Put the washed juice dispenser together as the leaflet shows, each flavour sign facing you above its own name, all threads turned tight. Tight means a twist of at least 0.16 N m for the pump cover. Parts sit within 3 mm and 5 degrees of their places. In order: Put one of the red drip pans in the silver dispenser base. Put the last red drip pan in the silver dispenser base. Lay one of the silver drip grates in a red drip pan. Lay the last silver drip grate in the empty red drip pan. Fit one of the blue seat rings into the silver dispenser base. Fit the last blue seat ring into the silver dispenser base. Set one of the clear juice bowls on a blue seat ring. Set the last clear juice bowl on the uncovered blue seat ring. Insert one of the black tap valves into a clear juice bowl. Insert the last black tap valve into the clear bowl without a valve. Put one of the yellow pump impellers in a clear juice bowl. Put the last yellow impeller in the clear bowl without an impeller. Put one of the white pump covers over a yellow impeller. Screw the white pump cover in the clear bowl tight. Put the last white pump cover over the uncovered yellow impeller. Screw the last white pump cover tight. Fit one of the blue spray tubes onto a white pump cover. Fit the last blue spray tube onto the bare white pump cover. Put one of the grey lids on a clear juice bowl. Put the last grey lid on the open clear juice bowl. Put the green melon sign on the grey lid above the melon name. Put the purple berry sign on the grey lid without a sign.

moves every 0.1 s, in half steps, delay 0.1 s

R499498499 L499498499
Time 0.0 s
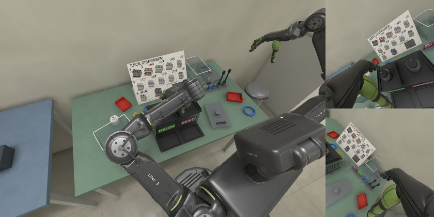C554 R626617413499600500441499581096t515488623i521606624m504606625r487607622l472604602e678617350 L516648360500600501559501419096t515512623i521394624m504394625r487393622l472396602e471612291

hold
R500500497
R504502496
R510506496500502503500e508512497
R513508496499502504500e510514496
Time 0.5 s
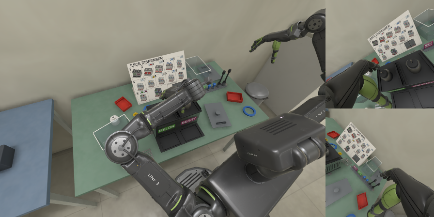C554 R627618413498600500442499581096t515488623i521606624m504606625r487607622l472604602e679618350 L516648360500600500559500419096t515512623i521394624m504394625r487393622l472396602e471612291

R513512496497502506500e511518494
R513518496496502504500e511522497
R513520496496502504500e513528498
R513522496496500507500e513532498
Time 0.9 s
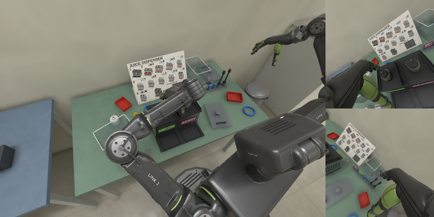C554 R630622412494600498443499582096t515488623i521606624m504606625r487607622l472604602e681623349 L516647360500600500559500419096t515512623i521394624m504394625r487393622l472396602e471612291

R510526496496498507500e511534500
R506528494496498507500e510536504
R500530494496498507500e509538505
R491530495494496506500
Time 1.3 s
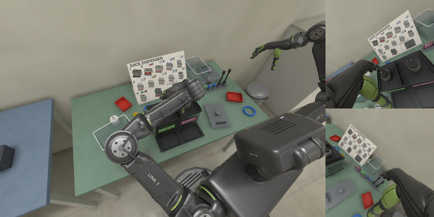C554 R631629411488599494442498581096t515488623i521606624m504606625r487607622l472604602e684631349 L516647360500600501559501419096t515512623i521394624m504394625r487393622l472396602e471612291

R483530495494492506500
R477528495496490507500e499538516
R470526494496490507500e493542524
R465522494496488504500e491534524
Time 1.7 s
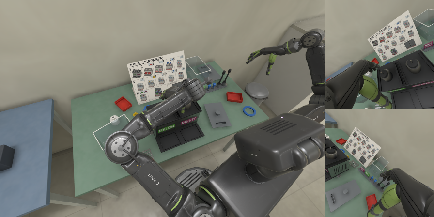C554 R626636410484598490436497577096t515488623i521606624m504606625r487607622l472604602e683639353 L516648360500600500559500419096t515512623i521394624m504394625r487393622l472396602e471612291

R459518494499486501500e488526527
R453514491501486501500e485522530
R450508488501484501500e484516529
R450504485501484499500
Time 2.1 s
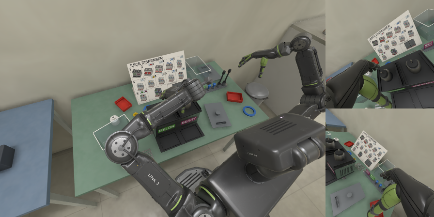C554 R617639409484598488428497570096t515488623i521606624m504606625r487607622l472604602e680644359 L516648360500600500559500419096t515512623i521394624m504394625r487393622l472396602e471612291

R452500484503484497500
R452498484504484496500e478502526
R453494483507486496500e475500526
R456490482508488494500e483488517 Le503498500
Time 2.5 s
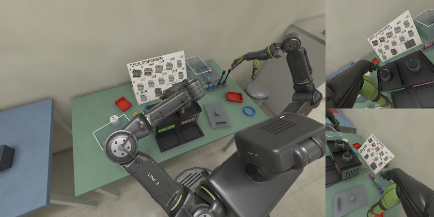C554 R606639405488599490420497561096t515488623i521606624m504606625r487607622l472604602e674645366 L516647360500600501559501419096t515512623i521394624m504394625r487393622l472396602e471611291

R460490481507488493500e485484513
R460484478507486493500e482474513
R463484478508488491500e483478514
R471488484508492494500e486486512
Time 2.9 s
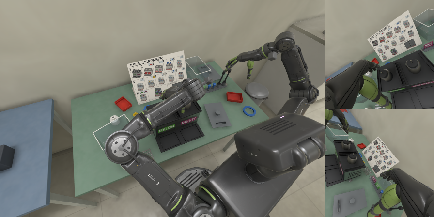C554 R599637402494600494415498553096t515488623i521606624m504606625r487607622l472604602e671641369 L516648360500600500559500419096t515512623i521394624m504394625r487393622l472396602e471611291

R478490485507494493500e490486507
R484490488506494494500e493484504
R486492489506496497500
R490494490503498497500
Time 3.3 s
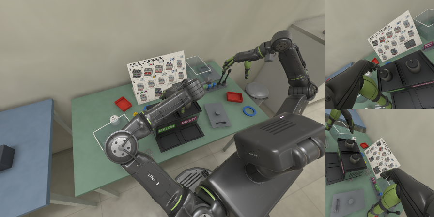C554 R595636400499600499413499550096t515488623i521606624m504606625r487607622l472604602e669638371 L516647360500600500559500419096t515512623i521394624m504394625r487393622l472396602e471611291

R494494492503498497500
hold
R497496497
hold
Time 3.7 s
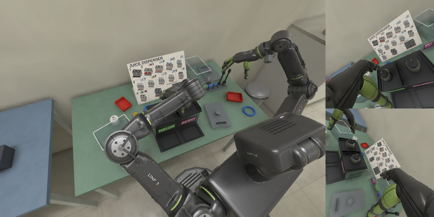C554 R594635399500600500413500549096t515488623i521606624m504606625r487607622l472604602e668638371 L516648360500600500559500419096t515512623i521394624m504394625r487393622l472396602e471611291

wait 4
R500496494
hold
hold
hold
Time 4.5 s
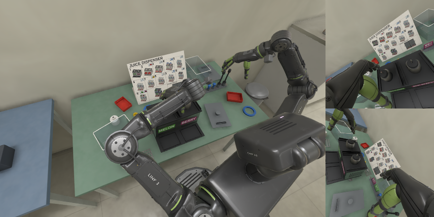C554 R594635399500600500413500549096t515488623i521606624m504606625r487607622l472604602e668638371 L516648360500600500559500419096t515512623i521394624m504394625r487393622l472396602e471611291

hold
Lr500504501
Li501500500m501500500r500524499l501512505
Li502500500m502500500r501558481l504543504
Li502500500r502560455l507563481
Lr503538450l506550456
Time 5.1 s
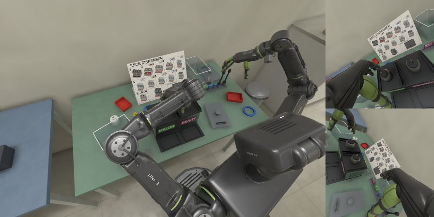C554 R594635399500600500413500549096t515488623i521606624m504606625r487607622l472604602e668638371 L516648360500600500559500419096t515512623i522395624m505394625r487422620l473412608e471611291

Lr501511468l503522459
Lr501501489l501502475
Ll500500494
R499496496 Lr500500498l501500498
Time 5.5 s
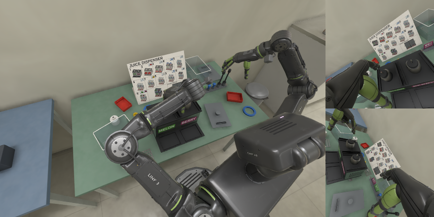C554 R594635399500600500413500549096t515488623i521606624m504606625r487607622l472604602e668638371 L516648360500600500559500419096t515512623i523394624m506394625r490461571l479462563e471611291

R499488496e503488497 L500488497r500499495l500499497e500494503
R500474497e503472497 L500474497r500500498l500500498e500478503
R500458497e503460497 L500460497r500500498l500500498e501462501
R500450497e499456501 L500450497r500500499e503456500
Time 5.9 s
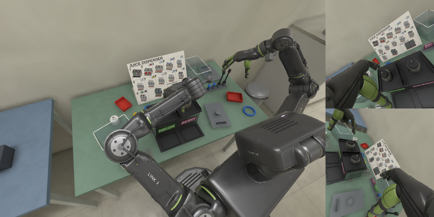C554 R594631399500600500413500549096t515488623i521606624m504606625r487607622l472604602e668632371 L516644360500600500559500419096t515512623i523394624m506394625r490460568l479461560e471607291

R499446496e494456503 L499448496e503456500
R499454496e499460501 L499454496e501460501
R499454499e500458500 L500456497e501458501
R499458499e501460499 L500458497e501458501
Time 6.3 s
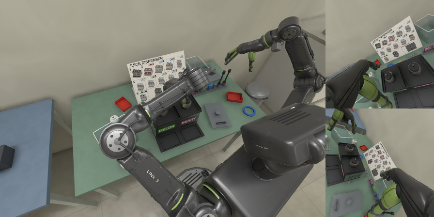C554 R594621399500600500413500549096t515488623i521606624m504606625r487607622l472604602e667623371 L516633360500600500559500419096t515512623i523394624m506394625r490460566l479461560e471597291

R500458497e501460499 L500458497e501458501
R501456496e501460499 L500458497e501458501
R500456497e501460499 L500458497e501460501
R499460496e501462499 L500460497e501462501
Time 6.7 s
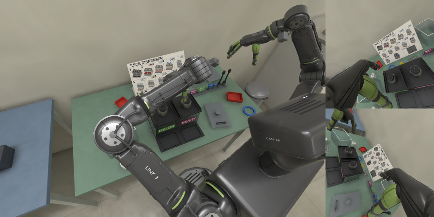C554 R594611399500600500413500549096t515488623i521606624m504606625r487607622l472604602e667613371 L516624360500600500559500419096t515512623i523394624m506394625r490460566l479462560e471588291

R499464496e501466499 L500464497e500464503
R500474497e507470496 L499474496e497468503
R500488497
hold
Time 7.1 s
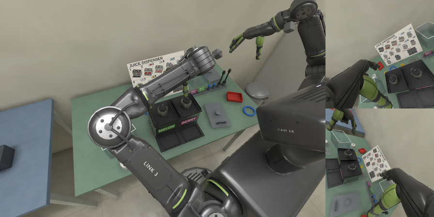C554 R594605399500600500413500549096t515488623i521606624m504606625r487607622l472604602e668607371 L516618360500600501559501419096t515512623i523394624m506394625r490460566l479462560e471582291

L500498497
hold
hold
hold
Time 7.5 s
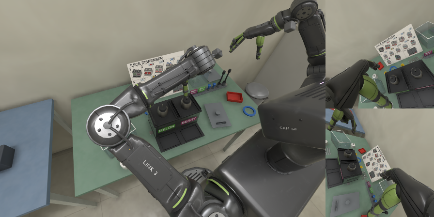C554 R594605399500600500413500549096t515488623i521606624m504606625r487607622l472604602e668608371 L516618360500600500559500419096t515512623i523394624m506394625r490460566l479462560e471582291

B506505495
B516513487
B526521478
B535527472
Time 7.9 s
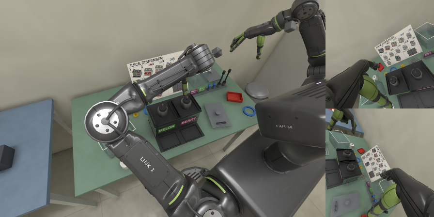C554 R593605400499600500415499552096t515488623i521606624m504606625r487607622l472604602e664607370 L513617363499600501556501417096t515512623i523394624m506394625r490460566l479462560e464582297

B543533466
B547536463
B548536462
B546535463
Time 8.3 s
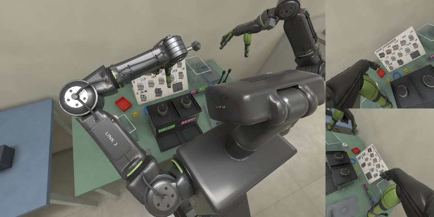C554 R580605406500600500421500561096t515488623i521606624m504606625r487607622l472604602e650607367 L497618378500600500546500411096t515512623i523394624m506394625r490460566l479462560e443582317

B541532466
B534526472
B525519480
B515512488
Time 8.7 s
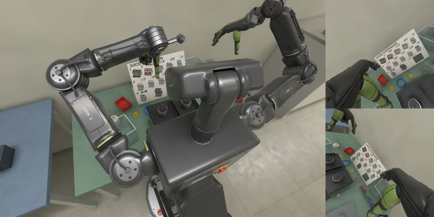C554 R573605411500600500427500568096t515488623i521606624m504606625r487607622l472604602e640608366 L488618391500600500538500408096t515512623i523394624m506394625r490460566l479462560e430582335

hold
hold
hold
hold
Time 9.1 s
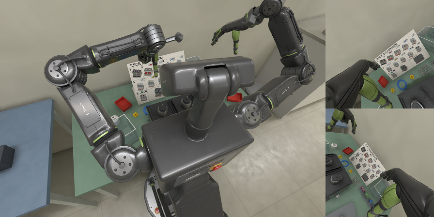C554 R575605410500600500427500568096t515488623i521606624m504606625r487607622l472604602e639608366 L489617391500600501538501407096t515512623i523394624m506394625r490460566l479462560e428582336

hold
hold
hold
hold
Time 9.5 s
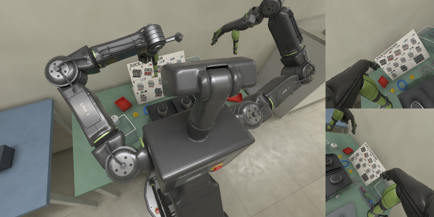C554 R573605412500600500427500568096t515488623i521606624m504606625r487607622l472604602e639607366 L488618392500600500538500407096t515512623i523394624m506394625r490460566l479462560e428582336

hold
hold
L482518502t500491501i501513501m500509500
L461540509t500488501i501515501m500512500
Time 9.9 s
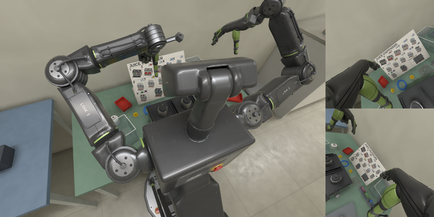C554 R574605411500600500427500568096t515488623i521606624m504606625r487607622l472604602e639608366 L488618392500600501537501407096t515512623i523395624m506394625r490460566l479462560e428582336

L442560514500502500500t500487501i500513500m500512500
L432574518501508499500t500488500i500511500m500512500
L425584520503520500500t500487500i500512500m500512500
L424586518504532501500t500488500i500512500m500512500e433568455
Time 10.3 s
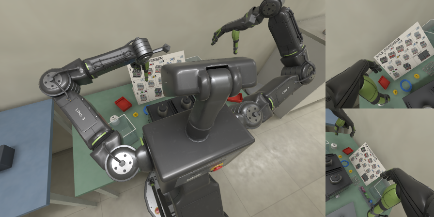C554 R574605411500600500427500568096t515488623i521606624m504606625r487607622l472604602e639607366 L473635397500600501531501405064t515493624i524416625m506412625r490460566l479462560e415595331

L423588517507540501500t500488500i500512500m500512500e434568442
L423590517508544500500t500489500i500512500m500512500
L423590517508548500500t500490500i500505500m500512500
L423588517508550500500t500491500i500505500m500505500
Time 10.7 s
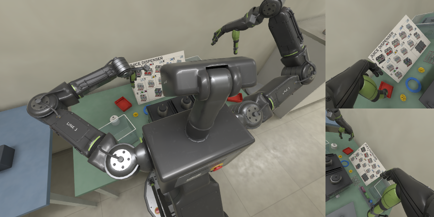C554 R574605411500600500427500568096t515488623i521606624m504606625r487607622l472604602e639607366 L457655402500600506498506400036t515480624i524430625m506428625r490460566l479462560e402611318

L423590517510550498500t500497500m500505500
L427588516508550497500t500497500
L431582514508546497500t500497499i500502499m500504499l500499500
L437576514508540497500t500498500i500501500m500501500
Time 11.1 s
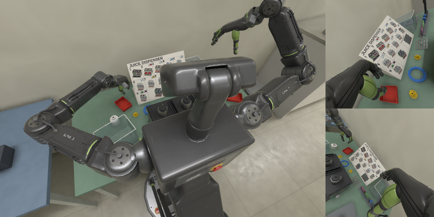C554 R574605411500600500427500568096t515488623i521606624m504606625r487607622l472604602e639608366 L441675406505599510462511408027t515475624i524433625m506433625r490460566l479461560e398623310

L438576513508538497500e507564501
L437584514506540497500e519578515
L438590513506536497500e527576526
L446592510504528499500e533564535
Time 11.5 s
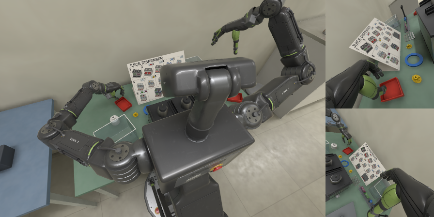C554 R574605411500600500427500568096t515488623i521606624m504606625r487607622l472604602e639608366 L427694409511599512438516423026t515474624i524433625m506433625r490460566l479461560e402638313

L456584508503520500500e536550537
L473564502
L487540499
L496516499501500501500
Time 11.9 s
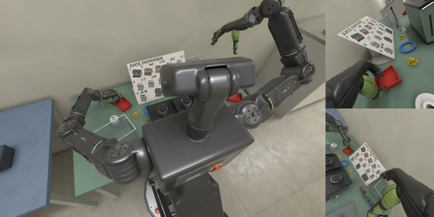C554 R574605411500600500427500568096t515488623i521606624m504606625r487607622l472604602e639608366 L421708411513598512432517429026t515474624i524433625m506433625r490460566l479461560e408647318

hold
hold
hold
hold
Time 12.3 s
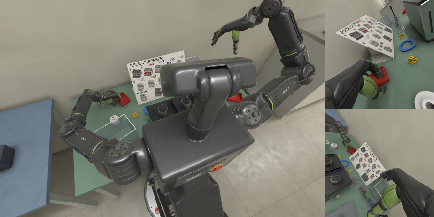C554 R574605411500600500427500568096t515488623i521606624m504606625r487607622l472604602e639608366 L421709411512598512432517429026t515474624i524433625m506433625r490460566l479461560e408647318

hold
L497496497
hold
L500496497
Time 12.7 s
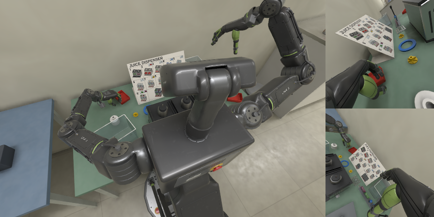C554 R574605411500600500427500568096t515488623i521606624m504606625r487607622l472604602e639608366 L421709411512598512432517429026t515474624i524433625m506433625r490460566l479461560e408647318

hold
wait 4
B504499500
B514497500
L499500501 B523494500
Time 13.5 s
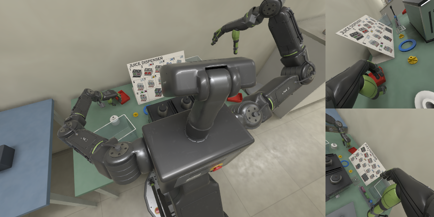C554 R574605411500600500427500568096t515488623i521606624m504606625r487607622l472604602e639608367 L421708411512598512432517429026t515474624i524433625m506433625r490460566l479461560e408647319

B526493500
B519496500
hold
hold
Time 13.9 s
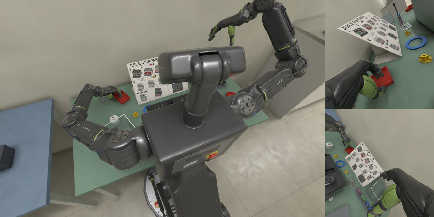C554 R572606424500600499427501568096t515488623i521606624m504606625r487607622l472604602e637608377 L419710423512599511432517429026t515474624i524433625m506433625r490460566l479461560e406647329

hold
hold
hold
hold
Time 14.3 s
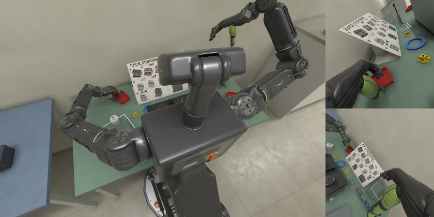C554 R572605420500600500427500568096t515488623i521606624m504606625r487607622l472604602e637608376 L419708420512598513432518429026t515474624i524433625m506433625r490460566l479461560e406647329

hold
hold
hold
hold
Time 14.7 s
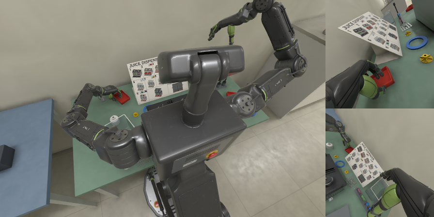C554 R572605422500600500427500568096t515488623i521606624m504606625r487607622l472604602e638608376 L419709421512598512432517429026t515474624i524433625m506433625r490460566l479461560e406647329

R499498499 L490492513500496500500
L481488526500492500500
L481496523501492501500
L486506514
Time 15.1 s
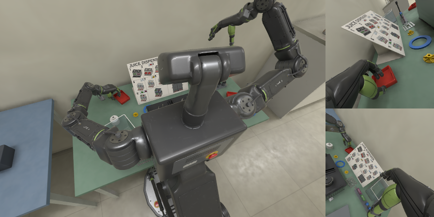C554 R572605422500600500427500568096t515488623i521606624m504606625r487607622l472604602e637608376 L416707424512598513434517427026t515474624i524433625m506433625r490460566l479461560e408646332

L493506507
hold
L500498497
hold
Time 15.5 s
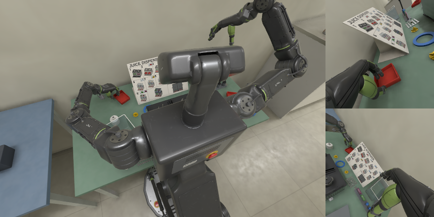C554 R572605422500600500427500568096t515488623i521606624m504606625r487607622l472604602e637608376 L415709426511598513435517426026t515474624i524433625m506433625r490460566l479461560e410647334

hold
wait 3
L499514507500506500500
L499530516500510500500
L502538513
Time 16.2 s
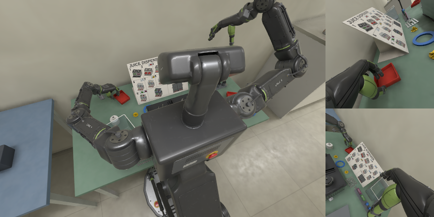C554 R572605421500600500427500568096t515488623i521606624m504606625r487607622l472604602e637608376 L414710427511598513434517427026t515474624i524433625m506433625r490460566l479461560e411648336

L500536503500502500500
L500532497
L499524496
L499514496
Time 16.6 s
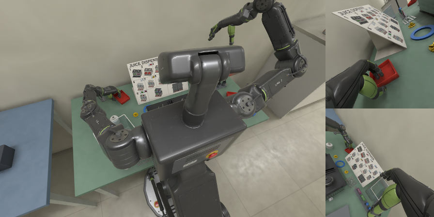C554 R572605422500600500427500568096t515488623i521606624m504606625r487607622l472604602e637608376 L415719429512598513432518429026t515474624i524433625m506433625r490460566l479461560e423651347

hold
hold
Lt500495500i500505500m500505500
hold
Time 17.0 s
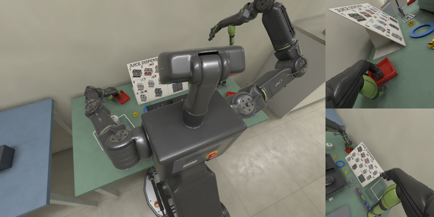C554 R572605422500600500427500568096t515488623i521606624m504606625r487607622l472604602e637608376 L415721429512598513432518429026t515474624i524433626m506433625r490460566l479461560e424651348

Lt500495500i500506500m500505500
Lt500496500i500506500m500505500
Lt500496500i500506500m500505500
Lt500495500i500506500m500505500
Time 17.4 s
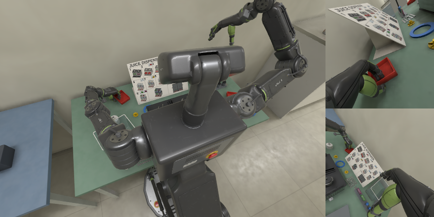C554 R572605422500600500427500568096t515488623i521606624m504606625r487607622l472604602e637608376 L415721429512598513432517429014t515468625i524440626m506439626r490460566l479461560e424651348

Lt500495500i500506500m500505500
Lt500495500i500506500m500505500
Lt500495500m500506500
Lt500498500m500503500
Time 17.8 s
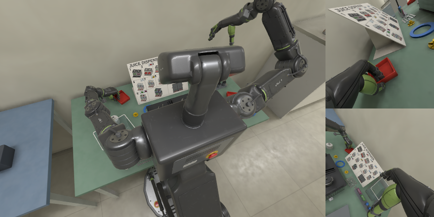C554 R572605422500600500427500568096t515488623i521606624m504606625r487607622l472604602e637608376 L415720429512598513432517429001t515462625i524447626m506446626r490460566l479461560e424651348

Lt500492497i498506498m500503498r500500499l500500499
Lt501484493i497509496m500506495r500500497l500500497
Lt502479491i497511495m500508494
Lr500500497
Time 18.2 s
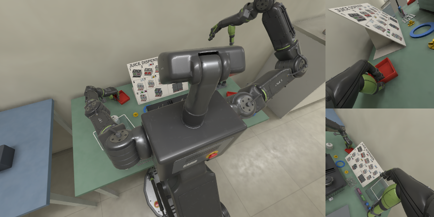C554 R572605422500600500427500568096t515488623i521606624m504606625r487607622l472604602e637608376 L415721429512598512432517429000t515461624i524449626m506447625r490460565l479461558e424651348

Lm499509496r500500497l501499498
Lr500500497l501499498
Lr500500497l501499498
Lr500500497l500500498
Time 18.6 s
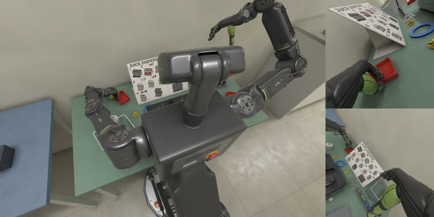C554 R572605422500600500427500568096t515488623i521606624m504606625r487607622l472604602e637608376 L415721429512598513432517429000t515461624i525449626m507447625r490460560l479459555e424651348

hold
Lt503481492r500499497l500500498
hold
hold
Lr499499499l500499499
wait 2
Lr500498499
L500494497
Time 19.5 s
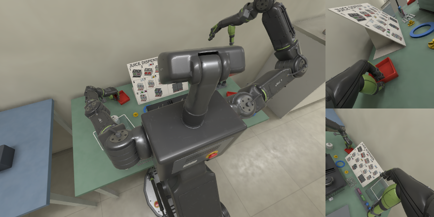C554 R572605422500600500427500568096t515488623i521606624m504606625r487607622l472604602e637608376 L415721429512598513432517429000t515460624i525449626m507447625r490458556l478458552e424651348

L500476497
L499454496
L500436494
L503422494501496499500e445466459
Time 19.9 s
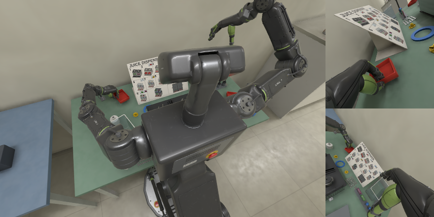C554 R572605422500600500427500568096t515488623i521606624m504606625r487607622l472604602e637608376 L415712428512599512432517429000t515460624i525449626m507447625r490457556l478458551e415648340

L507414490501486499500
L511412483500480500500
L519412477500476500500
L528406471501468499500t504481493i496511496m499510495l500500499
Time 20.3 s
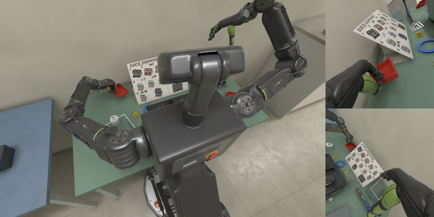C554 R572605422500600500427500568096t515488623i521606624m504606625r487607622l472604602e637608376 L416696426509599514440517422000t515460624i525449626m507447625r490457556l478458551e405641331

L536408460500464497500
L544416451500464497500e465430438
L550426448500464497500e475440445
L557432447500462497500e485464458
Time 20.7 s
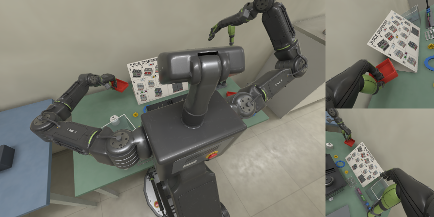C554 R572605421500600500427500568096t515488623i521606624m504606625r487607622l472604602e637608376 L425675416505598517466517408000t516460624i523448626m507447625r490457556l478458551e394625313

L564436448499460499500
L568438449499458499500
L581440450499454499500
L592440453500452500500
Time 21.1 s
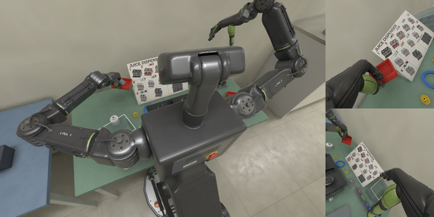C554 R572605421500600500427500568096t515488623i521606624m504606625r487607622l472604602e637608377 L440662405500598517497517402000t516460624i523448626m507447625r490457556l478458551e393620310

L601444458500452500500
L607452464500456500500
L603460468497462500500e563460622
L594464471497470500500
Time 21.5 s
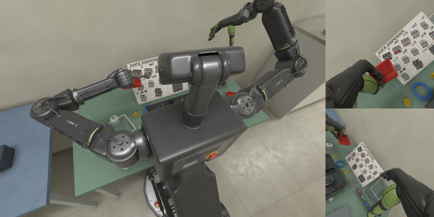C554 R572605422500600500427500568096t515488623i521606624m504606625r487607622l472604602e637608377 L462652397495598518530518406000t516460624i523448626m507447625r490457556l478458551e402614332

L572472477499478501500
L546480484499486501500e549468556
L522490491e523474525
hold
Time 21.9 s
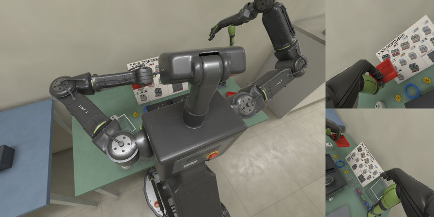C554 R572605422500600500427500568096t515488623i521606624m504606625r487607622l472604602e637607377 L474648393493598517540518410000t516460624i523448626m507447625r490457556l478458551e412607344

hold
hold
hold
hold
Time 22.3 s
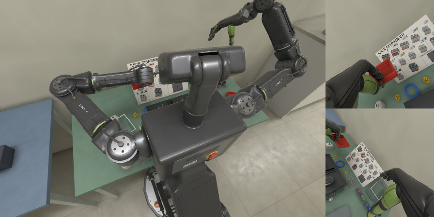C554 R572605422500600500427500568096t515488623i521606624m504606625r487607622l472604602e637608377 L474648393493598516540518410000t516460624i523448626m507447625r490457556l478458551e412607344

L501498496
L501498496
hold
hold
B499500500
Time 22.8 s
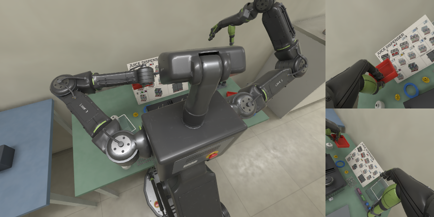C554 R572605422500600500427500568096t515488623i521606624m504606625r487607622l472604602e637608377 L474648393493598516540518410000t516460624i523448626m507447625r490457556l478458551e413607344

B493498500
B483496500
B471494500
B460491500
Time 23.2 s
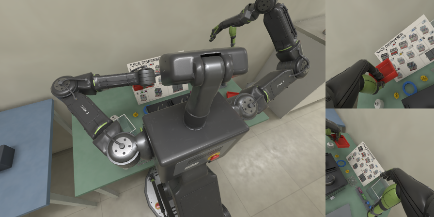C554 R575606417500600499427501568096t515488623i521606624m504606625r487607622l472604602e642608370 L477648388493599515540517410000t516460624i523448626m507447625r490457556l478458551e417607339

B451489500
B445487501
B441486501
B438486500
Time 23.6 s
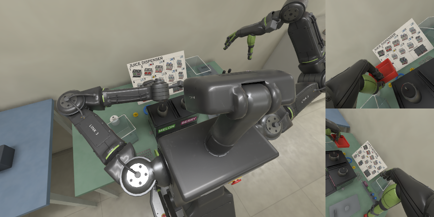C554 R590605395500600500427500568096t515488623i521606624m504606625r487607622l472604602e655608351 L492648367493598516540518410000t516460624i523448626m507447625r490457556l478458551e431607319

B438487500
B440487500
B444487501
B451489500
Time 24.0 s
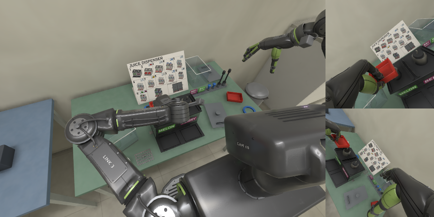C554 R605605373500600500427500568096t515488623i521606624m504606625r487607622l472604602e670608329 L507647344493598516540518410000t516460624i523448626m507447625r490457556l478458551e446607296

Li498511496 B460491500
B469493500
B480495501
B492498500
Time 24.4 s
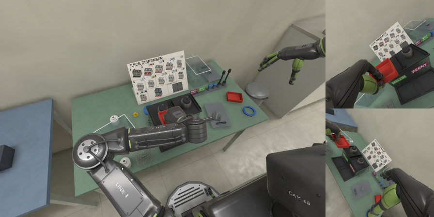C554 R614605361500600500427500568096t515488623i521606624m504606625r487607622l472604602e679607317 L516647332492598516540518410000t516460624i525448626m507447625r490457556l478458551e454607284

Lt502481492i497509496
hold
hold
hold
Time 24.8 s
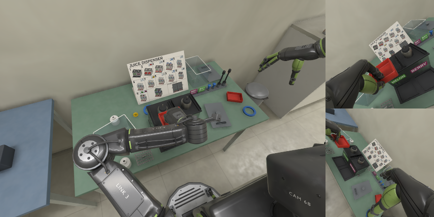C554 R613606362500600500427500568096t515488623i521606624m504606625r487607622l472604602e679607317 L515648333493598516540517410000t516460624i525448626m507447625r490457556l478458551e454607284

hold
hold
hold
hold
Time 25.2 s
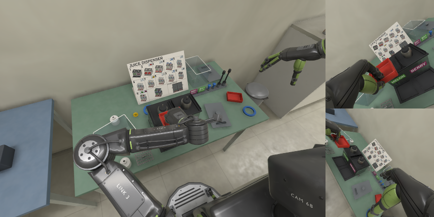C554 R614605361500600500427500568096t515488623i521606624m504606625r487607622l472604602e679608317 L516648333493598516540518410000t516460624i525448626m507447625r490457556l478458551e454607284

hold
L500522497
L501548496
L501574496
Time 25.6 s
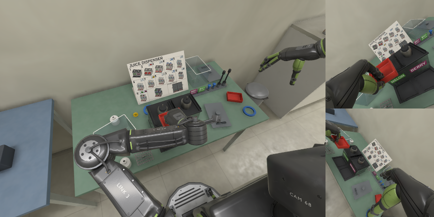C554 R614605361500600500427500568096t515488623i521606624m504606625r487607622l472604602e679608317 L516653333492598516540518410000t516460624i525448626m507447625r490457556l478458551e454611285

L500592497
Re499500501 L500604497e501558504
L500608497e507560504
L500612497e507566501
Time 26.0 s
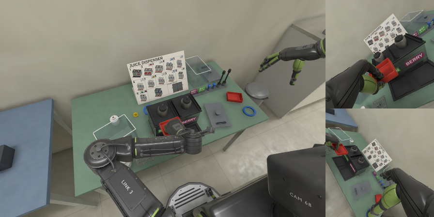C554 R614605362500600500427500568096t515488623i521606624m504606625r487607622l472604602e679608317 L516676333492598516540517410000t516460624i525448626m507447625r490457556l478458551e455624286

L501612496e511568500
L501610496e513564498
L500606497e513560496
L499588499e511550494
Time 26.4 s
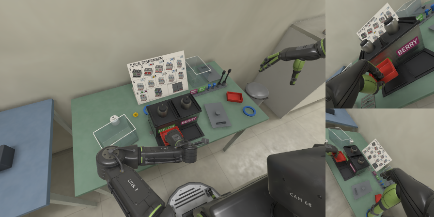C554 R614605361500600500427500568096t515488623i521606624m504606625r487607622l472604602e679608317 L516701333492598516540518410000t516460624i525448626m507447625r490457556l478458551e458638285

L499572501e511538497
L495548511e507522498
L492530517e503510500
L492514511
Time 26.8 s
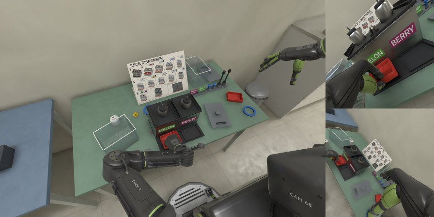C554 R614605361500600500427500568096t515488623i521606624m504606625r487607622l472604602e679608317 L515713336492598516540518410000t516460624i525448626m507447625r490457556l478458551e460644285

hold
hold
hold
hold
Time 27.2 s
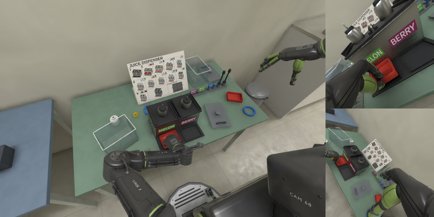C554 R614605361500600500427500568096t515488623i521606624m504606625r487607622l472604602e679608317 L515713337493598516540518410000t516460624i525448626m507447625r490457556l478458551e460644285

hold
L499496499
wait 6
L497498497506502503500
L496498496511504505500
L497498494511504505500
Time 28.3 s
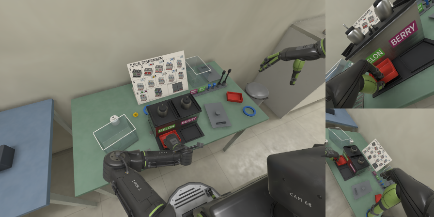C554 R614605361500600500427500568096t515488623i521606624m504606625r487607622l472604602e679608317 L515713337491598519539521410000t516460624i525448626m507447625r490457556l478458551e459644284

L499500496510502504500
L500500497506502503500
hold
hold
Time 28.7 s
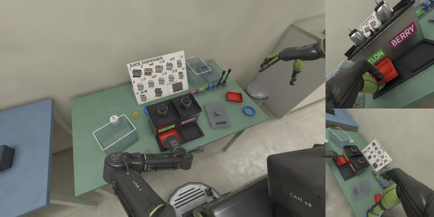C554 R614605361500600500427500568096t515488623i521606624m504606625r487607622l472604602e679608317 L514713336489596524537527411000t516460624i525448626m507447625r490457556l478458551e460646284

hold
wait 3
L499500499
L499502499
L499506499
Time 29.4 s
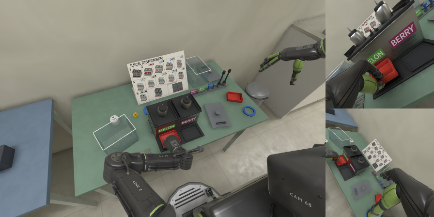C554 R614605361500600500427500568096t515488623i521606624m504606625r487607622l472604602e679608317 L514714337489596524536527411000t516460624i525448626m507447625r490457556l478458551e460646284

L499510499t502483493i497510496m498510494
L500510497
L500508497
L500508497t502482493m499509495
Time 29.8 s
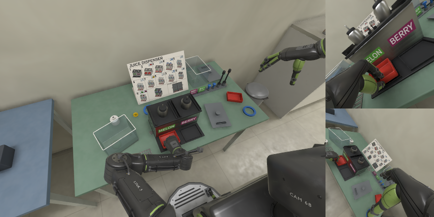C554 R614605361500600500427500568096t515488623i521606624m504606625r487607622l472604602e679608317 L514716337489596524537527411000t516460624i525448626m506447625r490457556l478458551e460647284

L499510499
L499510499
L500506497m500508496
L499498499
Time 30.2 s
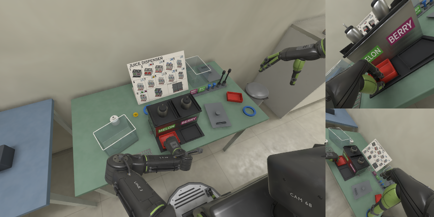C554 R614605361500600500427500568096t515488623i521606624m504606625r487607622l472604602e679608317 L514718337489596525536527411000t516460624i525448626m505447625r490457556l478458551e461648284

hold
L499498499
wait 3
L500498497
L503498497503500500500
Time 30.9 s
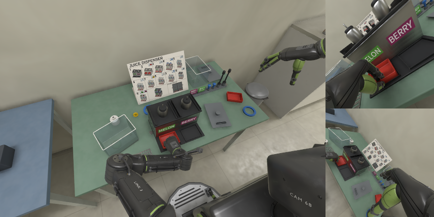C554 R614605361500600500427500568096t515488623i521606624m504606625r487607622l472604602e679608317 L514718337489596524537527411000t516460624i525448626m505447625r490457556l478458551e461648284

L506498497
L503498497501500499500
hold
L500500497
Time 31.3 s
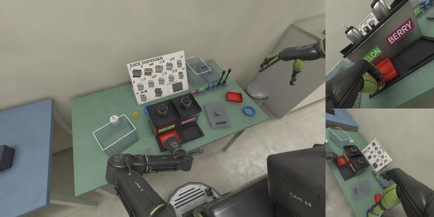C554 R614605362500600500427500568096t515488623i521606624m504606625r487607622l472604602e679608317 L515718337489596525537528411000t516460624i525448626m506447625r490457556l478458551e461649284

L500502497
L500502497
L500502497
hold
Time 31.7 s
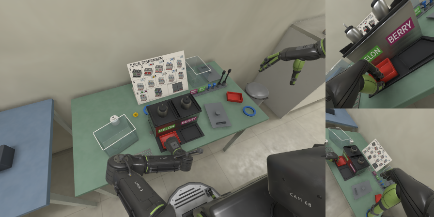C554 R614605361500600500427500568096t515488623i521606624m504606625r487607622l472604602e679608317 L515719337489596525537528411000t516460624i525448626m506447625r490457556l478458551e461649283

hold
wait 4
Ri501500500r500492501l500499501
Ri502500500m501500500r500462496l502480507
Ri502500500m502500500r502437471l505448498 Lt501483494i497511496
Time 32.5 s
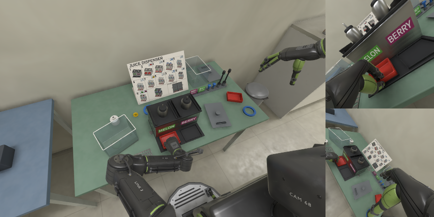C554 R614605361500600500427500568096t515488623i522605624m504606625r487593623l472599605e679608317 L515719337489596525537528411000t516460624i525448626m506447625r490457556l478458551e461649283

Rm502500500r502446450l507437471
Rr502473451l505458452
Rr501495473l502486464
Rl500501482
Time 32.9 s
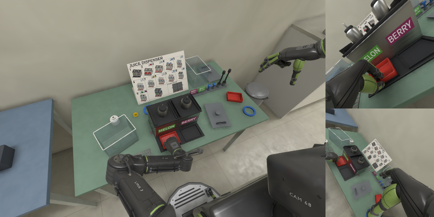C554 R614605361500600500427500568096t515488623i523606624m506606625r490540569l478538566e679608317 L515719337489596525537528411000t516460624i525448626m506447625r490457556l478458551e461649283

Rr500501497l500501496
R500488503500502500500t500511501i501485501m500488500l501501496 Lt501491497i498505498m500504498
R503470517500506500500t500512501 Lt500500499i500501500m500501500
R507472545501510501500t500513501i500487500m500488500 Lt500502500i500498500m500498500
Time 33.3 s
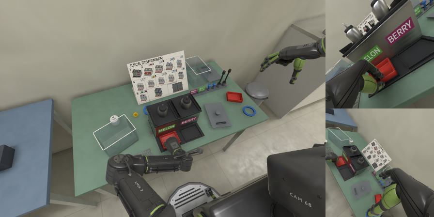C554 R614603363500600500428500570084t515496624i524593626m506597625r490540566l479539560e678606318 L515719337489596525537528411000t516461624i526447626m506446626r490457556l478458551e461649283

R513494579504514501500t500512500i500489500m500488500 Lt500504500i500496500m500496500
R522526596504518501500t500513500i500488500m500488500 L500486497t500508500i499490499m500492499r500501502l500501501
R526550597504522501500t500512500i500488500m500488500 L500462497t500508500i499493497m500494500r500503503l501502505
R530568590504524501500t500511500i500488500m500488500 L496434499t500504500i499489498r500502506l500501504e485464505
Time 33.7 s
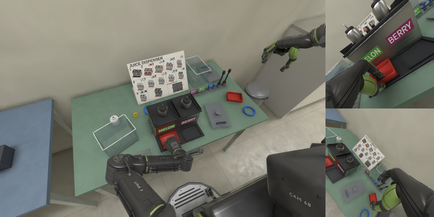C554 R618607383498600502438498578055t515511624i524579625m506583625r490540566l479539559e675607322 L515715336489596525537528411013t516468624i525441626m506439625r490458558l478460552e460648283

R531578583504526501500t500510500i500488500m500488500 L491412497t499500500i499497499r500501504l501502504e479448505
R533584576506526503500t500509500i500495500m500488500 L484396493497498497500m501500500l501501504e469438495
R533586570507528501500t500509500i500495500m500495500 L471386489490498496500i500503500r500500502l501501504e459424482
R534592566507530501500t500503500i500498500m500496500 L457384484484500493500r500500502l500499503e451416464
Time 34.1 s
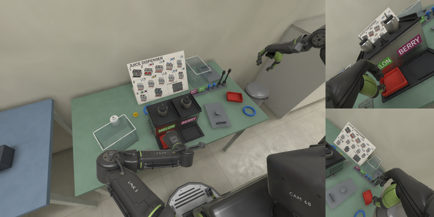C554 R625625401497600505455495589032t515522625i524569626m506569626r490540566l479539559e676612322 L512694335491597522538524411015t515468624i524438625m506439625r490459562l479461558e453634282

R532596562507530501500t500504500 L444386477481500493500r500500502l500500502e441412443
R529600553507530501500t500502499i500498499m500497499 L432396470480500492500r500500502l500500501e440418423
R526604548507530501500t500507498i499496499m500495498r500500498l500500498 L420402468480500492500r500500502
R521608539507530501500t500501500i500501500m501500500r501500500l500499500 L414412462483500492500r500500502
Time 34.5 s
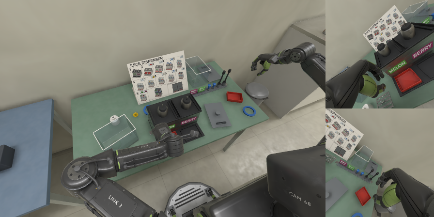C554 R632648415498600509476491597024t515527624i524566625m506566625r490540566l479539559e676616322 L498671329496600508538509408014t515468624i524439625m507439625r490460565l478461560e441617265

R516612532508528500500i500501501m500501501l500500501e496518510 L409418459486500492500
R513616527507528498500r500500501l500500501e492516514 L407422455489500495500
R512616522506526500500 L410422452
R510620515506526500500 L410422449
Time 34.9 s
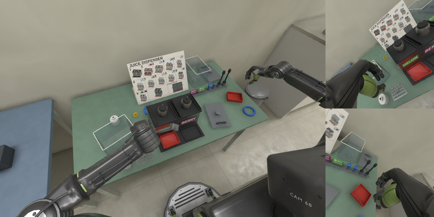C554 R635673422500599513496487599026t515526624i524567626m506567626r490540566l479539560e674621324 L478653319501600500538500408014t515468624i524439625m507439625r490460566l478461560e434611240

R507620510506524500500 L411422448
R503616506506522500500 L414422445
R500608503506518500500 L417422442
R500590500506514500500 L417422439
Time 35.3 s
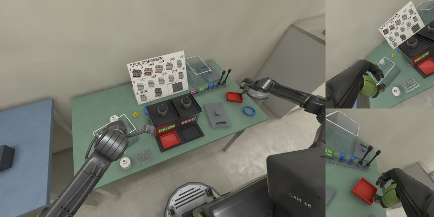C554 R636699424502599516513484598026t515526624i524567626m506567626r490540566l478539560e669629329 L459636307501600501538500408014t515468624i524439625m507439625r490460566l478461560e434612219

R501566499504510499500e479524513 L417422439
R500538497501506499500 L421424441
R499514499 L425428442
L437440450
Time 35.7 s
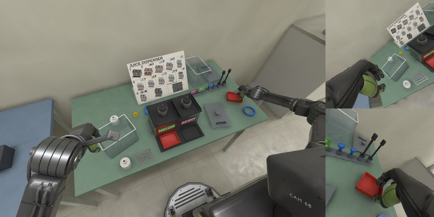C554 R637709424503599517518483597026t515526624i524567626m506567626r490540566l478539560e665633331 L442620294501600501538500408014t515468624i524439625m507439625r490460566l478461560e436613209

L455456463
L476474479
L491488492
L500496497
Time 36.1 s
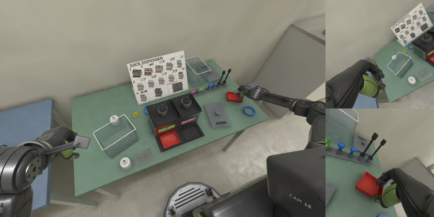C554 R636709424503599517517483597026t515526624i524567626m506567626r490540566l478539560e665633332 L435614289501600500538500408014t515468624i524439625m507439625r490460566l478461560e437613208

hold
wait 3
R503496500
hold
hold
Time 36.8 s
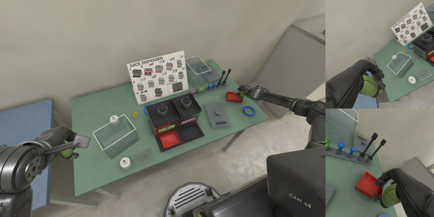C554 R637709424503599517517483597026t515526624i524567626m506567626r490540566l478539560e665633332 L435614289500600500538500408014t515468624i524439625m507439625r490460566l478461560e437613208

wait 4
R493516499
R489534500501498501500
R492542500
R499538499
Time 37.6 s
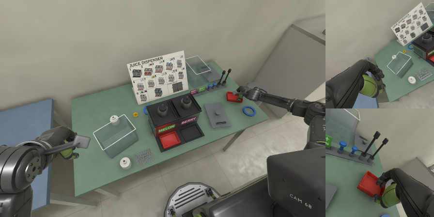C554 R635714425503598517517483597026t515526624i524567626m506567626r490540566l478539560e663636333 L435614289500600500538500408014t515468624i524439625m507439625r490460566l478461560e437613208

R500532497
R501524496
R500512497
R501502499
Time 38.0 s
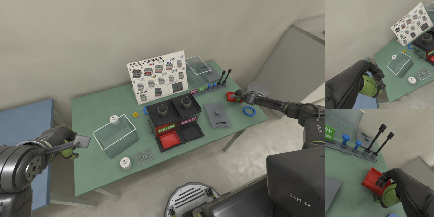C554 R635721424503598517517483597026t515526624i524567626m506567626r490540566l478539560e661639333 L435614289500600500538500408014t515468624i524439625m507439625r490460566l478461560e437613208

hold
Rt500505500i500494500m500495500
hold
Rt500505500i500493500m500494500
Rt500504500i500493500m500494500
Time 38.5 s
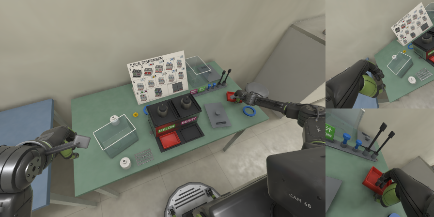C554 R635721424503598517517483597017t515530624i524562626m506563626r490540566l478539560e661639333 L435614289500600500538500408014t515468624i524439625m507439625r490460566l478461560e437613208

Rt500504500i500493500m500494500
Rt500504500i500493499m500494499
Rt500504500i500494499m500494499
Rt500505500m500495500
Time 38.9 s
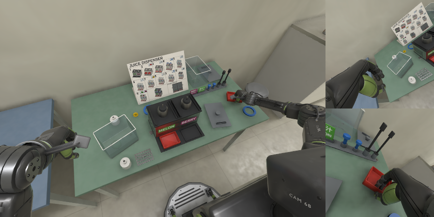C554 R635721424503598517517483597005t515535624i524554626m506556625r490540566l478539560e661639333 L435614289500600500538500408014t515468624i524439625m507439625r490460566l478461560e437613208

Rt500505500m500496500
Rt500503499i499498499m500500499
Rt501510496i498494498m500497497r500500498l500500498
Rt502517492i497491496m499493495r500500497l501500497
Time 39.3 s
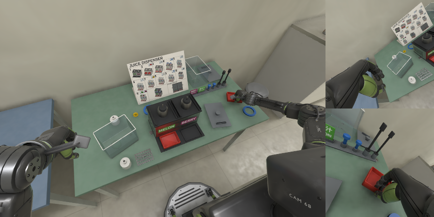C554 R635721424503598517517483597001t515537625i524552625m506553625r490540566l478539560e661639333 L435614289500600500538500408014t515468624i524439625m507439625r490460566l478461560e437613208

Rt502519492i497490496m499492496
Rt502518493m499492496r500500497l501501497
Ri498490496r500500497
Rl501500498
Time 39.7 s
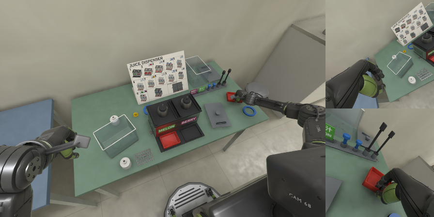C554 R635721424503598517517483597000t515539624i523551625m505552624r490540561l479540555e661639333 L435614289500600500538500408014t515468624i524439625m507439625r490460566l478461560e437613208

Rr500500497l500500498
hold
Rr500501497l500500498
hold
Rr500501498l500501498
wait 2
Rr499501499l500501499
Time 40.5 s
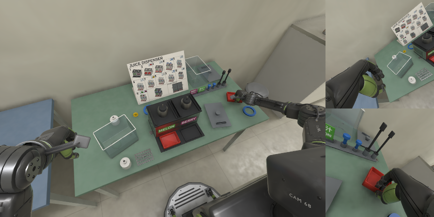C554 R635721424503598517517483597000t515539624i523551625m505552624r490542556l478542551e661639333 L435614289500600500538500408014t515468624i524439625m507439625r490460566l478461560e437613208

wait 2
R501474499
R500452494
R493438482
R481436462500498500500e534460482
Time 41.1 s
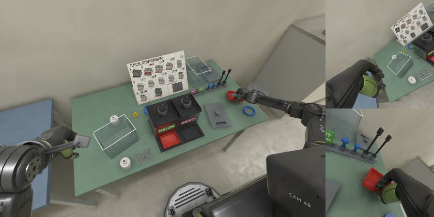C554 R635714424503598517517482597000t515539624i523551625m505552624r490542556l478542551e663637332 L435614289500600500538500408014t515468624i524439625m507439625r490460566l478461560e437613208

R466448431500492500500e540464472
R453464405500488500500
R446480392500486500500 L501498499
R443492387497484500500
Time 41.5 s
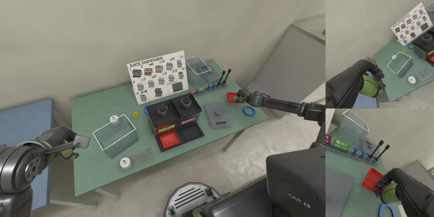C554 R625704404502598518509482598000t515539624i523551625m505552624r490542556l478542551e674629324 L435613289500600500538500408014t515468624i524439625m507439625r490460566l478461560e437613208

R440500389497482500500
R437502392500480500500
R430502397500480500500
R422502403499480501500
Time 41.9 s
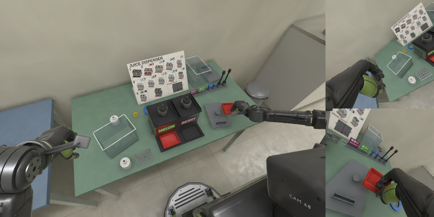C554 R611704380500598518495482598000t515539624i523551625m505552624r490542556l478542551e677629319 L435614289500600500538500408014t515468624i524439625m507439625r490460566l478461560e437613208

R411500411499478501500
R405498420499480501500e461524538
R397498429499480499500
R394496440499480499500
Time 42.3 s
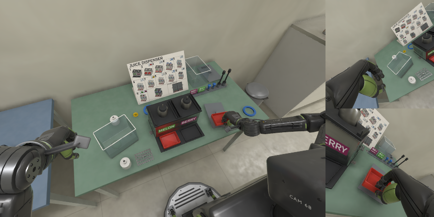C554 R593704364497598517482482597000t515539624i523551625m505552624r490542556l478542551e673633324 L435613289500600500538500408014t515468624i524439625m507439625r490460566l478461560e437613208

R389496448499482501500
R383496454499484501500e404544557
R386502457500486500500t501517494i497489496m500493497r500501500e391540553
R389510460500488500500e389542540
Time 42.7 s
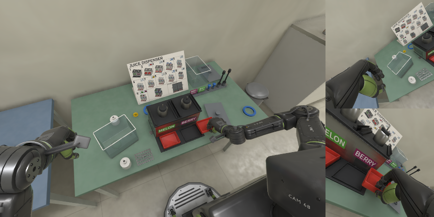C554 R564704352495599516468483593000t515539624i523551625m505553624r490542556l478542551e649645339 L435614289500600500538500408014t515468624i524439625m507439625r490460566l478461560e437613208

R412526468500492500500e406544520
R437538479e429540507
R467536499
R486528517
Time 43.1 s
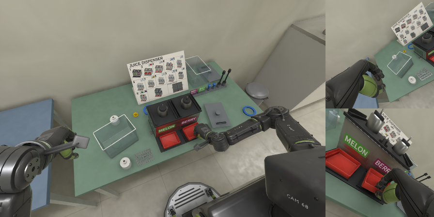C554 R549711348495599516465483592000t514539624i522551626m505553625r490543556l478542551e633653342 L435614289501600500538500408014t515468624i524439625m507439625r490460566l478461560e437613208

R496516516
hold
hold
hold
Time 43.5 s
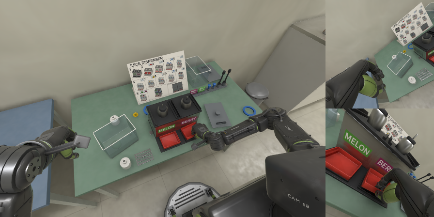C554 R548714350494599516465483592000t514539624i522551626m505553625r490543556l478542551e633654341 L435614289500600500538500408014t515468624i524439625m507439625r490460566l478461560e437613208

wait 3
R503498500
hold
R504498501
hold
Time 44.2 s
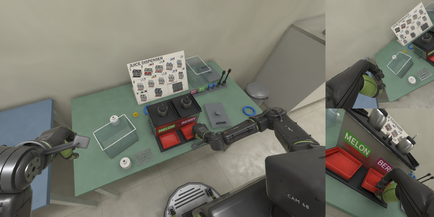C554 R548714350494599516465483592000t514539624i522551626m505553625r490543556l478542551e633654341 L435614289500600500538500408014t515468624i524439625m507439625r490460566l478461560e437613208

hold
R501498499
hold
R501498499501502501500
R503498497506504506500
R504498496513506510500
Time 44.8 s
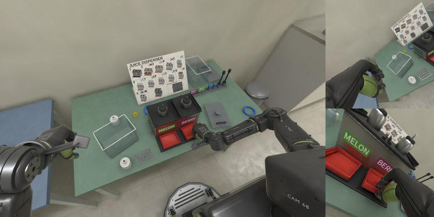C554 R549714350493598518466481592000t514539624i522551626m505553625r490543556l478542551e633655341 L435614289500600500538500408014t515468624i524439625m507439625r490460566l478461560e437613208

R504498493514508508500
R503498491511506508500
R501498496
R501500499503502503500
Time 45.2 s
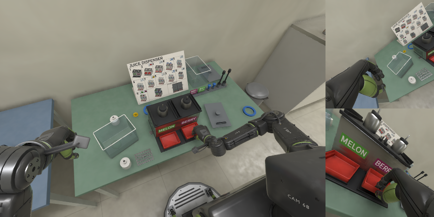C554 R549713349488596526471472592000t514539624i522551626m505553625r490543556l478542551e633658339 L435614289500600500538500408014t515468624i524439625m507439625r490460566l478461560e437613208

hold
R501498499500500500500
hold
hold
hold
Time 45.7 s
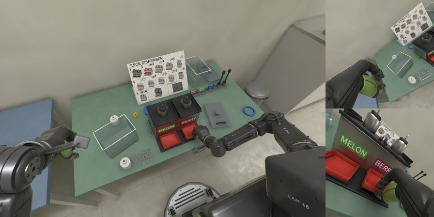C554 R549714349488596526472471592000t514539624i522551626m505553625r490543556l478542551e633658339 L435614289500600500538500408014t515468624i524439625m507439625r490460566l478461560e437613208

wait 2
R503500500
R503504500
R503508500
R501510499
R501510499
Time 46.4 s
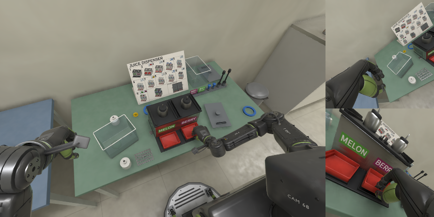C554 R549715349488596526472471592000t514539624i522551626m505553625r490543556l478542551e633659339 L435614289500600500538500408014t515468624i524439625m507439625r490460566l478461560e437613208

R501510499e496500501
R501508499
R503508500
R504510499
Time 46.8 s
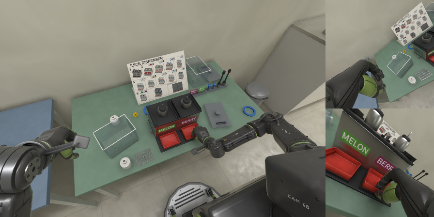C554 R548718349488596526472471592000t514539624i522551626m505553625r490543556l478542551e632659338 L435614289500600500538500408014t515468624i524439625m507439625r490460566l478461560e437613208

hold
hold
hold
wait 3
Rt501508498i499494498m500496498 L511478508t500505500i500495500m500495500
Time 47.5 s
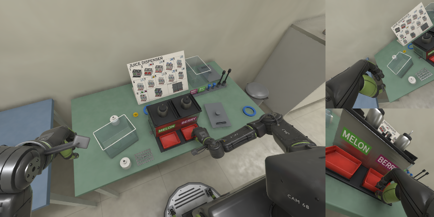C554 R549719349488596526472471592000t514539624i522551626m505553625r490543556l478542551e632660338 L435614289500600500538500408014t515468624i524439625m507439625r490460566l478461560e437613208

Rt499500500i500499500m500499500 L524464521
Rt500498500i500502500m500502500 L550484543e494472538
R503494500t500496500i500504500m500504500 L572518564e494476541
R503476500t501494499i499511499m500507499r500499502l500499501 L579550568e495484537
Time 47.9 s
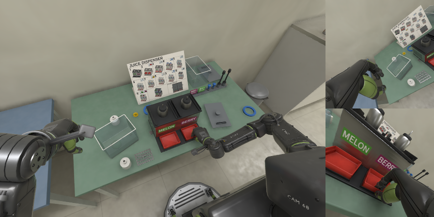C554 R549718349488596526472471592002t514536624i522552626m505554625r490543556l478542551e632659338 L442611296500600500538500408024t515473624i524434625m507434625r490460566l478461560e435608217

R504452501t501494500i501513499m501506500r500499504l501497503 L576574562e495498534
R513432510t501498500i501510498l501498505 L570584551e494508530
R526418522i502503500r500499506 L565592545e495508534
R543410536499500499500i501499500l500500502 L559600543e496508535
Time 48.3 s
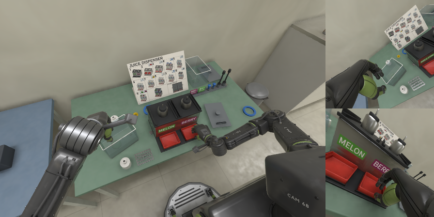C554 R550710350488596526472471592016t514531624i523563625m506560625r490542559l479539554e634655340 L456625308500600500539500408024t515473624i524434625m507434625r490460566l478461560e434608223

R555408547496500499500m500501500r500499505l500501503 L549606536
R560406553494500497500r500500502 L540614527
R563406555493502496500i500499500r500500502l500500503e576420487 L532618519
R565410554491502497500e572422477 L523618514503498500500
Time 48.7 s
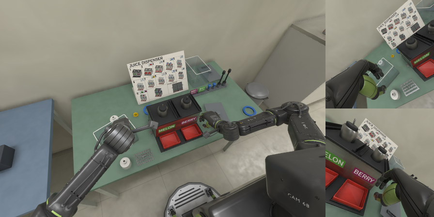C554 R563687361490597523472475592015t515532624i524562625m506561625r490541565l478540558e652636340 L468652317500600500538500408024t515473624i524434625m507434625r490460566l478461560e433613232

R566408552491500497500 L517620511
R569410547490500496500l501500501 L514622508
R573410540490500496500 L511622505
R576408531490500496500 L507624504e503544525
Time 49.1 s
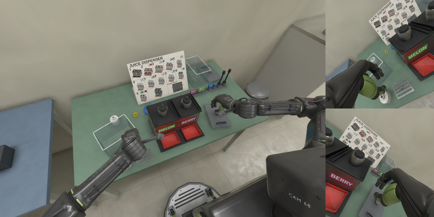C554 R578668372493598517471482594014t515532624i524561625m506562625r490541566l479539559e667623331 L472680320501600500539500408024t515473624i524434625m507434625r490460566l478461560e433622238

R577408521490500496500 L504622501e506542528
R581406511490500496500 L501616499
R584408503489500495500 L499606499
R583412491489500495500 L499582499
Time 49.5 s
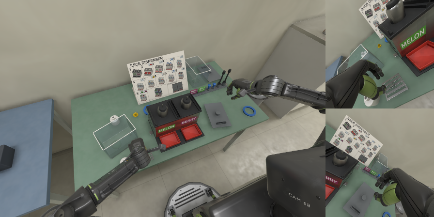C554 R595647377496599510471490595014t515532624i524561625m506562625r490541566l479539560e677617321 L473706321501600500539500408024t515473624i524434625m507434625r490460566l478461560e435632243

R583414483490500496500 L499554499
R584412476491500497500 L499528499
R584414473491500497500
R579422473493500496500
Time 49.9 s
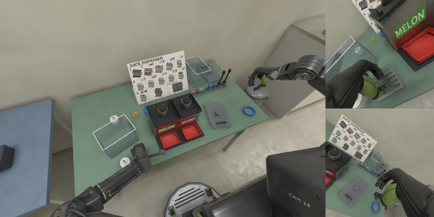C554 R614629373498600503471497595014t515532624i524561625m506562625r490541566l479539560e682615313 L473717321500600501539501408024t515473624i524434625m507434625r490460566l478461560e436637245

R570430476
R553444482
R538460487499502499500
R518480493
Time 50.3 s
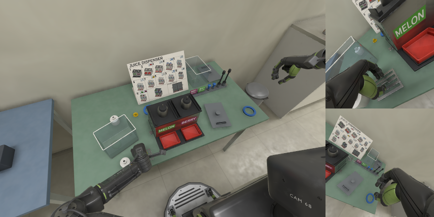C554 R628615368499600501471499596014t515532624i524561625m506562625r490541566l479539560e684614310 L473716321500600501539501408024t515473624i524434625m507434625r490460566l478461560e436637245

hold
hold
hold
hold
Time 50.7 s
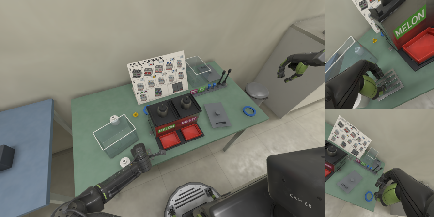C554 R629614368500600500471500596014t515532624i524561625m506562625r490541566l479539560e684614310 L473716321500600501539501408024t515473624i524434625m507434625r490460566l478461560e436636245

hold
R497498497
R496498496
hold
hold
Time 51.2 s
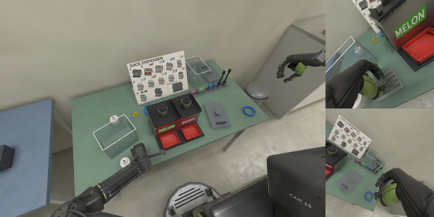C554 R629614368500600500471500596014t515532624i524561625m506562625r490541566l479539560e684614310 L473716321500600501539501408024t515473624i524434625m507434625r490460566l478461560e436636245

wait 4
L499500499
L497504500
L499508499
L499510499
L499510499499500501500
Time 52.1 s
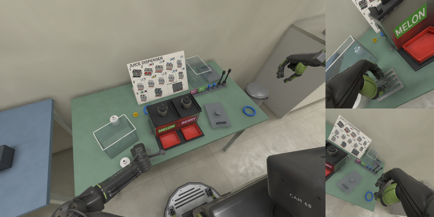C554 R629614368500600500471500596014t515532624i524561625m506562625r490541566l479539560e684614310 L473718322500600501539501408024t515473624i524434625m507434625r490460566l478461560e436637245

L499510499
L500510497
L500510497
L500510497
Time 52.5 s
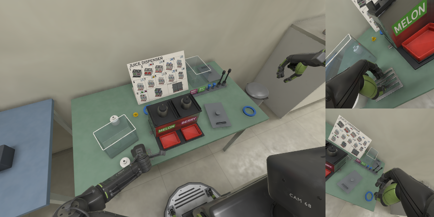C554 R629614368500600500471500596014t515532624i524561625m506562625r490541566l479539560e684614310 L472720321500600500540500408024t515473624i524434625m507434625r490460566l478461560e437639246

L501510499e502500507
L500508500
L500498497
hold
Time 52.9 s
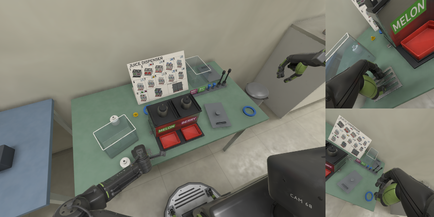C554 R629614368500600500471500596014t515532624i524561625m506562625r490541566l479539560e684614310 L472722322499600500539501408024t515473624i524434625m506435625r490460566l478461560e437639247

L499498499m500499500
hold
hold
hold
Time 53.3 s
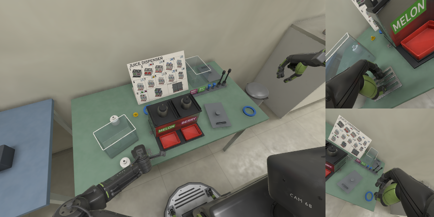C554 R629614368500600500471500596014t515532624i524561625m506562625r490541566l479539560e684614310 L472722322500600500539500408024t515473624i524434625m507434625r490460566l478461560e437639247

L499496499t500495500i500503500m500504500
L499494499i500504500
Lm500505500
Lt500496500i500504500m500505500
Lt500496500i500504500m500505500
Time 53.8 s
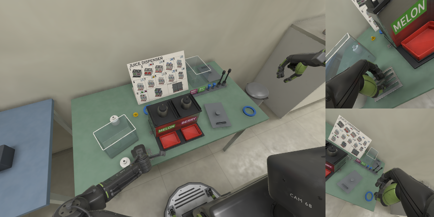C554 R629614368500600500471500596014t515532624i524561625m506562625r490541566l479539560e684614310 L472721322500600500539500408014t515468624i524438625m507439625r490460566l478461560e437638246

Lt500496500i500504500m500505500
Lt500496500i499504500m500505500
Lt500496500i500504500m500505500
Lt500496500i500504500m500505500
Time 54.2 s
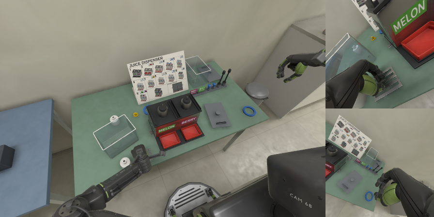C554 R629614368500600500471500596014t515532624i524561625m506562625r490541566l479539560e684614310 L472721322500600500539500408005t515464625i524443625m507445626r490460566l478461560e437638246

Lt500501500i500504500m499500500
Li500505500m500500499
Lt500497499i499500500m500503499
Lt501490497i499501499m500505498r500500499l500500499
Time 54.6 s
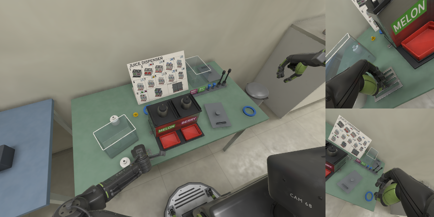C554 R629614368500600500471500596014t515532624i524561625m506562625r490541566l479539560e684614310 L472721322500600500539500408004t515465625i524446626m507445625r490460566l478461560e437638246

Lt502484495i499503498m499507497r500500497l501500497
L501496499t502483494i499506497m499508496
L501476499r500500497l501499497
L504454501t501485495r500500497l501499497
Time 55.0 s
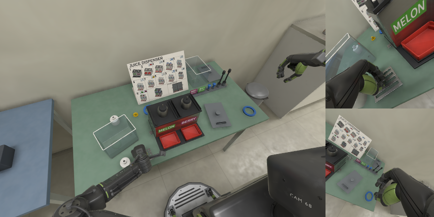C554 R629614368500600500471500596014t515532624i524561625m506562625r490541566l479539560e684614310 L473721321500600500539500408001t515462624i524445625m506446625r490460563l479461557e437638246

L523438508
L550430515r500500497l500500498
L578432522499500499500l500500498
L597440529r500499497l500500498
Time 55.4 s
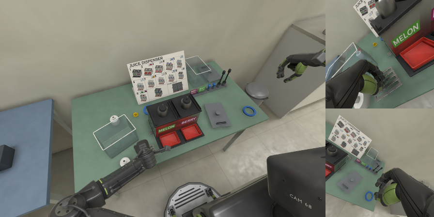C554 R629614368500600500471500596014t515532624i524561625m506562625r490541566l479539560e684614310 L483706325500600500540500408001t515462624i524445625m506446625r490460559l479460554e438635252

L608446532e536498601
L611452532500502500500e549498608
L612458533r499499498l500499499e562504606
L612462536e573506603
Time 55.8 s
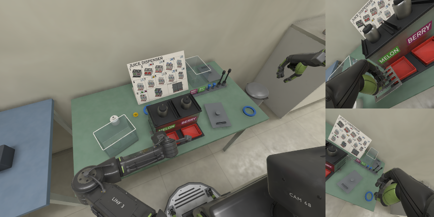C554 R629614368500600500471500596014t515532624i524561625m506562625r490541566l479539560e684614310 L507695332500600500539500408001t515462624i524445625m506446625r490459557l479460552e448635275

L611470540500502500500e585504599
L610482544e589504589
L604498553503502500500m499509496r500499499l500499499e596512576
L599516562e597518563
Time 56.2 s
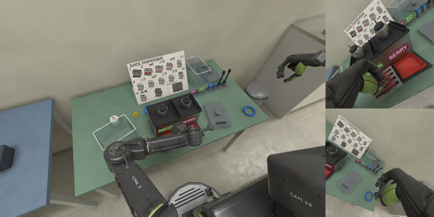C554 R629614368500600500471500596014t515532624i524561625m506562625r490541566l479539560e684614310 L532692343500600500538500407001t515462624i524445625m506446625r490458556l478459551e468637294

L586540561501502499500e591526546
L568558554
L536560540
L509554528
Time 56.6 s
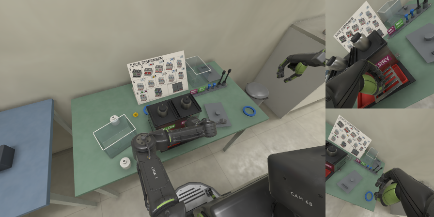C554 R629614368500600500471500596014t515532624i524561625m506562625r490541566l479539560e684614310 L547703355500600499537499407001t515462624i524445625m506447626r490457556l478458551e485643302

L493544524
L488532521
L490516513
hold
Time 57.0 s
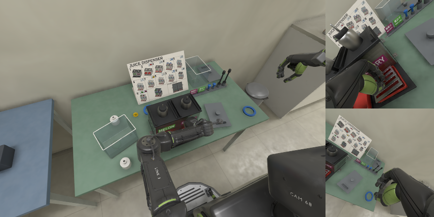C554 R629614368500600500471500596014t515532624i524561625m506562625r490541566l479539560e684614310 L546711360501600500537500407001t515462624i524445625m506447626r490457556l478458551e487647301

hold
hold
Lt500486495
hold
hold
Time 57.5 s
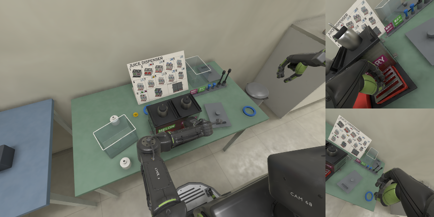C554 R629614368500600500471500596014t515532624i524561625m506562625r490541566l479539560e684614310 L546711360501600500537500407001t515462624i524445625m506447626r490457556l478458551e487647301

hold
hold
hold
L497498497
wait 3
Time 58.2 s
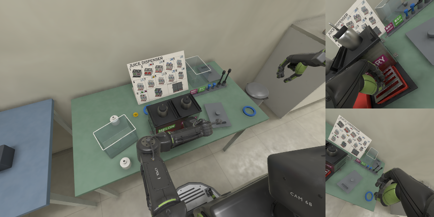C554 R629614368500600500471500596014t515532624i524561625m506562625r490541566l479539560e684614310 L545711360501600500537500407001t515462624i524445625m506447626r490457556l478458551e487647301

L501498499500504503500
L504502499504510507500
L504502499506510508500
hold
L499500499
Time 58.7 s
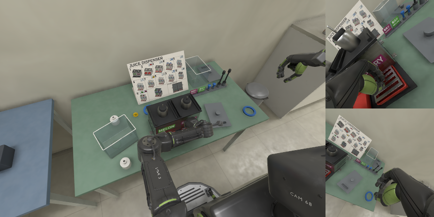C554 R629614368500600500471500596014t515532624i524561625m506562625r490541566l479539560e684614310 L546711360496600502532504405001t515462624i524445625m506447626r490457556l478458551e488647301

L497506497t500486495m499510494e503496503
L497510497
L499508499
L500508497
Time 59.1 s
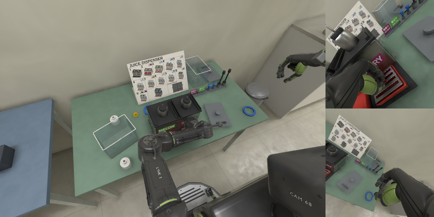C554 R629614368500600500471500596014t515532624i524561625m506562625r490541566l479539560e684614310 L546713360496600503532504405001t515462624i524445625m505447625r490457556l478458551e488647301

L500510497i499505498m500508496
L499498499
L499496496
L499492499
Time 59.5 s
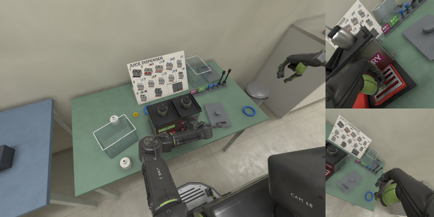C554 R629614368500600500471500596014t515532624i524561625m506562625r490541566l479539560e683614311 L546714360496600502532504405001t515463624i524446625m506447625r490457556l478458551e488647301

hold
hold
hold
L499488499
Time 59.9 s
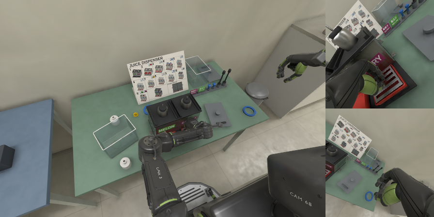C554 R629614368500600500471500596014t515532624i524561625m506562625r490541566l479539560e684614310 L546714360496600502532504405001t515463624i524446625m506447625r490457556l478458551e488647301

L499480499
L500484497
hold
hold
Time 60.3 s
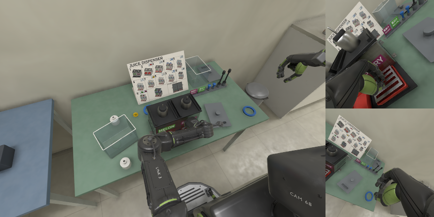C554 R629614368500600500471500596014t515532624i524561625m506562625r490541566l479539560e684614310 L546711360496600502532504405001t515463624i524446625m506447625r490457556l478458551e488646302

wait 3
L499498499494502497500
L497498500490502493500
L499496501491502492500
L500498500493502493500
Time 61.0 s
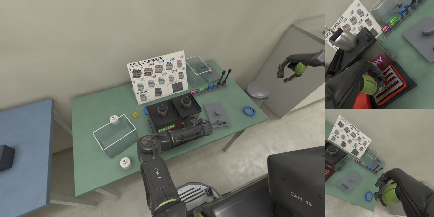C554 R629614368500600500471500596014t515532624i524561625m506562625r490541566l479539560e684614310 L546711360500600497531497405001t515463624i524446625m506447625r490457556l478458551e487646301

L500498500496500496500
hold
hold
hold
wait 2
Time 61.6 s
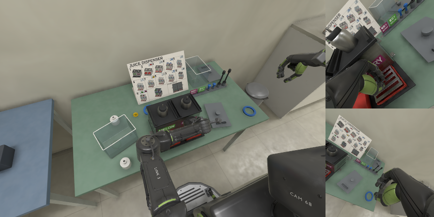C554 R629614368500600500471500596014t515532624i524561625m506562625r490541566l479539560e684614310 L546711360502600495530495405001t515463624i524446625m506447625r490457556l478458551e487646301

L497500497
L497506497
L500508497
L500508497
L500508497
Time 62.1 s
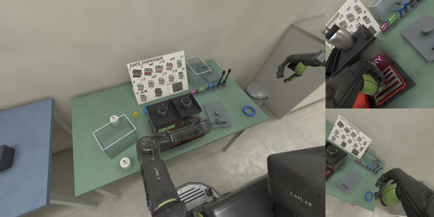C554 R629614368500600500471500596014t515532624i524561625m506562625r490541566l479539560e684614310 L546713360502600495530495405001t515463624i524446625m506447625r490457556l478458551e487647301

L499508499
L499508499500502500500
Lt499485495
hold
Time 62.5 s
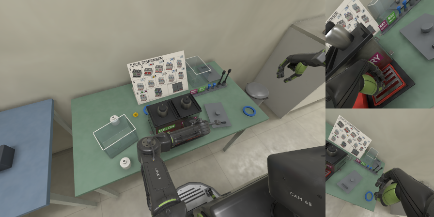C554 R629614368500600500471500596014t515532624i524561625m506562625r490541566l479539560e684614310 L546715360502600495530494405001t514463624i524446625m506447625r490457556l478458551e487648300

hold
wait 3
Lt500492498i499502500m500504498
Lt500500499i500501500m500501500
Lt500502500i500498500m500498500
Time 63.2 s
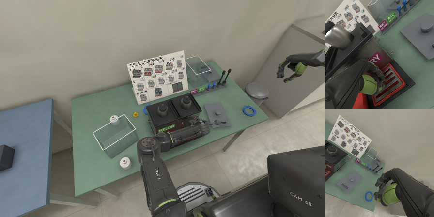C554 R629614368500600500471500596014t515532624i524561625m506562625r490541566l479539560e684614310 L546715360501600495530494405002t514463625i524445625m506447625r490457556l478458551e487648300

L499494499t500504500i500496500m500496500
L500474497t500504500i500493500m500492500r500501502l500501501
L501454493i500496500m500492500r500502506l501502505e495472509
L507450479t500501499i500498500m500492500r500501505l500501504
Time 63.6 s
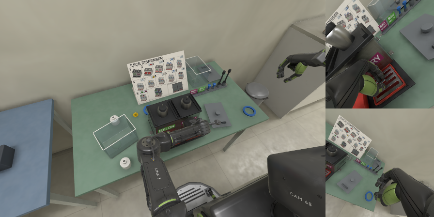C554 R629614368500600500471500596014t515532624i524561625m506562625r490541566l479539560e684614310 L546712360502600495530494405011t514468625i524440625m506443625r490458557l478459551e486645301

L509452462t501500500m500494501r500501503l501502504
L494438461i500499500m500499500r500501505l501501504
L472420468m500502500l501501504
L453408466r500500504e445448488
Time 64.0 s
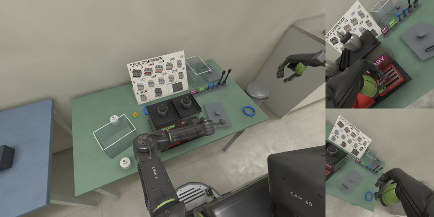C554 R629614368500600500471500596014t515532624i524561625m506562625r490541566l479539560e684614310 L547702354502600495530495405016t515468624i524439625m506436625r490460562l479461556e483642301

L438404457e435444479
L431404453l500500501e430446469
L428406451500500500500e430448460
L428410451e433448455
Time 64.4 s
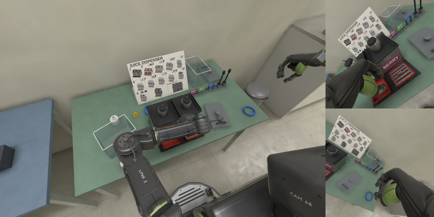C554 R629614368500600500471500596014t515532624i524561625m506562625r490541566l479539560e684614310 L533679344502600496530495405015t515468625i524439625m506439625r490460566l479461559e464628294

L425410451
L424412449
L421412446501500501500
L418416446
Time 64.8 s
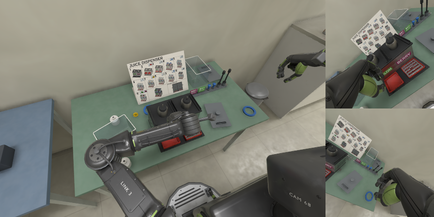C554 R629614368500600500471500596014t515532624i524561625m506562625r490541566l479539560e684614310 L517660333502600496530496405015t515468625i524439625m506439625r490460566l479461560e450618280

L417420448
L415424447500500500500
L413426447e455470396
L408430445
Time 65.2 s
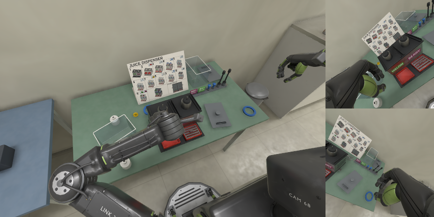C554 R629614368500600500471500596014t515532624i524561625m506562625r490541566l479539560e684614310 L498643322501600498530498405015t515468625i524439625m506439625r490460566l479461560e439611259

L406434445501500501500
L403442445
L401446447
L399452447500500500500
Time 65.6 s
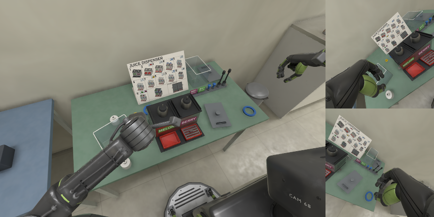C554 R629614368500600500471500596014t515532624i524561625m506562625r490541566l479539560e684614310 L480631312500600499530499405015t515468625i524439625m506439625r490460566l479461560e434611240

L396456447
L396460447501500501500
L396462447
L401464450
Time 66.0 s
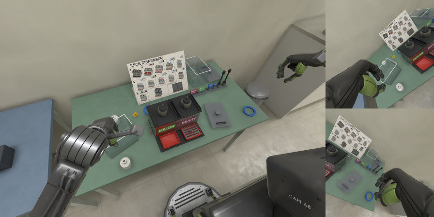C554 R629614368500600500471500596014t515532624i524561625m506562625r490541566l479539560e684614310 L455620299501600500530500405015t515468625i524439625m506439625r490460566l479461560e435614216

L410468455
L430476466
L454484478
L477490489
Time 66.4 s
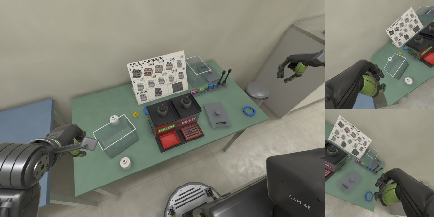C554 R629613367500600500471500596014t515532624i524561625m506562625r490541566l479539560e684614310 L437614290501600500530500404015t515468625i524439625m506439625r490460566l479461560e436615209

hold
hold
hold
hold
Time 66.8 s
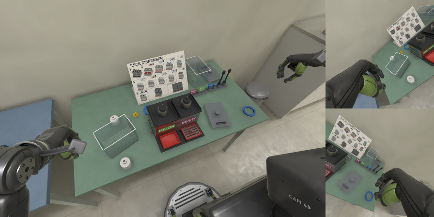C554 R629613368500600500471500596014t515532624i524561625m506562625r490541566l479539560e684614310 L435614289500600500530500405015t515468625i524439625m506439625r490460566l479461560e436615209

hold
L501500501
hold
hold
hold
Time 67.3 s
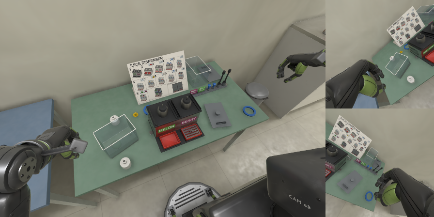C554 R629613368500600500471500596014t515532624i524561625m506562625r490541566l479539560e684614310 L435614289500600500530500405015t515468625i524439625m506439625r490460566l479461560e436615210

B503503500
B513510500
B525519500
B535527500
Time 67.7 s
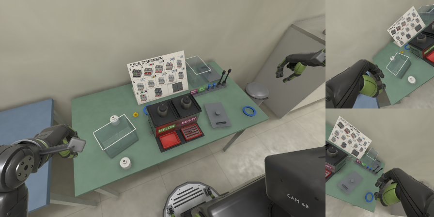C554 R625613370499600501471499596014t515532624i524561625m506562625r490541566l479539560e678614314 L431613291499600500530500405015t515468625i524439625m506439625r490460566l479461560e430615213

B540531500
B539531500
B533527499
B523518499
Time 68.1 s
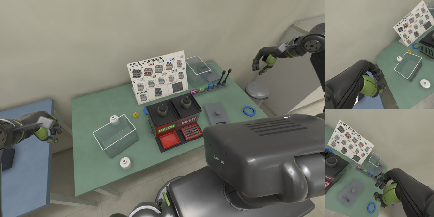C554 R603614382501600500471500596014t515532624i524561625m506562625r490541566l479539560e659614324 L409615304501600499530499404015t515468625i524439625m506439625r490460566l479461560e412615223

B510508500
hold
hold
hold
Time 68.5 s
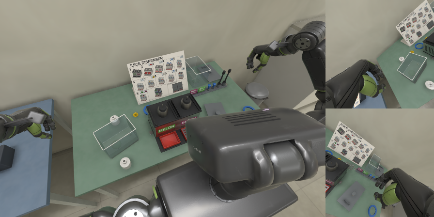C554 R603613382500600501471499596014t515532624i524561625m506562625r490541566l479539560e657614325 L409613304500600500530500404015t515468625i524439625m506439625r490460566l479461560e409615225

hold
L492504506
hold
hold
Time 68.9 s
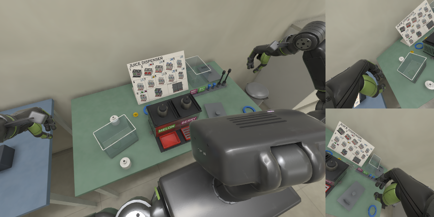C554 R601613383500600500471500596014t515532624i524561625m506562625r490541566l479539560e656614326 L408614305500600499530499404015t515468625i524439625m506439625r490460566l479461560e409615225

hold
R486516509t500495500i500505500m500505500
R465536525
R444558541
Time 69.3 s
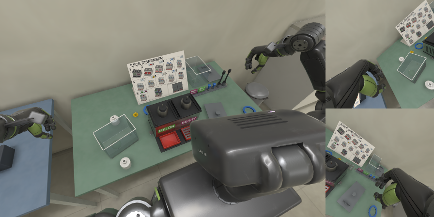C554 R599616384500600500471500596019t515530624i524563625m506564625r490541566l479539560e656614326 L409614305500600500530500404015t515468625i524439625m506439625r490460566l479461560e409615225

R432570551
R425580555499498499500
R423582554499496499500
R423584554497496500500
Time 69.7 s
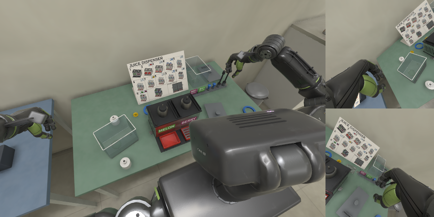C554 R582634397501600498470502595024t515527624i524566625m506567625r490541566l479539560e649616337 L408614305500600500530500404015t515468625i524439625m506439625r490460566l479461560e409615225

R423586554497496500500
R425586552496494499500e446518553
R425586550496494499500e444516552
R423588548496494499500
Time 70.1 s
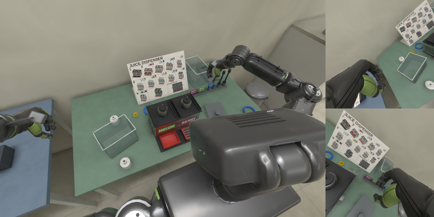C554 R565654408502600494466506594024t515527624i524566625m506567625r490541566l479539560e637619349 L408614305500600500530499404015t515468625i524439625m506439625r490460566l479461560e409615225

R425590547496494499500
R426590545496494499500
R429590542497494497500
R429594540497494497500
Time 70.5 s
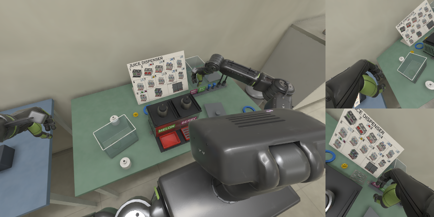C554 R548674418504599490461511592024t515527624i524566625m506567625r490541566l479539560e621627359 L408614305500600500530499404015t515468625i524439625m506439625r490460566l479461560e409615225

R433596538496494499500
R440602534496494499500e417538520
R450606529497494497500
R461606523499494499500
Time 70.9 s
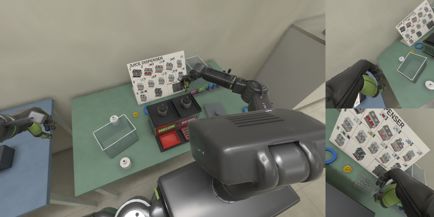C554 R535697426507599485457516589024t515527624i524566625m506567625r490541566l479539560e602636364 L408614305500600500530499404015t515468625i524439625m506439625r490460566l479461560e409615225

R473602516499496499500
R487580507500498500500
R497554503
R501526501
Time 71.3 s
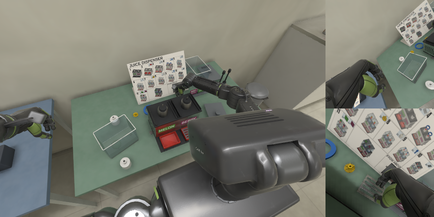C554 R530715428508598484455518588024t515527624i524566625m506567625r490541566l479539560e592645363 L408614305500600500530499404015t515468625i524439625m506439625r490460566l479461560e409615225

R501506501
R503500500500500500500
hold
hold
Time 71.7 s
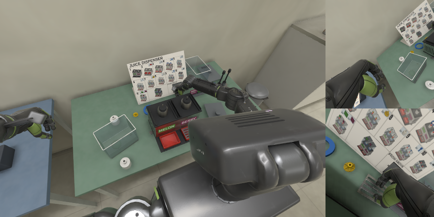C554 R530717428508598484455517588024t515527624i524566625m506567625r490541566l479539560e591645363 L408614305500600500530500404015t515468625i524439625m506439625r490460566l479461560e409615225

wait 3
R506496500
hold
hold
R501498499
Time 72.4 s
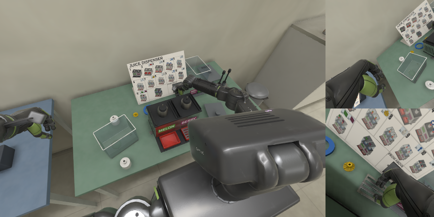C554 R531716428508598484456517588024t515527624i524566625m506567625r490541566l479539560e591645363 L408614305500600500530499404015t515468625i524439625m506439625r490460566l479461560e409615225

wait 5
R500500500
R499502501
R499504501
R500506500
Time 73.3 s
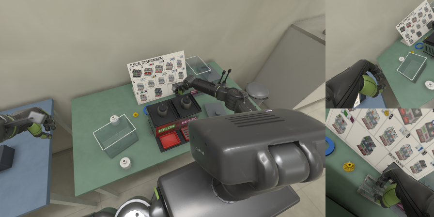C554 R530717429508598484456517588024t515527624i524566625m506567625r490541566l479539560e590646363 L408614305500600500530499404015t515468625i524439625m506439625r490460566l479461560e409615225

R501508501
R503508500
R501508499
R501510499
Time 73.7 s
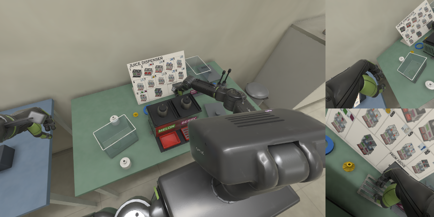C554 R530719429508598484456518588024t515527624i524566625m506567625r490541566l479539560e589647362 L408614305500600500530499404015t515468625i524439625m506439625r490460566l479461560e409615225

R501510499
R501510499
R501508499
R504510499
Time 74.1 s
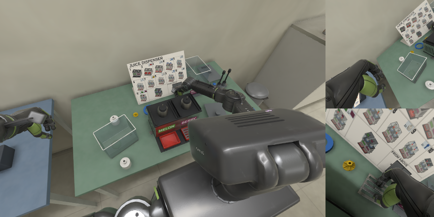C554 R530721429508598485455517588024t515527624i523565625m506567625r490541566l479539560e588648362 L408614305500600500530499404015t515468625i524439625m506439625r490460566l479461560e409615225

R503498497
Ri500502501
R503498500
hold
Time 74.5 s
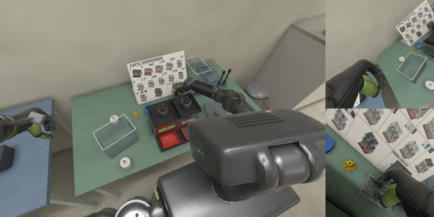C554 R530721429508599485455517588024t515527624i523565625m506566625r490541566l479539560e588648362 L408614305500600500530499404015t515468625i524439625m506439625r490460566l479461560e409615225

hold
Ri501502500
R504498499t500505500i501496500m500496500
R504496499i500496500
Ri500495500m500496500
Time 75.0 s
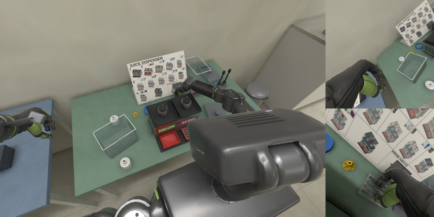C554 R530721429508598484456517588018t515531624i524563625m506564625r490541566l479539560e588648362 L408614305500600500530499404015t515468625i524439625m506439625r490460566l479461560e409615225

Rt500504500i500495500m500496500
R501496499t500503500i500495500m500496500
Rt500504500i500495500m500496500
Rt500504500i500495500m500495500
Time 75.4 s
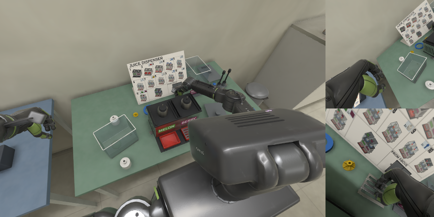C554 R530721429508598484456517588010t515534624i524558626m506559625r490541566l479539560e588648362 L408614305500600500530499404015t515468625i524439625m506439625r490460566l479461560e409615225

Rt500504500i500494500m500496500
Rt500504500i500494500m500495500
Rt500499500i499500499m500495500
Rt500502500i499499499m500497500
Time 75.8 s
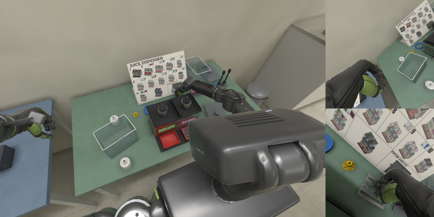C554 R530721429508598484456517588004t515535625i525554626m506554626r490541566l479539560e588648362 L408614305500600500530499404015t515468625i524439625m506439625r490460566l479461560e409615225

Rt501508497i499495498m500499498r500500499l500500499
Rt501515495i499492498m500497497r500500497l500500497
R501498499t502517494i498491497m500495497
Rr500500497l501500497
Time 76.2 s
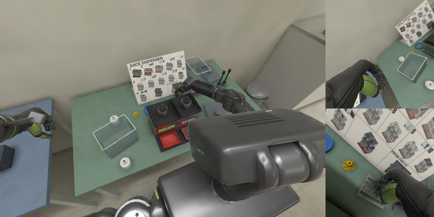C554 R530721429508598484456517588002t515537624i525553626m507554625r490541564l479540557e588648362 L408614305500600500530499404015t515468625i524439625m506439625r490460566l479461560e409615225

R501494499501498501500r500500497l501501498
R501474499507498504500l501501498
R503454497511500505500m499494497r500500497l500500498
R506444497516502507500
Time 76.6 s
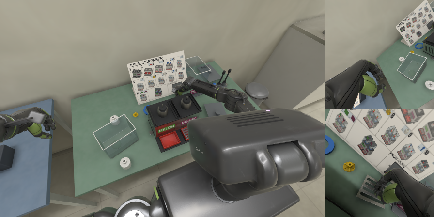C554 R530716429506599489455512588001t515537624i524552626m507554625r490540561l479540555e593646362 L408614305500600499530499404015t515468625i524439625m506439625r490460566l479461560e409615225

R504442496516500507500r500501497l500500498
R503438497513500507500
R501434499510500507500
R501420496r500501498l500501498e527464504
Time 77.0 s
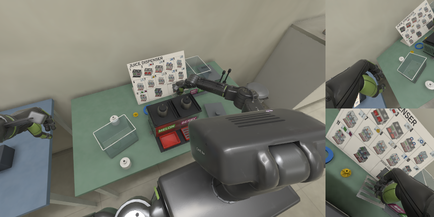C554 R530703429500600500455501589001t515537624i524552626m506554625r490541558l479540553e602642362 L408614305500600500530499404015t515468625i524439625m506439625r490460566l479461560e409615225

R498406493501500501500e517456508
R494390486e511452508
R491384475t503515495i498491497r499501499l500501499e510452507
R485384464499502501500e504454507
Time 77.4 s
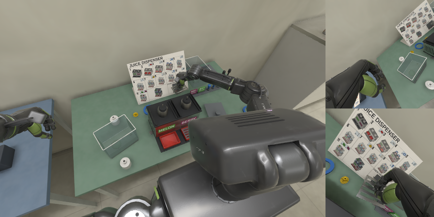C554 R529680426500600501455499589001t515537624i524552626m506554625r490542556l478541551e606632364 L408614305500600500530500404015t515468625i524439625m506439625r490460566l479461560e409615225

R478392451500504500500e500456506
R470404436499504499500e496460504
R464418421e490464504
R459436407499502501500
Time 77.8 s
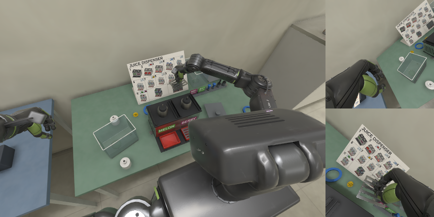C554 R522659412500600501457499590001t515537624i525552626m506554625r490543556l478542551e606623365 L408614305500600500530499404015t515468625i524439625m506439625r490460566l479461560e409615225

R456456399500504500500
R453472393
R450482391499502499500
R450492388497504500500e444490507
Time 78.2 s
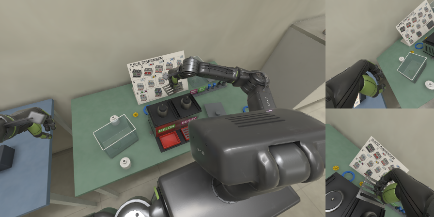C554 R512653389500600501459499591001t515537624i525552626m506554625r490543556l478542551e599620366 L408614305500600500530499404015t515468625i524439625m506439625r490460566l479461560e409615225

R451498389e434488506
R453502391500502500500e425492503
R454508389500502500500e418494499
R454514389499502501500e412488493
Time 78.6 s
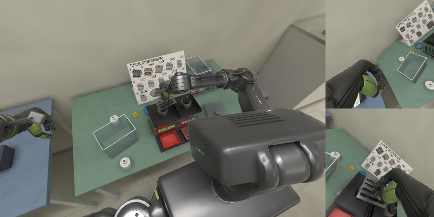C554 R501653365500600501461499592001t515537624i525552626m506554625r490543556l478542551e583618367 L408614305500600500530499404015t515468625i524439625m506439625r490460566l479461560e409615225

R455520391499502501500e411462486
R457524392500502500500e408436478
R460534395499504499500e405456472
R461538396t504515495i496491496e400470462
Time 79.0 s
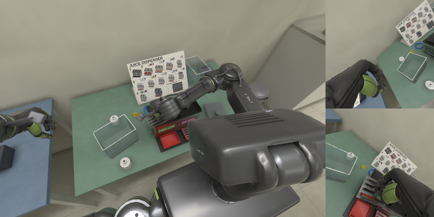C554 R491660341500600501463500593001t515537624i525552626m506554625r490543556l478542551e563608363 L408614305500600500530499404015t515468625i524439625m506439625r490460566l479461560e409615225

R461540399
R464538405
R469534414
R476524435
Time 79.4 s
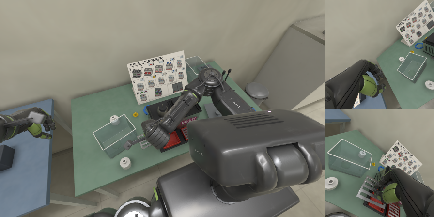C554 R483669320501600500464500593001t515537624i523552626m506554625r490543556l478542551e543610353 L408614305500600500530499404015t515468625i524439625m506439625r490460566l479461560e409615225

R486516456
R495506479
R500500494
hold
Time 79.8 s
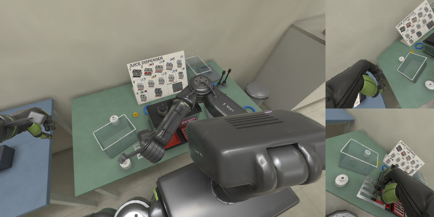C554 R480671314501600500464500593001t515537624i523552626m506554625r490543556l478542551e538612350 L408614305500600500530500404015t515468625i524439625m506439625r490460566l479461560e409615226

hold
B500499500
R503498497501500501500 B503491500
R504498499 B506478500
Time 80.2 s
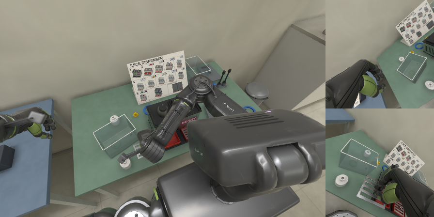C554 R481671315500600500464500593001t515537624i523552626m506554625r490543556l478542551e539612351 L408614305501600500530500404015t515468625i524439625m506439625r490460566l479461560e410615227

B510464500
B513454500
B515447500
B516445500
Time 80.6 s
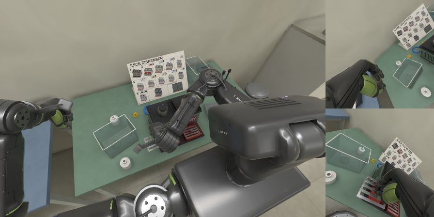C554 R498671328500600500464500593001t515537624i523552626m506554625r490543556l478542551e555612363 L426613318500600500529500404015t515468625i524439625m506439625r490460566l479461560e425614239

B515448500
B513456500
B510466500
B506479500
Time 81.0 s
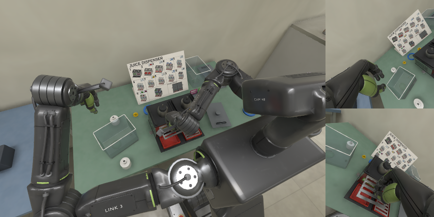C554 R514671341500600500464500593001t515537624i523552626m506554625r490543556l478542551e570612375 L442614331500600499530499404015t515468625i524439625m506439625r490460566l479461560e442615251

hold
hold
hold
hold
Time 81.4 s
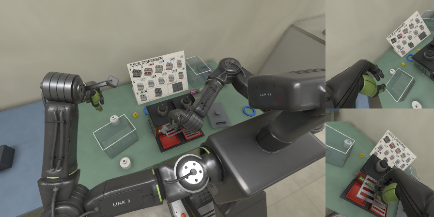C554 R515671341500600500464500593001t515537624i523552626m506554625r490543556l478542551e572612376 L442614331500600500530500404015t515468625i524439625m506439625r490460566l479461560e444615252

hold
hold
hold
hold
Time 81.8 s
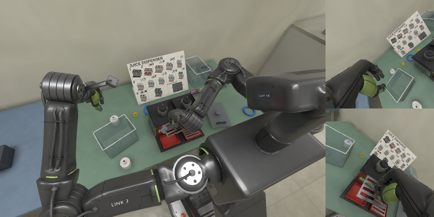C554 R515671342500600500464500593001t515537624i523552626m506554625r490543556l478542551e572612377 L443614332500600499529499404015t515468625i524439625m506439625r490460566l479461560e443615253

Rm500495498
hold
R503506500
R503528500e494528497
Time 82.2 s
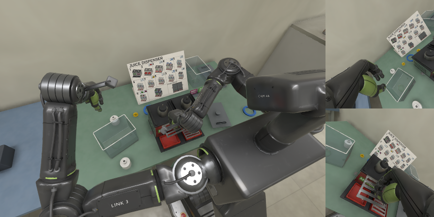C554 R515672341500600500464500593001t515537624i523552626m507554625r490543556l478542551e572613377 L442614332500600500530500404015t515468625i524439625m506439625r490460566l479461560e443615252

R500554497e494570497 Le500502497
R497580497e499604496
R496600496e504622487
R496604496e512622481
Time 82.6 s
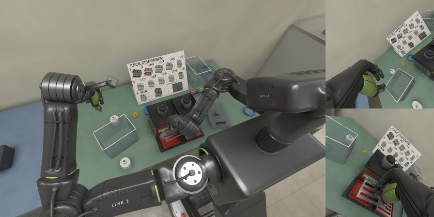C554 R514689341500600500464500593001t515537624i523552626m507554625r490543556l478542551e572633376 L442614332500600499530499404015t515468625i524439625m506439625r490460566l479461560e443615253

R497596497e518610476
R497578503500500500500e521586478
R496556510e518558484
R495538520e518542490
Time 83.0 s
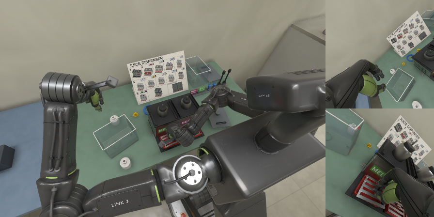C554 R512707342501600500464500593001t515537624i523552626m507554625r490543556l478542551e577652371 L442614332500600500530500404015t515468625i524439625m506439625r490460566l479461560e443615252

R493526521e517532494
R497512514e510518496
hold
R501496499
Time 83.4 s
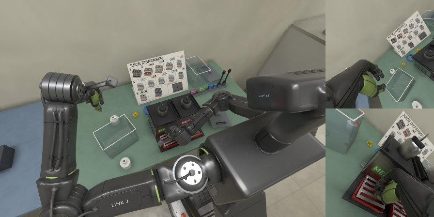C554 R511710345500600500464500593001t515537624i523552626m507554625r490543556l478542551e579657371 L442614332500600500530499404015t515468625i524439625m506439625r490460566l479461560e443615252

hold
hold
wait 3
R504498499494504500500e507516496
R506498500487508499500e517530491
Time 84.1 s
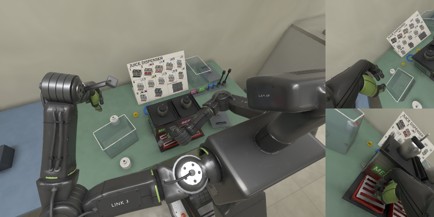C554 R511710345500600499464501593001t515537624i523552626m507554625r490543556l478542551e580658370 L442614332500600500530499404015t515468625i524439625m506439625r490460566l479461560e443615252

R506500503484508499500
R506502503487508499500e514522491
hold
R501498499499502501500
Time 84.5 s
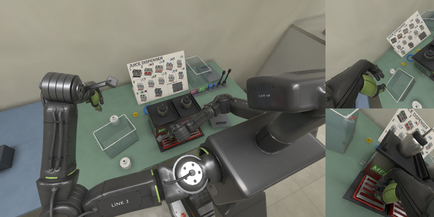C554 R512711345501599489470511595001t515537624i523552626m507554625r490543556l478542551e583663369 L442614332500600500530499404015t515468625i524439625m506439625r490460566l479461560e443615252

hold
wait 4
R503498500
R501500501499500499500
R501502501
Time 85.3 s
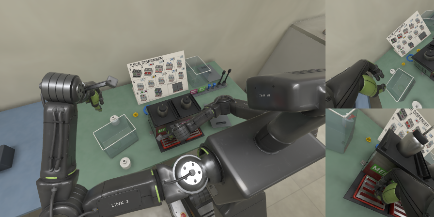C554 R511711345500599489470511595001t515537624i523552626m507554625r490543556l478542551e583663369 L442614332500600500530499404015t515468625i524439625m506439625r490460566l479461560e443615252

R501506499
R503510500
R503510500
R501508501
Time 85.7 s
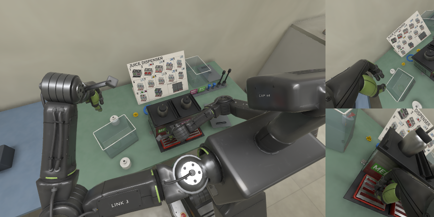C554 R511713345501599489470511595001t515537624i523552626m507554625r490543556l478542551e584664368 L442614332500600500530499404015t515468625i524439625m506439625r490460566l479461560e443615252

R500508500i499491497m499494497e500512492
R500506500e501514490
R503494500e496492501
Rt503514495i498492496
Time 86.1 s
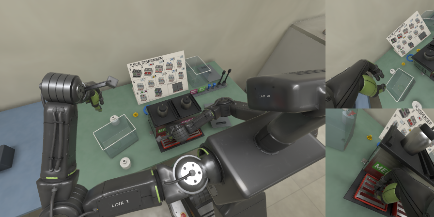C554 R511715345501599489470511595001t515537624i524552626m507554625r490543556l478542551e584666367 L442614332500600500530499404015t515468625i524439625m506439625r490460566l479461560e443615252

hold
hold
hold
hold
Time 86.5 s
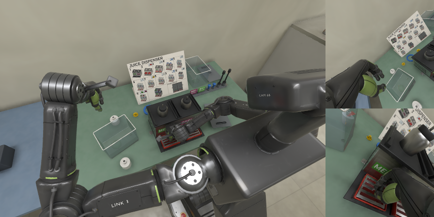C554 R511714345501599489470511595001t515537624i525552625m506554625r490543556l478542551e584664368 L442614332500600500530499404015t515468625i524439625m506439625r490460566l479461560e443614252

R503488500499500499500
R503480500
R500482500
hold
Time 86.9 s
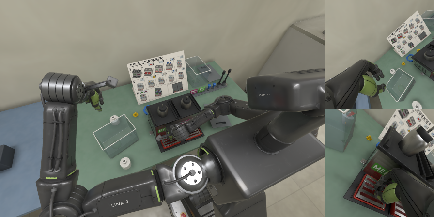C554 R511712345501599488470512595001t515537624i525552625m506554625r490543556l478542551e583663369 L442614332500600500530499404015t515468625i524439625m506439625r490460566l479461560e443614252

hold
R503498500
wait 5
R503498503497500497500
R503500503
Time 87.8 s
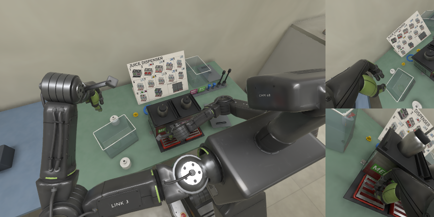C554 R512711345502599488470512595001t515537624i525552625m506554625r490543556l478542551e583663369 L442614332500600500530500404015t515468625i524439625m506439625r490460566l479461560e443614252

R503498500500500500500
R501498501
hold
hold
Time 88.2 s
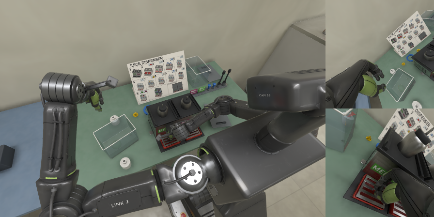C554 R512711345502599488470512595001t515537624i525552625m506554625r490543556l478542551e583663369 L442614332500600500530500404015t515468625i524439625m506439625r490460566l479461560e443614252

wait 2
R501492501499500499500
R501488501
hold
R501494501497500500500
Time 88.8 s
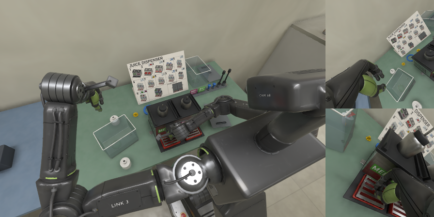C554 R512710345503599488471512595001t515537624i525552625m506554625r490543556l478542551e583663369 L442614332500600500530500404015t515468625i524439625m506439625r490460566l479461560e443614252

hold
hold
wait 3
R501498504t504514496i497491497
R500502506500500497500
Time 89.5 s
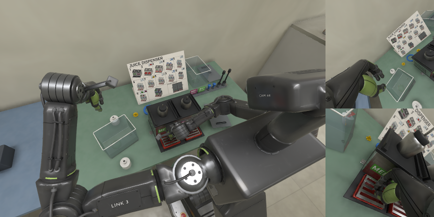C554 R512710345503599487471513595001t515537624i525552626m506554625r490543556l478542551e583663369 L442614332500600500530500404015t515468625i524439625m506439625r490460566l479461560e443614252

R503498500500500500500
hold
hold
hold
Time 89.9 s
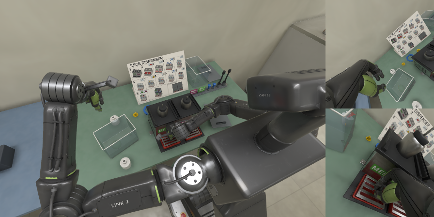C554 R512710345503599488471513595001t516537625i525552626m506554625r490543556l478542551e583663369 L442614332500600500530499404015t515468625i524439625m506439625r490460566l479461560e443614252

hold
hold
R500492500
R500488500
hold
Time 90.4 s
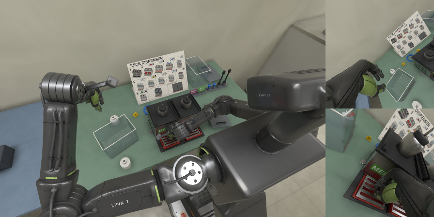C554 R512710345503599487471513595001t516537625i525552626m506554625r490543556l478542551e583663369 L442614332500600500530499404015t515468625i524439625m506439625r490460566l479461560e443614252

hold
hold
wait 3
R500496503499500501500
R500500506497498503500
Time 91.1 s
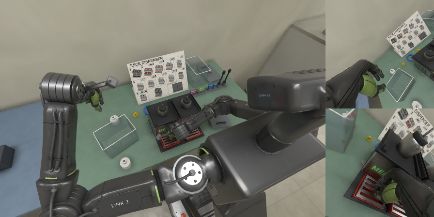C554 R512709345502599487471513595001t516537625i525552626m506554625r490543556l478542551e583663369 L442614332500600500530500404015t515468625i524439625m506439625r490460566l479461560e443614252

R499502507496498501500
R503496500500502500500
R504494499501502499500
R501496499
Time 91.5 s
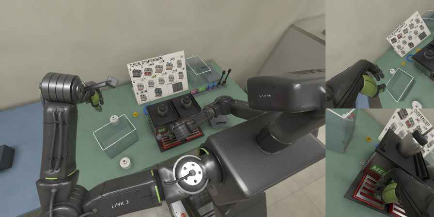C554 R512709345502599488471512595001t516537625i525552626m506554625r490543556l478542551e583663369 L442614332500600500530500404015t515468625i524439625m506439625r490460566l479461560e443614252

hold
Rt503514495i497490496m499495497
hold
R503496500
R503492500
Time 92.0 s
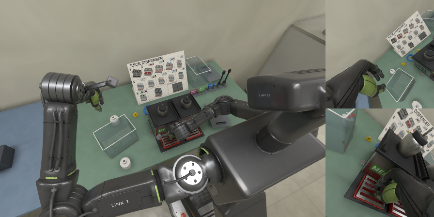C554 R512710345502599487471513595001t515537625i525552626m506554625r490543556l478542551e583663369 L442614332500600500530499404015t515468625i524439625m506439625r490460566l479461560e443614252

R503488500
hold
hold
hold
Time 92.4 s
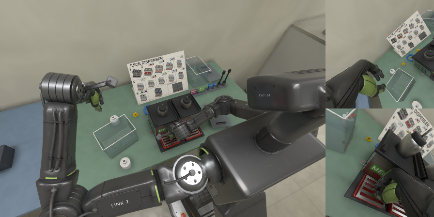C554 R512709344502599487471513595001t515537625i525552626m506554625r490543556l478542551e583663369 L442614332500600500530499404015t515468625i524439625m506439625r490460566l479461560e443614252

hold
hold
R500496503499500501500
R499500507m500496498
R503498500500500500500
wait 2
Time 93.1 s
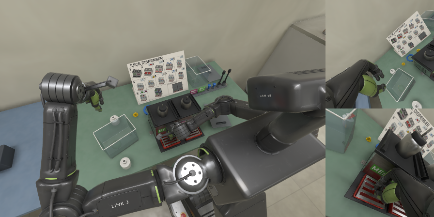C554 R512709344501599487471513595001t515537625i525552626m506554625r490543556l478542551e584663369 L443614332500600500530500404015t515468625i524439625m506439625r490460566l479461560e443614252

hold
hold
hold
R501492499
R501488499
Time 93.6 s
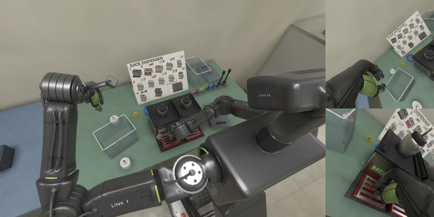C554 R512709344502599487471513595001t515537625i525552626m506554625r490543556l478542551e583663369 L442614332500600500530499404015t515468625i524439625m506439625r490460566l479461560e443614252

hold
R501490501
hold
hold
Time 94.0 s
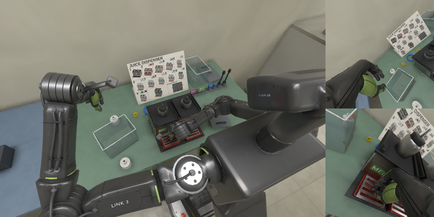C554 R512708344502599487470513595001t515537625i525552626m506554625r490543556l478542551e583663369 L442614332500600500530500404015t515468625i524439625m506439625r490460566l479461560e443614252

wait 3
R500498506
R497500509499500499500
R503498500500500500500
hold
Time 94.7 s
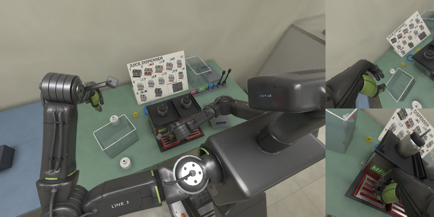C554 R512708344501599488471512595001t515537625i525552626m506554625r490543556l478542551e583663368 L443614331500600500530500404015t515468625i524439625m506439625r490460566l479461560e443614252

hold
hold
hold
hold
R500492500
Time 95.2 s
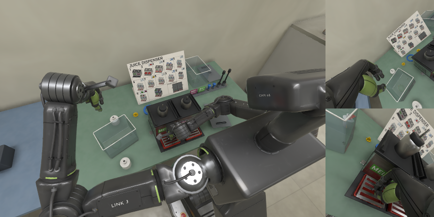C554 R512708344501599487470513595001t515537625i525552626m506554625r490543556l478542551e583663369 L442614332500600500530499404015t515468625i524439625m506439625r490460566l479461560e443614252

R500488500t503514495i496489495
hold
hold
hold
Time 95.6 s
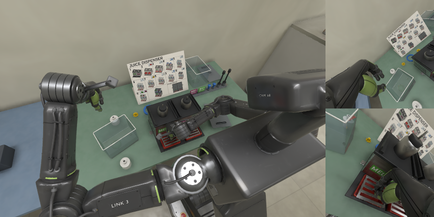C554 R512707344501599487471513595001t515537625i523552625m506554625r490543556l478542551e583663369 L442614332500600500530500404015t515468625i524439625m506439625r490460566l479461560e443614252

R503496500
hold
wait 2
R500500503499502499500
R499500507497504497500
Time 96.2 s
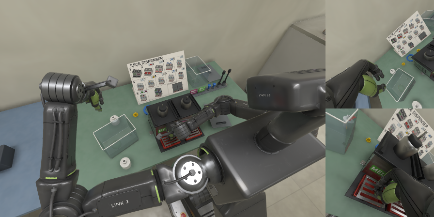C554 R512707344502599487471513595001t515537625i523552625m506554625r490543556l478542551e583663368 L443614332500600500530500404015t515468625i524439625m506439625r490460566l479461560e443614252

R503498500500498500500
Ri498490496m500497499
R503498500497498500500
hold
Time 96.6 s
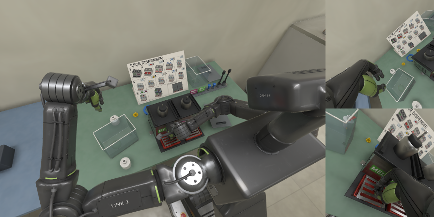C554 R512707344502599487470513595001t515537624i524552626m506555625r490543556l478542551e583663369 L442614332500600500530499404015t515468625i524439625m506439625r490460566l479461560e443614252

hold
hold
R503492500t503513496m499495498
R503488500
hold
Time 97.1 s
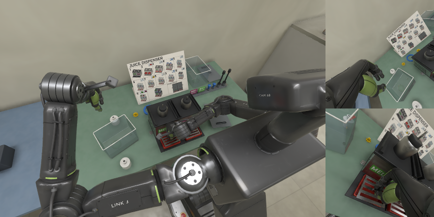C554 R512706344502599487470513595001t515537625i524552626m506555625r490543556l478542551e583663369 L442614332500600500530499404015t515468625i524439625m506439625r490460566l479461560e443614252

hold
hold
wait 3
R500502500504502499500
R500508500510506498500
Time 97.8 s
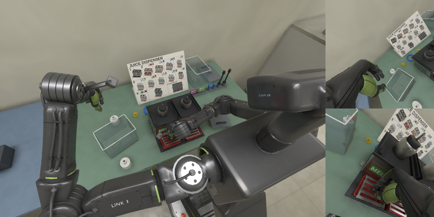C554 R512706344502599488471512595001t515536625i524552626m506554625r490543556l478542551e582663368 L443614332500600500530499404015t515468625i524439625m506439625r490460566l479461560e443614252

R501512499510506498500
R501512499507504498500
R500510503504502499500
R500510506
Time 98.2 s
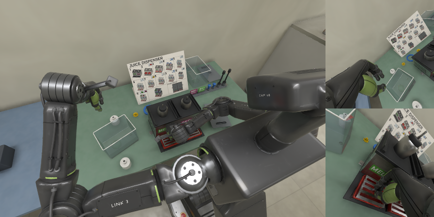C554 R512708344503600493474507596001t515536625i524551626m506554625r490543556l478542551e581663367 L442614332500600500530499404015t515468625i524439625m506439625r490460566l479461560e443614252

R500506503
R501500501501500501500
hold
hold
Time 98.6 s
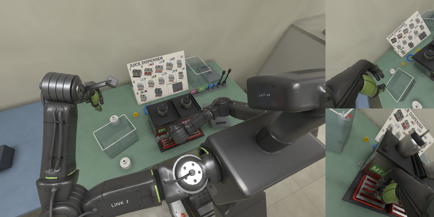C554 R511710345503600494474506596001t515536625i524551626m506554625r490543556l478542551e581664366 L442614332500600500530499404015t515468625i524439625m506439625r490460566l479461560e443614252

R501498499
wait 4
R501502499
R501506499
R501506499
R501506499
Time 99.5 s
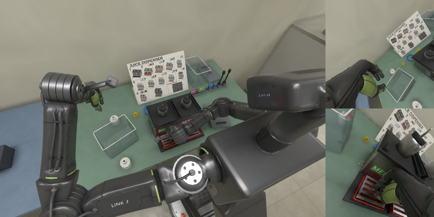C554 R511711345503600494474506596001t515536625i524551626m506554625r490543556l478542551e581664366 L442614332500600500530499404015t515468625i524439625m506439625r490460566l479461560e443614252

R503508497
R504508499e503514489
R503506500e504518487
R503506500e503514489
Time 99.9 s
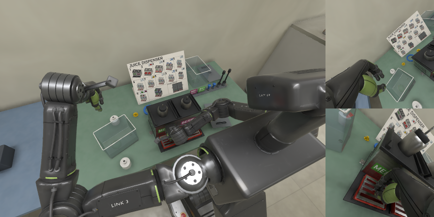C554 R511713345503600494475506597001t515537625i524552626m506555626r490543556l478542551e582667364 L442614332500600500530500404015t515468625i524439625m506439625r490460566l479461560e443614252

R501508499
R501498499
hold
R503498500
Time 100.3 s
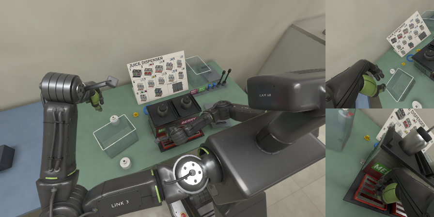C554 R511713345502600494475506597001t514536625i524551625m506554626r490543556l478542551e582667364 L443614332500600500530500404015t515468625i524439625m506439625r490460566l479461560e443614252

hold
hold
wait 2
R503498500503500494500
R503496503503500489500
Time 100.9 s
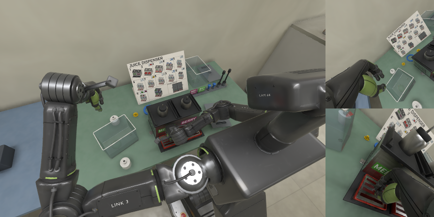C554 R511714345503600494475506597001t514536625i524551625m506554625r490543556l478542551e581667363 L442614332500600500530499404015t515468625i524439625m506439625r490460566l479461560e443614252

R503496503503500491500
hold
R503500500501500499500
R501502499
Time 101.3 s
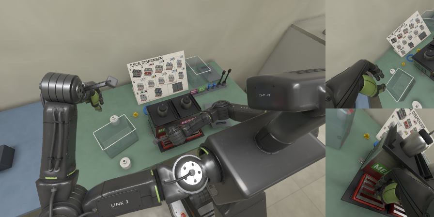C554 R511713345508600496475506597001t515536625i524551625m506554625r490543556l478542551e580667363 L442614332500600500530499404015t515468625i524439625m506439625r490460566l479461560e443614252

R501504499
hold
R503500500
hold
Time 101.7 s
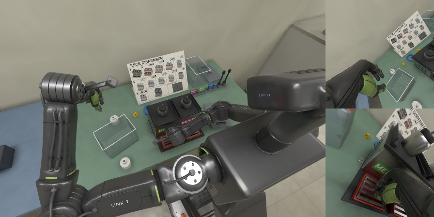C554 R511714345509600496475506597001t515536625i524551625m506554625r490543556l478542551e580667363 L442614332500600500530499404015t515468625i524439625m506439625r490460566l479461560e443614252

hold
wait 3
R500498497
R497498497
hold
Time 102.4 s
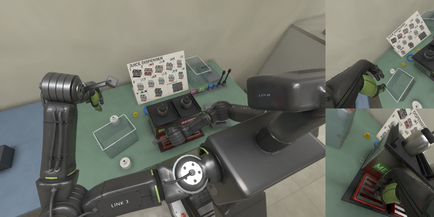C554 R511715345509600496475506597001t515536625i524551625m506554625r490543556l478542551e580667362 L442614332500600500530499404015t515468625i524439625m506439625r490460566l479461560e443614252

hold
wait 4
Rt502507498i499495498m500498499
Rt501500500i500499500m500499500
Rt500498500i500502500m500502500
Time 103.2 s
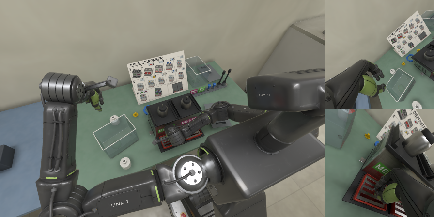C554 R511715345509600496475506597003t515536625i524552626m506555626r490543556l478542551e579667362 L442614332500600500530499404015t515468625i524439625m506439625r490460566l479461560e443614252

Rt500496500i500504500m500504500
Rt500495500i500506499m500507500r500499502l500499501
Ri500509500r501497503l501497503
Rt501500500i500506500r500498506l500498504
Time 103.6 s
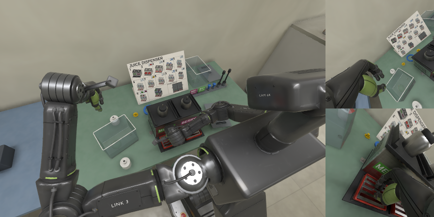C554 R511715345509600496475506597013t514531625i524558625m506558625r490541558l478541552e579667362 L442614332500600500530500404015t515468625i524439625m506439625r490460566l479461560e443614252

Rm501505500r500499504l501499506
Rl501500505
Rr500500502
Rm501505501r500500502l500500502
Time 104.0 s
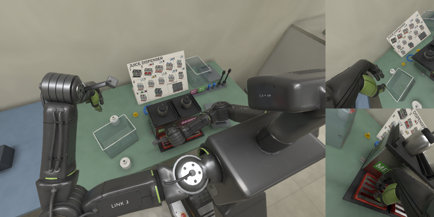C554 R511715344509600496475506597013t515532625i524561625m506559624r490540562l479540558e580667362 L443614332500600500530500404015t515468625i524439625m506439625r490460566l479461560e443614252

Rm501506501r500500502
R500488503r500500502l500500501
R500472503m501506502r500500502
R501460499m501506502r500500502
R507460487
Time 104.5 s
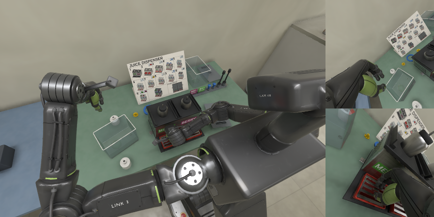C554 R511711344508600496475506597014t515532625i524561625m507561625r490540565l478539559e579666362 L442614332500600500530500404015t515468625i524439625m506439625r490460566l479461560e443614252

R511466477m500504501e484486502
R511474474m499499500e479474507
R508482480m499496499e482472507
Re489484503
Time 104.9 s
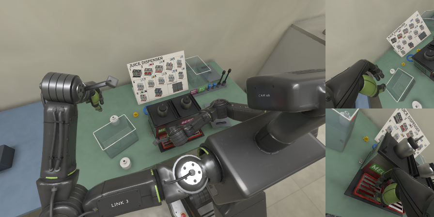C554 R513705340509600497475506597016t515532625i524561625m507565626r490540566l478539559e576662364 L442614332500600500530499404015t515468625i524439625m506439625r490460566l479461560e443614252

hold
R503498500
hold
Rt500499500i500503501
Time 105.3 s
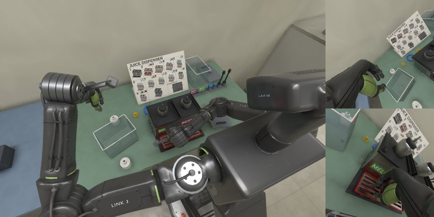C554 R513704339509600496475506597014t515532625i524561625m506562625r490540566l478539559e576661364 L442614332500600500530499404015t515468625i524439625m506439625r490460566l479461560e443615252

Rt499490502i500513503m500507502r500500503l501499501
Rt499474502i499527503m500521503r499502527l502496513
Rt500464499i499537498m499529502r498528551l499509538
Rt501466496i497529496m498530499r495554551l495542547
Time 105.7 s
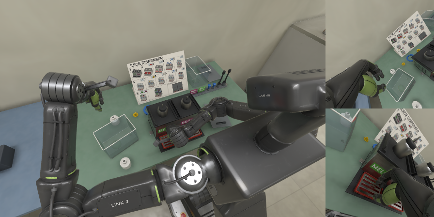C554 R513704339509600496475506597048t514516627i524581629m506575628r489538582l480536567e576661364 L442614332500600500530500404015t515468625i524439625m506439625r490460566l479461560e443615252

Ri498518496m498525497r498563527l491566528
Rr500535507l492554505
Rr501517498l498528493
Rr501507498
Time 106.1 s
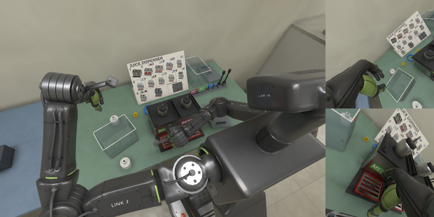C554 R513705339509600496475506597096t515489623i521606624m504604626r487600623l471599605e576661364 L442614332500600500530499404015t515468625i524439625m506439625r490460566l479461560e443615252

Rm500502500l501504498
Re493484504
Rm500502499e483462514
Re479448519
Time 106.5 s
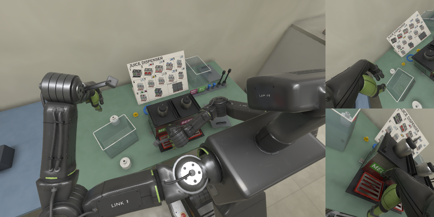C554 R513705339509600496475506597096t515488623i521606624m504606626r488606621l472605602e574657366 L442614332500600500530500404015t515468625i524439625m506439625r490460566l479461560e443614252

Re478444517
R500496500e478438515
Rm500501500e478442509
R501496501
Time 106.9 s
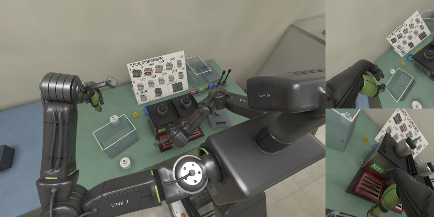C554 R513705339509600497475506597096t515488623i521606624m504606625r488606621l472605602e570645369 L442614332500600500530500404015t515468625i524439625m506439625r490460566l479461560e443614252

hold
Rm500502500
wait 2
Rm500501499
R501496501
R501484501e500502500
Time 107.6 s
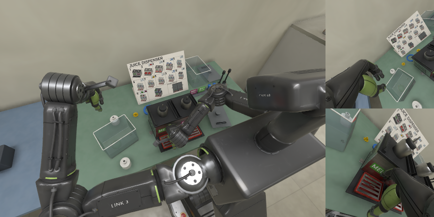C554 R513705339509600496475506597096t515488623i521606624m504606626r488606621l472605602e570644370 L442614332500600500530500404015t515468625i524439625m506439625r490460566l479461560e443614252

R501468501e503508500
R501462501m500503499e504512499
R501460501e503510497
R501454504m500506498e499500499
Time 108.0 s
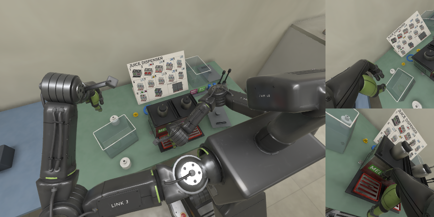C554 R513699339509599495475507597096t515488623i521606624m504602626r488606621l472605602e571646370 L442614332500600500530500404015t515468625i524439625m506439625r490460566l479461560e443615252

R500452506
R499456507m500509497e492474503
R500456506m500508498e489460506
R500452506m500510498e489452509
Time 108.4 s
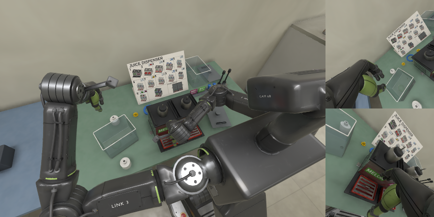C554 R513690339509600496475506597096t515488623i521606624m504602626r488606621l472605602e570641371 L443614331500600500530500404015t515468625i524439625m506439625r490460566l479461560e443614252

R499446504e487444507
R500430500e486426506
R501412499m501499500e489396509
R501394499m500495501e494370503 Le500502500
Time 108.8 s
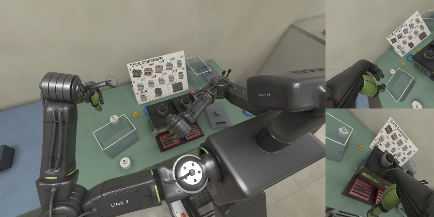C554 R513676340509600496475506597096t515488623i521606624m504612624r488606621l472605602e568625373 L442614332500600500530499404015t515468625i524439625m506439625r490460566l479461560e443614252

R503380500m500495501e503356494
R504384499e512360484
R504394499e519374477
R501416499499500501500e519406477
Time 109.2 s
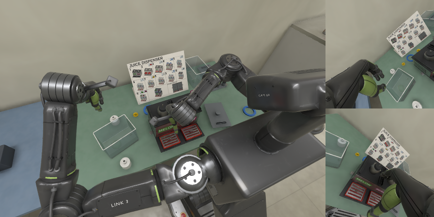C554 R513652340509600497475505597096t515488623i521606624m504607625r488606621l472605602e570595370 L442614332500600500530499404015t515468625i524439625m506439625r490460566l479461560e443615252

R501442499e515436481
R503470500e507466487
Re500490494
hold
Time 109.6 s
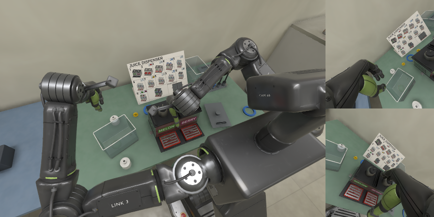C554 R513642340509600496475506597096t515488623i521606624m504607625r488606621l472605602e573586368 L442614332500600500530500404015t515468625i524439625m506439625r490460566l479461560e443614252

hold
hold
B500499500
B503491500
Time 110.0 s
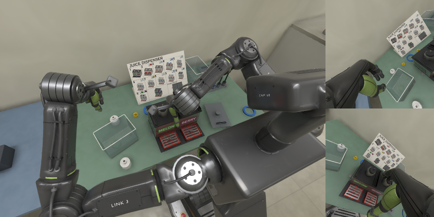C554 R513642340509600496475506597096t515488623i521606624m504607625r488606621l472605602e573586368 L442614332500600500530499404015t515468625i524439625m506439625r490460566l479461560e443614252

B507477500
B512463499
B515453499
B517447499
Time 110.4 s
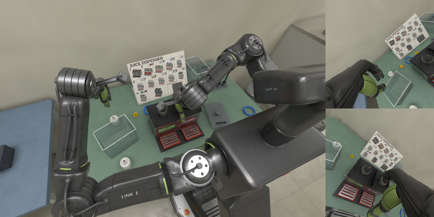C554 R525642349509600496475506597096t515488623i521606624m504607625r488606621l472605602e586586378 L454614341500600500529500404015t515468625i524439625m506439625r490460566l479461560e455614263

B517446499
B515452499
B512462499
B508474499
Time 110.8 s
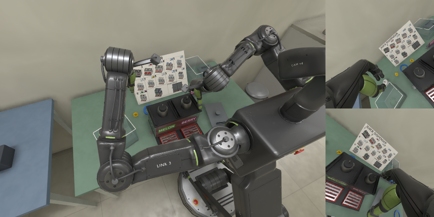C554 R543642364508600496475506597096t515488623i521606624m504607625r488606621l472605602e602586391 L472614357500600499529499404015t515468625i524439625m506439625r490460566l479461560e472615276

B504488500
hold
hold
hold
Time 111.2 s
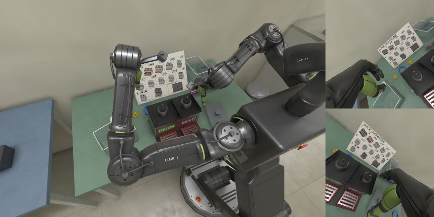C554 R544642365509600496475506597096t515488623i521606624m504607625r488606621l472605602e604586393 L473614358500600500529500404015t515468625i524439625m506439625r490460566l479461560e475615278

hold
hold
hold
hold
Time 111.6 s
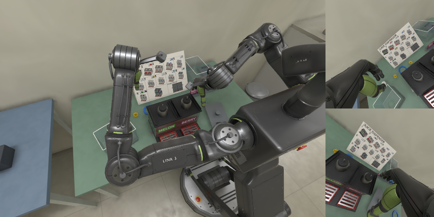C554 R545642366509600496476506597096t515488623i521606624m504607625r488606621l472605602e605586394 L474614359500600499529499404015t515468625i524439625m506439625r490460566l479461560e474614279

hold
hold
hold
R519500521500494500500e524482509
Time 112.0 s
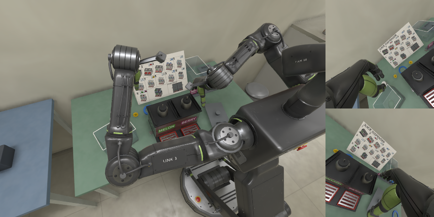C554 R544642366509600496475506597096t515488623i521606624m504607625r488606621l472605602e604586394 L474614358500600500529500404015t515468625i524439625m506439625r490460566l479461560e474614279

R535502545500486500500e552486533
R551504568500476503500e575508558
R561508586500468503500e600520572
R566508596501462501500
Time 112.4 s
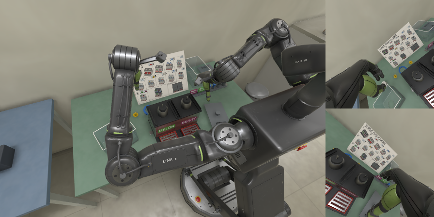C554 R554644380508600498459505591096t515488623i521606624m504607625r488606621l472605602e621586405 L474614358500600500529500404015t515468625i524439625m506439625r490460566l479461560e474614279

R570510598501458501500
R578514592500454503500
R585518585500452503500
R595522572501450501500
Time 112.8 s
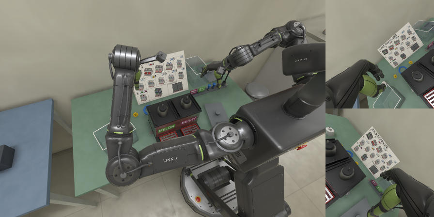C554 R570647401506600501431504572096t515488623i521606624m504607625r488606621l472605602e654596416 L474614358500600500529499404015t515468625i524439625m506439625r490460566l479461560e474614278

R606526557500446500500e670558488
R613530542499444501500e668554464
R617534526499446501500
R619536512500444503500
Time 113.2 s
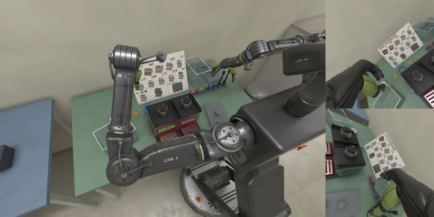C554 R593654410504600503408503538096t515488623i521606624m504607625r488606621l472605602e690608409 L474614358500600500529500404015t515468625i524439625m506439625r490460566l479461560e474615278

R619538500497442503500
R617538491499442501500
R616540484499444501500
R614546479497444500500
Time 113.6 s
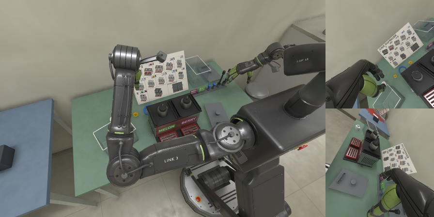C554 R619663409501600503400501496096t515488623i521606624m504607625r488606621l472605602e715618390 L474614358500600500529500404015t515468625i524439625m506439625r490460566l479461560e474615278

R609552479497446500500
R601564478497446500500
R594574480496446499500
R585586484496450499500
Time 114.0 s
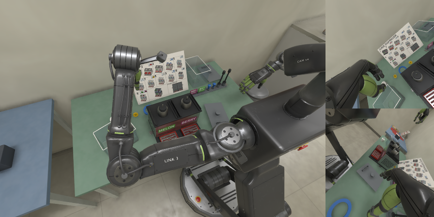C554 R641676404499600502410499457096t515488623i521606624m504607625r488606621l472605602e723620376 L474614358500600500529500404015t515468625i524439625m506439625r490460566l479461560e474615278

R573596487496454499500
R558604489497456497500
R544608489499460499500
R530606492499468499500
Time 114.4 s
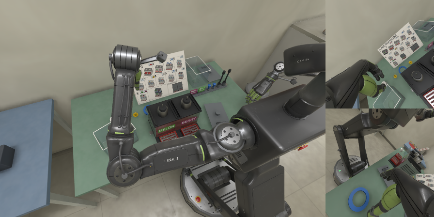C554 R654699402499600499428498430096t515488623i521606624m504607625r488606621l472605602e722623379 L474614358500600500529500404015t515468625i524439625m506439625r490460566l479461560e474615278

R520598494499476499500e474522542
R510576498500486500500e478518532
R504550501e486510520
R503526497e492504511
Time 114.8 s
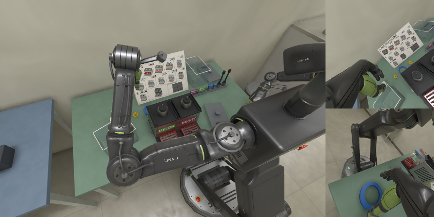C554 R657717401499600498437498422096t515488623i521606624m504607625r488606621l472605602e717627386 L474614358500600500529499404015t515468625i524439625m506439625r490460566l479461560e474615278

Re499502501
hold
hold
hold
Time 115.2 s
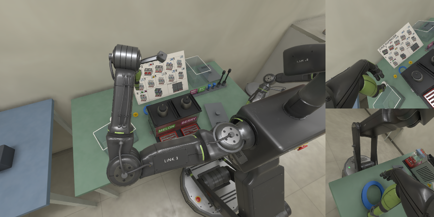C554 R657718401499600498437498422096t515488623i521606624m504607625r488606621l472605602e717627386 L474614358500600500529500404015t515468625i524439625m506439625r490460566l479461560e474615278

hold
R499498501
R499500501
R499500501
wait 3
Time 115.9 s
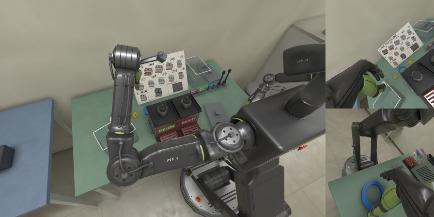C554 R656718401499600498437498423096t515488623i521606624m504607625r488606621l472605602e717627386 L474614358500600500529500404015t515468625i524439625m506439625r490460566l479461560e474615278

hold
hold
hold
hold
hold
R501498499
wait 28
R501500504
R502502507
R503504506
R501508504
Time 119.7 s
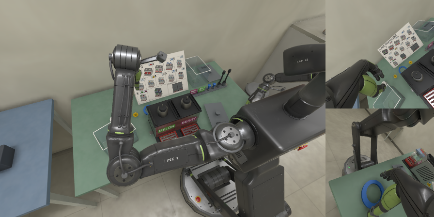C554 R657718402499600499437498423096t515488623i521606624m504607625r488606621l472605602e716627387 L474614358500600500529500404015t515468625i524439625m506439625r490460566l479461560e474615278

R501510501
R500510500
R500510500
R501510499
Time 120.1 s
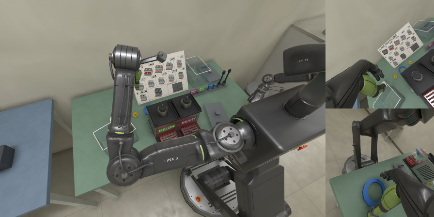C554 R657721403499600498437498423096t515488623i521606624m504607625r488606621l472605602e715629388 L474614358500600500529500404015t515468625i524439625m506439625r490460566l479461560e474615278

R501510499
R500510500
R500510500
R501510499
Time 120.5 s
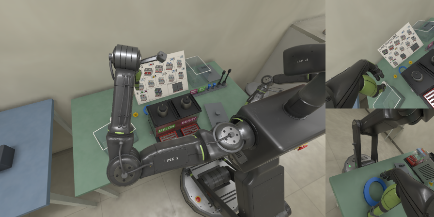C554 R657723403499600498437498423096t515488623i521606624m504607625r488606621l472605602e715630389 L474614358500600500529500404015t515468625i524439625m506439625r490460566l479461560e474615278

R501510499
R500498500
hold
hold
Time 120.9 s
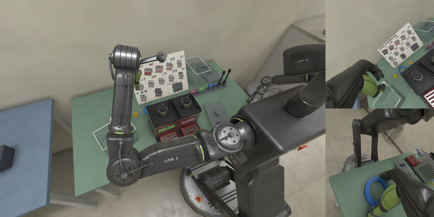C554 R657724403499600498437498423096t515488623i521606624m504607625r488606621l472605602e715630389 L474614358500600500529500404015t515468625i524439625m506439625r490460566l479461560e474615278

hold
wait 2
R501498499t500506502i500497501m500495501r500495500l500497502
R504498499t500511501i500496501m500494500r500494500
Rt500509501i500496501r500494500l500497502
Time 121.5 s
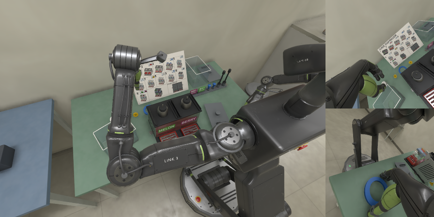C554 R657724403499600498437498423096t515493624i521603625m504603625r488602621l472602603e715630388 L474614358500600500529500404015t515468625i524439625m506439625r490460566l479461560e474615278

R501500499t500506500i500494500m500495500r500494500l501496502
Rt500506500i500495500m500494500r500494500
Rt500507500i500496499r500494500l500497502
Rt500502500i500501500m500494500r500494500l500498501
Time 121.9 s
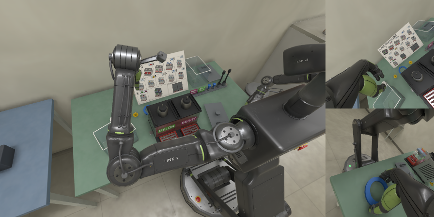C554 R657724403499600499437498423084t515498624i521598625m504597625r488595621l472599605e715630388 L474614358500600500529500404015t515468625i524439625m506439625r490460566l479461560e474615278

Rt500503501i500498501m500499501l500496502
Rt500507501i500495501m500498500l500495502
Rt500513501i500493501m500497500
Rt500516501i499493501m500496500
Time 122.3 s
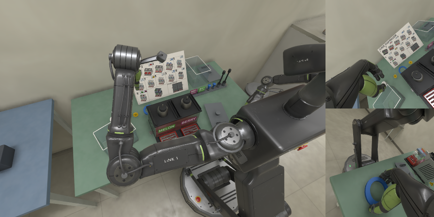C554 R657724403499600499437498423083t515499624i521597625m504597625r488591621l472593608e715630388 L474614358500600500529500404015t515468625i524439625m506439625r490460566l479461560e474615278

hold
hold
R500478500i500493501r500499501
R496454499
R477434498500502500500
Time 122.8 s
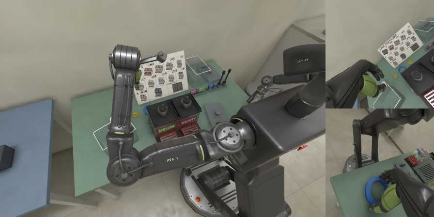C554 R657721403499600499437498422082t515500624i521597625m504597625r488592622l472592608e716628387 L474614358500600500529499404015t515468625i524439625m506439625r490460566l479461560e474615278

R453424500500508500500
R431418500500518500500
R414416497500526500500
R405420495500532500500
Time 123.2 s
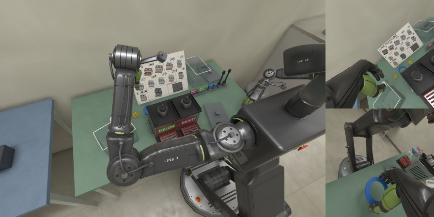C554 R645704403499600499430499429082t515500624i521597625m504597625r488591622l472592608e717625387 L474614358500600500529500404015t515468625i524439625m506439625r490460566l479461560e474615278

R401422496499538501500
R398424496500542503500e475484532
R397428495501544501500
R397432492500546500500
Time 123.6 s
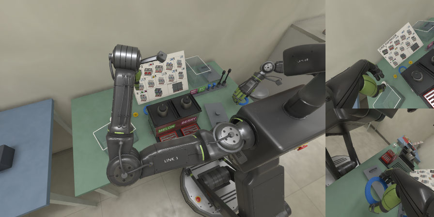C554 R623687402499600500412499452082t515500624i521597625m504597625r488591622l472592608e711622394 L474614358500600500529500404015t515468625i524439625m506439625r490460566l479461560e474615278

R397434489499548501500
R392436488501548501500
R389440485501550501500e414464564
R389446482499550501500e398460563
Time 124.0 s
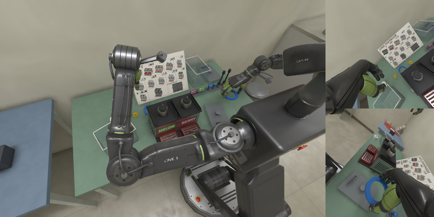C554 R600673399499600500401499485082t515500624i521597625m504597625r488591622l472592608e696616407 L474614358500600500529499404015t515468625i524439625m506439625r490460566l479461560e474615278

R389450480500548503500
R386454477501548501500
R383458474501548501500
R383462474501546501500e339464520
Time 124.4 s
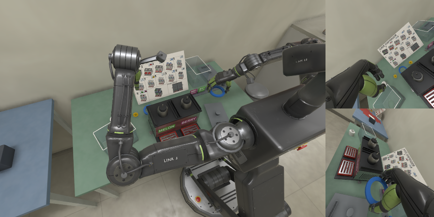C554 R574663394499600501402499521082t515500624i521597625m504597625r488591622l472592608e666609418 L474614358500600499529499404015t515468625i524439625m506439625r490460566l479461560e474615278

R383466471500544503500e339462500
R385472470500540503500e346470485
R389482471501536501500e355482472
R405508475500530500500e375498466
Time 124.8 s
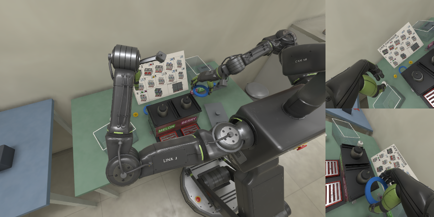C554 R548656388499600501414498550082t515500624i521597625m504597625r488591622l472592608e632602415 L474614358500600499529499404015t515468625i524439625m506439625r490460566l479461560e474614278

R429534482500522500500
R463546489501512501500
R491546497
R504528501
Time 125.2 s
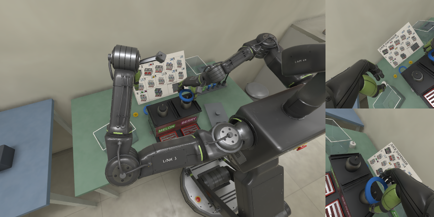C554 R534664385499600501421499562082t515500624i521597625m504597625r488591622l472592608e619607411 L474614358500600500529499404015t515468625i524439625m506439625r490460566l479461560e474615279

hold
hold
hold
hold
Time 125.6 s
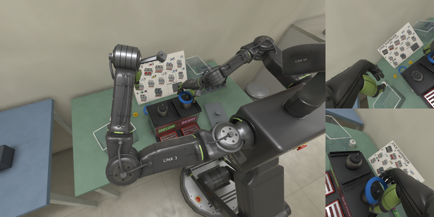C554 R535666385499600501421498562082t515500624i521597625m504597625r488591622l472592608e619607411 L474614358500600500529500404015t515468625i524439625m506439625r490460566l479461560e474615278

hold
Rt499513500i499492501m501495500
hold
R504498499
hold
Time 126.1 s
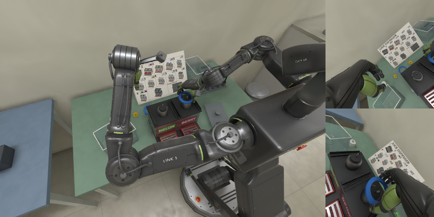C554 R535666385499600501421498562082t515500624i521597625m504597625r488591622l472592608e619607411 L474614358500600500529499404015t515468625i524439625m506439625r490460566l479461560e474615278

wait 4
R504496499
Rt501514501r500499499
hold
R503498500
R504504499
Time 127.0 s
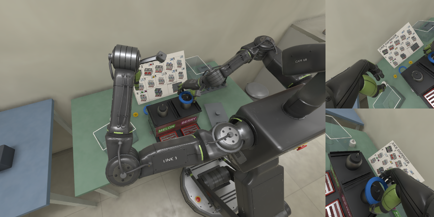C554 R535666385499600501421498562082t515500624i521597625m504597625r488591621l472592608e620607411 L474614358500600500529499404015t515468625i524439625m506439625r490460566l479461560e474615278

R507516493
R508526491
R507530496
R506530497
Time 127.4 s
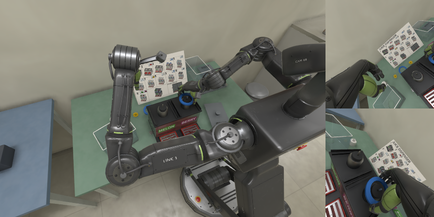C554 R536670384499600501421498562082t515500624i521597625m504597625r488591621l472592608e619611412 L474614358500600500529499404015t515468625i524439625m506439625r490460566l479461560e474615278

R503528497e490512496
R503530497
R501530499
R503528500
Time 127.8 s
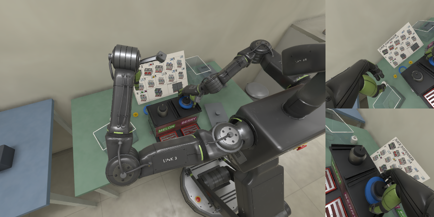C554 R536678384499600501421498562082t515500624i521597625m504597625r488591621l472592608e618614412 L474614358500600500529499404015t515468625i524439625m506439625r490460566l479461560e474615279

R503522500
R504518499
R503514497
R503510497
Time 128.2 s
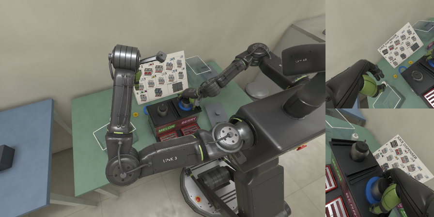C554 R536683384499600501421498562082t515500624i521597625m504597625r488591621l472592608e618617412 L474614358500600500529499404015t515468625i524439625m506439625r490460566l479461560e474615279

hold
hold
R503500500
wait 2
Lt500501500i500498501
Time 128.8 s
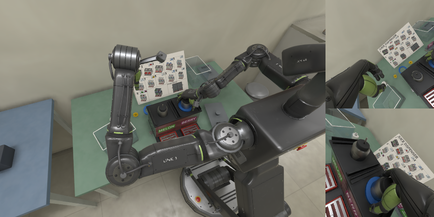C554 R536684384499600501421499562082t515500624i521597625m504597625r488591621l472592608e618618412 L474614358500600500529500404015t515468625i524439625m506439625r490460566l479461560e474615279

Lt499510502i500487503m500493502r500500503l500500501
Lt499526502i499471503m500478503r499498527l501502514
Lt500534500i499466500m499464502r497473551l499490538
Lt501533497i497470496m498464499r497441550l495458546
Lt501522496i498483496r499442528l492435527
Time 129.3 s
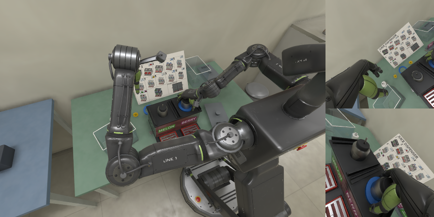C554 R536684384499600501421499562082t515500624i521597625m504597625r488591621l472592608e618618412 L474614358500600500529499404061t514491627i523411628m506418628r489458595l480463577e474615279

Lm499489497r500459505l492447505
Lt500504499r501485498l499474494
Lr500492499l500491496
Rt500507501i499496501m500498501 L501484504500502500500l501496498
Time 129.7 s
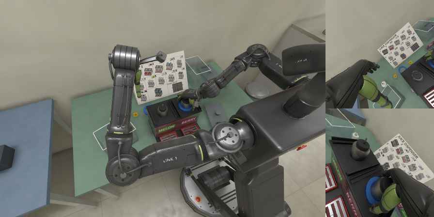C554 R536684384499600501421499562082t515500624i521597625m504597625r488591621l472592608e618618412 L474614358500600500529499404096t515512623i521395624m504394625r488396622l472399604e474615279

Rt499500500i500499500m500499500 L498464517500504500500
Rt500498500i500502500m500502500r500502500l500502499 L492468543500510500500
Rt500496500m500504500r500505500l500504499 L485494577500518500500
R503486500t500491499i500507499m500508500r500513500l500510495 L483534592501524501500
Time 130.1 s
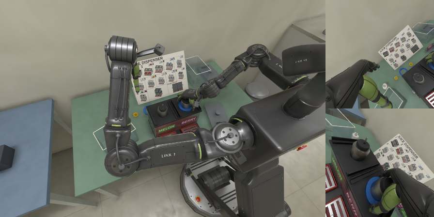C554 R536684384499600501421499562086t515498624i521599625m504599625r488592621l472593608e618618412 L472609365501600500523500403096t515512623i521395624m504394625r488393622l472396602e472612290

R501464499t500490499m500506500l500509495 L495570586501528501500
R503444497t500494500i500503500m500502500r500507500e501464499 L506594575501532501500
R503436497t500499500i500498501m500499500l499504498e504454499 L514604563501536501500
R507432501t500502501 L517608558503538500500
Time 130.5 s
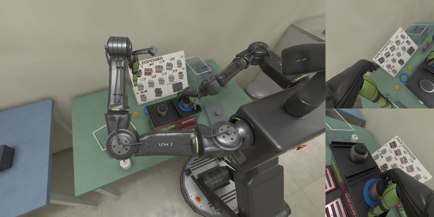C554 R536676384499600501421498562096t515488623i521605624m504605625r488604621l473600605e619611412 L471625384500600499501499400096t515512623i521395624m504394625r488393622l472396602e471617297

R519430507 L517610555503538500500
R541430518 L518612551503540500500e501530525
R569432533 L518616545501540501500e502528530
R589436541 L516616538501540501500
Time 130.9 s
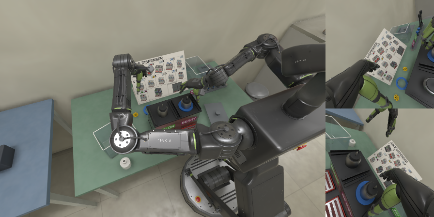C554 R542661387499600502421498562096t515491624i521603625m504604625r488604621l472601604e630602414 L474650396501600500471500404096t515512623i521395624m504394625r488393622l472396602e472624303

R598442542 L515620531503540500500
R601448545 L510622524503540500500
R601452545e620482499 L507620518500538500500
R604454545e624486489 L506622517500536500500
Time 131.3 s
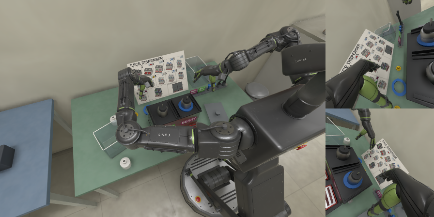C554 R560650395498600502421497562096t515490624i521603625m504604625r488604621l472601604e649599417 L476674403501600501447501415096t515512623i521395624m504394625r488393622l472396602e473631310

R604456542499500499500e623498482 L506622514503534500500
R608458540e624506472 L506618508503532500500
R608460540e619512462 L504610504501528501500
R608462540e615518452 L504592501501520501500
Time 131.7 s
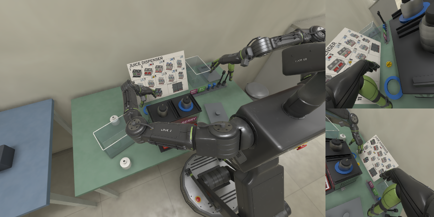C554 R586639406498600502421498562096t515490624i521603625m504604625r488604621l472601604e684599410 L477704406502600501425502434096t515512623i521395624m504394625r488393622l472396602e480645324

R610462539e609522444 L503568500501514501500
R610462536 L501538499500508503500
R608462537499500499500 L501514499
R610466539
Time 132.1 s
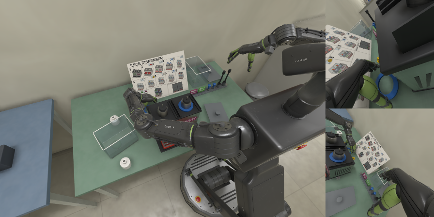C554 R610631415498600502421498562096t515490624i521603625m504604625r488604621l472601604e706605397 L477718407501600501419502441096t515512623i521395624m504394625r488393622l472396602e484650329

R610468536
R610468536
R610466536500500497500
R608466535
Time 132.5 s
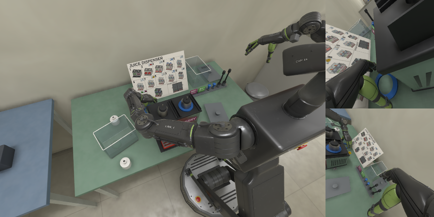C554 R634624424499600501421498562096t515490624i521603625m504604625r488604621l472601604e718611384 L477718407501600501419501441096t515512623i521395624m504394625r488393622l472396602e484650329

R608466535499500499500
R604468533
R595470531
R581474525500500497500
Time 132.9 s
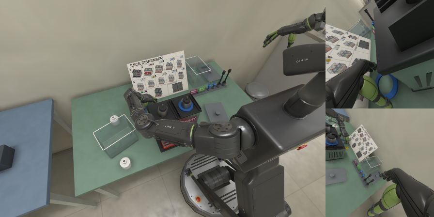C554 R657617432499600500421499562096t515490624i521603625m504604625r488604621l472601604e723614377 L477718407501600501419501441096t515512623i521395624m504394625r488393622l472396602e484650330

R558482517
R533488509
R513492504
hold
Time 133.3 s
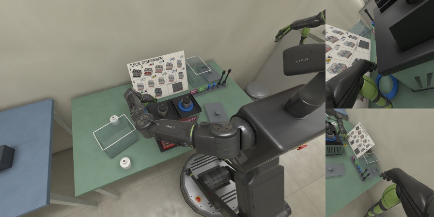C554 R668614436500600500421500562096t515490624i521603625m504604625r488604621l472601604e723614377 L477718407501600501419501441096t515512623i521395624m504394625r488393622l472396602e484650330

hold
hold
hold
R499498496
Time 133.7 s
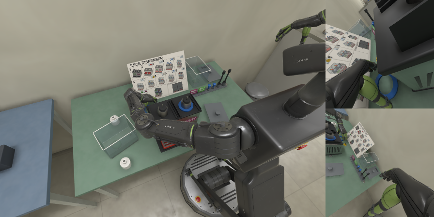C554 R668614436500600500421500562096t515490624i521603625m504604625r488604621l472601604e723614377 L477718407501600501419501441096t515512623i521395624m504394625r488393622l472396602e484650330

R496498496 L499496496
hold
hold
hold
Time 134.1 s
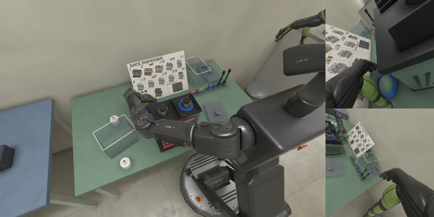C554 R668614436500600500421500562096t515490624i521603625m504604625r488604621l472601604e723614377 L477718406501600501419501441096t515512623i521395624m504394625r488393622l472396602e484650329

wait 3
L500500497501500499500
L499504496
L499506496501500499500
L500506497
L501508499
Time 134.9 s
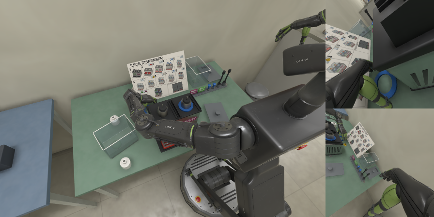C554 R668614435500600500421500562096t515490624i521603625m504604625r488604621l472601604e723614377 L477719406502600501419502441096t515512623i521395624m504394625r488393622l472396602e484650329

L500510500
L499510499
L500508497
L500508497
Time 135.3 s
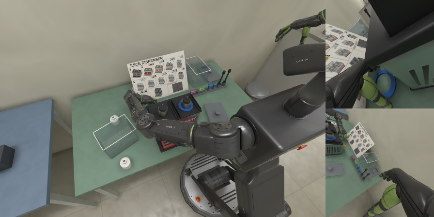C554 R668614436500600500421500562096t515490624i521603625m504604625r488604621l472601604e723614377 L477721406502600502419502441096t515512623i521395624m504394625r488393622l472396602e485652330

L500508497
L500510497
L501510499
L500498497
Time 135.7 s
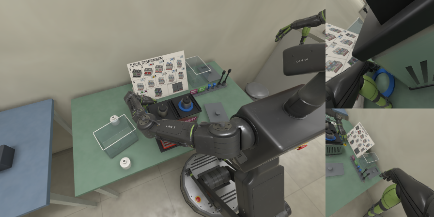C554 R668614435500600500421500562096t515490624i521603625m504604625r488604621l472601604e723614377 L477723406502600502419503441096t515513623i521395624m504394625r488393622l472396602e486653331

hold
L499498499m500500501
hold
hold
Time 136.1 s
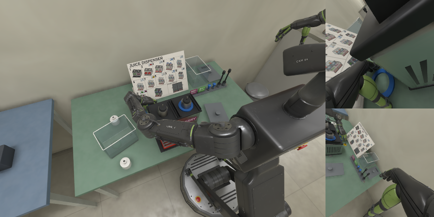C554 R668614436500600500421500562096t515490624i521603625m504604625r488604621l472601604e723614377 L477723406502600502419503441096t515513623i521395624m504394625r488393622l472396602e486653331

hold
L499500499t500498501i500502501m499502500r500502500l500502501
Lt500495501i500505501m500505500r500505500l500503502
hold
Lt500493501i500506500m500505500r500504500
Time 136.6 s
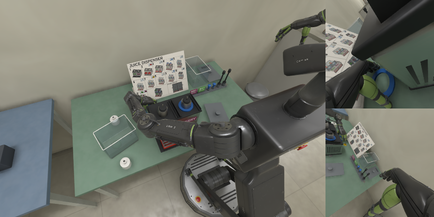C554 R668614435500600500421500562096t515490624i521603625m504604625r488604621l472601604e723614377 L477723406502600502419503441096t515510623i521399625m504396625r488398622l472398604e486653331

Lt500494501i500505500m500505500r500504500l500503502
Li500505500m500505500l501504502
Li500505500m500506500r500504500
L499500499t500502500i499500500m500506500r500504500l500503501
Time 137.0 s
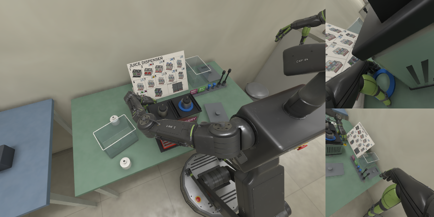C554 R668614435500600500422500562096t515490624i521603625m504604625r488604621l472601604e723614377 L477723406502600502419503441089t515506624i521404625m504400625r488401622l472401605e486653331

Li500499500m500506500r500504500l500504502
Lm500506500r500504500l500502501
Lm500506501r500504500l500506502
Lm500506501r500504500l500503501
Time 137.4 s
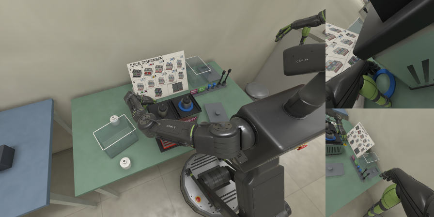C554 R668614436500600500422500562096t515490624i521603625m504604625r488604621l472601604e723614377 L477723406502600502419503441089t515509624i521404625m504406625r488407622l472406608e486652332

Lr500504500l500504501
L500500497m500505500r500504500l500508501
Lm500505500r500504500
L500496497t500495501i500501500m499500500r500501500l500502501
L499476499499500501500t500490502i500504501m500501500l500494500
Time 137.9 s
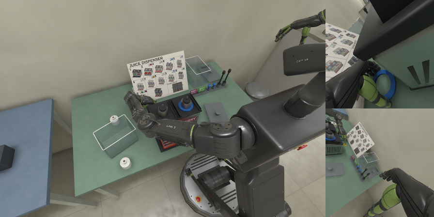C554 R668614436500600500422500562096t515490624i521603625m504604625r488604621l472601604e723614377 L477723407502600502419503441087t515509624i521404625m504410625r488412622l472416609e486652331

L499450499t500486503i500506501m500501500
L501422499499496501500t500487502i500506501m501505500
L501402499500490500500m500507500
L504386499500484500500
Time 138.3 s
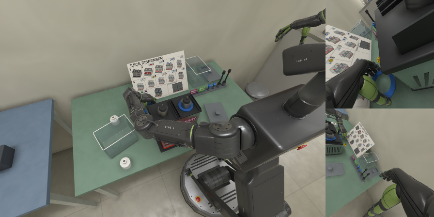C554 R668614436500600500421500562096t515490624i521603625m504604625r488604621l472601604e723614377 L477711406501600501420501439083t515504625i521406626m504407625r488412622l472410609e481646325

L506374497500480500500t499490501e469446457
L510372493500478500500e472444460
L514370488501476499500e477446461
L525376480500476497500
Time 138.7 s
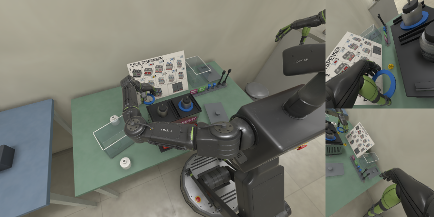C554 R668614435500600500421500562096t515490624i521603625m504604625r488604621l472601604e723614377 L478687406500600501429501429083t515505624i521406626m504408626r488412622l472410609e476638318

L538382467499476499500
L553400445500476500500
L562420424500474500500
L565444407500476497500
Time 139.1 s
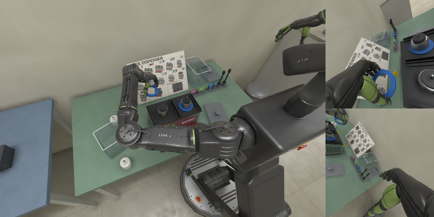C554 R668614436500600500421500562096t515490624i521603625m504604625r488604621l472601604e723614377 L488660396499600501445501416083t515505624i521406626m504408626r488412622l472410609e472626300

L562468398500480497500
L551508410499484499500
L538540431499488499500
L520552461
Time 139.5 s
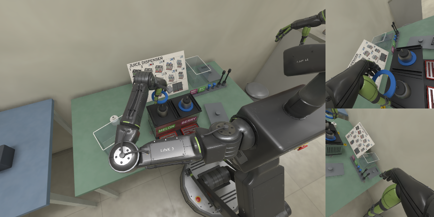C554 R668614435500600500421500562096t515490624i521603625m504604625r488604621l472601604e723614377 L499656378499600502457501410083t515505624i521406626m504408626r488412622l472410609e473622284

L507548487500498497500
L500530497
L499510499499500499500
hold
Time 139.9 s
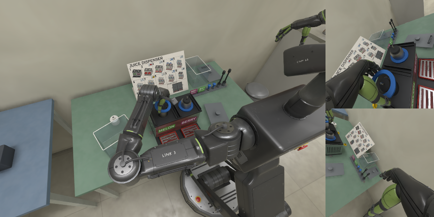C554 R668614435500600500421500562096t515490624i521603625m504604625r488604621l472601604e723614377 L502666373500600502460502408083t515505624i521406626m504408626r488412622l472410609e474620278

L500498500
hold
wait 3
L497500497500500494500
L496502496498500487500
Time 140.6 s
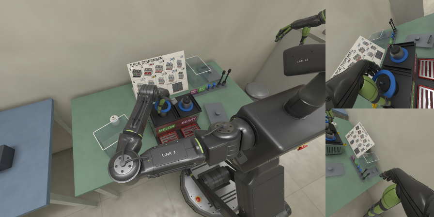C554 R668614435500600500421500562096t515490624i521603625m504604625r488604621l472601604e723614377 L502666373501600501460501408083t515505624i521406626m504408626r488412622l472410609e474621278

L496506496498500487500
L496510499498500490500
L497506500500500494500t500490502i499505501m501506500
hold
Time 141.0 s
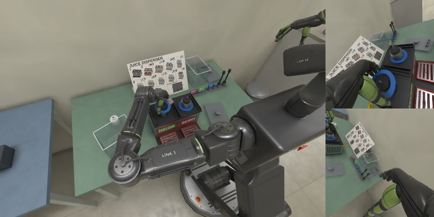C554 R668614435500600500421500562096t515490624i521603625m504604625r488604621l472601604e723614377 L501667373510600500460504408083t515505624i521406626m504408626r488412622l472410609e475621277

hold
hold
hold
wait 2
L501510499499500496500
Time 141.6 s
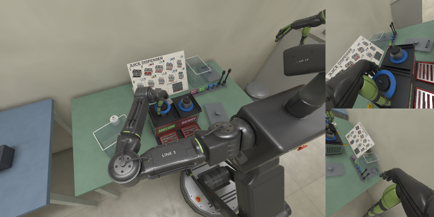C554 R668614435500600500422500562096t515490624i521603625m504604625r488604621l472601604e723614377 L501667373510600500460504408083t515505625i521407626m504408626r488412622l472410609e475621277

L501522499496500493500
L500530500
L500532500
L500532497
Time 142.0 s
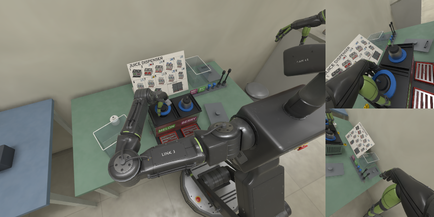C554 R668614435500600500421500562096t515490624i521603625m504604625r488604621l472601604e723614377 L501673373513599498460503408083t515505625i521407626m504408626r488412622l472410609e474622278

L500532497
L501528499
L500524500
L499520499
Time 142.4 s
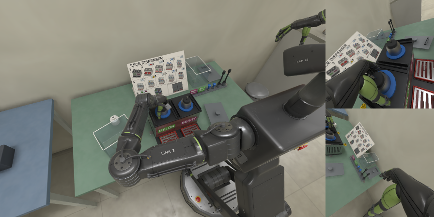C554 R668614435500600500421500562096t515490624i521603625m504604625r488604621l472601604e723614377 L501680373513599498460503408083t515505625i521407626m504408626r488412622l472410609e474623279

L500516497
L501508499
hold
hold
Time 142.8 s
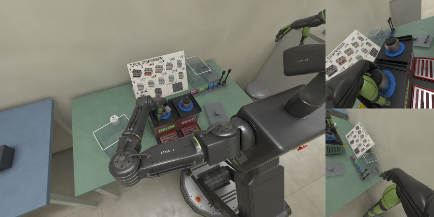C554 R668614435500600500421500562096t515490624i521603625m504604625r488604621l472601604e723614377 L501683373513599498460503408083t515505625i521406626m504407626r488412622l472410609e474623279

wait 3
Lt501495501i500502500m500503500
Lt501500500i500501500m500501500
Lt500502500i500498500m500498500r500498500l500498499
L499496499t500504499i500499501m500496500r500495500l500496498
L500476497t500504499i500495500m500495500r500495500l500495498
L499454499t500502500m500493500r500493500l500495498
L500440500i500495499m500493500r500489500l500493497
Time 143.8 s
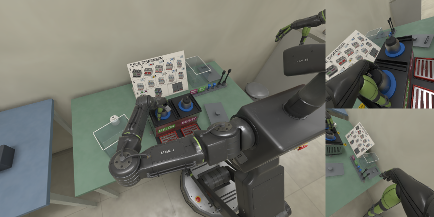C554 R668614435500600500421500562096t515490624i521603625m504604625r488604621l472601604e723614377 L501679372513599498460503408092t515509624i521402627m504403626r488407622l472405607e474622278

L500434500i500496499l500493497
L494428497
L487422493500500503500
L473410485500500506500
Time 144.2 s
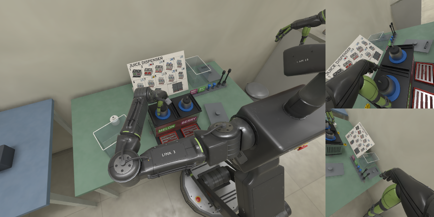C554 R668614435500600500421500562096t515490624i521603625m504604625r488604621l472601604e723614377 L501666372513599498460503408096t515509624i521398625m504397626r488397622l472398604e475621277

L459400477500500506500i500499500
L448396470502500507500
L444398469500500508500
L441398469500500508500
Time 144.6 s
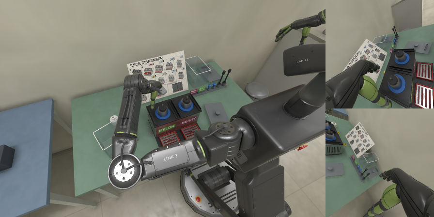C554 R668614435500600500421500562096t515490624i521603625m504604625r488604621l472601604e723614377 L491643367507600499460502408096t515509624i521398626m504397626r488397622l472398604e475618275

L441400469500500508500
L444408471500500506500
L450416474500500506500e492494534
L461434480e494492533
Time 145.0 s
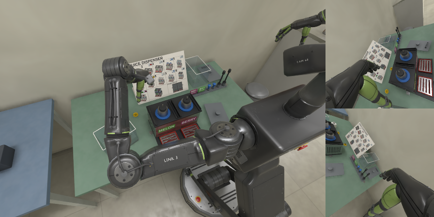C554 R668614435500600500422500562096t515490624i521603625m504604625r488604621l472601604e723614377 L479622360502600500460501408096t515509624i521398626m504397626r488397622l472398604e474617280

L474454486499500504500e496494527
L487478493e498496517
hold
hold
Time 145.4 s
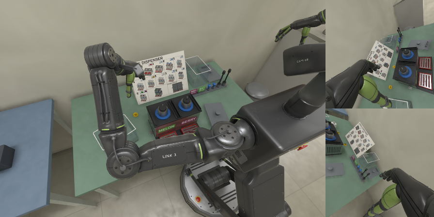C554 R668614435500600500421500562096t515490624i521603625m504604625r488604621l472601604e723614377 L474614357500600500460500408096t515509624i521398626m504397626r488397622l472398604e473616283

hold
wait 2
L501500501
hold
hold
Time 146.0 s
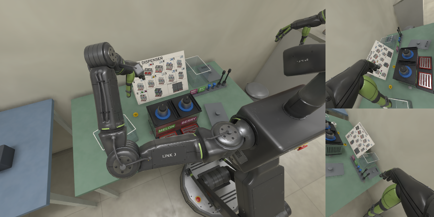C554 R668614435500600500421500562096t515490624i521603625m504604625r488604621l472601604e723614377 L474614358500600500460500408096t515509624i521398626m504397626r488397622l472398604e473616284

hold
B501499504
B506497516
B512493532
B518490547
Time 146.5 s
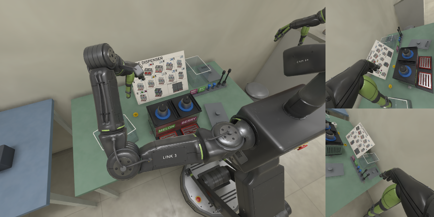C554 R664613438500600501420499559096t515490624i521603625m504604625r488604621l472601604e720614386 L473614354500600500463500407096t515509624i521398626m504397626r488397622l472398604e475616280

B522488557
B525487565
B526487567
B525487564
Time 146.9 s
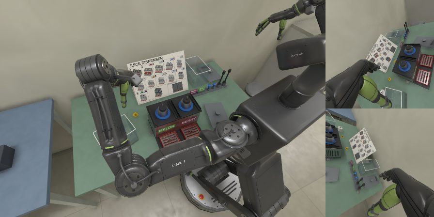C554 R644614456500600500411500546096t515490624i521603625m504604625r488604621l472601604e709614409 L468614344500600500478500402096t515509624i521398626m504397626r488397622l472398604e481616271

B521489556
B517491546
B511494531
B505497514
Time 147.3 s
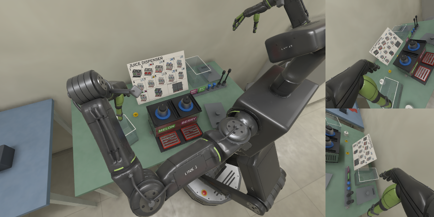C554 R617614473500600500404500529096t515490624i521603625m504604625r488604621l472601604e689614440 L465614330500600500497500400096t515509624i521398626m504397626r488397622l472398604e492616259

hold
hold
hold
hold
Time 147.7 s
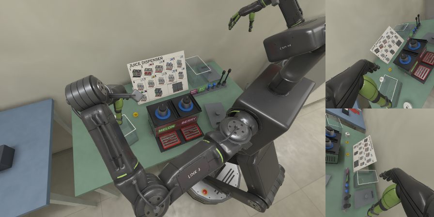C554 R615613473500600501404500528096t515490624i521603625m504604625r488604621l472601604e688614440 L465614328500600500498500400096t515509624i521398626m504397626r488397622l472398604e492616259

hold
hold
hold
hold
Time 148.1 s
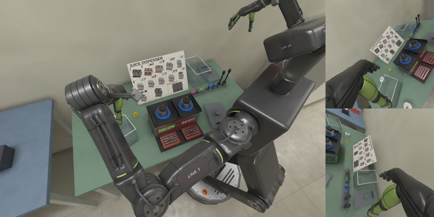C554 R615614473500600500404500528096t515490624i521603625m504604625r488604621l472601604e688614440 L465614328500600500498500400096t515509624i521398626m504397626r488397622l472398604e492616259

R487520504t500511501i500492500m500491500r500489500l500492504
R472544515500498500500t500514501i500489500m500488500r500487500l501490505
R458568526500486503500t500512500i500489500m500488500r500487500l501490504
R448586534502472507500t500509500i500490500m500488500r500487500l500489502
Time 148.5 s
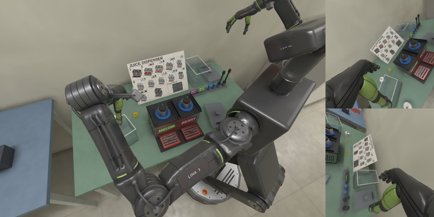C554 R611620476500600500403500526077t515502625i521593626m504594625r488593621l472593608e688614440 L465614328500600500498500400096t515509624i521398626m504397626r488397622l472398604e492616259

R447598535502462510500t500510500i500489500m500488500r500487500l500486501
R446604536502456510500t500512500i500490500m500488500r500488500l500487500
R448604536500454511500t500510500i500489500m500488500r500488500l500489500
R450604535499452513500t500509500i500489500m500489500r500495500l500495500
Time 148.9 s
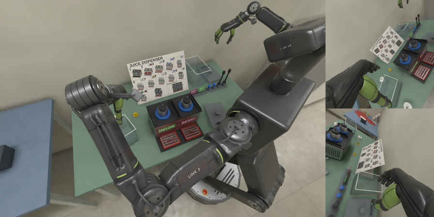C554 R597645484492600499401492491048t515515625i521579626m504578625r488576621l473576609e681617445 L465614328500600500498500400096t515509624i521398626m504397626r488397622l472398604e492616259

R453608535499450513500t500508500i500495500m500495500r500495500l500497500
R454608533497452511500t500503500i500495500m500496500e417522543
R460604531499458510500m500499500
R467592523500464508500t500505499i500495499m500497500
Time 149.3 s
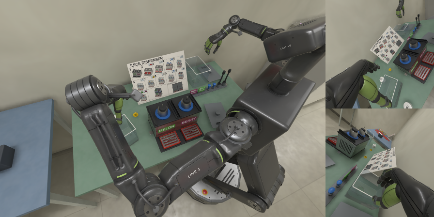C554 R586669492485599493411484458035t515521625i521571626m504571625r488571621l473573609e664623454 L465614328500600500498500400096t515509624i521398626m504397626r488397622l472398604e492616259

R480574512499474504500t500502500i500499500m500499500
R490552504500484503500
R499524501t500499500
hold
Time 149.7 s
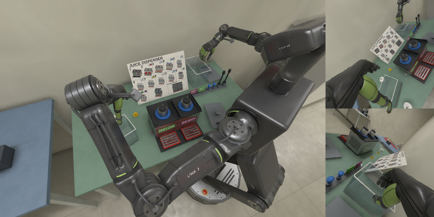C554 R583682494484598490418481447032t515523625i521570626m504570625r488571621l473573609e654629457 L465614328500600500498500400096t515509624i521398626m504397626r488397622l472398604e492616259

R501498499500500500500
hold
hold
hold
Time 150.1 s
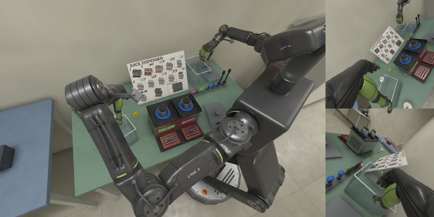C554 R583682494484598490418481446032t515523624i521570626m504570625r488571621l473573609e653629457 L465614328500600500498500400096t515509624i521398626m504397626r488397622l472398604e492616259

hold
R503498500
R504498501
hold
hold
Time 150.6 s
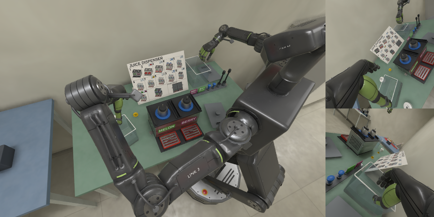C554 R583682494484598490418481447032t515523624i521570626m504570625r488571621l473573609e653629457 L465614328500600500498500400096t515509624i521398626m504397626r488397622l472398604e492616259

hold
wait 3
R499516501
R496536504
R496550504
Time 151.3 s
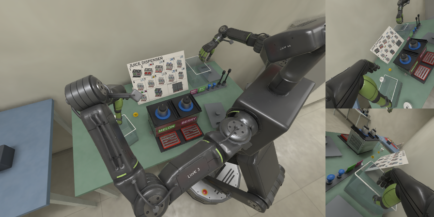C554 R583686495484598490418481447032t515523624i521570626m504570625r488571621l473573609e651631457 L465614328500600500498500400096t515509624i521398626m504397626r488397622l472398604e492616259

R499554501
R501556499
R501554499
R501546499
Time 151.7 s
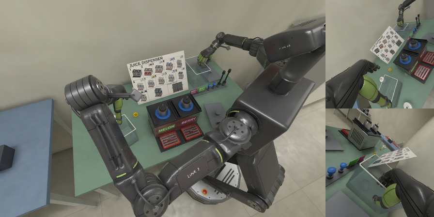C554 R582698495484598489418481447032t515523624i521570626m504570625r488571621l473573609e647637456 L465614328500600500498500400096t515509624i521398626m504397626r488397622l472398604e492616259

R501536499t500505500i500493500m500495500r500496500l500495500e482512499
R501528499
R501520499t500505500i500493500m500495500r500495500l500495500
R501512499t500505500i500493500m500495500r500495500l500495500
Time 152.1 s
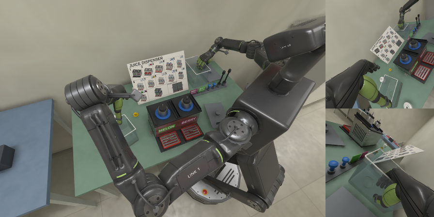C554 R582706495484598489418481447022t515528624i521563626m504565625r488567621l472568609e644639456 L465614328500600500498500400096t515509624i521398626m504397626r488397622l472398604e492616259

Rt500504500i500493500m500495500l500495500
Rt500504500i500493499m500494500r500495500l500495500
Rt500504500i500493499m500494500r500496500l500495500
R503498500t500505500i500493500m500494500r500495500l500495500
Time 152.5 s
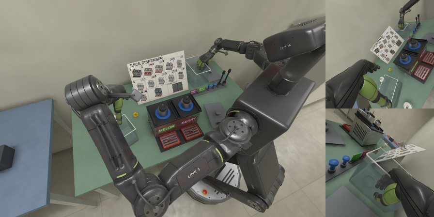C554 R582706495484598490418481447011t515532624i521557626m504559626r488562621l472563609e643640456 L465614328500600500498500400096t515509624i521398626m504397626r488397622l472398604e492616259

Rt500505500i500499500m500494500r500495500l500495500
Rt499505500i499500499m500494500r500495500l500495500
Rt499505500i499500499r500495500l500495500
Rt500503499i500494498m500499499r500490500l500492500
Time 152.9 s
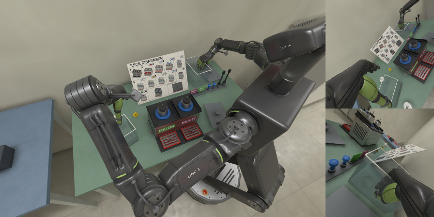C554 R582706495484598490418481447001t515537625i521554626m504551626r488555622l472556609e643640456 L465614328500600500498500400096t515509624i521398626m504397626r488397622l472398604e492616259

Rt501507497i500491497
Rt501511495i500490496m500499498
Rt501514495l501498500
Ri499494498
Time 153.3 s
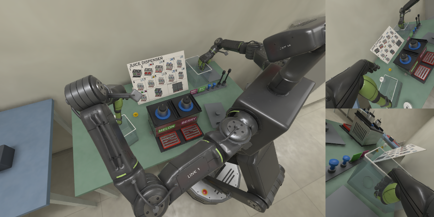C554 R582706495484598490417481447000t515535624i522550625m504551624r488547622l472549609e644640456 L465614328500600500498500400096t515509624i521398626m504397626r488397622l472398604e492616259

Rt501513496
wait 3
Rt501513496r500498499
R500498497
R499498496
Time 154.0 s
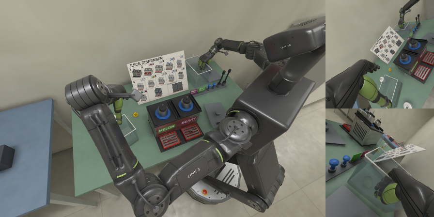C554 R582706495484598490418481447000t515536624i521551626m504550624r487547622l472549609e644640456 L465614328500600500498500400096t515509624i521398626m504397626r488397622l472398604e492616259

hold
hold
hold
R500476497
R500454497
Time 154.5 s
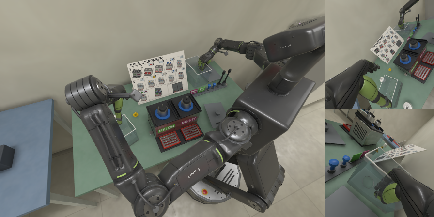C554 R582706495484598490418481447000t515536624i521551626m504550624r487547622l473549609e645639456 L465614328500600500498500400096t515509624i521398626m504397626r488397622l472398604e492616259

R500432500
R501418499
R501398499
R501384499e521452504
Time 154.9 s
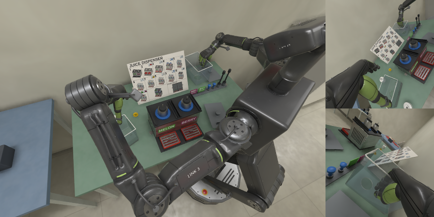C554 R582691495485598490418482446000t515536625i521551626m504550624r487548622l472549610e650632457 L465614328500600500498500400096t515509624i521398626m504397626r488397622l472398604e492616259

R500378500e514450503
R501378499e510452501
R500378497e504454501
R501376499e496460501
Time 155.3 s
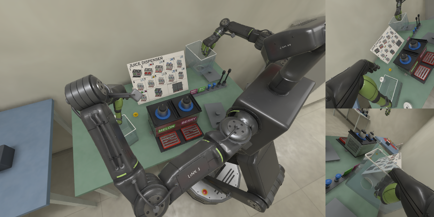C554 R582666495485598490418482446000t515536625i521551626m504550624r487548622l472549610e653621457 L465614328500600500498500400096t515509624i521398626m504397626r488397622l472398604e492616259

R501376499e489456500
R499380499
R500388497
R500398497
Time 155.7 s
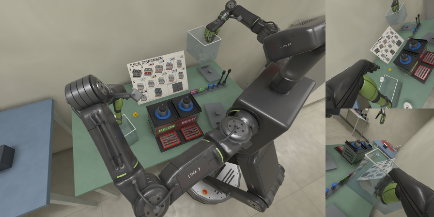C554 R582640495485598490418482446000t515536625i521551626m504550624r487548622l472549610e650612458 L465614328500600500498500400096t515509624i521398626m504397626r488397622l472398604e493615259

R501420499
R501444499i499495498r501497499
R503470497
hold
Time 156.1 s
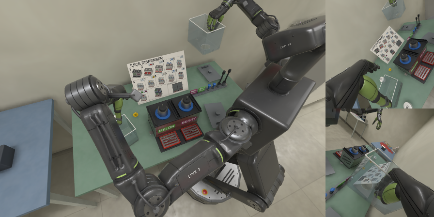C554 R582625495485598490418482446000t515536625i521551626m504550624r487548622l472549610e646606457 L465614328500600500498500400096t515509624i521398626m504397626r488397622l472398604e493615259

hold
R501496499
R501496499499500504500
hold
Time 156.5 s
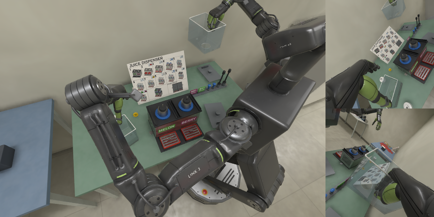C554 R582625495485598490418482446000t515535625i521551626m504550624r487547622l472549610e646606457 L465614328500600500498500400096t515509624i521398626m504397626r488397622l472398604e493615259

hold
hold
B499503498
B498508495
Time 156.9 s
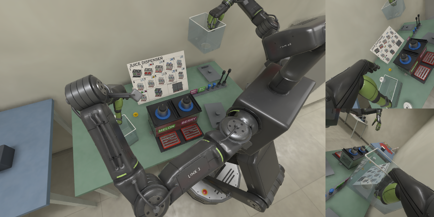C554 R582625495484598490418481446000t515535625i521551626m504550624r487547622l472549610e646607457 L465614328500600500498500400096t515509624i521398626m504397626r488397622l472398604e493615259

B496514491
B495519487
B494525484
B493530481
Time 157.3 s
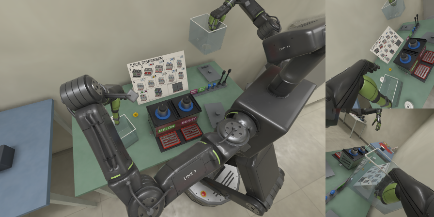C554 R584625490483598490416481449000t515535625i521551626m504550624r487547622l472549610e646607448 L461614327500600500495500400096t515509624i521398626m504397626r488397622l472398604e485615255

B491535477
B490539474
B489544471
B488548469
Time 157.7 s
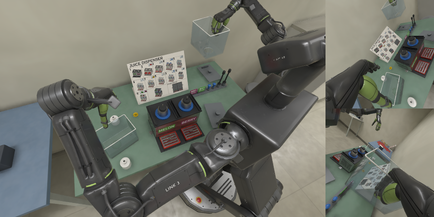C554 R586625477483598491413481455000t515535625i521551626m504550624r487547622l472549610e645607430 L452614324500600500487500401096t515509624i521398626m504397626r488397622l472398604e470615250

B487552466
Rr501497498l499499499 B487555464
B487558462
B486561460
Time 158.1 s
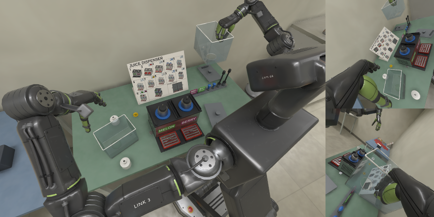C554 R588625458482598493408481465000t515535625i521551626m504550624r488547622l472549609e641607404 L438614320500600500477500403096t515509624i521398626m504397626r488397622l472398604e448615245

B485563459
B485564459
B485566457
B485567456
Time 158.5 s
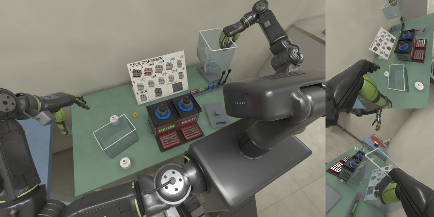C554 R587625435481598496405481477000t515535625i521551626m504550624r488547622l471549609e634607375 L422614317500600500465500406096t515509624i521398626m504397626r488397622l472398604e421615242

B484567456
Rt500514495l501500500 B484566457
B485566457
B486564459
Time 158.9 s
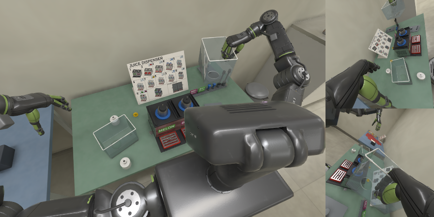C554 R584625411481598498402481490001t515535625i521551626m504550624r488547622l472549609e622607346 L403614317500600500452500412096t515509624i521398626m504397626r488397622l472398604e393615243

B485564459
B485561460
B486558462
B487555464
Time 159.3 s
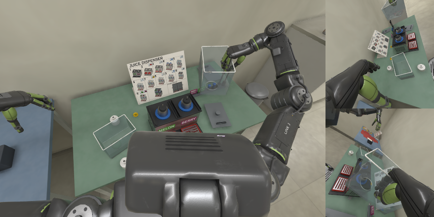C554 R578625393481598500402481501001t515535625i521550626m504550624r488547622l472549609e611607326 L389614319500600500443500418096t515509624i521398626m504397626r488397622l472398604e374615245

B488552466
B489548468
B489544471
B490539475
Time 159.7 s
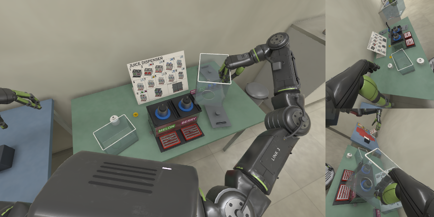C554 R570625373481598503403481512001t515535625i521550626m504550624r488547622l472549609e594607302 L373614322500600500434500425096t515509624i521398626m504397626r488397622l472398604e348615252

B491535478
B493529480
B494524484
B495519488
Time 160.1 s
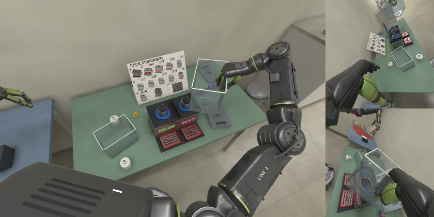C554 R565625364481598504403481518001t515535625i521550626m504550624r488547622l472549609e586607293 L366614324500600500429500429096t515509624i521398626m504397626r488397622l472398604e338615255

B497513491
B498508495
hold
hold
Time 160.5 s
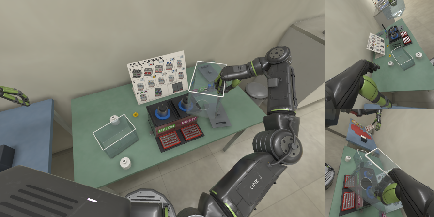C554 R563625360481598504404481521001t515535625i521550626m504550624r488547622l472549609e581607288 L362614326500600500427500431096t515509624i521398626m504397626r488397622l472398604e332615257

hold
Rl502499500
hold
hold
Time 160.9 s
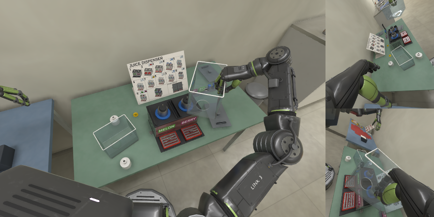C554 R563625360481598504404481521001t515535625i521550626m504550624r488547622l472549609e581607288 L363614326500600500427500431096t515509624i521398626m504397626r488397622l472398604e332615257

R490492499501508501500
R483492503501518501500
R475492506501530501500
R469490506500538503500l499499500
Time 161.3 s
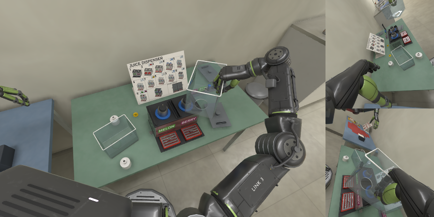C554 R561624361482598506406481530001t515535625i521550626m504550624r488547622l473549609e585608284 L362614326500600500428500431096t515509624i521398626m504397626r488397622l472398604e332615257

R468488508500540503500
R468490508501542501500
R469490506501542501500
R470490505501542501500
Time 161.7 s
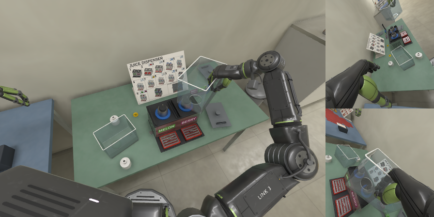C554 R554624363485598510420481557000t515535625i521550626m504550624r488547621l472548609e589609277 L362614326500600500428500431096t515509624i521398626m504397626r488397622l472398604e332615257

R473492505501542501500e512490473
R473494505503542500500
R473494505504542501500
R473496505503542503500
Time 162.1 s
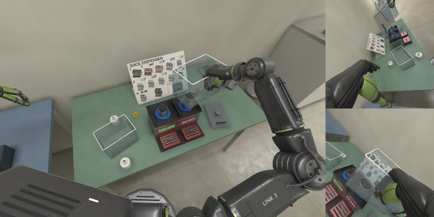C554 R547623365489598515442482579000t515535625i521550626m504550624r488547621l472548609e591607273 L362614326500600500428500431096t515509624i521398626m504397626r488397622l472398604e332615257

R475496503501542501500
R475496503501542501500
R473498505501542501500
R476500505503542500500
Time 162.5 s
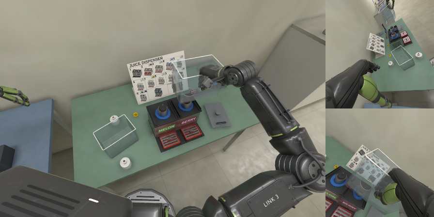C554 R542623366494598518470481593000t515535625i521550626m504550624r488547621l472548609e590605274 L362614326500600500427500431096t515509624i521398626m504397626r488397622l472398604e332615257

R476502505503542500500
R476502505501542501500
R476504505500542500500
R476504505501544499500t501515495r500499499l501500499e471474536
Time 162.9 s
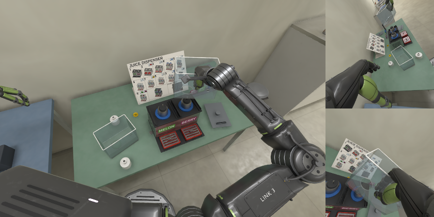C554 R537625368499598518501482598000t515535625i521550626m504550624r488547621l472548610e586601280 L362614326500600500427500431096t515509624i521398626m504397626r488397622l472398604e332615257

R477504503503542500500
R477506503503542500500
R477510503501542499500
R477510506501542499500
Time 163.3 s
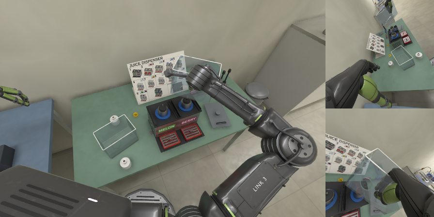C554 R532628369505598518532482593000t515535624i521550626m504550624r487548621l472549609e578597289 L362614326500600500427500431096t515509624i521398626m504397626r488397622l472398604e332615257

R479512505501542499500
R479514505501542499500e446486545
R479516505501542499500e443490545
R480518503501542499500e443494542
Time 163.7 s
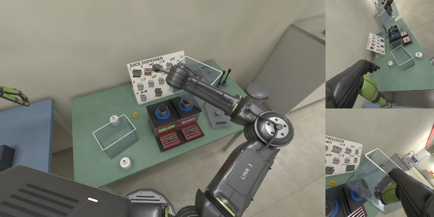C554 R527632371511598515560482578000t515535624i521550626m504550624r487548621l472549609e567595298 L362614326500600500427500431096t515509624i521398626m504397626r488397622l472398604e332615257

R483524503501542499500
R486528503501540499500e444500535
R493534502501534499500e451496528
R497538500501528499500e459492519
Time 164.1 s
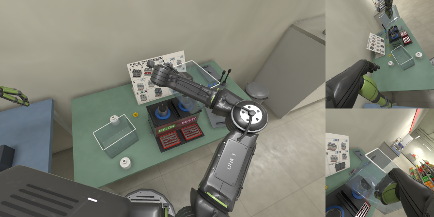C554 R523638372515598511581482556000t515535624i521550626m504550624r487548621l472549609e556595306 L362614326500600500428500431096t515509624i521398626m504397626r488397622l472398604e332615257

R501542499500516500500e473498513
R503540497e489508509
R503524497i500495498l499500500e494508506
hold
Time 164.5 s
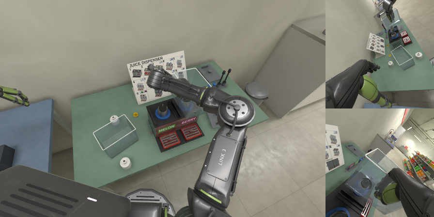C554 R523648372515598509586483548000t515535624i521550626m504550624r487548621l472549609e553595307 L362614326500600500428500431096t515509624i521398626m504397626r488397622l472398604e332615257

hold
hold
R501494496501500496500
hold
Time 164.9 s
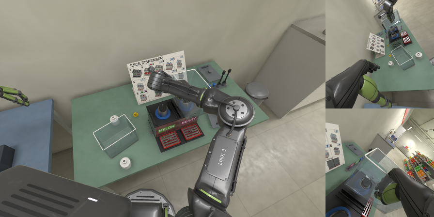C554 R523648372515598509586482548000t515535624i521550626m504550624r487548621l472549609e553595307 L362614326500600500427500431096t515509624i521398626m504397626r488397622l472398604e332615257

hold
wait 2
Rl501499500
hold
R506496497
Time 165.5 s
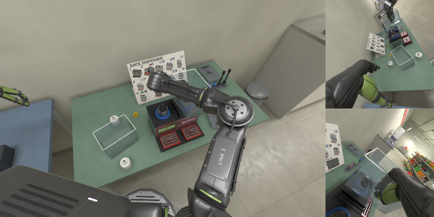C554 R523648372516598509586481548000t515535624i521550626m504550624r487548621l472549609e553595307 L362614326500600500427500431096t515509624i521398626m504397626r488397622l472398604e332615257

hold
hold
hold
R503502500503504491500
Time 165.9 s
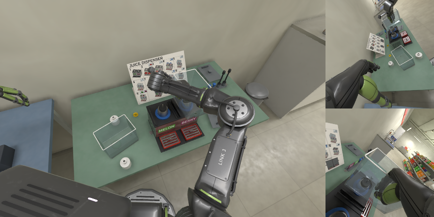C554 R524649372516598509586481548000t515535624i521550626m504550624r487548621l472549609e554595307 L362614326500600500427500431096t515509624i521398626m504397626r488397622l472398604e332615257

R504510504504508487500
R503518503503506489500
R503524500
R503528497
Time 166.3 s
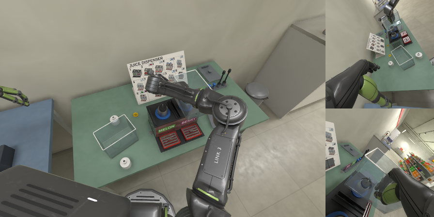C554 R524652373523597509586475544000t515535624i521550626m504550624r487548621l472549609e551597309 L362614326500600500428500431096t515509624i521398626m504397626r488397622l472398604e332615257

R503528497
R503526497
R501524499
R501510499
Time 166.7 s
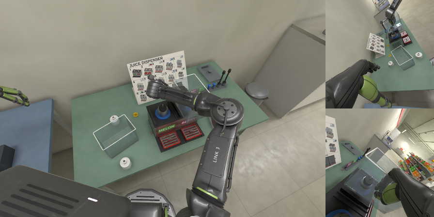C554 R524660373523597509586476544001t515535625i521550625m504550624r487548621l472549609e550602311 L362614326500600500427500431096t515509624i521398626m504397626r488397622l472398604e332615257

R501500496
hold
hold
hold
R503500497
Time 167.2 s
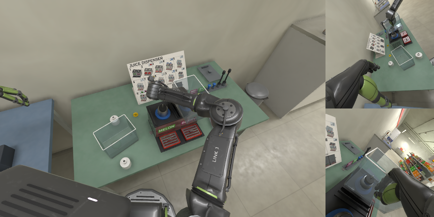C554 R524661373523597510586475544000t515535625i521550625m504550624r487548621l472549609e550602311 L362614326500600500428500431096t515509624i521398626m504397626r488397622l472398604e332615257

R503504497
R501506499
R501506499e494502503
R504508499e494500503
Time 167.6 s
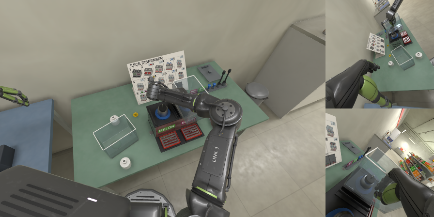C554 R524662373523597509586475544000t515535625i521550625m504550624r487548621l472549609e550603311 L362614326500600500428500431096t515509624i521398626m504397626r488397622l472398604e332615257

R504506499503500497500e494502503
Re496502501
R503498497
hold
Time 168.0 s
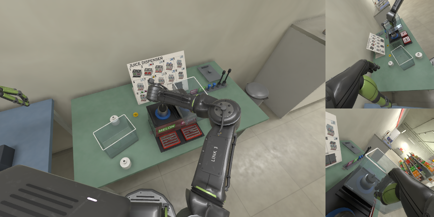C554 R524664373523597510586475544001t515534625i521550625m504550624r487547621l472549609e550603311 L362614326500600500427500431096t515509624i521398626m504397626r488397622l472398604e332615257

hold
hold
hold
R503496497
hold
hold
hold
hold
R501496499
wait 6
R503498497500500500500t500508498i500498499r500499500
Rt500499500i500501500r500499500
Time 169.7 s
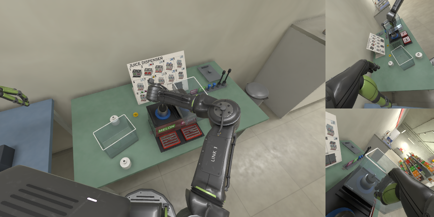C554 R524664373523597510586475544001t515534625i521550625m504550624r487547621l472549609e550603311 L362614326500600500427500431096t515509624i521398626m504397626r488397622l472398604e332615257

R504496496t500498500i500502501m500502500r500502500l500502500
R503492497t500496500i500508502m500505500r500503499l500504500
R501474496t500492499i500515500m500512500r499517501l499511500
R500452497t499490499i500513499m500513501r500514500l500518500
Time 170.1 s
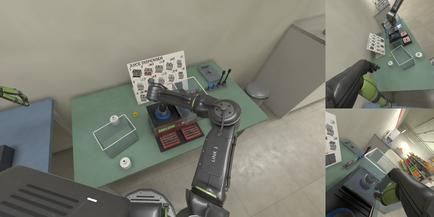C554 R524663373523597510586475544008t516530625i521553626m504554624r487550621l473552609e550602311 L362614326500600500428500431096t515509624i521398626m504397626r488397622l472398604e332615257

R501438499t500496500i500512500r501510500e498468493
R503434497t500501500i500506499m500505501r501507500l501508500e493454490
R503432497t500504500i500503500m500502501l500503500e490446487
R503432497e491454486
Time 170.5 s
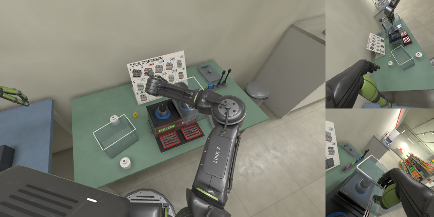C554 R524649373524597510586474544025t515525624i521566626m504565625r488565621l473568609e549593308 L362614326500600500427500431096t515509624i521398626m504397626r488397622l472398604e332615257

R507428493e498456482
R517426483499496501500e509446470
R540422458497484506500e553446445
R564428434495472509500e599466420
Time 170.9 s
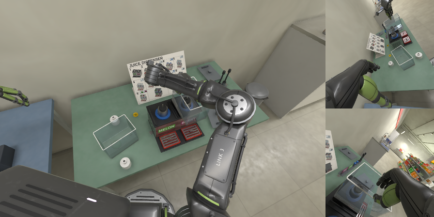C554 R527634371523597510585475547024t515527624i521566625m504566625r488567622l473569609e555582300 L362614326500600500427500431096t515509624i521398626m504397626r488397622l472398604e332615257

R579440421493464510500e620488401
R585452415492458511500e622512387
R585460412490454513500e618536377
R584466409489452512500
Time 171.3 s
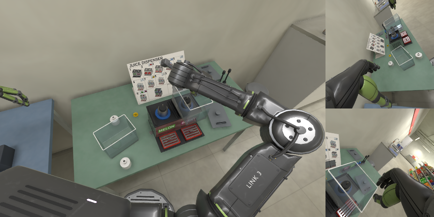C554 R543621353512599510569484570024t515527624i521566625m504566625r488567622l473569609e581584276 L362614326500600500427500431096t515509624i521398626m504397626r488397622l472398604e333615257

R582472409487452510500
R582478409486454509500
R579480412487460507500
R572482419490468504500
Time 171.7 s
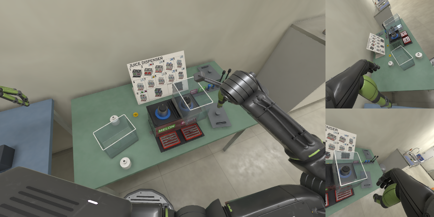C554 R561616333502600504541495591024t515527624i521566625m504566625r488567622l473569609e596601252 L362614326500600500428500431096t515509624i521398626m504397626r488397622l472398604e332615257

R555486439493480502500
R537490458494490500500
R518494478497496500500
hold
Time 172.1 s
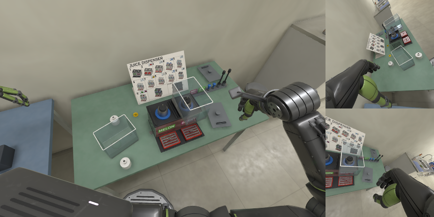C554 R572613321500600501528499596024t515527624i521566625m504566625r488567622l472569609e599610245 L362614325500600500428500431096t515509624i521398626m504397626r488397622l472398604e333615257

hold
hold
hold
hold
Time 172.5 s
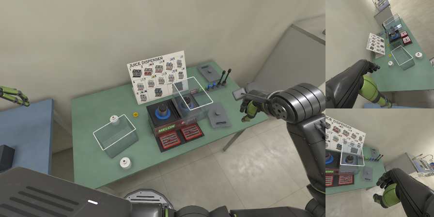C554 R572613321500600500528500596024t515527624i521566625m504566625r488567622l472569609e599609245 L362614326500600500427500431096t515509624i521398626m504397626r488397622l472398604e332615257

R500500500
hold
hold
R500498500
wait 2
B500498501
B501493503
B503485507
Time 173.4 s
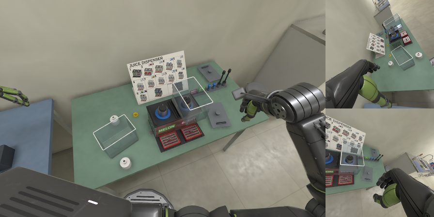C554 R572613321500600500528500596024t515527624i521566625m504566625r488567622l472569609e600609246 L362614325500600500428500431096t515509624i521398626m504397626r488397622l472398604e334615257

B505477511
B506470515
B507464518
B509457521
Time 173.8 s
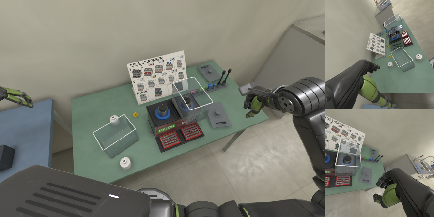C554 R580613327500600500525500597024t515527624i521566625m504566625r488567622l472569609e612610254 L370614323500600500430500428096t515509624i521398626m504397626r488397622l472398604e345615254

B510452523
B511447525
B512443528
B513440530
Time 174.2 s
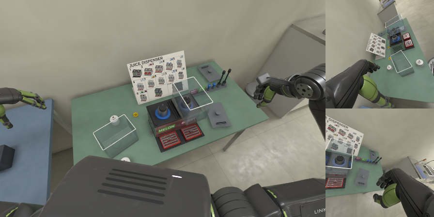C554 R592613338500600500518500598024t515527624i521566625m504566625r488567622l472569609e627609265 L383614321500600500435500424096t515509624i521398626m504397626r488397622l472398604e361615250

B514438530
B514436531
B514435531
B514435531
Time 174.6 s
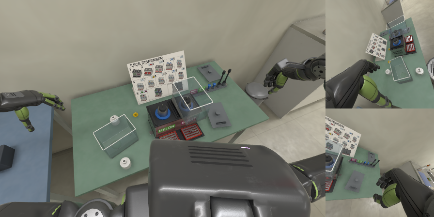C554 R611613357500600500508500600024t515527624i521566625m504566625r488567622l472569609e656609292 L405614318500600500443500418096t515509624i521398626m504397626r488397622l472398604e394615245

B514438530
B513441529
B512443528
B511447526
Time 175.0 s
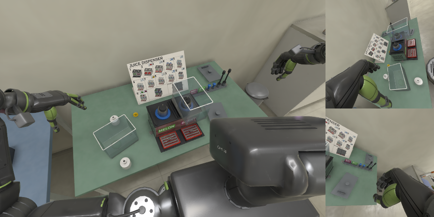C554 R626613376500600500499500600024t515527624i521566625m504566625r488567622l472569609e676609314 L425614319500600500451500413096t515509624i521398626m504397626r488397622l472398604e419615244

B510453523
B508459520
B507464517
B506471514
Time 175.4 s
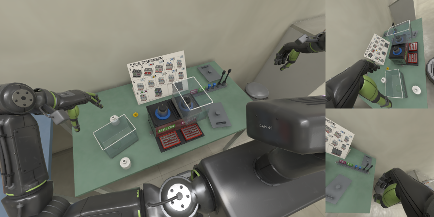C554 R637613391500600500492500600024t515527624i521566625m504566625r488567622l472569609e690609331 L439614320499600500457500410096t515509624i521398626m504397626r488397622l472398604e437615245

B504479511
B503486507
hold
hold
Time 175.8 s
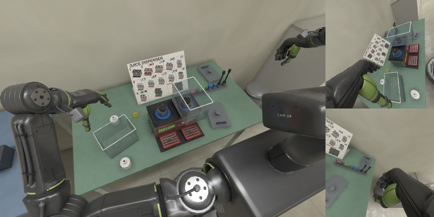C554 R640613398500600500489500599024t515527624i521566625m504566625r488567622l472569609e694609338 L445614321500600500460500408096t515509624i521398626m504397626r488397622l472398604e444615246

hold
hold
hold
hold
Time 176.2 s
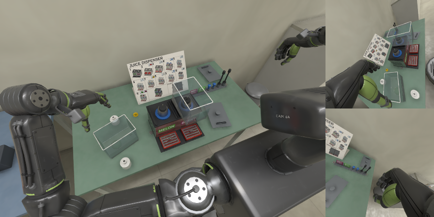C554 R639613397500600500489500599024t515527624i521566625m504566625r488567622l472569609e694609337 L444614320500600500460500408096t515509624i521398626m504397626r488397622l472398604e443615246

L506518511500494500500t500488501i500507500m500508500r500508500l500507504
L509542522503486500500t500486501i500509500m500511500r500511500l500510504
L511564532504476499500t500487500i500510499m500511499r500511500l500509504
L512582539508468497500t500490499i500509499m500511499r500511500l500508503
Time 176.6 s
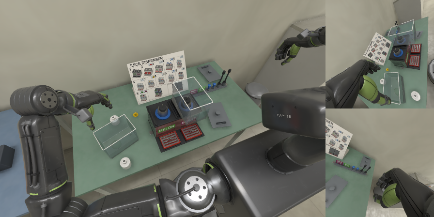C554 R640613397500600500489500599024t515527624i521566625m504566625r488567622l472569609e694609337 L446620324500600501467501406077t515498625i521407626m504405626r488406622l472406607e444616242

L508596538510460498500t500489500i500511500m500512500r500511500l500517502
L505604530511454500500t500487500i500513500m500512500r500511500l501514501
L498608517511450500500t500488500i500512500m500512500r500512500l501510499
L492614506513448501500t500491500i500512500m500512500r500512500l500501499
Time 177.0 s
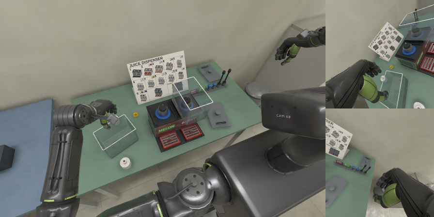C554 R640613397500600500489500599024t515527624i521566625m504566625r488567622l472569609e694609337 L447642332500600507498507400049t515484625i521420625m504420625r488419622l473423610e448615231

L490614499511450503500t501495499i500503500m500502500r500506500l500502500
L493610493511452503500t500499500i500503500m500503500r500504499l500503500
L496604493510458504500t500494499i500504499m500502499
L500592497509468503500t501484496i500511498m500507498l500502500
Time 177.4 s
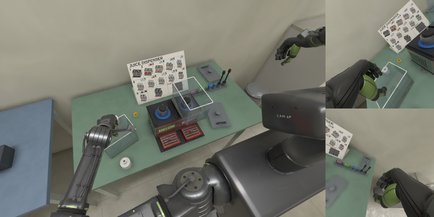C554 R640613397500600500489500599024t515527624i521566625m504566625r488567622l472569609e694609337 L445667332494599514534515407036t515478624i521427625m504427625r488428622l473426609e450613227

L501570501506478503500t500497500i500502500m500501500
L500548500503486503500t501492498i500504499m500503500
L500522500501494501500t499509502i500495501m500499501
L499506499
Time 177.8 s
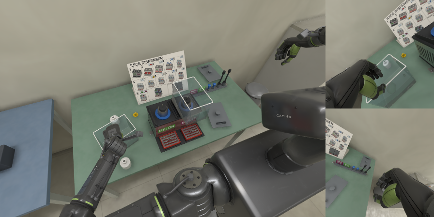C554 R640613397500600500489500599024t515527624i521566625m504566625r488567622l472569609e694609337 L445680332491598517546519413023t516469623i521433625m504430625r488429621l473427609e448616230

hold
hold
hold
hold
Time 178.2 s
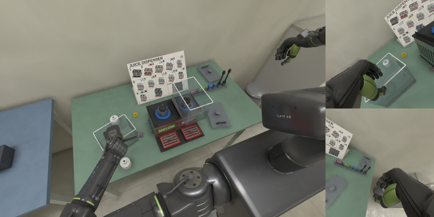C554 R640613397500600500489500599024t515527624i521566625m504566625r488567622l472569609e694609337 L445681332491598517547519414031t515476624i521430625m504430625r488429621l473427609e448616231

hold
L499498499
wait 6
L500518500500498500500
L499538501
L499552501
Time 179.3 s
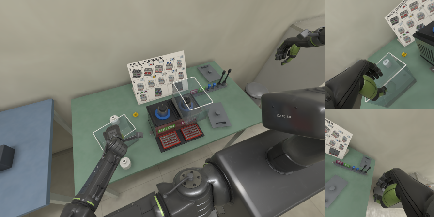C554 R640613397500600500489500599024t515527624i521566625m504566625r488567622l472569609e694609337 L444684332491598516548519414031t515476624i521430625m504430625r488429621l473427609e448617232

L500558500
L500560500
L501558499
L501546499
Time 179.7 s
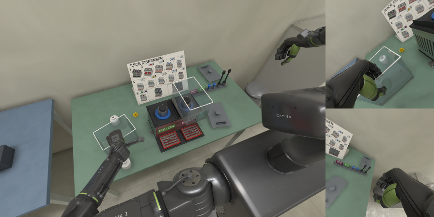C554 R640613397500600500489500599024t515527624i521566625m504566625r488567622l472569609e694609337 L444697333491598517548519414031t515476624i521430625m504430625r488429621l473427609e446621236

L500536500t500496500i500504500m500504500r500504500l500505500
L501530499
L501524499t500496500i500504500m500504500r500504500l500505500
L500512500t500496500i500504500m500504500r500504500l500505500
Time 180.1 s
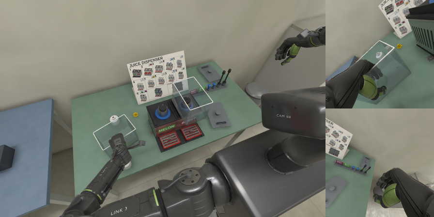C554 R640613397500600500489500599024t515527624i521566625m504566625r488567622l472569609e694609337 L444705333490598516548519414025t515473624i521433625m504433625r488432621l472431609e445624239

Li500504500m500504500r500504500l500505500
Lt500497500i500504500m500504500r500504500l500505500
Lt500497500i500504500m500504500r500504500l500505500
Lt500497500i500504500m500504500r500504500l500505500
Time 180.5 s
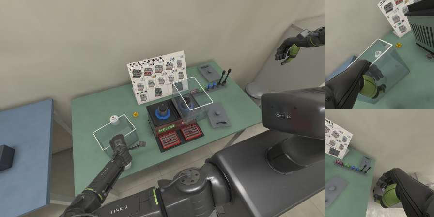C554 R640613397500600500489500599024t515527624i521566625m504566625r488567622l472569609e694609337 L444706333490598517548519414017t515469624i521438625m504438625r488437621l472437609e445624239

Lt500497500i500505500m500505500r500504500l500505500
Lt500496500i500505500m500505500r500504500l500505500
Lt500496500i500505500m500505500r500504500l500506500
Lt500496500i500500499m500505500r500504500
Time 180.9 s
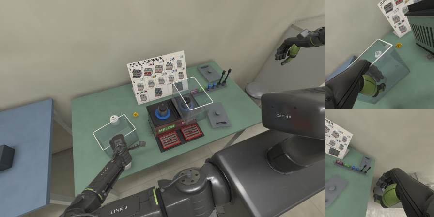C554 R640613397500600500489500599024t515527624i521566625m504566625r488567622l472569609e694609337 L444706333490598517548519414007t515465624i521442626m504444625r488442621l472444609e445624239

Lt500496500i500499499m500505500r500504500
Lt500496500i500499500m500501500r500504500
Lt500496500i500499500r500504500
Lt500496500i500499500m500499499
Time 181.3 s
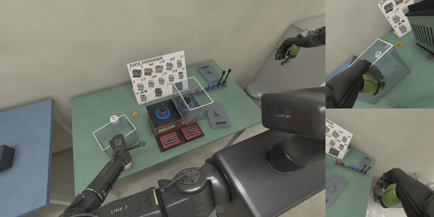C554 R640613397500600500489500599024t515527624i521566625m504566625r488567622l472569609e694609337 L444706333490598517548519414002t515461624i521442625m504446626r488447621l472447609e445624239

Lt500495498i500503499m500504498r500503500l500501500
Lt502484493i500509497m500508497r500502499
Lt503474486i499515494m501511495r500504498
L500496500t504471485i499515494r501505498
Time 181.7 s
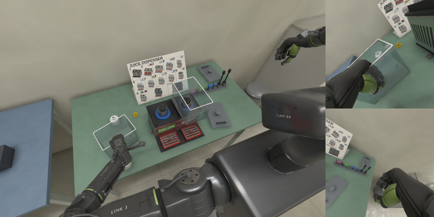C554 R640613397500600500489500599024t515527624i521566625m504566625r488567622l472569609e694609337 L444706333490598516548519414000t516458623i521444624m504447625r488449621l472448609e445624239

L501476499t503472486m501510495r501504498
L501452501500502500500t503473486
L501432501500510500500
L501418501501520501500
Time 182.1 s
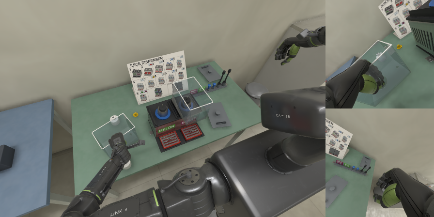C554 R639613397500600500489500599024t515527624i521566625m504566625r488567622l472569609e694609337 L444700333491598516546518413000t516458623i521444625m504448625r488450621l472448609e446622238

L500412500501528501500
L500410500503534500500e516472460
L501412501503538500500
L503418503503538500500
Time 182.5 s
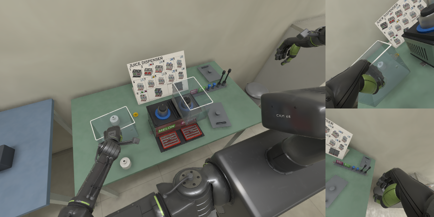C554 R640613397500600500489500599024t515527624i521566625m504566625r488567622l472569609e694609337 L445680333496598517522518404000t516458623i521444625m504448625r488450621l472448609e449614228

L503422503501540501500
L506424503501540501500
L509426503503540500500
L510428504503542500500
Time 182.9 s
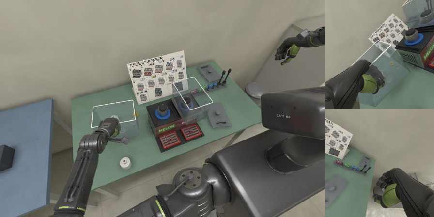C554 R640613397500600500489500599024t515527624i521566625m504566625r488567622l472569609e694609337 L446664333501598518493518402000t516458623i521444625m504448625r488450621l472448609e450612226

L513430504501542499500
L517432505501540499500
L521434507503540500500
L527438509501540499500
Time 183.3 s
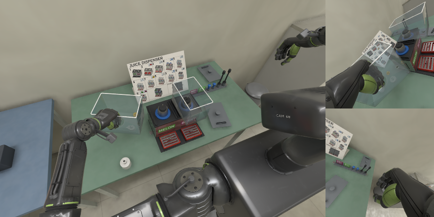C554 R639613397500600500489500599024t515527624i521566625m504566625r488567622l472569609e694609337 L450649334507598517463518409000t516458623i521444625m504448625r488450621l472448609e448615232

L534444516501540499500
L540450522501540499500
L546458527501540499500t501473486
L549466533501540499500
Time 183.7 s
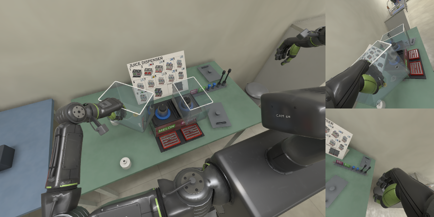C554 R640613397500600500489500599024t515527624i521566625m504566625r488567622l472569609e694609337 L459639338512598514437519425000t516458623i521444625m504448625r488450621l472448609e444620245

L554474536501540499500e487510579
L557478538501540499500e493506582
L560484541501540499500e497506586
L563490544501540499500e505512593
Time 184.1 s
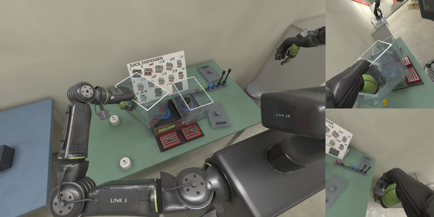C554 R640613397500600500489500599024t515527624i521566625m504566625r488567622l472569609e694609337 L471635347516598509417518447000t516458623i521444625m504448625r488450621l472448609e442622264

L566496547501540499500e510508596
L569504550503540497500
L560526541503534497500
L544546529503526497500
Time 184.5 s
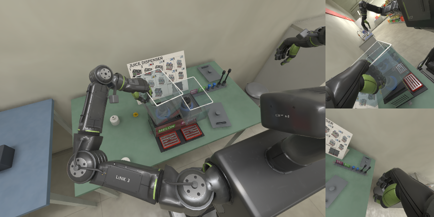C554 R640613398500600500489500599024t515527624i521566625m504566625r488567622l472569609e694609337 L485638358518598505405519474000t516458623i521444625m504448625r488450621l472448609e445624284

L521552512501514499500
L507546501
L500526497
L499506496501500499500
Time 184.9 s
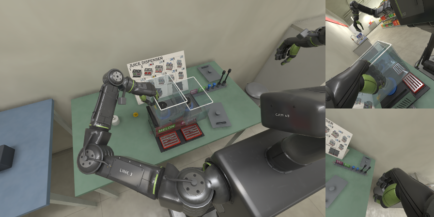C554 R640613397500600500489500599024t515527624i521566625m504566625r488567622l472569609e694609337 L488648360518598503404519480000t516458623i521444625m504448625r488450621l472448609e447629286

hold
hold
hold
hold
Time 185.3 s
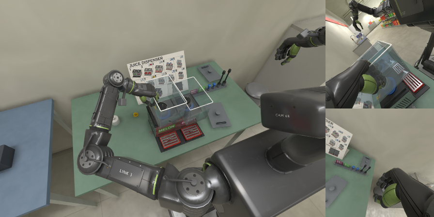C554 R640613397500600500489500599024t515527624i521566625m504566625r488567622l472569609e694609337 L488648359518598503404519480000t516458623i521444625m504448625r488450621l472448609e447629286

hold
hold
L500494497
hold
hold
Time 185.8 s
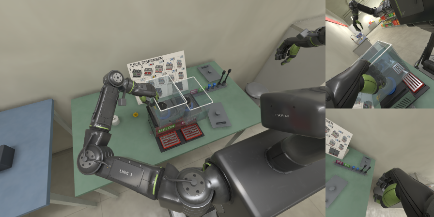C554 R640613397500600500489500599024t515527624i521566625m504566625r488567622l472569609e694609337 L488648359518598503404519480000t516458623i521444625m504448625r488450621l472448609e446629286

hold
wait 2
L500502494503504494500
L501512493505508491500
L500520494504506493500
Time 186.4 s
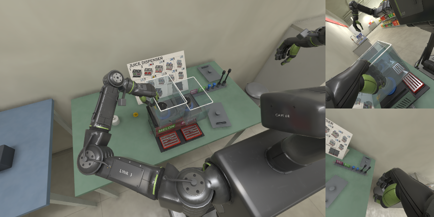C554 R640613397500600500489500599024t515527624i521566625m504566625r488567622l472569609e694609337 L488649359520598504404521482000t516458623i521444625m504448625r488450621l472448609e446630286

L500524497
L500526497503500497500t500473486i499515493
L500526497
L500524497
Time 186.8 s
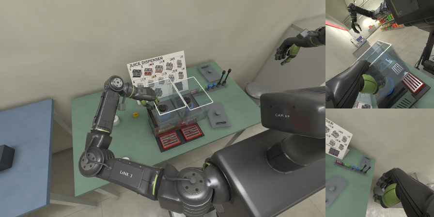C554 R640613397500600500489500599024t515527624i521566625m504566625r488567622l472569609e694609337 L489656359522597505404523484000t515458623i521445625m504448625r488450621l472448609e447633285

L500522497
L500512497
hold
L500496497
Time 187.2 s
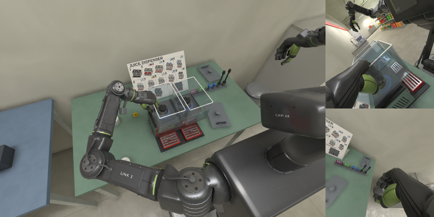C554 R640613397500600500489500599024t515527624i521566625m504566625r488567622l472569609e694609337 L489660359522597505404523484000t515458623i520445624m504448625r488450621l472448609e447635284

hold
L500496497
L500500497
L500504497e499494499
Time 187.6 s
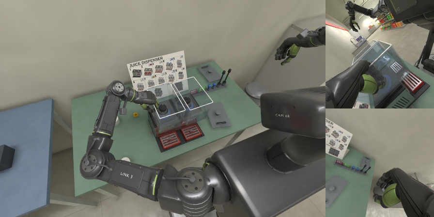C554 R640613397500600500489500599024t515527624i521566625m504566625r488567622l472569609e694609337 L489660359522597505404523484000t515458623i520445624m504448625r488450621l472448609e447635284

L500506497e499494499
L500504497e500500500
L500506497e501506501
L500506497
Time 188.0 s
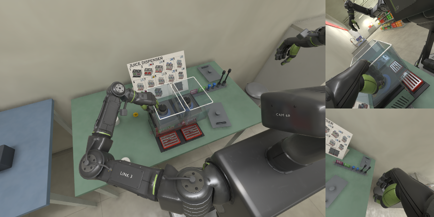C554 R640613397500600500489500599024t515527624i521566625m504566625r488567622l472569609e694609337 L488663359522597505404523484000t515458623i520445624m504448625r488450621l472448609e447635283

hold
hold
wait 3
Rt500499500i500502500m500501500
Rt500491502i501512502m500507501r500495497l500499500
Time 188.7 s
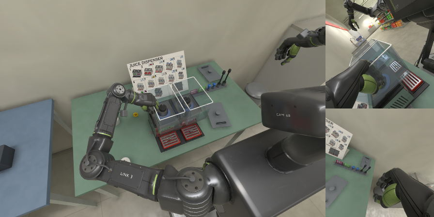C554 R640613397500600500489500599024t515527624i521567625m504566625r488567622l472569609e694609337 L489664359522597505404523484000t515458623i520445624m504448625r488450621l472448609e447635283

Rt500477502i502524502m501520502r501481485l503487495
Rt500468500i502533499m502527502r502472464l506473480
Rt500471497m502527500r502480454l506472461
Rt500481496i501515497m502522497r501494466l502485459
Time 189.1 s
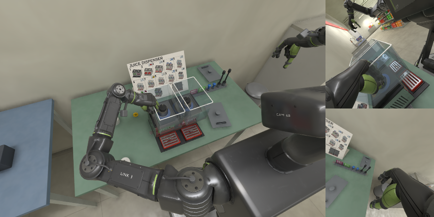C554 R640613397500600500489500599085t515497625i523599626m505593628r490539586l478541588e694609337 L489664359522597505404523484000t515458623i520445624m504448625r488450621l472448609e447635283

Ri501506498r500501481l501496474 Lt500474487
Rm500507499l500501489
Rt500499500m500502500r500500496l501500498
Ri500501500l501500498
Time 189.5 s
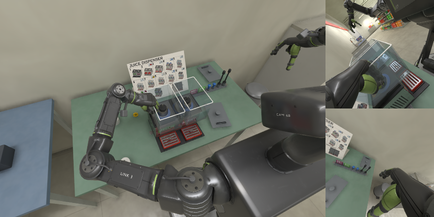C554 R640613397500600500489500599096t515488623i524605624m506607625r490540567l478538561e694609337 L489664359522597505404523484000t515458623i520445624m504448625r488450621l472448609e447635283

R499492501t500515502i500488501m500491500l501501498 L500498497500500500500t499482492i500510496m501506497r500502499
R493478519t500517501i500484501m500488500r500500499 Lt500496498i500502499m500502499r500501500
R485472541t500514501m500488500 Lt500502500i500498500m500498500r500498500l500498500
R475488575t500510500i500489500m500488500 L499498499t500503500i500496500m500496500r500496500l500496500
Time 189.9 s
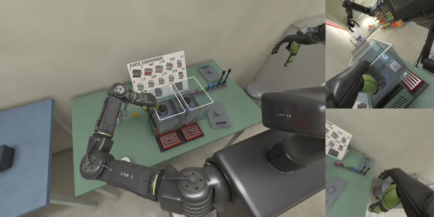C554 R638610402500600500489500599075t515503624i524591625m506595625r490540566l479539560e691605340 L489664359522597505404522484000t516460624i521443625m504447625r488449621l472448609e447635283

R469514601t500513500i500487500m500488500 L499490499t500506500i500493500m500491500r500493500l500492500
R468536608t500512500i500487500m500488500 L499470499t499513500i500487500m500488499r500491500l500485500
R472550607t500510500i500488500m500488500e460480545 L500448497t500511501i500489501m500490500r500491500
R477564599t500508500i500495500m500488500e461486540 L500436497t500507501i500497501r500491501
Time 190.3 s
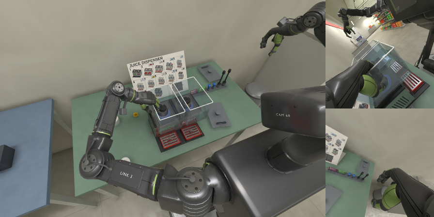C554 R631617426500600499489501599047t515516625i524576625m506581625r490540566l479539560e683598350 L488658359522597505404523484022t515471624i521432625m504435625r488440621l472434609e446633284

R481576592t500502500i500496500m500495500 L500430497
R483588587t500503500m500496500 L501428499r500496501
R486596581t500502499i500497499 L497428497
R490600574t500501500i500499500 L490426490
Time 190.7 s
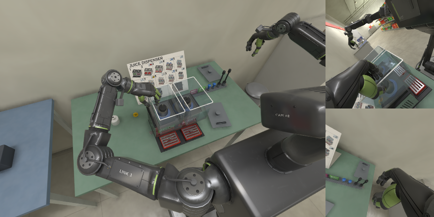C554 R627636446500600499489501599037t515521625i524572625m506573625r490540566l479539560e674599360 L488642359522597505404523484025t515473625i521433626m504434625r488434622l472431609e447628287

R491604569503500500500t500501500i500501500e457524542 L477422481499498501500e496462499
R491604567e451526542 L448424461499488504500
R491604561 L422430442499478507500
R493600551 L411442428496466510500
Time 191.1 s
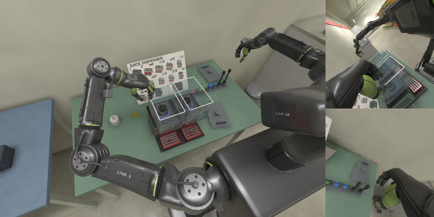C554 R625659461500600499489501599036t515522625i524573625m506573625r490540566l479539560e664606369 L478626351519598506405520476025t515473625i521433626m504434625r488433622l472431609e444620281

R494592541 L409452421492456514500
R495572526503500500500 L412460418492452517500
R500548511 L416464417490454516500
R501522504 L422466417490458513500
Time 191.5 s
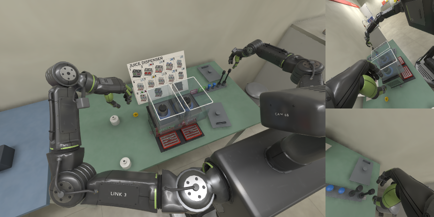C554 R624676468500600499489501599036t515522625i524573625m506573625r490540566l479539560e656614374 L457617334506600505418507444025t515473625i521433626m504434625r488433622l472431609e442615262

L432472426490464510500
R500498497501500499500 L448480444493476507500
L465486464496486504500
L486492483
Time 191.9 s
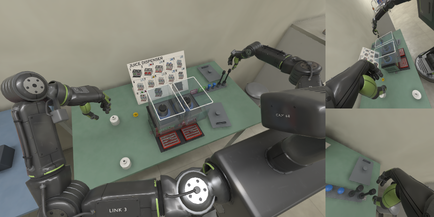C554 R624676468500600500489500599036t515522625i524573625m506573625r490540566l479539560e656615374 L445613321500600500431500428025t515473625i521433626m504434625r488433622l472431609e442614253

hold
L503498500
R501498499
hold
hold
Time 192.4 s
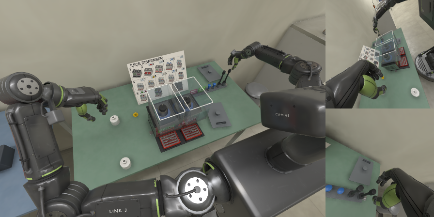C554 R624676468500600500489500599036t515522625i524573625m506573625r490540566l479539560e656615374 L444613321500600500431500428025t515473625i521433626m504434625r488433622l472431609e442614253

hold
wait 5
R500514497500498500500
R500530497
R501534499
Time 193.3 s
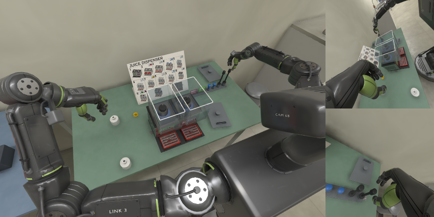C554 R624680468501600500488500599036t515522625i524573625m506573625r490540566l479539560e655617374 L444613321500600500431500428025t515473625i521433626m504434625r488433622l472431609e442614253

R501528499t500505500i500496500m500495500e493510504
R501524499e493508504
R501520499t500505500i500496500m500495500e493506504
R503512497t500505500i500496500m500495500e494508500
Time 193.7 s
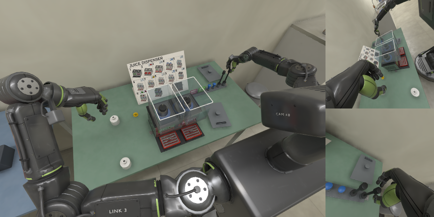C554 R624686468500600500488500599027t515526625i524569625m506568625r490540566l479539560e654619375 L444613321500600500431500428025t515473625i521433626m504434625r488433622l472431609e442614253

Rt500505500i500496500m500495500
Rt500505500i500496500m500495500
Rt500504500i500496500m500495500
Rt500505500i500496500m500495500
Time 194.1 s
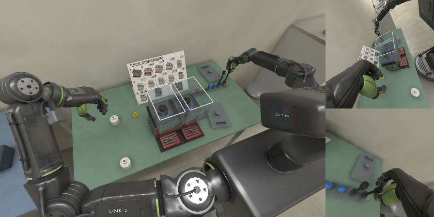C554 R624687468500600500488500599017t515531625i524564625m506563626r490540566l479539560e654619375 L444613321500600500431500428025t515473625i521433626m504434625r488433622l472431609e442614253

Rt500500499i500496500m500499499
Rt500500499i500495500m500500499
Ri500495500
Ri500495500
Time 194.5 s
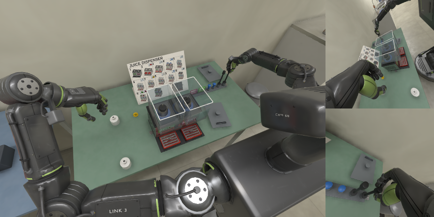C554 R624686468500600500488500599015t515530624i524559626m506562625r490540566l479539560e654619375 L444613321500600500431500428025t515473625i521433626m504434625r488433622l472431609e442614253

Rt500502500i499499500m500499500
Rt501508498i499499499m500497499r500500498l500500499
Rr500500497l500500497
R500494497t501508498i499497499m500497499
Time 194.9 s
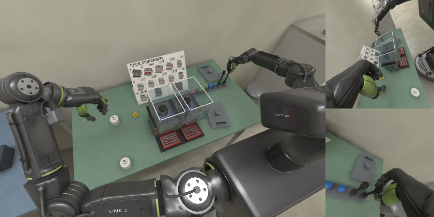C554 R624686468500600500488500599014t515532624i524559626m506562625r490540565l479539559e654619375 L444613321500600500431500428025t515473625i521433626m504434625r488433622l472431609e442614253

R500474497t501508498i499495498m500496498r500500497l501500497
R501452496m500495498r500500497
R501440496t500509498l501501498
R500436497r500500497l500501498
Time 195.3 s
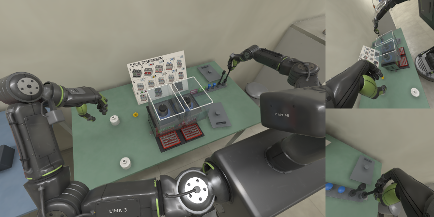C554 R624678468500600500488500599013t515532624i523558625m506561625r490540561l479540555e656615374 L444613321500600500431500428025t515473625i521433626m504434625r488433622l472431609e442614253

R501422496l500500498
R503404489r500501497l500500498e511452488
R505388477
R508380463t501509497r500501498l500501498
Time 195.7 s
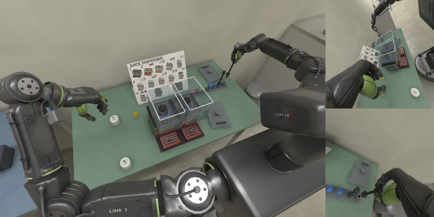C554 R624658465500600500488500599012t515532624i523558625m506561625r490541558l479540553e659606371 L444613321500600500431500428025t515473625i521433626m504434625r488433622l472431609e442614253

R515384447
R517392436t501511497i499495499m499494498r500501499
R521400423t501513496i499494498l500501499
R522408413m500493497r500501499e553474451
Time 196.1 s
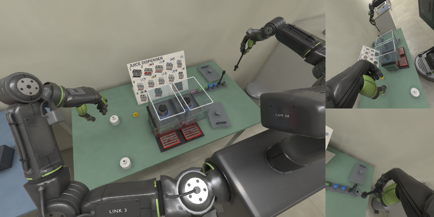C554 R628634452501600501488499599012t515533624i523558625m506561625r490542557l478541551e670599363 L444613321500600500431500428025t515473625i521433626m504434625r488433622l472431609e442614253

R524418403t501513496i499493498m500493497r500501499
R523426395
R518432392
R506432392
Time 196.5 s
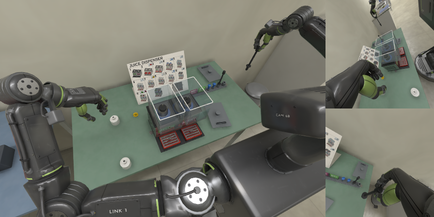C554 R632618430501600501488499599012t515533624i524558625m506561625r490542556l478542551e682598351 L445613321500600500431500428025t515473625i521433626m504434625r488433622l472431609e442614253

R488430394496500501500
R470430396496498501500e508478480
R451432403497490500500e497464486
R436432408499482499500e486460497
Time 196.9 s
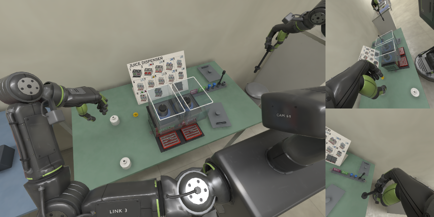C554 R628605410500600501487499599012t515533624i524558625m506561625r490542556l478542551e685596347 L445613321500600500431500428025t515473625i521433626m504434625r488433622l472431609e442614254

R425434417497470500500e476456505
R416438425497456500500
R407440433499448501500
R401444438499442501500
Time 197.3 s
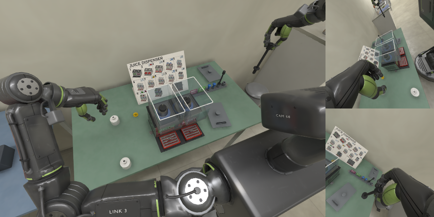C554 R609590391501600501457500590012t515533624i524558625m506561625r490542556l478542551e679585348 L444613320500600500431500428025t515473625i521433626m504434625r488433622l472431609e442614254

R398448444499440501500e449452518
R397450448499438501500e444454521
R399456453499438501500e437460525
R399464455499438501500e431466528
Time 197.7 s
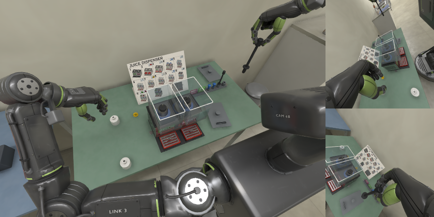C554 R587579379501600501422501562012t515533624i524558625m506561625r490542556l478542551e666575352 L444613320500600500431500428025t515473625i521433626m504434625r488433622l472431609e442614254

R397470454499438501500e426472528
R396480453497440503500e421478530
R394498451497440503500e419488533
R397518454500442503500e419500536
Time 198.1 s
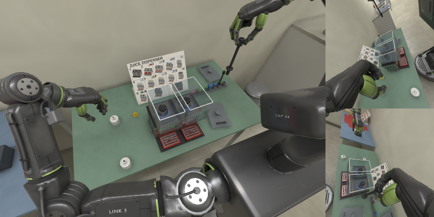C554 R563576369501600500402501520012t515533624i524558625m506561625r490542556l478542551e649569359 L444613321500600500431500428025t515473625i521433626m504434625r488433622l472431609e442614254

R407550458500442503500e429518540
R423578465499444501500e443536542
R449602476499450501500e463552545
R473612485500458503500e484562543
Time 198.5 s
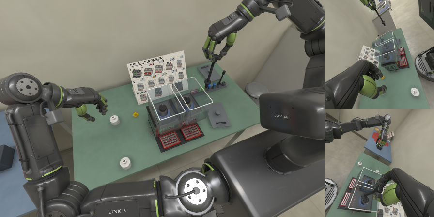C554 R545592361501600500402501478012t515533624i524558625m506561625r490542556l478542551e636576368 L444613321500600500431500428025t515473625i521433626m504434625r488433622l472431609e442614254

R491606492500470503500e498558534
R500594497500482500500e505548524
R503582497e509540517
R503580497t501509497i499496498m500495498r499501500e512538514
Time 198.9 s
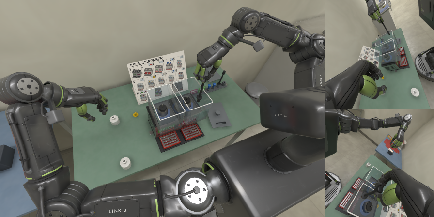C554 R544613361500600500407500463012t515533624i524558625m506561625r490542556l478542551e637587373 L444613321500600500431500428025t515473625i521433626m504434625r488433622l472431609e442614253

R501580499e513536512
R503580500t501509498e512536511
R504580499e510536510
R504578499e509534508 Le500496497
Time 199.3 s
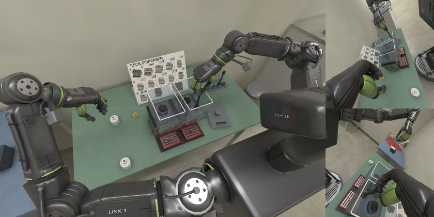C554 R544632360500600500407500463012t515532624i524558625m506561625r490543556l478542551e639595376 L444613321500600500431500428025t515473625i521433626m504434625r488433622l472431609e442614254

R504564499e504528507
R504550499e503522506
R503526500
hold
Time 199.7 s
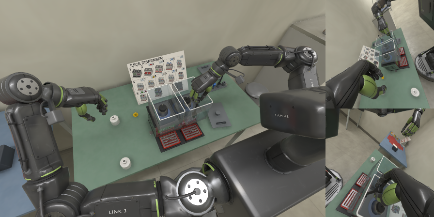C554 R544643360500600500407500463012t515532624i524558625m506561625r490543556l478542551e640600377 L444613321500600500431500428025t515473625i521433626m504434625r488433622l472431609e443613253

hold
R504498499
hold
hold
R501498499
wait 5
R506498500
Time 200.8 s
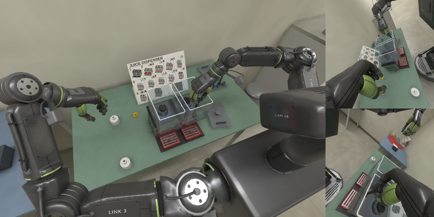C554 R544643360500600500407500463012t515532624i524558625m506561625r490543556l478542551e640600377 L444613321500600500431500428025t515473625i521433626m504434625r488433622l472431609e443613253

hold
hold
hold
R511498497
R521496495
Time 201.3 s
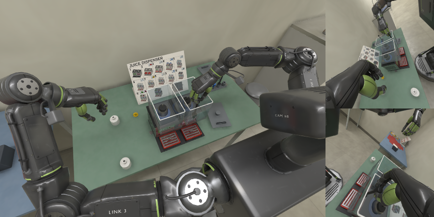C554 R544643361500600500407500463012t515532624i524558625m506561625r490543556l478542551e641600377 L444613321500600500431500428025t515473625i521433626m504434625r488433622l472431609e443613253

R518496495
hold
hold
hold
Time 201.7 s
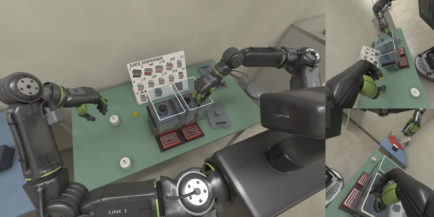C554 R547643360500600500407500463012t515532624i524558625m506561625r490543556l478542551e643600376 L444613320500600500431500428025t515473625i521433626m504434625r488433622l472431609e443613253

hold
hold
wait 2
R501500499
R501506499
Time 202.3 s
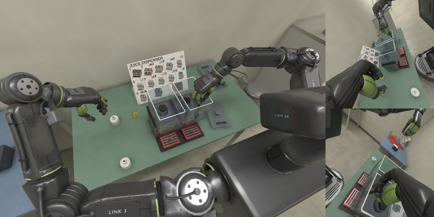C554 R547643360500600500407500463012t515532624i524558625m506561625r490543556l478542551e643601376 L444613321500600500431500428025t515473625i521433626m504434625r488433622l472431609e443613253

R501510499
R501510499t501510497i500497499
R501508499
R503508497
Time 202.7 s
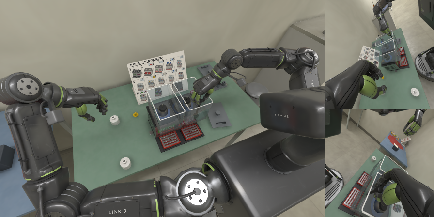C554 R546645360500600500407500463012t515532624i524558625m506561625r490543556l478542551e643602377 L444613321500600500431500428025t515473625i521433626m504434625r488433622l472431609e443613253

R504508499
R503510500
R503498497t501511497i499496499m500494498
hold
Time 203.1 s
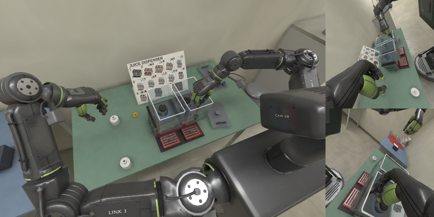C554 R546646360500600500407500464012t515533624i524558625m506561625r490543556l478542551e643602377 L444613320500600500431500428025t515473625i521433626m504434625r488433622l472431609e443613253

R503494500i499495499
hold
hold
hold
R503488497t501509497i499496499
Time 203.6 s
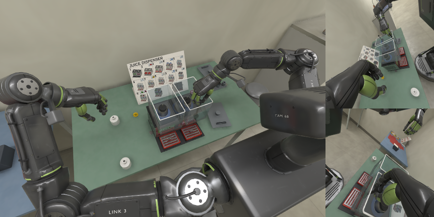C554 R546646360500600500407500463012t515533624i524558625m507561625r490543556l478542551e643602377 L444613321500600500431500428025t515473625i521433626m504434625r488433622l472431609e443613253

R503478497
R501482499m499494498
hold
hold
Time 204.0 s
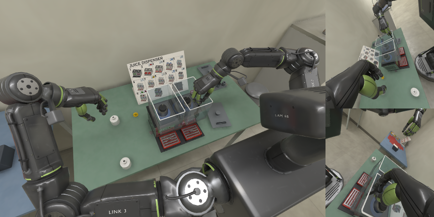C554 R546643360500600500407500463012t515533624i524558626m506561625r490543556l478542551e643601377 L444613321500600500431500428025t515473625i521433626m504434625r488433622l472431609e443613253

hold
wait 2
R501498499
R497498497
R493498496
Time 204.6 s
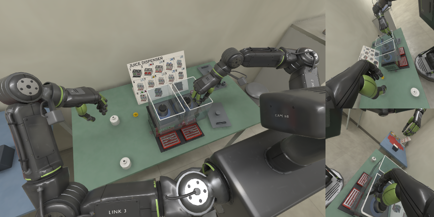C554 R546643360500600500407500463012t515533624i524558626m506561625r490543556l478542551e642601377 L444613321500600500431500428025t515473625i521433626m504434625r488433622l472431609e443613253

R494498494
hold
R504502499
R504506499
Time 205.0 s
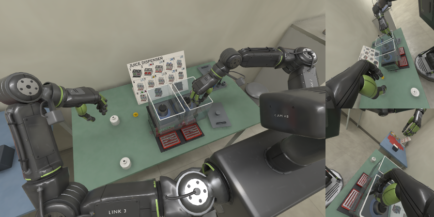C554 R544643359500600500407500463012t515533624i524558626m506561625r490543556l478542551e641601377 L444613321500600500431500428025t515473625i521433626m504434625r488433622l472431609e443613253

R503510500
R503510500
R501510499
R501510499
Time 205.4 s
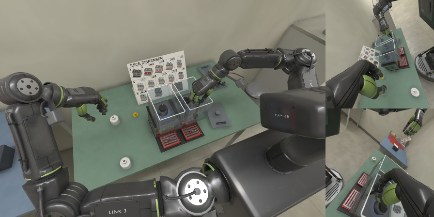C554 R545645359500600500407500463012t515533624i524558626m506561625r490543556l478542551e641602377 L444613321500600500431500428025t515473625i521433626m504434625r488433622l472431609e443613253

R503510497
R504510499
R503510500
R503508500
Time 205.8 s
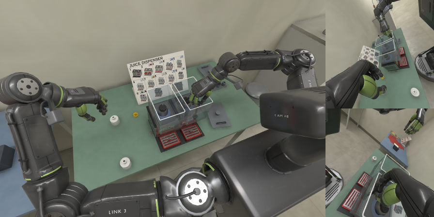C554 R545648359500600500407500463012t515533624i524558626m506561625r490543556l478542551e641603377 L444613321500600500431500428025t515473625i521433626m504434625r488433622l472431609e443613253

R503508497
R503510497
R501510499
R501508499
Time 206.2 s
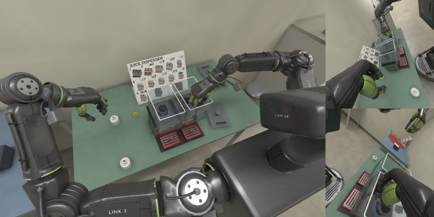C554 R544651359500600500407500463012t515533624i524558626m506561625r490543556l478542551e641605378 L444613321500600500431500428025t515473625i521433626m504434625r488433622l472431609e443613253

R501508499e497496500
R501510499
R501506499
R501502499
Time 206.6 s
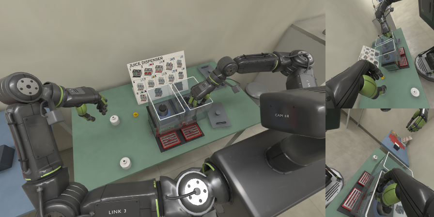C554 R544653359500600500407500463012t515533624i524558626m506561625r490543556l478542551e641605378 L444613321500600500431500428025t515473625i521433626m504434625r488433622l472431609e443613253

hold
Rt500509498i499495498
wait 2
Rt500510497
Rt500512496m500494497
Rt501513496i498494498m500493497
hold
Rt500508498i499496499m500494498
Rt500507498m500495498
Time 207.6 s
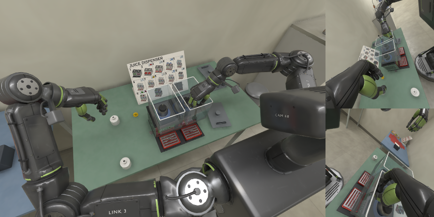C554 R544653359500600500407500463012t515533624i524558625m506561625r490543556l478542551e641605378 L444613321500600500431500428025t515473625i521433626m504434625r488433622l472431609e443613253

Rt500503499i500498499m500498499
Rt500500499i500501500m500501500
Rt500498500i500503500m500503500
R503498500t500496500i500505500m500505500
R503480500t500493501i500510500m500507500r500499502l500499501
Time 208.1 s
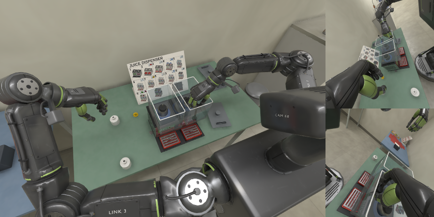C554 R544653359500600500407500463016t515531624i524560625m506563625r490543556l478542551e641605378 L444613321500600500431500428025t515473625i521433626m504434625r488433622l472431609e443613253

R501456499t500495501m500505500r500498506l501498505
R503440500i500505500r500499504l500499504
R506436500i500502500r501497504l501498504
R520436525t501496500i500504500m501503500r501498504l501498503
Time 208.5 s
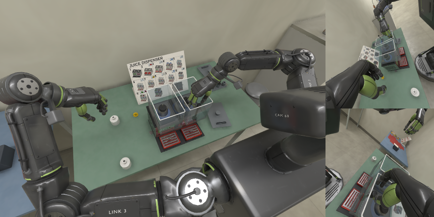C554 R544644359500600500407500463028t514525625i524568625m506569625r490542561l478540555e641601377 L444613321500600500431500428025t515473625i521433626m504434625r488433622l472431609e443613253

R542446557l501499503e529490490
R561466581500508500500r500500502e546500486
R571486593500518500500m500501500r499500502l500500501e553510485
R573500598500526500500r499501501l500500501e551516485
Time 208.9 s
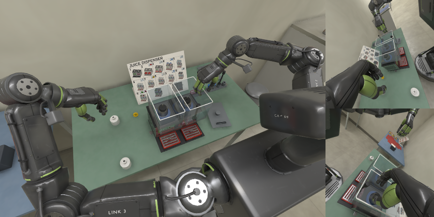C554 R554634373500600500405500468035t515522625i524572625m507572625r491540564l479539558e651601374 L444613321500600500431500428025t515473625i521433626m504434625r488433622l472431609e442613253

R571510599500532500500r500501501l500500501e551516482
R571518599501534499500e545516482
R570522598501538499500r500500501e538516484
R570528598500540500500e534516485
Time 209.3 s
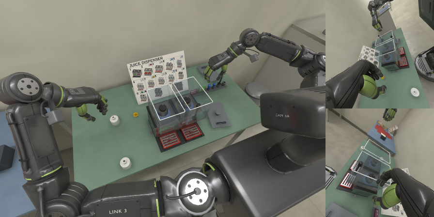C554 R567636393500600500401500488036t515521625i524572625m506572625r490540566l478539559e659604371 L444613321500600500431500428025t515473625i521433626m504434625r488433622l472431609e443613253

R567530595500542500500
R568534596501544499500
R568538596501544499500
R567540592503544500500
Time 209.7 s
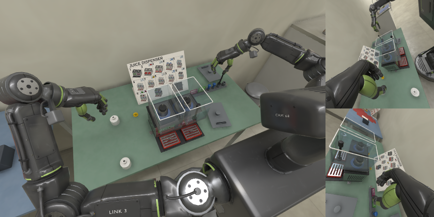C554 R582643415500600499402500520036t515521625i524572625m506572625r490540566l478539559e665607368 L444613321500600500431500428025t515473625i521433626m504434625r488433622l472431609e443613253

R567544592503544500500e506508497
R564546592501542499500
R561546589501540499500
R561550589503540500500
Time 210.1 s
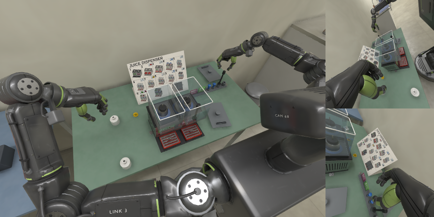C554 R598655438500600499416501554036t515521625i524572625m506572625r490540566l478539559e665611369 L444613321500600500431500428025t515473625i521433626m504434625r488433622l472431609e443614253

R561554589503538500500
R555560581503534500500
R547564570501528499500
R534558549501520499500
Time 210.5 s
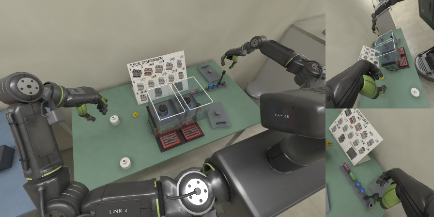C554 R609666455500600499431500573036t515521625i524572625m506572625r490540566l478539559e661615372 L444613321500600500431500428025t515473625i521433626m504434625r488433622l472431609e442614253

R516546527503514500500
R506528511e490508502
hold
hold
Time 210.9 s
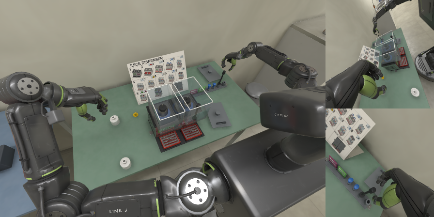C554 R614676463500600500440500580036t515521625i524572625m506572625r490540566l478539559e656620374 L444613321500600500431500428025t515473625i521433626m504434625r488433622l472431609e443613253

hold
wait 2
R500498497
hold
R500498497
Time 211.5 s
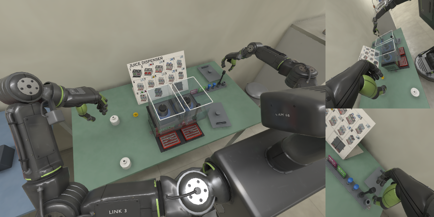C554 R614676463500600500440500580036t515521625i524572625m506572625r490540566l478539559e656620374 L444613321500600500431500428025t515473625i521433626m504434625r488433622l472431609e443613253

hold
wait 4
R496514501
R492528506
R493532504
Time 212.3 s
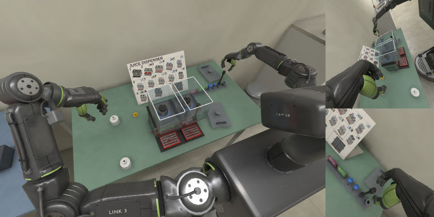C554 R613679463500600500440500580036t515521625i524572625m506572625r490540566l478539559e654622375 L444613321500600500431500428025t515473625i521433626m504434625r488433622l472431609e443613253

R499528501t500506500i500495500m500495500
R501526499
R503522497t500506500i500495500m500495500
Rt500505500i500495500m500494500
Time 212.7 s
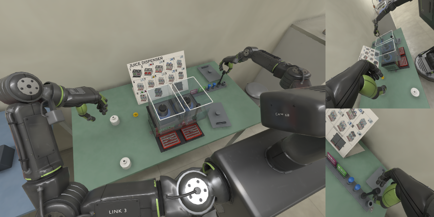C554 R612685464500600500440500580027t515526625i524568625m506568626r490540566l478539559e652625375 L444613321500600500431500428025t515473625i521433626m504434625r488433622l472431609e443613253

R501502499t500505500i500495500m500495500
Rt499505500i500494500m500494500
Rt499505500i500494500m500494500
Rt500501500i500494500m500497500
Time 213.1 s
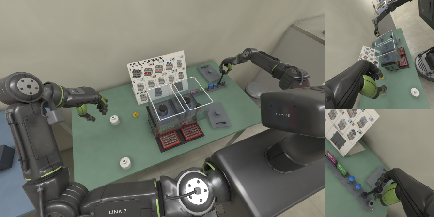C554 R612687464500600500440500580016t515531625i524562626m506562626r490540566l478539559e652625375 L444613321500600500431500428025t515473625i521433626m504434625r488433622l472431609e443613253

Ri500494500m500500499
Rt500505499i499498500m500497499
Rt501511497i499498499m500495498r500500499
Rt501515496i499496498m499493498r500500497l501501497
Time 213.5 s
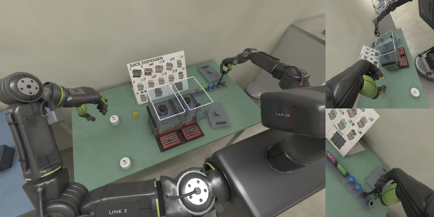C554 R612687464500600500440500580014t515531625i524558626m507561626r490540566l478539559e652625375 L444613321500600500431500428025t515473625i521433626m504434625r488433622l472431609e443613253

Ri499495498
Rr500500497
Rt501512496m500493497r500500497l501500498
Rl500500498
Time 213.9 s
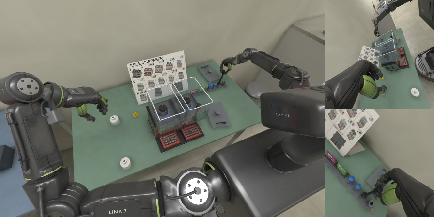C554 R612687464500600500440500580012t515533625i524559626m506560626r490540563l479540556e652625375 L444613321500600500431500428025t515473625i521433626m504434625r488433622l472431609e443613253

Ri499495498r500500497l500500498
hold
Rt500512497r500501497l500501498
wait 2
R503476497r500501498l500501498
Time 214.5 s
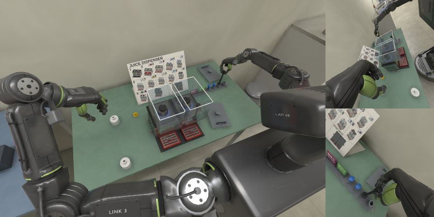C554 R612687464500600500440500580012t515532625i524558625m506560626r490541558l478540553e652625375 L444613321500600500431500428025t515473625i521433626m504434625r488433622l472431609e443613253

R501454499
R501440499t500513496
R499436496i499495498r499501499
R491424489500498500500t500514496e508460497 Le500502503
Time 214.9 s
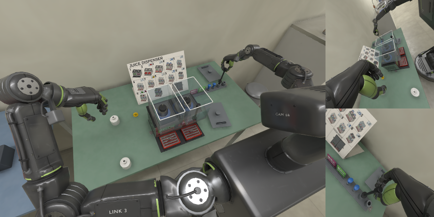C554 R613677464500600500440500580012t515532625i524558625m506560626r490542556l478541551e654620375 L444613321500600500431500428025t515473625i521433626m504434625r488433622l472431609e443613253

R483410478500494500500r500502499e511452497
R470400462500488500500i499494498m500492497e515454493
R458400449500484500500e518456487
R448404439499482501500t501515495
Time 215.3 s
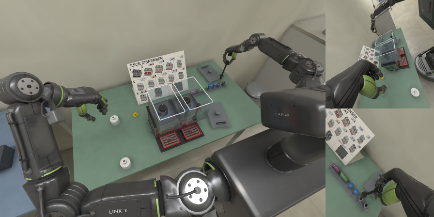C554 R608660459500600501436500577012t515533625i524558625m506560626r490543556l478541551e657612373 L444613321500600500431500428025t515473625i521433626m504434625r488433622l472431609e443613253

R442408433499480501500t501516495i498493498m499491496
R439414428500480500500
R436420425499478499500
R433422422497476500500e490464496
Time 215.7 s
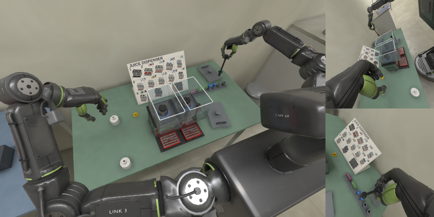C554 R596640445500600501426499567011t515533625i524558625m506560626r490543556l478541551e660604370 L444613321500600500431500428025t515473625i521433626m504434625r488433622l472431609e442614253

R432424421499474501500e486462497
R432430421499474501500
R432432421499474501500
R430434419499474501500
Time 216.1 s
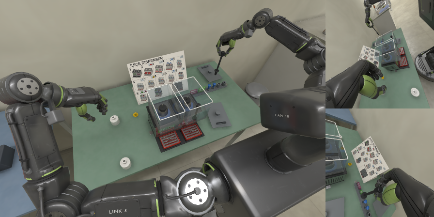C554 R581624428500600501414500552011t515533625i524558625m506560626r490543556l478541551e658597370 L444613321500600500431500428025t515473625i521433626m504434625r488433622l472431609e442614253

R430436417499474501500
R429438415500474500500e460460501
R428440414500474500500
R428444414499476501500
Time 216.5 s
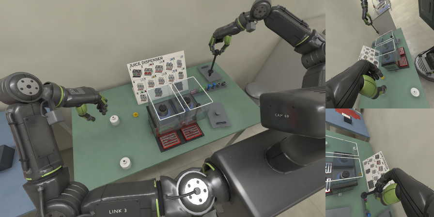C554 R563609407500600501405500531011t515533625i524558625m506560626r490543556l478541551e648587370 L444613321500600500431500428025t515473625i521433626m504434625r488433622l472431609e442614253

R426450412499476501500
R426452412500476500500e441464498
R425456411500476500500e436462494
R425460411499476501500e433466491
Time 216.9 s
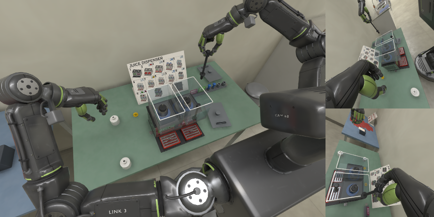C554 R546598388501600501401501513011t515533625i524558625m506560626r490543556l478541551e635579370 L444613321500600500431500428025t515473625i521433626m504434625r488433622l472431609e442613253

R425464408499478501500
R425470408499480501500
R422478408499482501500
R422492408500484500500e425478477
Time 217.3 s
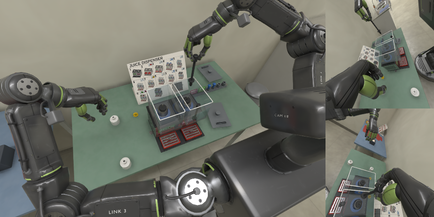C554 R528591368501600500400501497011t515533625i524558625m506560626r490543556l478541551e619574367 L444613320500600500431500428025t515473625i521433626m504434625r488433622l472431609e442613253

R425508408501486501500t500516495e430482477
R435542421e447498488
R452572440499498501500e463512501
R475586468e483522512
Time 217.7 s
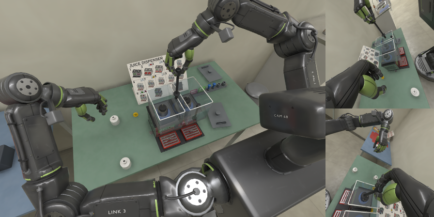C554 R512597349501600500401501489011t515533625i524558625m506560626r490543556l478541551e607573364 L444613320500600500431500428025t515473625i521433626m504434625r488433622l472431609e442613253

R494584489e499526518
R501582499e503528520
R504580499e503528517
R504578499e502528516
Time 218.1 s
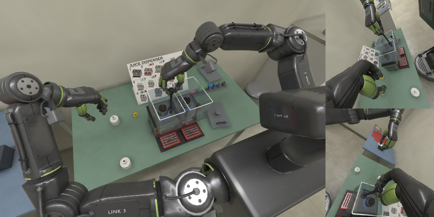C554 R510616347500600500401500489011t514533625i524558625m506560626r490543556l478541551e607578368 L444613321500600500431500428025t515473625i521433626m504434625r488433622l472431609e442613253

R504580499e499528516
R503578500
R503576500
R503564500
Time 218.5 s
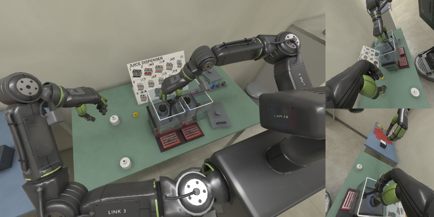C554 R510634347500600499401500489011t514533625i524558625m506560626r490543556l478541551e607585372 L444613320500600500431500428025t515473625i521433626m504434625r488433622l472431609e442613253

R503548497501500501500
R503526497
hold
hold
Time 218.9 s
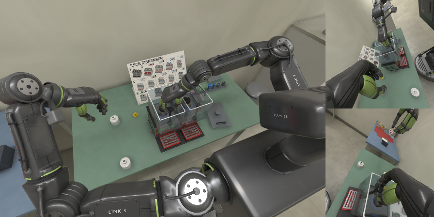C554 R510643346500600500401500489011t514533625i524558625m506560626r490543556l478541551e607588373 L444613321500600500431500428025t515473625i521433626m504434625r488433622l472431609e442613253

hold
hold
hold
R504498501
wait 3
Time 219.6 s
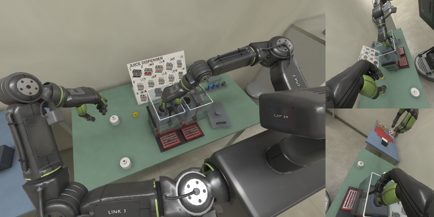C554 R510643347500600500401500489011t514533625i524558625m506560626r490543556l478541551e607588373 L444613321500600500431500428025t515473625i521433626m504434625r488433622l472431609e442613253

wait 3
R504498496
R504498493
R504498493
R503498494
R503500497t499515495e496492496
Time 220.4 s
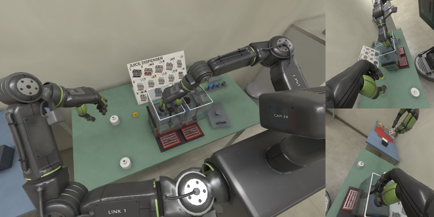C554 R510643346500600500401500489011t514533625i524558625m506560626r490543556l478541551e607587373 L444613321500600500431500428025t515473625i521433626m504434625r488433622l472431609e442613253

R504504499
R504508499
R503510500
R501510499
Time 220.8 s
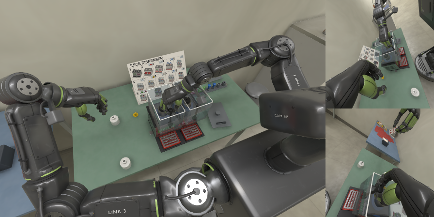C554 R510645346500600500401500489011t513533625i524558625m506560626r490543556l478541551e607587372 L444613321500600500431500428025t515473625i521433626m504434625r488433622l472431609e442613253

R503510497
R503510497
R504508499
R504508499
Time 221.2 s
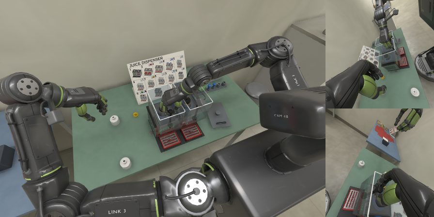C554 R510648346500600500401500489011t513533625i524558625m506560626r490543556l478541551e606588373 L444613321500600500431500428025t515473625i521433626m504434625r488433622l472431609e442613253

R503510500t501516495i499493497
R501510499
R501508499
R503508500
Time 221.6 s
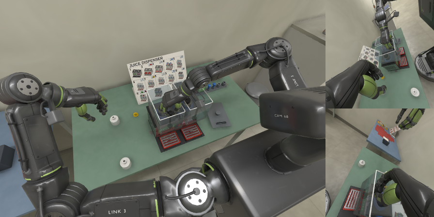C554 R510650346500600500401500489011t513533625i524557625m506560626r490543556l478541551e606589373 L444613321500600500431500428025t515473625i521433626m504434625r488433622l472431609e442613253

R503510500
R503510500
R503508500
R503506500
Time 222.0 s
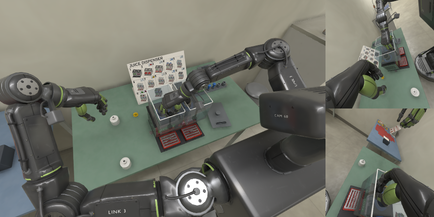C554 R510652346500600500401500489011t513533625i524557625m506560626r490543556l478541551e606590374 L444613321500600500431500428025t515473625i521433626m504434625r488433622l472431609e442613253

Rt502516495
hold
hold
hold
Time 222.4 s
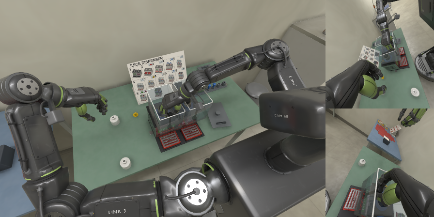C554 R510653346500600500401500489011t514533625i524557625m506560626r490543556l478541551e605591374 L444613321500600500431500428025t515473625i521433626m504434625r488433622l472431609e442613253

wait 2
Rt501508498i499497499m500496498
Rt499500500i500499500m500499500
Rt500498500i500502500m500502500
Rt500496500i500504500m500504500
Rt501493500i500510500m500508500r500499502l500499501
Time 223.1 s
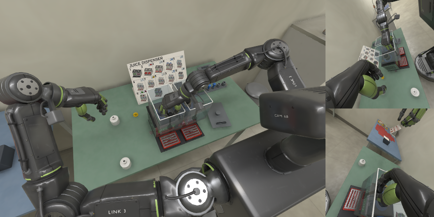C554 R510653346500600500401500489016t514530625i524559625m506563626r490543556l478541551e605591374 L444613321500600500431500428025t515473625i521433626m504434625r488433622l472431609e442613253

Rt501494499i500509500m500507499r500496504l501498505
Rm500504499r500499505l501498505
Rt501500500m501501500r500499503l501498504
Rr500501504l500500504
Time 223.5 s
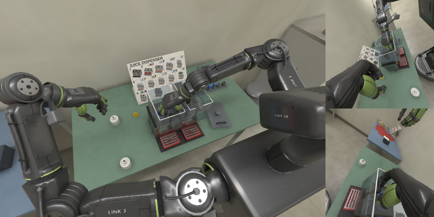C554 R510653346500600500401500489029t515524624i524568625m506569625r490541561l479539556e605591374 L444613321500600500431500428025t515473625i521433626m504434625r488433622l472431609e442613253

hold
R503486500m500499500r499501503l500501503
R503462500r500500502l500500502
R501442499
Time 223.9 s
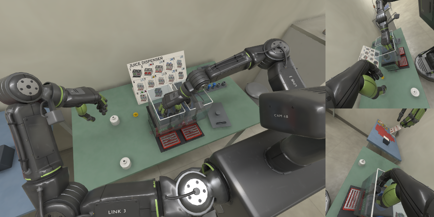C554 R510651346500600500401500489028t515525625i524568625m506569626r490542564l478539559e606590374 L444613321500600500431500428025t515473625i521433626m504434625r488433622l472431609e442613253

R503434497r500499501e503472489
R504438499r500499501e503472489
R504444499
R504460499
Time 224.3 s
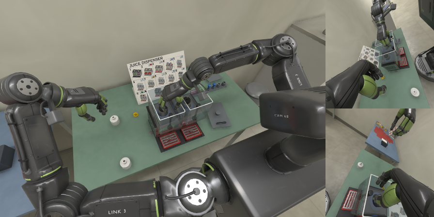C554 R510637346500600500401500489028t515525625i524568625m506568626r490541565l478539560e608584372 L444613320500600500431500428025t515473625i521433626m504434625r488433622l472431609e442613253

hold
R501494499
R501498499
hold
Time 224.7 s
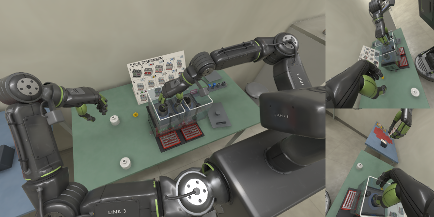C554 R510635346500600500401500489028t515525625i524568625m506568626r490540566l478539560e608584371 L444613321500600500431500428025t515473625i521433626m504434625r488433622l472431609e442613253

hold
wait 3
B503500500
B512499500
B525499500
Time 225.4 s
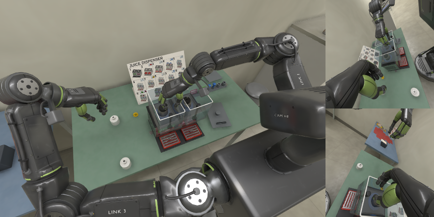C554 R510634346500600500401500489028t515525625i524568625m506568626r490540566l478539560e607584373 L444613321500600500431500428025t515473625i521433626m504434625r488433622l472431609e442613255

B536498499
B544498499
B549498499
B549498499
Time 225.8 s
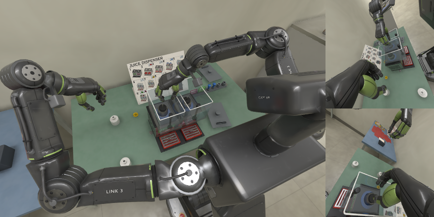C554 R506635360500600500401500489028t515525625i524568625m506568626r490540566l478539560e603584385 L440613334500600500431500428025t515473625i521433626m504434625r488433622l472431609e438613268

B544498500
B536498500
B526498500
R505496491 B513499499
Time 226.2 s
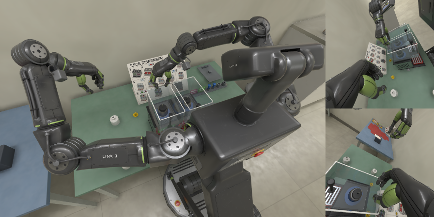C554 R499635381500600500401500489028t515525625i524568625m506568626r490540566l478539560e596583406 L433613356500600500431500428025t515473625i521433626m504434625r488433622l472431609e431613288

hold
hold
hold
hold
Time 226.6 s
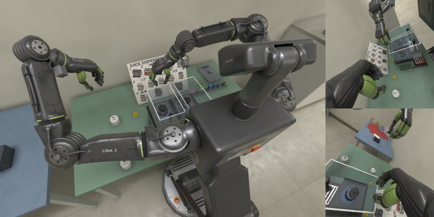C554 R499634381500600500401500489028t515525625i524568625m506568626r490540566l478539560e596583407 L433612356500600500431500428025t515473625i521433626m504434625r488433622l472431609e431613289

hold
hold
hold
hold
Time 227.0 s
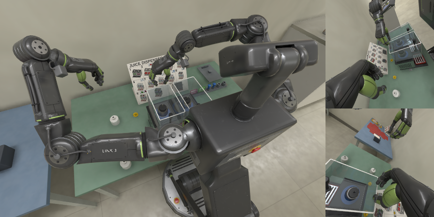C554 R498635382500600500401500489028t515525625i524568625m506568626r490540566l478539560e596584407 L432613357500600500431500428025t515473625i521433626m504434625r488433622l472431609e430613289

hold
R503498503
R500506523
R497514547
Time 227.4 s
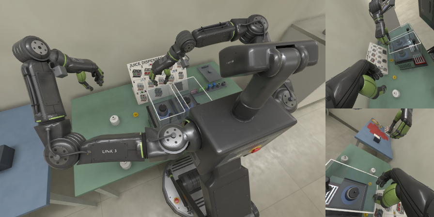C554 R498635383500600500401500489028t515525625i524568625m506568626r490540566l478539560e596585407 L432613357500600500431500428025t515473625i521433626m504434625r488433622l472431609e430613289

R494522572
R496528591500496500500
R501536600500484500500e495560520
R506546597500470500500
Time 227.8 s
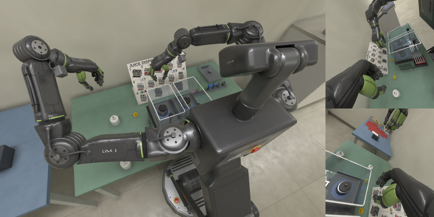C554 R497641400500600500401500486028t515525625i524568625m506568626r490540566l478539560e596596412 L432613357500600500431500428025t515473625i521433626m504434625r488433622l472431609e430613289

R519564579500458500500
R528584557501452501500
R526600533501454501500
R519610515503458500500e476570499
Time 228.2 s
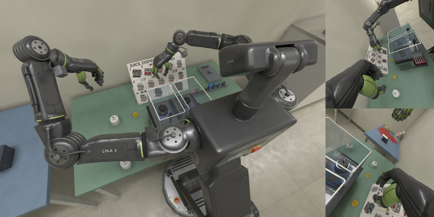C554 R500657416500600499410499457028t515525625i524568625m506568626r490540566l478539560e594615415 L432613357500600500431500428025t515473625i521433626m504434625r488433622l472431609e430613289

R511614505503472500500e480566495
R507614501501488501500e486564495
R506614500500496500500e490562490
R507612501e487562488
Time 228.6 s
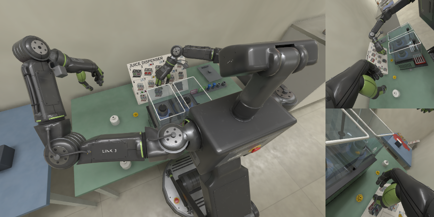C554 R502682418500600500419500442028t515525625i524568625m506568626r490540566l478539560e591629413 L432613357500600500431500428025t515473625i521433626m504434625r488433622l472431609e430613289

R506604500e487558485
R504594499e486552483
R503570497
R503546500
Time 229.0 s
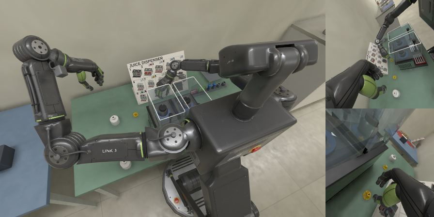C554 R502705418500600499419500442028t515525625i524568625m506568626r490540566l478539560e589640410 L432613357500600500431500428025t515473625i521433626m504434625r488433622l472431609e430613289

R503522500
hold
hold
hold
hold
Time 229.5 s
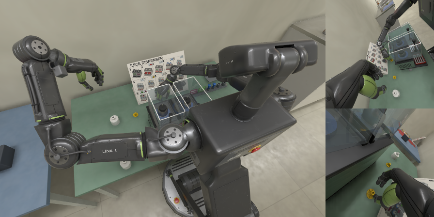C554 R502709418500600500419500442028t515525625i524568625m506568626r490540566l478539560e588642409 L432613357500600500431500428025t515473625i521433626m504434625r488433622l472431609e430613289

R501496499
R500496500
hold
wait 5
R501514501
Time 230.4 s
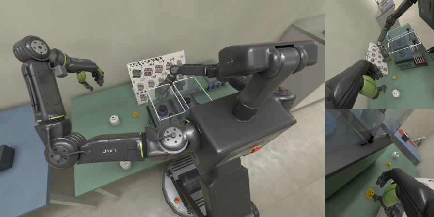C554 R502709418500600500419500442028t515525625i524568625m506568626r490540566l478539560e588642409 L432613357500600500431500428025t515473625i521433626m504434625r488433622l472431609e430613289

R500532503500498500500
R500536500
R501530499
R503526500
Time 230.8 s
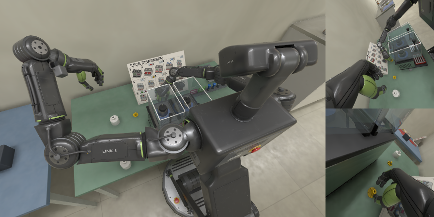C554 R502716419500600500419500441028t515525625i524568625m506568626r490540566l478539560e585647406 L432613357500600500431500428025t515473625i521433626m504434625r488433622l472431609e430613289

R501520499
R503512497
hold
hold
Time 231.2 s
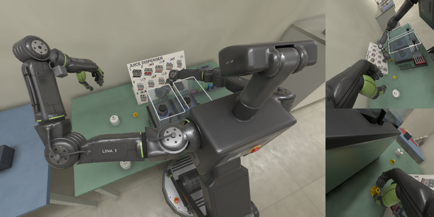C554 R502720419500600500419500441028t515525625i524568625m506568626r490540566l478539560e584648405 L432613357500600500431500428025t515473625i521433626m504434625r488433622l472431609e430613289

Rt500506500i500496501m500494500
hold
Rt500506500i500495500m500494500
Rt500505500i500493500m500494500
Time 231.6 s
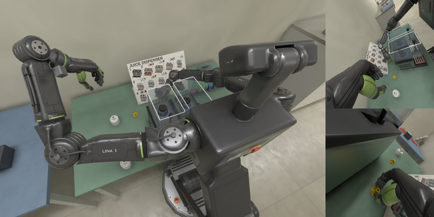C554 R502720419500600500419500441018t515531625i524565626m506562626r490540566l478539560e584648405 L432613357500600500431500428025t515473625i521433626m504434625r488433622l472431609e430613289

Rt500505500i500493500m500494500
Rt500505500i500494500m500494500
Ri499493499
Rt500500499i500493499m500499499
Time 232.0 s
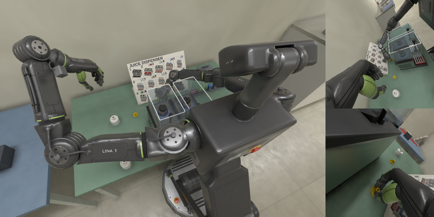C554 R502720419500600500419500441008t515534625i524557626m506558626r490540566l478539560e584648405 L432613357500600500431500428025t515473625i521433626m504434625r488433622l472431609e430613289

Rt500503499i500497500m500497499
Rt500509497i499499499m500496498l501500499
Rt501513497i499499499m500494498r500500497l501500497
Ri499498499
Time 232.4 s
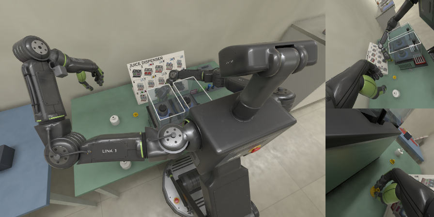C554 R502720419500600500419500441006t515535625i524555626m507557626r490540565l479539559e584648405 L432613357500600500431500428025t515473625i521433626m504434625r488433622l472431609e430613289

Rt501510497r500500497l501500497
Ri499496498r500500497l501500497
hold
Rr500500497l500500498
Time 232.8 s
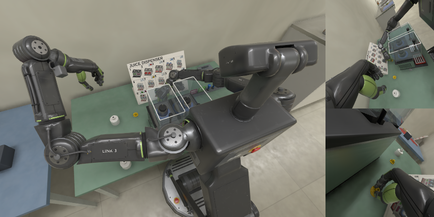C554 R502720419500600500419500441006t516536625i524555625m507557626r490540561l479539555e584648405 L432613357500600500431500428025t515473625i521433626m504434625r488433622l472431609e430613289

Rr500500497l500500498
hold
hold
Rm499493497r499501499l500501499
hold
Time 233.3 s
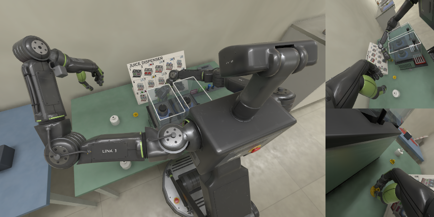C554 R502720419500600500419500441006t516536625i524555625m507557626r491540558l479539553e584648405 L432613357500600500431500428025t515473625i521433626m504434625r488433622l472431609e430613289

hold
Rr500501499l500501499
hold
hold
Rt500505499i500498500m500497499
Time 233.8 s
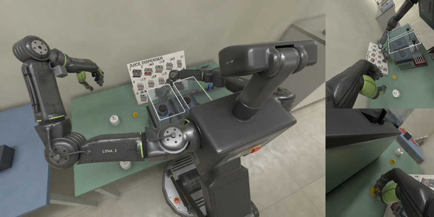C554 R502720419500600500419500441005t516536625i524555625m506557626r490542557l478541552e584648405 L432613357500600500431500428025t515473625i521433626m504434625r488433622l472431609e430613289

R501496499t500501500i500499500m500499500l500499501
Rt500498500i500502500m500502500r500500501
R501492499t500496500i500505500m500504500
R503474500t500490499i501511500m500512499r500499502l501500502
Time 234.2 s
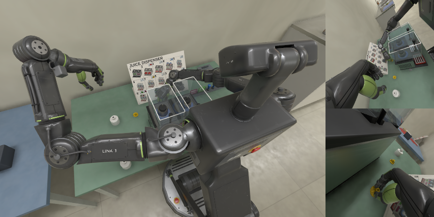C554 R502720419500600500419500441009t515534625i524557625m507558626r490542557l478540552e584648405 L432613357500600500431500428025t515473625i521433626m504434625r488433622l472431609e430613289

R503454500i500511500m500512499r500498503e510470515
R503446500t500494500m500507499r500499506l501499505
R501452499i499503500
R503470497m500499500l500499504
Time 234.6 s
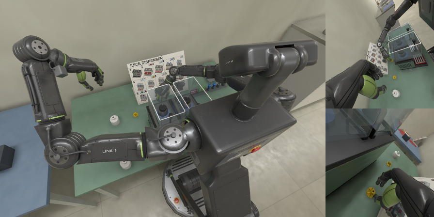C554 R502709419500600500419500441029t515525625i524568625m507569625r490540563l479539557e586642409 L433613357500600500431500428025t515473625i521433626m504434625r488433622l472431609e430613289

Rt500501500r500500502
R503498500r500500502l500500502
hold
hold
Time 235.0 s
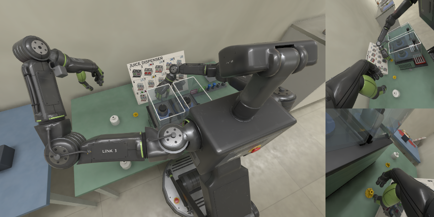C554 R502708419500600500419500441028t515525625i524568625m507569625r490540565l479539559e587642409 L432613357500600500431500428025t515473625i521433626m504434625r488433622l472431609e430613289

R503498497
R504500496
R506500497501502501500
R504500499
R503498500500500500500
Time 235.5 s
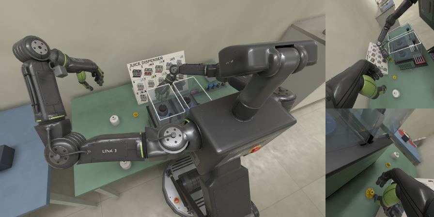C554 R502709418500600500419500442028t515525625i524568625m507569625r490540566l479539560e588642409 L432613357500600500431500428025t515473625i521433626m504434625r488433622l472431609e430613289

hold
hold
R501498499
hold
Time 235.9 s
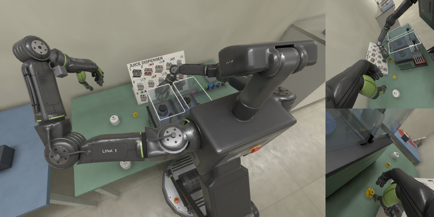C554 R502709419500600500419500441028t515525625i524568625m507569625r490540566l479539560e587642409 L432613357500600500431500428025t515473625i521433626m504434625r488433622l472431609e430613289

hold
R501516499
R499536499
R499540499
R501532499
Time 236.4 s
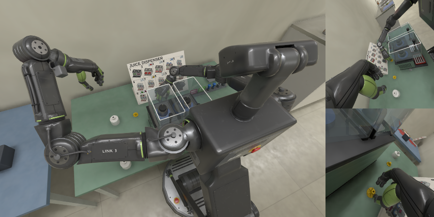C554 R502713419500600500419500441028t515525625i524568625m507569625r490540566l479539560e586644408 L433613357500600500431500428025t515473625i521433626m504434625r488433622l472431609e430613289

R503528497
R503522497
R503512497
R503502500
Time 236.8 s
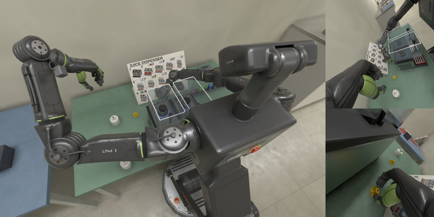C554 R501720418500600500419500441028t515525625i524568625m507569625r490540566l479539560e584649405 L432613357500600500431500428025t515473625i521433626m504434625r488433622l472431609e430613289

hold
Rt500506500i500495500m500495500
hold
Ri500495500m500495500
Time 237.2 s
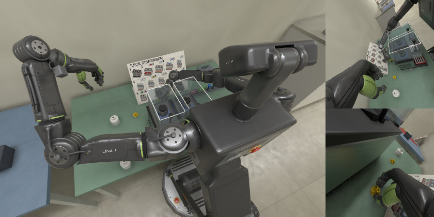C554 R501720418500600500419500441020t515529625i524565625m507565625r490540566l479539560e583649405 L432613357500600500431500428025t515473625i521433626m504434625r488433622l472431609e430613289

Rt500505500i500495500m500495500
Rt500505500i500495500m500495500
Rt500505500i500495500m500495500
Rt500505500i500495500m500494500
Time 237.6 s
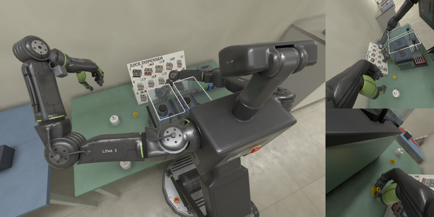C554 R501720418500600500419500441010t515534625i524559625m507560626r490540566l479539560e584649405 L432613357500600500431500428025t515473625i521433626m504434625r488433622l472431609e430613289

Rt500500499i500495500m500499500
Ri500494500m500500499
Rt500504499i500499500m500497499
Rt500510498i499499499m499495498r500500499l500500499
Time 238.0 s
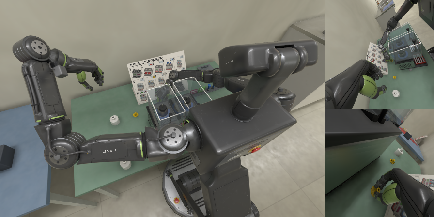C554 R501720419500600500419500441008t515534624i524554626m507559626r490540566l479539560e584649405 L432613357500600500431500428025t515473625i521433626m504434625r488433622l472431609e430613289

Rt501513497i499499498m499494498r500500497l501500497
Rt501511497i499497498
Rm500493497r500500497l501501497
Ri499496499r500500497l501500497
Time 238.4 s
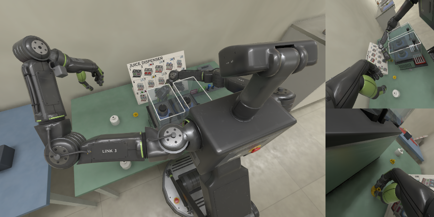C554 R501720418500600500419500441005t516537624i524556625m506558626r490540563l479539557e584649405 L432613357500600500431500428025t515473625i521433626m504434625r488433622l472431609e430613289

Rt500509497l501500498
Rr500500497l500500498
Rt499510497l500500498
Rr500501497l500500498
Rm499493497l500501498
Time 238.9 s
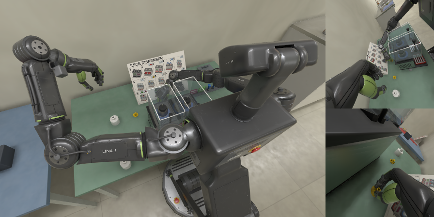C554 R501720418500600500419500441005t516536624i524555625m506558626r490540559l479539554e584649405 L432613357500600500431500428025t515473625i521433626m504434625r488433622l472431609e430613289

hold
Rt500511497m500492497r499501499
Ri499496499l500501499
Rr500501499
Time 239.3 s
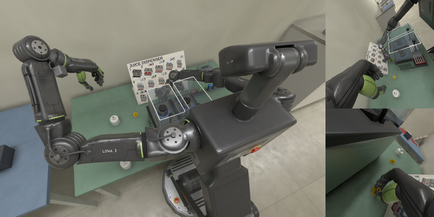C554 R501720418500600500419500441005t516536625i524555625m506558626r490541557l479540552e584649405 L432613357500600500431500428025t515473625i521433626m504434625r488433622l472431609e430613289

Rt500511496m499492496r500501499l500501499
Ri499496498
Rt500512496r500501499
hold
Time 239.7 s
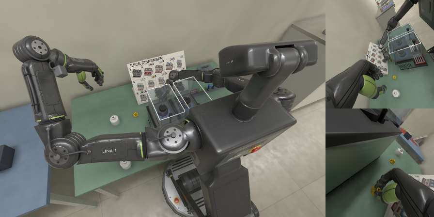C554 R501720418500600500419500441005t516536625i524555625m506558626r490542556l478542551e584649405 L432613357500600500431500428025t515473625i521433626m504434625r488433622l472431609e430613289

R501500499
hold
hold
R503476497
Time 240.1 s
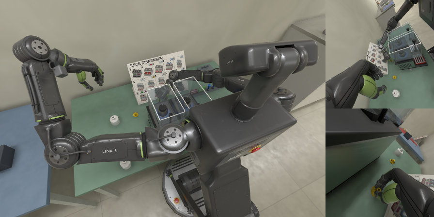C554 R501720419500600500419500441005t516536625i523555625m506558626r490543556l478542551e583649405 L433613357500600500431500428025t515473625i521433626m504434625r488433622l472431609e430613289

R501450499e512468517
R501424501
R501410499
R503394497
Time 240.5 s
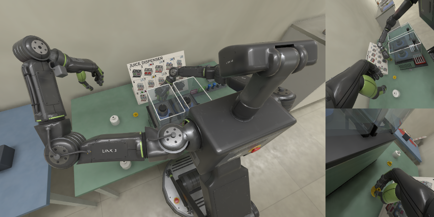C554 R501709419500600500419500441005t516536625i524555625m506558626r490543556l478542551e587640409 L432613357500600500431500428025t515473625i521433626m504434625r488433622l472431609e430613289

R503378497e516434521
R506374497t499512496m500491496e513428518
R507376496e510432513
R507374493e506434508
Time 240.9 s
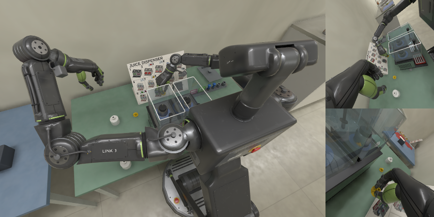C554 R502683418500600501419500441005t516536625i524555625m506558626r490543556l478542551e592625414 L432613357500600500431500428025t515473625i521433626m504434625r488433622l472431609e430613289

R508374494499498501500e504438504
R511376491e501438501
R515378487e507438498
R526382478e516440498
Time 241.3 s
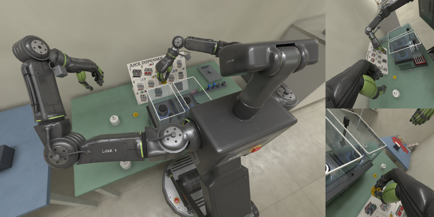C554 R504656416499600500420500440005t516536625i524555625m506558626r490543556l478542551e594611414 L432613357500600500431500428025t515473625i521433626m504434625r488433622l472431609e430614289

R538386470e530440498
R557412449
R575436431
R585460421
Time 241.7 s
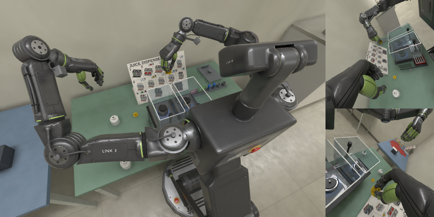C554 R513634407499600500420500440005t516536625i524555625m506558626r490543556l478542551e607601414 L432613357500600500431500428025t515473625i521433626m504434625r488433622l472431609e430613289

R585478415t498512496e582482496
R580502414e576490493
R572528422e565504493
R547554448
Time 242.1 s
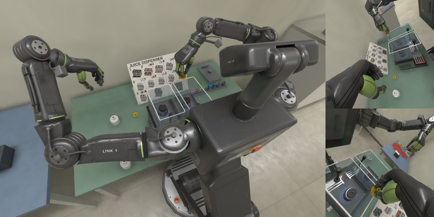C554 R529631391499600501420500440005t515536624i524555625m506558626r490543556l478542551e621599413 L433613357500600500431500428025t515473625i521433626m504434625r488433622l472431609e430613289

R522574477
R506582494
R501578499
R504564499e500526503
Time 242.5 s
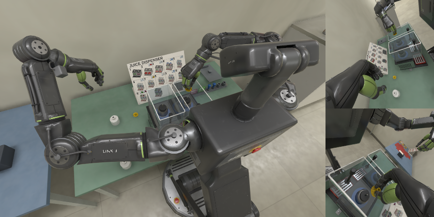C554 R535648385500600500420500440005t515536624i524555625m506558626r490543556l478542551e627608414 L432613357500600500431500428025t515473625i521433626m504434625r488433622l472431609e430613289

R504548499
R503524497i500497500m499490495
hold
hold
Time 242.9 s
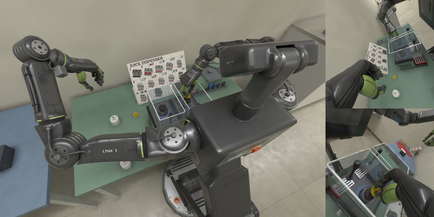C554 R535657384500600500420500440005t515537624i524555626m506558626r490543556l478542551e627610414 L433613357500600500431500428025t515473625i521433626m504434625r488433622l472431609e430613289

hold
hold
hold
hold
R506498500496500501500
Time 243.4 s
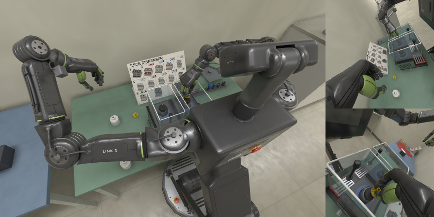C554 R535657384500600500420500440004t515537624i524554626m506558626r490543556l478542551e627610414 L432613357500600500431500428025t515473625i521433626m504434625r488433622l472431609e430613289

R510500504485500505500
R511500505483500506500
R507498504
R503500500
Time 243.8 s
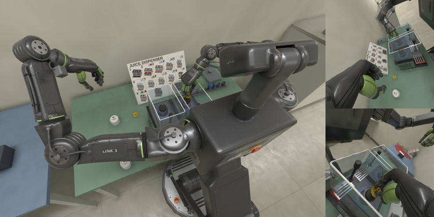C554 R537657385497600491420492441004t515537624i524554626m506558626r490543556l478542551e631614414 L433613357500600500431500428025t515473625i521433626m504434625r488433622l472431609e430613289

R501506499
R503510497
R504510499
R503510500t499511497i499497498
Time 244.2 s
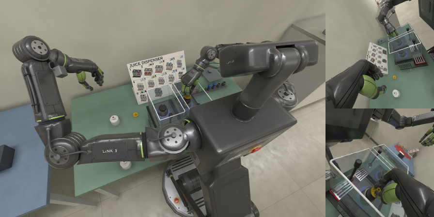C554 R536659385497600491420492441004t515537624i524554626m506558626r490543556l478542551e631615414 L432613357500600500431500428025t515473625i521433626m504434625r488433622l472431609e430613289

R503510500
R504510499
R503510497
R501510499
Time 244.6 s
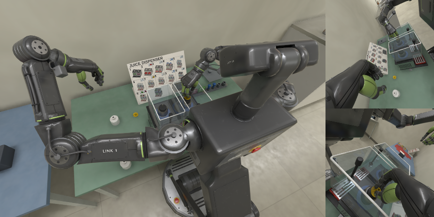C554 R537661385497600491420492441004t515536625i524554625m506558626r490543556l478542551e631617414 L432613357500600500431500428025t515473625i521433626m504434625r488433622l472431609e430613289

R503508500
R503508500
R503510500
R504510499
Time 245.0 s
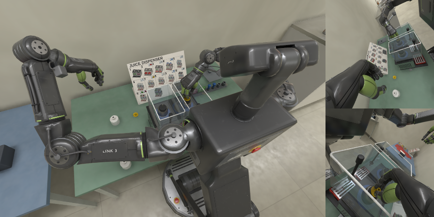C554 R536663385497600491420492441004t515537625i524554625m506558626r490543556l478542551e631618414 L432613357500600500431500428025t515473625i521433626m504434625r488433622l472431609e430613289

R504506499
hold
Rt499508498i499499500m500493497
hold
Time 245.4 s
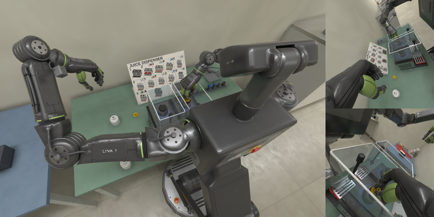C554 R536665385497600491420492441004t515537625i524554625m506558626r490543556l478542551e631619414 L432613357500600500431500428025t515473625i521433626m504434625r488433622l472431609e430613289

hold
Rm500492496
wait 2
Lt500501500i500499500
Lt499508501i501490502m500495501r500504498l501500500
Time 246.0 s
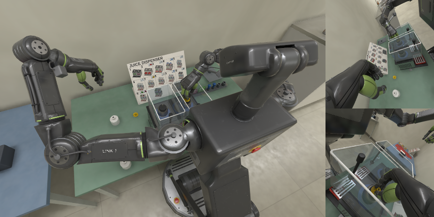C554 R537665385497600491420492441005t515537625i524555625m506558626r490543556l478542551e631619414 L432613357500600500431500428025t515473625i521433626m504434625r488433622l472431609e430613289

Lt499522502i502480502m501482502r501518486l503511496
Lt500531500i502468500m502470502r501525468l506524482
Lt501529498i502471497m502468499r502521457l506528464
Lt501520496m502477497r501509463l504518459
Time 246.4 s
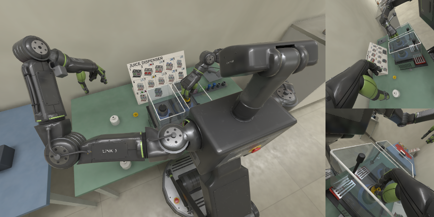C554 R537665385497600491420492441005t515537625i524555625m506558626r490543556l478542551e631619414 L432613357500600500431500428084t515502626i523401626m505405627r489459590l478456590e430613289

Lm501488498r500501477l501505470
Lt500504499r500499490
Lm500499500r500499496l500499496
Rt499504498i500499499m500495498 Ll500500498
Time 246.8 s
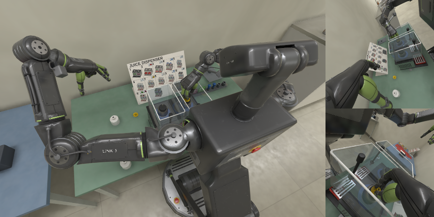C554 R537665385497600491420492441005t515537625i524555625m506558626r490543556l478542551e631619414 L432613357500600500431500428096t515512623i524395624m506393625r490460567l479461561e430613289

R501498499t500501500i500499500m500499500 Lr500500499
Rt500498500i500502500m500502500
Rt500496500i500504500m500504500
R501488499t500491499i500510500m500508499r500499502l500499501
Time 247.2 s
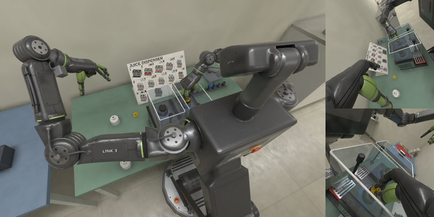C554 R536665385497600491420492441009t515535625i524557625m506561626r490543556l478542551e631619414 L433613357500600500431500428096t515512623i524395624m506394625r490460566l478461560e430613289

R501466499m500507499r500499504l500499504
R501446499t500496499i500505500m500502499l500499503e500472500
R504438499r500499506l501499505e499464499
R504436499t500501500l500500503e499468499
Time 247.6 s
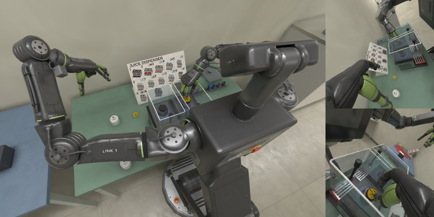C554 R537655385497600491420492441022t515528624i524565625m506566625r490541560l478540555e630613414 L432613357500600500431500428096t515512623i524395624m506394625r490460566l478461560e430613289

R501434499m501499500r500500504l500500503e496470499
R501432499r500500502l500500502e494466497
R504432501t500501500r500500502
R519432507500504500500
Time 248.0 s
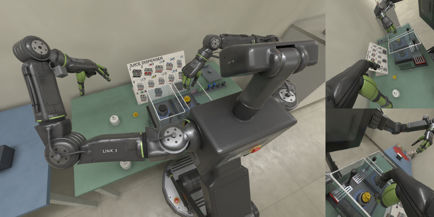C554 R537641385497600491420492441021t515529624i524565625m507565625r490541565l478540558e630606413 L432613357500600500431500428096t515512623i524395624m506394625r490460566l478461560e430614289

R546430519500510500500l501500501
R573436534503516500500
R593448545503518500500r500499501l500499501e586490466
R603462549501520499500l500499501e590498459
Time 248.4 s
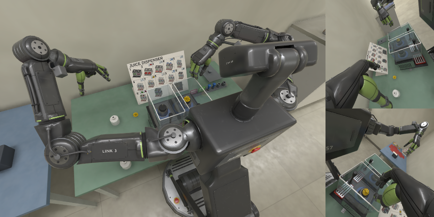C554 R551627392496600493414493450020t515529624i524565625m507565625r490541566l479540559e644603408 L433613357500600500431500428096t515512623i524395624m506394625r490460566l478461560e430613289

R607470550503522497500e587504453
R606474552503524497500e582510449
R606478552503526497500e573512448
R606480552501526496500
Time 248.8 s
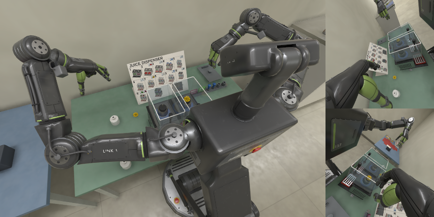C554 R574621404496600496406495466020t515529624i524565625m507565625r490540566l479539560e663605396 L433613357500600500431500428096t515512623i524395624m506394625r490460566l478461560e430613289

R607482553501526496500
R607482553504526496500
R607482553504526496500
R607482553501524496500
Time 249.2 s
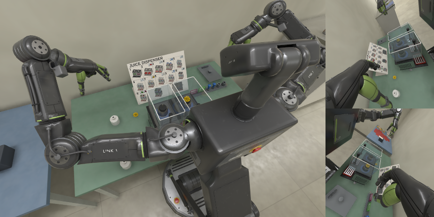C554 R597617416497600498401497486020t515529624i524565625m507565625r490540566l479539560e673609386 L433613357500600500431500428096t515512623i524395624m506394625r490460566l478461560e430613289

R607484553501524496500 L501498499
R603484552501522496500
R596486550503518497500
R581488542503514497500
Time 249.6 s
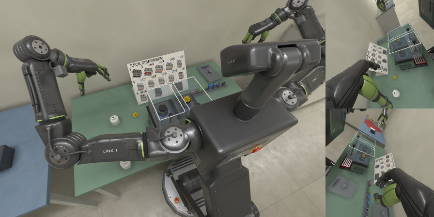C554 R619614427498600499400498502020t515529624i524565625m507565625r490540566l479539560e677610381 L433613357500600500431500428096t515512623i524395624m506394625r490460566l478461560e430613289

R560490530501510496500
R537492519
R514496508
hold
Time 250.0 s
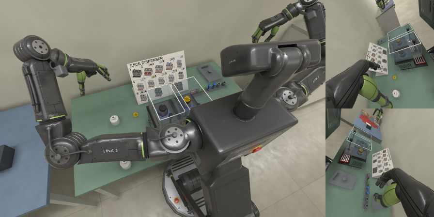C554 R629613432500600500400500507020t515529624i524565625m507565625r490540566l479539560e677610381 L433613357500600500431500428096t515512623i524395624m506394625r490460566l478461560e430613289

hold
hold
hold
hold
R499498499e501494496
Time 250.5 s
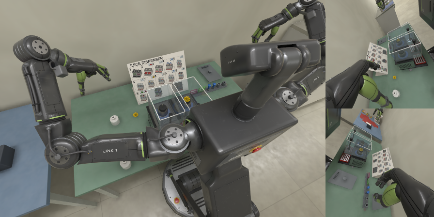C554 R628613432500600500400500506020t515529624i524565625m507565625r490540566l479539560e677610381 L433613357500600500431500428096t515512623i524395624m506394625r490460566l478461560e430613289

hold
hold
hold
hold
B492500500
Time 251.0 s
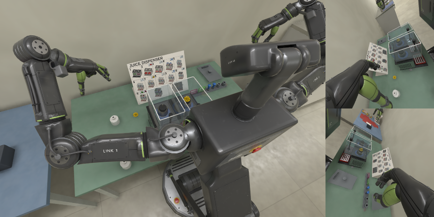C554 R628613432500600500400500506020t515529624i524565625m507565625r490540566l479539560e677609381 L433613357500600500431500428096t515512623i524395624m506394625r490460566l478461560e430613289

B478500500
B464501500
B455501500
B454501499
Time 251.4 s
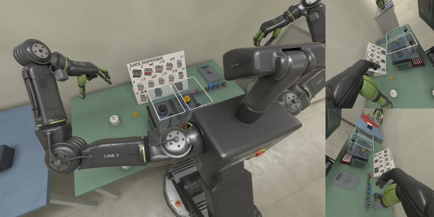C554 R632613423500600499400500506020t515529624i524565625m507565625r490540566l479539560e683610367 L437613347500600499430500428096t515512623i524395624m506394625r490460566l478461560e435613275

B461501499
B475501500
hold
hold
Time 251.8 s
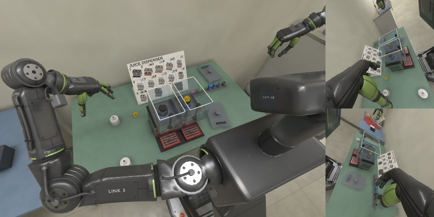C554 R638612406500600501400500507020t515529624i524565625m507565625r490540566l479539560e686609357 L442612331499600501431500428096t515512623i524395624m506394625r490460566l478461560e439613266

hold
hold
hold
hold
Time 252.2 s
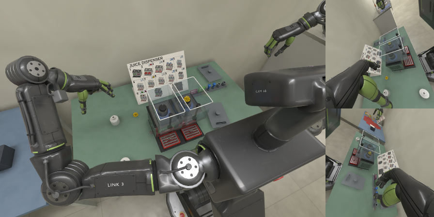C554 R636613410500600500400500507020t515529624i524565625m507565625r490540566l479539560e686609357 L441613334500600499431500428096t515512623i524395624m506394625r490460566l478461560e439613266

hold
hold
hold
hold
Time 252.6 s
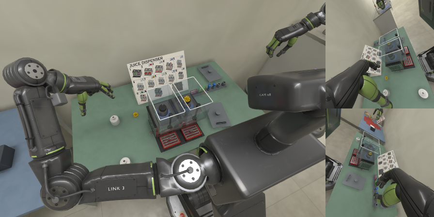C554 R637613408500600500400500507020t515529624i524565625m507565625r490540566l479539560e686609357 L441613333500600500431500428096t515512623i524395624m506394625r490460566l478461560e439613266

L503518511t500492501i500508501m500508500
L506540528t500488501i500512501m500512500
L508564547t500486501i500513500m500512500
L510582559t500488500i500511500m500512500
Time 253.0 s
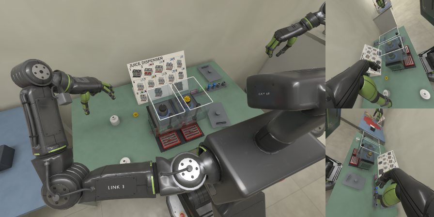C554 R637613408500600500400500507020t515529624i524565625m507565625r490540566l479539560e686609357 L442619338500600500431500428084t515503624i523405626m506403625r490460566l478461560e439615266

L513592565t500488500i500511500m500512500
L511596566t500487500i500512500m500512500
L513598568t500487500i500511500m500512500
L511596566t500489500i500512500m500512500
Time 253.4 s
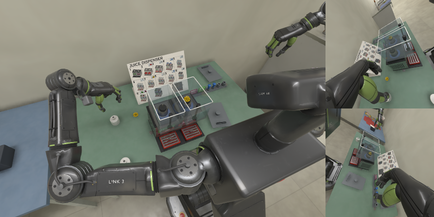C554 R637613409500600500400500507020t515529624i524565625m507565625r490540566l479539560e686609357 L445640353500600499430499428054t515488624i523419625m506417625r490460566l478461560e438620272

L513596568t500491500i500511500m500512500e501522542
L513598568t500493500i500505500m500505500
L511594566501498501500t500498500i500504500m500505500
L511596566501496501500i500501500m500501500
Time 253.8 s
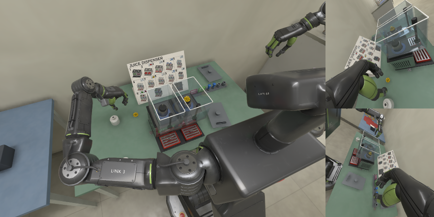C554 R637613409500600500400500507020t515529624i524565625m507565625r490540566l479539560e686609357 L447662368500600499431500428032t515477625i523430626m506429625r490460566l478461560e439627283

L511598566501492501500t500497499i500504499m500503499r500500499
L513598565503492500500t500498500i500501500m500501500r500499500
L511596563503492500500t500496499i500502499m500502499r500500499
L510598562501492501500t500493498i500503499m500504499r500500497l501499498e528538563
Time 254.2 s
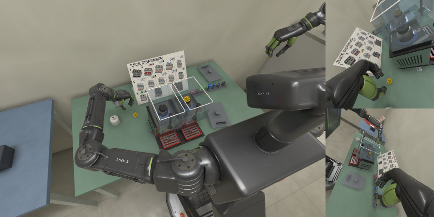C554 R637613409500600500400500507020t515529624i524565625m507565625r490540566l479539560e686609357 L450681382500600499434500425028t515475624i523433625m506432625r490460566l478461560e442634292

L510596554t499500500i500499500m500499500r500500501l501500500
L508586544t500502501m500498501r500500501
L503568528501498501500l500500501
L502546516
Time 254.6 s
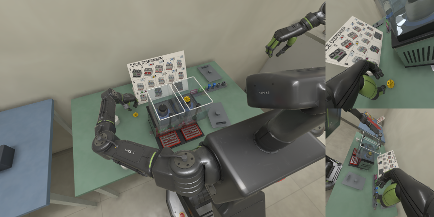C554 R637613409500600500400500507020t515529624i524565625m507565625r490540566l479539560e686609357 L452704395500600499436500423027t515474624i523432625m506432625r490460566l479461559e451644307

L500524503
L500506500
hold
hold
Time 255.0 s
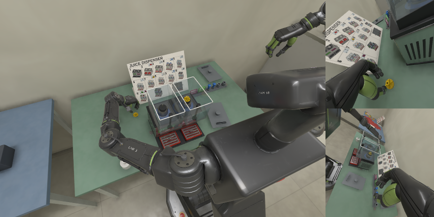C554 R637613409500600500400500507020t515529624i524565625m507565625r490540566l479539560e686609357 L452709396500600500437500422028t515475624i523432625m506431625r490460566l479461559e452646308

hold
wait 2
L500516497
L501534499
L503538500
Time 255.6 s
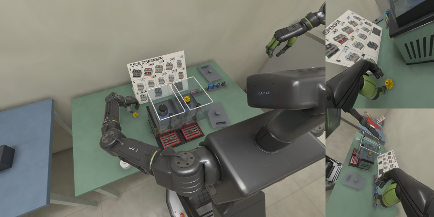C554 R637613409500600500400500507020t515529624i524565625m507565625r490540566l479539560e686609357 L452713396500600500437500422028t515475624i523432625m506431625r490460566l479461559e453648309

L500532500
L500526497
L499522496
L500512497
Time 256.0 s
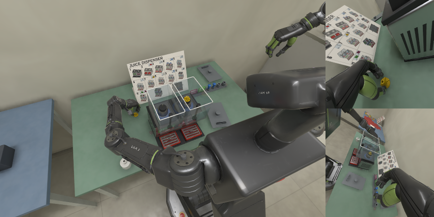C554 R637613409500600500400500507020t515529624i524565625m507565625r490540566l479539560e686609357 L452719397500600500437500422028t515475624i523432625m506431625r490460566l479461559e456651311

hold
hold
Lt500494500i500504500m500505500
hold
Li500504500m500505500
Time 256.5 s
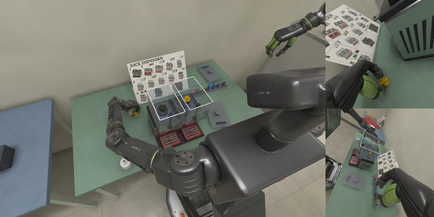C554 R637613409500600500400500507020t515529624i524565625m507565625r490540566l479539560e686609357 L453720397500600500437500422023t515472624i523434625m506434625r490460566l479461559e456651311

Lt500496500i500504500m500505500
Lt500496500i500504500m500505500
Lt500496500i500504500m500505500
Lt500496500i500504500m500505500
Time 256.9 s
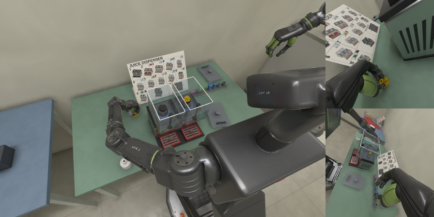C554 R637613409500600500400500507020t515529624i524565625m507565625r490540566l479539560e686609357 L452720396500600500437500422011t515466624i523439625m506441625r490460566l479461559e456651311

Lt500496500i500504500m500505500
Lt499500500i500505500m500501500
L499498499t500497499i500501500m500502499
Lt500491497i499502499m500504498r500500499l500500499
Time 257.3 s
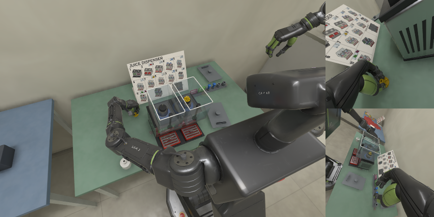C554 R637613409500600500400500507020t515529624i524565625m507565625r490540566l479539560e686609357 L452720397500600500437500422008t515466625i524443626m506443626r490460566l479461559e456651311

Lt501485495i499503498m500506497r500500497l500500497
Lt501489496l501500497
Lt501490497i499505498r500500497
Lr500500497l501499498
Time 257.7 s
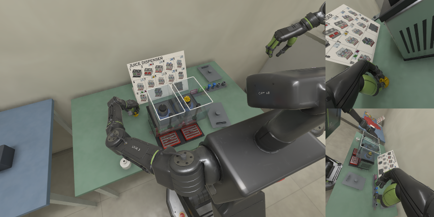C554 R637613409500600500400500507020t515529624i524565625m507565625r490540566l479539560e686609357 L452720397500600500437500422006t516463624i524441625m506444625r490460563l479461557e456651311

Li499506498l501500498
Lt500490497r500500497l500500498
Lr500500497l500500498
Lt500489497l500500498
Lr500499498l500499498
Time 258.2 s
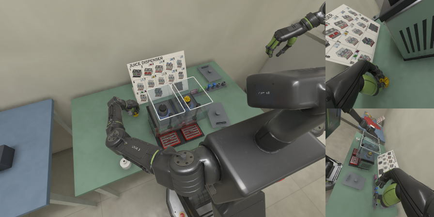C554 R637613409500600500400500507020t515529624i524565625m507565625r490540566l479539560e686609357 L452720397500600500437500422006t516463624i524442625m506444625r490460559l479460554e456651311

Lr500499498l500499498
Lt500489496i499506498m499506498
Lt500488496i499507498r500499499l500499499
hold
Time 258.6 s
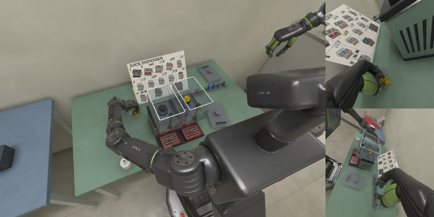C554 R637613409500600500400500507020t515529624i524565625m507565625r490540566l479539560e686609357 L452720397500600500437500422005t516463624i524442625m506444625r490459557l478459552e456651311

Li498507498m500506497r499499499
L500494497t501488496r499499499
L499476499r499498499
L499454499t501487495i499508497
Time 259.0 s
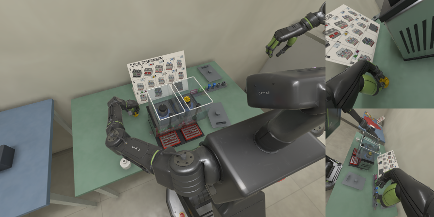C554 R637613409500600500400500507020t515529624i524565625m507565625r490540566l479539560e686609357 L452719396500600500437500422005t516463624i524442625m506444625r490458556l478458551e455650311

L500430500e476464488
L501412499
L503394497
L504384499
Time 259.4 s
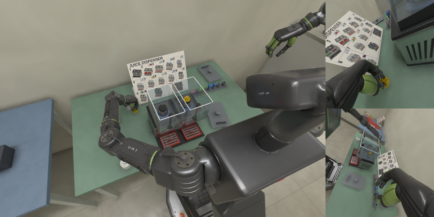C554 R637613409500600500400500507020t515529624i524565625m507565625r490540566l479539560e686610357 L453703397500600500437500422005t516463624i524442625m506445625r489457556l478458551e449642307

L507378498
L511376497e486448492
L517376494e487444496
L523380494e493452502
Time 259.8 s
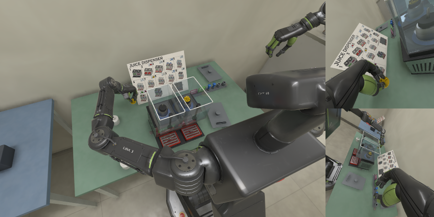C554 R637613409500600500400500507020t515529624i524565625m507565625r490540566l479539560e686609357 L455676396499600500437500422005t516463624i524442625m506445625r489457556l478458551e446630305

L530382492e496456501
L541386489e497454503
L556392485500504497500
L570402482500508497500
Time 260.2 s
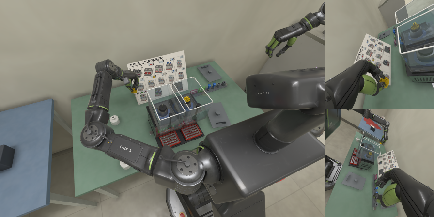C554 R637613409500600500400500507020t515529624i524565625m507565625r490540566l479539560e686609357 L462651394500600500437500423005t516463624i524442625m506445625r489457556l478458551e445621305

L582418473500512500500
L590428464500516500500
L595444450500518500500
L594462437499520499500e497484492
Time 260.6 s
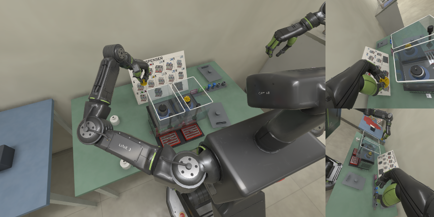C554 R637613409500600500400500507020t515529624i524565625m507565625r490540566l479539560e686609357 L481634388500600500429500429005t516463624i524442625m506445625r489457556l478458551e445616306

L585492429499518499500e493494482
L575522431500516497500e488510472
L546552452500510497500
L519570477499506499500
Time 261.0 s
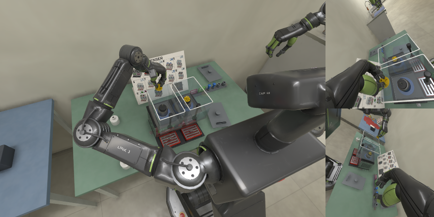C554 R637613409500600500400500507020t515529624i524565625m507565625r490540566l479539560e686609357 L499634374500600501421500439005t516463624i524442625m506445625r489457556l478458551e443617301

L503580494
L499576499
L499564496501500499500
L500548494
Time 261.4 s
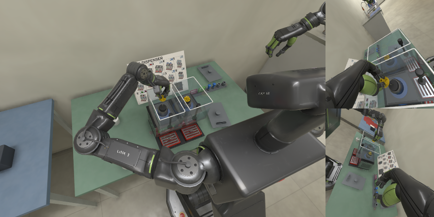C554 R637613409500600500400500507020t515529624i524565625m507565625r490540566l479539560e686609357 L500651373500600499420500440005t516463624i524442625m506445625r489457556l478458551e442624298

L499526496
hold
hold
hold
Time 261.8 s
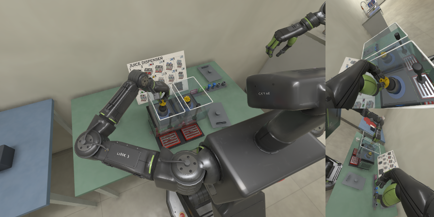C554 R637613409500600500400500507020t515529624i524565625m507565625r490540566l479539560e686609357 L500656373500600500420500440005t516463624i524442625m506445625r489457556l478458551e442626297

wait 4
L500498497
L500500497
L500506497t500487496i498508497
L500510497
L500510497
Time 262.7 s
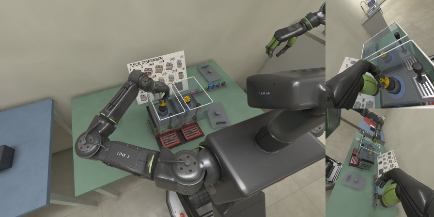C554 R637613409500600500400500507020t515529624i524565625m507565625r490540566l479539560e686609357 L500658373500600500420500440005t516463624i524443625m506445625r489457556l478458551e442626297

L500508497
L497508497
L497510497
L500510497
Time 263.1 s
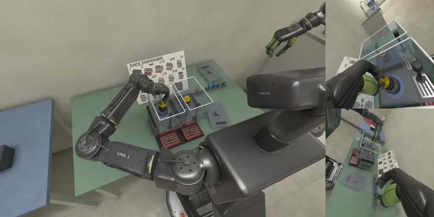C554 R637613409500600500400500507020t515529624i524565625m507565625r490540566l479539560e686609357 L500660373500600500420500440005t516463624i524443625m506445625r489457556l478458551e442627297

L500508497
L499508499
L499510499
L500510497
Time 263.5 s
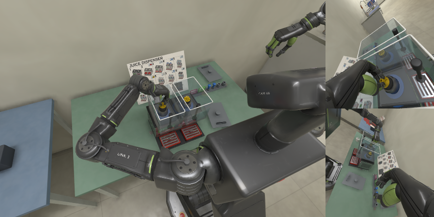C554 R637613409500600500400500507020t515529624i524565625m507565625r490540566l479539560e686609357 L500662373500600500420500440005t516463624i524443625m506445625r489457556l478458551e442628296

L500510497
L499510499
L499506499
hold
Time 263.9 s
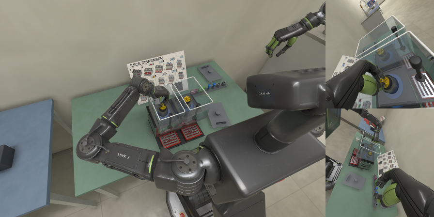C554 R637613409500600500400500507020t515529624i524565625m507565625r490540566l479539560e686609357 L500665372500600500420500440005t516463624i524443625m506445625r489457556l478458551e442629296

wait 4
Lt500493498i499504499m500502499
Lt500499500i500501500m500501500
Lt500502500i500498500m500498500
L499500499t500504500i500496500m500496500
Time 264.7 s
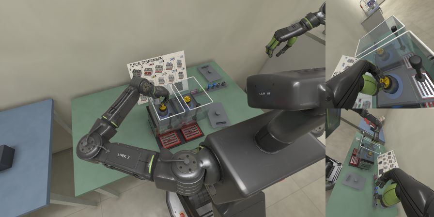C554 R637613409500600500400500507020t515529624i524565625m507565625r490540566l479539560e686609357 L500665373500600500420500440007t516465625i524442625m506444625r489457556l478458551e442629296

Lt500506500i500493500m500492500r500501502l500501501
Lt499506499i500492500r501503503l500500503
Lt500503500i499492500r500501505l500501503
Lm500497500r500501503l501502505
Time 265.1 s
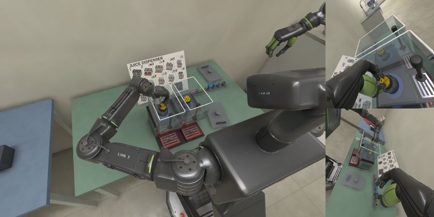C554 R637613409500600500400500507020t515529624i524565625m507565625r490540566l479539560e686609357 L500665373500600500420500440020t515471624i524435625m506437625r490459558l478459553e442629296

Li500501500r500499505l501501503
Li500503500r500501505l500500503
L497486497l500500502
L497464497r500501503
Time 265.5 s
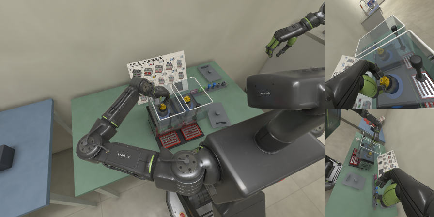C554 R637613409500600500400500507020t515529624i524565625m507565625r490540566l479539560e686609357 L500665373500600500420500440021t515471625i524434625m506435625r490459564l478460557e442629296

L499444499i500501500l501500501e499472507
L501436499m500501500l501500501
L500434497
L499434499
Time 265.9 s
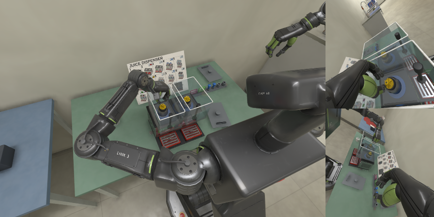C554 R637613409500600500400500507020t515529624i524565625m507565625r490540566l479539560e686609357 L500653373500600500420500440021t515471625i524435625m506435625r490460566l479460559e442623298

L497434500
L496432499
L473438502500494500500t500509499i500491500m500491500
L435452510500484500500
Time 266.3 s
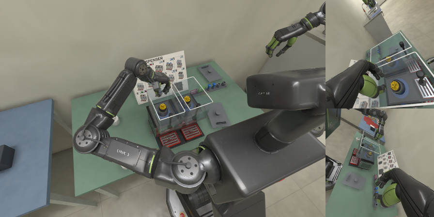C554 R637613409500600500400500507020t515529624i524565625m507565625r490540566l479539560e686609357 L499638373500600500420500440021t515471625i524435625m506436625r490460566l479460559e443618300

L404470516500476500500t500507500
L387490516500472500500e491492469
L382506517500466500500
L382520517501462501500
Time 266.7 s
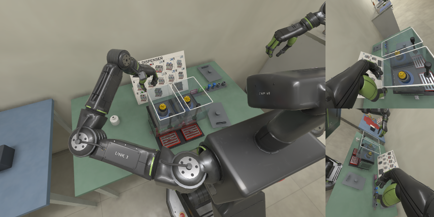C554 R637613409500600500400500507020t515529624i524565625m507565625r490540566l479539560e686609357 L478634377501600500433501426038t515479624i524427625m506427625r490460566l479460559e441616294

L386534512500460503500
L390544508500460503500
L395552505501458501500
L400560503501456501500
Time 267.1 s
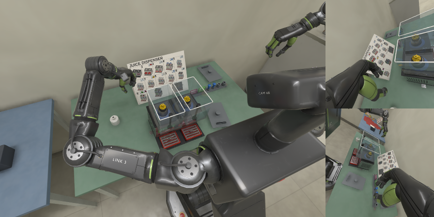C554 R637613409500600500400500507020t515529624i524565625m507565625r490540566l479539560e686609357 L453642380500600500458500409038t515479625i524427625m506427625r490460566l479460559e440620288

L404568502500456500500
L411576500499456501500e498514482
L421588499500456503500e498514484
L434596500501458501500
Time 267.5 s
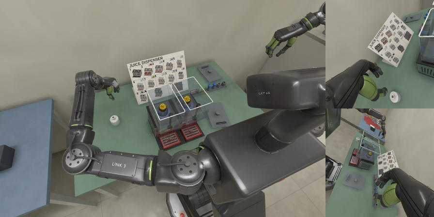C554 R637613409500600500400500507020t515529624i524565625m507565625r490540566l479539560e686609357 L432658381500600499491499400038t515479625i524427625m506427625r490460566l479460559e439623283

L448604500501460501500
L459610499501464501500
L473610499501468501500
L486604500501472501500
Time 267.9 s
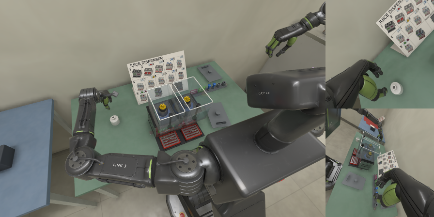C554 R637613409500600500400500507020t515529624i524565625m507565625r490540566l479539560e686609357 L421681381501600500520499402038t515479625i524427625m506427625r490460566l479460559e440630283

L494590500501478501500
L499564499501484501500e503516514
L501538499
L501514499
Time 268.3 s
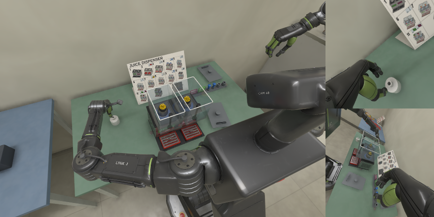C554 R637613409500600500400500507020t515529624i524565625m507565625r490540566l479539560e686609357 L419699381500600500535500406038t515479625i524427625m506427625r490460566l479460559e441634285

hold
hold
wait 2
L501498499500498500500
hold
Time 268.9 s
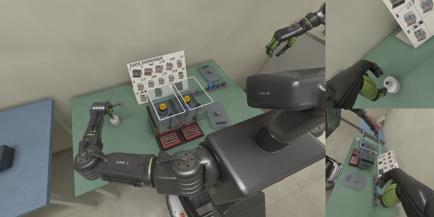C554 R637613409500600500400500507020t515529624i524565625m507565625r490540566l479539560e686609357 L419700381500600500535500406038t515479625i524427625m506427625r490460566l479460559e441634285

hold
hold
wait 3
L503516500
L504534501
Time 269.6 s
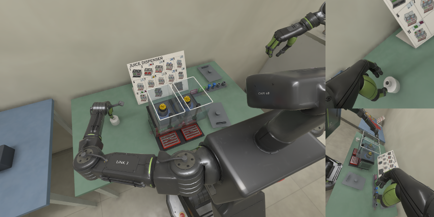C554 R637613409500600500400500507020t515529624i524565625m507565625r490540566l479539560e686609357 L419700381500600500536500407038t515479625i524427625m506427625r490460566l479460559e441634285

L504538501
L500532500
L500528497
L500522497
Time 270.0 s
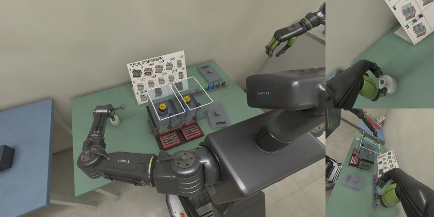C554 R637613409500600500400500507020t515529624i524565625m507565625r490540566l479539560e686609357 L419709382500600500536500407038t515479625i524427625m506427625r490460566l479460559e442638287

L501510499
hold
hold
Lt500494500i500504500m500505500
hold
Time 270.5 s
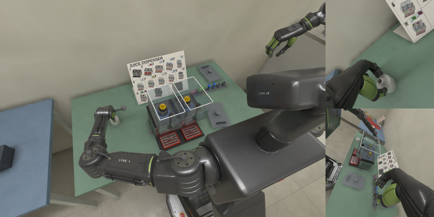C554 R637613409500600500400500507020t515529624i524565625m507565625r490540566l479539560e686609357 L420711382500600500536500407036t515478625i524427625m506428625r490460566l479460559e443639288

Lt500494500i500504500
Lt500495500i500504500m500505500
Lt500495500i500504500
Lt499496500i500504500m500505500
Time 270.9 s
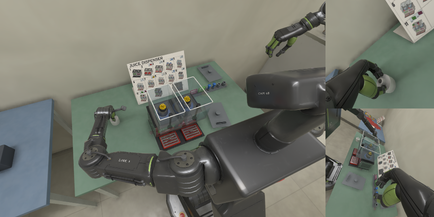C554 R637613409500600500400500507020t515529624i524565625m507565625r490540566l479539560e686609357 L420711382500600500536500407022t516471625i524433625m506434625r490460566l479460559e442639288

Lt499496500i500504500m500505500
Lt500495500i500504500m500505500
Lt500500499i500504500m500499500
Lt500500499i500504500
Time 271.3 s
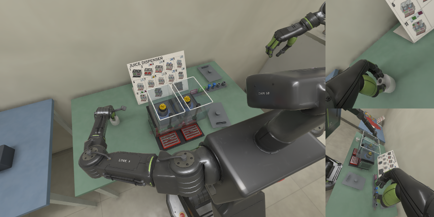C554 R637613409500600500400500507020t515529624i524565625m507565625r490540566l479539560e686609357 L420711382500600500536500407017t515469625i524437625m506437626r490460566l479460559e442639288

Li500504500m500499499
Lt501493499i500501500m500504499r500500499
Lt501485497i499503499m500508498r500500497l500500498
Lt501487497m500506499
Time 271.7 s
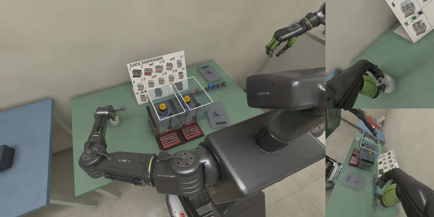C554 R637613409500600500400500507020t515529624i524565625m507565625r490540566l479539560e686609357 L420711382500600500536500407015t515468624i524439626m506437625r490460565l479460559e442639288

Lt501487496i499505498m500506498r500500497l501500497
Lt501485495i499507497m500508496r500500497
Lr500500497l501499498
Lt501485495r500500497l500500498
Lr500500497l500500498
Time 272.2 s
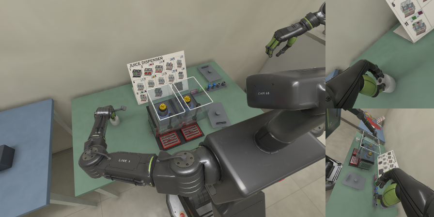C554 R637613409500600500400500507020t515529624i524565625m507565625r490540566l479539560e686609357 L419711382500600500536500407014t515467624i524439625m507438625r490460561l479460555e442639288

Ll500500498
Lr500499497l500499498
hold
hold
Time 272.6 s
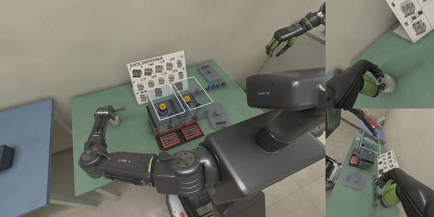C554 R637613409500600500400500507020t515529624i524565625m507565625r490540566l479539560e686609357 L420711382500600500536500407014t515467624i524439625m507438625r490459557l479459552e442639288

Lr500499499l500499499
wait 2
L501476499r499499499
L501452499
L501430499
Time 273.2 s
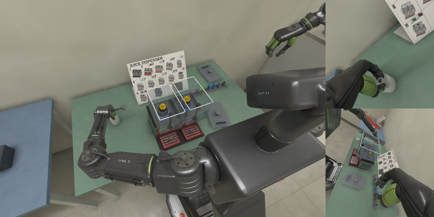C554 R637613409500600500400500507020t515529624i524565625m507565625r490540566l479539560e686609357 L420706382500600500536500407014t515467624i524439625m507438625r490458556l478458551e442637287

L503412500
L506394500
L510384498499498499500t501484495m499509497r500499499
L518378498499492499500e493456493
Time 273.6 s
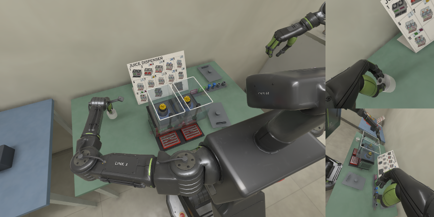C554 R637613409500600500400500507020t515529624i524565625m507565625r490540566l479539560e686609357 L421684382500600500536500407014t515467624i524439625m506438625r490458556l478458551e440630283

L525380497500488500500t501482493i499508497m499510496
L534380496500488500500t502479492i498509497m500511495
L541384495500486500500i498510497
L552390495500484500500
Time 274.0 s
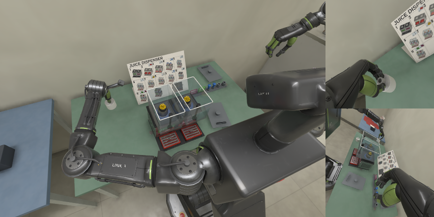C554 R637613409500600500400500507020t515529624i524565625m507565625r490540566l479539560e686609357 L428659381500600501545501411013t516466624i524439625m506438625r490457556l478458551e439622283

L562398493499484499500m499512495
L576408493499482499500
L589418491499482499500e506464534
L599426490499482501500
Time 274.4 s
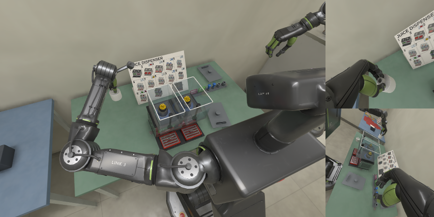C554 R637613409500600500400500507020t515529624i524565625m507565625r490540566l479539560e686609357 L444639379500600500557500418013t516466624i524439625m505438625r490457556l478458551e440616288

L606434488499482501500
L609442488499482499500
L612448488499482499500e525460566
L614458488499484499500e531436557
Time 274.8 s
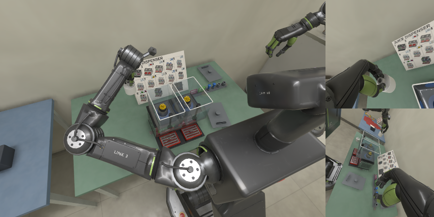C554 R637613409500600500400500507020t515529624i524565625m507565625r490540566l479539560e686609357 L467626376499600500568501427013t516466624i524439625m505438625r490457556l478458551e444608300

L617468485499484499500e538414547
L620482482499484499500t500480493e546408544
L614502482499486499500e553410540
L587532487500490500500e549428527
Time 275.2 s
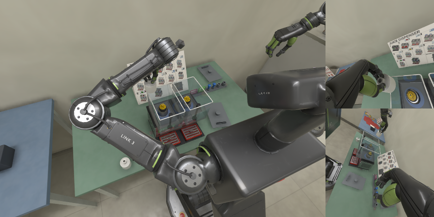C554 R637613409500600500400500507020t515529624i524565625m507565625r490540566l479539560e686609357 L493622373500600500576500435013t515466624i523439625m505438625r490457556l478458551e453589309

L559556490500492500500e537452519
L527570492e516490515
L507574496e499518516
L497576497t501483494i499508497m501510495e492532517
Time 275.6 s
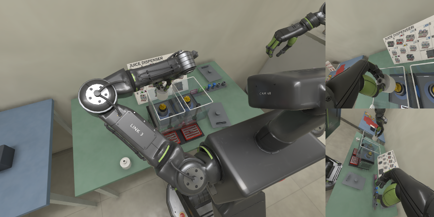C554 R637613409500600500400500507020t515529624i524565625m507565625r490540566l479539560e686609357 L501637372499600500578501438013t515467624i523439625m505438625r490457556l478458551e458585313

L497574497t500486495i499506498m501508496e493536519
L501562496e496528516
L501546496
L500524497t501484495m499509496
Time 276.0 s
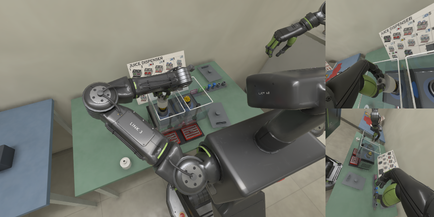C554 R637613409500600500400500507020t515529624i524565625m507565625r490540566l479539560e686609357 L501651372499600500578500438014t514467624i524439625m507438625r490457556l478458551e457591317

Lt501485495
hold
hold
hold
hold
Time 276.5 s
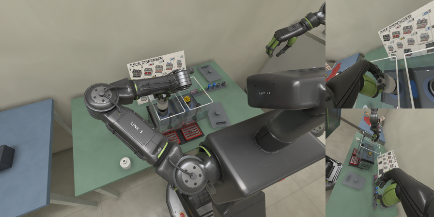C554 R637613409500600500400500507020t515529624i524565625m507565625r490540566l479539560e686609357 L501652372499600500578500438014t515467624i524439625m506438625r490457556l478458551e457592317

L497498497
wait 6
L500498497
L503498497
L503500497501500501500
L503506497
L500510497
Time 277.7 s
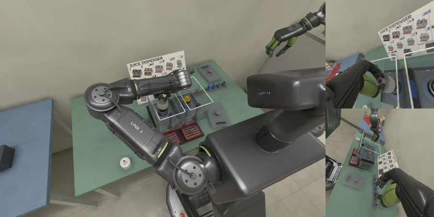C554 R637613409500600500400500507020t515529624i524565625m507565625r490540566l479539560e686609357 L502653372499600500578501438014t515467624i524439625m506438625r490457556l478458551e457592318

L499510499
L499508496
L499508496
L500508497
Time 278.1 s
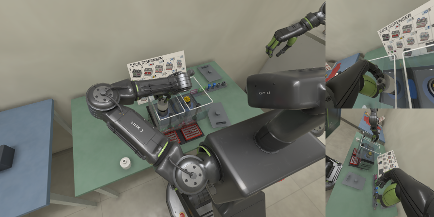C554 R637613409500600500400500507020t515529624i524565625m507565625r490540566l479539560e686609357 L502655372499600500578501438014t515467624i524439625m506438625r490457556l478458551e457593318

L499508499
L499508499
hold
L500500497
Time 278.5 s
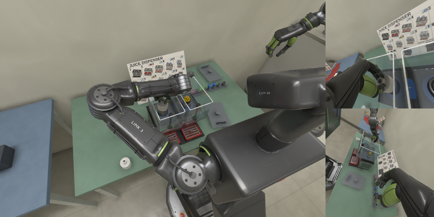C554 R637613409500600500400500507020t515529624i524565625m507565625r490540566l479539560e686609357 L502657373499600500578501438014t514467624i523439625m506438625r490457556l478458551e457594319

L500500497t502483495i499507498m500510496
Lt502486496i499506498m500509496
hold
Lt502483495i499507498m500510496
Lt502481494i498509497m500511495
Lt503479493i498510497m500512495
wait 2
L500500497500546500500
L500500497499592499500e446516420
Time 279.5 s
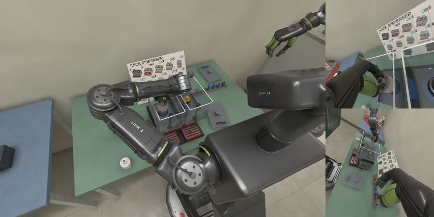C554 R637613409500600500400500507020t515529624i524565625m507565625r490540566l479539560e686609357 L502657372499600500569501428013t515467624i523440625m506438625r490457556l478458551e454595315

L500498494500606497500
L500498494501604499500e452528409
L501500496501594499500e466520426
L501500496501586499500
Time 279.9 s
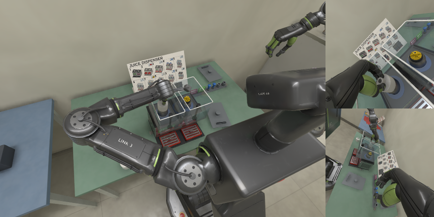C554 R637613409500600500400500507020t515529624i524565625m507565625r490540566l479539560e686609357 L501657372499600500500500400013t516467624i523439625m506438625r490457556l478458551e444600297

L500500497501580499500e485518461
L500498497503576497500
L500498497503574497500
L500500497501576499500e500510508
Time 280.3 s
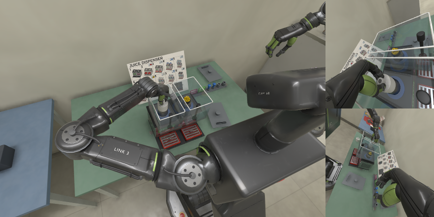C554 R637613409500600500400500507020t515529624i524565625m507565625r490540566l479539560e686609357 L501657372500600501445501417013t516467625i523440625m506439625r490457556l478458551e442604291

L500500497500578500500t500479492
L501500499500580500500
L499500499501588499500
L499500499500600500500e523520572
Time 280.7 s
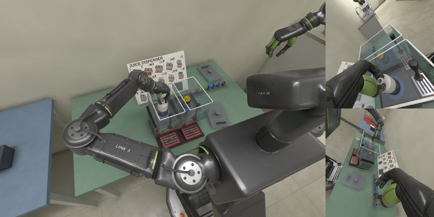C554 R637613409500600500400500507020t515529624i524565625m507565625r490540566l479539560e686609357 L501657372501600501407501464013t516468625i523440625m506439625r490457556l478458551e443608299

L499500499500606500500
L500500500500610500500e546508594
L500500500500610500500
L500500500500608500500
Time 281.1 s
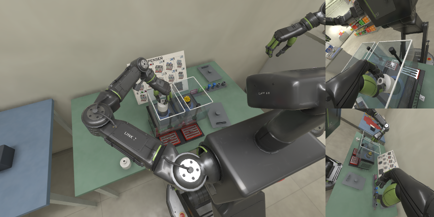C554 R637613409500600500400500507020t515529624i524565625m507565625r490540566l479539560e686609357 L501657372502600500410501543013t517468624i523440625m506439625r490457556l478458551e452610318

L500500500500610500500e562498579
L500500500500610503500e562480565
L501498499500580503500t498479492e549474547
L500498497499536501500
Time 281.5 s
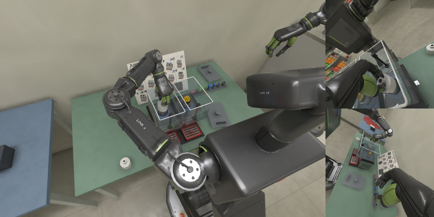C554 R637613409500600500400500507020t515529624i524565625m507565625r490540566l479539560e686609357 L501658372501600499462501592013t517467624i523439625m506439625r490457556l478458551e463608331

hold
hold
Lt497480493m499510496
Lt499490497i499504498m500505498e504494504
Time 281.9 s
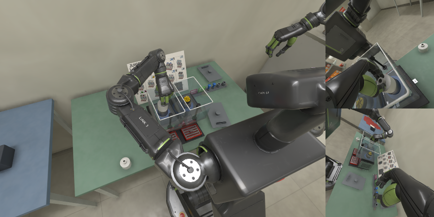C554 R637613409500600500400500507020t515529624i524565625m507565625r490540566l479539560e686609357 L501658372502600499466502594013t516467624i523439625m506439625r490457556l478458551e464607331

Lt501500500i500499500m501500500
Lt500502500i500497500m501498500e506486503
L500500497500494503500t500504500i500496500m500496500
L497500497501456504500e483490481
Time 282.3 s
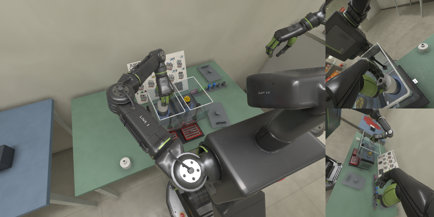C554 R637613409500600500400500507020t515529624i524565625m507565625r490540566l479539560e686609357 L501658372501600499465502594018t517470625i523437625m507438625r490457556l478458551e465606331

L497500497501414501500m500498500
L496498496501394501500t499501500r500501502l500501501
L496496496500390500500r500501504l501502503
L496496496500390500500t498500500m500499500r500502507l500501503e443498415
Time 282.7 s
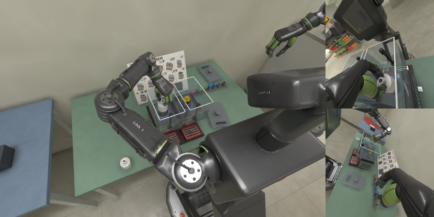C554 R637613409500600500400500507020t515529624i524565625m507565625r490540566l479539560e686609357 L501658372500600499411501546023t517472625i523434625m507435625r490458558l478459552e454606319

L499498496501392501500l501501505
L500498497501392501500r500500503e459484410
L500496497500394500500r500500502l500500503
L500496497501402499500r500500502l500500502e483470434
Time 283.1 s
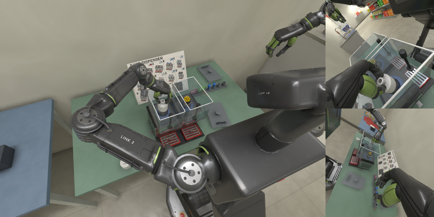C554 R637613409500600500400500507020t515529624i524565625m507565625r490540566l479539560e686609357 L501658372500600499405500467023t515472625i523434625m507434625r490459563l479460557e445602301

L499498499503412500500r500500502
L500496497501422501500r500500502
L500496497500432500500l500500501e508454477
L500496497501436499500
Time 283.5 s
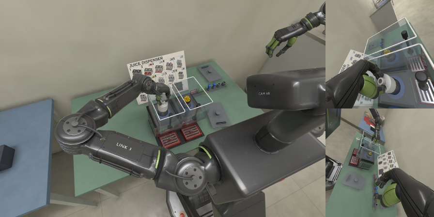C554 R637613409500600500400500507020t515529624i524565625m507565625r490540566l479539560e686609357 L501658372500600500441500419023t515472625i523434625m507434625r490459565l478460559e445593292

L501498496500436500500e507478498
L501500496499432501500l501501501e499504510
L499500499500428500500e499526527
L497498500500424500500e501532540
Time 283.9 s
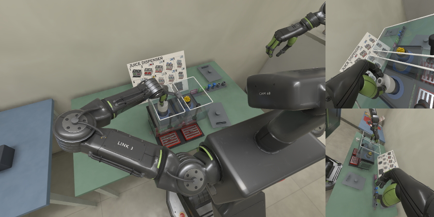C554 R637613409500600500400500507020t515529624i524565625m507565625r490540566l479539560e686609357 L501658372500600500481499402023t515472625i523434625m507434625r490459566l479461560e446591293

L499498499500410500500
L500498497500398500500
L501496499500392503500
L501498499499392501500e568470596
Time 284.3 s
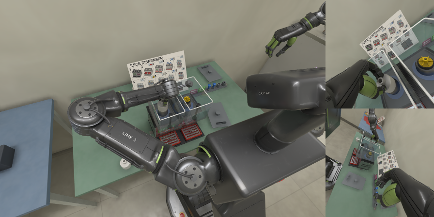C554 R637613409500600500400500507020t515529624i524565625m507565625r490540566l479539560e686609357 L501658372501600500558500418023t515472625i523434625m507434625r490459566l479461560e452592310

L499498499499390501500e574470588
L497498497497392503500
L499498496497392503500e573474562
L499500496499392501500t500494500i500504500m500504500e579458548
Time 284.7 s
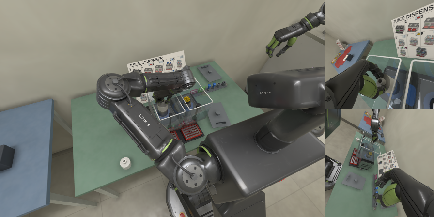C554 R637613409500600500400500507020t515529624i524565625m507565625r490540566l479539560e686609357 L502658372500600500599500486023t515472625i523434625m507434625r490459566l479461560e468587327

L497498497499390501500e576458537
L499496499500398500500i500504500m500504500
L499496499500438500500t500500499m500505500
L497498497500478500500t501494498m499503499l500500499
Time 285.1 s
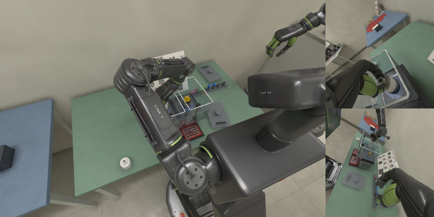C554 R637613409500600500400500507020t515529624i524565625m507565625r490540566l479539560e686609357 L502658373500600500586500552017t514469625i524438625m507437626r490459566l479461560e478583333

Lt502485496i499506498m499507497r500500498l500500498
L501498496500508500500t503478493i499508497m499508495r500500497l501500497
L500500497499546499500t503483495i499506498m500507497
L499500496500586497500t502482494i499507498m500508497r500500497l501499497
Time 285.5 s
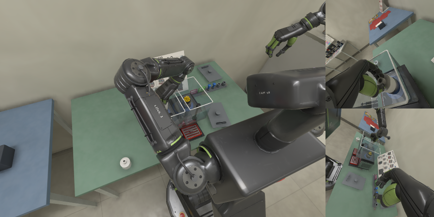C554 R637613409500600500400500507020t515529624i524565625m507565625r490540566l479539560e686609357 L502658373500600500591500541014t515467624i524438625m506438625r490460563l479461557e477582332

L499498496501606499500t501482494i498509497r500500497
L497498497501610499500t500481493m500509496l500500498
L499500499501608499500t501478492i498511496r500500497l500500498e448492444
L499500499500608500500m499510496l500500498
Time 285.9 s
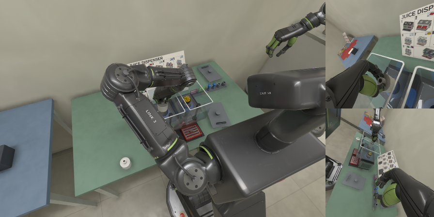C554 R637613408500600500400500507020t515529624i524565625m507565625r490540566l479539560e686609357 L501658372501600500592499461013t516467624i523439625m506439625r490460560l479461554e467580321

L499498499500606500500t500477492r500499497l500499498
L500498497501606499500l500499498e430526417
L500500497501606499500
L500500497501602499500r500499498l500499499
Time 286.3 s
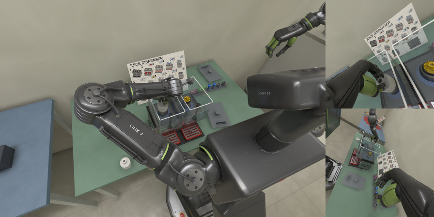C554 R637613409500600500400500507020t515529624i524565625m507565625r490540566l479539560e686609357 L501658372500600500535500406013t515467624i523439625m505439625r490459558l479459552e452585304

L501500499501590499500e462530436
L501500499501578499500
L501498499500574500500i499510497r499499499l500499499
L500500500500570500500
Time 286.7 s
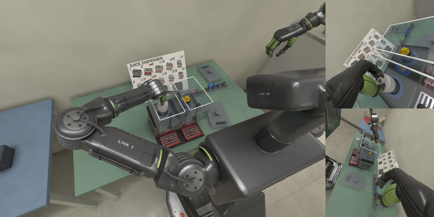C554 R637613409500600500400500507020t515529624i524565625m507565625r490540566l479539560e686609357 L501658372500600499480499402013t515467624i523439625m505439625r490458556l478459551e447590294

L501498501501568499500e481548493
L501498501501568499500e482570507
L500500500501574499500e486576517
L503500500500582500500e496572535
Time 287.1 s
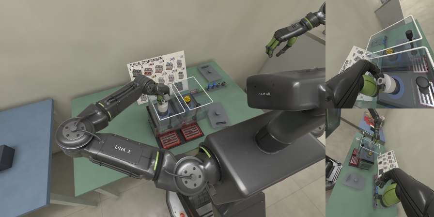C554 R637613408500600500400500507020t515529624i524565625m507565625r490540566l479539560e686609357 L501658372500600500434499425013t515468625i524440625m505440625r490457556l478458551e443600293

L503500500500588500500
L503500500499598499500
L503500500499606499500t499477491r500499500
L504500499499610499500e541514590
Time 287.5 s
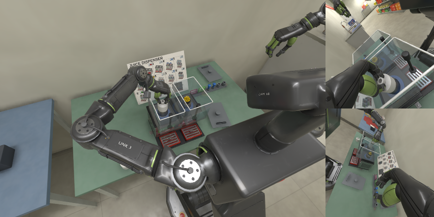C554 R637613409500600500400500507020t515529624i524565625m507565625r490540566l479539560e686609357 L501658372500600500400500495013t515467625i524439625m505440625r490457556l478458551e446612307

L504500499500610500500
L504500499500610500500e555494584
L503500497499610501500
L503500497499610501500e562480571
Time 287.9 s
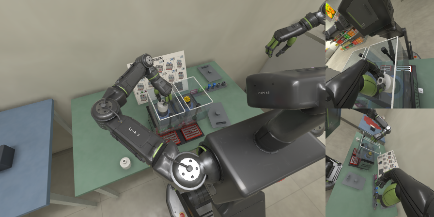C554 R637613409500600500400500507020t515529624i524565625m507565625r490540566l479539560e686609357 L501658372500600501428500569013t515467624i524439625m505440625r490457556l478458551e457612324

L503498497499598501500e556462554
L503498497499556501500
hold
hold
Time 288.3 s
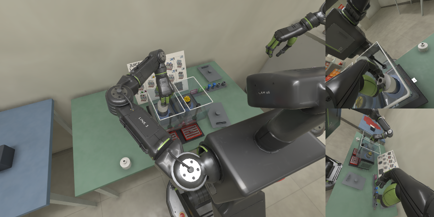C554 R637613409500600500400500507020t515529624i524565625m507565625r490540566l479539560e686609357 L501658373501600501465500594013t515467624i524439625m505440625r490457556l478458551e464608331

hold
L500498497500500500500
Lt498478491
hold
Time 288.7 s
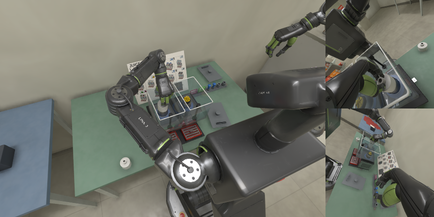C554 R637613409500600500400500507020t515529624i524565625m507565625r490540566l479539560e686609357 L501658373501600501465500594013t515467624i524439625m505439625r490457556l478458551e464608331

hold
L503498497t498483494i498508497m500507496
L504498496499502504500t500494499i499503499m500503499e509488505
Lt500501500i500499500m500499500e510484507
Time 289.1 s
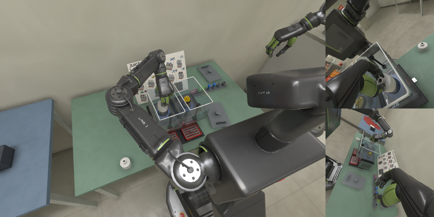C554 R637613409500600500400500507020t515529624i524565625m507565625r490540566l479539560e686609357 L501658372501600500465500594014t515467624i524439625m505439625r490457556l478458551e464607331

L504498496499494501500t500503500i500497500m500497500
L503498494499456501500t500503499i500496500m500496500e483492481
L500498494500414503500i500497500m500497500
L496498496501394501500t500501500i500499500
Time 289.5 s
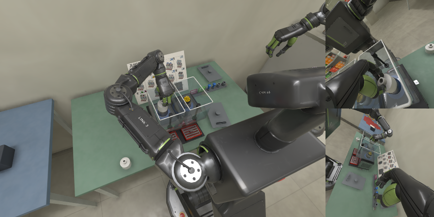C554 R637613409500600500400500507020t515529624i524565625m507565625r490540566l479539560e686609357 L502658373499600500437499577022t515472624i524435625m505435625r490457556l478458551e460605326

L496498496500394500500
L499498496499392499500
L500498497500390500500r500502502l500501502e453488416
L499498496500392500500
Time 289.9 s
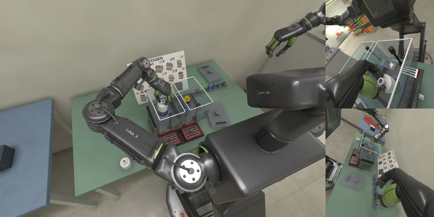C554 R637613409500600500400500507020t515529624i524565625m507565625r490540566l479539560e686609357 L501658373499600500400499506023t515472624i524435625m505435625r490457556l478458551e448605310

L500496494500396500500r500501504l501502503
L500496494500404500500e480472431
L500498497500414500500r500501504l501501503
L500498497501422499500m501499500r500500502l501501502
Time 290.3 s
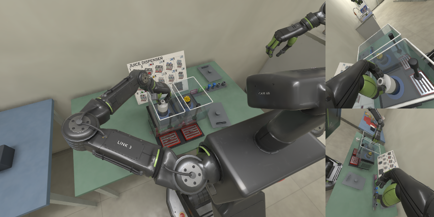C554 R637613408500600500400500507020t515529624i524565625m507565625r490540566l479539560e686609357 L501658372500600499422499438022t515472625i524435625m505435625r490459560l478460554e444599295

L500498497503428500500r500500502l501501503e507456476
L501496496500434500500r500500502
L501498496499434501500l500500502e507480501
L500500497499430501500r500500502l500500502e500512514
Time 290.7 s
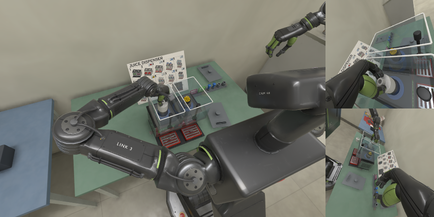C554 R637613409500600500400500507020t515529624i524565625m507565625r490540566l479539560e686609357 L502658372500600499463499407023t515472625i524435625m506434625r490459563l479461557e445592292

L499498499500428500500r500500502e499522524
L499496499500424500500l500500502
L499498499500412500500
L500498500501400501500r500501501
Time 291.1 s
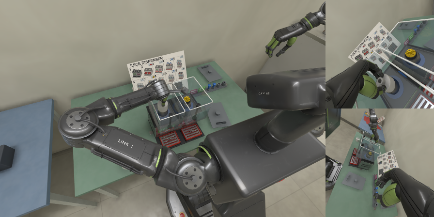C554 R637613409500600500400500507020t515529624i524565625m507565625r490540566l479539560e686609357 L501658372501600499522499403023t515472624i524435625m506434625r490459565l478461559e448593301

L501498499500396503500e558466592
L500498497499394501500
L497498497499390501500e571478588
L497500497499392501500
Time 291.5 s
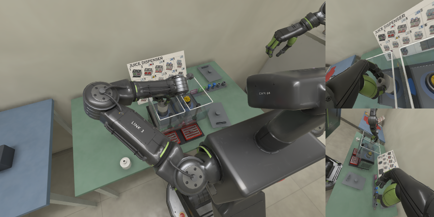C554 R637613409500600500400500507020t515529624i524565625m507565625r490540566l479539560e686609357 L502658372501600501586500448023t515472625i524435625m506434625r490460566l478461560e461587319

L499500496497392503500e569486567
L499500496497392500500t500495500i500504500m500504500e573474551
L500496497499390501500e571466538
L500496497499400501500t500495500i500504500m500504500
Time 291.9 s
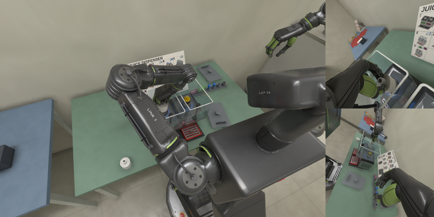C554 R637613409500600500400500507020t515529624i524565625m507565625r490540566l479539560e686609357 L502658372500600500596500528018t515470625i524437625m506437625r490460566l478461560e475583331

L500496497500438500500t500500499i500499500m500504500
Lt501495498i499503499m500503499
L499500496500498500500t502487496i499507498m500506497r500500498l501499498
L500500497500508500500t503479494i498510497m499508496r500500497
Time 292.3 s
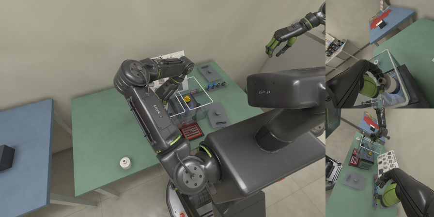C554 R637613409500600500400500507020t515529624i524565625m507565625r490540566l479539560e686609357 L502658372500600500585500553015t514468624i524438625m506438625r490460565l479461559e477584333

L500498497500544500500t502483495i499507498m499506497l501500497
L499498499501582499500r500500497l500500497
L497498497501600499500t501486495i499508497r500500497
L497498497501604499500t501485495i498509497m500507497r500500497l500500498
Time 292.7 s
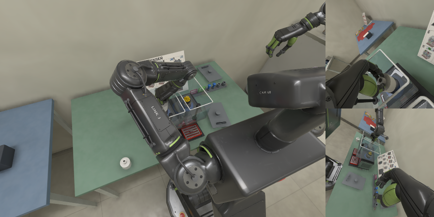C554 R637613409500600500400500507020t515529624i524565625m507565625r490540566l479539560e686609357 L502658372500600500600500503014t516467624i524438625m505439624r490460561l479460556e473582328

L499500499500604500500t501482494i498510497r500500497l501499498e452492449
L499500499500602500500t501480493i498511497m500508497l501499498
L500498497501604499500t501479492r500499497l500499498e436510428
L501498499500604497500l500500498
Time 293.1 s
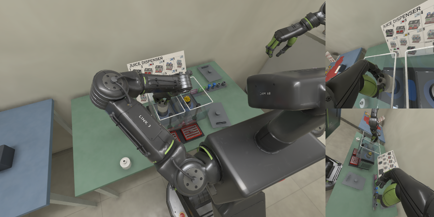C554 R637613409500600500400500506020t515529624i524565625m507565625r490540566l479539560e686609357 L501658372500600500573500431013t515467624i523438625m505439624r490460558l479459553e460582314

L501500499499604499500m500509496l500500498e435532418
L501500499501602499500
L501498499501592499500r500499499l500499499e459530430
L501498499501582499500
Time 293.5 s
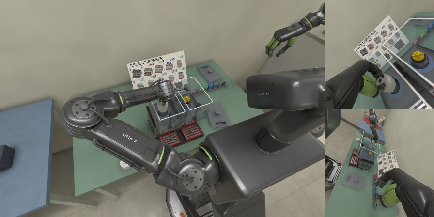C554 R637613409500600500400500507020t515529624i524565625m507565625r490540566l479539560e686609357 L501658372500600499507499400013t515467624i523438625m505439624r490459557l479459551e448589298

L504500499501576499500
L504500499501570499500r499498499
L504498499501568499500
L504498499501568499500e484554502
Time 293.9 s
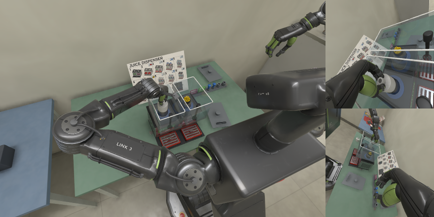C554 R637613409500600500400500507020t515529624i524565625m507565625r490540566l479539560e686609357 L501659372500600500454499411013t514467624i523439625m505439624r490457556l478458551e444594292

L504500499501572499500e485576516
L504500499499576499500e489580526
L504500499499584499500m500507497
L504500499499594499500
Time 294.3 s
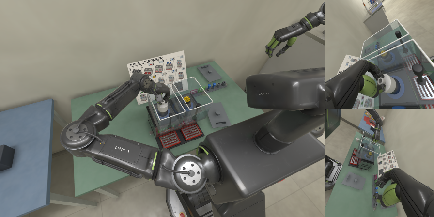C554 R637613409500600500400500507020t515529624i524565625m507565625r490540566l479539560e686609357 L501659372500600500418500443013t515468624i523439625m506440624r490457556l478458551e442606295

L504500499500602500500
L504500496499606499500
L504498496499588499500
L506498497497546500500
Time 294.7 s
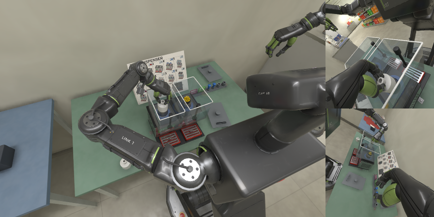C554 R637613409500600500400500507020t515529624i524565625m507565625r490540566l479539560e686609357 L501659372500600501402500520013t516468624i523439625m506440624r490457556l478458551e449613312

hold
Lt499478492m500506498
hold
Lt499487496i499506498m500503499
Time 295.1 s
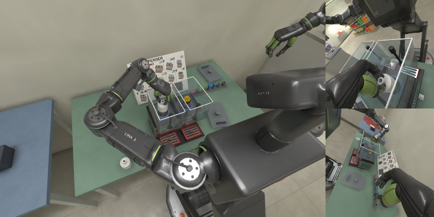C554 R637613409500600500400500507020t515529624i524565625m507565625r490540566l479539560e686609357 L501659372500600500403500525013t516468624i523439625m506440624r490457556l478458551e449614314

L503498497t500499500i500501500m500500499
Lt500502500i500498500m500498500
Lt500504500i500496500m500496500
L500500497500484500500t499508500i500491500m500490501r500501502l500501501
L499500496500450500500t499508500r500502504l500501504e479492461
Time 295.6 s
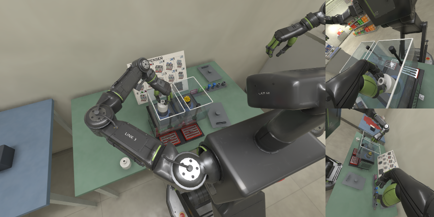C554 R637613409500600500400500507020t515529624i524565625m507565625r490540566l479539560e686609357 L502659373500600500403500523021t517472625i524436625m506437624r490457556l478458551e449614313

L497498494499424501500r501503505l500501503
L497496494500416500500t499502500m501498500r500501506l501501505
L499498496503416500500m501499500
L499498496500414500500r500500504l500500503e483478445
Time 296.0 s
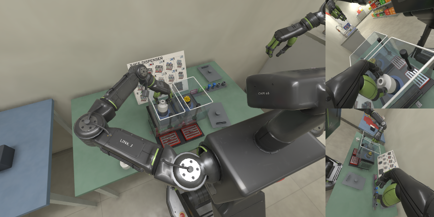C554 R637613408500600500400500507020t515529624i524565625m507565625r490540566l479539560e686610357 L501659372500600499405499468034t515479625i524429626m506429625r490460562l478460556e443611299

L500498497500418500500t500499500l500500502
L500498497500420500500r500500502
L500498497500422500500t500507500i500492500m500492500
L500496497500422500500t500510500i500490500m500490500r500500501l500500501
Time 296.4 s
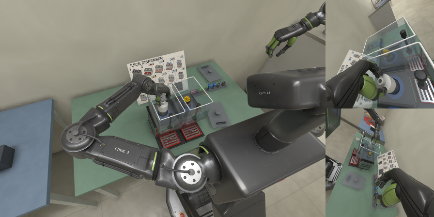C554 R637613409500600500400500507020t515529624i524565625m507565625r490540566l479539560e686609357 L501659372500600499436499423034t515478625i524429626m507429625r490460565l478460558e442607293

L499498496500422500500e503492508
L497498497500420500500
L499498499501422501500t500504500i500497500m500496500l501501501
L500496500501450501500t500507500i500493500m500493500
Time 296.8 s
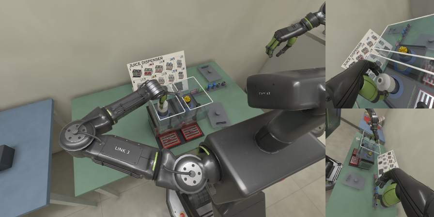C554 R637613409500600500400500507020t515529624i524565625m507565625r490540566l479539560e686609357 L501659372501600499497499400053t515487625i524419626m507419625r490460566l478460559e443604297

L499498499500480500500t500506500i500494500
hold
hold
hold
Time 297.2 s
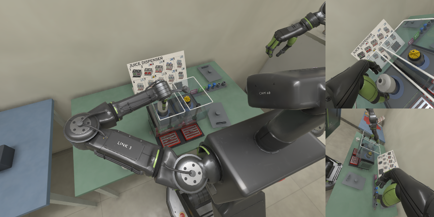C554 R637613409500600500400500507020t515529624i524565625m507565625r490540566l479539560e686609357 L501659372501600500513500401066t515494625i524413626m507413625r490460566l479461560e444604299

hold
L501506499
L500514497
L500518497
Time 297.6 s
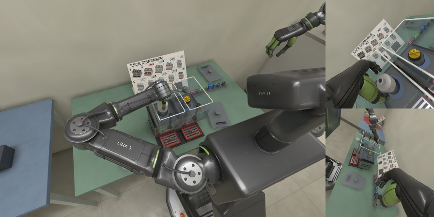C554 R637613409500600500400500507020t515529624i524565625m507565625r490540566l479539560e686609357 L501660372500600500513500401066t515494625i524413626m507413625r490460566l479461560e444604299

L499518496t500496500i500504500m500505500
L499510496
Lt500496500i500504500m500505500
Lt500496500i500504500m500505500
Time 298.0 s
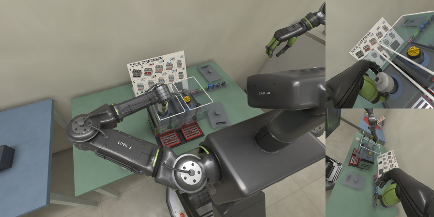C554 R637613409500600500400500507020t515529624i524565625m507565625r490540566l479539560e686609357 L501663372500600500513500401059t515491625i524416626m507417625r490460566l479461560e444606299

Li500505500m500505500
L499498499t500497500m499500500
Lt500496500i500500499m500499500
Lt500496500i500499500m500499500
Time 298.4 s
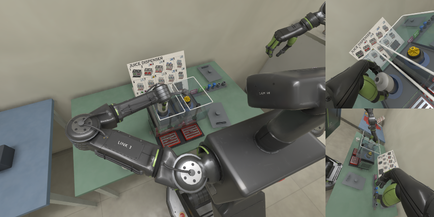C554 R637613409500600500400500507020t515529624i524565625m507565625r490540566l479539560e686609357 L501663372500600500513499401053t515487625i524420626m506419625r490460566l479461560e444606300

Lt500500499i500501500m500501500
Lt500492499i500506500m500505499r500500499l500500499
Lt501484497i499510499m500509498r500500497l500500497
Lt501477496i499512498m500512497l501500497
L500498497500502500500m500510498r500500497
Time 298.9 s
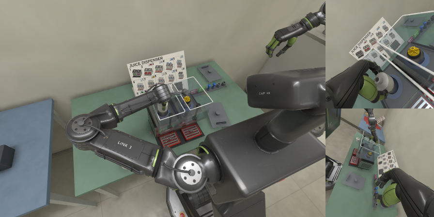C554 R637613409500600500400500507020t515529624i524565625m507565625r490540566l479539560e686609357 L501663372501600499513499401049t515485624i524421625m506420625r490460564l479461558e444606299

L500498497500506500500t501477495i499513498m500512497r500500497l501499497
L497498497501510499500m500512498
L499498499501514499500r500500497l500500498
L500498497501514501500r500500497l500500498
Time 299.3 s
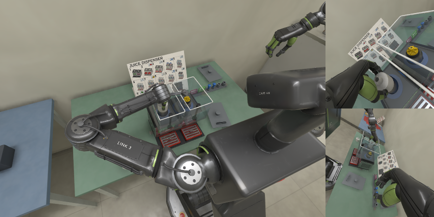C554 R637613409500600500400500507020t515529624i524565625m507565625r490540566l479539560e686609357 L501663372501600500508500400048t516484624i524421625m506421625r490460561l479460555e443606298

L500498497500514500500
L500498497500514500500
L500498497500514500500r500499498l500499498
L500498497500514500500
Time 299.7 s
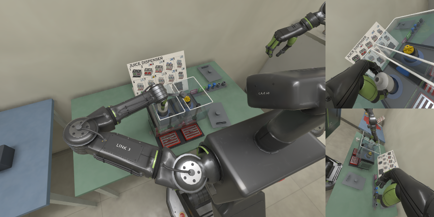C554 R637613409500600500400500507020t515529624i524565625m507565625r490540566l479539560e686609357 L501663372500600500499500400048t516484624i524422625m506421625r490460559l479460553e443607297

L500498497501512499500
Lt499477495r499499499l500499499
L500498497500506500500
L500498497500506500500
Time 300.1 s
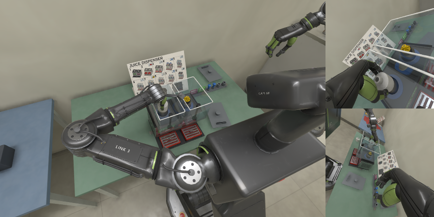C554 R637613409500600500400500507020t515529624i524565625m507565625r490540566l479539560e686609357 L501663372500600500491500400048t517484624i524422625m506421625r490459557l478459551e442607295

L500498497500506500500r500498499
L500498497500506500500
L500498497500506500500
hold
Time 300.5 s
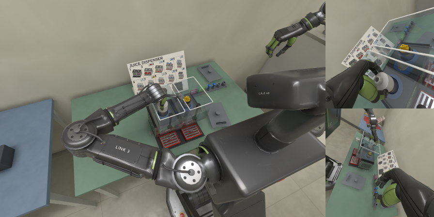C554 R637613409500600500400500507020t515529624i524565625m507565625r490540566l479539560e686609357 L501663372500600500487500401048t517484624i524422625m506421625r490457556l478459551e442607295

L500498497500506500500t498477495
hold
L500498497500498500500
hold
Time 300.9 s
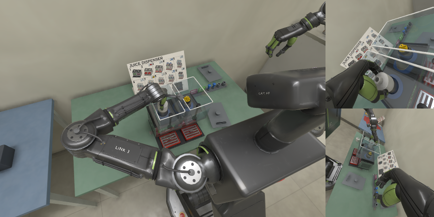C554 R637613409500600500400500507020t515529624i524565625m507565625r490540566l479539560e686609357 L501663372500600500485500401048t517484624i524422625m506421625r490457556l478459551e442607295

hold
hold
hold
L499498499500510500500t498477495m500511497
L499498499500516500500
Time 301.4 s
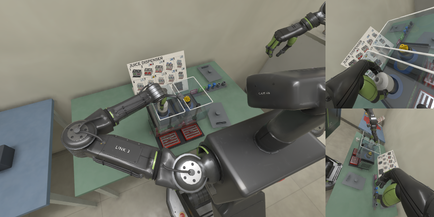C554 R637613409500600500400500507020t515529624i524565625m507565625r490540566l479539560e686609357 L501663372500600500485500401048t516484624i524422625m506421625r490457556l478459551e442607294

L500498497501512499500
hold
L500498497500502500500
Lt497477495
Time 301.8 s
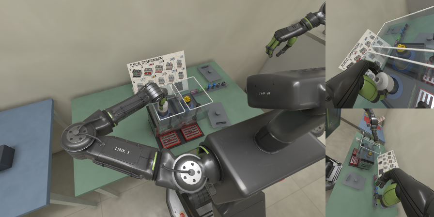C554 R637613409500600500400500507020t515529624i524565625m507565625r490540566l479539560e686609357 L501663372500600500479500402048t516484624i524422625m506422625r490457556l478459551e442608294

hold
L500498497501510499500
L499498499501518499500
hold
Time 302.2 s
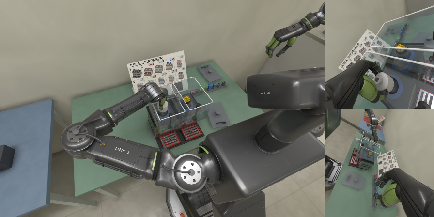C554 R637613409500600500400500507020t515529624i524565625m507565625r490540566l479539560e686609357 L501663372500600500477500403048t516484624i524422625m506422625r490457556l478459551e442608293

hold
Lt496477495
hold
Lt496483497i499509499m501508498
Lt499494500i500503500m500503500
Lt500501500i500499500m500499500
Lt500503500i500497500m500497500
L499494496t500504500i500495500m500495500
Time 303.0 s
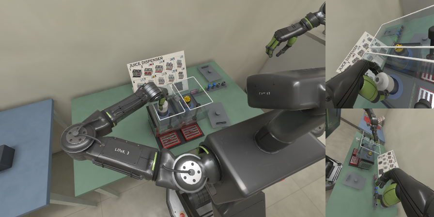C554 R637613409500600500400500507020t515529624i524565625m507565625r490540566l479539560e686609357 L501663372500600500472500404052t517487624i524420625m506420625r490457556l478459551e441608293

L499474496t499507500i500492500m500492500r500502504l500500503
L500452497t498506500i500495500m500495500r500501504l500501503
L500440497t498503500r500502507l501502506
L499436499r500501504l500501504
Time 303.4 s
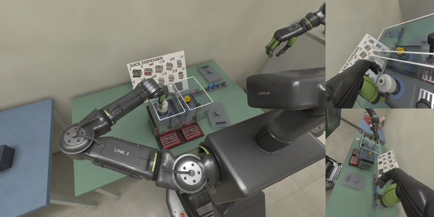C554 R637613409500600500400500507020t515529624i524565625m507565625r490540566l479539560e686609357 L501654372500600500472501404065t515493624i524413625m506414625r490459560l478460554e442605292

L499434499r500500503l500500503e506468497
L497432497r500500502l500500502
L486430489r500500502
L471434478t500494500i500506500m500506500r500501503l501501502
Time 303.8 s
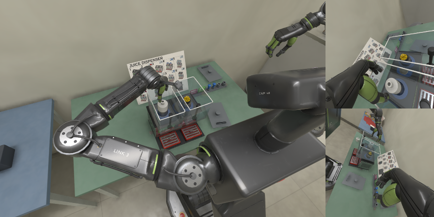C554 R637613409500600500400500507020t515529624i524565625m507565625r490540566l479539560e686609357 L500640371500600500471500404065t515493624i524414625m506414625r490459564l478460558e442599290

L443456456t500488500i500512500m500512500
L414482434t500488500i500512500m500512500
L404506424t500497500i500501500m500501500
L405520423t501490499i499504500m500504499r500500498l500500499
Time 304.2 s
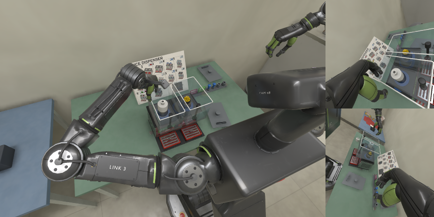C554 R637613409500600500400500507020t515529624i524565625m507565625r490540566l479539560e686609357 L486634361500600501472501404042t515482624i524425625m506425625r490460566l479461559e440603278

L411534423t500500499i500502500m500502500r499500500l500500501
L416548422t501492499i500507499m500507499r500500498l500500499
L428560425t500502500i500501500m500499500r500500501l500500501
L436568425t500494500i500503500m500502500r500500499l500500499
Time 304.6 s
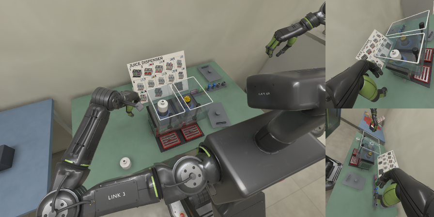C554 R637613408500600500400500507020t515529624i524565625m507565625r490540566l479539560e686609357 L465645343501600501471501404034t516477624i524429625m506428625r490460565l479461559e443617248

L446580426500498500500t499503501i500498501m500498501r500500501l500500501e541546411
L458588429500496500500i500499500
L466594431499494501500
L472598434499492501500
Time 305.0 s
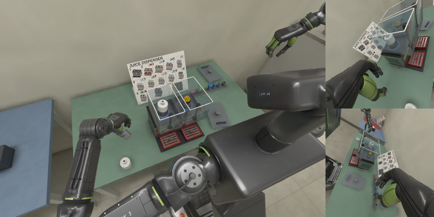C554 R637613408500600500400500507020t515529624i524565625m507565625r490540566l479539560e686609357 L455665327501600501474501403038t515479624i523427625m506427626r490460566l478461560e452626230

L476602438500490500500e548522441
L479602441500490500500e544518451
L482598447499490501500e536512463
L485592455499492501500e525506474
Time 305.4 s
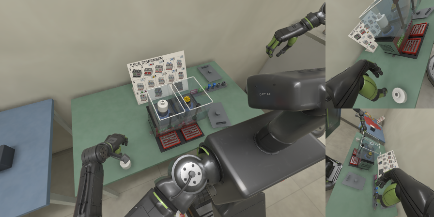C554 R637613408500600500400500507020t515529624i524565625m507565625r490540566l479539560e686609357 L450687314500600500481500402038t515480625i523427625m506426626r490460566l478461560e462629219

L490574471e512504487
L494550486e503504497
L499524496e499502501
L500506500
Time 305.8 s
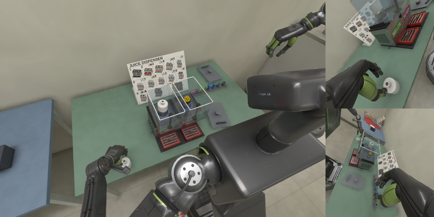C554 R637613408500600500400500507020t515529624i524565625m507565625r490540566l479539560e686609357 L448700310500600500483500401038t515480625i523427625m506426626r490460566l478461560e463630218

hold
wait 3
L500500503
hold
L500500503
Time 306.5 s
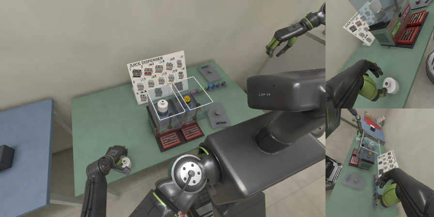C554 R637613408500600500400500507020t515529624i524565625m507565625r490540566l479539560e686609357 L449700310500600500483500401038t515480625i523427625m506426626r490460566l478461560e463630218

hold
hold
hold
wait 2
L496518499
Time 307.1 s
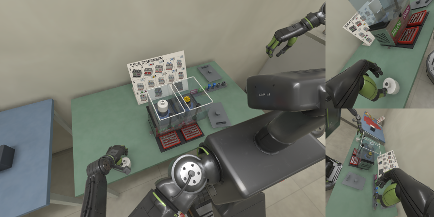C554 R637613408500600500400500507020t515529624i524565625m507565625r490540566l479539560e686609357 L449700310500600500483500401038t515480625i523427625m506426626r490460566l478461560e462630218

L493536499500498500500
L494540500e485494516
L497534500e481482517
L500530500e482482516
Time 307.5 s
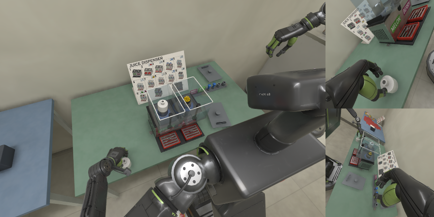C554 R637613408500600500400500507020t515529624i524565625m507565625r490540566l479539560e686609357 L448708310500600500484500401038t515480625i523427625m506426626r490460566l478461560e459628221

L500524500e486490514
L500512500e493494507
hold
hold
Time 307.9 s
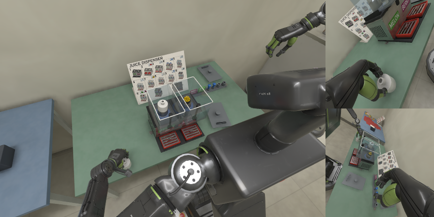C554 R637613408500600500400500507020t515529624i524565625m507565625r490540566l479539560e686609357 L448711310500600500484500401038t515480625i523427625m506426626r490460566l478461560e457627223

Lt500494500i500505500m500506500
hold
Lt500494500i500505500m500506500e496494504
Lt500495500i500505500m500506500
Lt500495500i500505500m500506500
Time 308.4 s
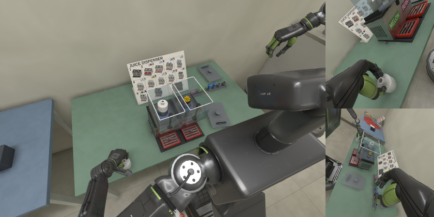C554 R637613408500600500400500507020t515529624i524565625m507565625r490540566l479539560e686609357 L448711310500600500484500401027t515474625i523432625m506432626r490460566l478461560e457626223

Lt500495500i500505500m500506500
Lt500495500i500505500m500506500
Lt500500499i500505500m500506500
Lt500495498i500502499m500503498
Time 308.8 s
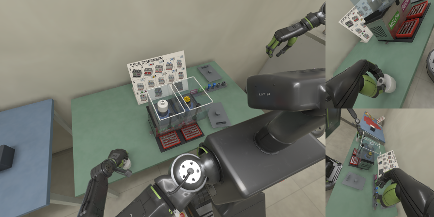C554 R637613408500600500400500507020t515529624i524565625m507565625r490540566l479539560e686609357 L448711310500600500484500401017t515470625i524438626m506439626r490460566l478461560e457626224

Lt501485496i499505498m500505497r500499498l501499498
Lt502476492i499507497m500508495r500500497
Lt503476492i498510497l501500497
Lt502478492i498512496m500511495r500500497l501500497
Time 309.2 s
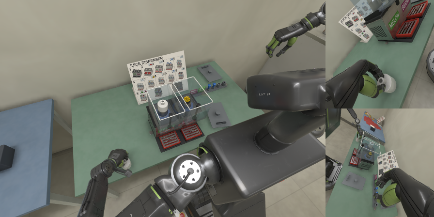C554 R637613408500600500400500507020t515529624i524565625m507565625r490540566l479539560e686609357 L448711310500600500484500401014t515467624i524438625m506440625r490460564l479460558e457626224

Lr500500497e496492504
Lr500500497l500500498
Lm499511495r500500497l500500498e494490506
hold
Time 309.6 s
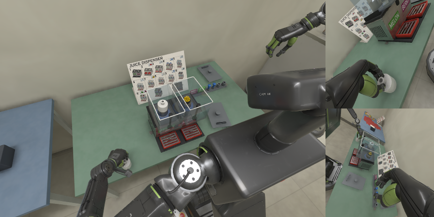C554 R637613408500600500400500507020t515529624i524565625m507565625r490540566l479539560e686609357 L448711310500600500484500401013t515467624i524438625m507440625r490460561l479460555e456624224

Lr500499497l500499498e494490506
hold
hold
Lr500499498l500499498
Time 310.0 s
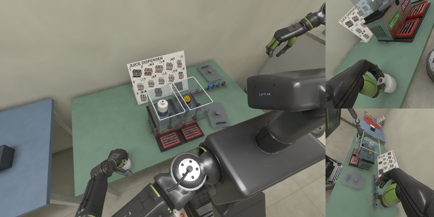C554 R637613408500600500400500507020t515529624i524565625m507565625r490540566l479539560e686609357 L448711310500600500484500401013t515467624i524438625m506440625r490459558l479459553e455623225

hold
hold
L500478500r499498499
L499452501
L500430500
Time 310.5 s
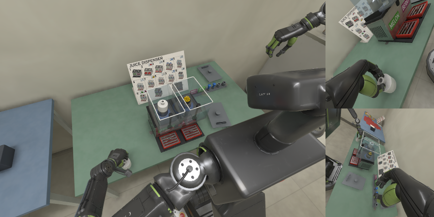C554 R637613408500600500400500507020t515529624i524565625m507565625r490540566l479539560e686609357 L448708310500600500484500401013t515467624i524438625m506440625r490457556l478459551e457622223

L501414501
L504398504
L506386508
L510382513e512504487
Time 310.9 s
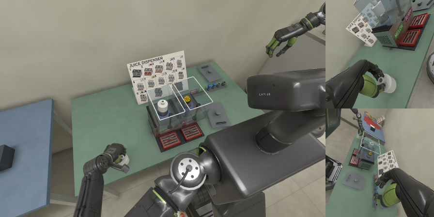C554 R637613408500600500400500507020t515529624i524565625m507565625r490540566l479539560e686609357 L448691311500600500484500401013t515467624i524438625m506440625r490457556l478459551e461621218

L514382517
L519382521
L526384525
L535388533e467498535
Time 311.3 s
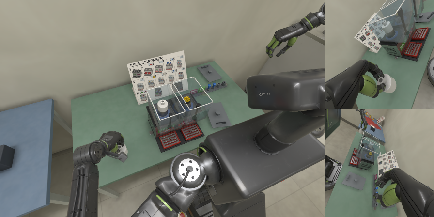C554 R637613408500600500400500507020t515529624i524565625m507565625r490540566l479539560e686609357 L452662314500600500484500401013t515467624i524438625m506440625r490457556l478459551e461620218

L540394539e454498553
L549400547e446494565
L559410554
L569422561500494500500
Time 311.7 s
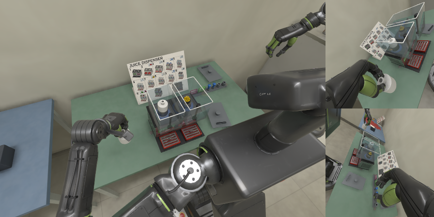C554 R637613408500600500400500507020t515529624i524565625m507565625r490540566l479539560e686609357 L462639323500600500484500401013t515467624i524438625m506440625r490457556l478459551e450619233

L576434565500484500500
L581442569499474499500
L583448572500468497500
L586454575501462499500e483446664
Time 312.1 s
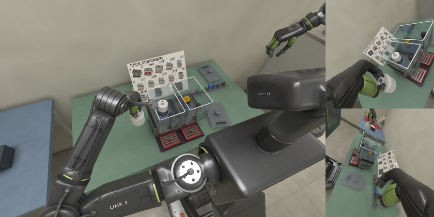C554 R637613408500600500400500507020t515529624i524565625m507565625r490540566l479539560e686609357 L477626335500600500495500400013t515467624i524438625m506440625r490457556l478459551e441614254

L586460575501460501500e509432670
L588468576500458500500e532426663
L591476576500456500500e555414647
L592484575500456500500e575398619
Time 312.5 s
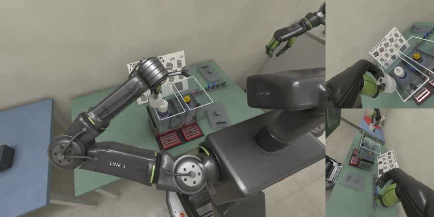C554 R637613409500600500400500507020t515529624i524565625m507565625r490540566l479539560e686609357 L498617355500600500529500404013t515467624i524438625m506440625r490457556l478459551e446595298

L592490575500456500500e592390594
L592498575503456500500e609394583
L588506573503458500500e616424581
L586520575501462499500e619454581
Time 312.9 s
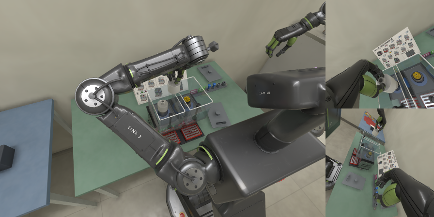C554 R637613409500600500400500507020t515529624i524565625m507565625r490540566l479539560e686609357 L519616372499600500559500419013t515467624i524438625m506440625r490457556l478459551e469574318

L581536569501466499500e616472573
L559556548503472500500t503479492i497513495e587496559
L534572528503480500500e553520548
L513580510501490499500e523532536
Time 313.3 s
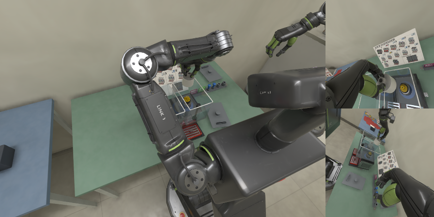C554 R637613409500600500400500507020t515529624i524565625m507565625r490540566l479539560e686609357 L534626385499600500577501436013t515467624i524438625m506440625r490457556l478459551e488572331

L501578499e505532527
L499576496t502481494i498512496m500509496e500532523
L500572497t501486496i499510497m500507497
L501564496e499540524
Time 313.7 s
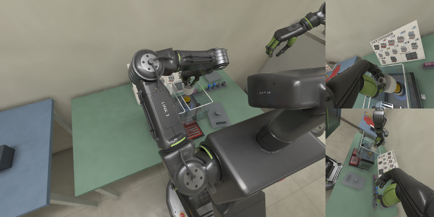C554 R637613409500600500400500506020t515529624i524565625m507565625r490540566l479539560e686609357 L535644386500600500578501438013t516467624i523438625m506441625r490457556l478459551e489579337

L501546496m500506497e498536520
L499524496t501484495i498509497
L497506497
hold
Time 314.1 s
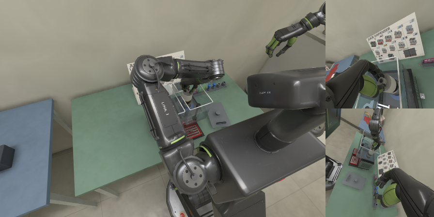C554 R637613409500600500400500507020t515529624i524565625m507565625r490540566l479539560e686609357 L536652386500600500578501438014t516468624i524438625m506441625r490457556l478459551e488584339

hold
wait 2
L499496496
L497496494
hold
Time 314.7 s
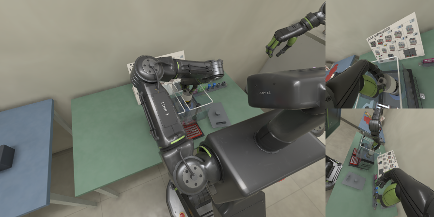C554 R637613409500600500400500507020t515529624i524565625m507565625r490540566l479539560e686609357 L535652386500600500578501438014t516468624i524438625m506441625r490457556l478459551e488584339

L499498496
hold
hold
Lt500484495m500506498
hold
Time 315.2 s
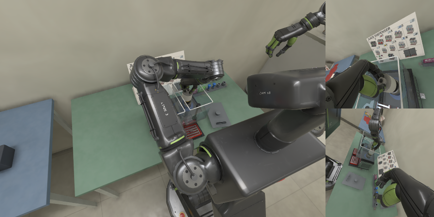C554 R637613409500600500400500507020t515529624i524565625m507565625r490540566l479539560e686609357 L535652386500600500578501438014t516468624i524438625m506441625r490457556l478459551e488584339

hold
L501498496
L506498494503500500500
hold
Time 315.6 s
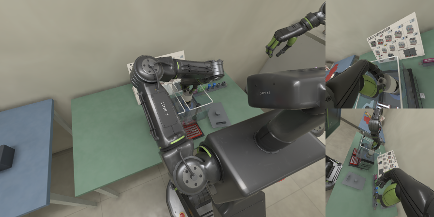C554 R637613409500600500400500507020t515529624i524565625m507565625r490540566l479539560e686609357 L536652386500600501578501438014t515468624i524438625m506440626r490457556l478459551e488584339

L501496496
L499500496
L499506496
L497508497
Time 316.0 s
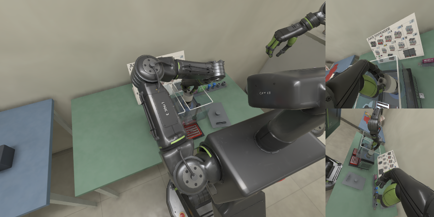C554 R637613409500600500400500507020t515529624i524565625m507565625r490540566l479539560e686609357 L536653385500600502578501438014t515468624i524438625m506440626r490457556l478459551e488584339

L499508499
L500510497
L500510497
L499510496
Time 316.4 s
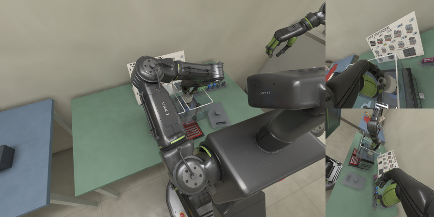C554 R637613409500600500400500507020t515529624i524565625m507565625r490540566l479539560e686609357 L536655385500600502578501438014t515468624i524438625m506440626r490457556l478459551e488586340

L499508496
L499506499
L499504499
hold
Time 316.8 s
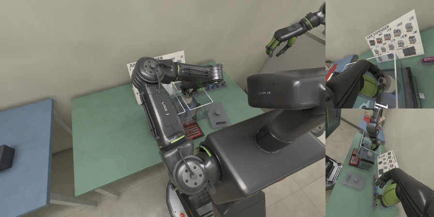C554 R637613409500600500400500507020t515529624i524565625m507565625r490540566l479539560e686609357 L536657385500600502578501438014t515468624i524438625m506440626r490457556l478459551e488587340

L500498497t502483495i498510497m500508497
Lt502483494i498511496
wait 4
L500498497501546499500t503481494i498512496m499509496
L499498499501592499500t503479492i498513495m499510495
L497498497500608497500e414512451
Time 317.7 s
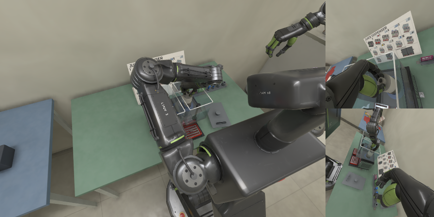C554 R637613409500600500400500507020t515529624i524565625m507565625r490540566l479539560e686609357 L536657386500600502562501421013t515467624i524438625m506440626r490457556l478459551e480587336

L499498499499608499500
L500498497501602499500
L500500497503592497500e444516454
L501498499501584499500t501482494i498511496m501508497
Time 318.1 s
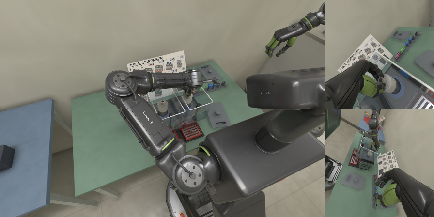C554 R637613409500600500400500507020t515529624i524565625m507565625r490540566l479539560e686609357 L536657386501600501488501401013t516467624i524438625m505441625r490457556l478459551e464591325

L501498499500574500500t500485495i498510497m501506498
L501498499501570499500i498509497
L501498499501568499500t501482494i498511497m500508497
L501498499501570499500t501480493e485576510
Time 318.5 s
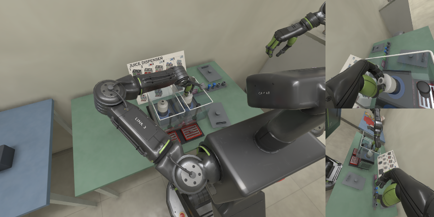C554 R637613409500600500400500507020t515529624i524565625m507565625r490540566l479539560e686609357 L536657386501600500437501422014t516468624i523439625m506440625r490457556l478459551e459597323

L501498499501572499500t501477492i499512496m499509496e492602520
L501500499500578500500e512598534
L501500499500588500500
L501500499500598500500
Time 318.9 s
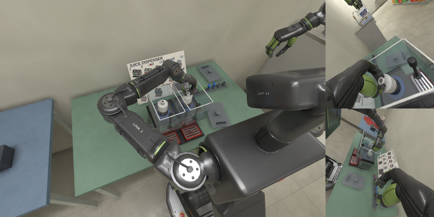C554 R637613409500600500400500507020t515529624i524565625m507565625r490540566l479539560e686608357 L536657386501600499405501469013t516468624i524440625m505442625r490457556l478459551e461616329

L503500497500604500500
Re497500503 L503500497500608500500e585508568
L503500497500608500500
L503498497500610503500e602490559
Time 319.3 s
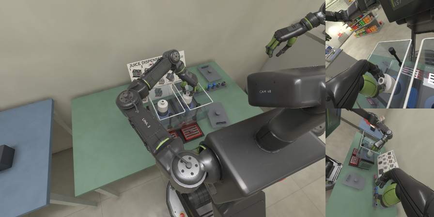C554 R637613409500600500400500507020t515529624i524565625m507565625r490540566l479539560e686609357 L536657386502600499411502545012t516468624i525439625m505442625r490457556l478459551e477619342

L503500497500610503500e606468552
Re496506507 L503498497499596501500e593454536
L501498496499554501500
L501498496500518503500
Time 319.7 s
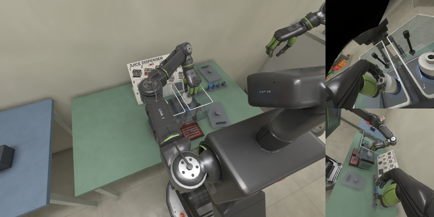C554 R637613409500600500400500506020t515529624i524565625m507565625r490540566l479539560e686610357 L537657386501600498463502593012t517467624i525438625m505442625r490457556l478459551e493613349

Lt498479492i496513495m501506497
hold
L500498497500500500500
hold
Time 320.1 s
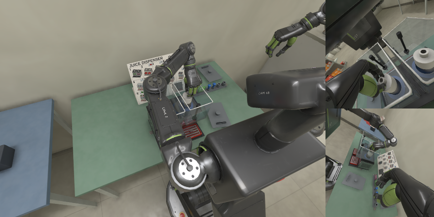C554 R637613409500600500400500507020t515529624i524565625m507565625r490540566l479539560e686610357 L537657386501600498466502594013t517467624i524438625m506442625r490457556l478459551e493613349

hold
hold
Lt498484495i499511496m500505498
L499498496501502504500t499495499i500504499m500502500
Lt500501500i500499500m500499500
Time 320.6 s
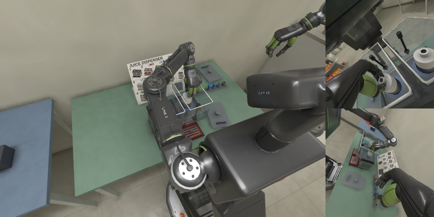C554 R637613409500600500400500507020t515529624i524565625m507565625r490540566l479539560e686610357 L537657386501600498466502594013t517467624i524437625m507442625r490457556l478459551e493613349

L499498496501494504500t500503500i499496500m500497500
L499498496500454503500t500504500i499496500m500496500
L497500497500414503500e429504470
L493500496499394501500i499500500m500498500
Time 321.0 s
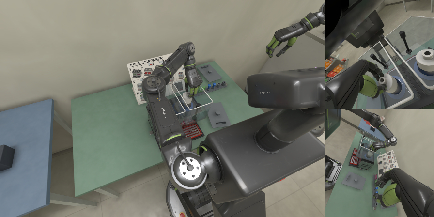C554 R637613409500600500400500507020t515529624i524565625m507565625r490540566l479539560e686610357 L537657386500600499445501584021t517472625i523434625m507438625r490457556l478459551e485613346

L494496494500390500500i500501500e406496448
L497496494500392500500t499500500m500497500r500501502l500501501e411486440
L499498496501392501500
L499498496501392501500l500500501e435464438
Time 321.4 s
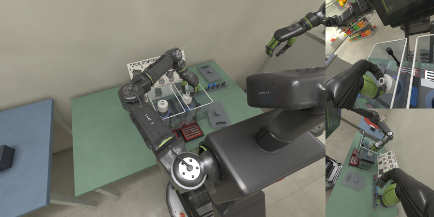C554 R637613409500600500400500506020t515529624i524565625m507565625r490540566l479539560e686610357 L537658386500600498402500517023t517473625i523434625m507436625r490458557l478459551e466611334

L499496496501396499500e454438442
L499496496501412499500t501499499
L499498496501424499500l501500501e498426470
L500498497500430500500t501498499
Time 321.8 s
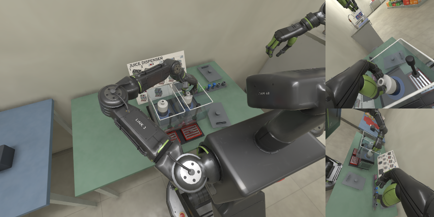C554 R637613409500600500400500507020t515529624i524565625m507565625r490540566l479539560e686610357 L537658386501600499415500448024t516473624i523434625m507434625r490458557l478459552e460596324

L500496497500436500500
L499496496500438500500
L499498496500438500500e527460504
L499500496499432501500t500499500e514502517
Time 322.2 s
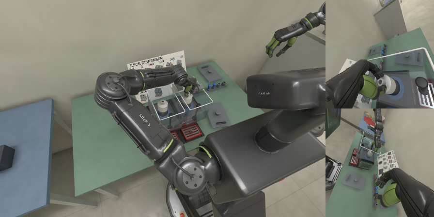C554 R637613409500600500400500507020t515529624i524565625m507565625r490540566l479539560e686610357 L537657386501600500449500414023t517472624i523434625m507434625r490458558l478459553e466583322

L499498499499420501500t499500501r500500502l500500502e518518531
L497498500501410501500l500500503
L500496500501402501500r500503504l501502505
L501496499500394503500r500502504e590474551
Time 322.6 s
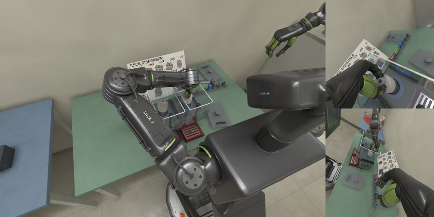C554 R637613409500600500400500507020t515529624i524565625m507565625r490540566l479539560e686610357 L536658386501600500508500400023t516472625i523434625m507434625r490458560l478459555e474583330

L500498497499390501500t499500500r500502504
L499498496499390501500l500500502e597492546
L497498497499390501500r500500502
L497498497499392501500
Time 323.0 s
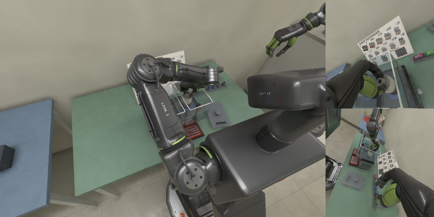C554 R637613409500600500400500507020t515529624i524565625m507565625r490540566l479539560e686610357 L537657386501600501578500438023t515472625i523434625m507434625r490461564l479461559e493581340

L501500496499392501500r500499502e549568547
L501498496499394501500t500495500i500505500m500505500e529594548
L497502494497414500500t500494500
L499500496499438499500i500506500m500501500
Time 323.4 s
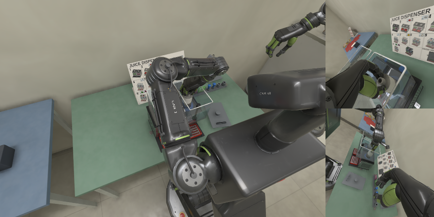C554 R637613409500600500400500507020t515529624i524565625m507565625r490540566l479539560e686609357 L536657386500600501599500512019t515470625i523436626m507436626r490460566l478461559e501595348

L500498494500450500500t500500499i500506500e523510508
L500500494499452501500t501491498i500504499m499506498r500500499e534486502
L500500497500462500500t503484495i499507497m499510497r500500497l501500497e539462494
L500498497501480499500i498505497m499508497
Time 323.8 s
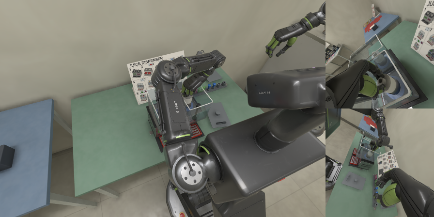C554 R637613409500600500400500507020t515529624i524565625m507565625r490540566l479539560e686610357 L536658386499600500587501549015t514468625i524440626m506438626r490460566l479461559e507592348

Lt503483494i498507497m500508496r500500497
Lt503484495i498508497r500500497l501500498
L499498496499522499500t503482494i498510497m500509496l501500498e493506502
L499498496499564499500t502485495i498509497m500508497r500500497l500500498e466526504
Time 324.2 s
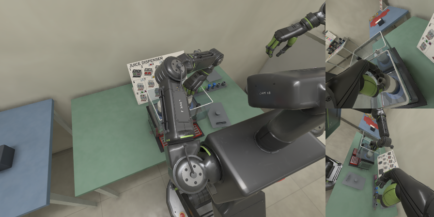C554 R637613409500600500400500507020t515529624i524565625m507565625r490540566l479539560e686610357 L537658386500600501585500553014t515467624i524439625m506438625r490460562l479461556e507591348

L499498496500596500500r500500497l500500498e446536501
L499498499501606499500t500483494l500500498e453498488
L499498499501606499500t500481493i498511496m500508497r500499497l500499498e460454473
L499498499501606499500t500479492i498512496m500509496l500499498
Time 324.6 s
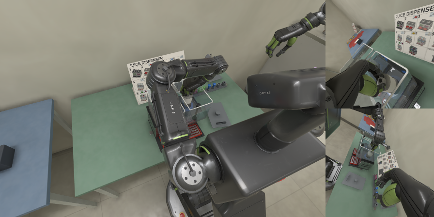C554 R637613409500600500400500507020t515529624i524565625m507565625r490540566l479539560e686610357 L536658386501600500598500482013t516467624i523439625m506439625r490460559l479461553e495591345

L499498499500606500500t501478492m500510496
L499498499500606500500r500499499l500499499
L499498499501606499500t501478492
L501500499500606497500
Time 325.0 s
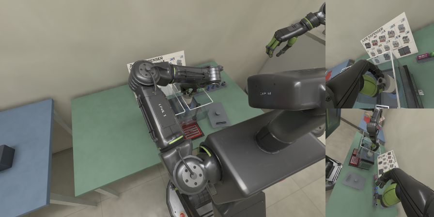C554 R637613409500600500400500507020t515529624i524565625m507565625r490540566l479539560e686610357 L536658386500600500563500422013t516467624i523439625m506439625r490459557l478459552e483589339

L501500499499606499500r499499499e421522449
L501500499501600499500
L501498499501594499500
L501498499501586499500
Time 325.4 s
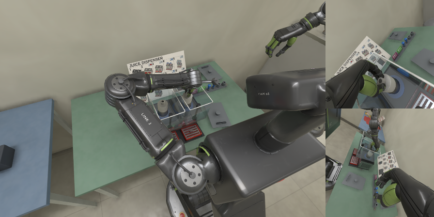C554 R637613409500600500400500507020t515529624i524565625m507565625r490540566l479539560e686610357 L536658386500600500480500402013t516467624i523439625m506439625r490458556l478459551e462596326

L501498499501578499500
L501498499500574497500
L503498500500574497500e490556507
L503498500501574499500e499576518
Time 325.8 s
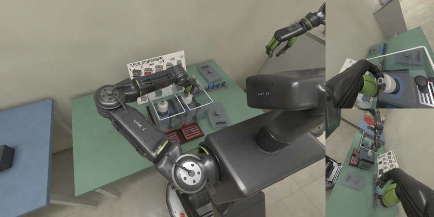C554 R637613409500600500400500507020t515529624i524565625m507565625r490540566l479539560e686610357 L536658386500600500429499429013t516468625i523440625m507439625r490458556l478459551e458604324

L501500499500578500500t500477491i499510496m499508496r500499500l500499500
L503500497499586499500
L504500499499594499500
L504500499499600499500
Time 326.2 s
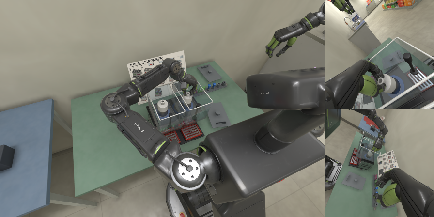C554 R637613409500600500400500507020t515529624i524565625m507565625r490540566l479539560e686609357 L536658386500600500401500483013t516468624i524440625m506440625r490457556l478458551e463617331

L503498497499606499500e575512564
L503498497499610501500
L506498497499610501500t498477491
Re499500501 L504498496499610501500e600480552
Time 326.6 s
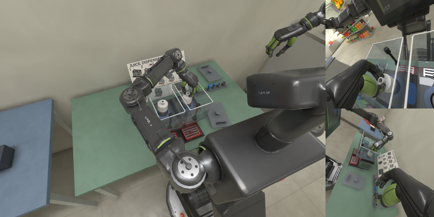C554 R637613409500600500400500507020t515529624i524565625m507565625r490540566l479539560e686609357 L536658386499600500419499559013t517467624i524439625m506440625r490457556l478458551e480618344

L504498496500602500500e593454542
L504498496499564501500
hold
hold
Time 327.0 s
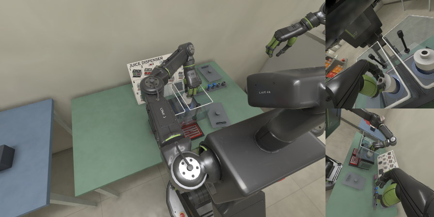C554 R637613409500600500400500506020t515529624i524565625m507565625r490540566l479539560e686609357 L536658386500600500465499594013t516467624i524439625m506439625r490457556l478458551e492612349

hold
L500498497500500500500
hold
Lt498479492i497512496
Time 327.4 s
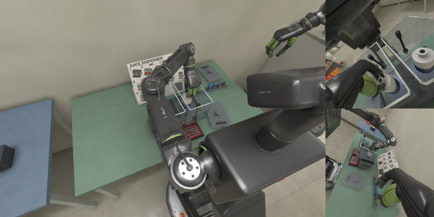C554 R637613409500600500400500507020t515529624i524565625m507565625r490540566l479539560e686609357 L536658386500600501465499594013t516466624i525438625m506439625r490457556l478458551e492613349

hold
Lt498482494i498511497m500508497
Lt499492498i499505499m500503499
L504496496499502501500t500501500i501500500m500499500
Lt500503500i500497500m500497500
L503498494499498501500t500503500i500497500m500497500
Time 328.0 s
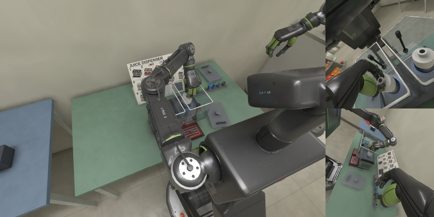C554 R637613409500600500400500507020t515529624i524565625m507565625r490540566l479539560e686609357 L536658386500600500466500594016t516468624i525437626m506437625r490457556l478458551e492612349

L503498494499464501500
L500498494500420500500e434504473
L496498493500396500500
L494496494500392500500t500500499
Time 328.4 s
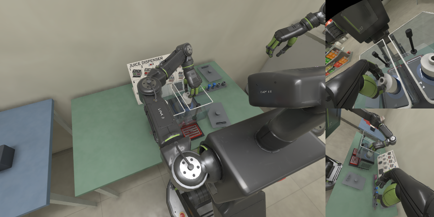C554 R637613409500600500400500507020t515529624i524565625m507565625r490540566l479539560e686609357 L537658386499600500432499574021t515471624i524435626m506435625r490457556l478458551e480613343

L499496496500392500500e415492444
L501496496500392500500
L501498496499394499500e437468442
L499498496500396497500t500499500e452442443
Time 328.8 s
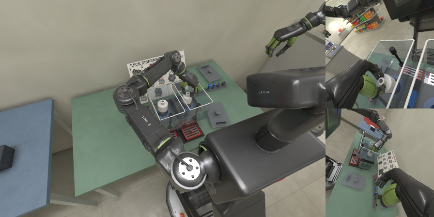C554 R637613409500600500400500506020t515529624i524565625m507565625r490540566l479539560e686609357 L536658386499600499400499501022t515472624i524435626m506435625r490457556l478458551e463609331

L499496496501406499500t501498500
L500496494501422499500e494428469
L501496496501432499500t501498500
L500498497500434500500
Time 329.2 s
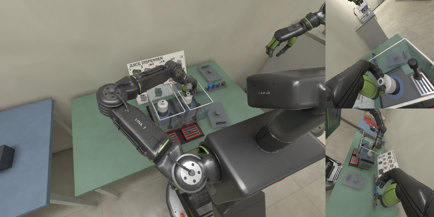C554 R637613409500600500400500507020t515529624i524565625m507565625r490540566l479539560e686609357 L536658386500600500421500439022t515472624i524435626m506435625r490457556l478458551e461594323

L500498497500436500500e527442498
L499498496499436501500t501498500e520476508
L499498496499432501500e509516520
L500500497500418500500e515538536
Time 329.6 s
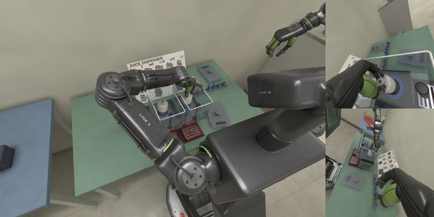C554 R637613409500600500400500507020t515529624i524565625m507565625r490540566l479539560e686609357 L537658386500600499458499409021t515470624i524435626m506435625r490457556l478458551e464588324

L499498499501402501500t500500499
L499498499501396501500t500501500
L500496500500392503500
L499496499499390501500e594488555
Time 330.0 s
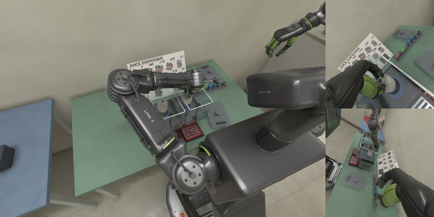C554 R637613409500600500400500507020t515529624i524565625m507565625r490540566l479539560e686609357 L537658386501600500530500404021t516470624i524435626m506435625r490457556l478458551e477589335

L497498497499390501500t500501501r500501502l500501501
L497498497499390501500r500500504l501502505e594494541
L499498496497392503500r500501505l500501503
L499498496499390501500t500501500i499500500m501499500r500501503l501502505e560556541
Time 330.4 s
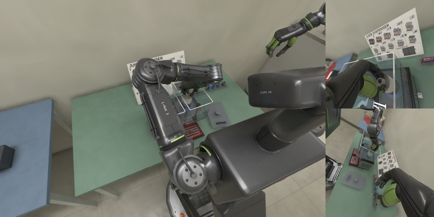C554 R637613409500600500400500507020t515529624i524565625m507565625r490540566l479539560e686609357 L537658386501600501590500456022t516471625i524435626m506435625r490458559l478459554e495588344

L501500496499394501500t499494500i499506500m501505500r500502506l501501505e540580539
L497500494499420501500e536542523
L499498496499446501500t500494500i500506500m500501500e528506508
L500498494500458500500t501496499i500503499m499503499e526496505
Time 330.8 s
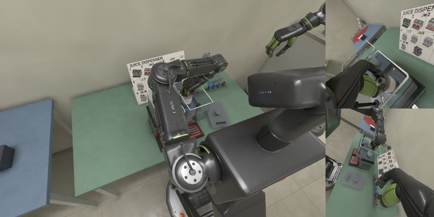C554 R637613409500600500400500507020t515529624i524565625m507565625r490540566l479539560e686609357 L536658386500600501597500524016t514469625i524439626m507436626r490460565l479461559e502597349

L500500494500460500500t502487496i499506498m499507497r500500498l500500498e523494502
L500500494499462499500t503479492i498510496m499511495r500500497e538462495
L499498496499474499500t504477491i497512495m500511495l501500497e538456492
L499496496500488500500t504476491i497513495m500511496r500500497
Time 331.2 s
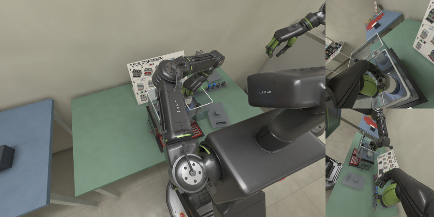C554 R637613409500600500400500507020t515529624i524565625m507565625r490540566l479539560e686609357 L537658386500600500586500550013t514467624i524439626m506438625r490460564l478461558e508591348

Lt504477491r500500497l501499498
L499498496500504500500l500500498
L499498496500538500500r500500497l500500498e480516503
L500498494499578499500e453538505
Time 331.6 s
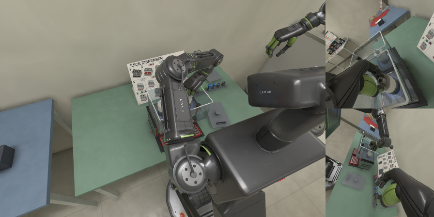C554 R637613409500600500400500507020t515529624i524565625m507565625r490540566l479539560e686609357 L537658386499600500587501549013t515467624i524439625m506438625r490460561l479460555e506592348

L499498496500598497500t502479492i498512496m499509496r500499497l500499498e443532498
L499498499501604499500t501477491i497514495m499509496l500499498
L499498499501606499500t500477491r500499498l500499498
L500498497501604499500r500499498l500499498
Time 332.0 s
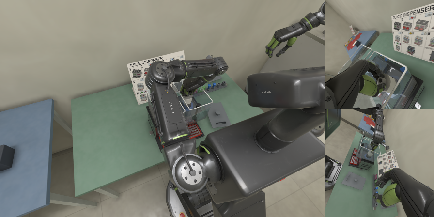C554 R637613409500600500400500507020t515529624i524565625m507565625r490540566l479539560e686609357 L537658386500600500597500478013t517466624i524439626m505439625r490459558l478459553e493594345

L499498499501604499500r500499499e430486466
L499498499500604500500
L500498497500602500500t500477491r499498499
L500500497499604499500e420512451
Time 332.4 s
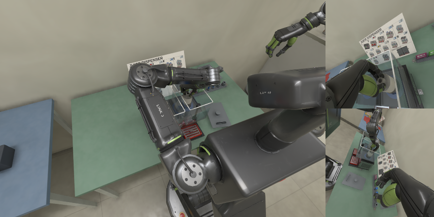C554 R637613409500600500400500506020t515529624i524565625m507565625r490540566l479539560e686609357 L536658386500600500553500415013t516466624i523439626m505439625r490458556l478458551e477593337

L500500497500604497500
L500498497500602497500
L501498499501594499500e448524459
L501498499501584499500
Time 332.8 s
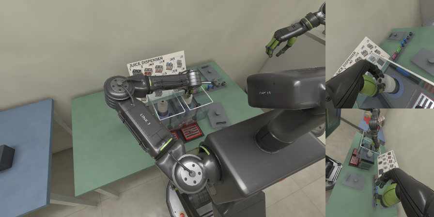C554 R637613409500600500400500507020t515529624i524565625m507565625r490540566l479539560e686609357 L536658386500600499478499403013t515467624i523439625m505439625r489457556l478458551e462598326

L501498499501578499500
L501498499500576497500
L503498500500576497500
L503498500501578499500e503576520
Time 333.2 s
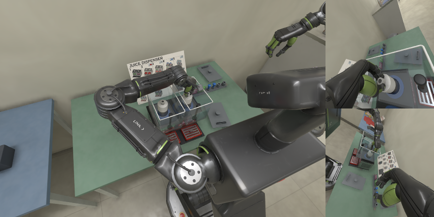C554 R637613409500600500400500507020t515529624i524565625m507565625r490540566l479539560e686609357 L536658386500600499427500431013t515467624i523440625m505439625r489457556l478458551e458605324

Re500502500 L503498500500584500500e518604534
L503500500500594500500
L503500500499600499500
L504498499499596499500
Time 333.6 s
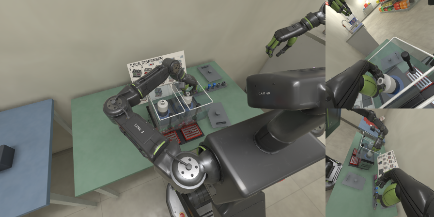C554 R637613409500600500400500507020t515529624i524565625m507565625r490540566l479539560e686609357 L536658386500600500400500491013t516468625i523440625m505440625r489457556l478458551e464620333

L504498499499558499500t499476491m501507497
hold
hold
hold
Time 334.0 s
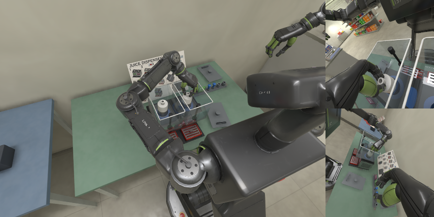C554 R637613409500600500400500507020t515529624i524565625m507565625r490540566l479539560e686609357 L536658386500600500403501525013t516468625i523440625m506440625r489457556l478458551e469622337

L503498497t499483494i499509497m500505498
L501498496t500495499i500502500m500502500
Lt500501500i500499500m500499500
L500498497500496500500t500503500i499497500m500497500
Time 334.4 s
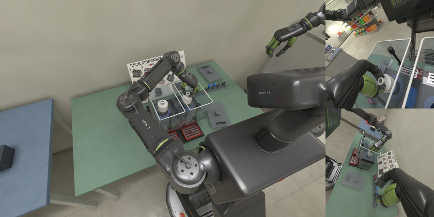C554 R637613409500600500400500507020t515529624i524565625m507565625r490540566l479539560e686609357 L536658386501600500403501525015t516469625i524439626m506439625r489457556l478458551e469622337

L500498497499466501500t500505500i500495500m500494500r500500501
L499498496499432501500t499515499i500484499m500484500l500501501
L497498494500416500500t499515499i500486500m500487500r500502506l501502505e451484456
L497498494500414500500t499508500i500491500r500501504l501501504
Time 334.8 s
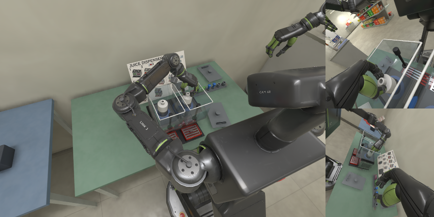C554 R637613409500600500400500507020t515529624i524565625m507565625r490540566l479539560e686609357 L536659386500600499400500491035t515479625i524429625m507429625r490457557l478459552e462620330

L499498496500416500500t500501500r500502506l500500504
L500498497500418500500r500500503l500501504
L500498497500420500500l501501504
L500498497500418500500t500502500i500497500m500497500r500500502e500488500
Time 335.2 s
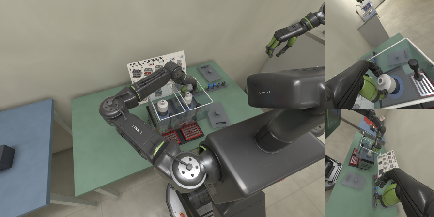C554 R637613409500600500400500507020t515529624i524565625m507565625r490540566l479539560e686609357 L536659386500600499425500434045t515483624i524424626m506424625r490459563l478461557e457613324

L500496497500416500500t500504500i500495500m500495500
L500498497500414500500t500504500
L499498499501414501500r500501501
L499498499501416501500t500503500i500497500m500497500
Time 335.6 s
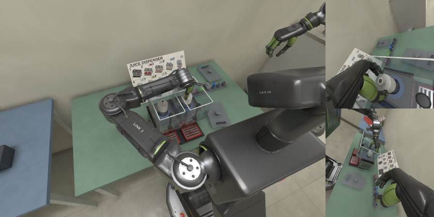C554 R637613409500600500400500507020t515529624i524565625m507565625r490540566l479539560e686609357 L536659386501600500478500402053t515487624i524419626m507419625r490459565l479461559e461612329

L499496499499442501500t500507500i500494500m500494500r500501501
L499498499499476501500m500494500
hold
hold
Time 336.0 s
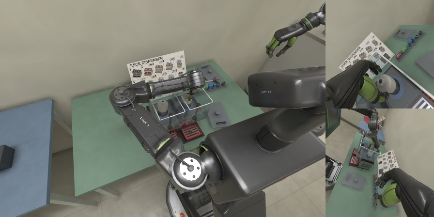C554 R637613409500600500400500507020t515529624i524565625m507565625r490540566l479539560e686609357 L536658386501600500513500401064t515493624i524414626m507414625r490460566l479461559e466611333

hold
hold
hold
hold
L500506497m499499500
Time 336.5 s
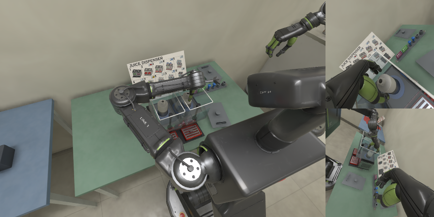C554 R637613409500600500400500507020t515529624i524565625m507565625r490540566l479539560e686609357 L536658386500600500512500401066t515494624i524413626m507413625r490460566l479461559e466611334

L500514497
L497520497m500499500
L497520497t500496500i500503500m500503500
L499512496t500494500i500504500m500505500
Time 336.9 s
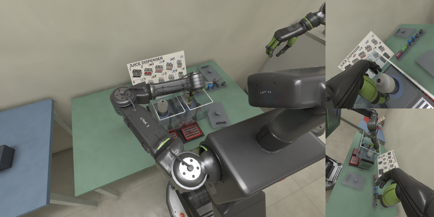C554 R637613409500600500400500507020t515529624i524565625m507565625r490540566l479539560e686609357 L536662386500600500512500401066t515494624i524413626m506413625r490460566l479461559e466613334

L500504497i500504500m500505500
Lt500495500i500505500m500505500e500490500
Lt500496500i500505500m500505500
Lt500496500i500505500m500505500
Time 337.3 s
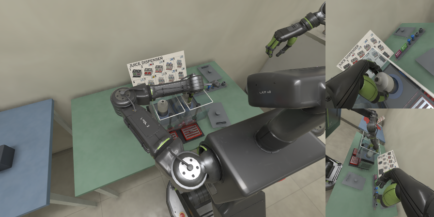C554 R637613409500600500400500507020t515529624i524565625m507565625r490540566l479539560e686610357 L536664386500600500512500401054t515488624i524419626m506419625r490460566l479461559e466612334

Lt500501500i500505500m500505500
Lt500494499i500503499m500503499
Lt501485498i499507499m500506498r500499498l500500498
Lt502475496i499510498m500509497r500500497
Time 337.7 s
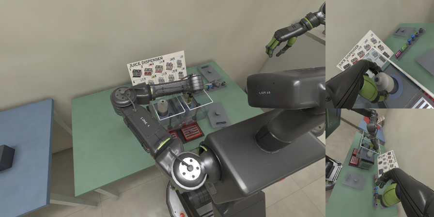C554 R637613409500600500400500507020t515529624i524565625m507565625r490540566l479539560e686609357 L536664386500600500512500401051t515487624i524422625m506421625r490460566l479461559e466612334

Lm500510498l501500497
L499496499500504500500t501476495i499513498m500512497r500500497
L499496499500510500500r500500497l501499497
L499496499501514499500
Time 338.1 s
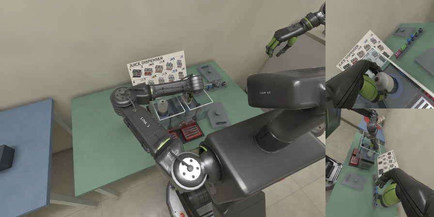C554 R637613409500600500400500507020t515529624i524565625m507565625r490540566l479539560e686609357 L536664386500600500510500401048t515485624i524422625m506422625r490460562l479461556e465612333

L499496499501514499500r500500497l500500498
L499496499500514500500l500500498
L499496499500514500500
L499496499500514500500r500499498l500499498
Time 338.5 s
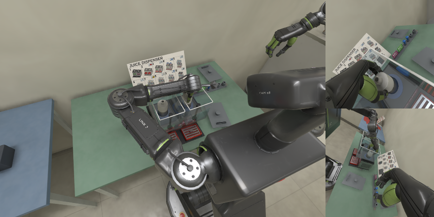C554 R637613409500600500400500507020t515529624i524565625m507565625r490540566l479539560e686609357 L536664386500600500499500400048t515485624i524422625m506422625r490460559l479460553e463613331

L500496497501512499500
L500496497501512499500
L497496497500514500500r500499499l500499499
L499496499500514500500
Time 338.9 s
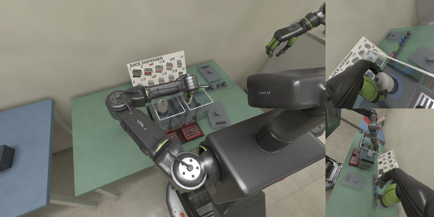C554 R637613409500600500400500507020t515529624i524565625m507565625r490540566l479539560e686609357 L536664386501600500490500401048t515485624i524422625m506422625r490459557l478459552e462613330

L500496497500514500500
L500496497501514499500r500499499
L500496497501514499500
L500496497500514500500
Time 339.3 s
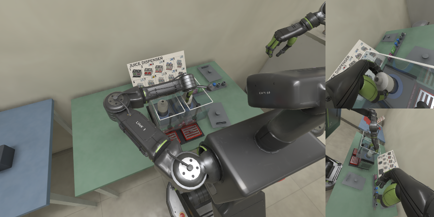C554 R637613409500600500400500507020t515529624i524565625m507565625r490540566l479539560e686609357 L536664386501600500479500402048t516485624i524422625m506422625r490458556l478459551e460614328

L500496497500514500500
L500496497500516500500
L500496497501516499500
L500496497501512499500
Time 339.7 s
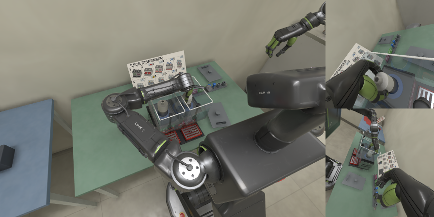C554 R637613409500600500400500507020t515529624i524565625m507565625r490540566l479539560e686609357 L536664386500600499469499405048t516485624i524422625m506422625r490458556l478458551e459615327

hold
L500496497500506500500
Lt498476495r499499500
L500496497500506500500
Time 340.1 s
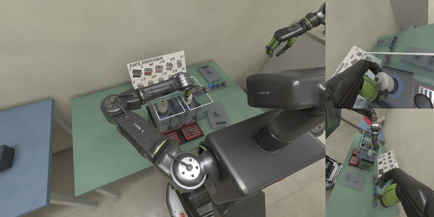C554 R637613409500600500400500507020t515529624i524565625m507565625r490540566l479539560e686609357 L536664386500600500464500407048t517485624i524422625m506422625r490458556l478458551e459615327

L500496497501506499500
L500496497501506499500
L500496497500506500500
L500496497500506500500
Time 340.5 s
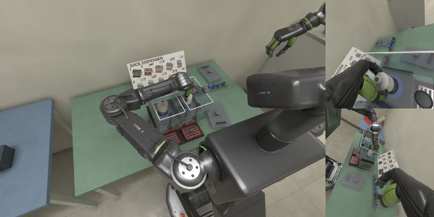C554 R637613409500600500400500507020t515529624i524565625m507565625r490540566l479539560e686609357 L536664386501600500461500408048t517485624i524422625m506422625r490457556l478458551e458615326

L500496497501506501500
L500496497500506500500
L500496497501506499500t497476495
L500496497501506499500
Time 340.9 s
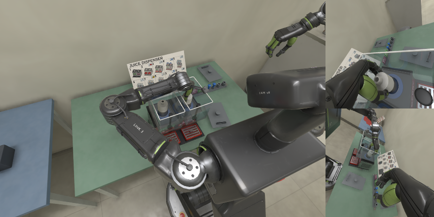C554 R637613409500600500400500507020t515529624i524565625m507565625r490540566l479539560e686609357 L536664386500600499458499409048t517485624i524422625m506423625r490457556l478458551e458615326

L500496497500506500500
L500498497500500500500
hold
hold
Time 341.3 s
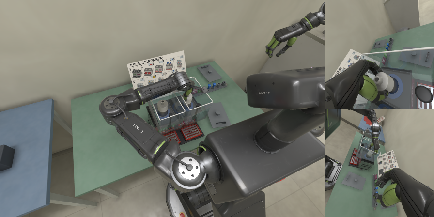C554 R637613409500600500400500507020t515529624i524565625m507565625r490540566l479539560e686609357 L536664386500600500457500410048t516485624i524422625m506422625r490457556l478458551e458615326

hold
Lt496476495
hold
L500498497501508499500
L499498499501516499500
L499498499500512500500
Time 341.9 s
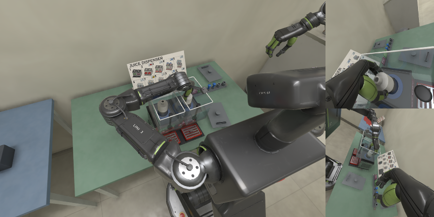C554 R637613409500600500400500507020t515529624i524565625m507565625r490540566l479539560e686609357 L536664386501600500453500412048t515485624i524422625m506423625r490457556l478458551e457616325

hold
hold
R488486513500504500500t500491500i500509500m500509500 Lt498488498i500506499m501505499
R474480530500510500500 Lt500499500i500500501m500500501
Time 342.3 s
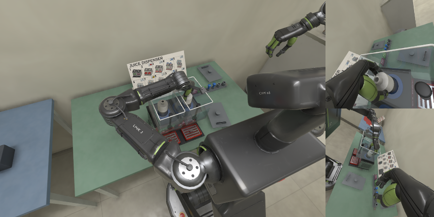C554 R636612410500600500400500508023t515528624i524566625m507566625r490540566l479539560e685609358 L536664386500600500452500412049t515486624i524422625m506422625r490457556l478458551e457616325

R456502552500518500500i500507500 Lt500502500i500498500m500498500
R443532570501526499500 L499494496t499503500i500496500m500496500
R439556578501532499500 L499476496t499507500i500492500m500492500r500501502l500501501
R439570578501536499500 L499452499i500493500m500492500r500500504l501503503
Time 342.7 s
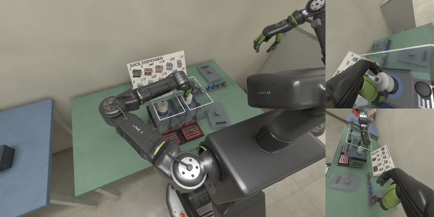C554 R625618425500600499403501526038t515521624i524573625m507574625r490540566l479539560e679608366 L536662386501600500451500413057t515490624i524417626m506418625r490457557l478459551e457615325

R443582570503538500500 L499438499t500504500i500496500m501496500r500501504l501502505
R450590563503538500500e486516517 L500434497t500501500r501503504
R457598556503540500500e489518514 L500434497t500499500r500502504l500500502
R463602553503540500500e489518512 L497434497r500501505l500500502
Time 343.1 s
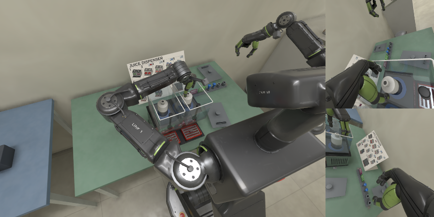C554 R614637440501600499415501552038t515520624i524573625m507574625r490540566l479539560e675611370 L536648386501600500451500413065t515494624i524413626m507414625r490460562l478461556e458608325

R466608547503538500500 L487430493500498500500
R471610542503536500500 L476430485r500500502l501500502e491468480
R472612537503534500500 L449430473r500500501l501500502e472472457
R475614534503530500500 L423434459e458482434
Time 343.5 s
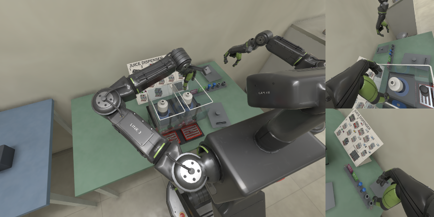C554 R607662450500600499432501573038t515520624i524573625m507574625r490540566l479539560e671616374 L530633383500600500452500412065t515493624i524413626m507414625r490460566l479461558e455601320

R477616530503522500500 L404442450
R481616526503512500500 L401450447l500500501
R488614521 L400458445
R490602516 L398466444
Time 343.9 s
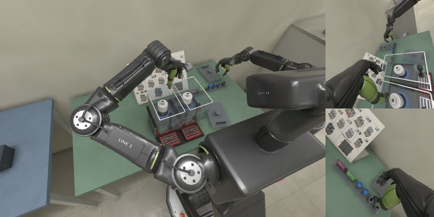C554 R603687457500600500440501580038t515520624i524573625m507574625r490540566l479539560e664625379 L509622372501600500452501412065t515493624i524413626m507414625r490460566l479461559e445601301

R496580507 L396472441e470514410
R499556501 L394476440
R499526499 L396478438
R500506497500502500500 L398484438
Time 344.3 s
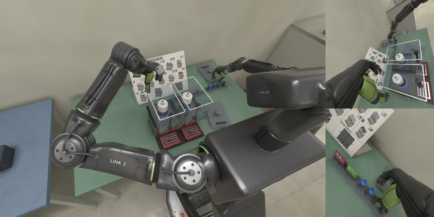C554 R602701458500600500440500580038t515520624i524573625m507574625r490540566l479539560e660630381 L486617360501600500451501413065t515493624i524413626m507414625r490460566l479461560e440605282

L397486437
R501498499 L397488440
L396490438
L398490438
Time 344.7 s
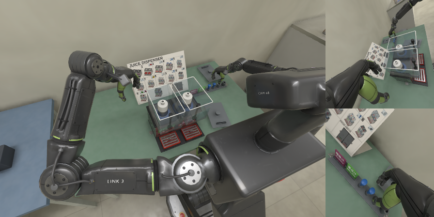C554 R602701458500600500441500581038t515520624i524573625m507574625r490540566l479539560e660631381 L463614346501600501451501413065t515493624i524413626m507414625r490460566l479461560e439610266

L407490441
L414492445
L436494460
L457494473
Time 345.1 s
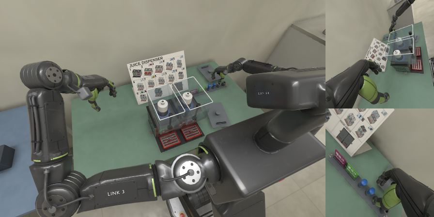C554 R602701458500600500441500581038t515520624i524573625m507574625r490540566l479539560e660631381 L444613335501600500451501413065t515493624i524413626m507414625r490460566l479461560e440612259

L478496485
hold
hold
hold
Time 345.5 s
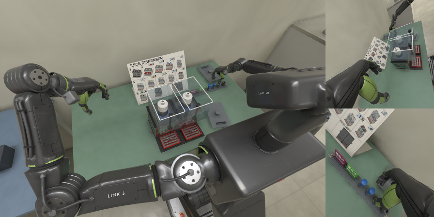C554 R602701458500600500441500581038t515520624i524573625m507574625r490540566l479539560e660631381 L441613333501600500451500413065t515493624i524413626m507414625r490460566l479461560e440612258

hold
hold
L504498499
L506496500
hold
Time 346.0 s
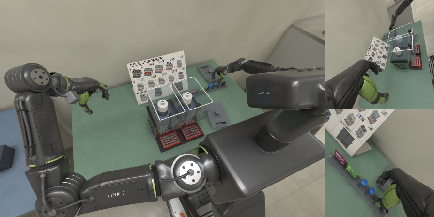C554 R602701458500600500441500581038t515520624i524573625m507574625r490540566l479539560e660631381 L441613333501600500451500413065t515493624i524413626m507414625r490460566l479461560e440612259

L501498499
hold
hold
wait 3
R497516500
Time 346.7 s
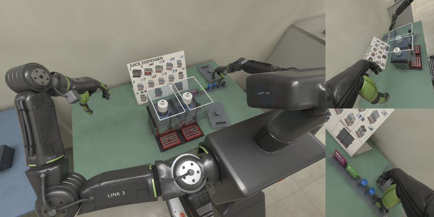C554 R602701458500600500441500581038t515520624i524573625m507574625r490540566l479539560e660631381 L441613333501600500451500413065t515493624i524413626m507414625r490460566l479461560e440612259

R493532502500498500500
R494536500
R500532500
R501528499
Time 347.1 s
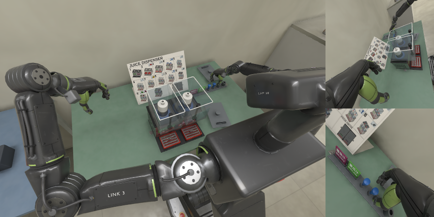C554 R601708459500600499440501580038t515520624i524573625m507574625r490540566l479539560e657634382 L441613333501600500451500413065t515493624i524413626m507414625r490460566l479461560e440612259

R501522499
R501512499
hold
hold
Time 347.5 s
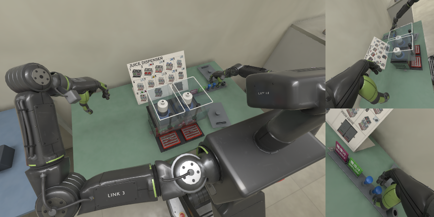C554 R601712459500600500440500580038t515520624i524573625m507574625r490540566l479539560e656636382 L441613333501600500451500413065t515493624i524413626m507414625r490460566l479461560e440612259

Rt500505500i500495500m500495500
hold
Ri500495500m500495500
Rt500504500i500495500m500495500
Ri500495500m500495500
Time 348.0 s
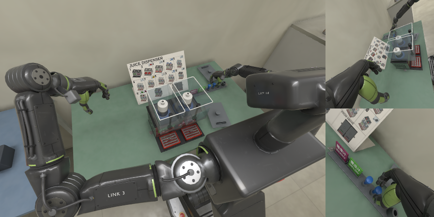C554 R601712459500600500440500580028t515525624i524568625m507568625r490540566l479539560e656636382 L441613333501600500451500413065t515493624i524413626m507414625r490460566l479461560e440612259

Rt500503500i500495500m500495500
Rt500503500i500495500m500495500
Rt500504500i500495500m500495500
Rt500499500i500495500m499500500
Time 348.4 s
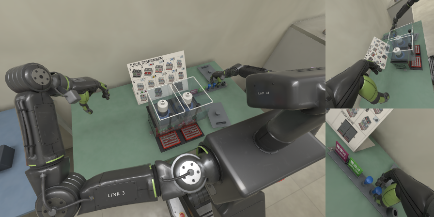C554 R601712459500600500440500580020t515528624i524562626m507563626r490540566l479539560e656636382 L441613333501600500451500413065t515493624i524413626m507414625r490460566l479461560e440612259

Ri500494500m500501500
R501498499t500505499i499498499m500497499
Rt501512497i499498498m500494498r500501498l500501498
Rr500500497l501500497
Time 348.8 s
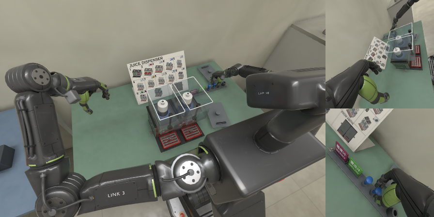C554 R601712459500600500440500580018t515527624i524559626m507562625r490540566l479539560e656636382 L441613333501600500451500413065t515493624i524413626m507414625r490460566l479461560e440612259

Ri499497499l501500497
Rt501510498i499495499m500494498r500500497l501501497
Rr500500497l501500497
Rt501511498r500500497l500500498
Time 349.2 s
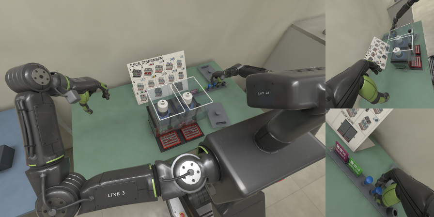C554 R601712459500600500440500580017t515529624i524559625m507562626r490540562l479540556e656636382 L441613333501600500451500413065t515493624i524413626m507414625r490460566l479461560e440612259

Rr500500497l500500498
hold
Rr500501497l500501498
hold
hold
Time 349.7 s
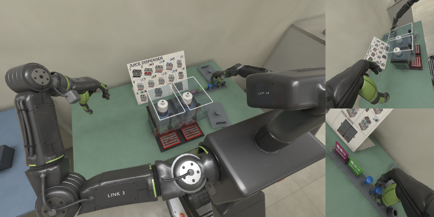C554 R601712459500600500440500580017t515529625i524559625m507562626r491540558l479540553e656636382 L441613333501600500451500413065t515493624i524413626m507414625r490460566l479461560e440612259

R501476499m499493497r499501499l500501499e506482500
R500452497
R500436497
R500430497t500511497r500501499l500501499
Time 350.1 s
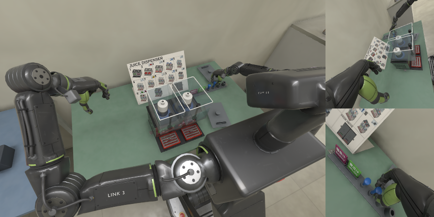C554 R600705458500600500440500580017t515529625i524559625m506562625r490541557l478541552e658632381 L441613333501600500451500413065t515493624i524413626m507414625r490460566l479461560e440612258

R496408493
R490392487
R483384478r500501499e520452491
R475382468t500513496i499494498m500493497e515448495
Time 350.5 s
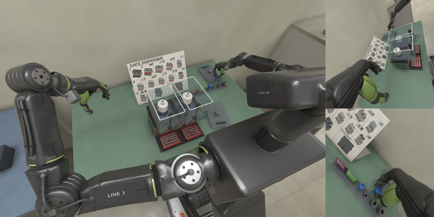C554 R599685457500600500440500580016t515529624i524559625m506562625r490542556l478542551e663623380 L442613333501600500451500413065t515493624i524413626m507414625r490460566l479461560e440612258

R465386458500502500500t500514496m500492497 Le503500497
R457392447
R451398439
R446410432499500501500
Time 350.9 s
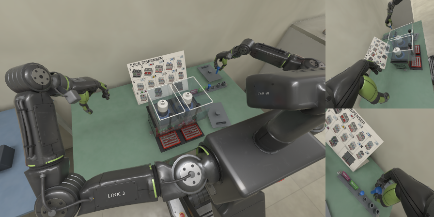C554 R590660446500600501441500581016t515530624i524559625m506562626r490543556l478542551e665613379 L441612333500600500451500413065t515493624i524413626m507414625r490460566l479461560e440612258

R439420428
R436426422
R432428418
R430434417e461458515
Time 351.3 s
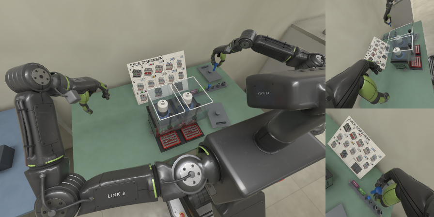C554 R577643430500600500441500581016t515530624i524559625m506562626r490543556l478542551e661606381 L441613333500600500451500413065t515493624i524413626m507414625r490460566l479461560e440612258

R428438414e455454515
R426442415e445456517
R425448414e437456517
R422454414e428454514
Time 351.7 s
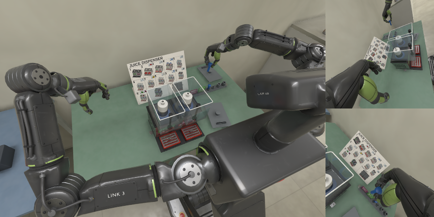C554 R561630411500600500441500581016t515530624i524559625m506562626r490543556l478542551e649596384 L441613333501600500451500413065t515493624i524413626m507414625r490460566l479461560e440612258

R418466413e420454512
R415482413e412458507
R421506418
R434532431
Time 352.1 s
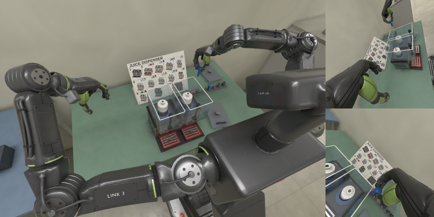C554 R544625395500600500441500580016t515530624i524559625m506562626r490543556l478542551e635589386 L441613333501600500451500413065t515493624i524413626m507414625r490460566l479461560e440612258

R462556461
R491570489
R504566499 L507496501501500501500
R506550500 L506496500
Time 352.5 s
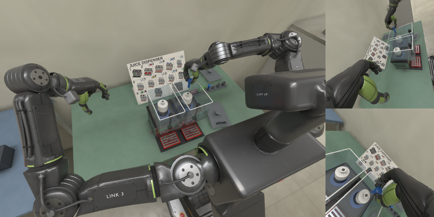C554 R535638385501600500441501580016t515530624i524559625m506562626r490543556l478542551e624593388 L441613333501600500451500413065t515493624i524413626m507414625r490460566l479461560e440612258

R503526497
hold
hold
R503498500501500501500
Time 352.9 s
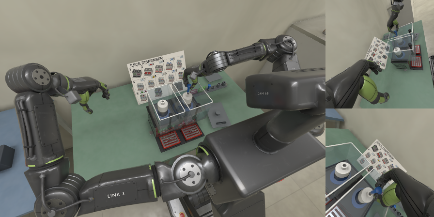C554 R535643385500600500441501580016t515530624i524559625m506562626r490543556l478542551e624595389 L441613333500600501451501413065t515493624i524413626m507414625r490460566l479461560e440612258

hold
hold
hold
hold
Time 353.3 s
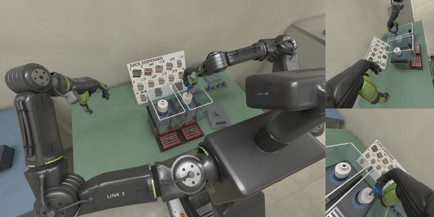C554 R535643385500600500441500580016t515530624i524559625m506562626r490543556l478542551e624595389 L441613333500600501451501413065t515493624i524413626m507414625r490460566l479461560e440612258

R504498499
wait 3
Rm500491496
hold
hold
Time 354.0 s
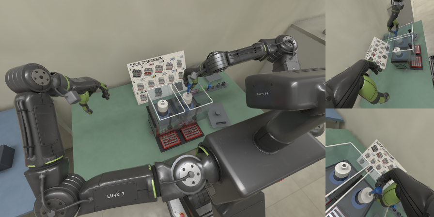C554 R535643385500600500441500580016t515529624i524559625m507562626r490543556l478542551e624595389 L441613333500600501451501413065t515493624i524413626m507414625r490460566l479461560e440612258

R503498497500500497500
R500498494497500492500
R500500494497500492500e482486496
R500504497
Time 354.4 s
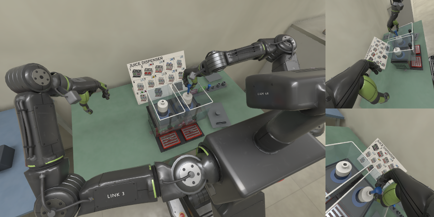C554 R535643384504600499441504580016t515529624i524559625m507562626r490543556l478542551e622593389 L441613333500600501451501413065t515493624i524413626m507414625r490460566l479461560e440612258

R501506499
R504510499
R504510499500500500500
R503508500
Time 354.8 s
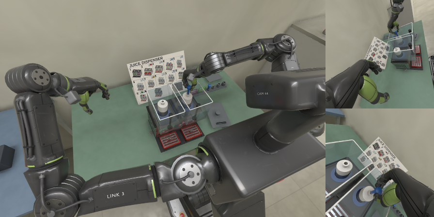C554 R535646384505600499441504580016t515529624i524559625m507562626r490543556l478542551e622594389 L441613333500600501451501413065t515493624i524413626m507414625r490460566l479461560e440612258

R501508499
R501508499
R503508497
R504508499
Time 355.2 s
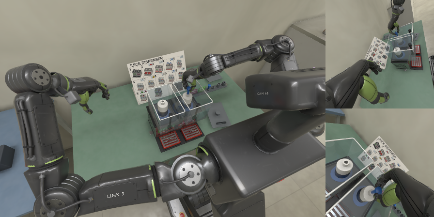C554 R535648384505600499441504580016t515529624i524559625m507562625r490543556l478542551e621595389 L441613333500600501451501413065t515493624i524413626m507414625r490460566l479461560e440612258

R504510499
R503510500
R503506500
hold
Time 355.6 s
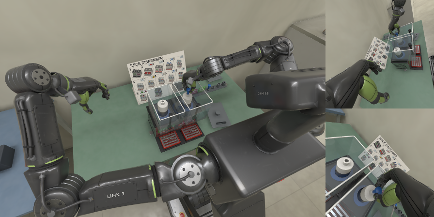C554 R535650384505600499441504580016t515529624i524559625m507562625r490543556l478542551e621596390 L441613333500600501451501413065t515493624i524413626m507414625r490460566l479461560e440612258

hold
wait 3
Rt501507498i500497499m499495498
R501496499t500501500i500499500m500499500
Rt500498500i500502500m500502500
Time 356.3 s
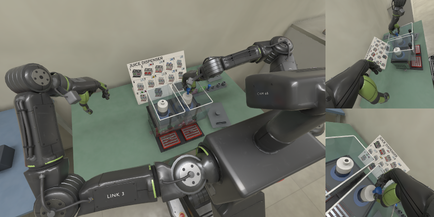C554 R535650384505600499441504580017t515528624i524559625m506562626r490543556l478542551e621597390 L441613333500600501451501413065t515493624i524413626m507414625r490460566l479461560e440612258

R503494497t500496500i500505500m501505500
R503476497t500494500i500511500m500508500r500499502l500499501
R503452500m500507500r500497503l501497503
R506436503t500499500i500506500m500503500r500498506l500498504
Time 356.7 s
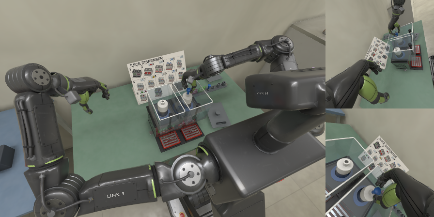C554 R535645384505600499441504580031t515523625i524569626m507570626r490541557l478541552e621594389 L441613333500600500451501413065t515493624i524413626m507414625r490460566l479461560e440612258

R512434511t500497500i500505500m500504500r500499504l501498506
R531446540r500500503
R551462571500500503500r500500502l501500504e564500494
R565486591501500504500r500500502l500500502e578516494
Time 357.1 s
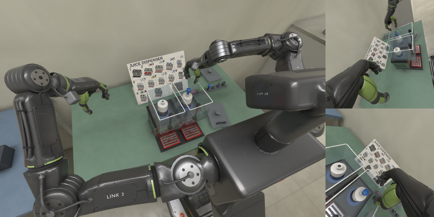C554 R539634391505600499441504580037t515521625i524573626m507573626r490540562l479539557e625591388 L441613333500600501451501413065t515493624i524413626m507414625r490460566l479461560e440612258

R571508596501500504500r500500502l500500502e576532496
R571528596r500500502e571542496
R570538589500500503500r500500502e562542493
R570550583501500504500r500500502e559546490
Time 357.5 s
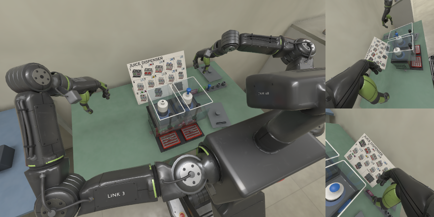C554 R555639414501600499441502580038t515520625i524574626m507574626r490540565l479539560e646600386 L442613333500600501451501413065t515493624i524413626m507414625r490460566l479461560e440612258

R569558578e552544489
R569566575e545540488
R568572571
R566578567
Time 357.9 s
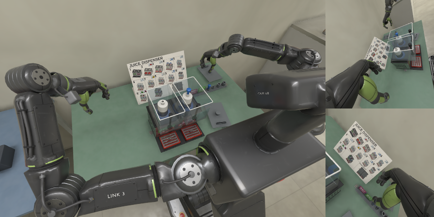C554 R569653431500600500441500580039t515520625i524574626m507574626r490540566l479539560e656609384 L441613333500600500451501413065t515493624i524413626m507414625r490460566l479461560e440612258

R565580562
R562584557
R559588554
R553594548
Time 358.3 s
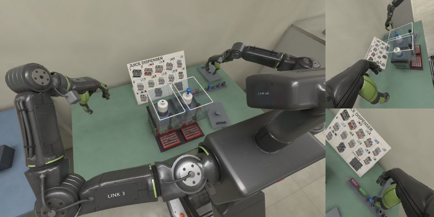C554 R583672445500600500441500580039t515520625i524574626m507574626r490540566l479539560e660618382 L441613333500600501451501413065t515493624i524413626m507414625r490460566l479461560e440612258

R548598543e494536503
R537598533e492532503
R526592522
R514572511
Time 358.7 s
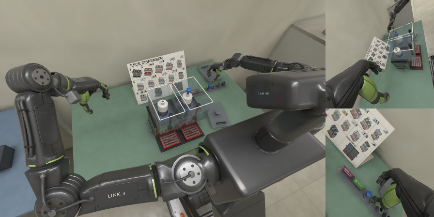C554 R591694453500600499441500581039t515520625i524574626m507574626r490540566l479539560e659626382 L442613333500600500451500413065t515493624i524413626m507414625r490460566l479461560e440612258

R507548504
R503524500501500499500
R501506499
hold
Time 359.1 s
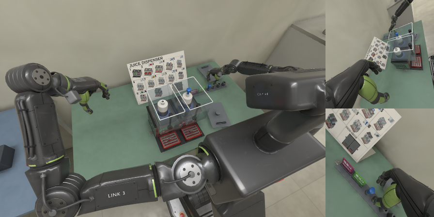C554 R592701454500600500441500581039t515520625i524574626m507574626r490540566l479539560e657629383 L442613333500600501451501413065t515493624i524413626m507414625r490460566l479461560e440612258

hold
hold
hold
R499498499
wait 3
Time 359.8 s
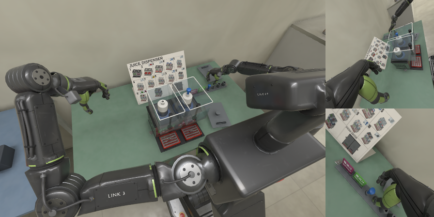C554 R591701454500600500441500581039t515520625i524574626m507574626r490540566l479539560e657629383 L441613333500600500451501413065t515493624i524413626m507414625r490460566l479461560e440612258

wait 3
R499514501
R496532504500498500500
R497536503
R500530500
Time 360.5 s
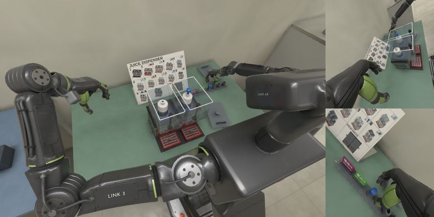C554 R590707454501600500440501580039t515520625i524574626m507574626r490540566l479539560e655632384 L441613333500600500451501413065t515493624i524413626m507414625r490460566l479461560e440612258

R501526499
R503522497
R501512499
hold
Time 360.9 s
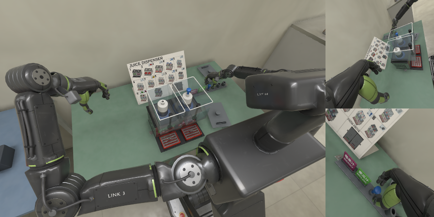C554 R590712454500600500440500580039t515520625i524574626m507574626r490540566l479539560e653635384 L442613333500600501451501413065t515493624i524413626m507414625r490460566l479461560e440612258

hold
Rt500506500i500494500m500494500
hold
Ri500494500m500494500
Rt500505500i500494500m500494500
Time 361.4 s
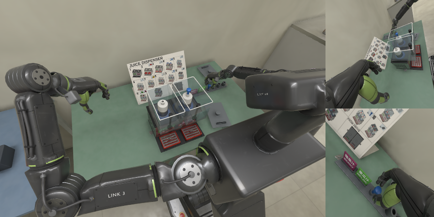C554 R590712454500600500440500580030t515524625i524569626m507570626r490540566l479539560e653635384 L441613333500600501451501413065t515493624i524413626m507414625r490460566l479461560e440612258

Rt500505500i500494500m500494500
Rt500505500i500494500m500494500
Rt500505500i499494500m500493500
Rt500500499i499494500m500499499
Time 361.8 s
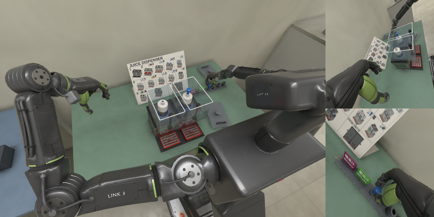C554 R590712454500600500440500580019t515529625i524562626m507563626r490540566l479539560e653635384 L441613333500600501451501413065t515493624i524413626m507414625r490460566l479461560e440612258

Rt500505498i499498499m499497498
Rt501512497i499497498m499495497r500500498l500500498
Rt502517496i499496498m499493498r500500497l501500497
Rt501513497m500494498
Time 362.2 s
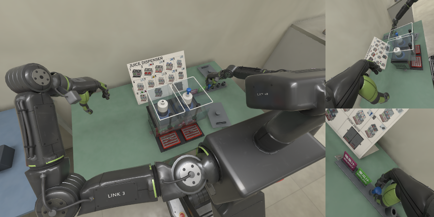C554 R590712454500600500440500580017t515529624i524561625m506562626r490540565l479539559e653635384 L441613333500600500451501413065t515493624i524413626m507414625r490460566l479461560e440612258

Rt501511497r500500497l501501497
Ri499494498m500493497r500500497
Rl500500498
Rr500500497l500500498
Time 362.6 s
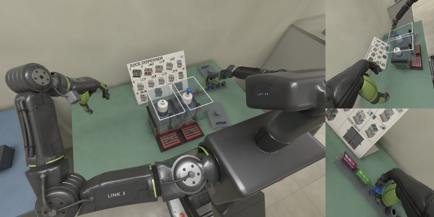C554 R590712454500600500440500580017t515530624i524561626m506562626r490540561l479540555e653635384 L441613333500600501451501413065t515493624i524413626m507414625r490460566l479461560e440612258

Rt501512497l500500498
Rr500501497l500501498
Rl500501498
Rt501513496i499494498
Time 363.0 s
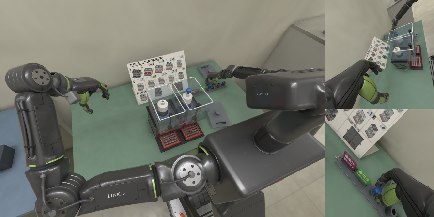C554 R590712454500600500440500580017t515530624i524561625m506562626r491541558l479540553e653635384 L441613333500600501451501413065t515493624i524413626m507414625r490460566l479461560e440612258

Rr499501499l500501499
Rm500493497r499501499l500501499
hold
R501494499r500501499
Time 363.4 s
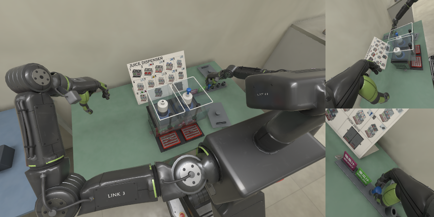C554 R590712454500600500440500580017t515530624i524561625m506562626r490542557l478542551e653635384 L441613333500600501451501413065t515493624i524413626m507414625r490460566l479461560e440612258

R501474499
R501452499t500514496r500501499e510476498
R501438499m499492497e513468498
R500428497t500515496i499493498e516466498
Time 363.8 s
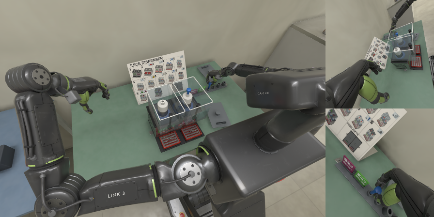C554 R590703455500600500440500580017t514530624i524561625m506562626r490542556l478542551e655630383 L441612333500600501451501413065t515493624i524413626m507414625r490460566l479461560e440611258

R497412494t501515496e518462495
R496390493e515454495
R488376489 Le500496500
R483378483
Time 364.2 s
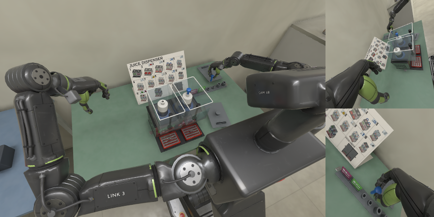C554 R589680453500600501440500580016t514530624i524560625m506562626r490543556l478542551e659621382 L442612333500600501451501413065t515493624i524413626m507414625r490460566l479461560e440611258

R475380474e500456500
R467378465e499450499
R457390456499500501500e489454503
R448398450e480454506
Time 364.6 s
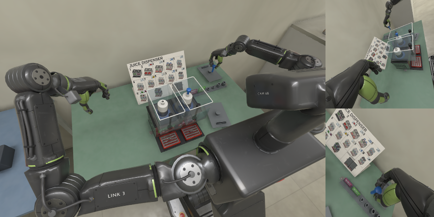C554 R581655446500600500440500580016t514530624i524560625m506562626r490543556l478542551e659611382 L442613333500600501451501413065t515493624i524413626m507414625r490460566l479461560e440612258

R438410440
R431420431500500500500
R424432424
R421442421
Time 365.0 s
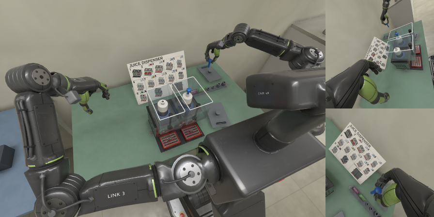C554 R566637431500600500440500580016t514530624i524560625m506562626r490543556l478542551e652602384 L441613333500600500451500413065t515493624i524413626m507414625r490460566l479461560e440612258

R416450420e442456511
R416456420
R412462415
R411470417
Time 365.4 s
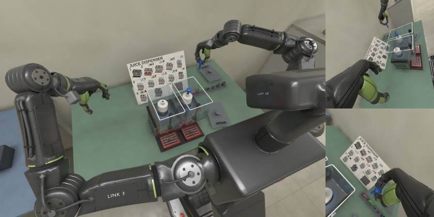C554 R547628413500600500440500580016t514530624i524560625m506562626r490543556l478542551e638593387 L441613333500600500451500413065t515493624i524413626m507414625r490460566l479461560e440612258

R409476416e414462500
R411482417e411462495
R411488417e405468489
R408490417500500503500
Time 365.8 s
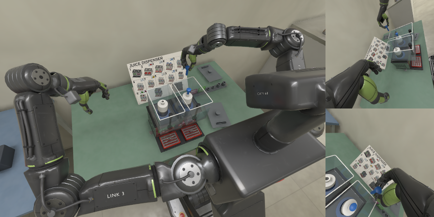C554 R526624394501600500440500580016t514530624i524560625m506562626r490543556l478542551e618585386 L441613333500600501451501413065t515493624i524413626m507414625r490460566l479461560e440612258

R408498417
R408502417
R414516420e399492467
R428532431e413500466
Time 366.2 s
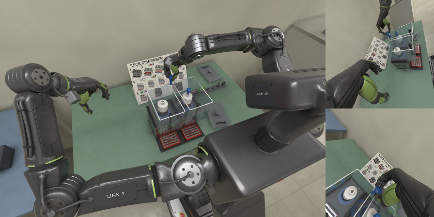C554 R506626377500600500440500580016t514530624i524560625m506562626r490543556l478542551e595582380 L441613333500600500451501413065t515493624i524413626m507414625r490460566l479461560e440612258

R458554457
R488568486
R501564499
R506552500
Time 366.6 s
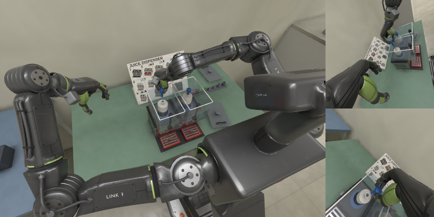C554 R500639371500600500440500580016t514530624i524560625m506562626r490543556l478542551e588588379 L441613333500600500451500413065t515493624i524413626m507414625r490460566l479461560e440612258

R504528499
hold
hold
hold
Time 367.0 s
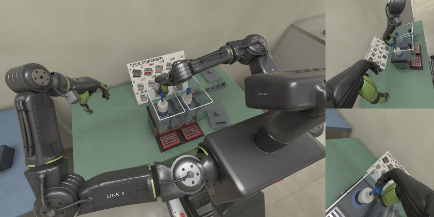C554 R500643371500600500440500580016t514530624i524560625m506562626r490543556l478542551e588589380 L441613333500600501451501413065t515493624i524413626m507414625r490460566l479461560e440612258

hold
hold
R504498501
R504498501
hold
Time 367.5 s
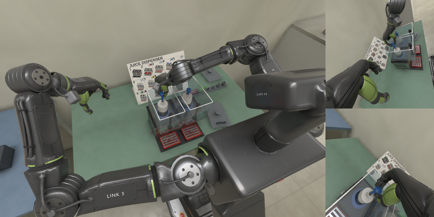C554 R500643371500600500440500580016t514530624i524560625m506562626r490543556l478542551e588590380 L441613333500600500451501413065t515493624i524413626m507414625r490460566l479461560e440612258

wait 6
R503498497
hold
hold
hold
R503496497
R506498494
R506498494
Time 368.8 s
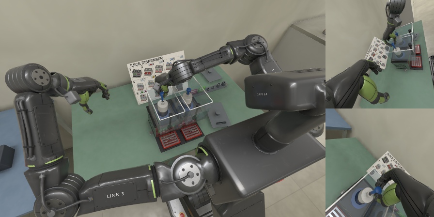C554 R500643371500600500440500580016t514530624i524560625m506562626r490543556l478542551e588589380 L441613333500600501451501413065t515493624i524413626m507414625r490460566l479461560e440612258

hold
R504500499
R504504499
R504508499
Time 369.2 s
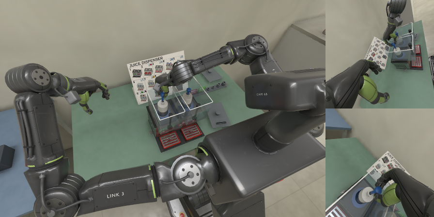C554 R500643370500600500440500580016t514530624i524560625m506562626r490543556l478542551e588589380 L441613333500600501451501413065t515493624i524413626m507414625r490460566l479461560e440612258

R501510499
R501510499
R504508499
R504508499
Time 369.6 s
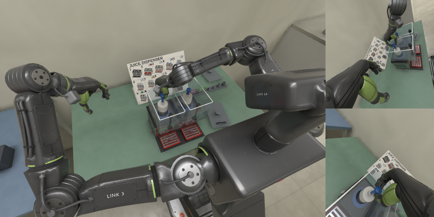C554 R500646370500600500440500580016t514530624i524560625m506562626r490543556l478542551e588591380 L441613333500600501451501413065t515493624i524413626m507414625r490460566l479461560e440612258

R503508500e494498497
R501508499
R503508497
R504510499
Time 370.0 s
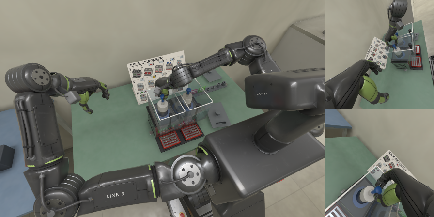C554 R500648370500600500440500580016t514530624i524560625m506562626r490543556l478542551e587591380 L441613333500600501451501413065t515493624i524413626m507414625r490460566l479461560e440612258

R503508500
R503506500i498492497m500492497
hold
hold
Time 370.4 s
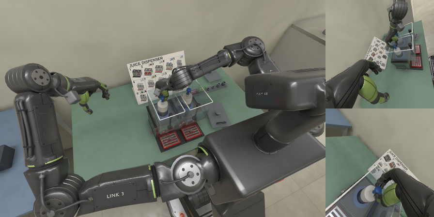C554 R500650371500600500440500580016t514530624i523560625m506562626r490543556l478542551e587592381 L441613333500600501451501413065t515493624i524413626m507414625r490460566l479461560e440612258

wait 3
Rt501507498i500496499m500496499
Rt501500500i500500501m500499500
R504498499t500498500i500502500m500502500
Rt500496500i499504500m500504500
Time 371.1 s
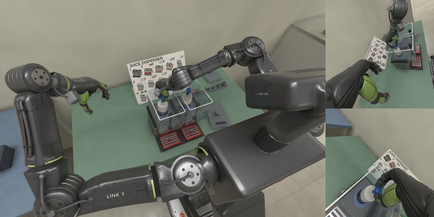C554 R501650371500600500440500580019t514528624i524561626m506563626r490543556l478542551e587592381 L441613333500600501451501413065t515493624i524413626m507414625r490460566l479461560e440612258

Rt500494500i500508499m500508499r500499502l500499501
Ri500508500r500497503l500499503
Rt501498500m500504500r500498506l500499503
Ri500502500r500499504l501498506
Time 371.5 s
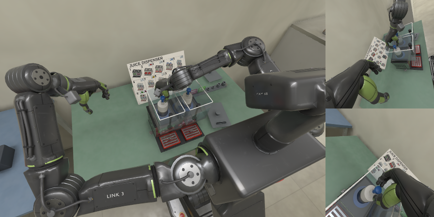C554 R501650371500600500440500580032t514523624i523570625m506570625r490540559l478541553e587592381 L441613333500600501451501413065t515493624i524413626m507414625r490460566l479461560e440612258

Rr500500503l500500503
Rm500499500r500500502l500500503
R501486499r500500502l500500502
R501464499r500500502
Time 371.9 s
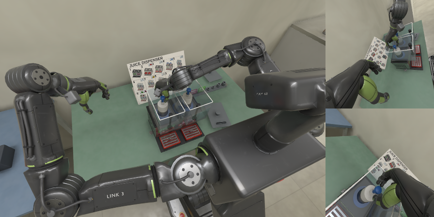C554 R501649371500600500440500580032t515523624i523570625m506570626r490540563l478540558e587592381 L441613333500600501451501413065t515493624i524413626m507414625r490460566l479461560e440612258

R503446497r500500502
R504438499r500500502l501500501
R504440499t500491500i500509500m500510500
R503448500
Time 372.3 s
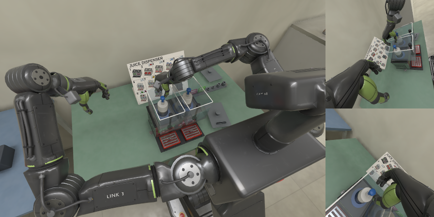C554 R501637370500600500440500580035t515522624i523572625m506572626r490540565l479539559e589587379 L441613333500600501451501413065t515493624i524413626m507414625r490460566l479461560e440612258

R503464500r500500501
R503484497
R501494499
Re497492494
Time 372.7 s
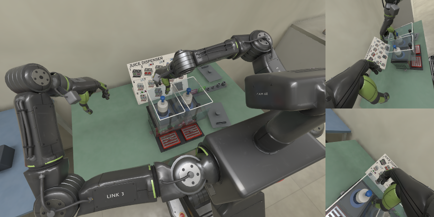C554 R500633370500600500440500580050t515515624i523579625m506580626r490540566l479540559e589585378 L441613333500600501451501413065t515493624i524413626m507414625r490460566l479461560e440612258

hold
hold
B503497500
R504498499 B512490500
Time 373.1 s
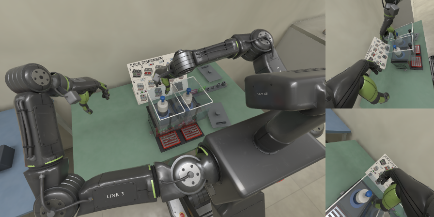C554 R500633370500600500440500580050t515514624i523579625m506580626r490540566l479540559e589584378 L441613333500600501451501413065t515493624i524413626m507414625r490460566l479461560e440612258

B524480500
B534471499
B539466499
B539466499
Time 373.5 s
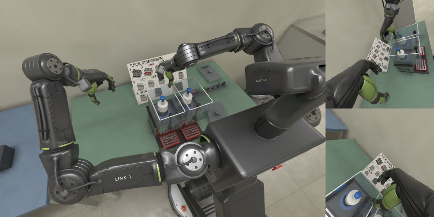C554 R507633388500600500440500580050t515514624i523579625m506580626r490540566l479540559e596584395 L448612351500600501451501413065t515493624i524413626m507414625r490460566l479461560e446611276

B534470500
B524479500
B512490500
hold
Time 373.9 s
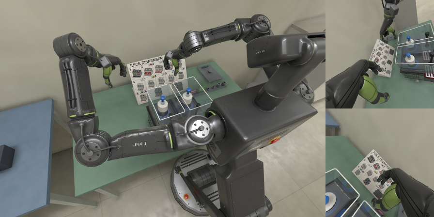C554 R512633403500600499440501580050t515514624i523579625m506580626r490540566l479540559e600584407 L453613366500600500451500413065t515493624i524413626m507414625r490460566l479461560e451612288

hold
hold
hold
hold
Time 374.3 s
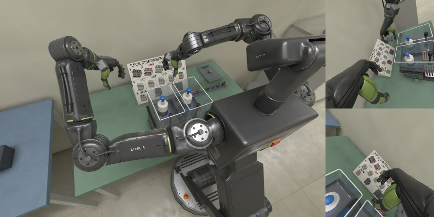C554 R511632400500600500440500580050t515514624i523579625m506580626r490540566l479540559e600584408 L452613363500600501451501413065t515493624i524413626m507414625r490460566l479461560e451612288

hold
hold
hold
hold
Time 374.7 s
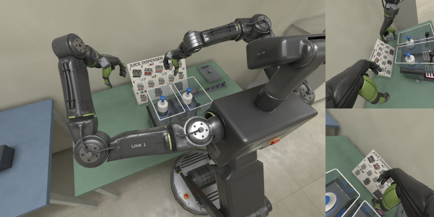C554 R512633401500600500440500580050t515514624i523579625m506580626r490540566l479540559e600584408 L452613364500600500451500413065t515493624i524413626m507414625r490460566l479461560e451612289

R520506517500502500500
R540518539500504500500
R558528558500506500500
R571534571500508500500
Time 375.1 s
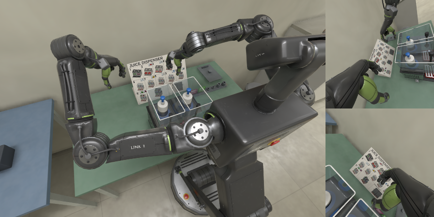C554 R519637409500600500443500582050t515514624i523579625m506580626r490540566l479540559e608586413 L452613364500600501451501413065t515493624i524413626m507414625r490460566l479461560e451612289

R576538576500508500500e574524530
R579540579500510500500e578524525
R579542579500512500500e577528521
R581544580500512500500e575532517
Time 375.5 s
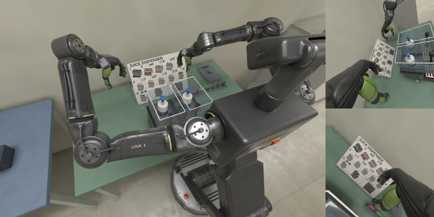C554 R535646427500600500449500586050t515514624i523579625m506580626r490540566l479540559e625592419 L452613364500600501451501413065t515493624i524413626m507414625r490460566l479461560e451612289

R579544579500512500500e570532511
R578546580501512499500e565532507
R577548579501512499500e559534504
R577548582500514500500e557536502
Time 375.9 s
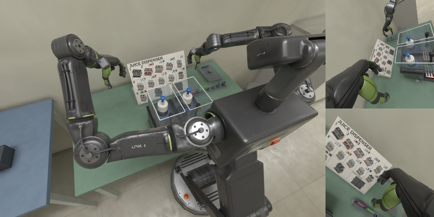C554 R552656445500600500457500590050t515514624i523579625m506580626r490540566l479540559e641600421 L452613364500600501451501413065t515493624i524413626m507414625r490460566l479461560e451612289

R575548581500514500500e551534499
R578552580501514499500e548532496
R577550579501514501500e537530496
R574552579501514501500e535530495
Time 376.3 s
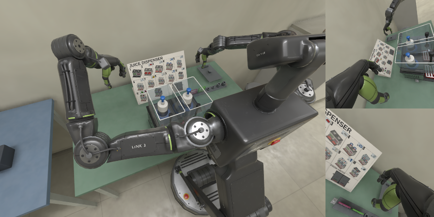C554 R566667461500600500466501594050t515514624i523579625m506580626r490540566l479540559e649605420 L452613364500600500451501413065t515493624i524413626m507414625r490460566l479461560e451612289

R572552578501512499500e525532497
R574554579501512499500e520532497
R572554578501514501500e513530498
R572556578501512501500e506532500
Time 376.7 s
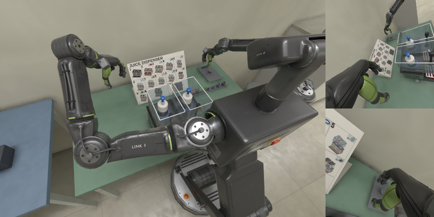C554 R584680481500600500476500597050t515514624i523579625m506580626r490540566l479540559e655614419 L452613364500600501451501413065t515493624i524413626m507414625r490460566l479461560e451612289

R572558578500510500500e496534504
R569560575500510500500e489540503
R562558568503510500500e482542505
R553560557503508500500e473538505
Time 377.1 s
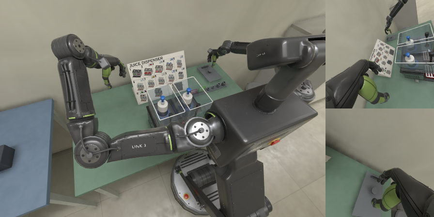C554 R599694498500600499484501599050t515514624i523579625m506580626r490540566l479540559e653622420 L453613364500600500451500413065t515493624i524413626m507414625r490460566l479461560e451612289

R536550540501506501500e473536505
R519538521e477526503
R507524507e486516500
Re494506500
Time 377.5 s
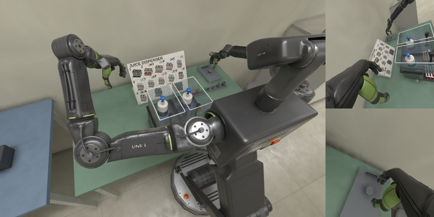C554 R604703504500600500486500599050t515514624i523579625m506580626r490540566l479540559e649628421 L453612364500600501451501413065t515493624i524413626m507414625r490460566l479461560e451612289

hold
hold
hold
hold
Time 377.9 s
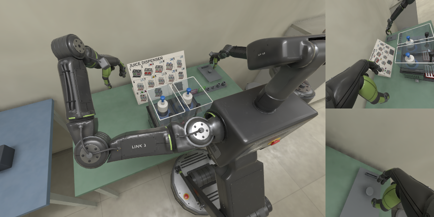C554 R604703504500600500486500599050t515514624i523579625m506580626r490540566l479540559e649628420 L453613364500600501451501413065t515493624i524413626m507414625r490460566l479461560e451612289

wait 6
R496520501
R489542503
R492552503
R499548501
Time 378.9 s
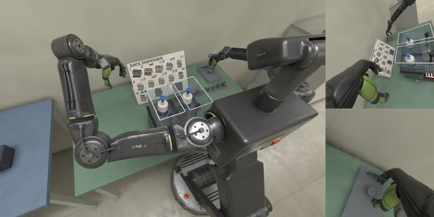C554 R602709504500600500486500599050t515514624i523579625m506580626r490540566l479540559e644633421 L453613364500600501451501413065t515493624i524413626m507414625r490460566l479461560e451612289

R501540499
R503530497
R503514497
hold
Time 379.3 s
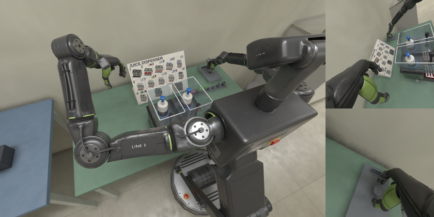C554 R602718505500600500486500599050t515514624i523579625m506580626r490540566l479540559e641638420 L453613364500600501451501413065t515493624i524413626m507414625r490460566l479461560e451612289

hold
Rt500506500i500495500m500494500
hold
Ri500495500m500494500
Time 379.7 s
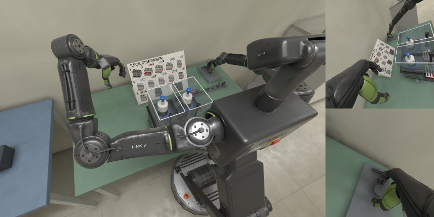C554 R602718505500600500486500599042t515518624i523575625m506575626r490540566l479540559e641638420 L452613364500600501451501413065t515493624i524413626m507414625r490460566l479461560e451612289

Rt500504500i500495500m500494500
Rt500504500i500495500m500494500
Rt500504500i500496500m500494500
R501498499t500504500i500496500m500499499
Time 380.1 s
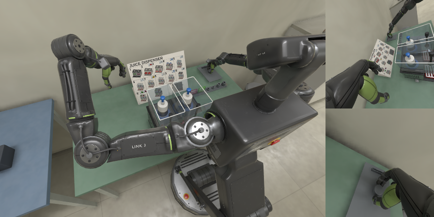C554 R602718505500600500486500599031t515523624i523570625m506569626r490540566l479540559e641638420 L452613364500600501451501413065t515493624i524413626m507414625r490460566l479461560e451612289

Rt500504500i500496500
R501498499500498500500t500499500i500496500
Rt500499500i500495500
Rt500506499i500498500m500498500
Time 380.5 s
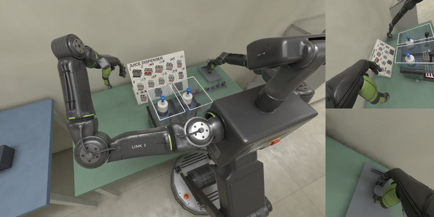C554 R602718505500600500486500599030t515523625i523566626m506569625r490540566l479540559e641638420 L452613364500600501451501413065t515493624i524413626m507414625r490460566l479461560e451612289

Rt501513497i500497499m500495499r500500497l500500498
Rt501514497
Ri499495498r500500497l501500497
Rt501513497i499494498m500495498r500500497
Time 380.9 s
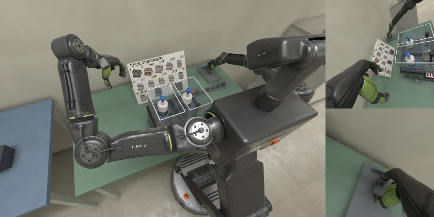C554 R602718505500600500486500599026t515526624i524566625m506568625r490540562l479540556e641638420 L452613364500600501451501413065t515493624i524413626m507414625r490460566l479461560e451612289

Rt501515496i499492498m500493498r500500497l501500498
Rr500500497l500500498
Rt501516496r500500497l500500498
Rl500500498
Rr500501497l500501498
hold
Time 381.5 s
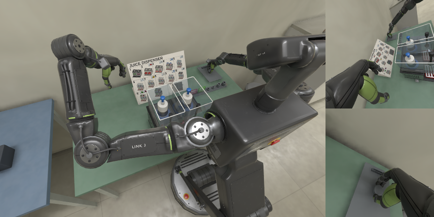C554 R602718505500600500486500599025t515527624i524566625m506568625r490540559l479540553e641638420 L452613364500600501451501413065t515493624i524413626m507414625r490460566l479461560e451612289

hold
R501476499r499501499l500501498
R500450497500496500500
R500426494500486500500i499491497m499492497r500501499e533452504
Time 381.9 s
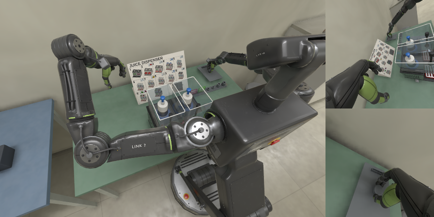C554 R602713505500600500484500599025t515527624i524566625m506568625r490541557l478541551e644635420 L452613364500600500451500413065t515493624i524413626m507414625r490460566l479461560e451612289

R497410489500476500500r500502499
R491394478500464500500t502519495m500491497
R484388465499456501500t502521493i498490497m500490496
R475388454499452501500t502522493i498489497
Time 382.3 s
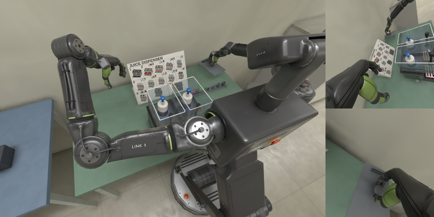C554 R600691500500600500460500592025t515527624i524566625m506568625r490543556l478542551e655624419 L453613364500600501451501413065t515493624i524413626m507414625r490460566l479461560e451612289

R469394443499448501500e541458489
R463402434499444501500e532460487
R459410427499442501500
R456420422499440501500
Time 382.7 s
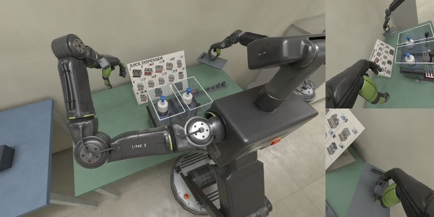C554 R592670486500600501427499568025t515527624i524566625m506568625r490543556l478542551e663615416 L453613364500600500451501413065t515493624i524413626m507414625r490460566l479461560e451612289

R457426420497440500500
R456432419497440500500
R456438419499440501500
R456444419499442501500
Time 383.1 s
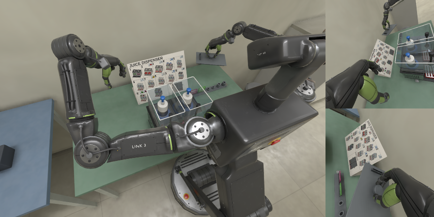C554 R582656469500600501404500530025t515527624i524566625m506568625r490543556l478542551e664613416 L453613364500600500451501413065t515493624i524413626m507414625r490460566l479461560e451612289

R457444417497440500500e479486507
R457446417497440500500e472480509
R456448419499442501500
R456450416499440501500
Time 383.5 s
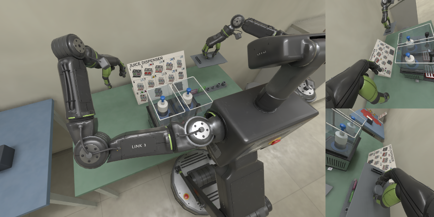C554 R573645451500600501401500486025t515527624i524566625m506568625r490543556l478542551e659609418 L452613364500600500451500413065t515493624i524413626m507414625r490460566l479461560e451612289

R456448413499440501500
R459452413499442499500
R459454413499442499500e442480511
R457454409497442500500e435478510
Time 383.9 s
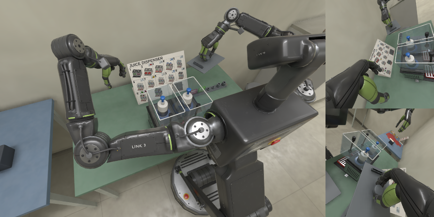C554 R563635432500600501417500444025t515527624i524566625m506568625r490543556l478542551e648606420 L452613364500600500451500413065t515493624i524413626m507414625r490460566l479461560e451612289

R457456409499442501500e432480507
R456458405499442501500e424480504
R457460400499442499500e417478500
R455462396500444500500e414476495
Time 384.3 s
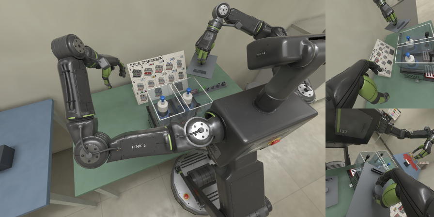C554 R553626411500600500450500413025t515527624i524566625m506568625r490543556l478542551e632601421 L452613364500600500451500413065t515493624i524413626m507414625r490460566l479461560e451612289

R453466393499446501500
R453480391497446500500
R454496392500450500500
R461526407500456500500e419506480
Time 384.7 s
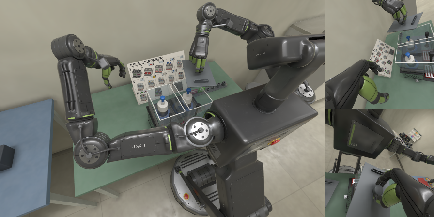C554 R542622388500600500489500401025t515527624i524566625m506568625r490543556l478542551e611598418 L452613364500600500451501413065t515493624i524413626m507414625r490460566l479461560e451612289

R472550428499464501500e439522486
R485556458499474501500e460530492
R497546483500484500500e476524496
R503524497500492500500
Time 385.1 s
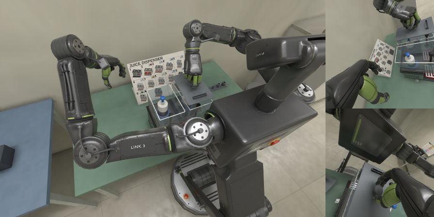C554 R538633377500600500510500400025t515527624i524566625m506568625r490543556l478542551e602603416 L452613364500600500451500413065t515493624i524413626m507414625r490460566l479461560e451612289

R503504500
hold
hold
hold
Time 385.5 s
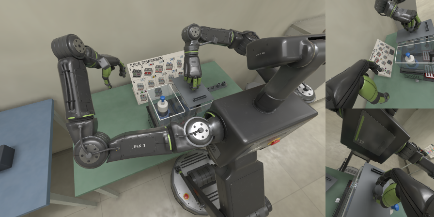C554 R538634378500600500511500401025t515527624i524566625m506568625r490543556l478542551e602604416 L452613364500600501451501413065t515493624i524413626m507414625r490460566l479461560e451612289

R504498499
hold
hold
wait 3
R507500501500500503500
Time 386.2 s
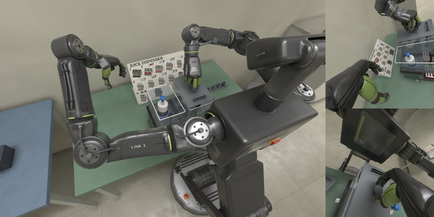C554 R538634378500600500511500401025t515527624i524566625m506568625r490543556l478542551e602604416 L452613364500600501451501413065t515493624i524413626m507414625r490460566l479461560e451612289

R511502503499498504500
R511500500499498504500
R507498498
R504500499
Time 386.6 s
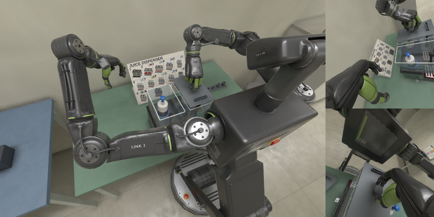C554 R539635378498600499512500401025t515527624i524566625m506568625r490543556l478542551e604605417 L453613364500600500451501413065t515493624i524413626m507414625r490460566l479461560e451612289

R501506499
R501508499
R503508500
R504508499
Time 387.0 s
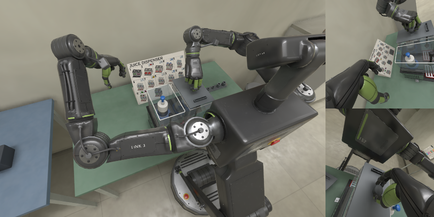C554 R539637378498600499512500401025t515527624i524566625m506568625r490543556l478542551e604606418 L452613364500600501451501413065t515493624i524413626m507414625r490460566l479461560e451612289

R504510499
R504510499
R503508497
R501506499
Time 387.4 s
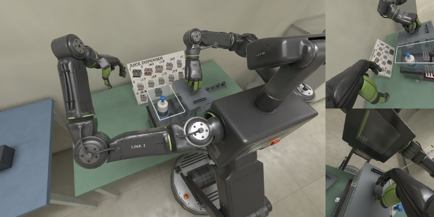C554 R539639378498600499512500401025t515527624i524566625m506568625r490543556l478542551e604608418 L452613364500600501451501413065t515493624i524413626m507414625r490460566l479461560e451612289

hold
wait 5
Rt501511497i499494498m500495498
R501498496t500499500i500499500m500499500
Rt500498500i500502500m500502500
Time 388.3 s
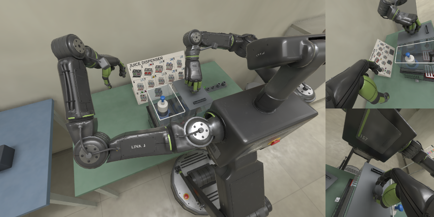C554 R539640378498600499512500401025t515527624i524566625m506568625r490543556l478542551e604608418 L452613364500600501451501413065t515493624i524413626m507414625r490460566l479461560e451612289

R501494499t500497500i500504500m500504500
R503480500t500493500i500509500m500508500r500499502l500499501
R504464499m500506500r500497503l500498505
R504454499r500498506l500499504e496470493
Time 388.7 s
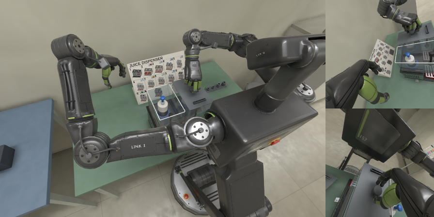C554 R539637378498600499512500401037t515521624i524572625m506574625r490542557l478541551e604606417 L452613364500600501451501413065t515493624i524413626m507414625r490460566l479461560e451612289

R503450497t500495500i500505500m500504500r500499504l500499503
R501456499r500500503l501499504
R503466500r500500502l501499504
R503480500r500500502l501500504
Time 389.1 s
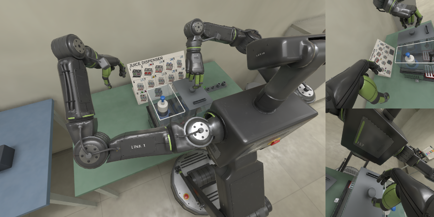C554 R539628378498600499512500401048t515515624i524578625m506578625r490540562l478539557e603601416 L452613364500600501451501413065t515493624i524413626m507414625r490460566l479461560e451612289

R504492499r500500502l500500502
Rr500500502
Rr500500502
hold
hold
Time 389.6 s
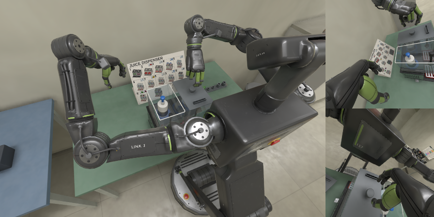C554 R539626378498600499512500401049t515515624i524579625m506579625r490540566l478539560e603600416 L452613364500600501451501413065t515493624i524413626m507414625r490460566l479461560e451612289

hold
hold
R504498499
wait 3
B493504500
B481511500
B468518500
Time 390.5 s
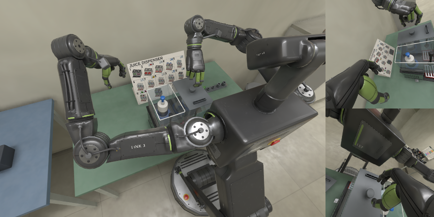C554 R539627376498600499511499401049t515515624i524579625m506579625r490540566l478539560e602600412 L452613362500600500451500413065t515493624i524413626m507414625r490460566l479461560e451612285

B458524500
B452527500
B450527500
B454525500
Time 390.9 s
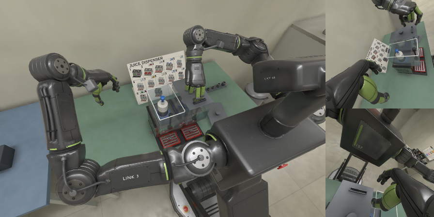C554 R535626353498600500512500401049t515515624i524579625m506579625r490540566l478539560e600600395 L449612339500600501451501413065t515493624i524413626m507414625r490460566l479461560e448612267

B461522500
B472516500
B485508501
hold
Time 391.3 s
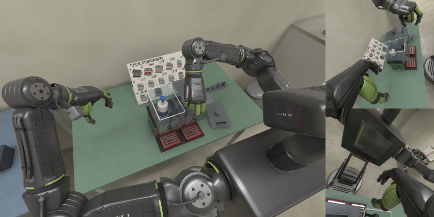C554 R533626335498600500512500401049t515515624i524579625m506579625r490540566l478539560e597601374 L446612321500600501451501413065t515493624i524413626m507414625r490460566l479461560e445612248

hold
hold
hold
hold
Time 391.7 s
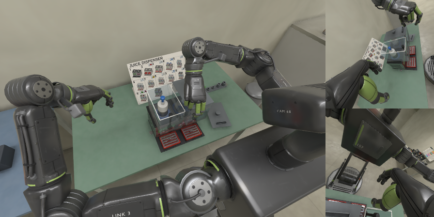C554 R533626337498600499512499401049t515515624i524579625m506579625r490540566l478539560e597601375 L447613324500600500451500413065t515493624i524413626m507414625r490460566l479461560e445612248

hold
hold
hold
hold
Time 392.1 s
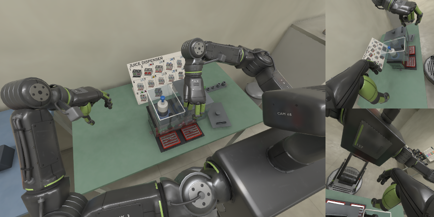C554 R533626336498600500512500401049t515515624i524579625m506579625r490540566l478539560e597600374 L446613322500600501451501413065t515493624i524413626m507414625r490460566l479461560e445612247

hold
R523504508
R546512522
R571520538500506500500
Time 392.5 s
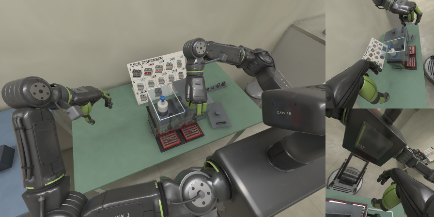C554 R536627338498600500512500401049t515515624i524579625m506579625r490540566l478539560e598601375 L446613322500600501451501413065t515493624i524413626m507414625r490460566l479461560e445612247

R589526549500514500500e594520526
R596528556500520500500e612524522
R599530556500524500500e616526512
R599534556499530499500e620530502
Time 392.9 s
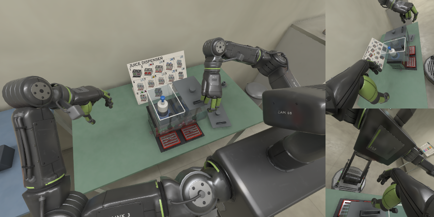C554 R557634351497600500498500400049t515515624i524579625m506579625r490540566l478539560e626608381 L447613323500600501451501413065t515493624i524413626m507414625r490460566l479461560e445612247

R595538558500532497500e616534492
R590546559500532497500e609532482
R585554559500534497500e603532474
R576564559501534499500e594530468
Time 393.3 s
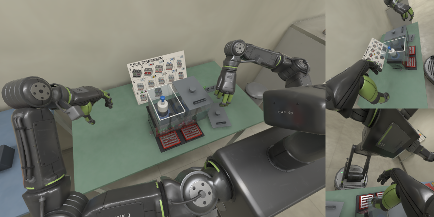C554 R577645364499600500472500404049t515515624i524579625m506579625r490540566l478539560e651616377 L446613323500600500451501413065t515493624i524413626m507414625r490460566l479461560e445612247

R568572559500534500500
R558580558500536500500
R549590558501536499500
R539596554501534499500
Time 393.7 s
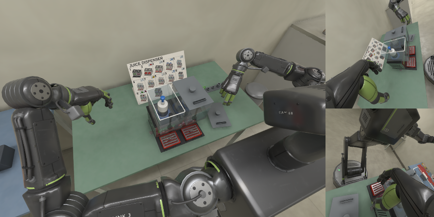C554 R589663378499600500448500415049t515515624i524579625m506579625r490540566l478539560e667623370 L447613323500600501451501413065t515493624i524413626m507414625r490460566l479461560e445612247

R531600552501534499500e528526480
R525602549501532499500
R522602546500528500500
R519596538500524500500
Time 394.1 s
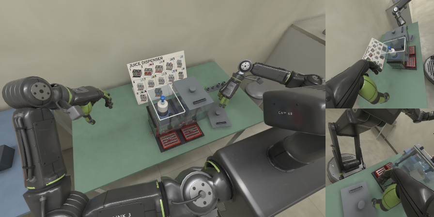C554 R595686389500600500428500430049t515515624i524579625m506579625r490540566l478539560e671630367 L447613323500600501451501413065t515493624i524413626m507414625r490460566l479461560e445612248

R515588531501520499500
R512570520503514500500
R506548508501510501500
R503522503
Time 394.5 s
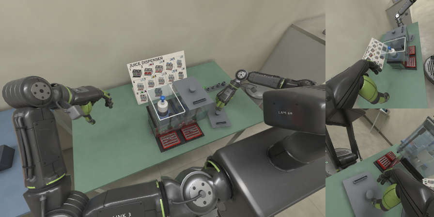C554 R597702394500600500421500439049t515515624i524579625m506579625r490540566l478539560e670636366 L447613323500600500451501413065t515493624i524413626m507414625r490460566l479461560e445612248

R501504499
hold
R501498499
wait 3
R499496499
hold
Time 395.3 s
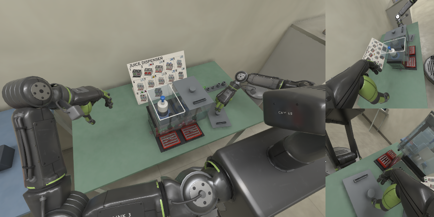C554 R597703394500600500420500440049t515515624i524579625m506579625r490540566l478539560e670636366 L447613323500600501451501413065t515493624i524413626m507414625r490460566l479461560e445612248

hold
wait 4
R499522501e489504506
R497546503e482514507
R499554501500498500500e482522505
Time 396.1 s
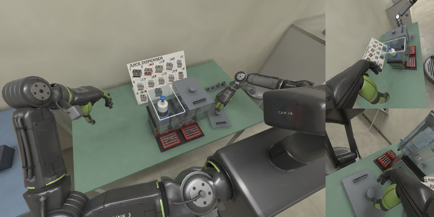C554 R597704394500600500420500440049t515515624i524579625m506579625r490540566l478539560e669637366 L447612323500600501451501413065t515493624i524413626m507414625r490460566l479461560e445612247

R500550500e486520503
R501540499e490516502
R501530499
R503516500
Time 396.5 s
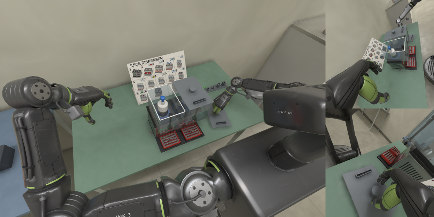C554 R596716395500600499421500439049t515515624i524579625m506579625r490540566l478539560e665642367 L447613323500600500451500413065t515493624i524413626m507414625r490460566l479461560e445612247

hold
hold
Rt500505500i500495500m500496500
hold
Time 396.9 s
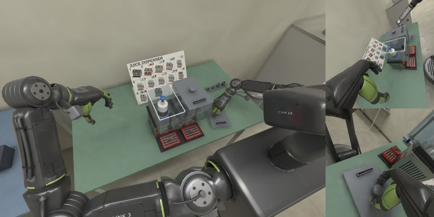C554 R596718395500600500421500439048t515515624i524578625m506578625r490540566l478539560e665642367 L447613323500600501451501413065t515493624i524413626m507414625r490460566l479461560e445612247

Rt500505500i500495500m500496500
Rt500504500i500495500m500496500
Rt500504500i500495500m500496500
R501498499t499504500i500495500m500496500
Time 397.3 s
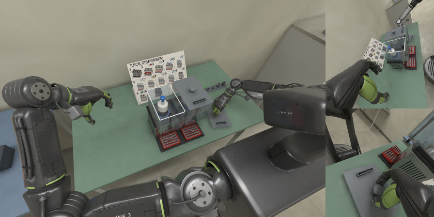C554 R596718395500600500421500439035t516521624i524571625m506572625r490540566l478539560e665642367 L447613323500600501451501413065t515493624i524413626m507414625r490460566l479461560e445612247

Rt499504500i500495500m500496500
Rt500504500i500495500m500496500
Rt500505500i499500500m500496501
Rt500500499m500496501
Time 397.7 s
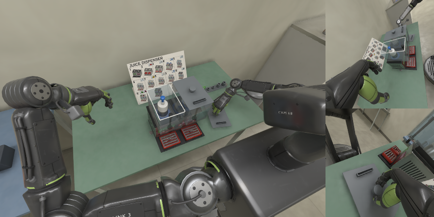C554 R596718395500600500421500439028t515524625i524567626m506568625r490540566l478539560e665642367 L447613323500600501451501413065t515493624i524413626m507414625r490460566l479461560e445612247

Rm500498500
Rt501509498i500493499m500497498l500500499
Rt501518496i499490498m500494497r500500497l501500497
R501498499t501513498i500494499m500496498
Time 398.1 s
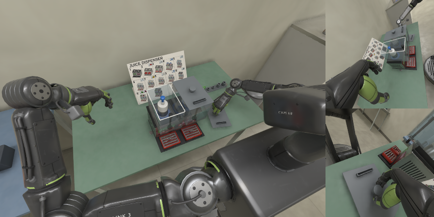C554 R596718395500600500421500439026t515525624i524567626m506566625r490540565l479539559e665642367 L447613323500600500451501413065t515493624i524413626m507414625r490460566l479461560e445612247

Rt501514497i499493498m500495498r500500497l501501497
Rt501515497i499492498m500494498r500500497l501501497
Rt502517496i499491498m500493498
Rr500500497l500500498
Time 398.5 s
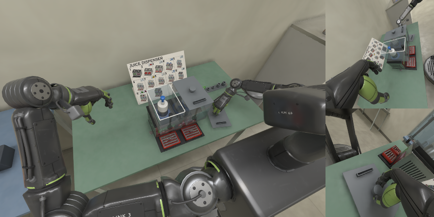C554 R596718395500600500421500439025t515526624i524567626m506567625r490540561l479540555e665642367 L447613323500600500451501413065t515493624i524413626m507414625r490460566l479461560e445612247

Ri499490497m499493497r500500497l500500498
Rt502517495i498490497m499492497l500500498
Rt502518495r500501498l500501498
hold
Rt502519495m500492497r500501499
Ri499489497r499501499l500501499
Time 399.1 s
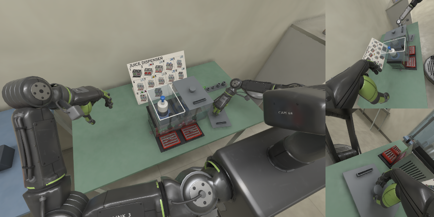C554 R596718395500600500421500439025t515526624i524566626m506566625r490542557l478542551e665642367 L447613323500600501451501413065t515493624i524413626m507414625r490460566l479461560e445612247

Rt502520494
Rr499501499
Rm500491497r500501499
R501494499t502521493i498488496m500491496r500502499
R501476499
R500452500t503522493m500490496
R499430499
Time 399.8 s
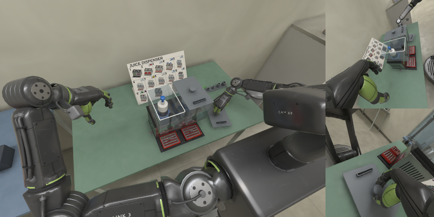C554 R596713395500600500421500439025t515527624i524566625m506566625r490543556l478542551e666640367 L447613323500600500451500413065t515493624i524413626m507414625r490460566l479461560e445612247

R500414497
R499396499500498500500
R494384497500496500500e510454504
R491382495500496500500e506454506
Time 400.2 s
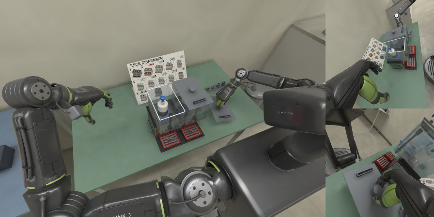C554 R595691394500600500422500438025t515526624i524566625m506566625r490543556l478542551e670632367 L447613323500600501451501413065t515493624i524413626m507414625r490460566l479461560e445612247

R490380493500494500500e497460509
R487380490500494500500e493460510
R483380489499494501500
R477382486497494500500
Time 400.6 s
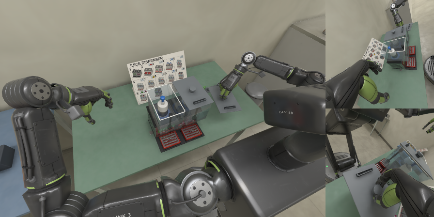C554 R592665393500600501425500434025t515526624i524566625m506566625r490543556l478542551e669623369 L447613323500600500451500413065t515493624i524413626m507414625r490460566l479461560e445612247

R471384484499494499500
R463388478500494500500e464454521
R454390473500494500500
R444400466500494500500
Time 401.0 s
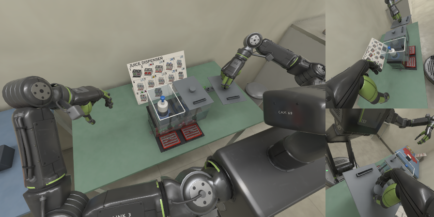C554 R584640388500600500428500431025t515526624i524566625m506566625r490543556l478542551e661614373 L447613323500600500451500413065t515493624i524413626m507414625r490460566l479461560e445612247

R433414460500494500500
R417428454500494500500
R408444451500494500500e424460518
R403456451500494503500e415462516
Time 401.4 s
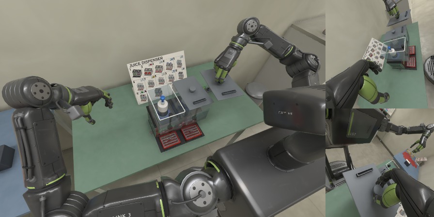C554 R566625379501600500431501427025t515526624i524566625m506566625r490543556l478542551e646605378 L446613323500600500451500413065t515493624i524413626m507414625r490460566l479461560e445612247

R399464453500494503500e408468512
R393474458500494500500e397472506
R392484465500494500500e392478499
R389498471500494503500e390488494
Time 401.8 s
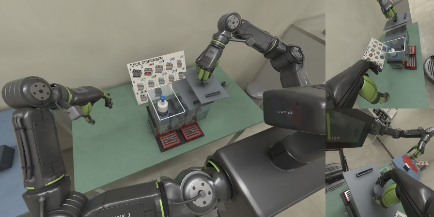C554 R542619369501600500435500424025t515526624i524566625m506566625r490543556l478542551e623599379 L446613323500600500451500413065t515493624i524413626m507414625r490460566l479461560e445612247

R388508478500496503500e389492485
R388520484501496501500e389496477
R391528487501496501500
R401538488
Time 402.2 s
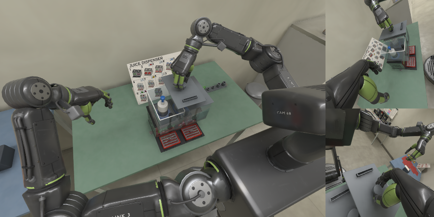C554 R517623365501600500438500422025t515526624i524566625m506566625r490543556l478542551e599598375 L446613323500600500451500413065t515493624i524413626m507414625r490460566l479461560e445612247

R419544492501498501500e417506465
R448544497e447504474
R473536499e473512488
R494520500e489512497
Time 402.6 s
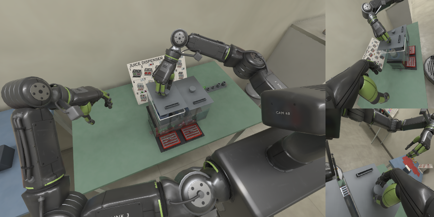C554 R503633364501600500438501421025t515526624i524566625m506566625r490543556l478542551e587600370 L446613323500600501451501413065t515493624i524413626m507414625r490460566l479461560e445612247

Re493506499
hold
R503496497i497487496
hold
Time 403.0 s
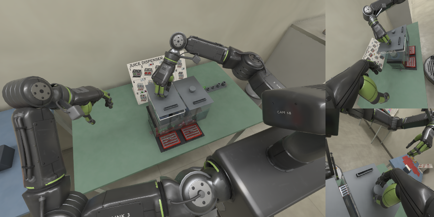C554 R503634364500600500438500421025t515526624i524566625m506566625r490543556l478542551e586601370 L446613323500600500451501413065t515493624i524413626m507414625r490460566l479461560e445612247

hold
hold
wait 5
R506498497
R506500494500498497500
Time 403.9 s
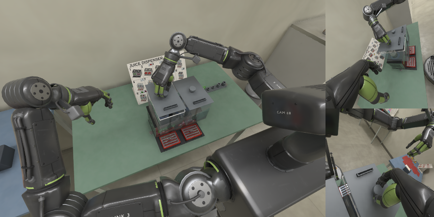C554 R503634364500600500438500421025t515526624i523566625m506566625r490543556l478542551e587601370 L446613323500600501451501413065t515493624i524413626m507414625r490460566l479461560e445612247

R504504496499498496500
R503506497
R503508497
R504508499
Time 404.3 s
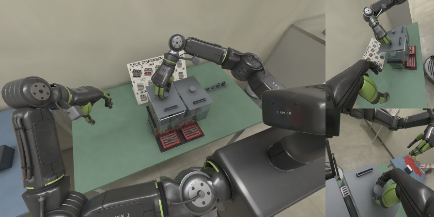C554 R503636364502600500439501421025t515526624i523566625m506566625r490543556l478542551e586602370 L446613323500600501451501413065t515493624i524413626m507414625r490460566l479461560e445612247

R504508499
R504506499
R504506499
R504508499
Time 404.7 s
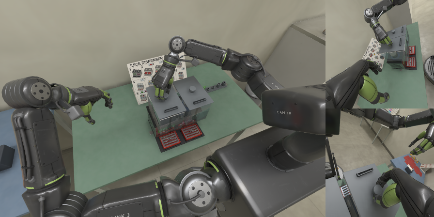C554 R503638364502600500439501421025t515526624i523566625m506566625r490543556l478542551e586603370 L446613323500600501451501413065t515493624i524413626m507414625r490460566l479461560e445612247

R504508499
R503506500
R503504500
hold
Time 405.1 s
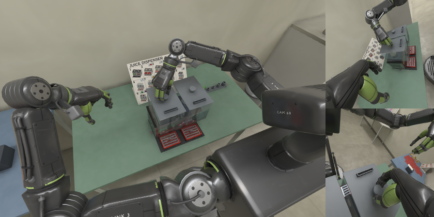C554 R503640364502600500439501421025t515526624i523566625m506566625r490543556l478542551e586604370 L446613323500600501451501413065t515493624i524413626m507414625r490460566l479461560e445612247

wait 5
R503498497t501511497i499493498m500495498
Rt501500500i500499500m500499500
Rt500498500i500502500m500502500
R503496497t500497500i500504500m500505500
R504484499t500493500i500508500m500509500r500499502l500499501
R503472500t500493500r500500504l501497503e493480490
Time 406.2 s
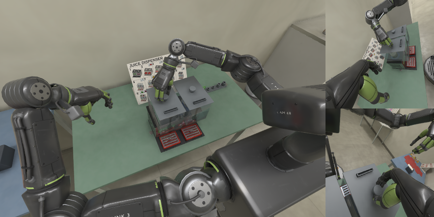C554 R503640364502600500439501421032t515523624i523569625m506570625r490543556l478542551e586604370 L446613323500600501451501413065t515493624i524413626m507414625r490460566l479461560e445612247

R503470497t500496500r500499504l500498505
R503472497m500501500r500497504
Rt500501500r500497504l500500502
R504494499r500499504l501500502
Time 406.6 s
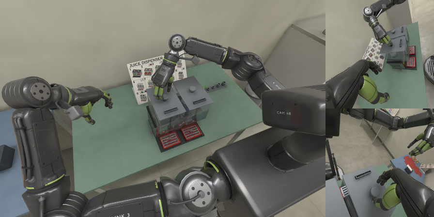C554 R503634364502600500439501421043t515518624i523575625m506576625r490541561l478539556e585601369 L446613323500600501451501413065t515493624i524413626m507414625r490460566l479461560e445612247

R504498499r500501503
Rr500500502l501500502
Rr500500502
Rt500497501i500505501m500502501r500499502l500500501
Rt500488502i500512502m499509502r500498514l501498505
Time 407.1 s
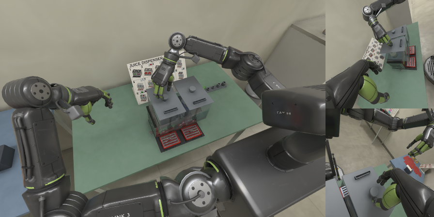C554 R503634364502600500439501421042t515518624i523575625m506576625r490540565l479539558e585601369 L446613323500600501451501413065t515493624i524413626m507414625r490460566l479461560e445612247

Rt500477500i499522500m499520501r498510539l501500526
Rt500475498i498522498m498522500r496541553l497523547
Rt500481497i498515498m498521499r496567540l491558541
Ri499508499m499513499r499556516l492563517
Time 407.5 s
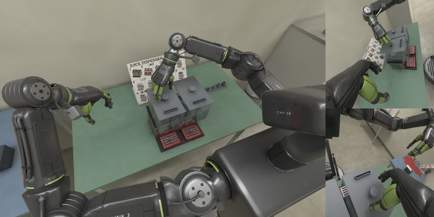C554 R503634364502600500439501421089t515494625i522599626m505597627r487562616l478547598e585601369 L446613323500600501451501413065t515493624i524413626m507414625r490460566l479461560e445612247

Ri499504499r502524501l494543496
Ri500502499m500502499r501509498l501514495
R506496503t500505501i500495500m500495499r500496499l501493503
R516484515500506500500t500511502i500488501m500488500r500490499l502492504
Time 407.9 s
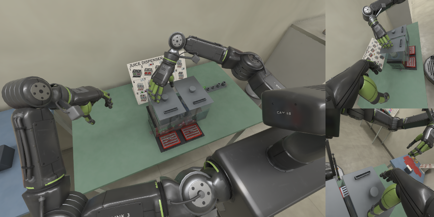C554 R503634364502600500439501421096t515488623i521603625m504606625r488603622l471602604e586601369 L446613323500600501451501413065t515493624i524413626m507414625r490460566l479461560e445612247

R530472532500514500500t500515501m500488500r500488500l500493503
R555478558501524501500t500512500i500494498m500488500r500488500l500490502
R572492581501532501500t500509500i500494499m500488500r500487500l500490502e581494534
R581504592499540501500t500511500i500490500m500488500r500488500l500485501e590500534
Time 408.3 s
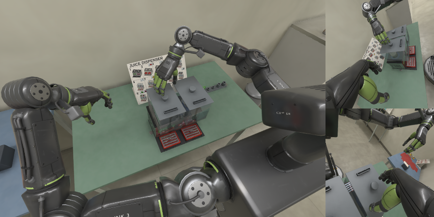C554 R511630374502600500429501430072t515504625i521591625m504591625r488589622l472588609e598599375 L446613322500600501451501413065t515493624i524413626m507414625r490460566l479461560e445612247

R582510593500544500500t500512500i500488500m500488500r500488500l500488500e591504526
R582518593500546500500t500510500i500489500m500488500r500488500l500489500e584510522
R582520593500548500500t500509500i500488500m500488500r500489500l500496500e587512514
R581526592500552500500t500509500i500489500m500490500r500495500l500496500e584512508
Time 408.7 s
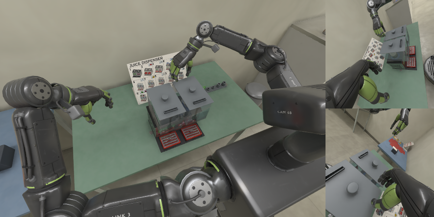C554 R527633393501600499411501454048t515515625i521579625m504578625r488575622l472574609e614600379 L447613323500600501451501413065t515493624i524413626m507414625r490460566l479461560e445612247

R581534592501554501500t500509500i500494500m500495500r500497500e578514506
R580542588503554500500t500504500i500496500m500497500e571514501
R578550586501556499500e564516497
R574558582501556501500t500505498i500495499m500497499e557518496
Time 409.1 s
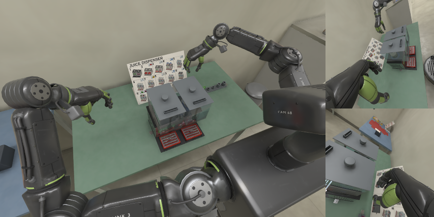C554 R546642415501600499400501498029t515525625i521568626m504568625r488568622l472571609e635604380 L447613323500600501451501413065t515493624i524413626m507414625r490460566l479461560e445612247

R572568578501556501500t500502500i500499500m500499500
R569578569501554499500t500501500
R564588564501554499500m500501500
R556594557503552500500e523524497
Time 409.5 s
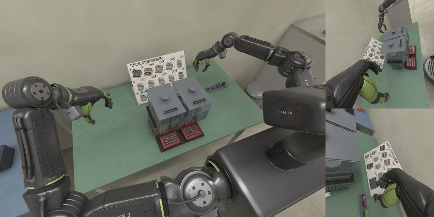C554 R559656431500600499406501535025t515527624i521566625m504567625r488568621l472570609e643608379 L446613323500600501451501413065t515493624i524413626m507414625r490460566l479461560e445612247

R553602551503550500500e511526500
R546606544503546500500e501530501
R540610539503544500500e486532506
R529608531503538500500
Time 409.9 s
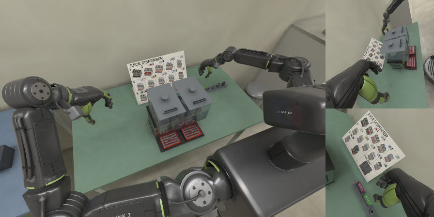C554 R572681444500600499429500571025t515527624i521567626m504567625r488568621l472570609e645615379 L446612323500600501451501413065t515493624i524413626m507414625r490460566l479461560e445612247

R522604521501532499500
R512578511501524499500
R506554503503514500500
R501528499503506500500
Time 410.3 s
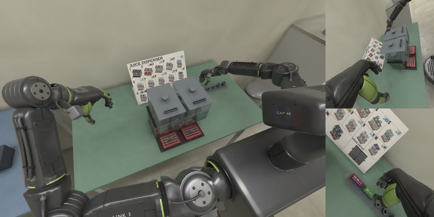C554 R575702448500600500446500584025t515527624i521567626m504567625r488568621l472570609e640623380 L446613323500600501451501413065t515493624i524413626m507414625r490460566l479461560e445612248

R501508499
hold
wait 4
R501498499
hold
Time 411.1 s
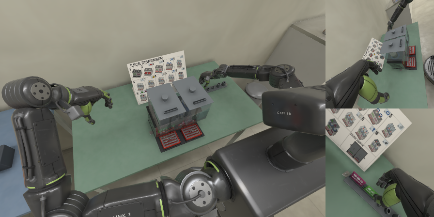C554 R575704448500600500447500585025t515527624i521567626m504567625r488568621l472570609e640624380 L446613323500600501451501413065t515493624i524413626m507414625r490460566l479461560e445612248

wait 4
R499518499
R496538499
R496546499
R500538500500500500500t500505500i500494500m500496501r500495500l500495500
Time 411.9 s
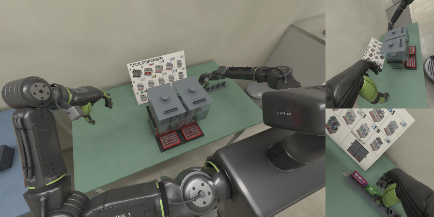C554 R574710448500600500447500585025t515527624i521567626m504567625r488568621l472570609e637629380 L446613323500600501451501413065t515493624i524413626m507414625r490460566l479461560e445612248

R504532499
R503524497t500505500i500494500m500495500r500495500l500495500e487512499
R501512499t500505500i500494500m500494500r500495500l501494500
Rt500504500i500494500m500494500r500495500l501494500
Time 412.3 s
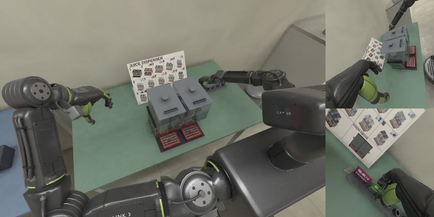C554 R574716448500600500447500585015t515532624i521561626m504563626r488563622l472565609e635631380 L446612323500600501451501413065t515493624i524413626m507414625r490460566l479461560e445612247

R501500499t500504500i500493500m500495500r500495500l500494500
Rt500505500i500493500m500494500r500495500l500495500
Rt500505500m500494500r500495500l500495500
Rt499500500i500497499m500494500r500495500l500494500
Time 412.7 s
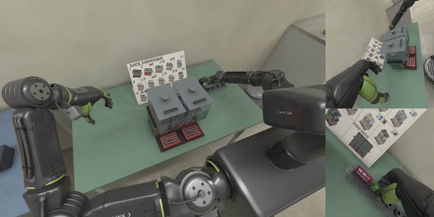C554 R574717448500600500447500585004t515536625i521554627m504555626r488557622l472558609e635632380 L446613323500600501451501413065t515493624i524413626m507414625r490460566l479461560e445612247

Rt500504498i500495498m500500499r500491500l500492500
Rt501509497i500493498m500500499r500493500
Rt501513496m500501499
Ri500496498
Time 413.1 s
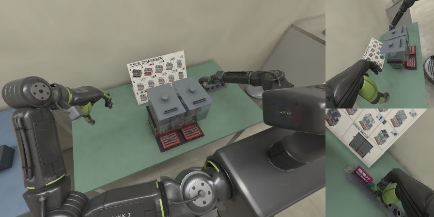C554 R574717448500600500447500585002t515535625i521551626m504553625r487548622l472550610e635632380 L446613323500600500451501413065t515493624i524413626m507414625r490460566l479461560e445612247

Rt500510497i499495498
Rr500498499
hold
hold
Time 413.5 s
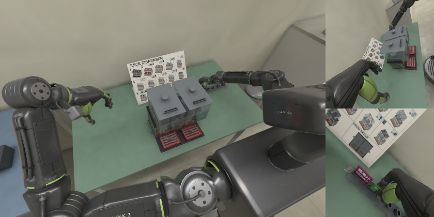C554 R574717448500600500447500585001t515536625i521551626m504553625r487547622l472549609e635632380 L446613323500600501451501413065t515493624i524413626m507414625r490460566l479461560e445612247

R501476499
R501450499
R501430499
R501418499e518448501
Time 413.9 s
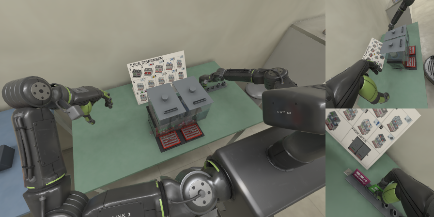C554 R574708448500600500447500585001t515536625i521551626m504553625r487548622l472549609e638627380 L446613323500600500451501413065t515493624i524413626m507414625r490460566l479461560e445612247

R499398496
R496384490
R491374486
R487374482e513436493
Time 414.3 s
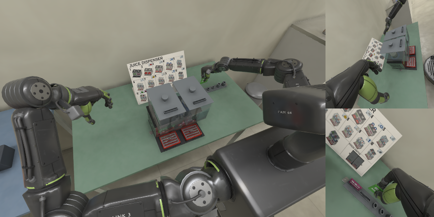C554 R573684447500600501447500585001t515536625i521551626m504553625r487548622l472549609e643613380 L446613323500600501451501413065t515493624i524413626m507414625r490460566l479461560e445612247

R481376476
R475380471
R467386462
R459390453e486442489
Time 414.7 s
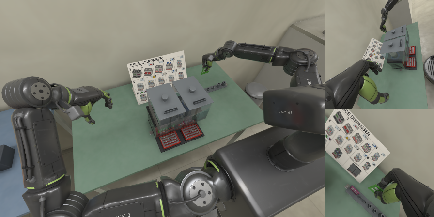C554 R567657440500600501447500585001t515536625i521551626m504553625r487548622l472549609e644600378 L446613323500600500451501413065t515493624i524413626m507414625r490460566l479461560e445612247

R449402440e477442489
R441414432499502501500e471448489
R433426422e463452489
R432436415e459454488
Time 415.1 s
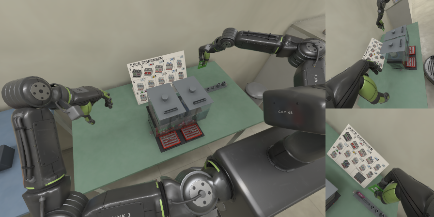C554 R554639426500600500448500585001t515536625i521551626m504553625r487548622l472549609e639588375 L446613323500600501451501413065t515493624i524413626m507414625r490460566l479461560e445612247

R432446409e454456487
R433454408i500497499r501498499e452458484
R434462401e449460481
R437468395e447462480
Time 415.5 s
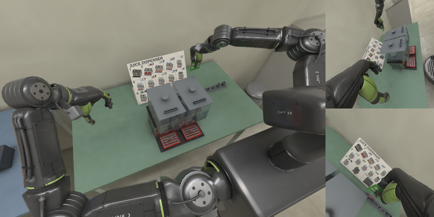C554 R539629405500600500448500585001t515536625i521551626m504553625r487548622l472549609e628579371 L446613323500600500451500413065t515493624i524413626m507414625r490460566l479461560e445612247

R438474394e444464477
R440480392e440466476
R444486388e437468470
R445490387e436470466
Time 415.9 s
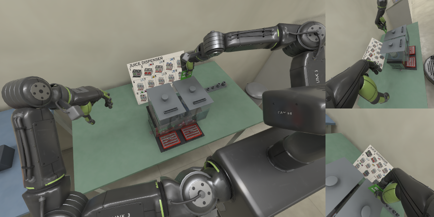C554 R527625384500600500448500585001t515536625i521551626m504553625r487548622l472549609e619573367 L446613323500600501451501413065t515493624i524413626m507414625r490460566l479461560e445612247

R447496385e430474463
R450502388e427478460
R453512393e428484459
R457520406e430502469
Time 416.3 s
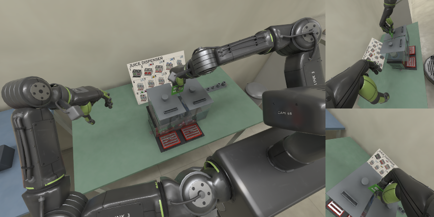C554 R513626357501600500448500585001t515536625i521551626m504553625r487548622l472549609e600566357 L446613323500600501451501413065t515493624i524413626m507414625r490460566l479461560e445612247

R472528434e445524494
R485530464e462532508
R497518486500500503500e479522507
R501504496t502511497
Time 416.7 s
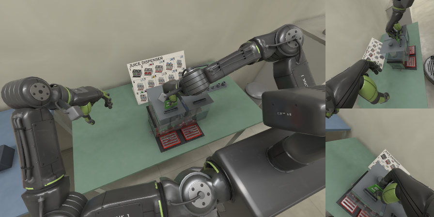C554 R509632347500600500448500585001t515536625i521551626m504553625r487548622l472549609e592570357 L446613323500600500451500413065t515493624i524413626m507414625r490460566l479461560e445612248

hold
hold
hold
hold
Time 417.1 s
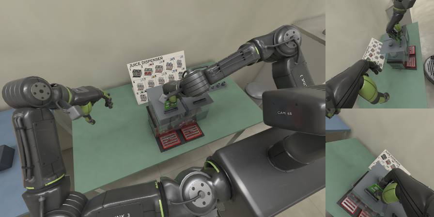C554 R508632347500600500448500585001t516536625i521551626m504553625r487548622l472549609e592571357 L446613323500600501451501413065t515493624i524413626m507414625r490460566l479461560e445612247

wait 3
R504498499
hold
R504498499
hold
hold
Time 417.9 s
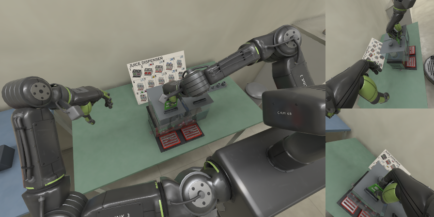C554 R509632347500600500448500585001t516536625i521552626m504553625r487548622l472549609e592571357 L446613323500600501451501413065t515493624i524413626m507414625r490460566l479461560e445612248

R504498499
R506502500496504499500
R507504498491508497500e490518510
R506502500491506497500
R503500500
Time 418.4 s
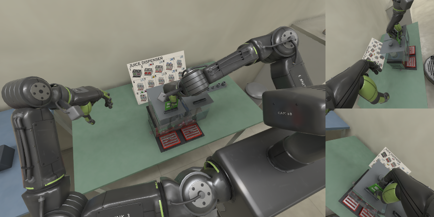C554 R509632346501600496451504587001t516536625i521552626m504553625r487548622l472549609e592572358 L446613323500600501451501413065t515493624i524413626m507414625r490460566l479461560e445612247

R503502500
R503506497e492514506
R503508497e492516506
R504510499e492512503
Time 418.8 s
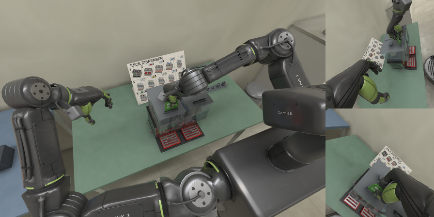C554 R509634347501600495451505587001t516536625i521552626m504553625r487548622l472549609e591575360 L446613322500600501451501413065t515493624i524413626m507414625r490460566l479461560e445612247

R504508499e493512504
R503508500e492516506
R503508500e490520507
R504498499e496500499
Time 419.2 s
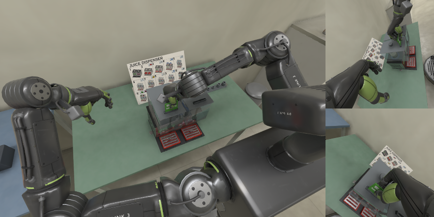C554 R509636347501600495451505587001t516537625i521552626m504553625r488547622l472549609e591578362 L446613323500600501451501413065t515493624i524413626m507414625r490460566l479461560e445612248

R503494497t500510497i499495498r501497499
hold
hold
hold
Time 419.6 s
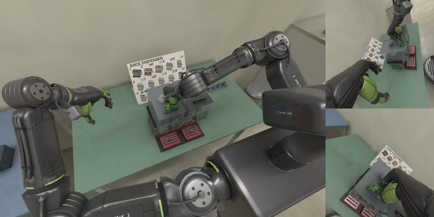C554 R509636347501600495451505587001t516536625i521552626m504553625r488547622l472549609e591577361 L446613323500600501451501413065t515493624i524413626m507414625r490460566l479461560e445612247

hold
R503486497
R503476497
R503482497
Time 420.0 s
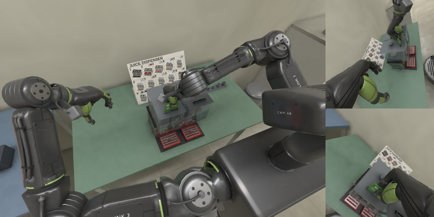C554 R509633346501600495451505587001t516536625i521552626m504553625r488547622l472549609e591576361 L446613323500600500451501413065t515493624i524413626m507414625r490460566l479461560e445612247

R503492500
hold
R503498500
hold
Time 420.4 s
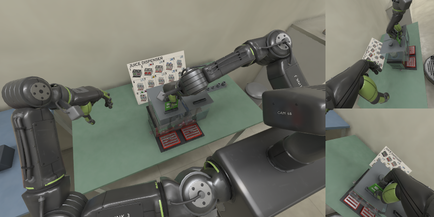C554 R509633346501600495451505587001t516536625i521552626m504553625r488547622l472549609e591576361 L446613323500600501451501413065t515493624i524413626m507414625r490460566l479461560e445612247

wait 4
R503498500500498503500
R504498501500494508500
R504498501500494508500
R504498499500498506500
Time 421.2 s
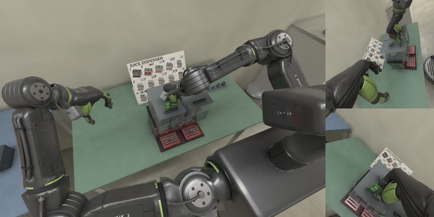C554 R509633347498600495448503586001t516536625i521552626m504553625r488547622l472549609e593577362 L446613323500600501451501413065t515493624i524413626m507414625r490460566l479461560e445612247

hold
R503504497
R503508497
R503510500
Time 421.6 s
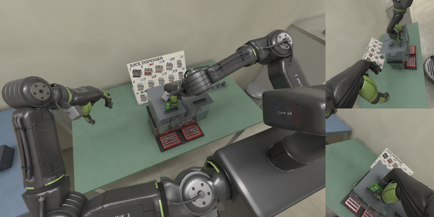C554 R509634347496600495448503586001t516536625i521552626m504553625r488547622l472549609e593577363 L446613323500600501451501413065t515493624i524413626m507414625r490460566l479461560e445612247

R503508500
R504508499
R504508499
R503508500
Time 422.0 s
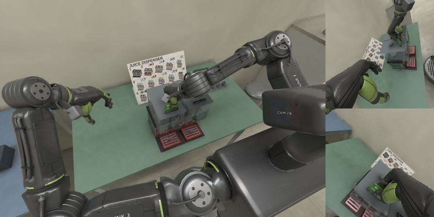C554 R509636347496600495449503586001t516536625i521552626m504553625r488547622l472549609e593578363 L446613323500600501451501413065t515493624i524413626m507414625r490460566l479461560e445612247

R501508499
R501508499
R501506499
hold
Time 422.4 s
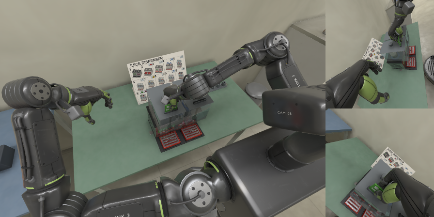C554 R509638347497600495449503586001t516536625i521552626m504553625r488547622l472549609e592579363 L446613323500600501451501413065t515493624i524413626m507414625r490460566l479461560e445612247

hold
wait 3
Rt500505499i500498500r500499499
Rt500501500i500501500r500499500
Rt500498500i500502501m500502500r500502500l500502500
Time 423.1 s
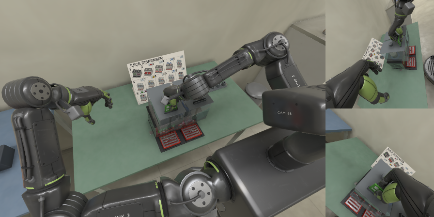C554 R509638347497600495449503586002t516536625i521553626m504553625r488547622l472549609e592579363 L446613323500600501451501413065t515493624i524413626m507414625r490460566l479461560e445612247

R503494497t500496500i500504500m500505500r500504500l500505500
R503474497t500490499i500514499m500511500r500515500l500511500
R503452500t500492499i500510499r500517500l499515501
R504438501t500497500i500508500m500506501r500513500l500510500
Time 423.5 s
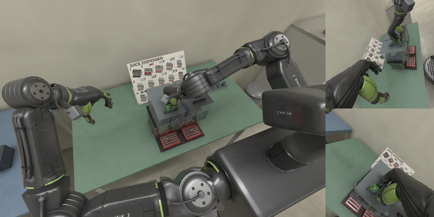C554 R509633347496600495449502586019t515528624i521563626m504562624r488560622l472559610e593577363 L446613323500600500451501413065t515493624i524413626m507414625r490460566l479461560e445612247

R511432505t500498500i500504500m500505501r500508500l501507500e514472486
R535438530i500503500l501506499
R561452555m500503500
R579472576
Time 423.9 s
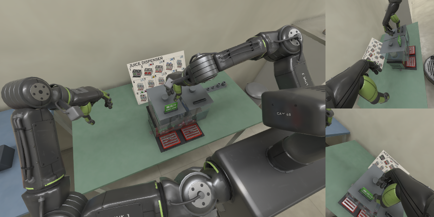C554 R515620353496600495449502586025t516526624i521567626m504567625r488567622l473568609e603573364 L446613322500600501451501413065t515493624i524413626m507414625r490460566l479461560e445612248

R588490585
R589502586l500501500e595520531
R588508585e592524522
R584514586e590534519
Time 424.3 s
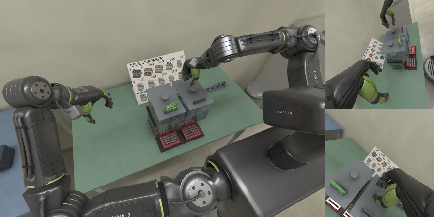C554 R534620373496600495448502586026t516526624i521567626m504567625r488568622l473570609e625578371 L447613323500600501451501413065t515493624i524413626m507414625r490460566l479461560e445612247

R580520588e580540515
R574528593501500499500e572542511
R566536596e560544510
R556544598501500499500e547544509
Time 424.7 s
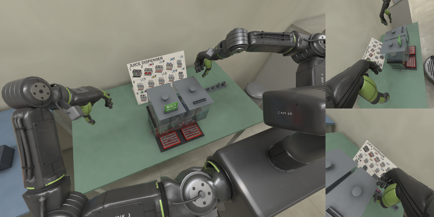C554 R550626393497600495448502586026t516526624i521567626m504567625r488568622l473570609e642588374 L447613323500600501451501413065t515493624i524413626m507414625r490460566l479461560e445612247

R546552597
R534560597504500499500
R525566596
R515576592
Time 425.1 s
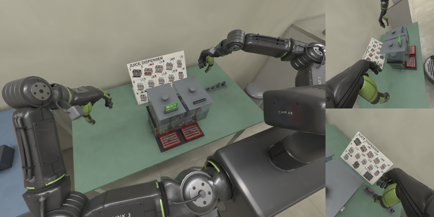C554 R557640415498600497448502585026t516526624i521567626m504567625r488568622l473570609e646598376 L446613323500600501451501413065t515493624i524413626m507414625r490460566l479461560e445612247

R509584583503500500500e479542516
R506594572504500499500e479542513
R503600561e476548513
R502610549503500500500e473556513
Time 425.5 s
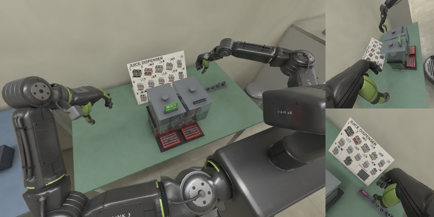C554 R558660432499600498448502585026t516526624i521567626m504567625r488568622l473570609e642608379 L446613323500600501451501413065t515493624i524413626m507414625r490460566l479461560e445612247

R502612538504500499500e479554507
R502612527
R502610518
R500606508503500500500
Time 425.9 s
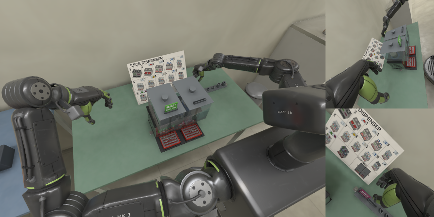C554 R559686440500600499448501585026t516526624i521567626m504567625r488568622l473570609e637621381 L446613323500600501451501413065t515493624i524413626m507414625r490460566l479461560e445612247

R499594504
R500576500e479536499
R501552499
R501524499
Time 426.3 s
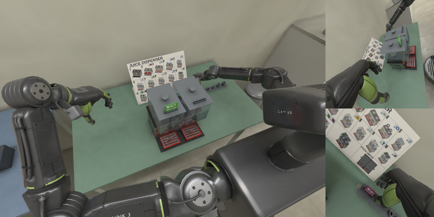C554 R559703440500600500448500585026t516526624i521567626m504567625r488568622l473570609e633629381 L446613323500600501451501413065t515493624i524413626m507414625r490460566l479461560e445612247

R501506499501500501500
hold
hold
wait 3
R499518501
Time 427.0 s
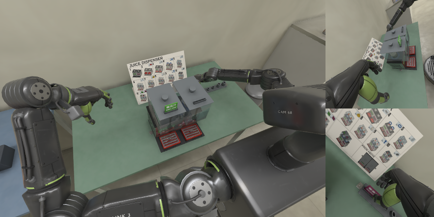C554 R559704440500600500448500585026t516526624i521567626m504567625r488568622l473570609e633630381 L446613323500600501451501413065t515493624i524413626m507414625r490460566l479461560e445612247

R496538504
R499544501500498500500
R500538500t499505500i500494500m500495500r500494500l500495500
R501532499
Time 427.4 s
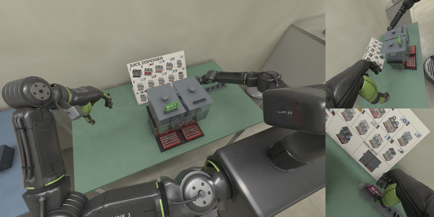C554 R558712441500600500447500585026t515526624i521567626m504567625r488567622l473570609e629635380 L446613323500600500451501413065t515493624i524413626m507414625r490460566l479461560e445612247

R501524499t500505500i500494500m500495500r500494500l500495500
R503512500t500505500i500493500m500495500r500494500l500495500
Rt500504500i500494500m500495500r500494500l500495500
Rt500505500i500493500m500495500r500494500l500495500
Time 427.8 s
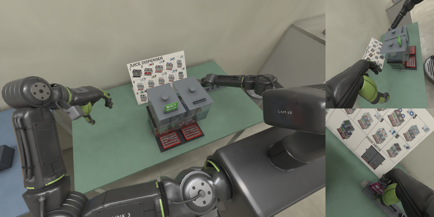C554 R558717441500600500447500585012t515533624i521559626m504560625r488559622l472563609e628638379 L446613323500600501451501413065t515493624i524413626m507414625r490460566l479461560e445612247

Rt500505500i500493500m500495500r500494500l500495500
Rt500505500m500495500r500495500l500495500
Rt500500499i500497499m500495500l500495500
Rt500503499i500495499m500500499r500494499l500492500
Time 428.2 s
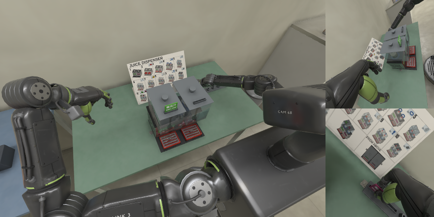C554 R558716441500600500447500585003t515536625i521554627m504554626r488552622l472557609e628637379 L446613323500600501451501413065t515493624i524413626m507414625r490460566l479461560e445612247

Rt501508498i500493498m500500499
Rt501511497i499493498m500500499
Rr500499500
Rt500510497i499492497m500499500
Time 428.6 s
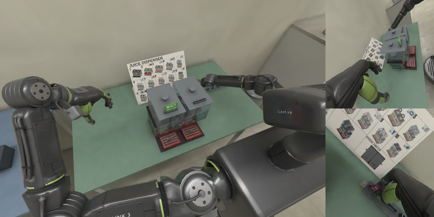C554 R558716441500600500447500585001t515537625i521553626m504553624r487548622l472550609e628638379 L446613323500600501451501413065t515493624i524413626m507414625r490460566l479461560e445612247

Rr500498499
hold
hold
R503476497
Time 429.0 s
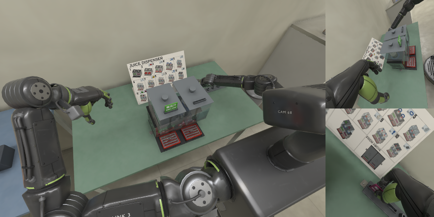C554 R558717441500600500447500585001t515537625i521553626m504552625r487548622l472549609e628638379 L446613323500600501451501413065t515493624i524413626m507414625r490460566l479461560e445612247

R501452499
R501432499e514458508
R500420497
R503406497
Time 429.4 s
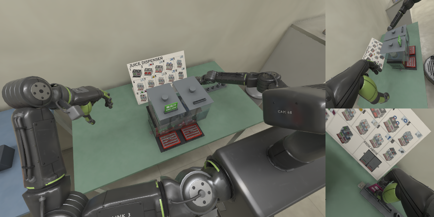C554 R558708441500600500447499585001t515537625i521553626m504552625r487548622l472549609e631632380 L446613323500600500451501413065t515493624i524413626m507414625r490460566l479461560e445612247

R501398496
R503394491e517444502
R503390489e516440498
R503384486
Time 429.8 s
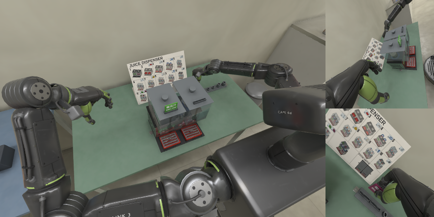C554 R558683440500600501447499585001t515537625i521553626m504552625r487548622l472549609e637618381 L446613323500600501451501413065t515493624i524413626m507414625r490460566l479461560e445612247

R501378482
R504378476
R505380469e513442490
R505380460e512440487
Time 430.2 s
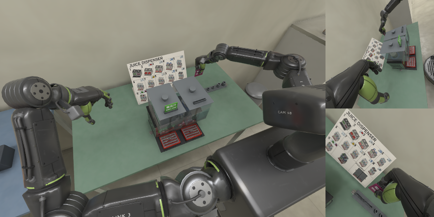C554 R558657435500600501447499585001t515537625i521553626m504552625r487548622l472549609e641605379 L446613323500600500451501413065t515493624i524413626m507414625r490460566l479461560e445612247

R505386452e511444486
R506392439
R507400429
R503410416499502501500
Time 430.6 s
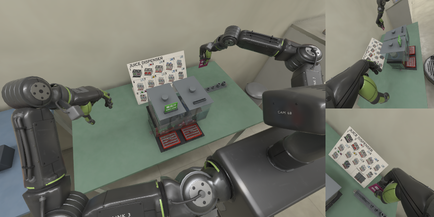C554 R559633424500600501447499585001t515537625i521553626m504552625r487548622l472549609e645594376 L446613323500600501451501413065t515493624i524413626m507414625r490460566l479461560e445612247

R495424404e507454481
R487444396e497456483
R479460386e490460485
R472482385r501497499e480466489
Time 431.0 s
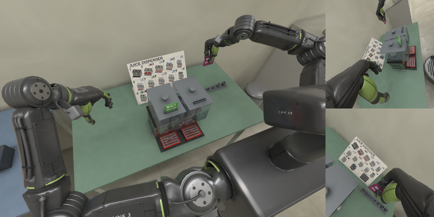C554 R557619402500600501448499585001t515537625i521553626m504552625r487548622l472549609e646585372 L447613323500600501451501413065t515493624i524413626m507414625r490460566l479461560e445612247

R467500382e469468492
R464516385e459470494
R464526390
R467536396
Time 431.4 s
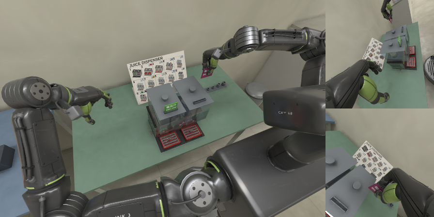C554 R550620377500600501448499585001t515537625i521553626m504552625r487547622l472549609e637578370 L446613323500600500451501413065t515493624i524413626m507414625r490460566l479461560e445612247

R471544411
R482544441
R494538469
R500522489
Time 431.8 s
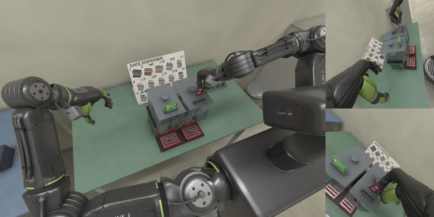C554 R544630361500600500448500585001t515537625i521553626m504552625r487547622l472549609e628577371 L446613322500600501451501413065t515493624i524413626m507414625r490460566l479461560e445612248

hold
R503498497
hold
hold
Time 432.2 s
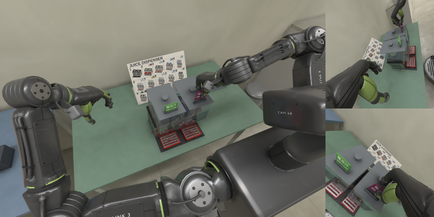C554 R544632360500600500448500585001t515537625i521553626m504552625r487547622l472549609e627578371 L447613323500600501451500413065t515493624i524413626m507414625r490460566l479461560e445612248

hold
hold
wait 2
R503500500499500499500
R503502503496498496500
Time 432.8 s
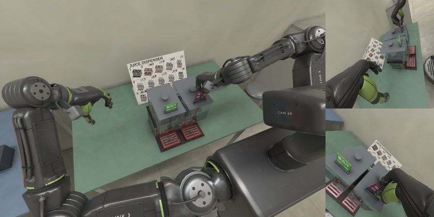C554 R544631360500600500448500585001t515537625i521553626m504552625r487547622l472549609e627578371 L446613323500600501451501413065t515493624i524413626m507414625r490460566l479461560e445612248

R504502504494498497500
R503500503
R503502500
R503504497r501496498
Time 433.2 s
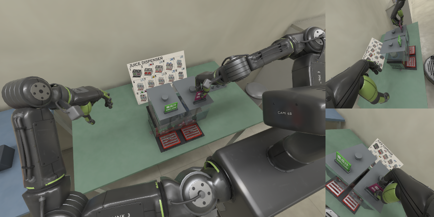C554 R544632361502600497447504585001t515537625i521553626m504552625r487547622l472549609e628579371 L446613323500600500451501413065t515493624i524413626m507414625r490460566l479461560e445612248

R503508497
R503508500
R503508500
R504508499
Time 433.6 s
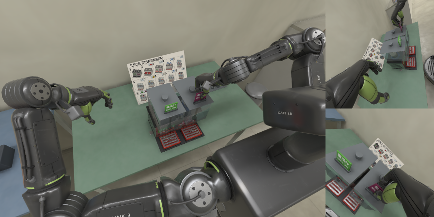C554 R544634361502600497447503585001t515537625i521553626m504552625r488547621l472549609e627580372 L446613323500600501451501413065t515493624i524413626m507414625r490460566l479461560e445612247

R504510499
R503510500e496498499
R501508499
R501506499
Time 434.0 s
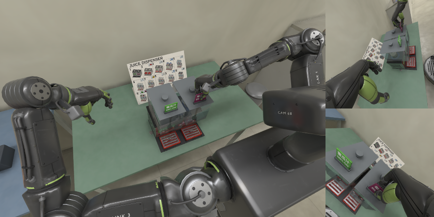C554 R544637361502600497447504585001t515537625i521553626m504552625r488547621l472549609e627580372 L446613323500600501451501413065t515493624i524413626m507414625r490460566l479461560e445612247

R503506500
hold
hold
hold
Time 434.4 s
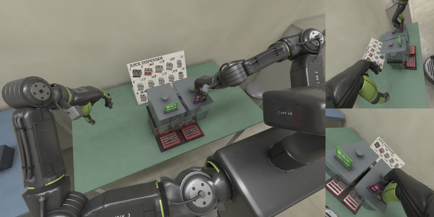C554 R544638361502600497447504585001t515537625i521553626m504552625r488547621l472549609e627580372 L446613323500600501451501413065t515493624i524413626m507414625r490460566l479461560e445612247

hold
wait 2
Rt500505499i499496499r500499499
Rt499500500i500499500r500499500
Rt500498500i500503500m500502500r500502500l500502500
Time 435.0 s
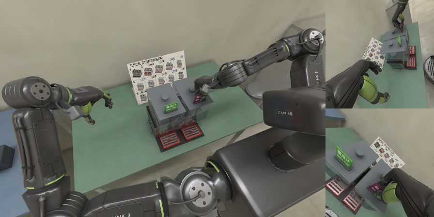C554 R544638361502600497447504585001t515536625i521553626m504552625r487547621l472549609e627580372 L446613323500600501451501413065t515493624i524413626m507414625r490460566l479461560e445612247

R503494497t500496500i501507501m500505500r500504500l499505500
R503474497t500491499i500512499m500511500r499515500l499514501
R503454497i500511498r500519502l500513500
R504440499t500497500i500510499r500512500l501511500
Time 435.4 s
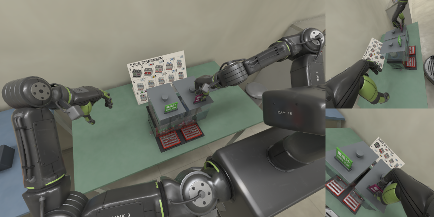C554 R544634361502600497447504585014t515530625i521559627m504560624r487556622l471558610e628578371 L446613323500600500451501413065t515493624i524413626m507414625r490460566l479461560e445612247

R510434504t500499500i500505499m500504501r501506500l501507500
R537434516t500489500i500514500m500514501r501509499l500514500
R567438528t500476500i500523500m500521501r500523500l500526499
R591452541t500466500i500533500m500534500r500535500l497530496e596508487
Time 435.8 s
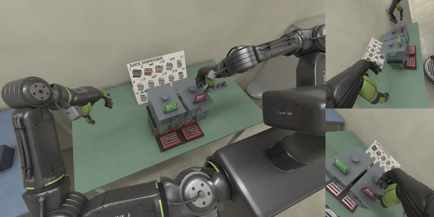C554 R549621363502600497447503585034t515523625i521572625m504571626r488570622l472573610e637576369 L446613322500600501451501413065t515493624i524413626m507414625r490460566l479461560e445612247

R606468546t501473499i500526499m500528500r500532500l499525493e609522482
R613482544t500482497m500521499r500520499l502511495
R613486542503500500500t500492498i500507498l502507496
R614490540
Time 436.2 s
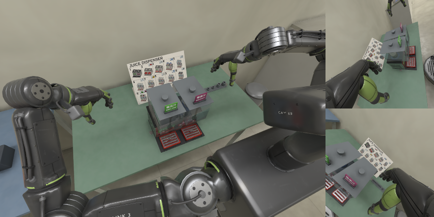C554 R572614373501600497447503585096t515491624i521602625m504604626r488606622l472602604e662584364 L447613323500600501451501413065t515493624i524413626m507414625r490460566l479461560e445612248

R613492539
R615496539e590554453
R617496537500500500500e578552448
R617496537501500501500e571558446
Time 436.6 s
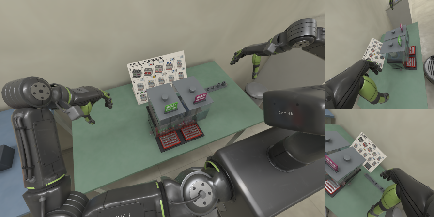C554 R596613382501600499447502585096t515488623i522605624m504606625r488607622l472603603e682596354 L446613323500600501451501413065t515493624i524413626m507414625r490460566l479461560e445612247

R615498536e558556448
R615498536e550550448
R612500536e540544453
R607500533501500499500e530536457
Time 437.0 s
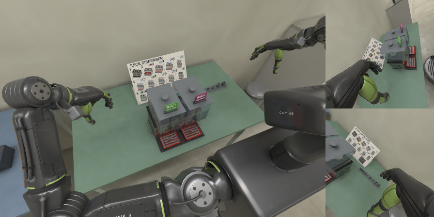C554 R621613390500600499447500585096t515488623i522606624m504606625r488607622l472603603e693608343 L447613323500600501451501413065t515493624i524413626m507414625r490460566l479461560e445612247

R597498529
R573498523
R548498516
R526498508
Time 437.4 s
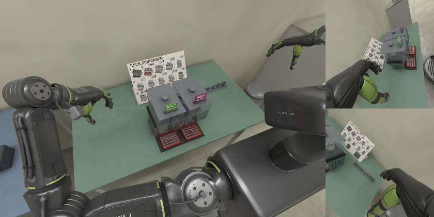C554 R640613397500600500447500585096t515488623i522606624m504606625r488607622l472603603e696612337 L447612322500600501451501413065t515493624i524413626m507414625r490460566l479461560e445612248

hold
hold
hold
hold
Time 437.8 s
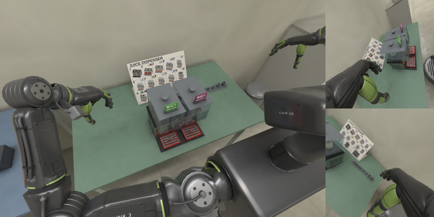C554 R642613397500600500447500585096t515488623i522606624m504606625r488607622l472603603e697613337 L447612323500600501451501413065t515493624i524413626m507414625r490460566l479461560e445612248

hold
R497500500
hold
hold
R500498500
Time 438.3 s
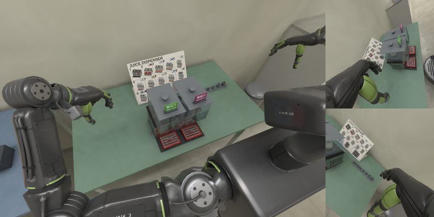C554 R642613397500600500447500585096t515488623i522606624m504606625r488607622l472603603e696613337 L447612323500600501451500413065t515493624i524413626m507414625r490460566l479461560e445612248

hold
hold
hold
hold
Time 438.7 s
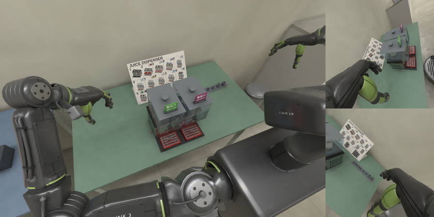C554 R642613398500600500447500585096t515488623i522606624m504606625r488607622l472603603e696612337 L447612323500600501451501413065t515493624i524413626m507414625r490460566l479461560e445612248

hold
hold
hold
hold
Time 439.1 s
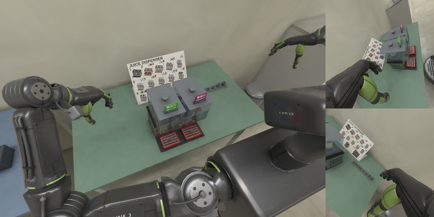C554 R642613398500600500447500585096t515488623i522606624m504606625r488607622l472603603e696612337 L447612323500600501451501413065t515493624i524413626m507414625r490460566l479461560e445612248

done
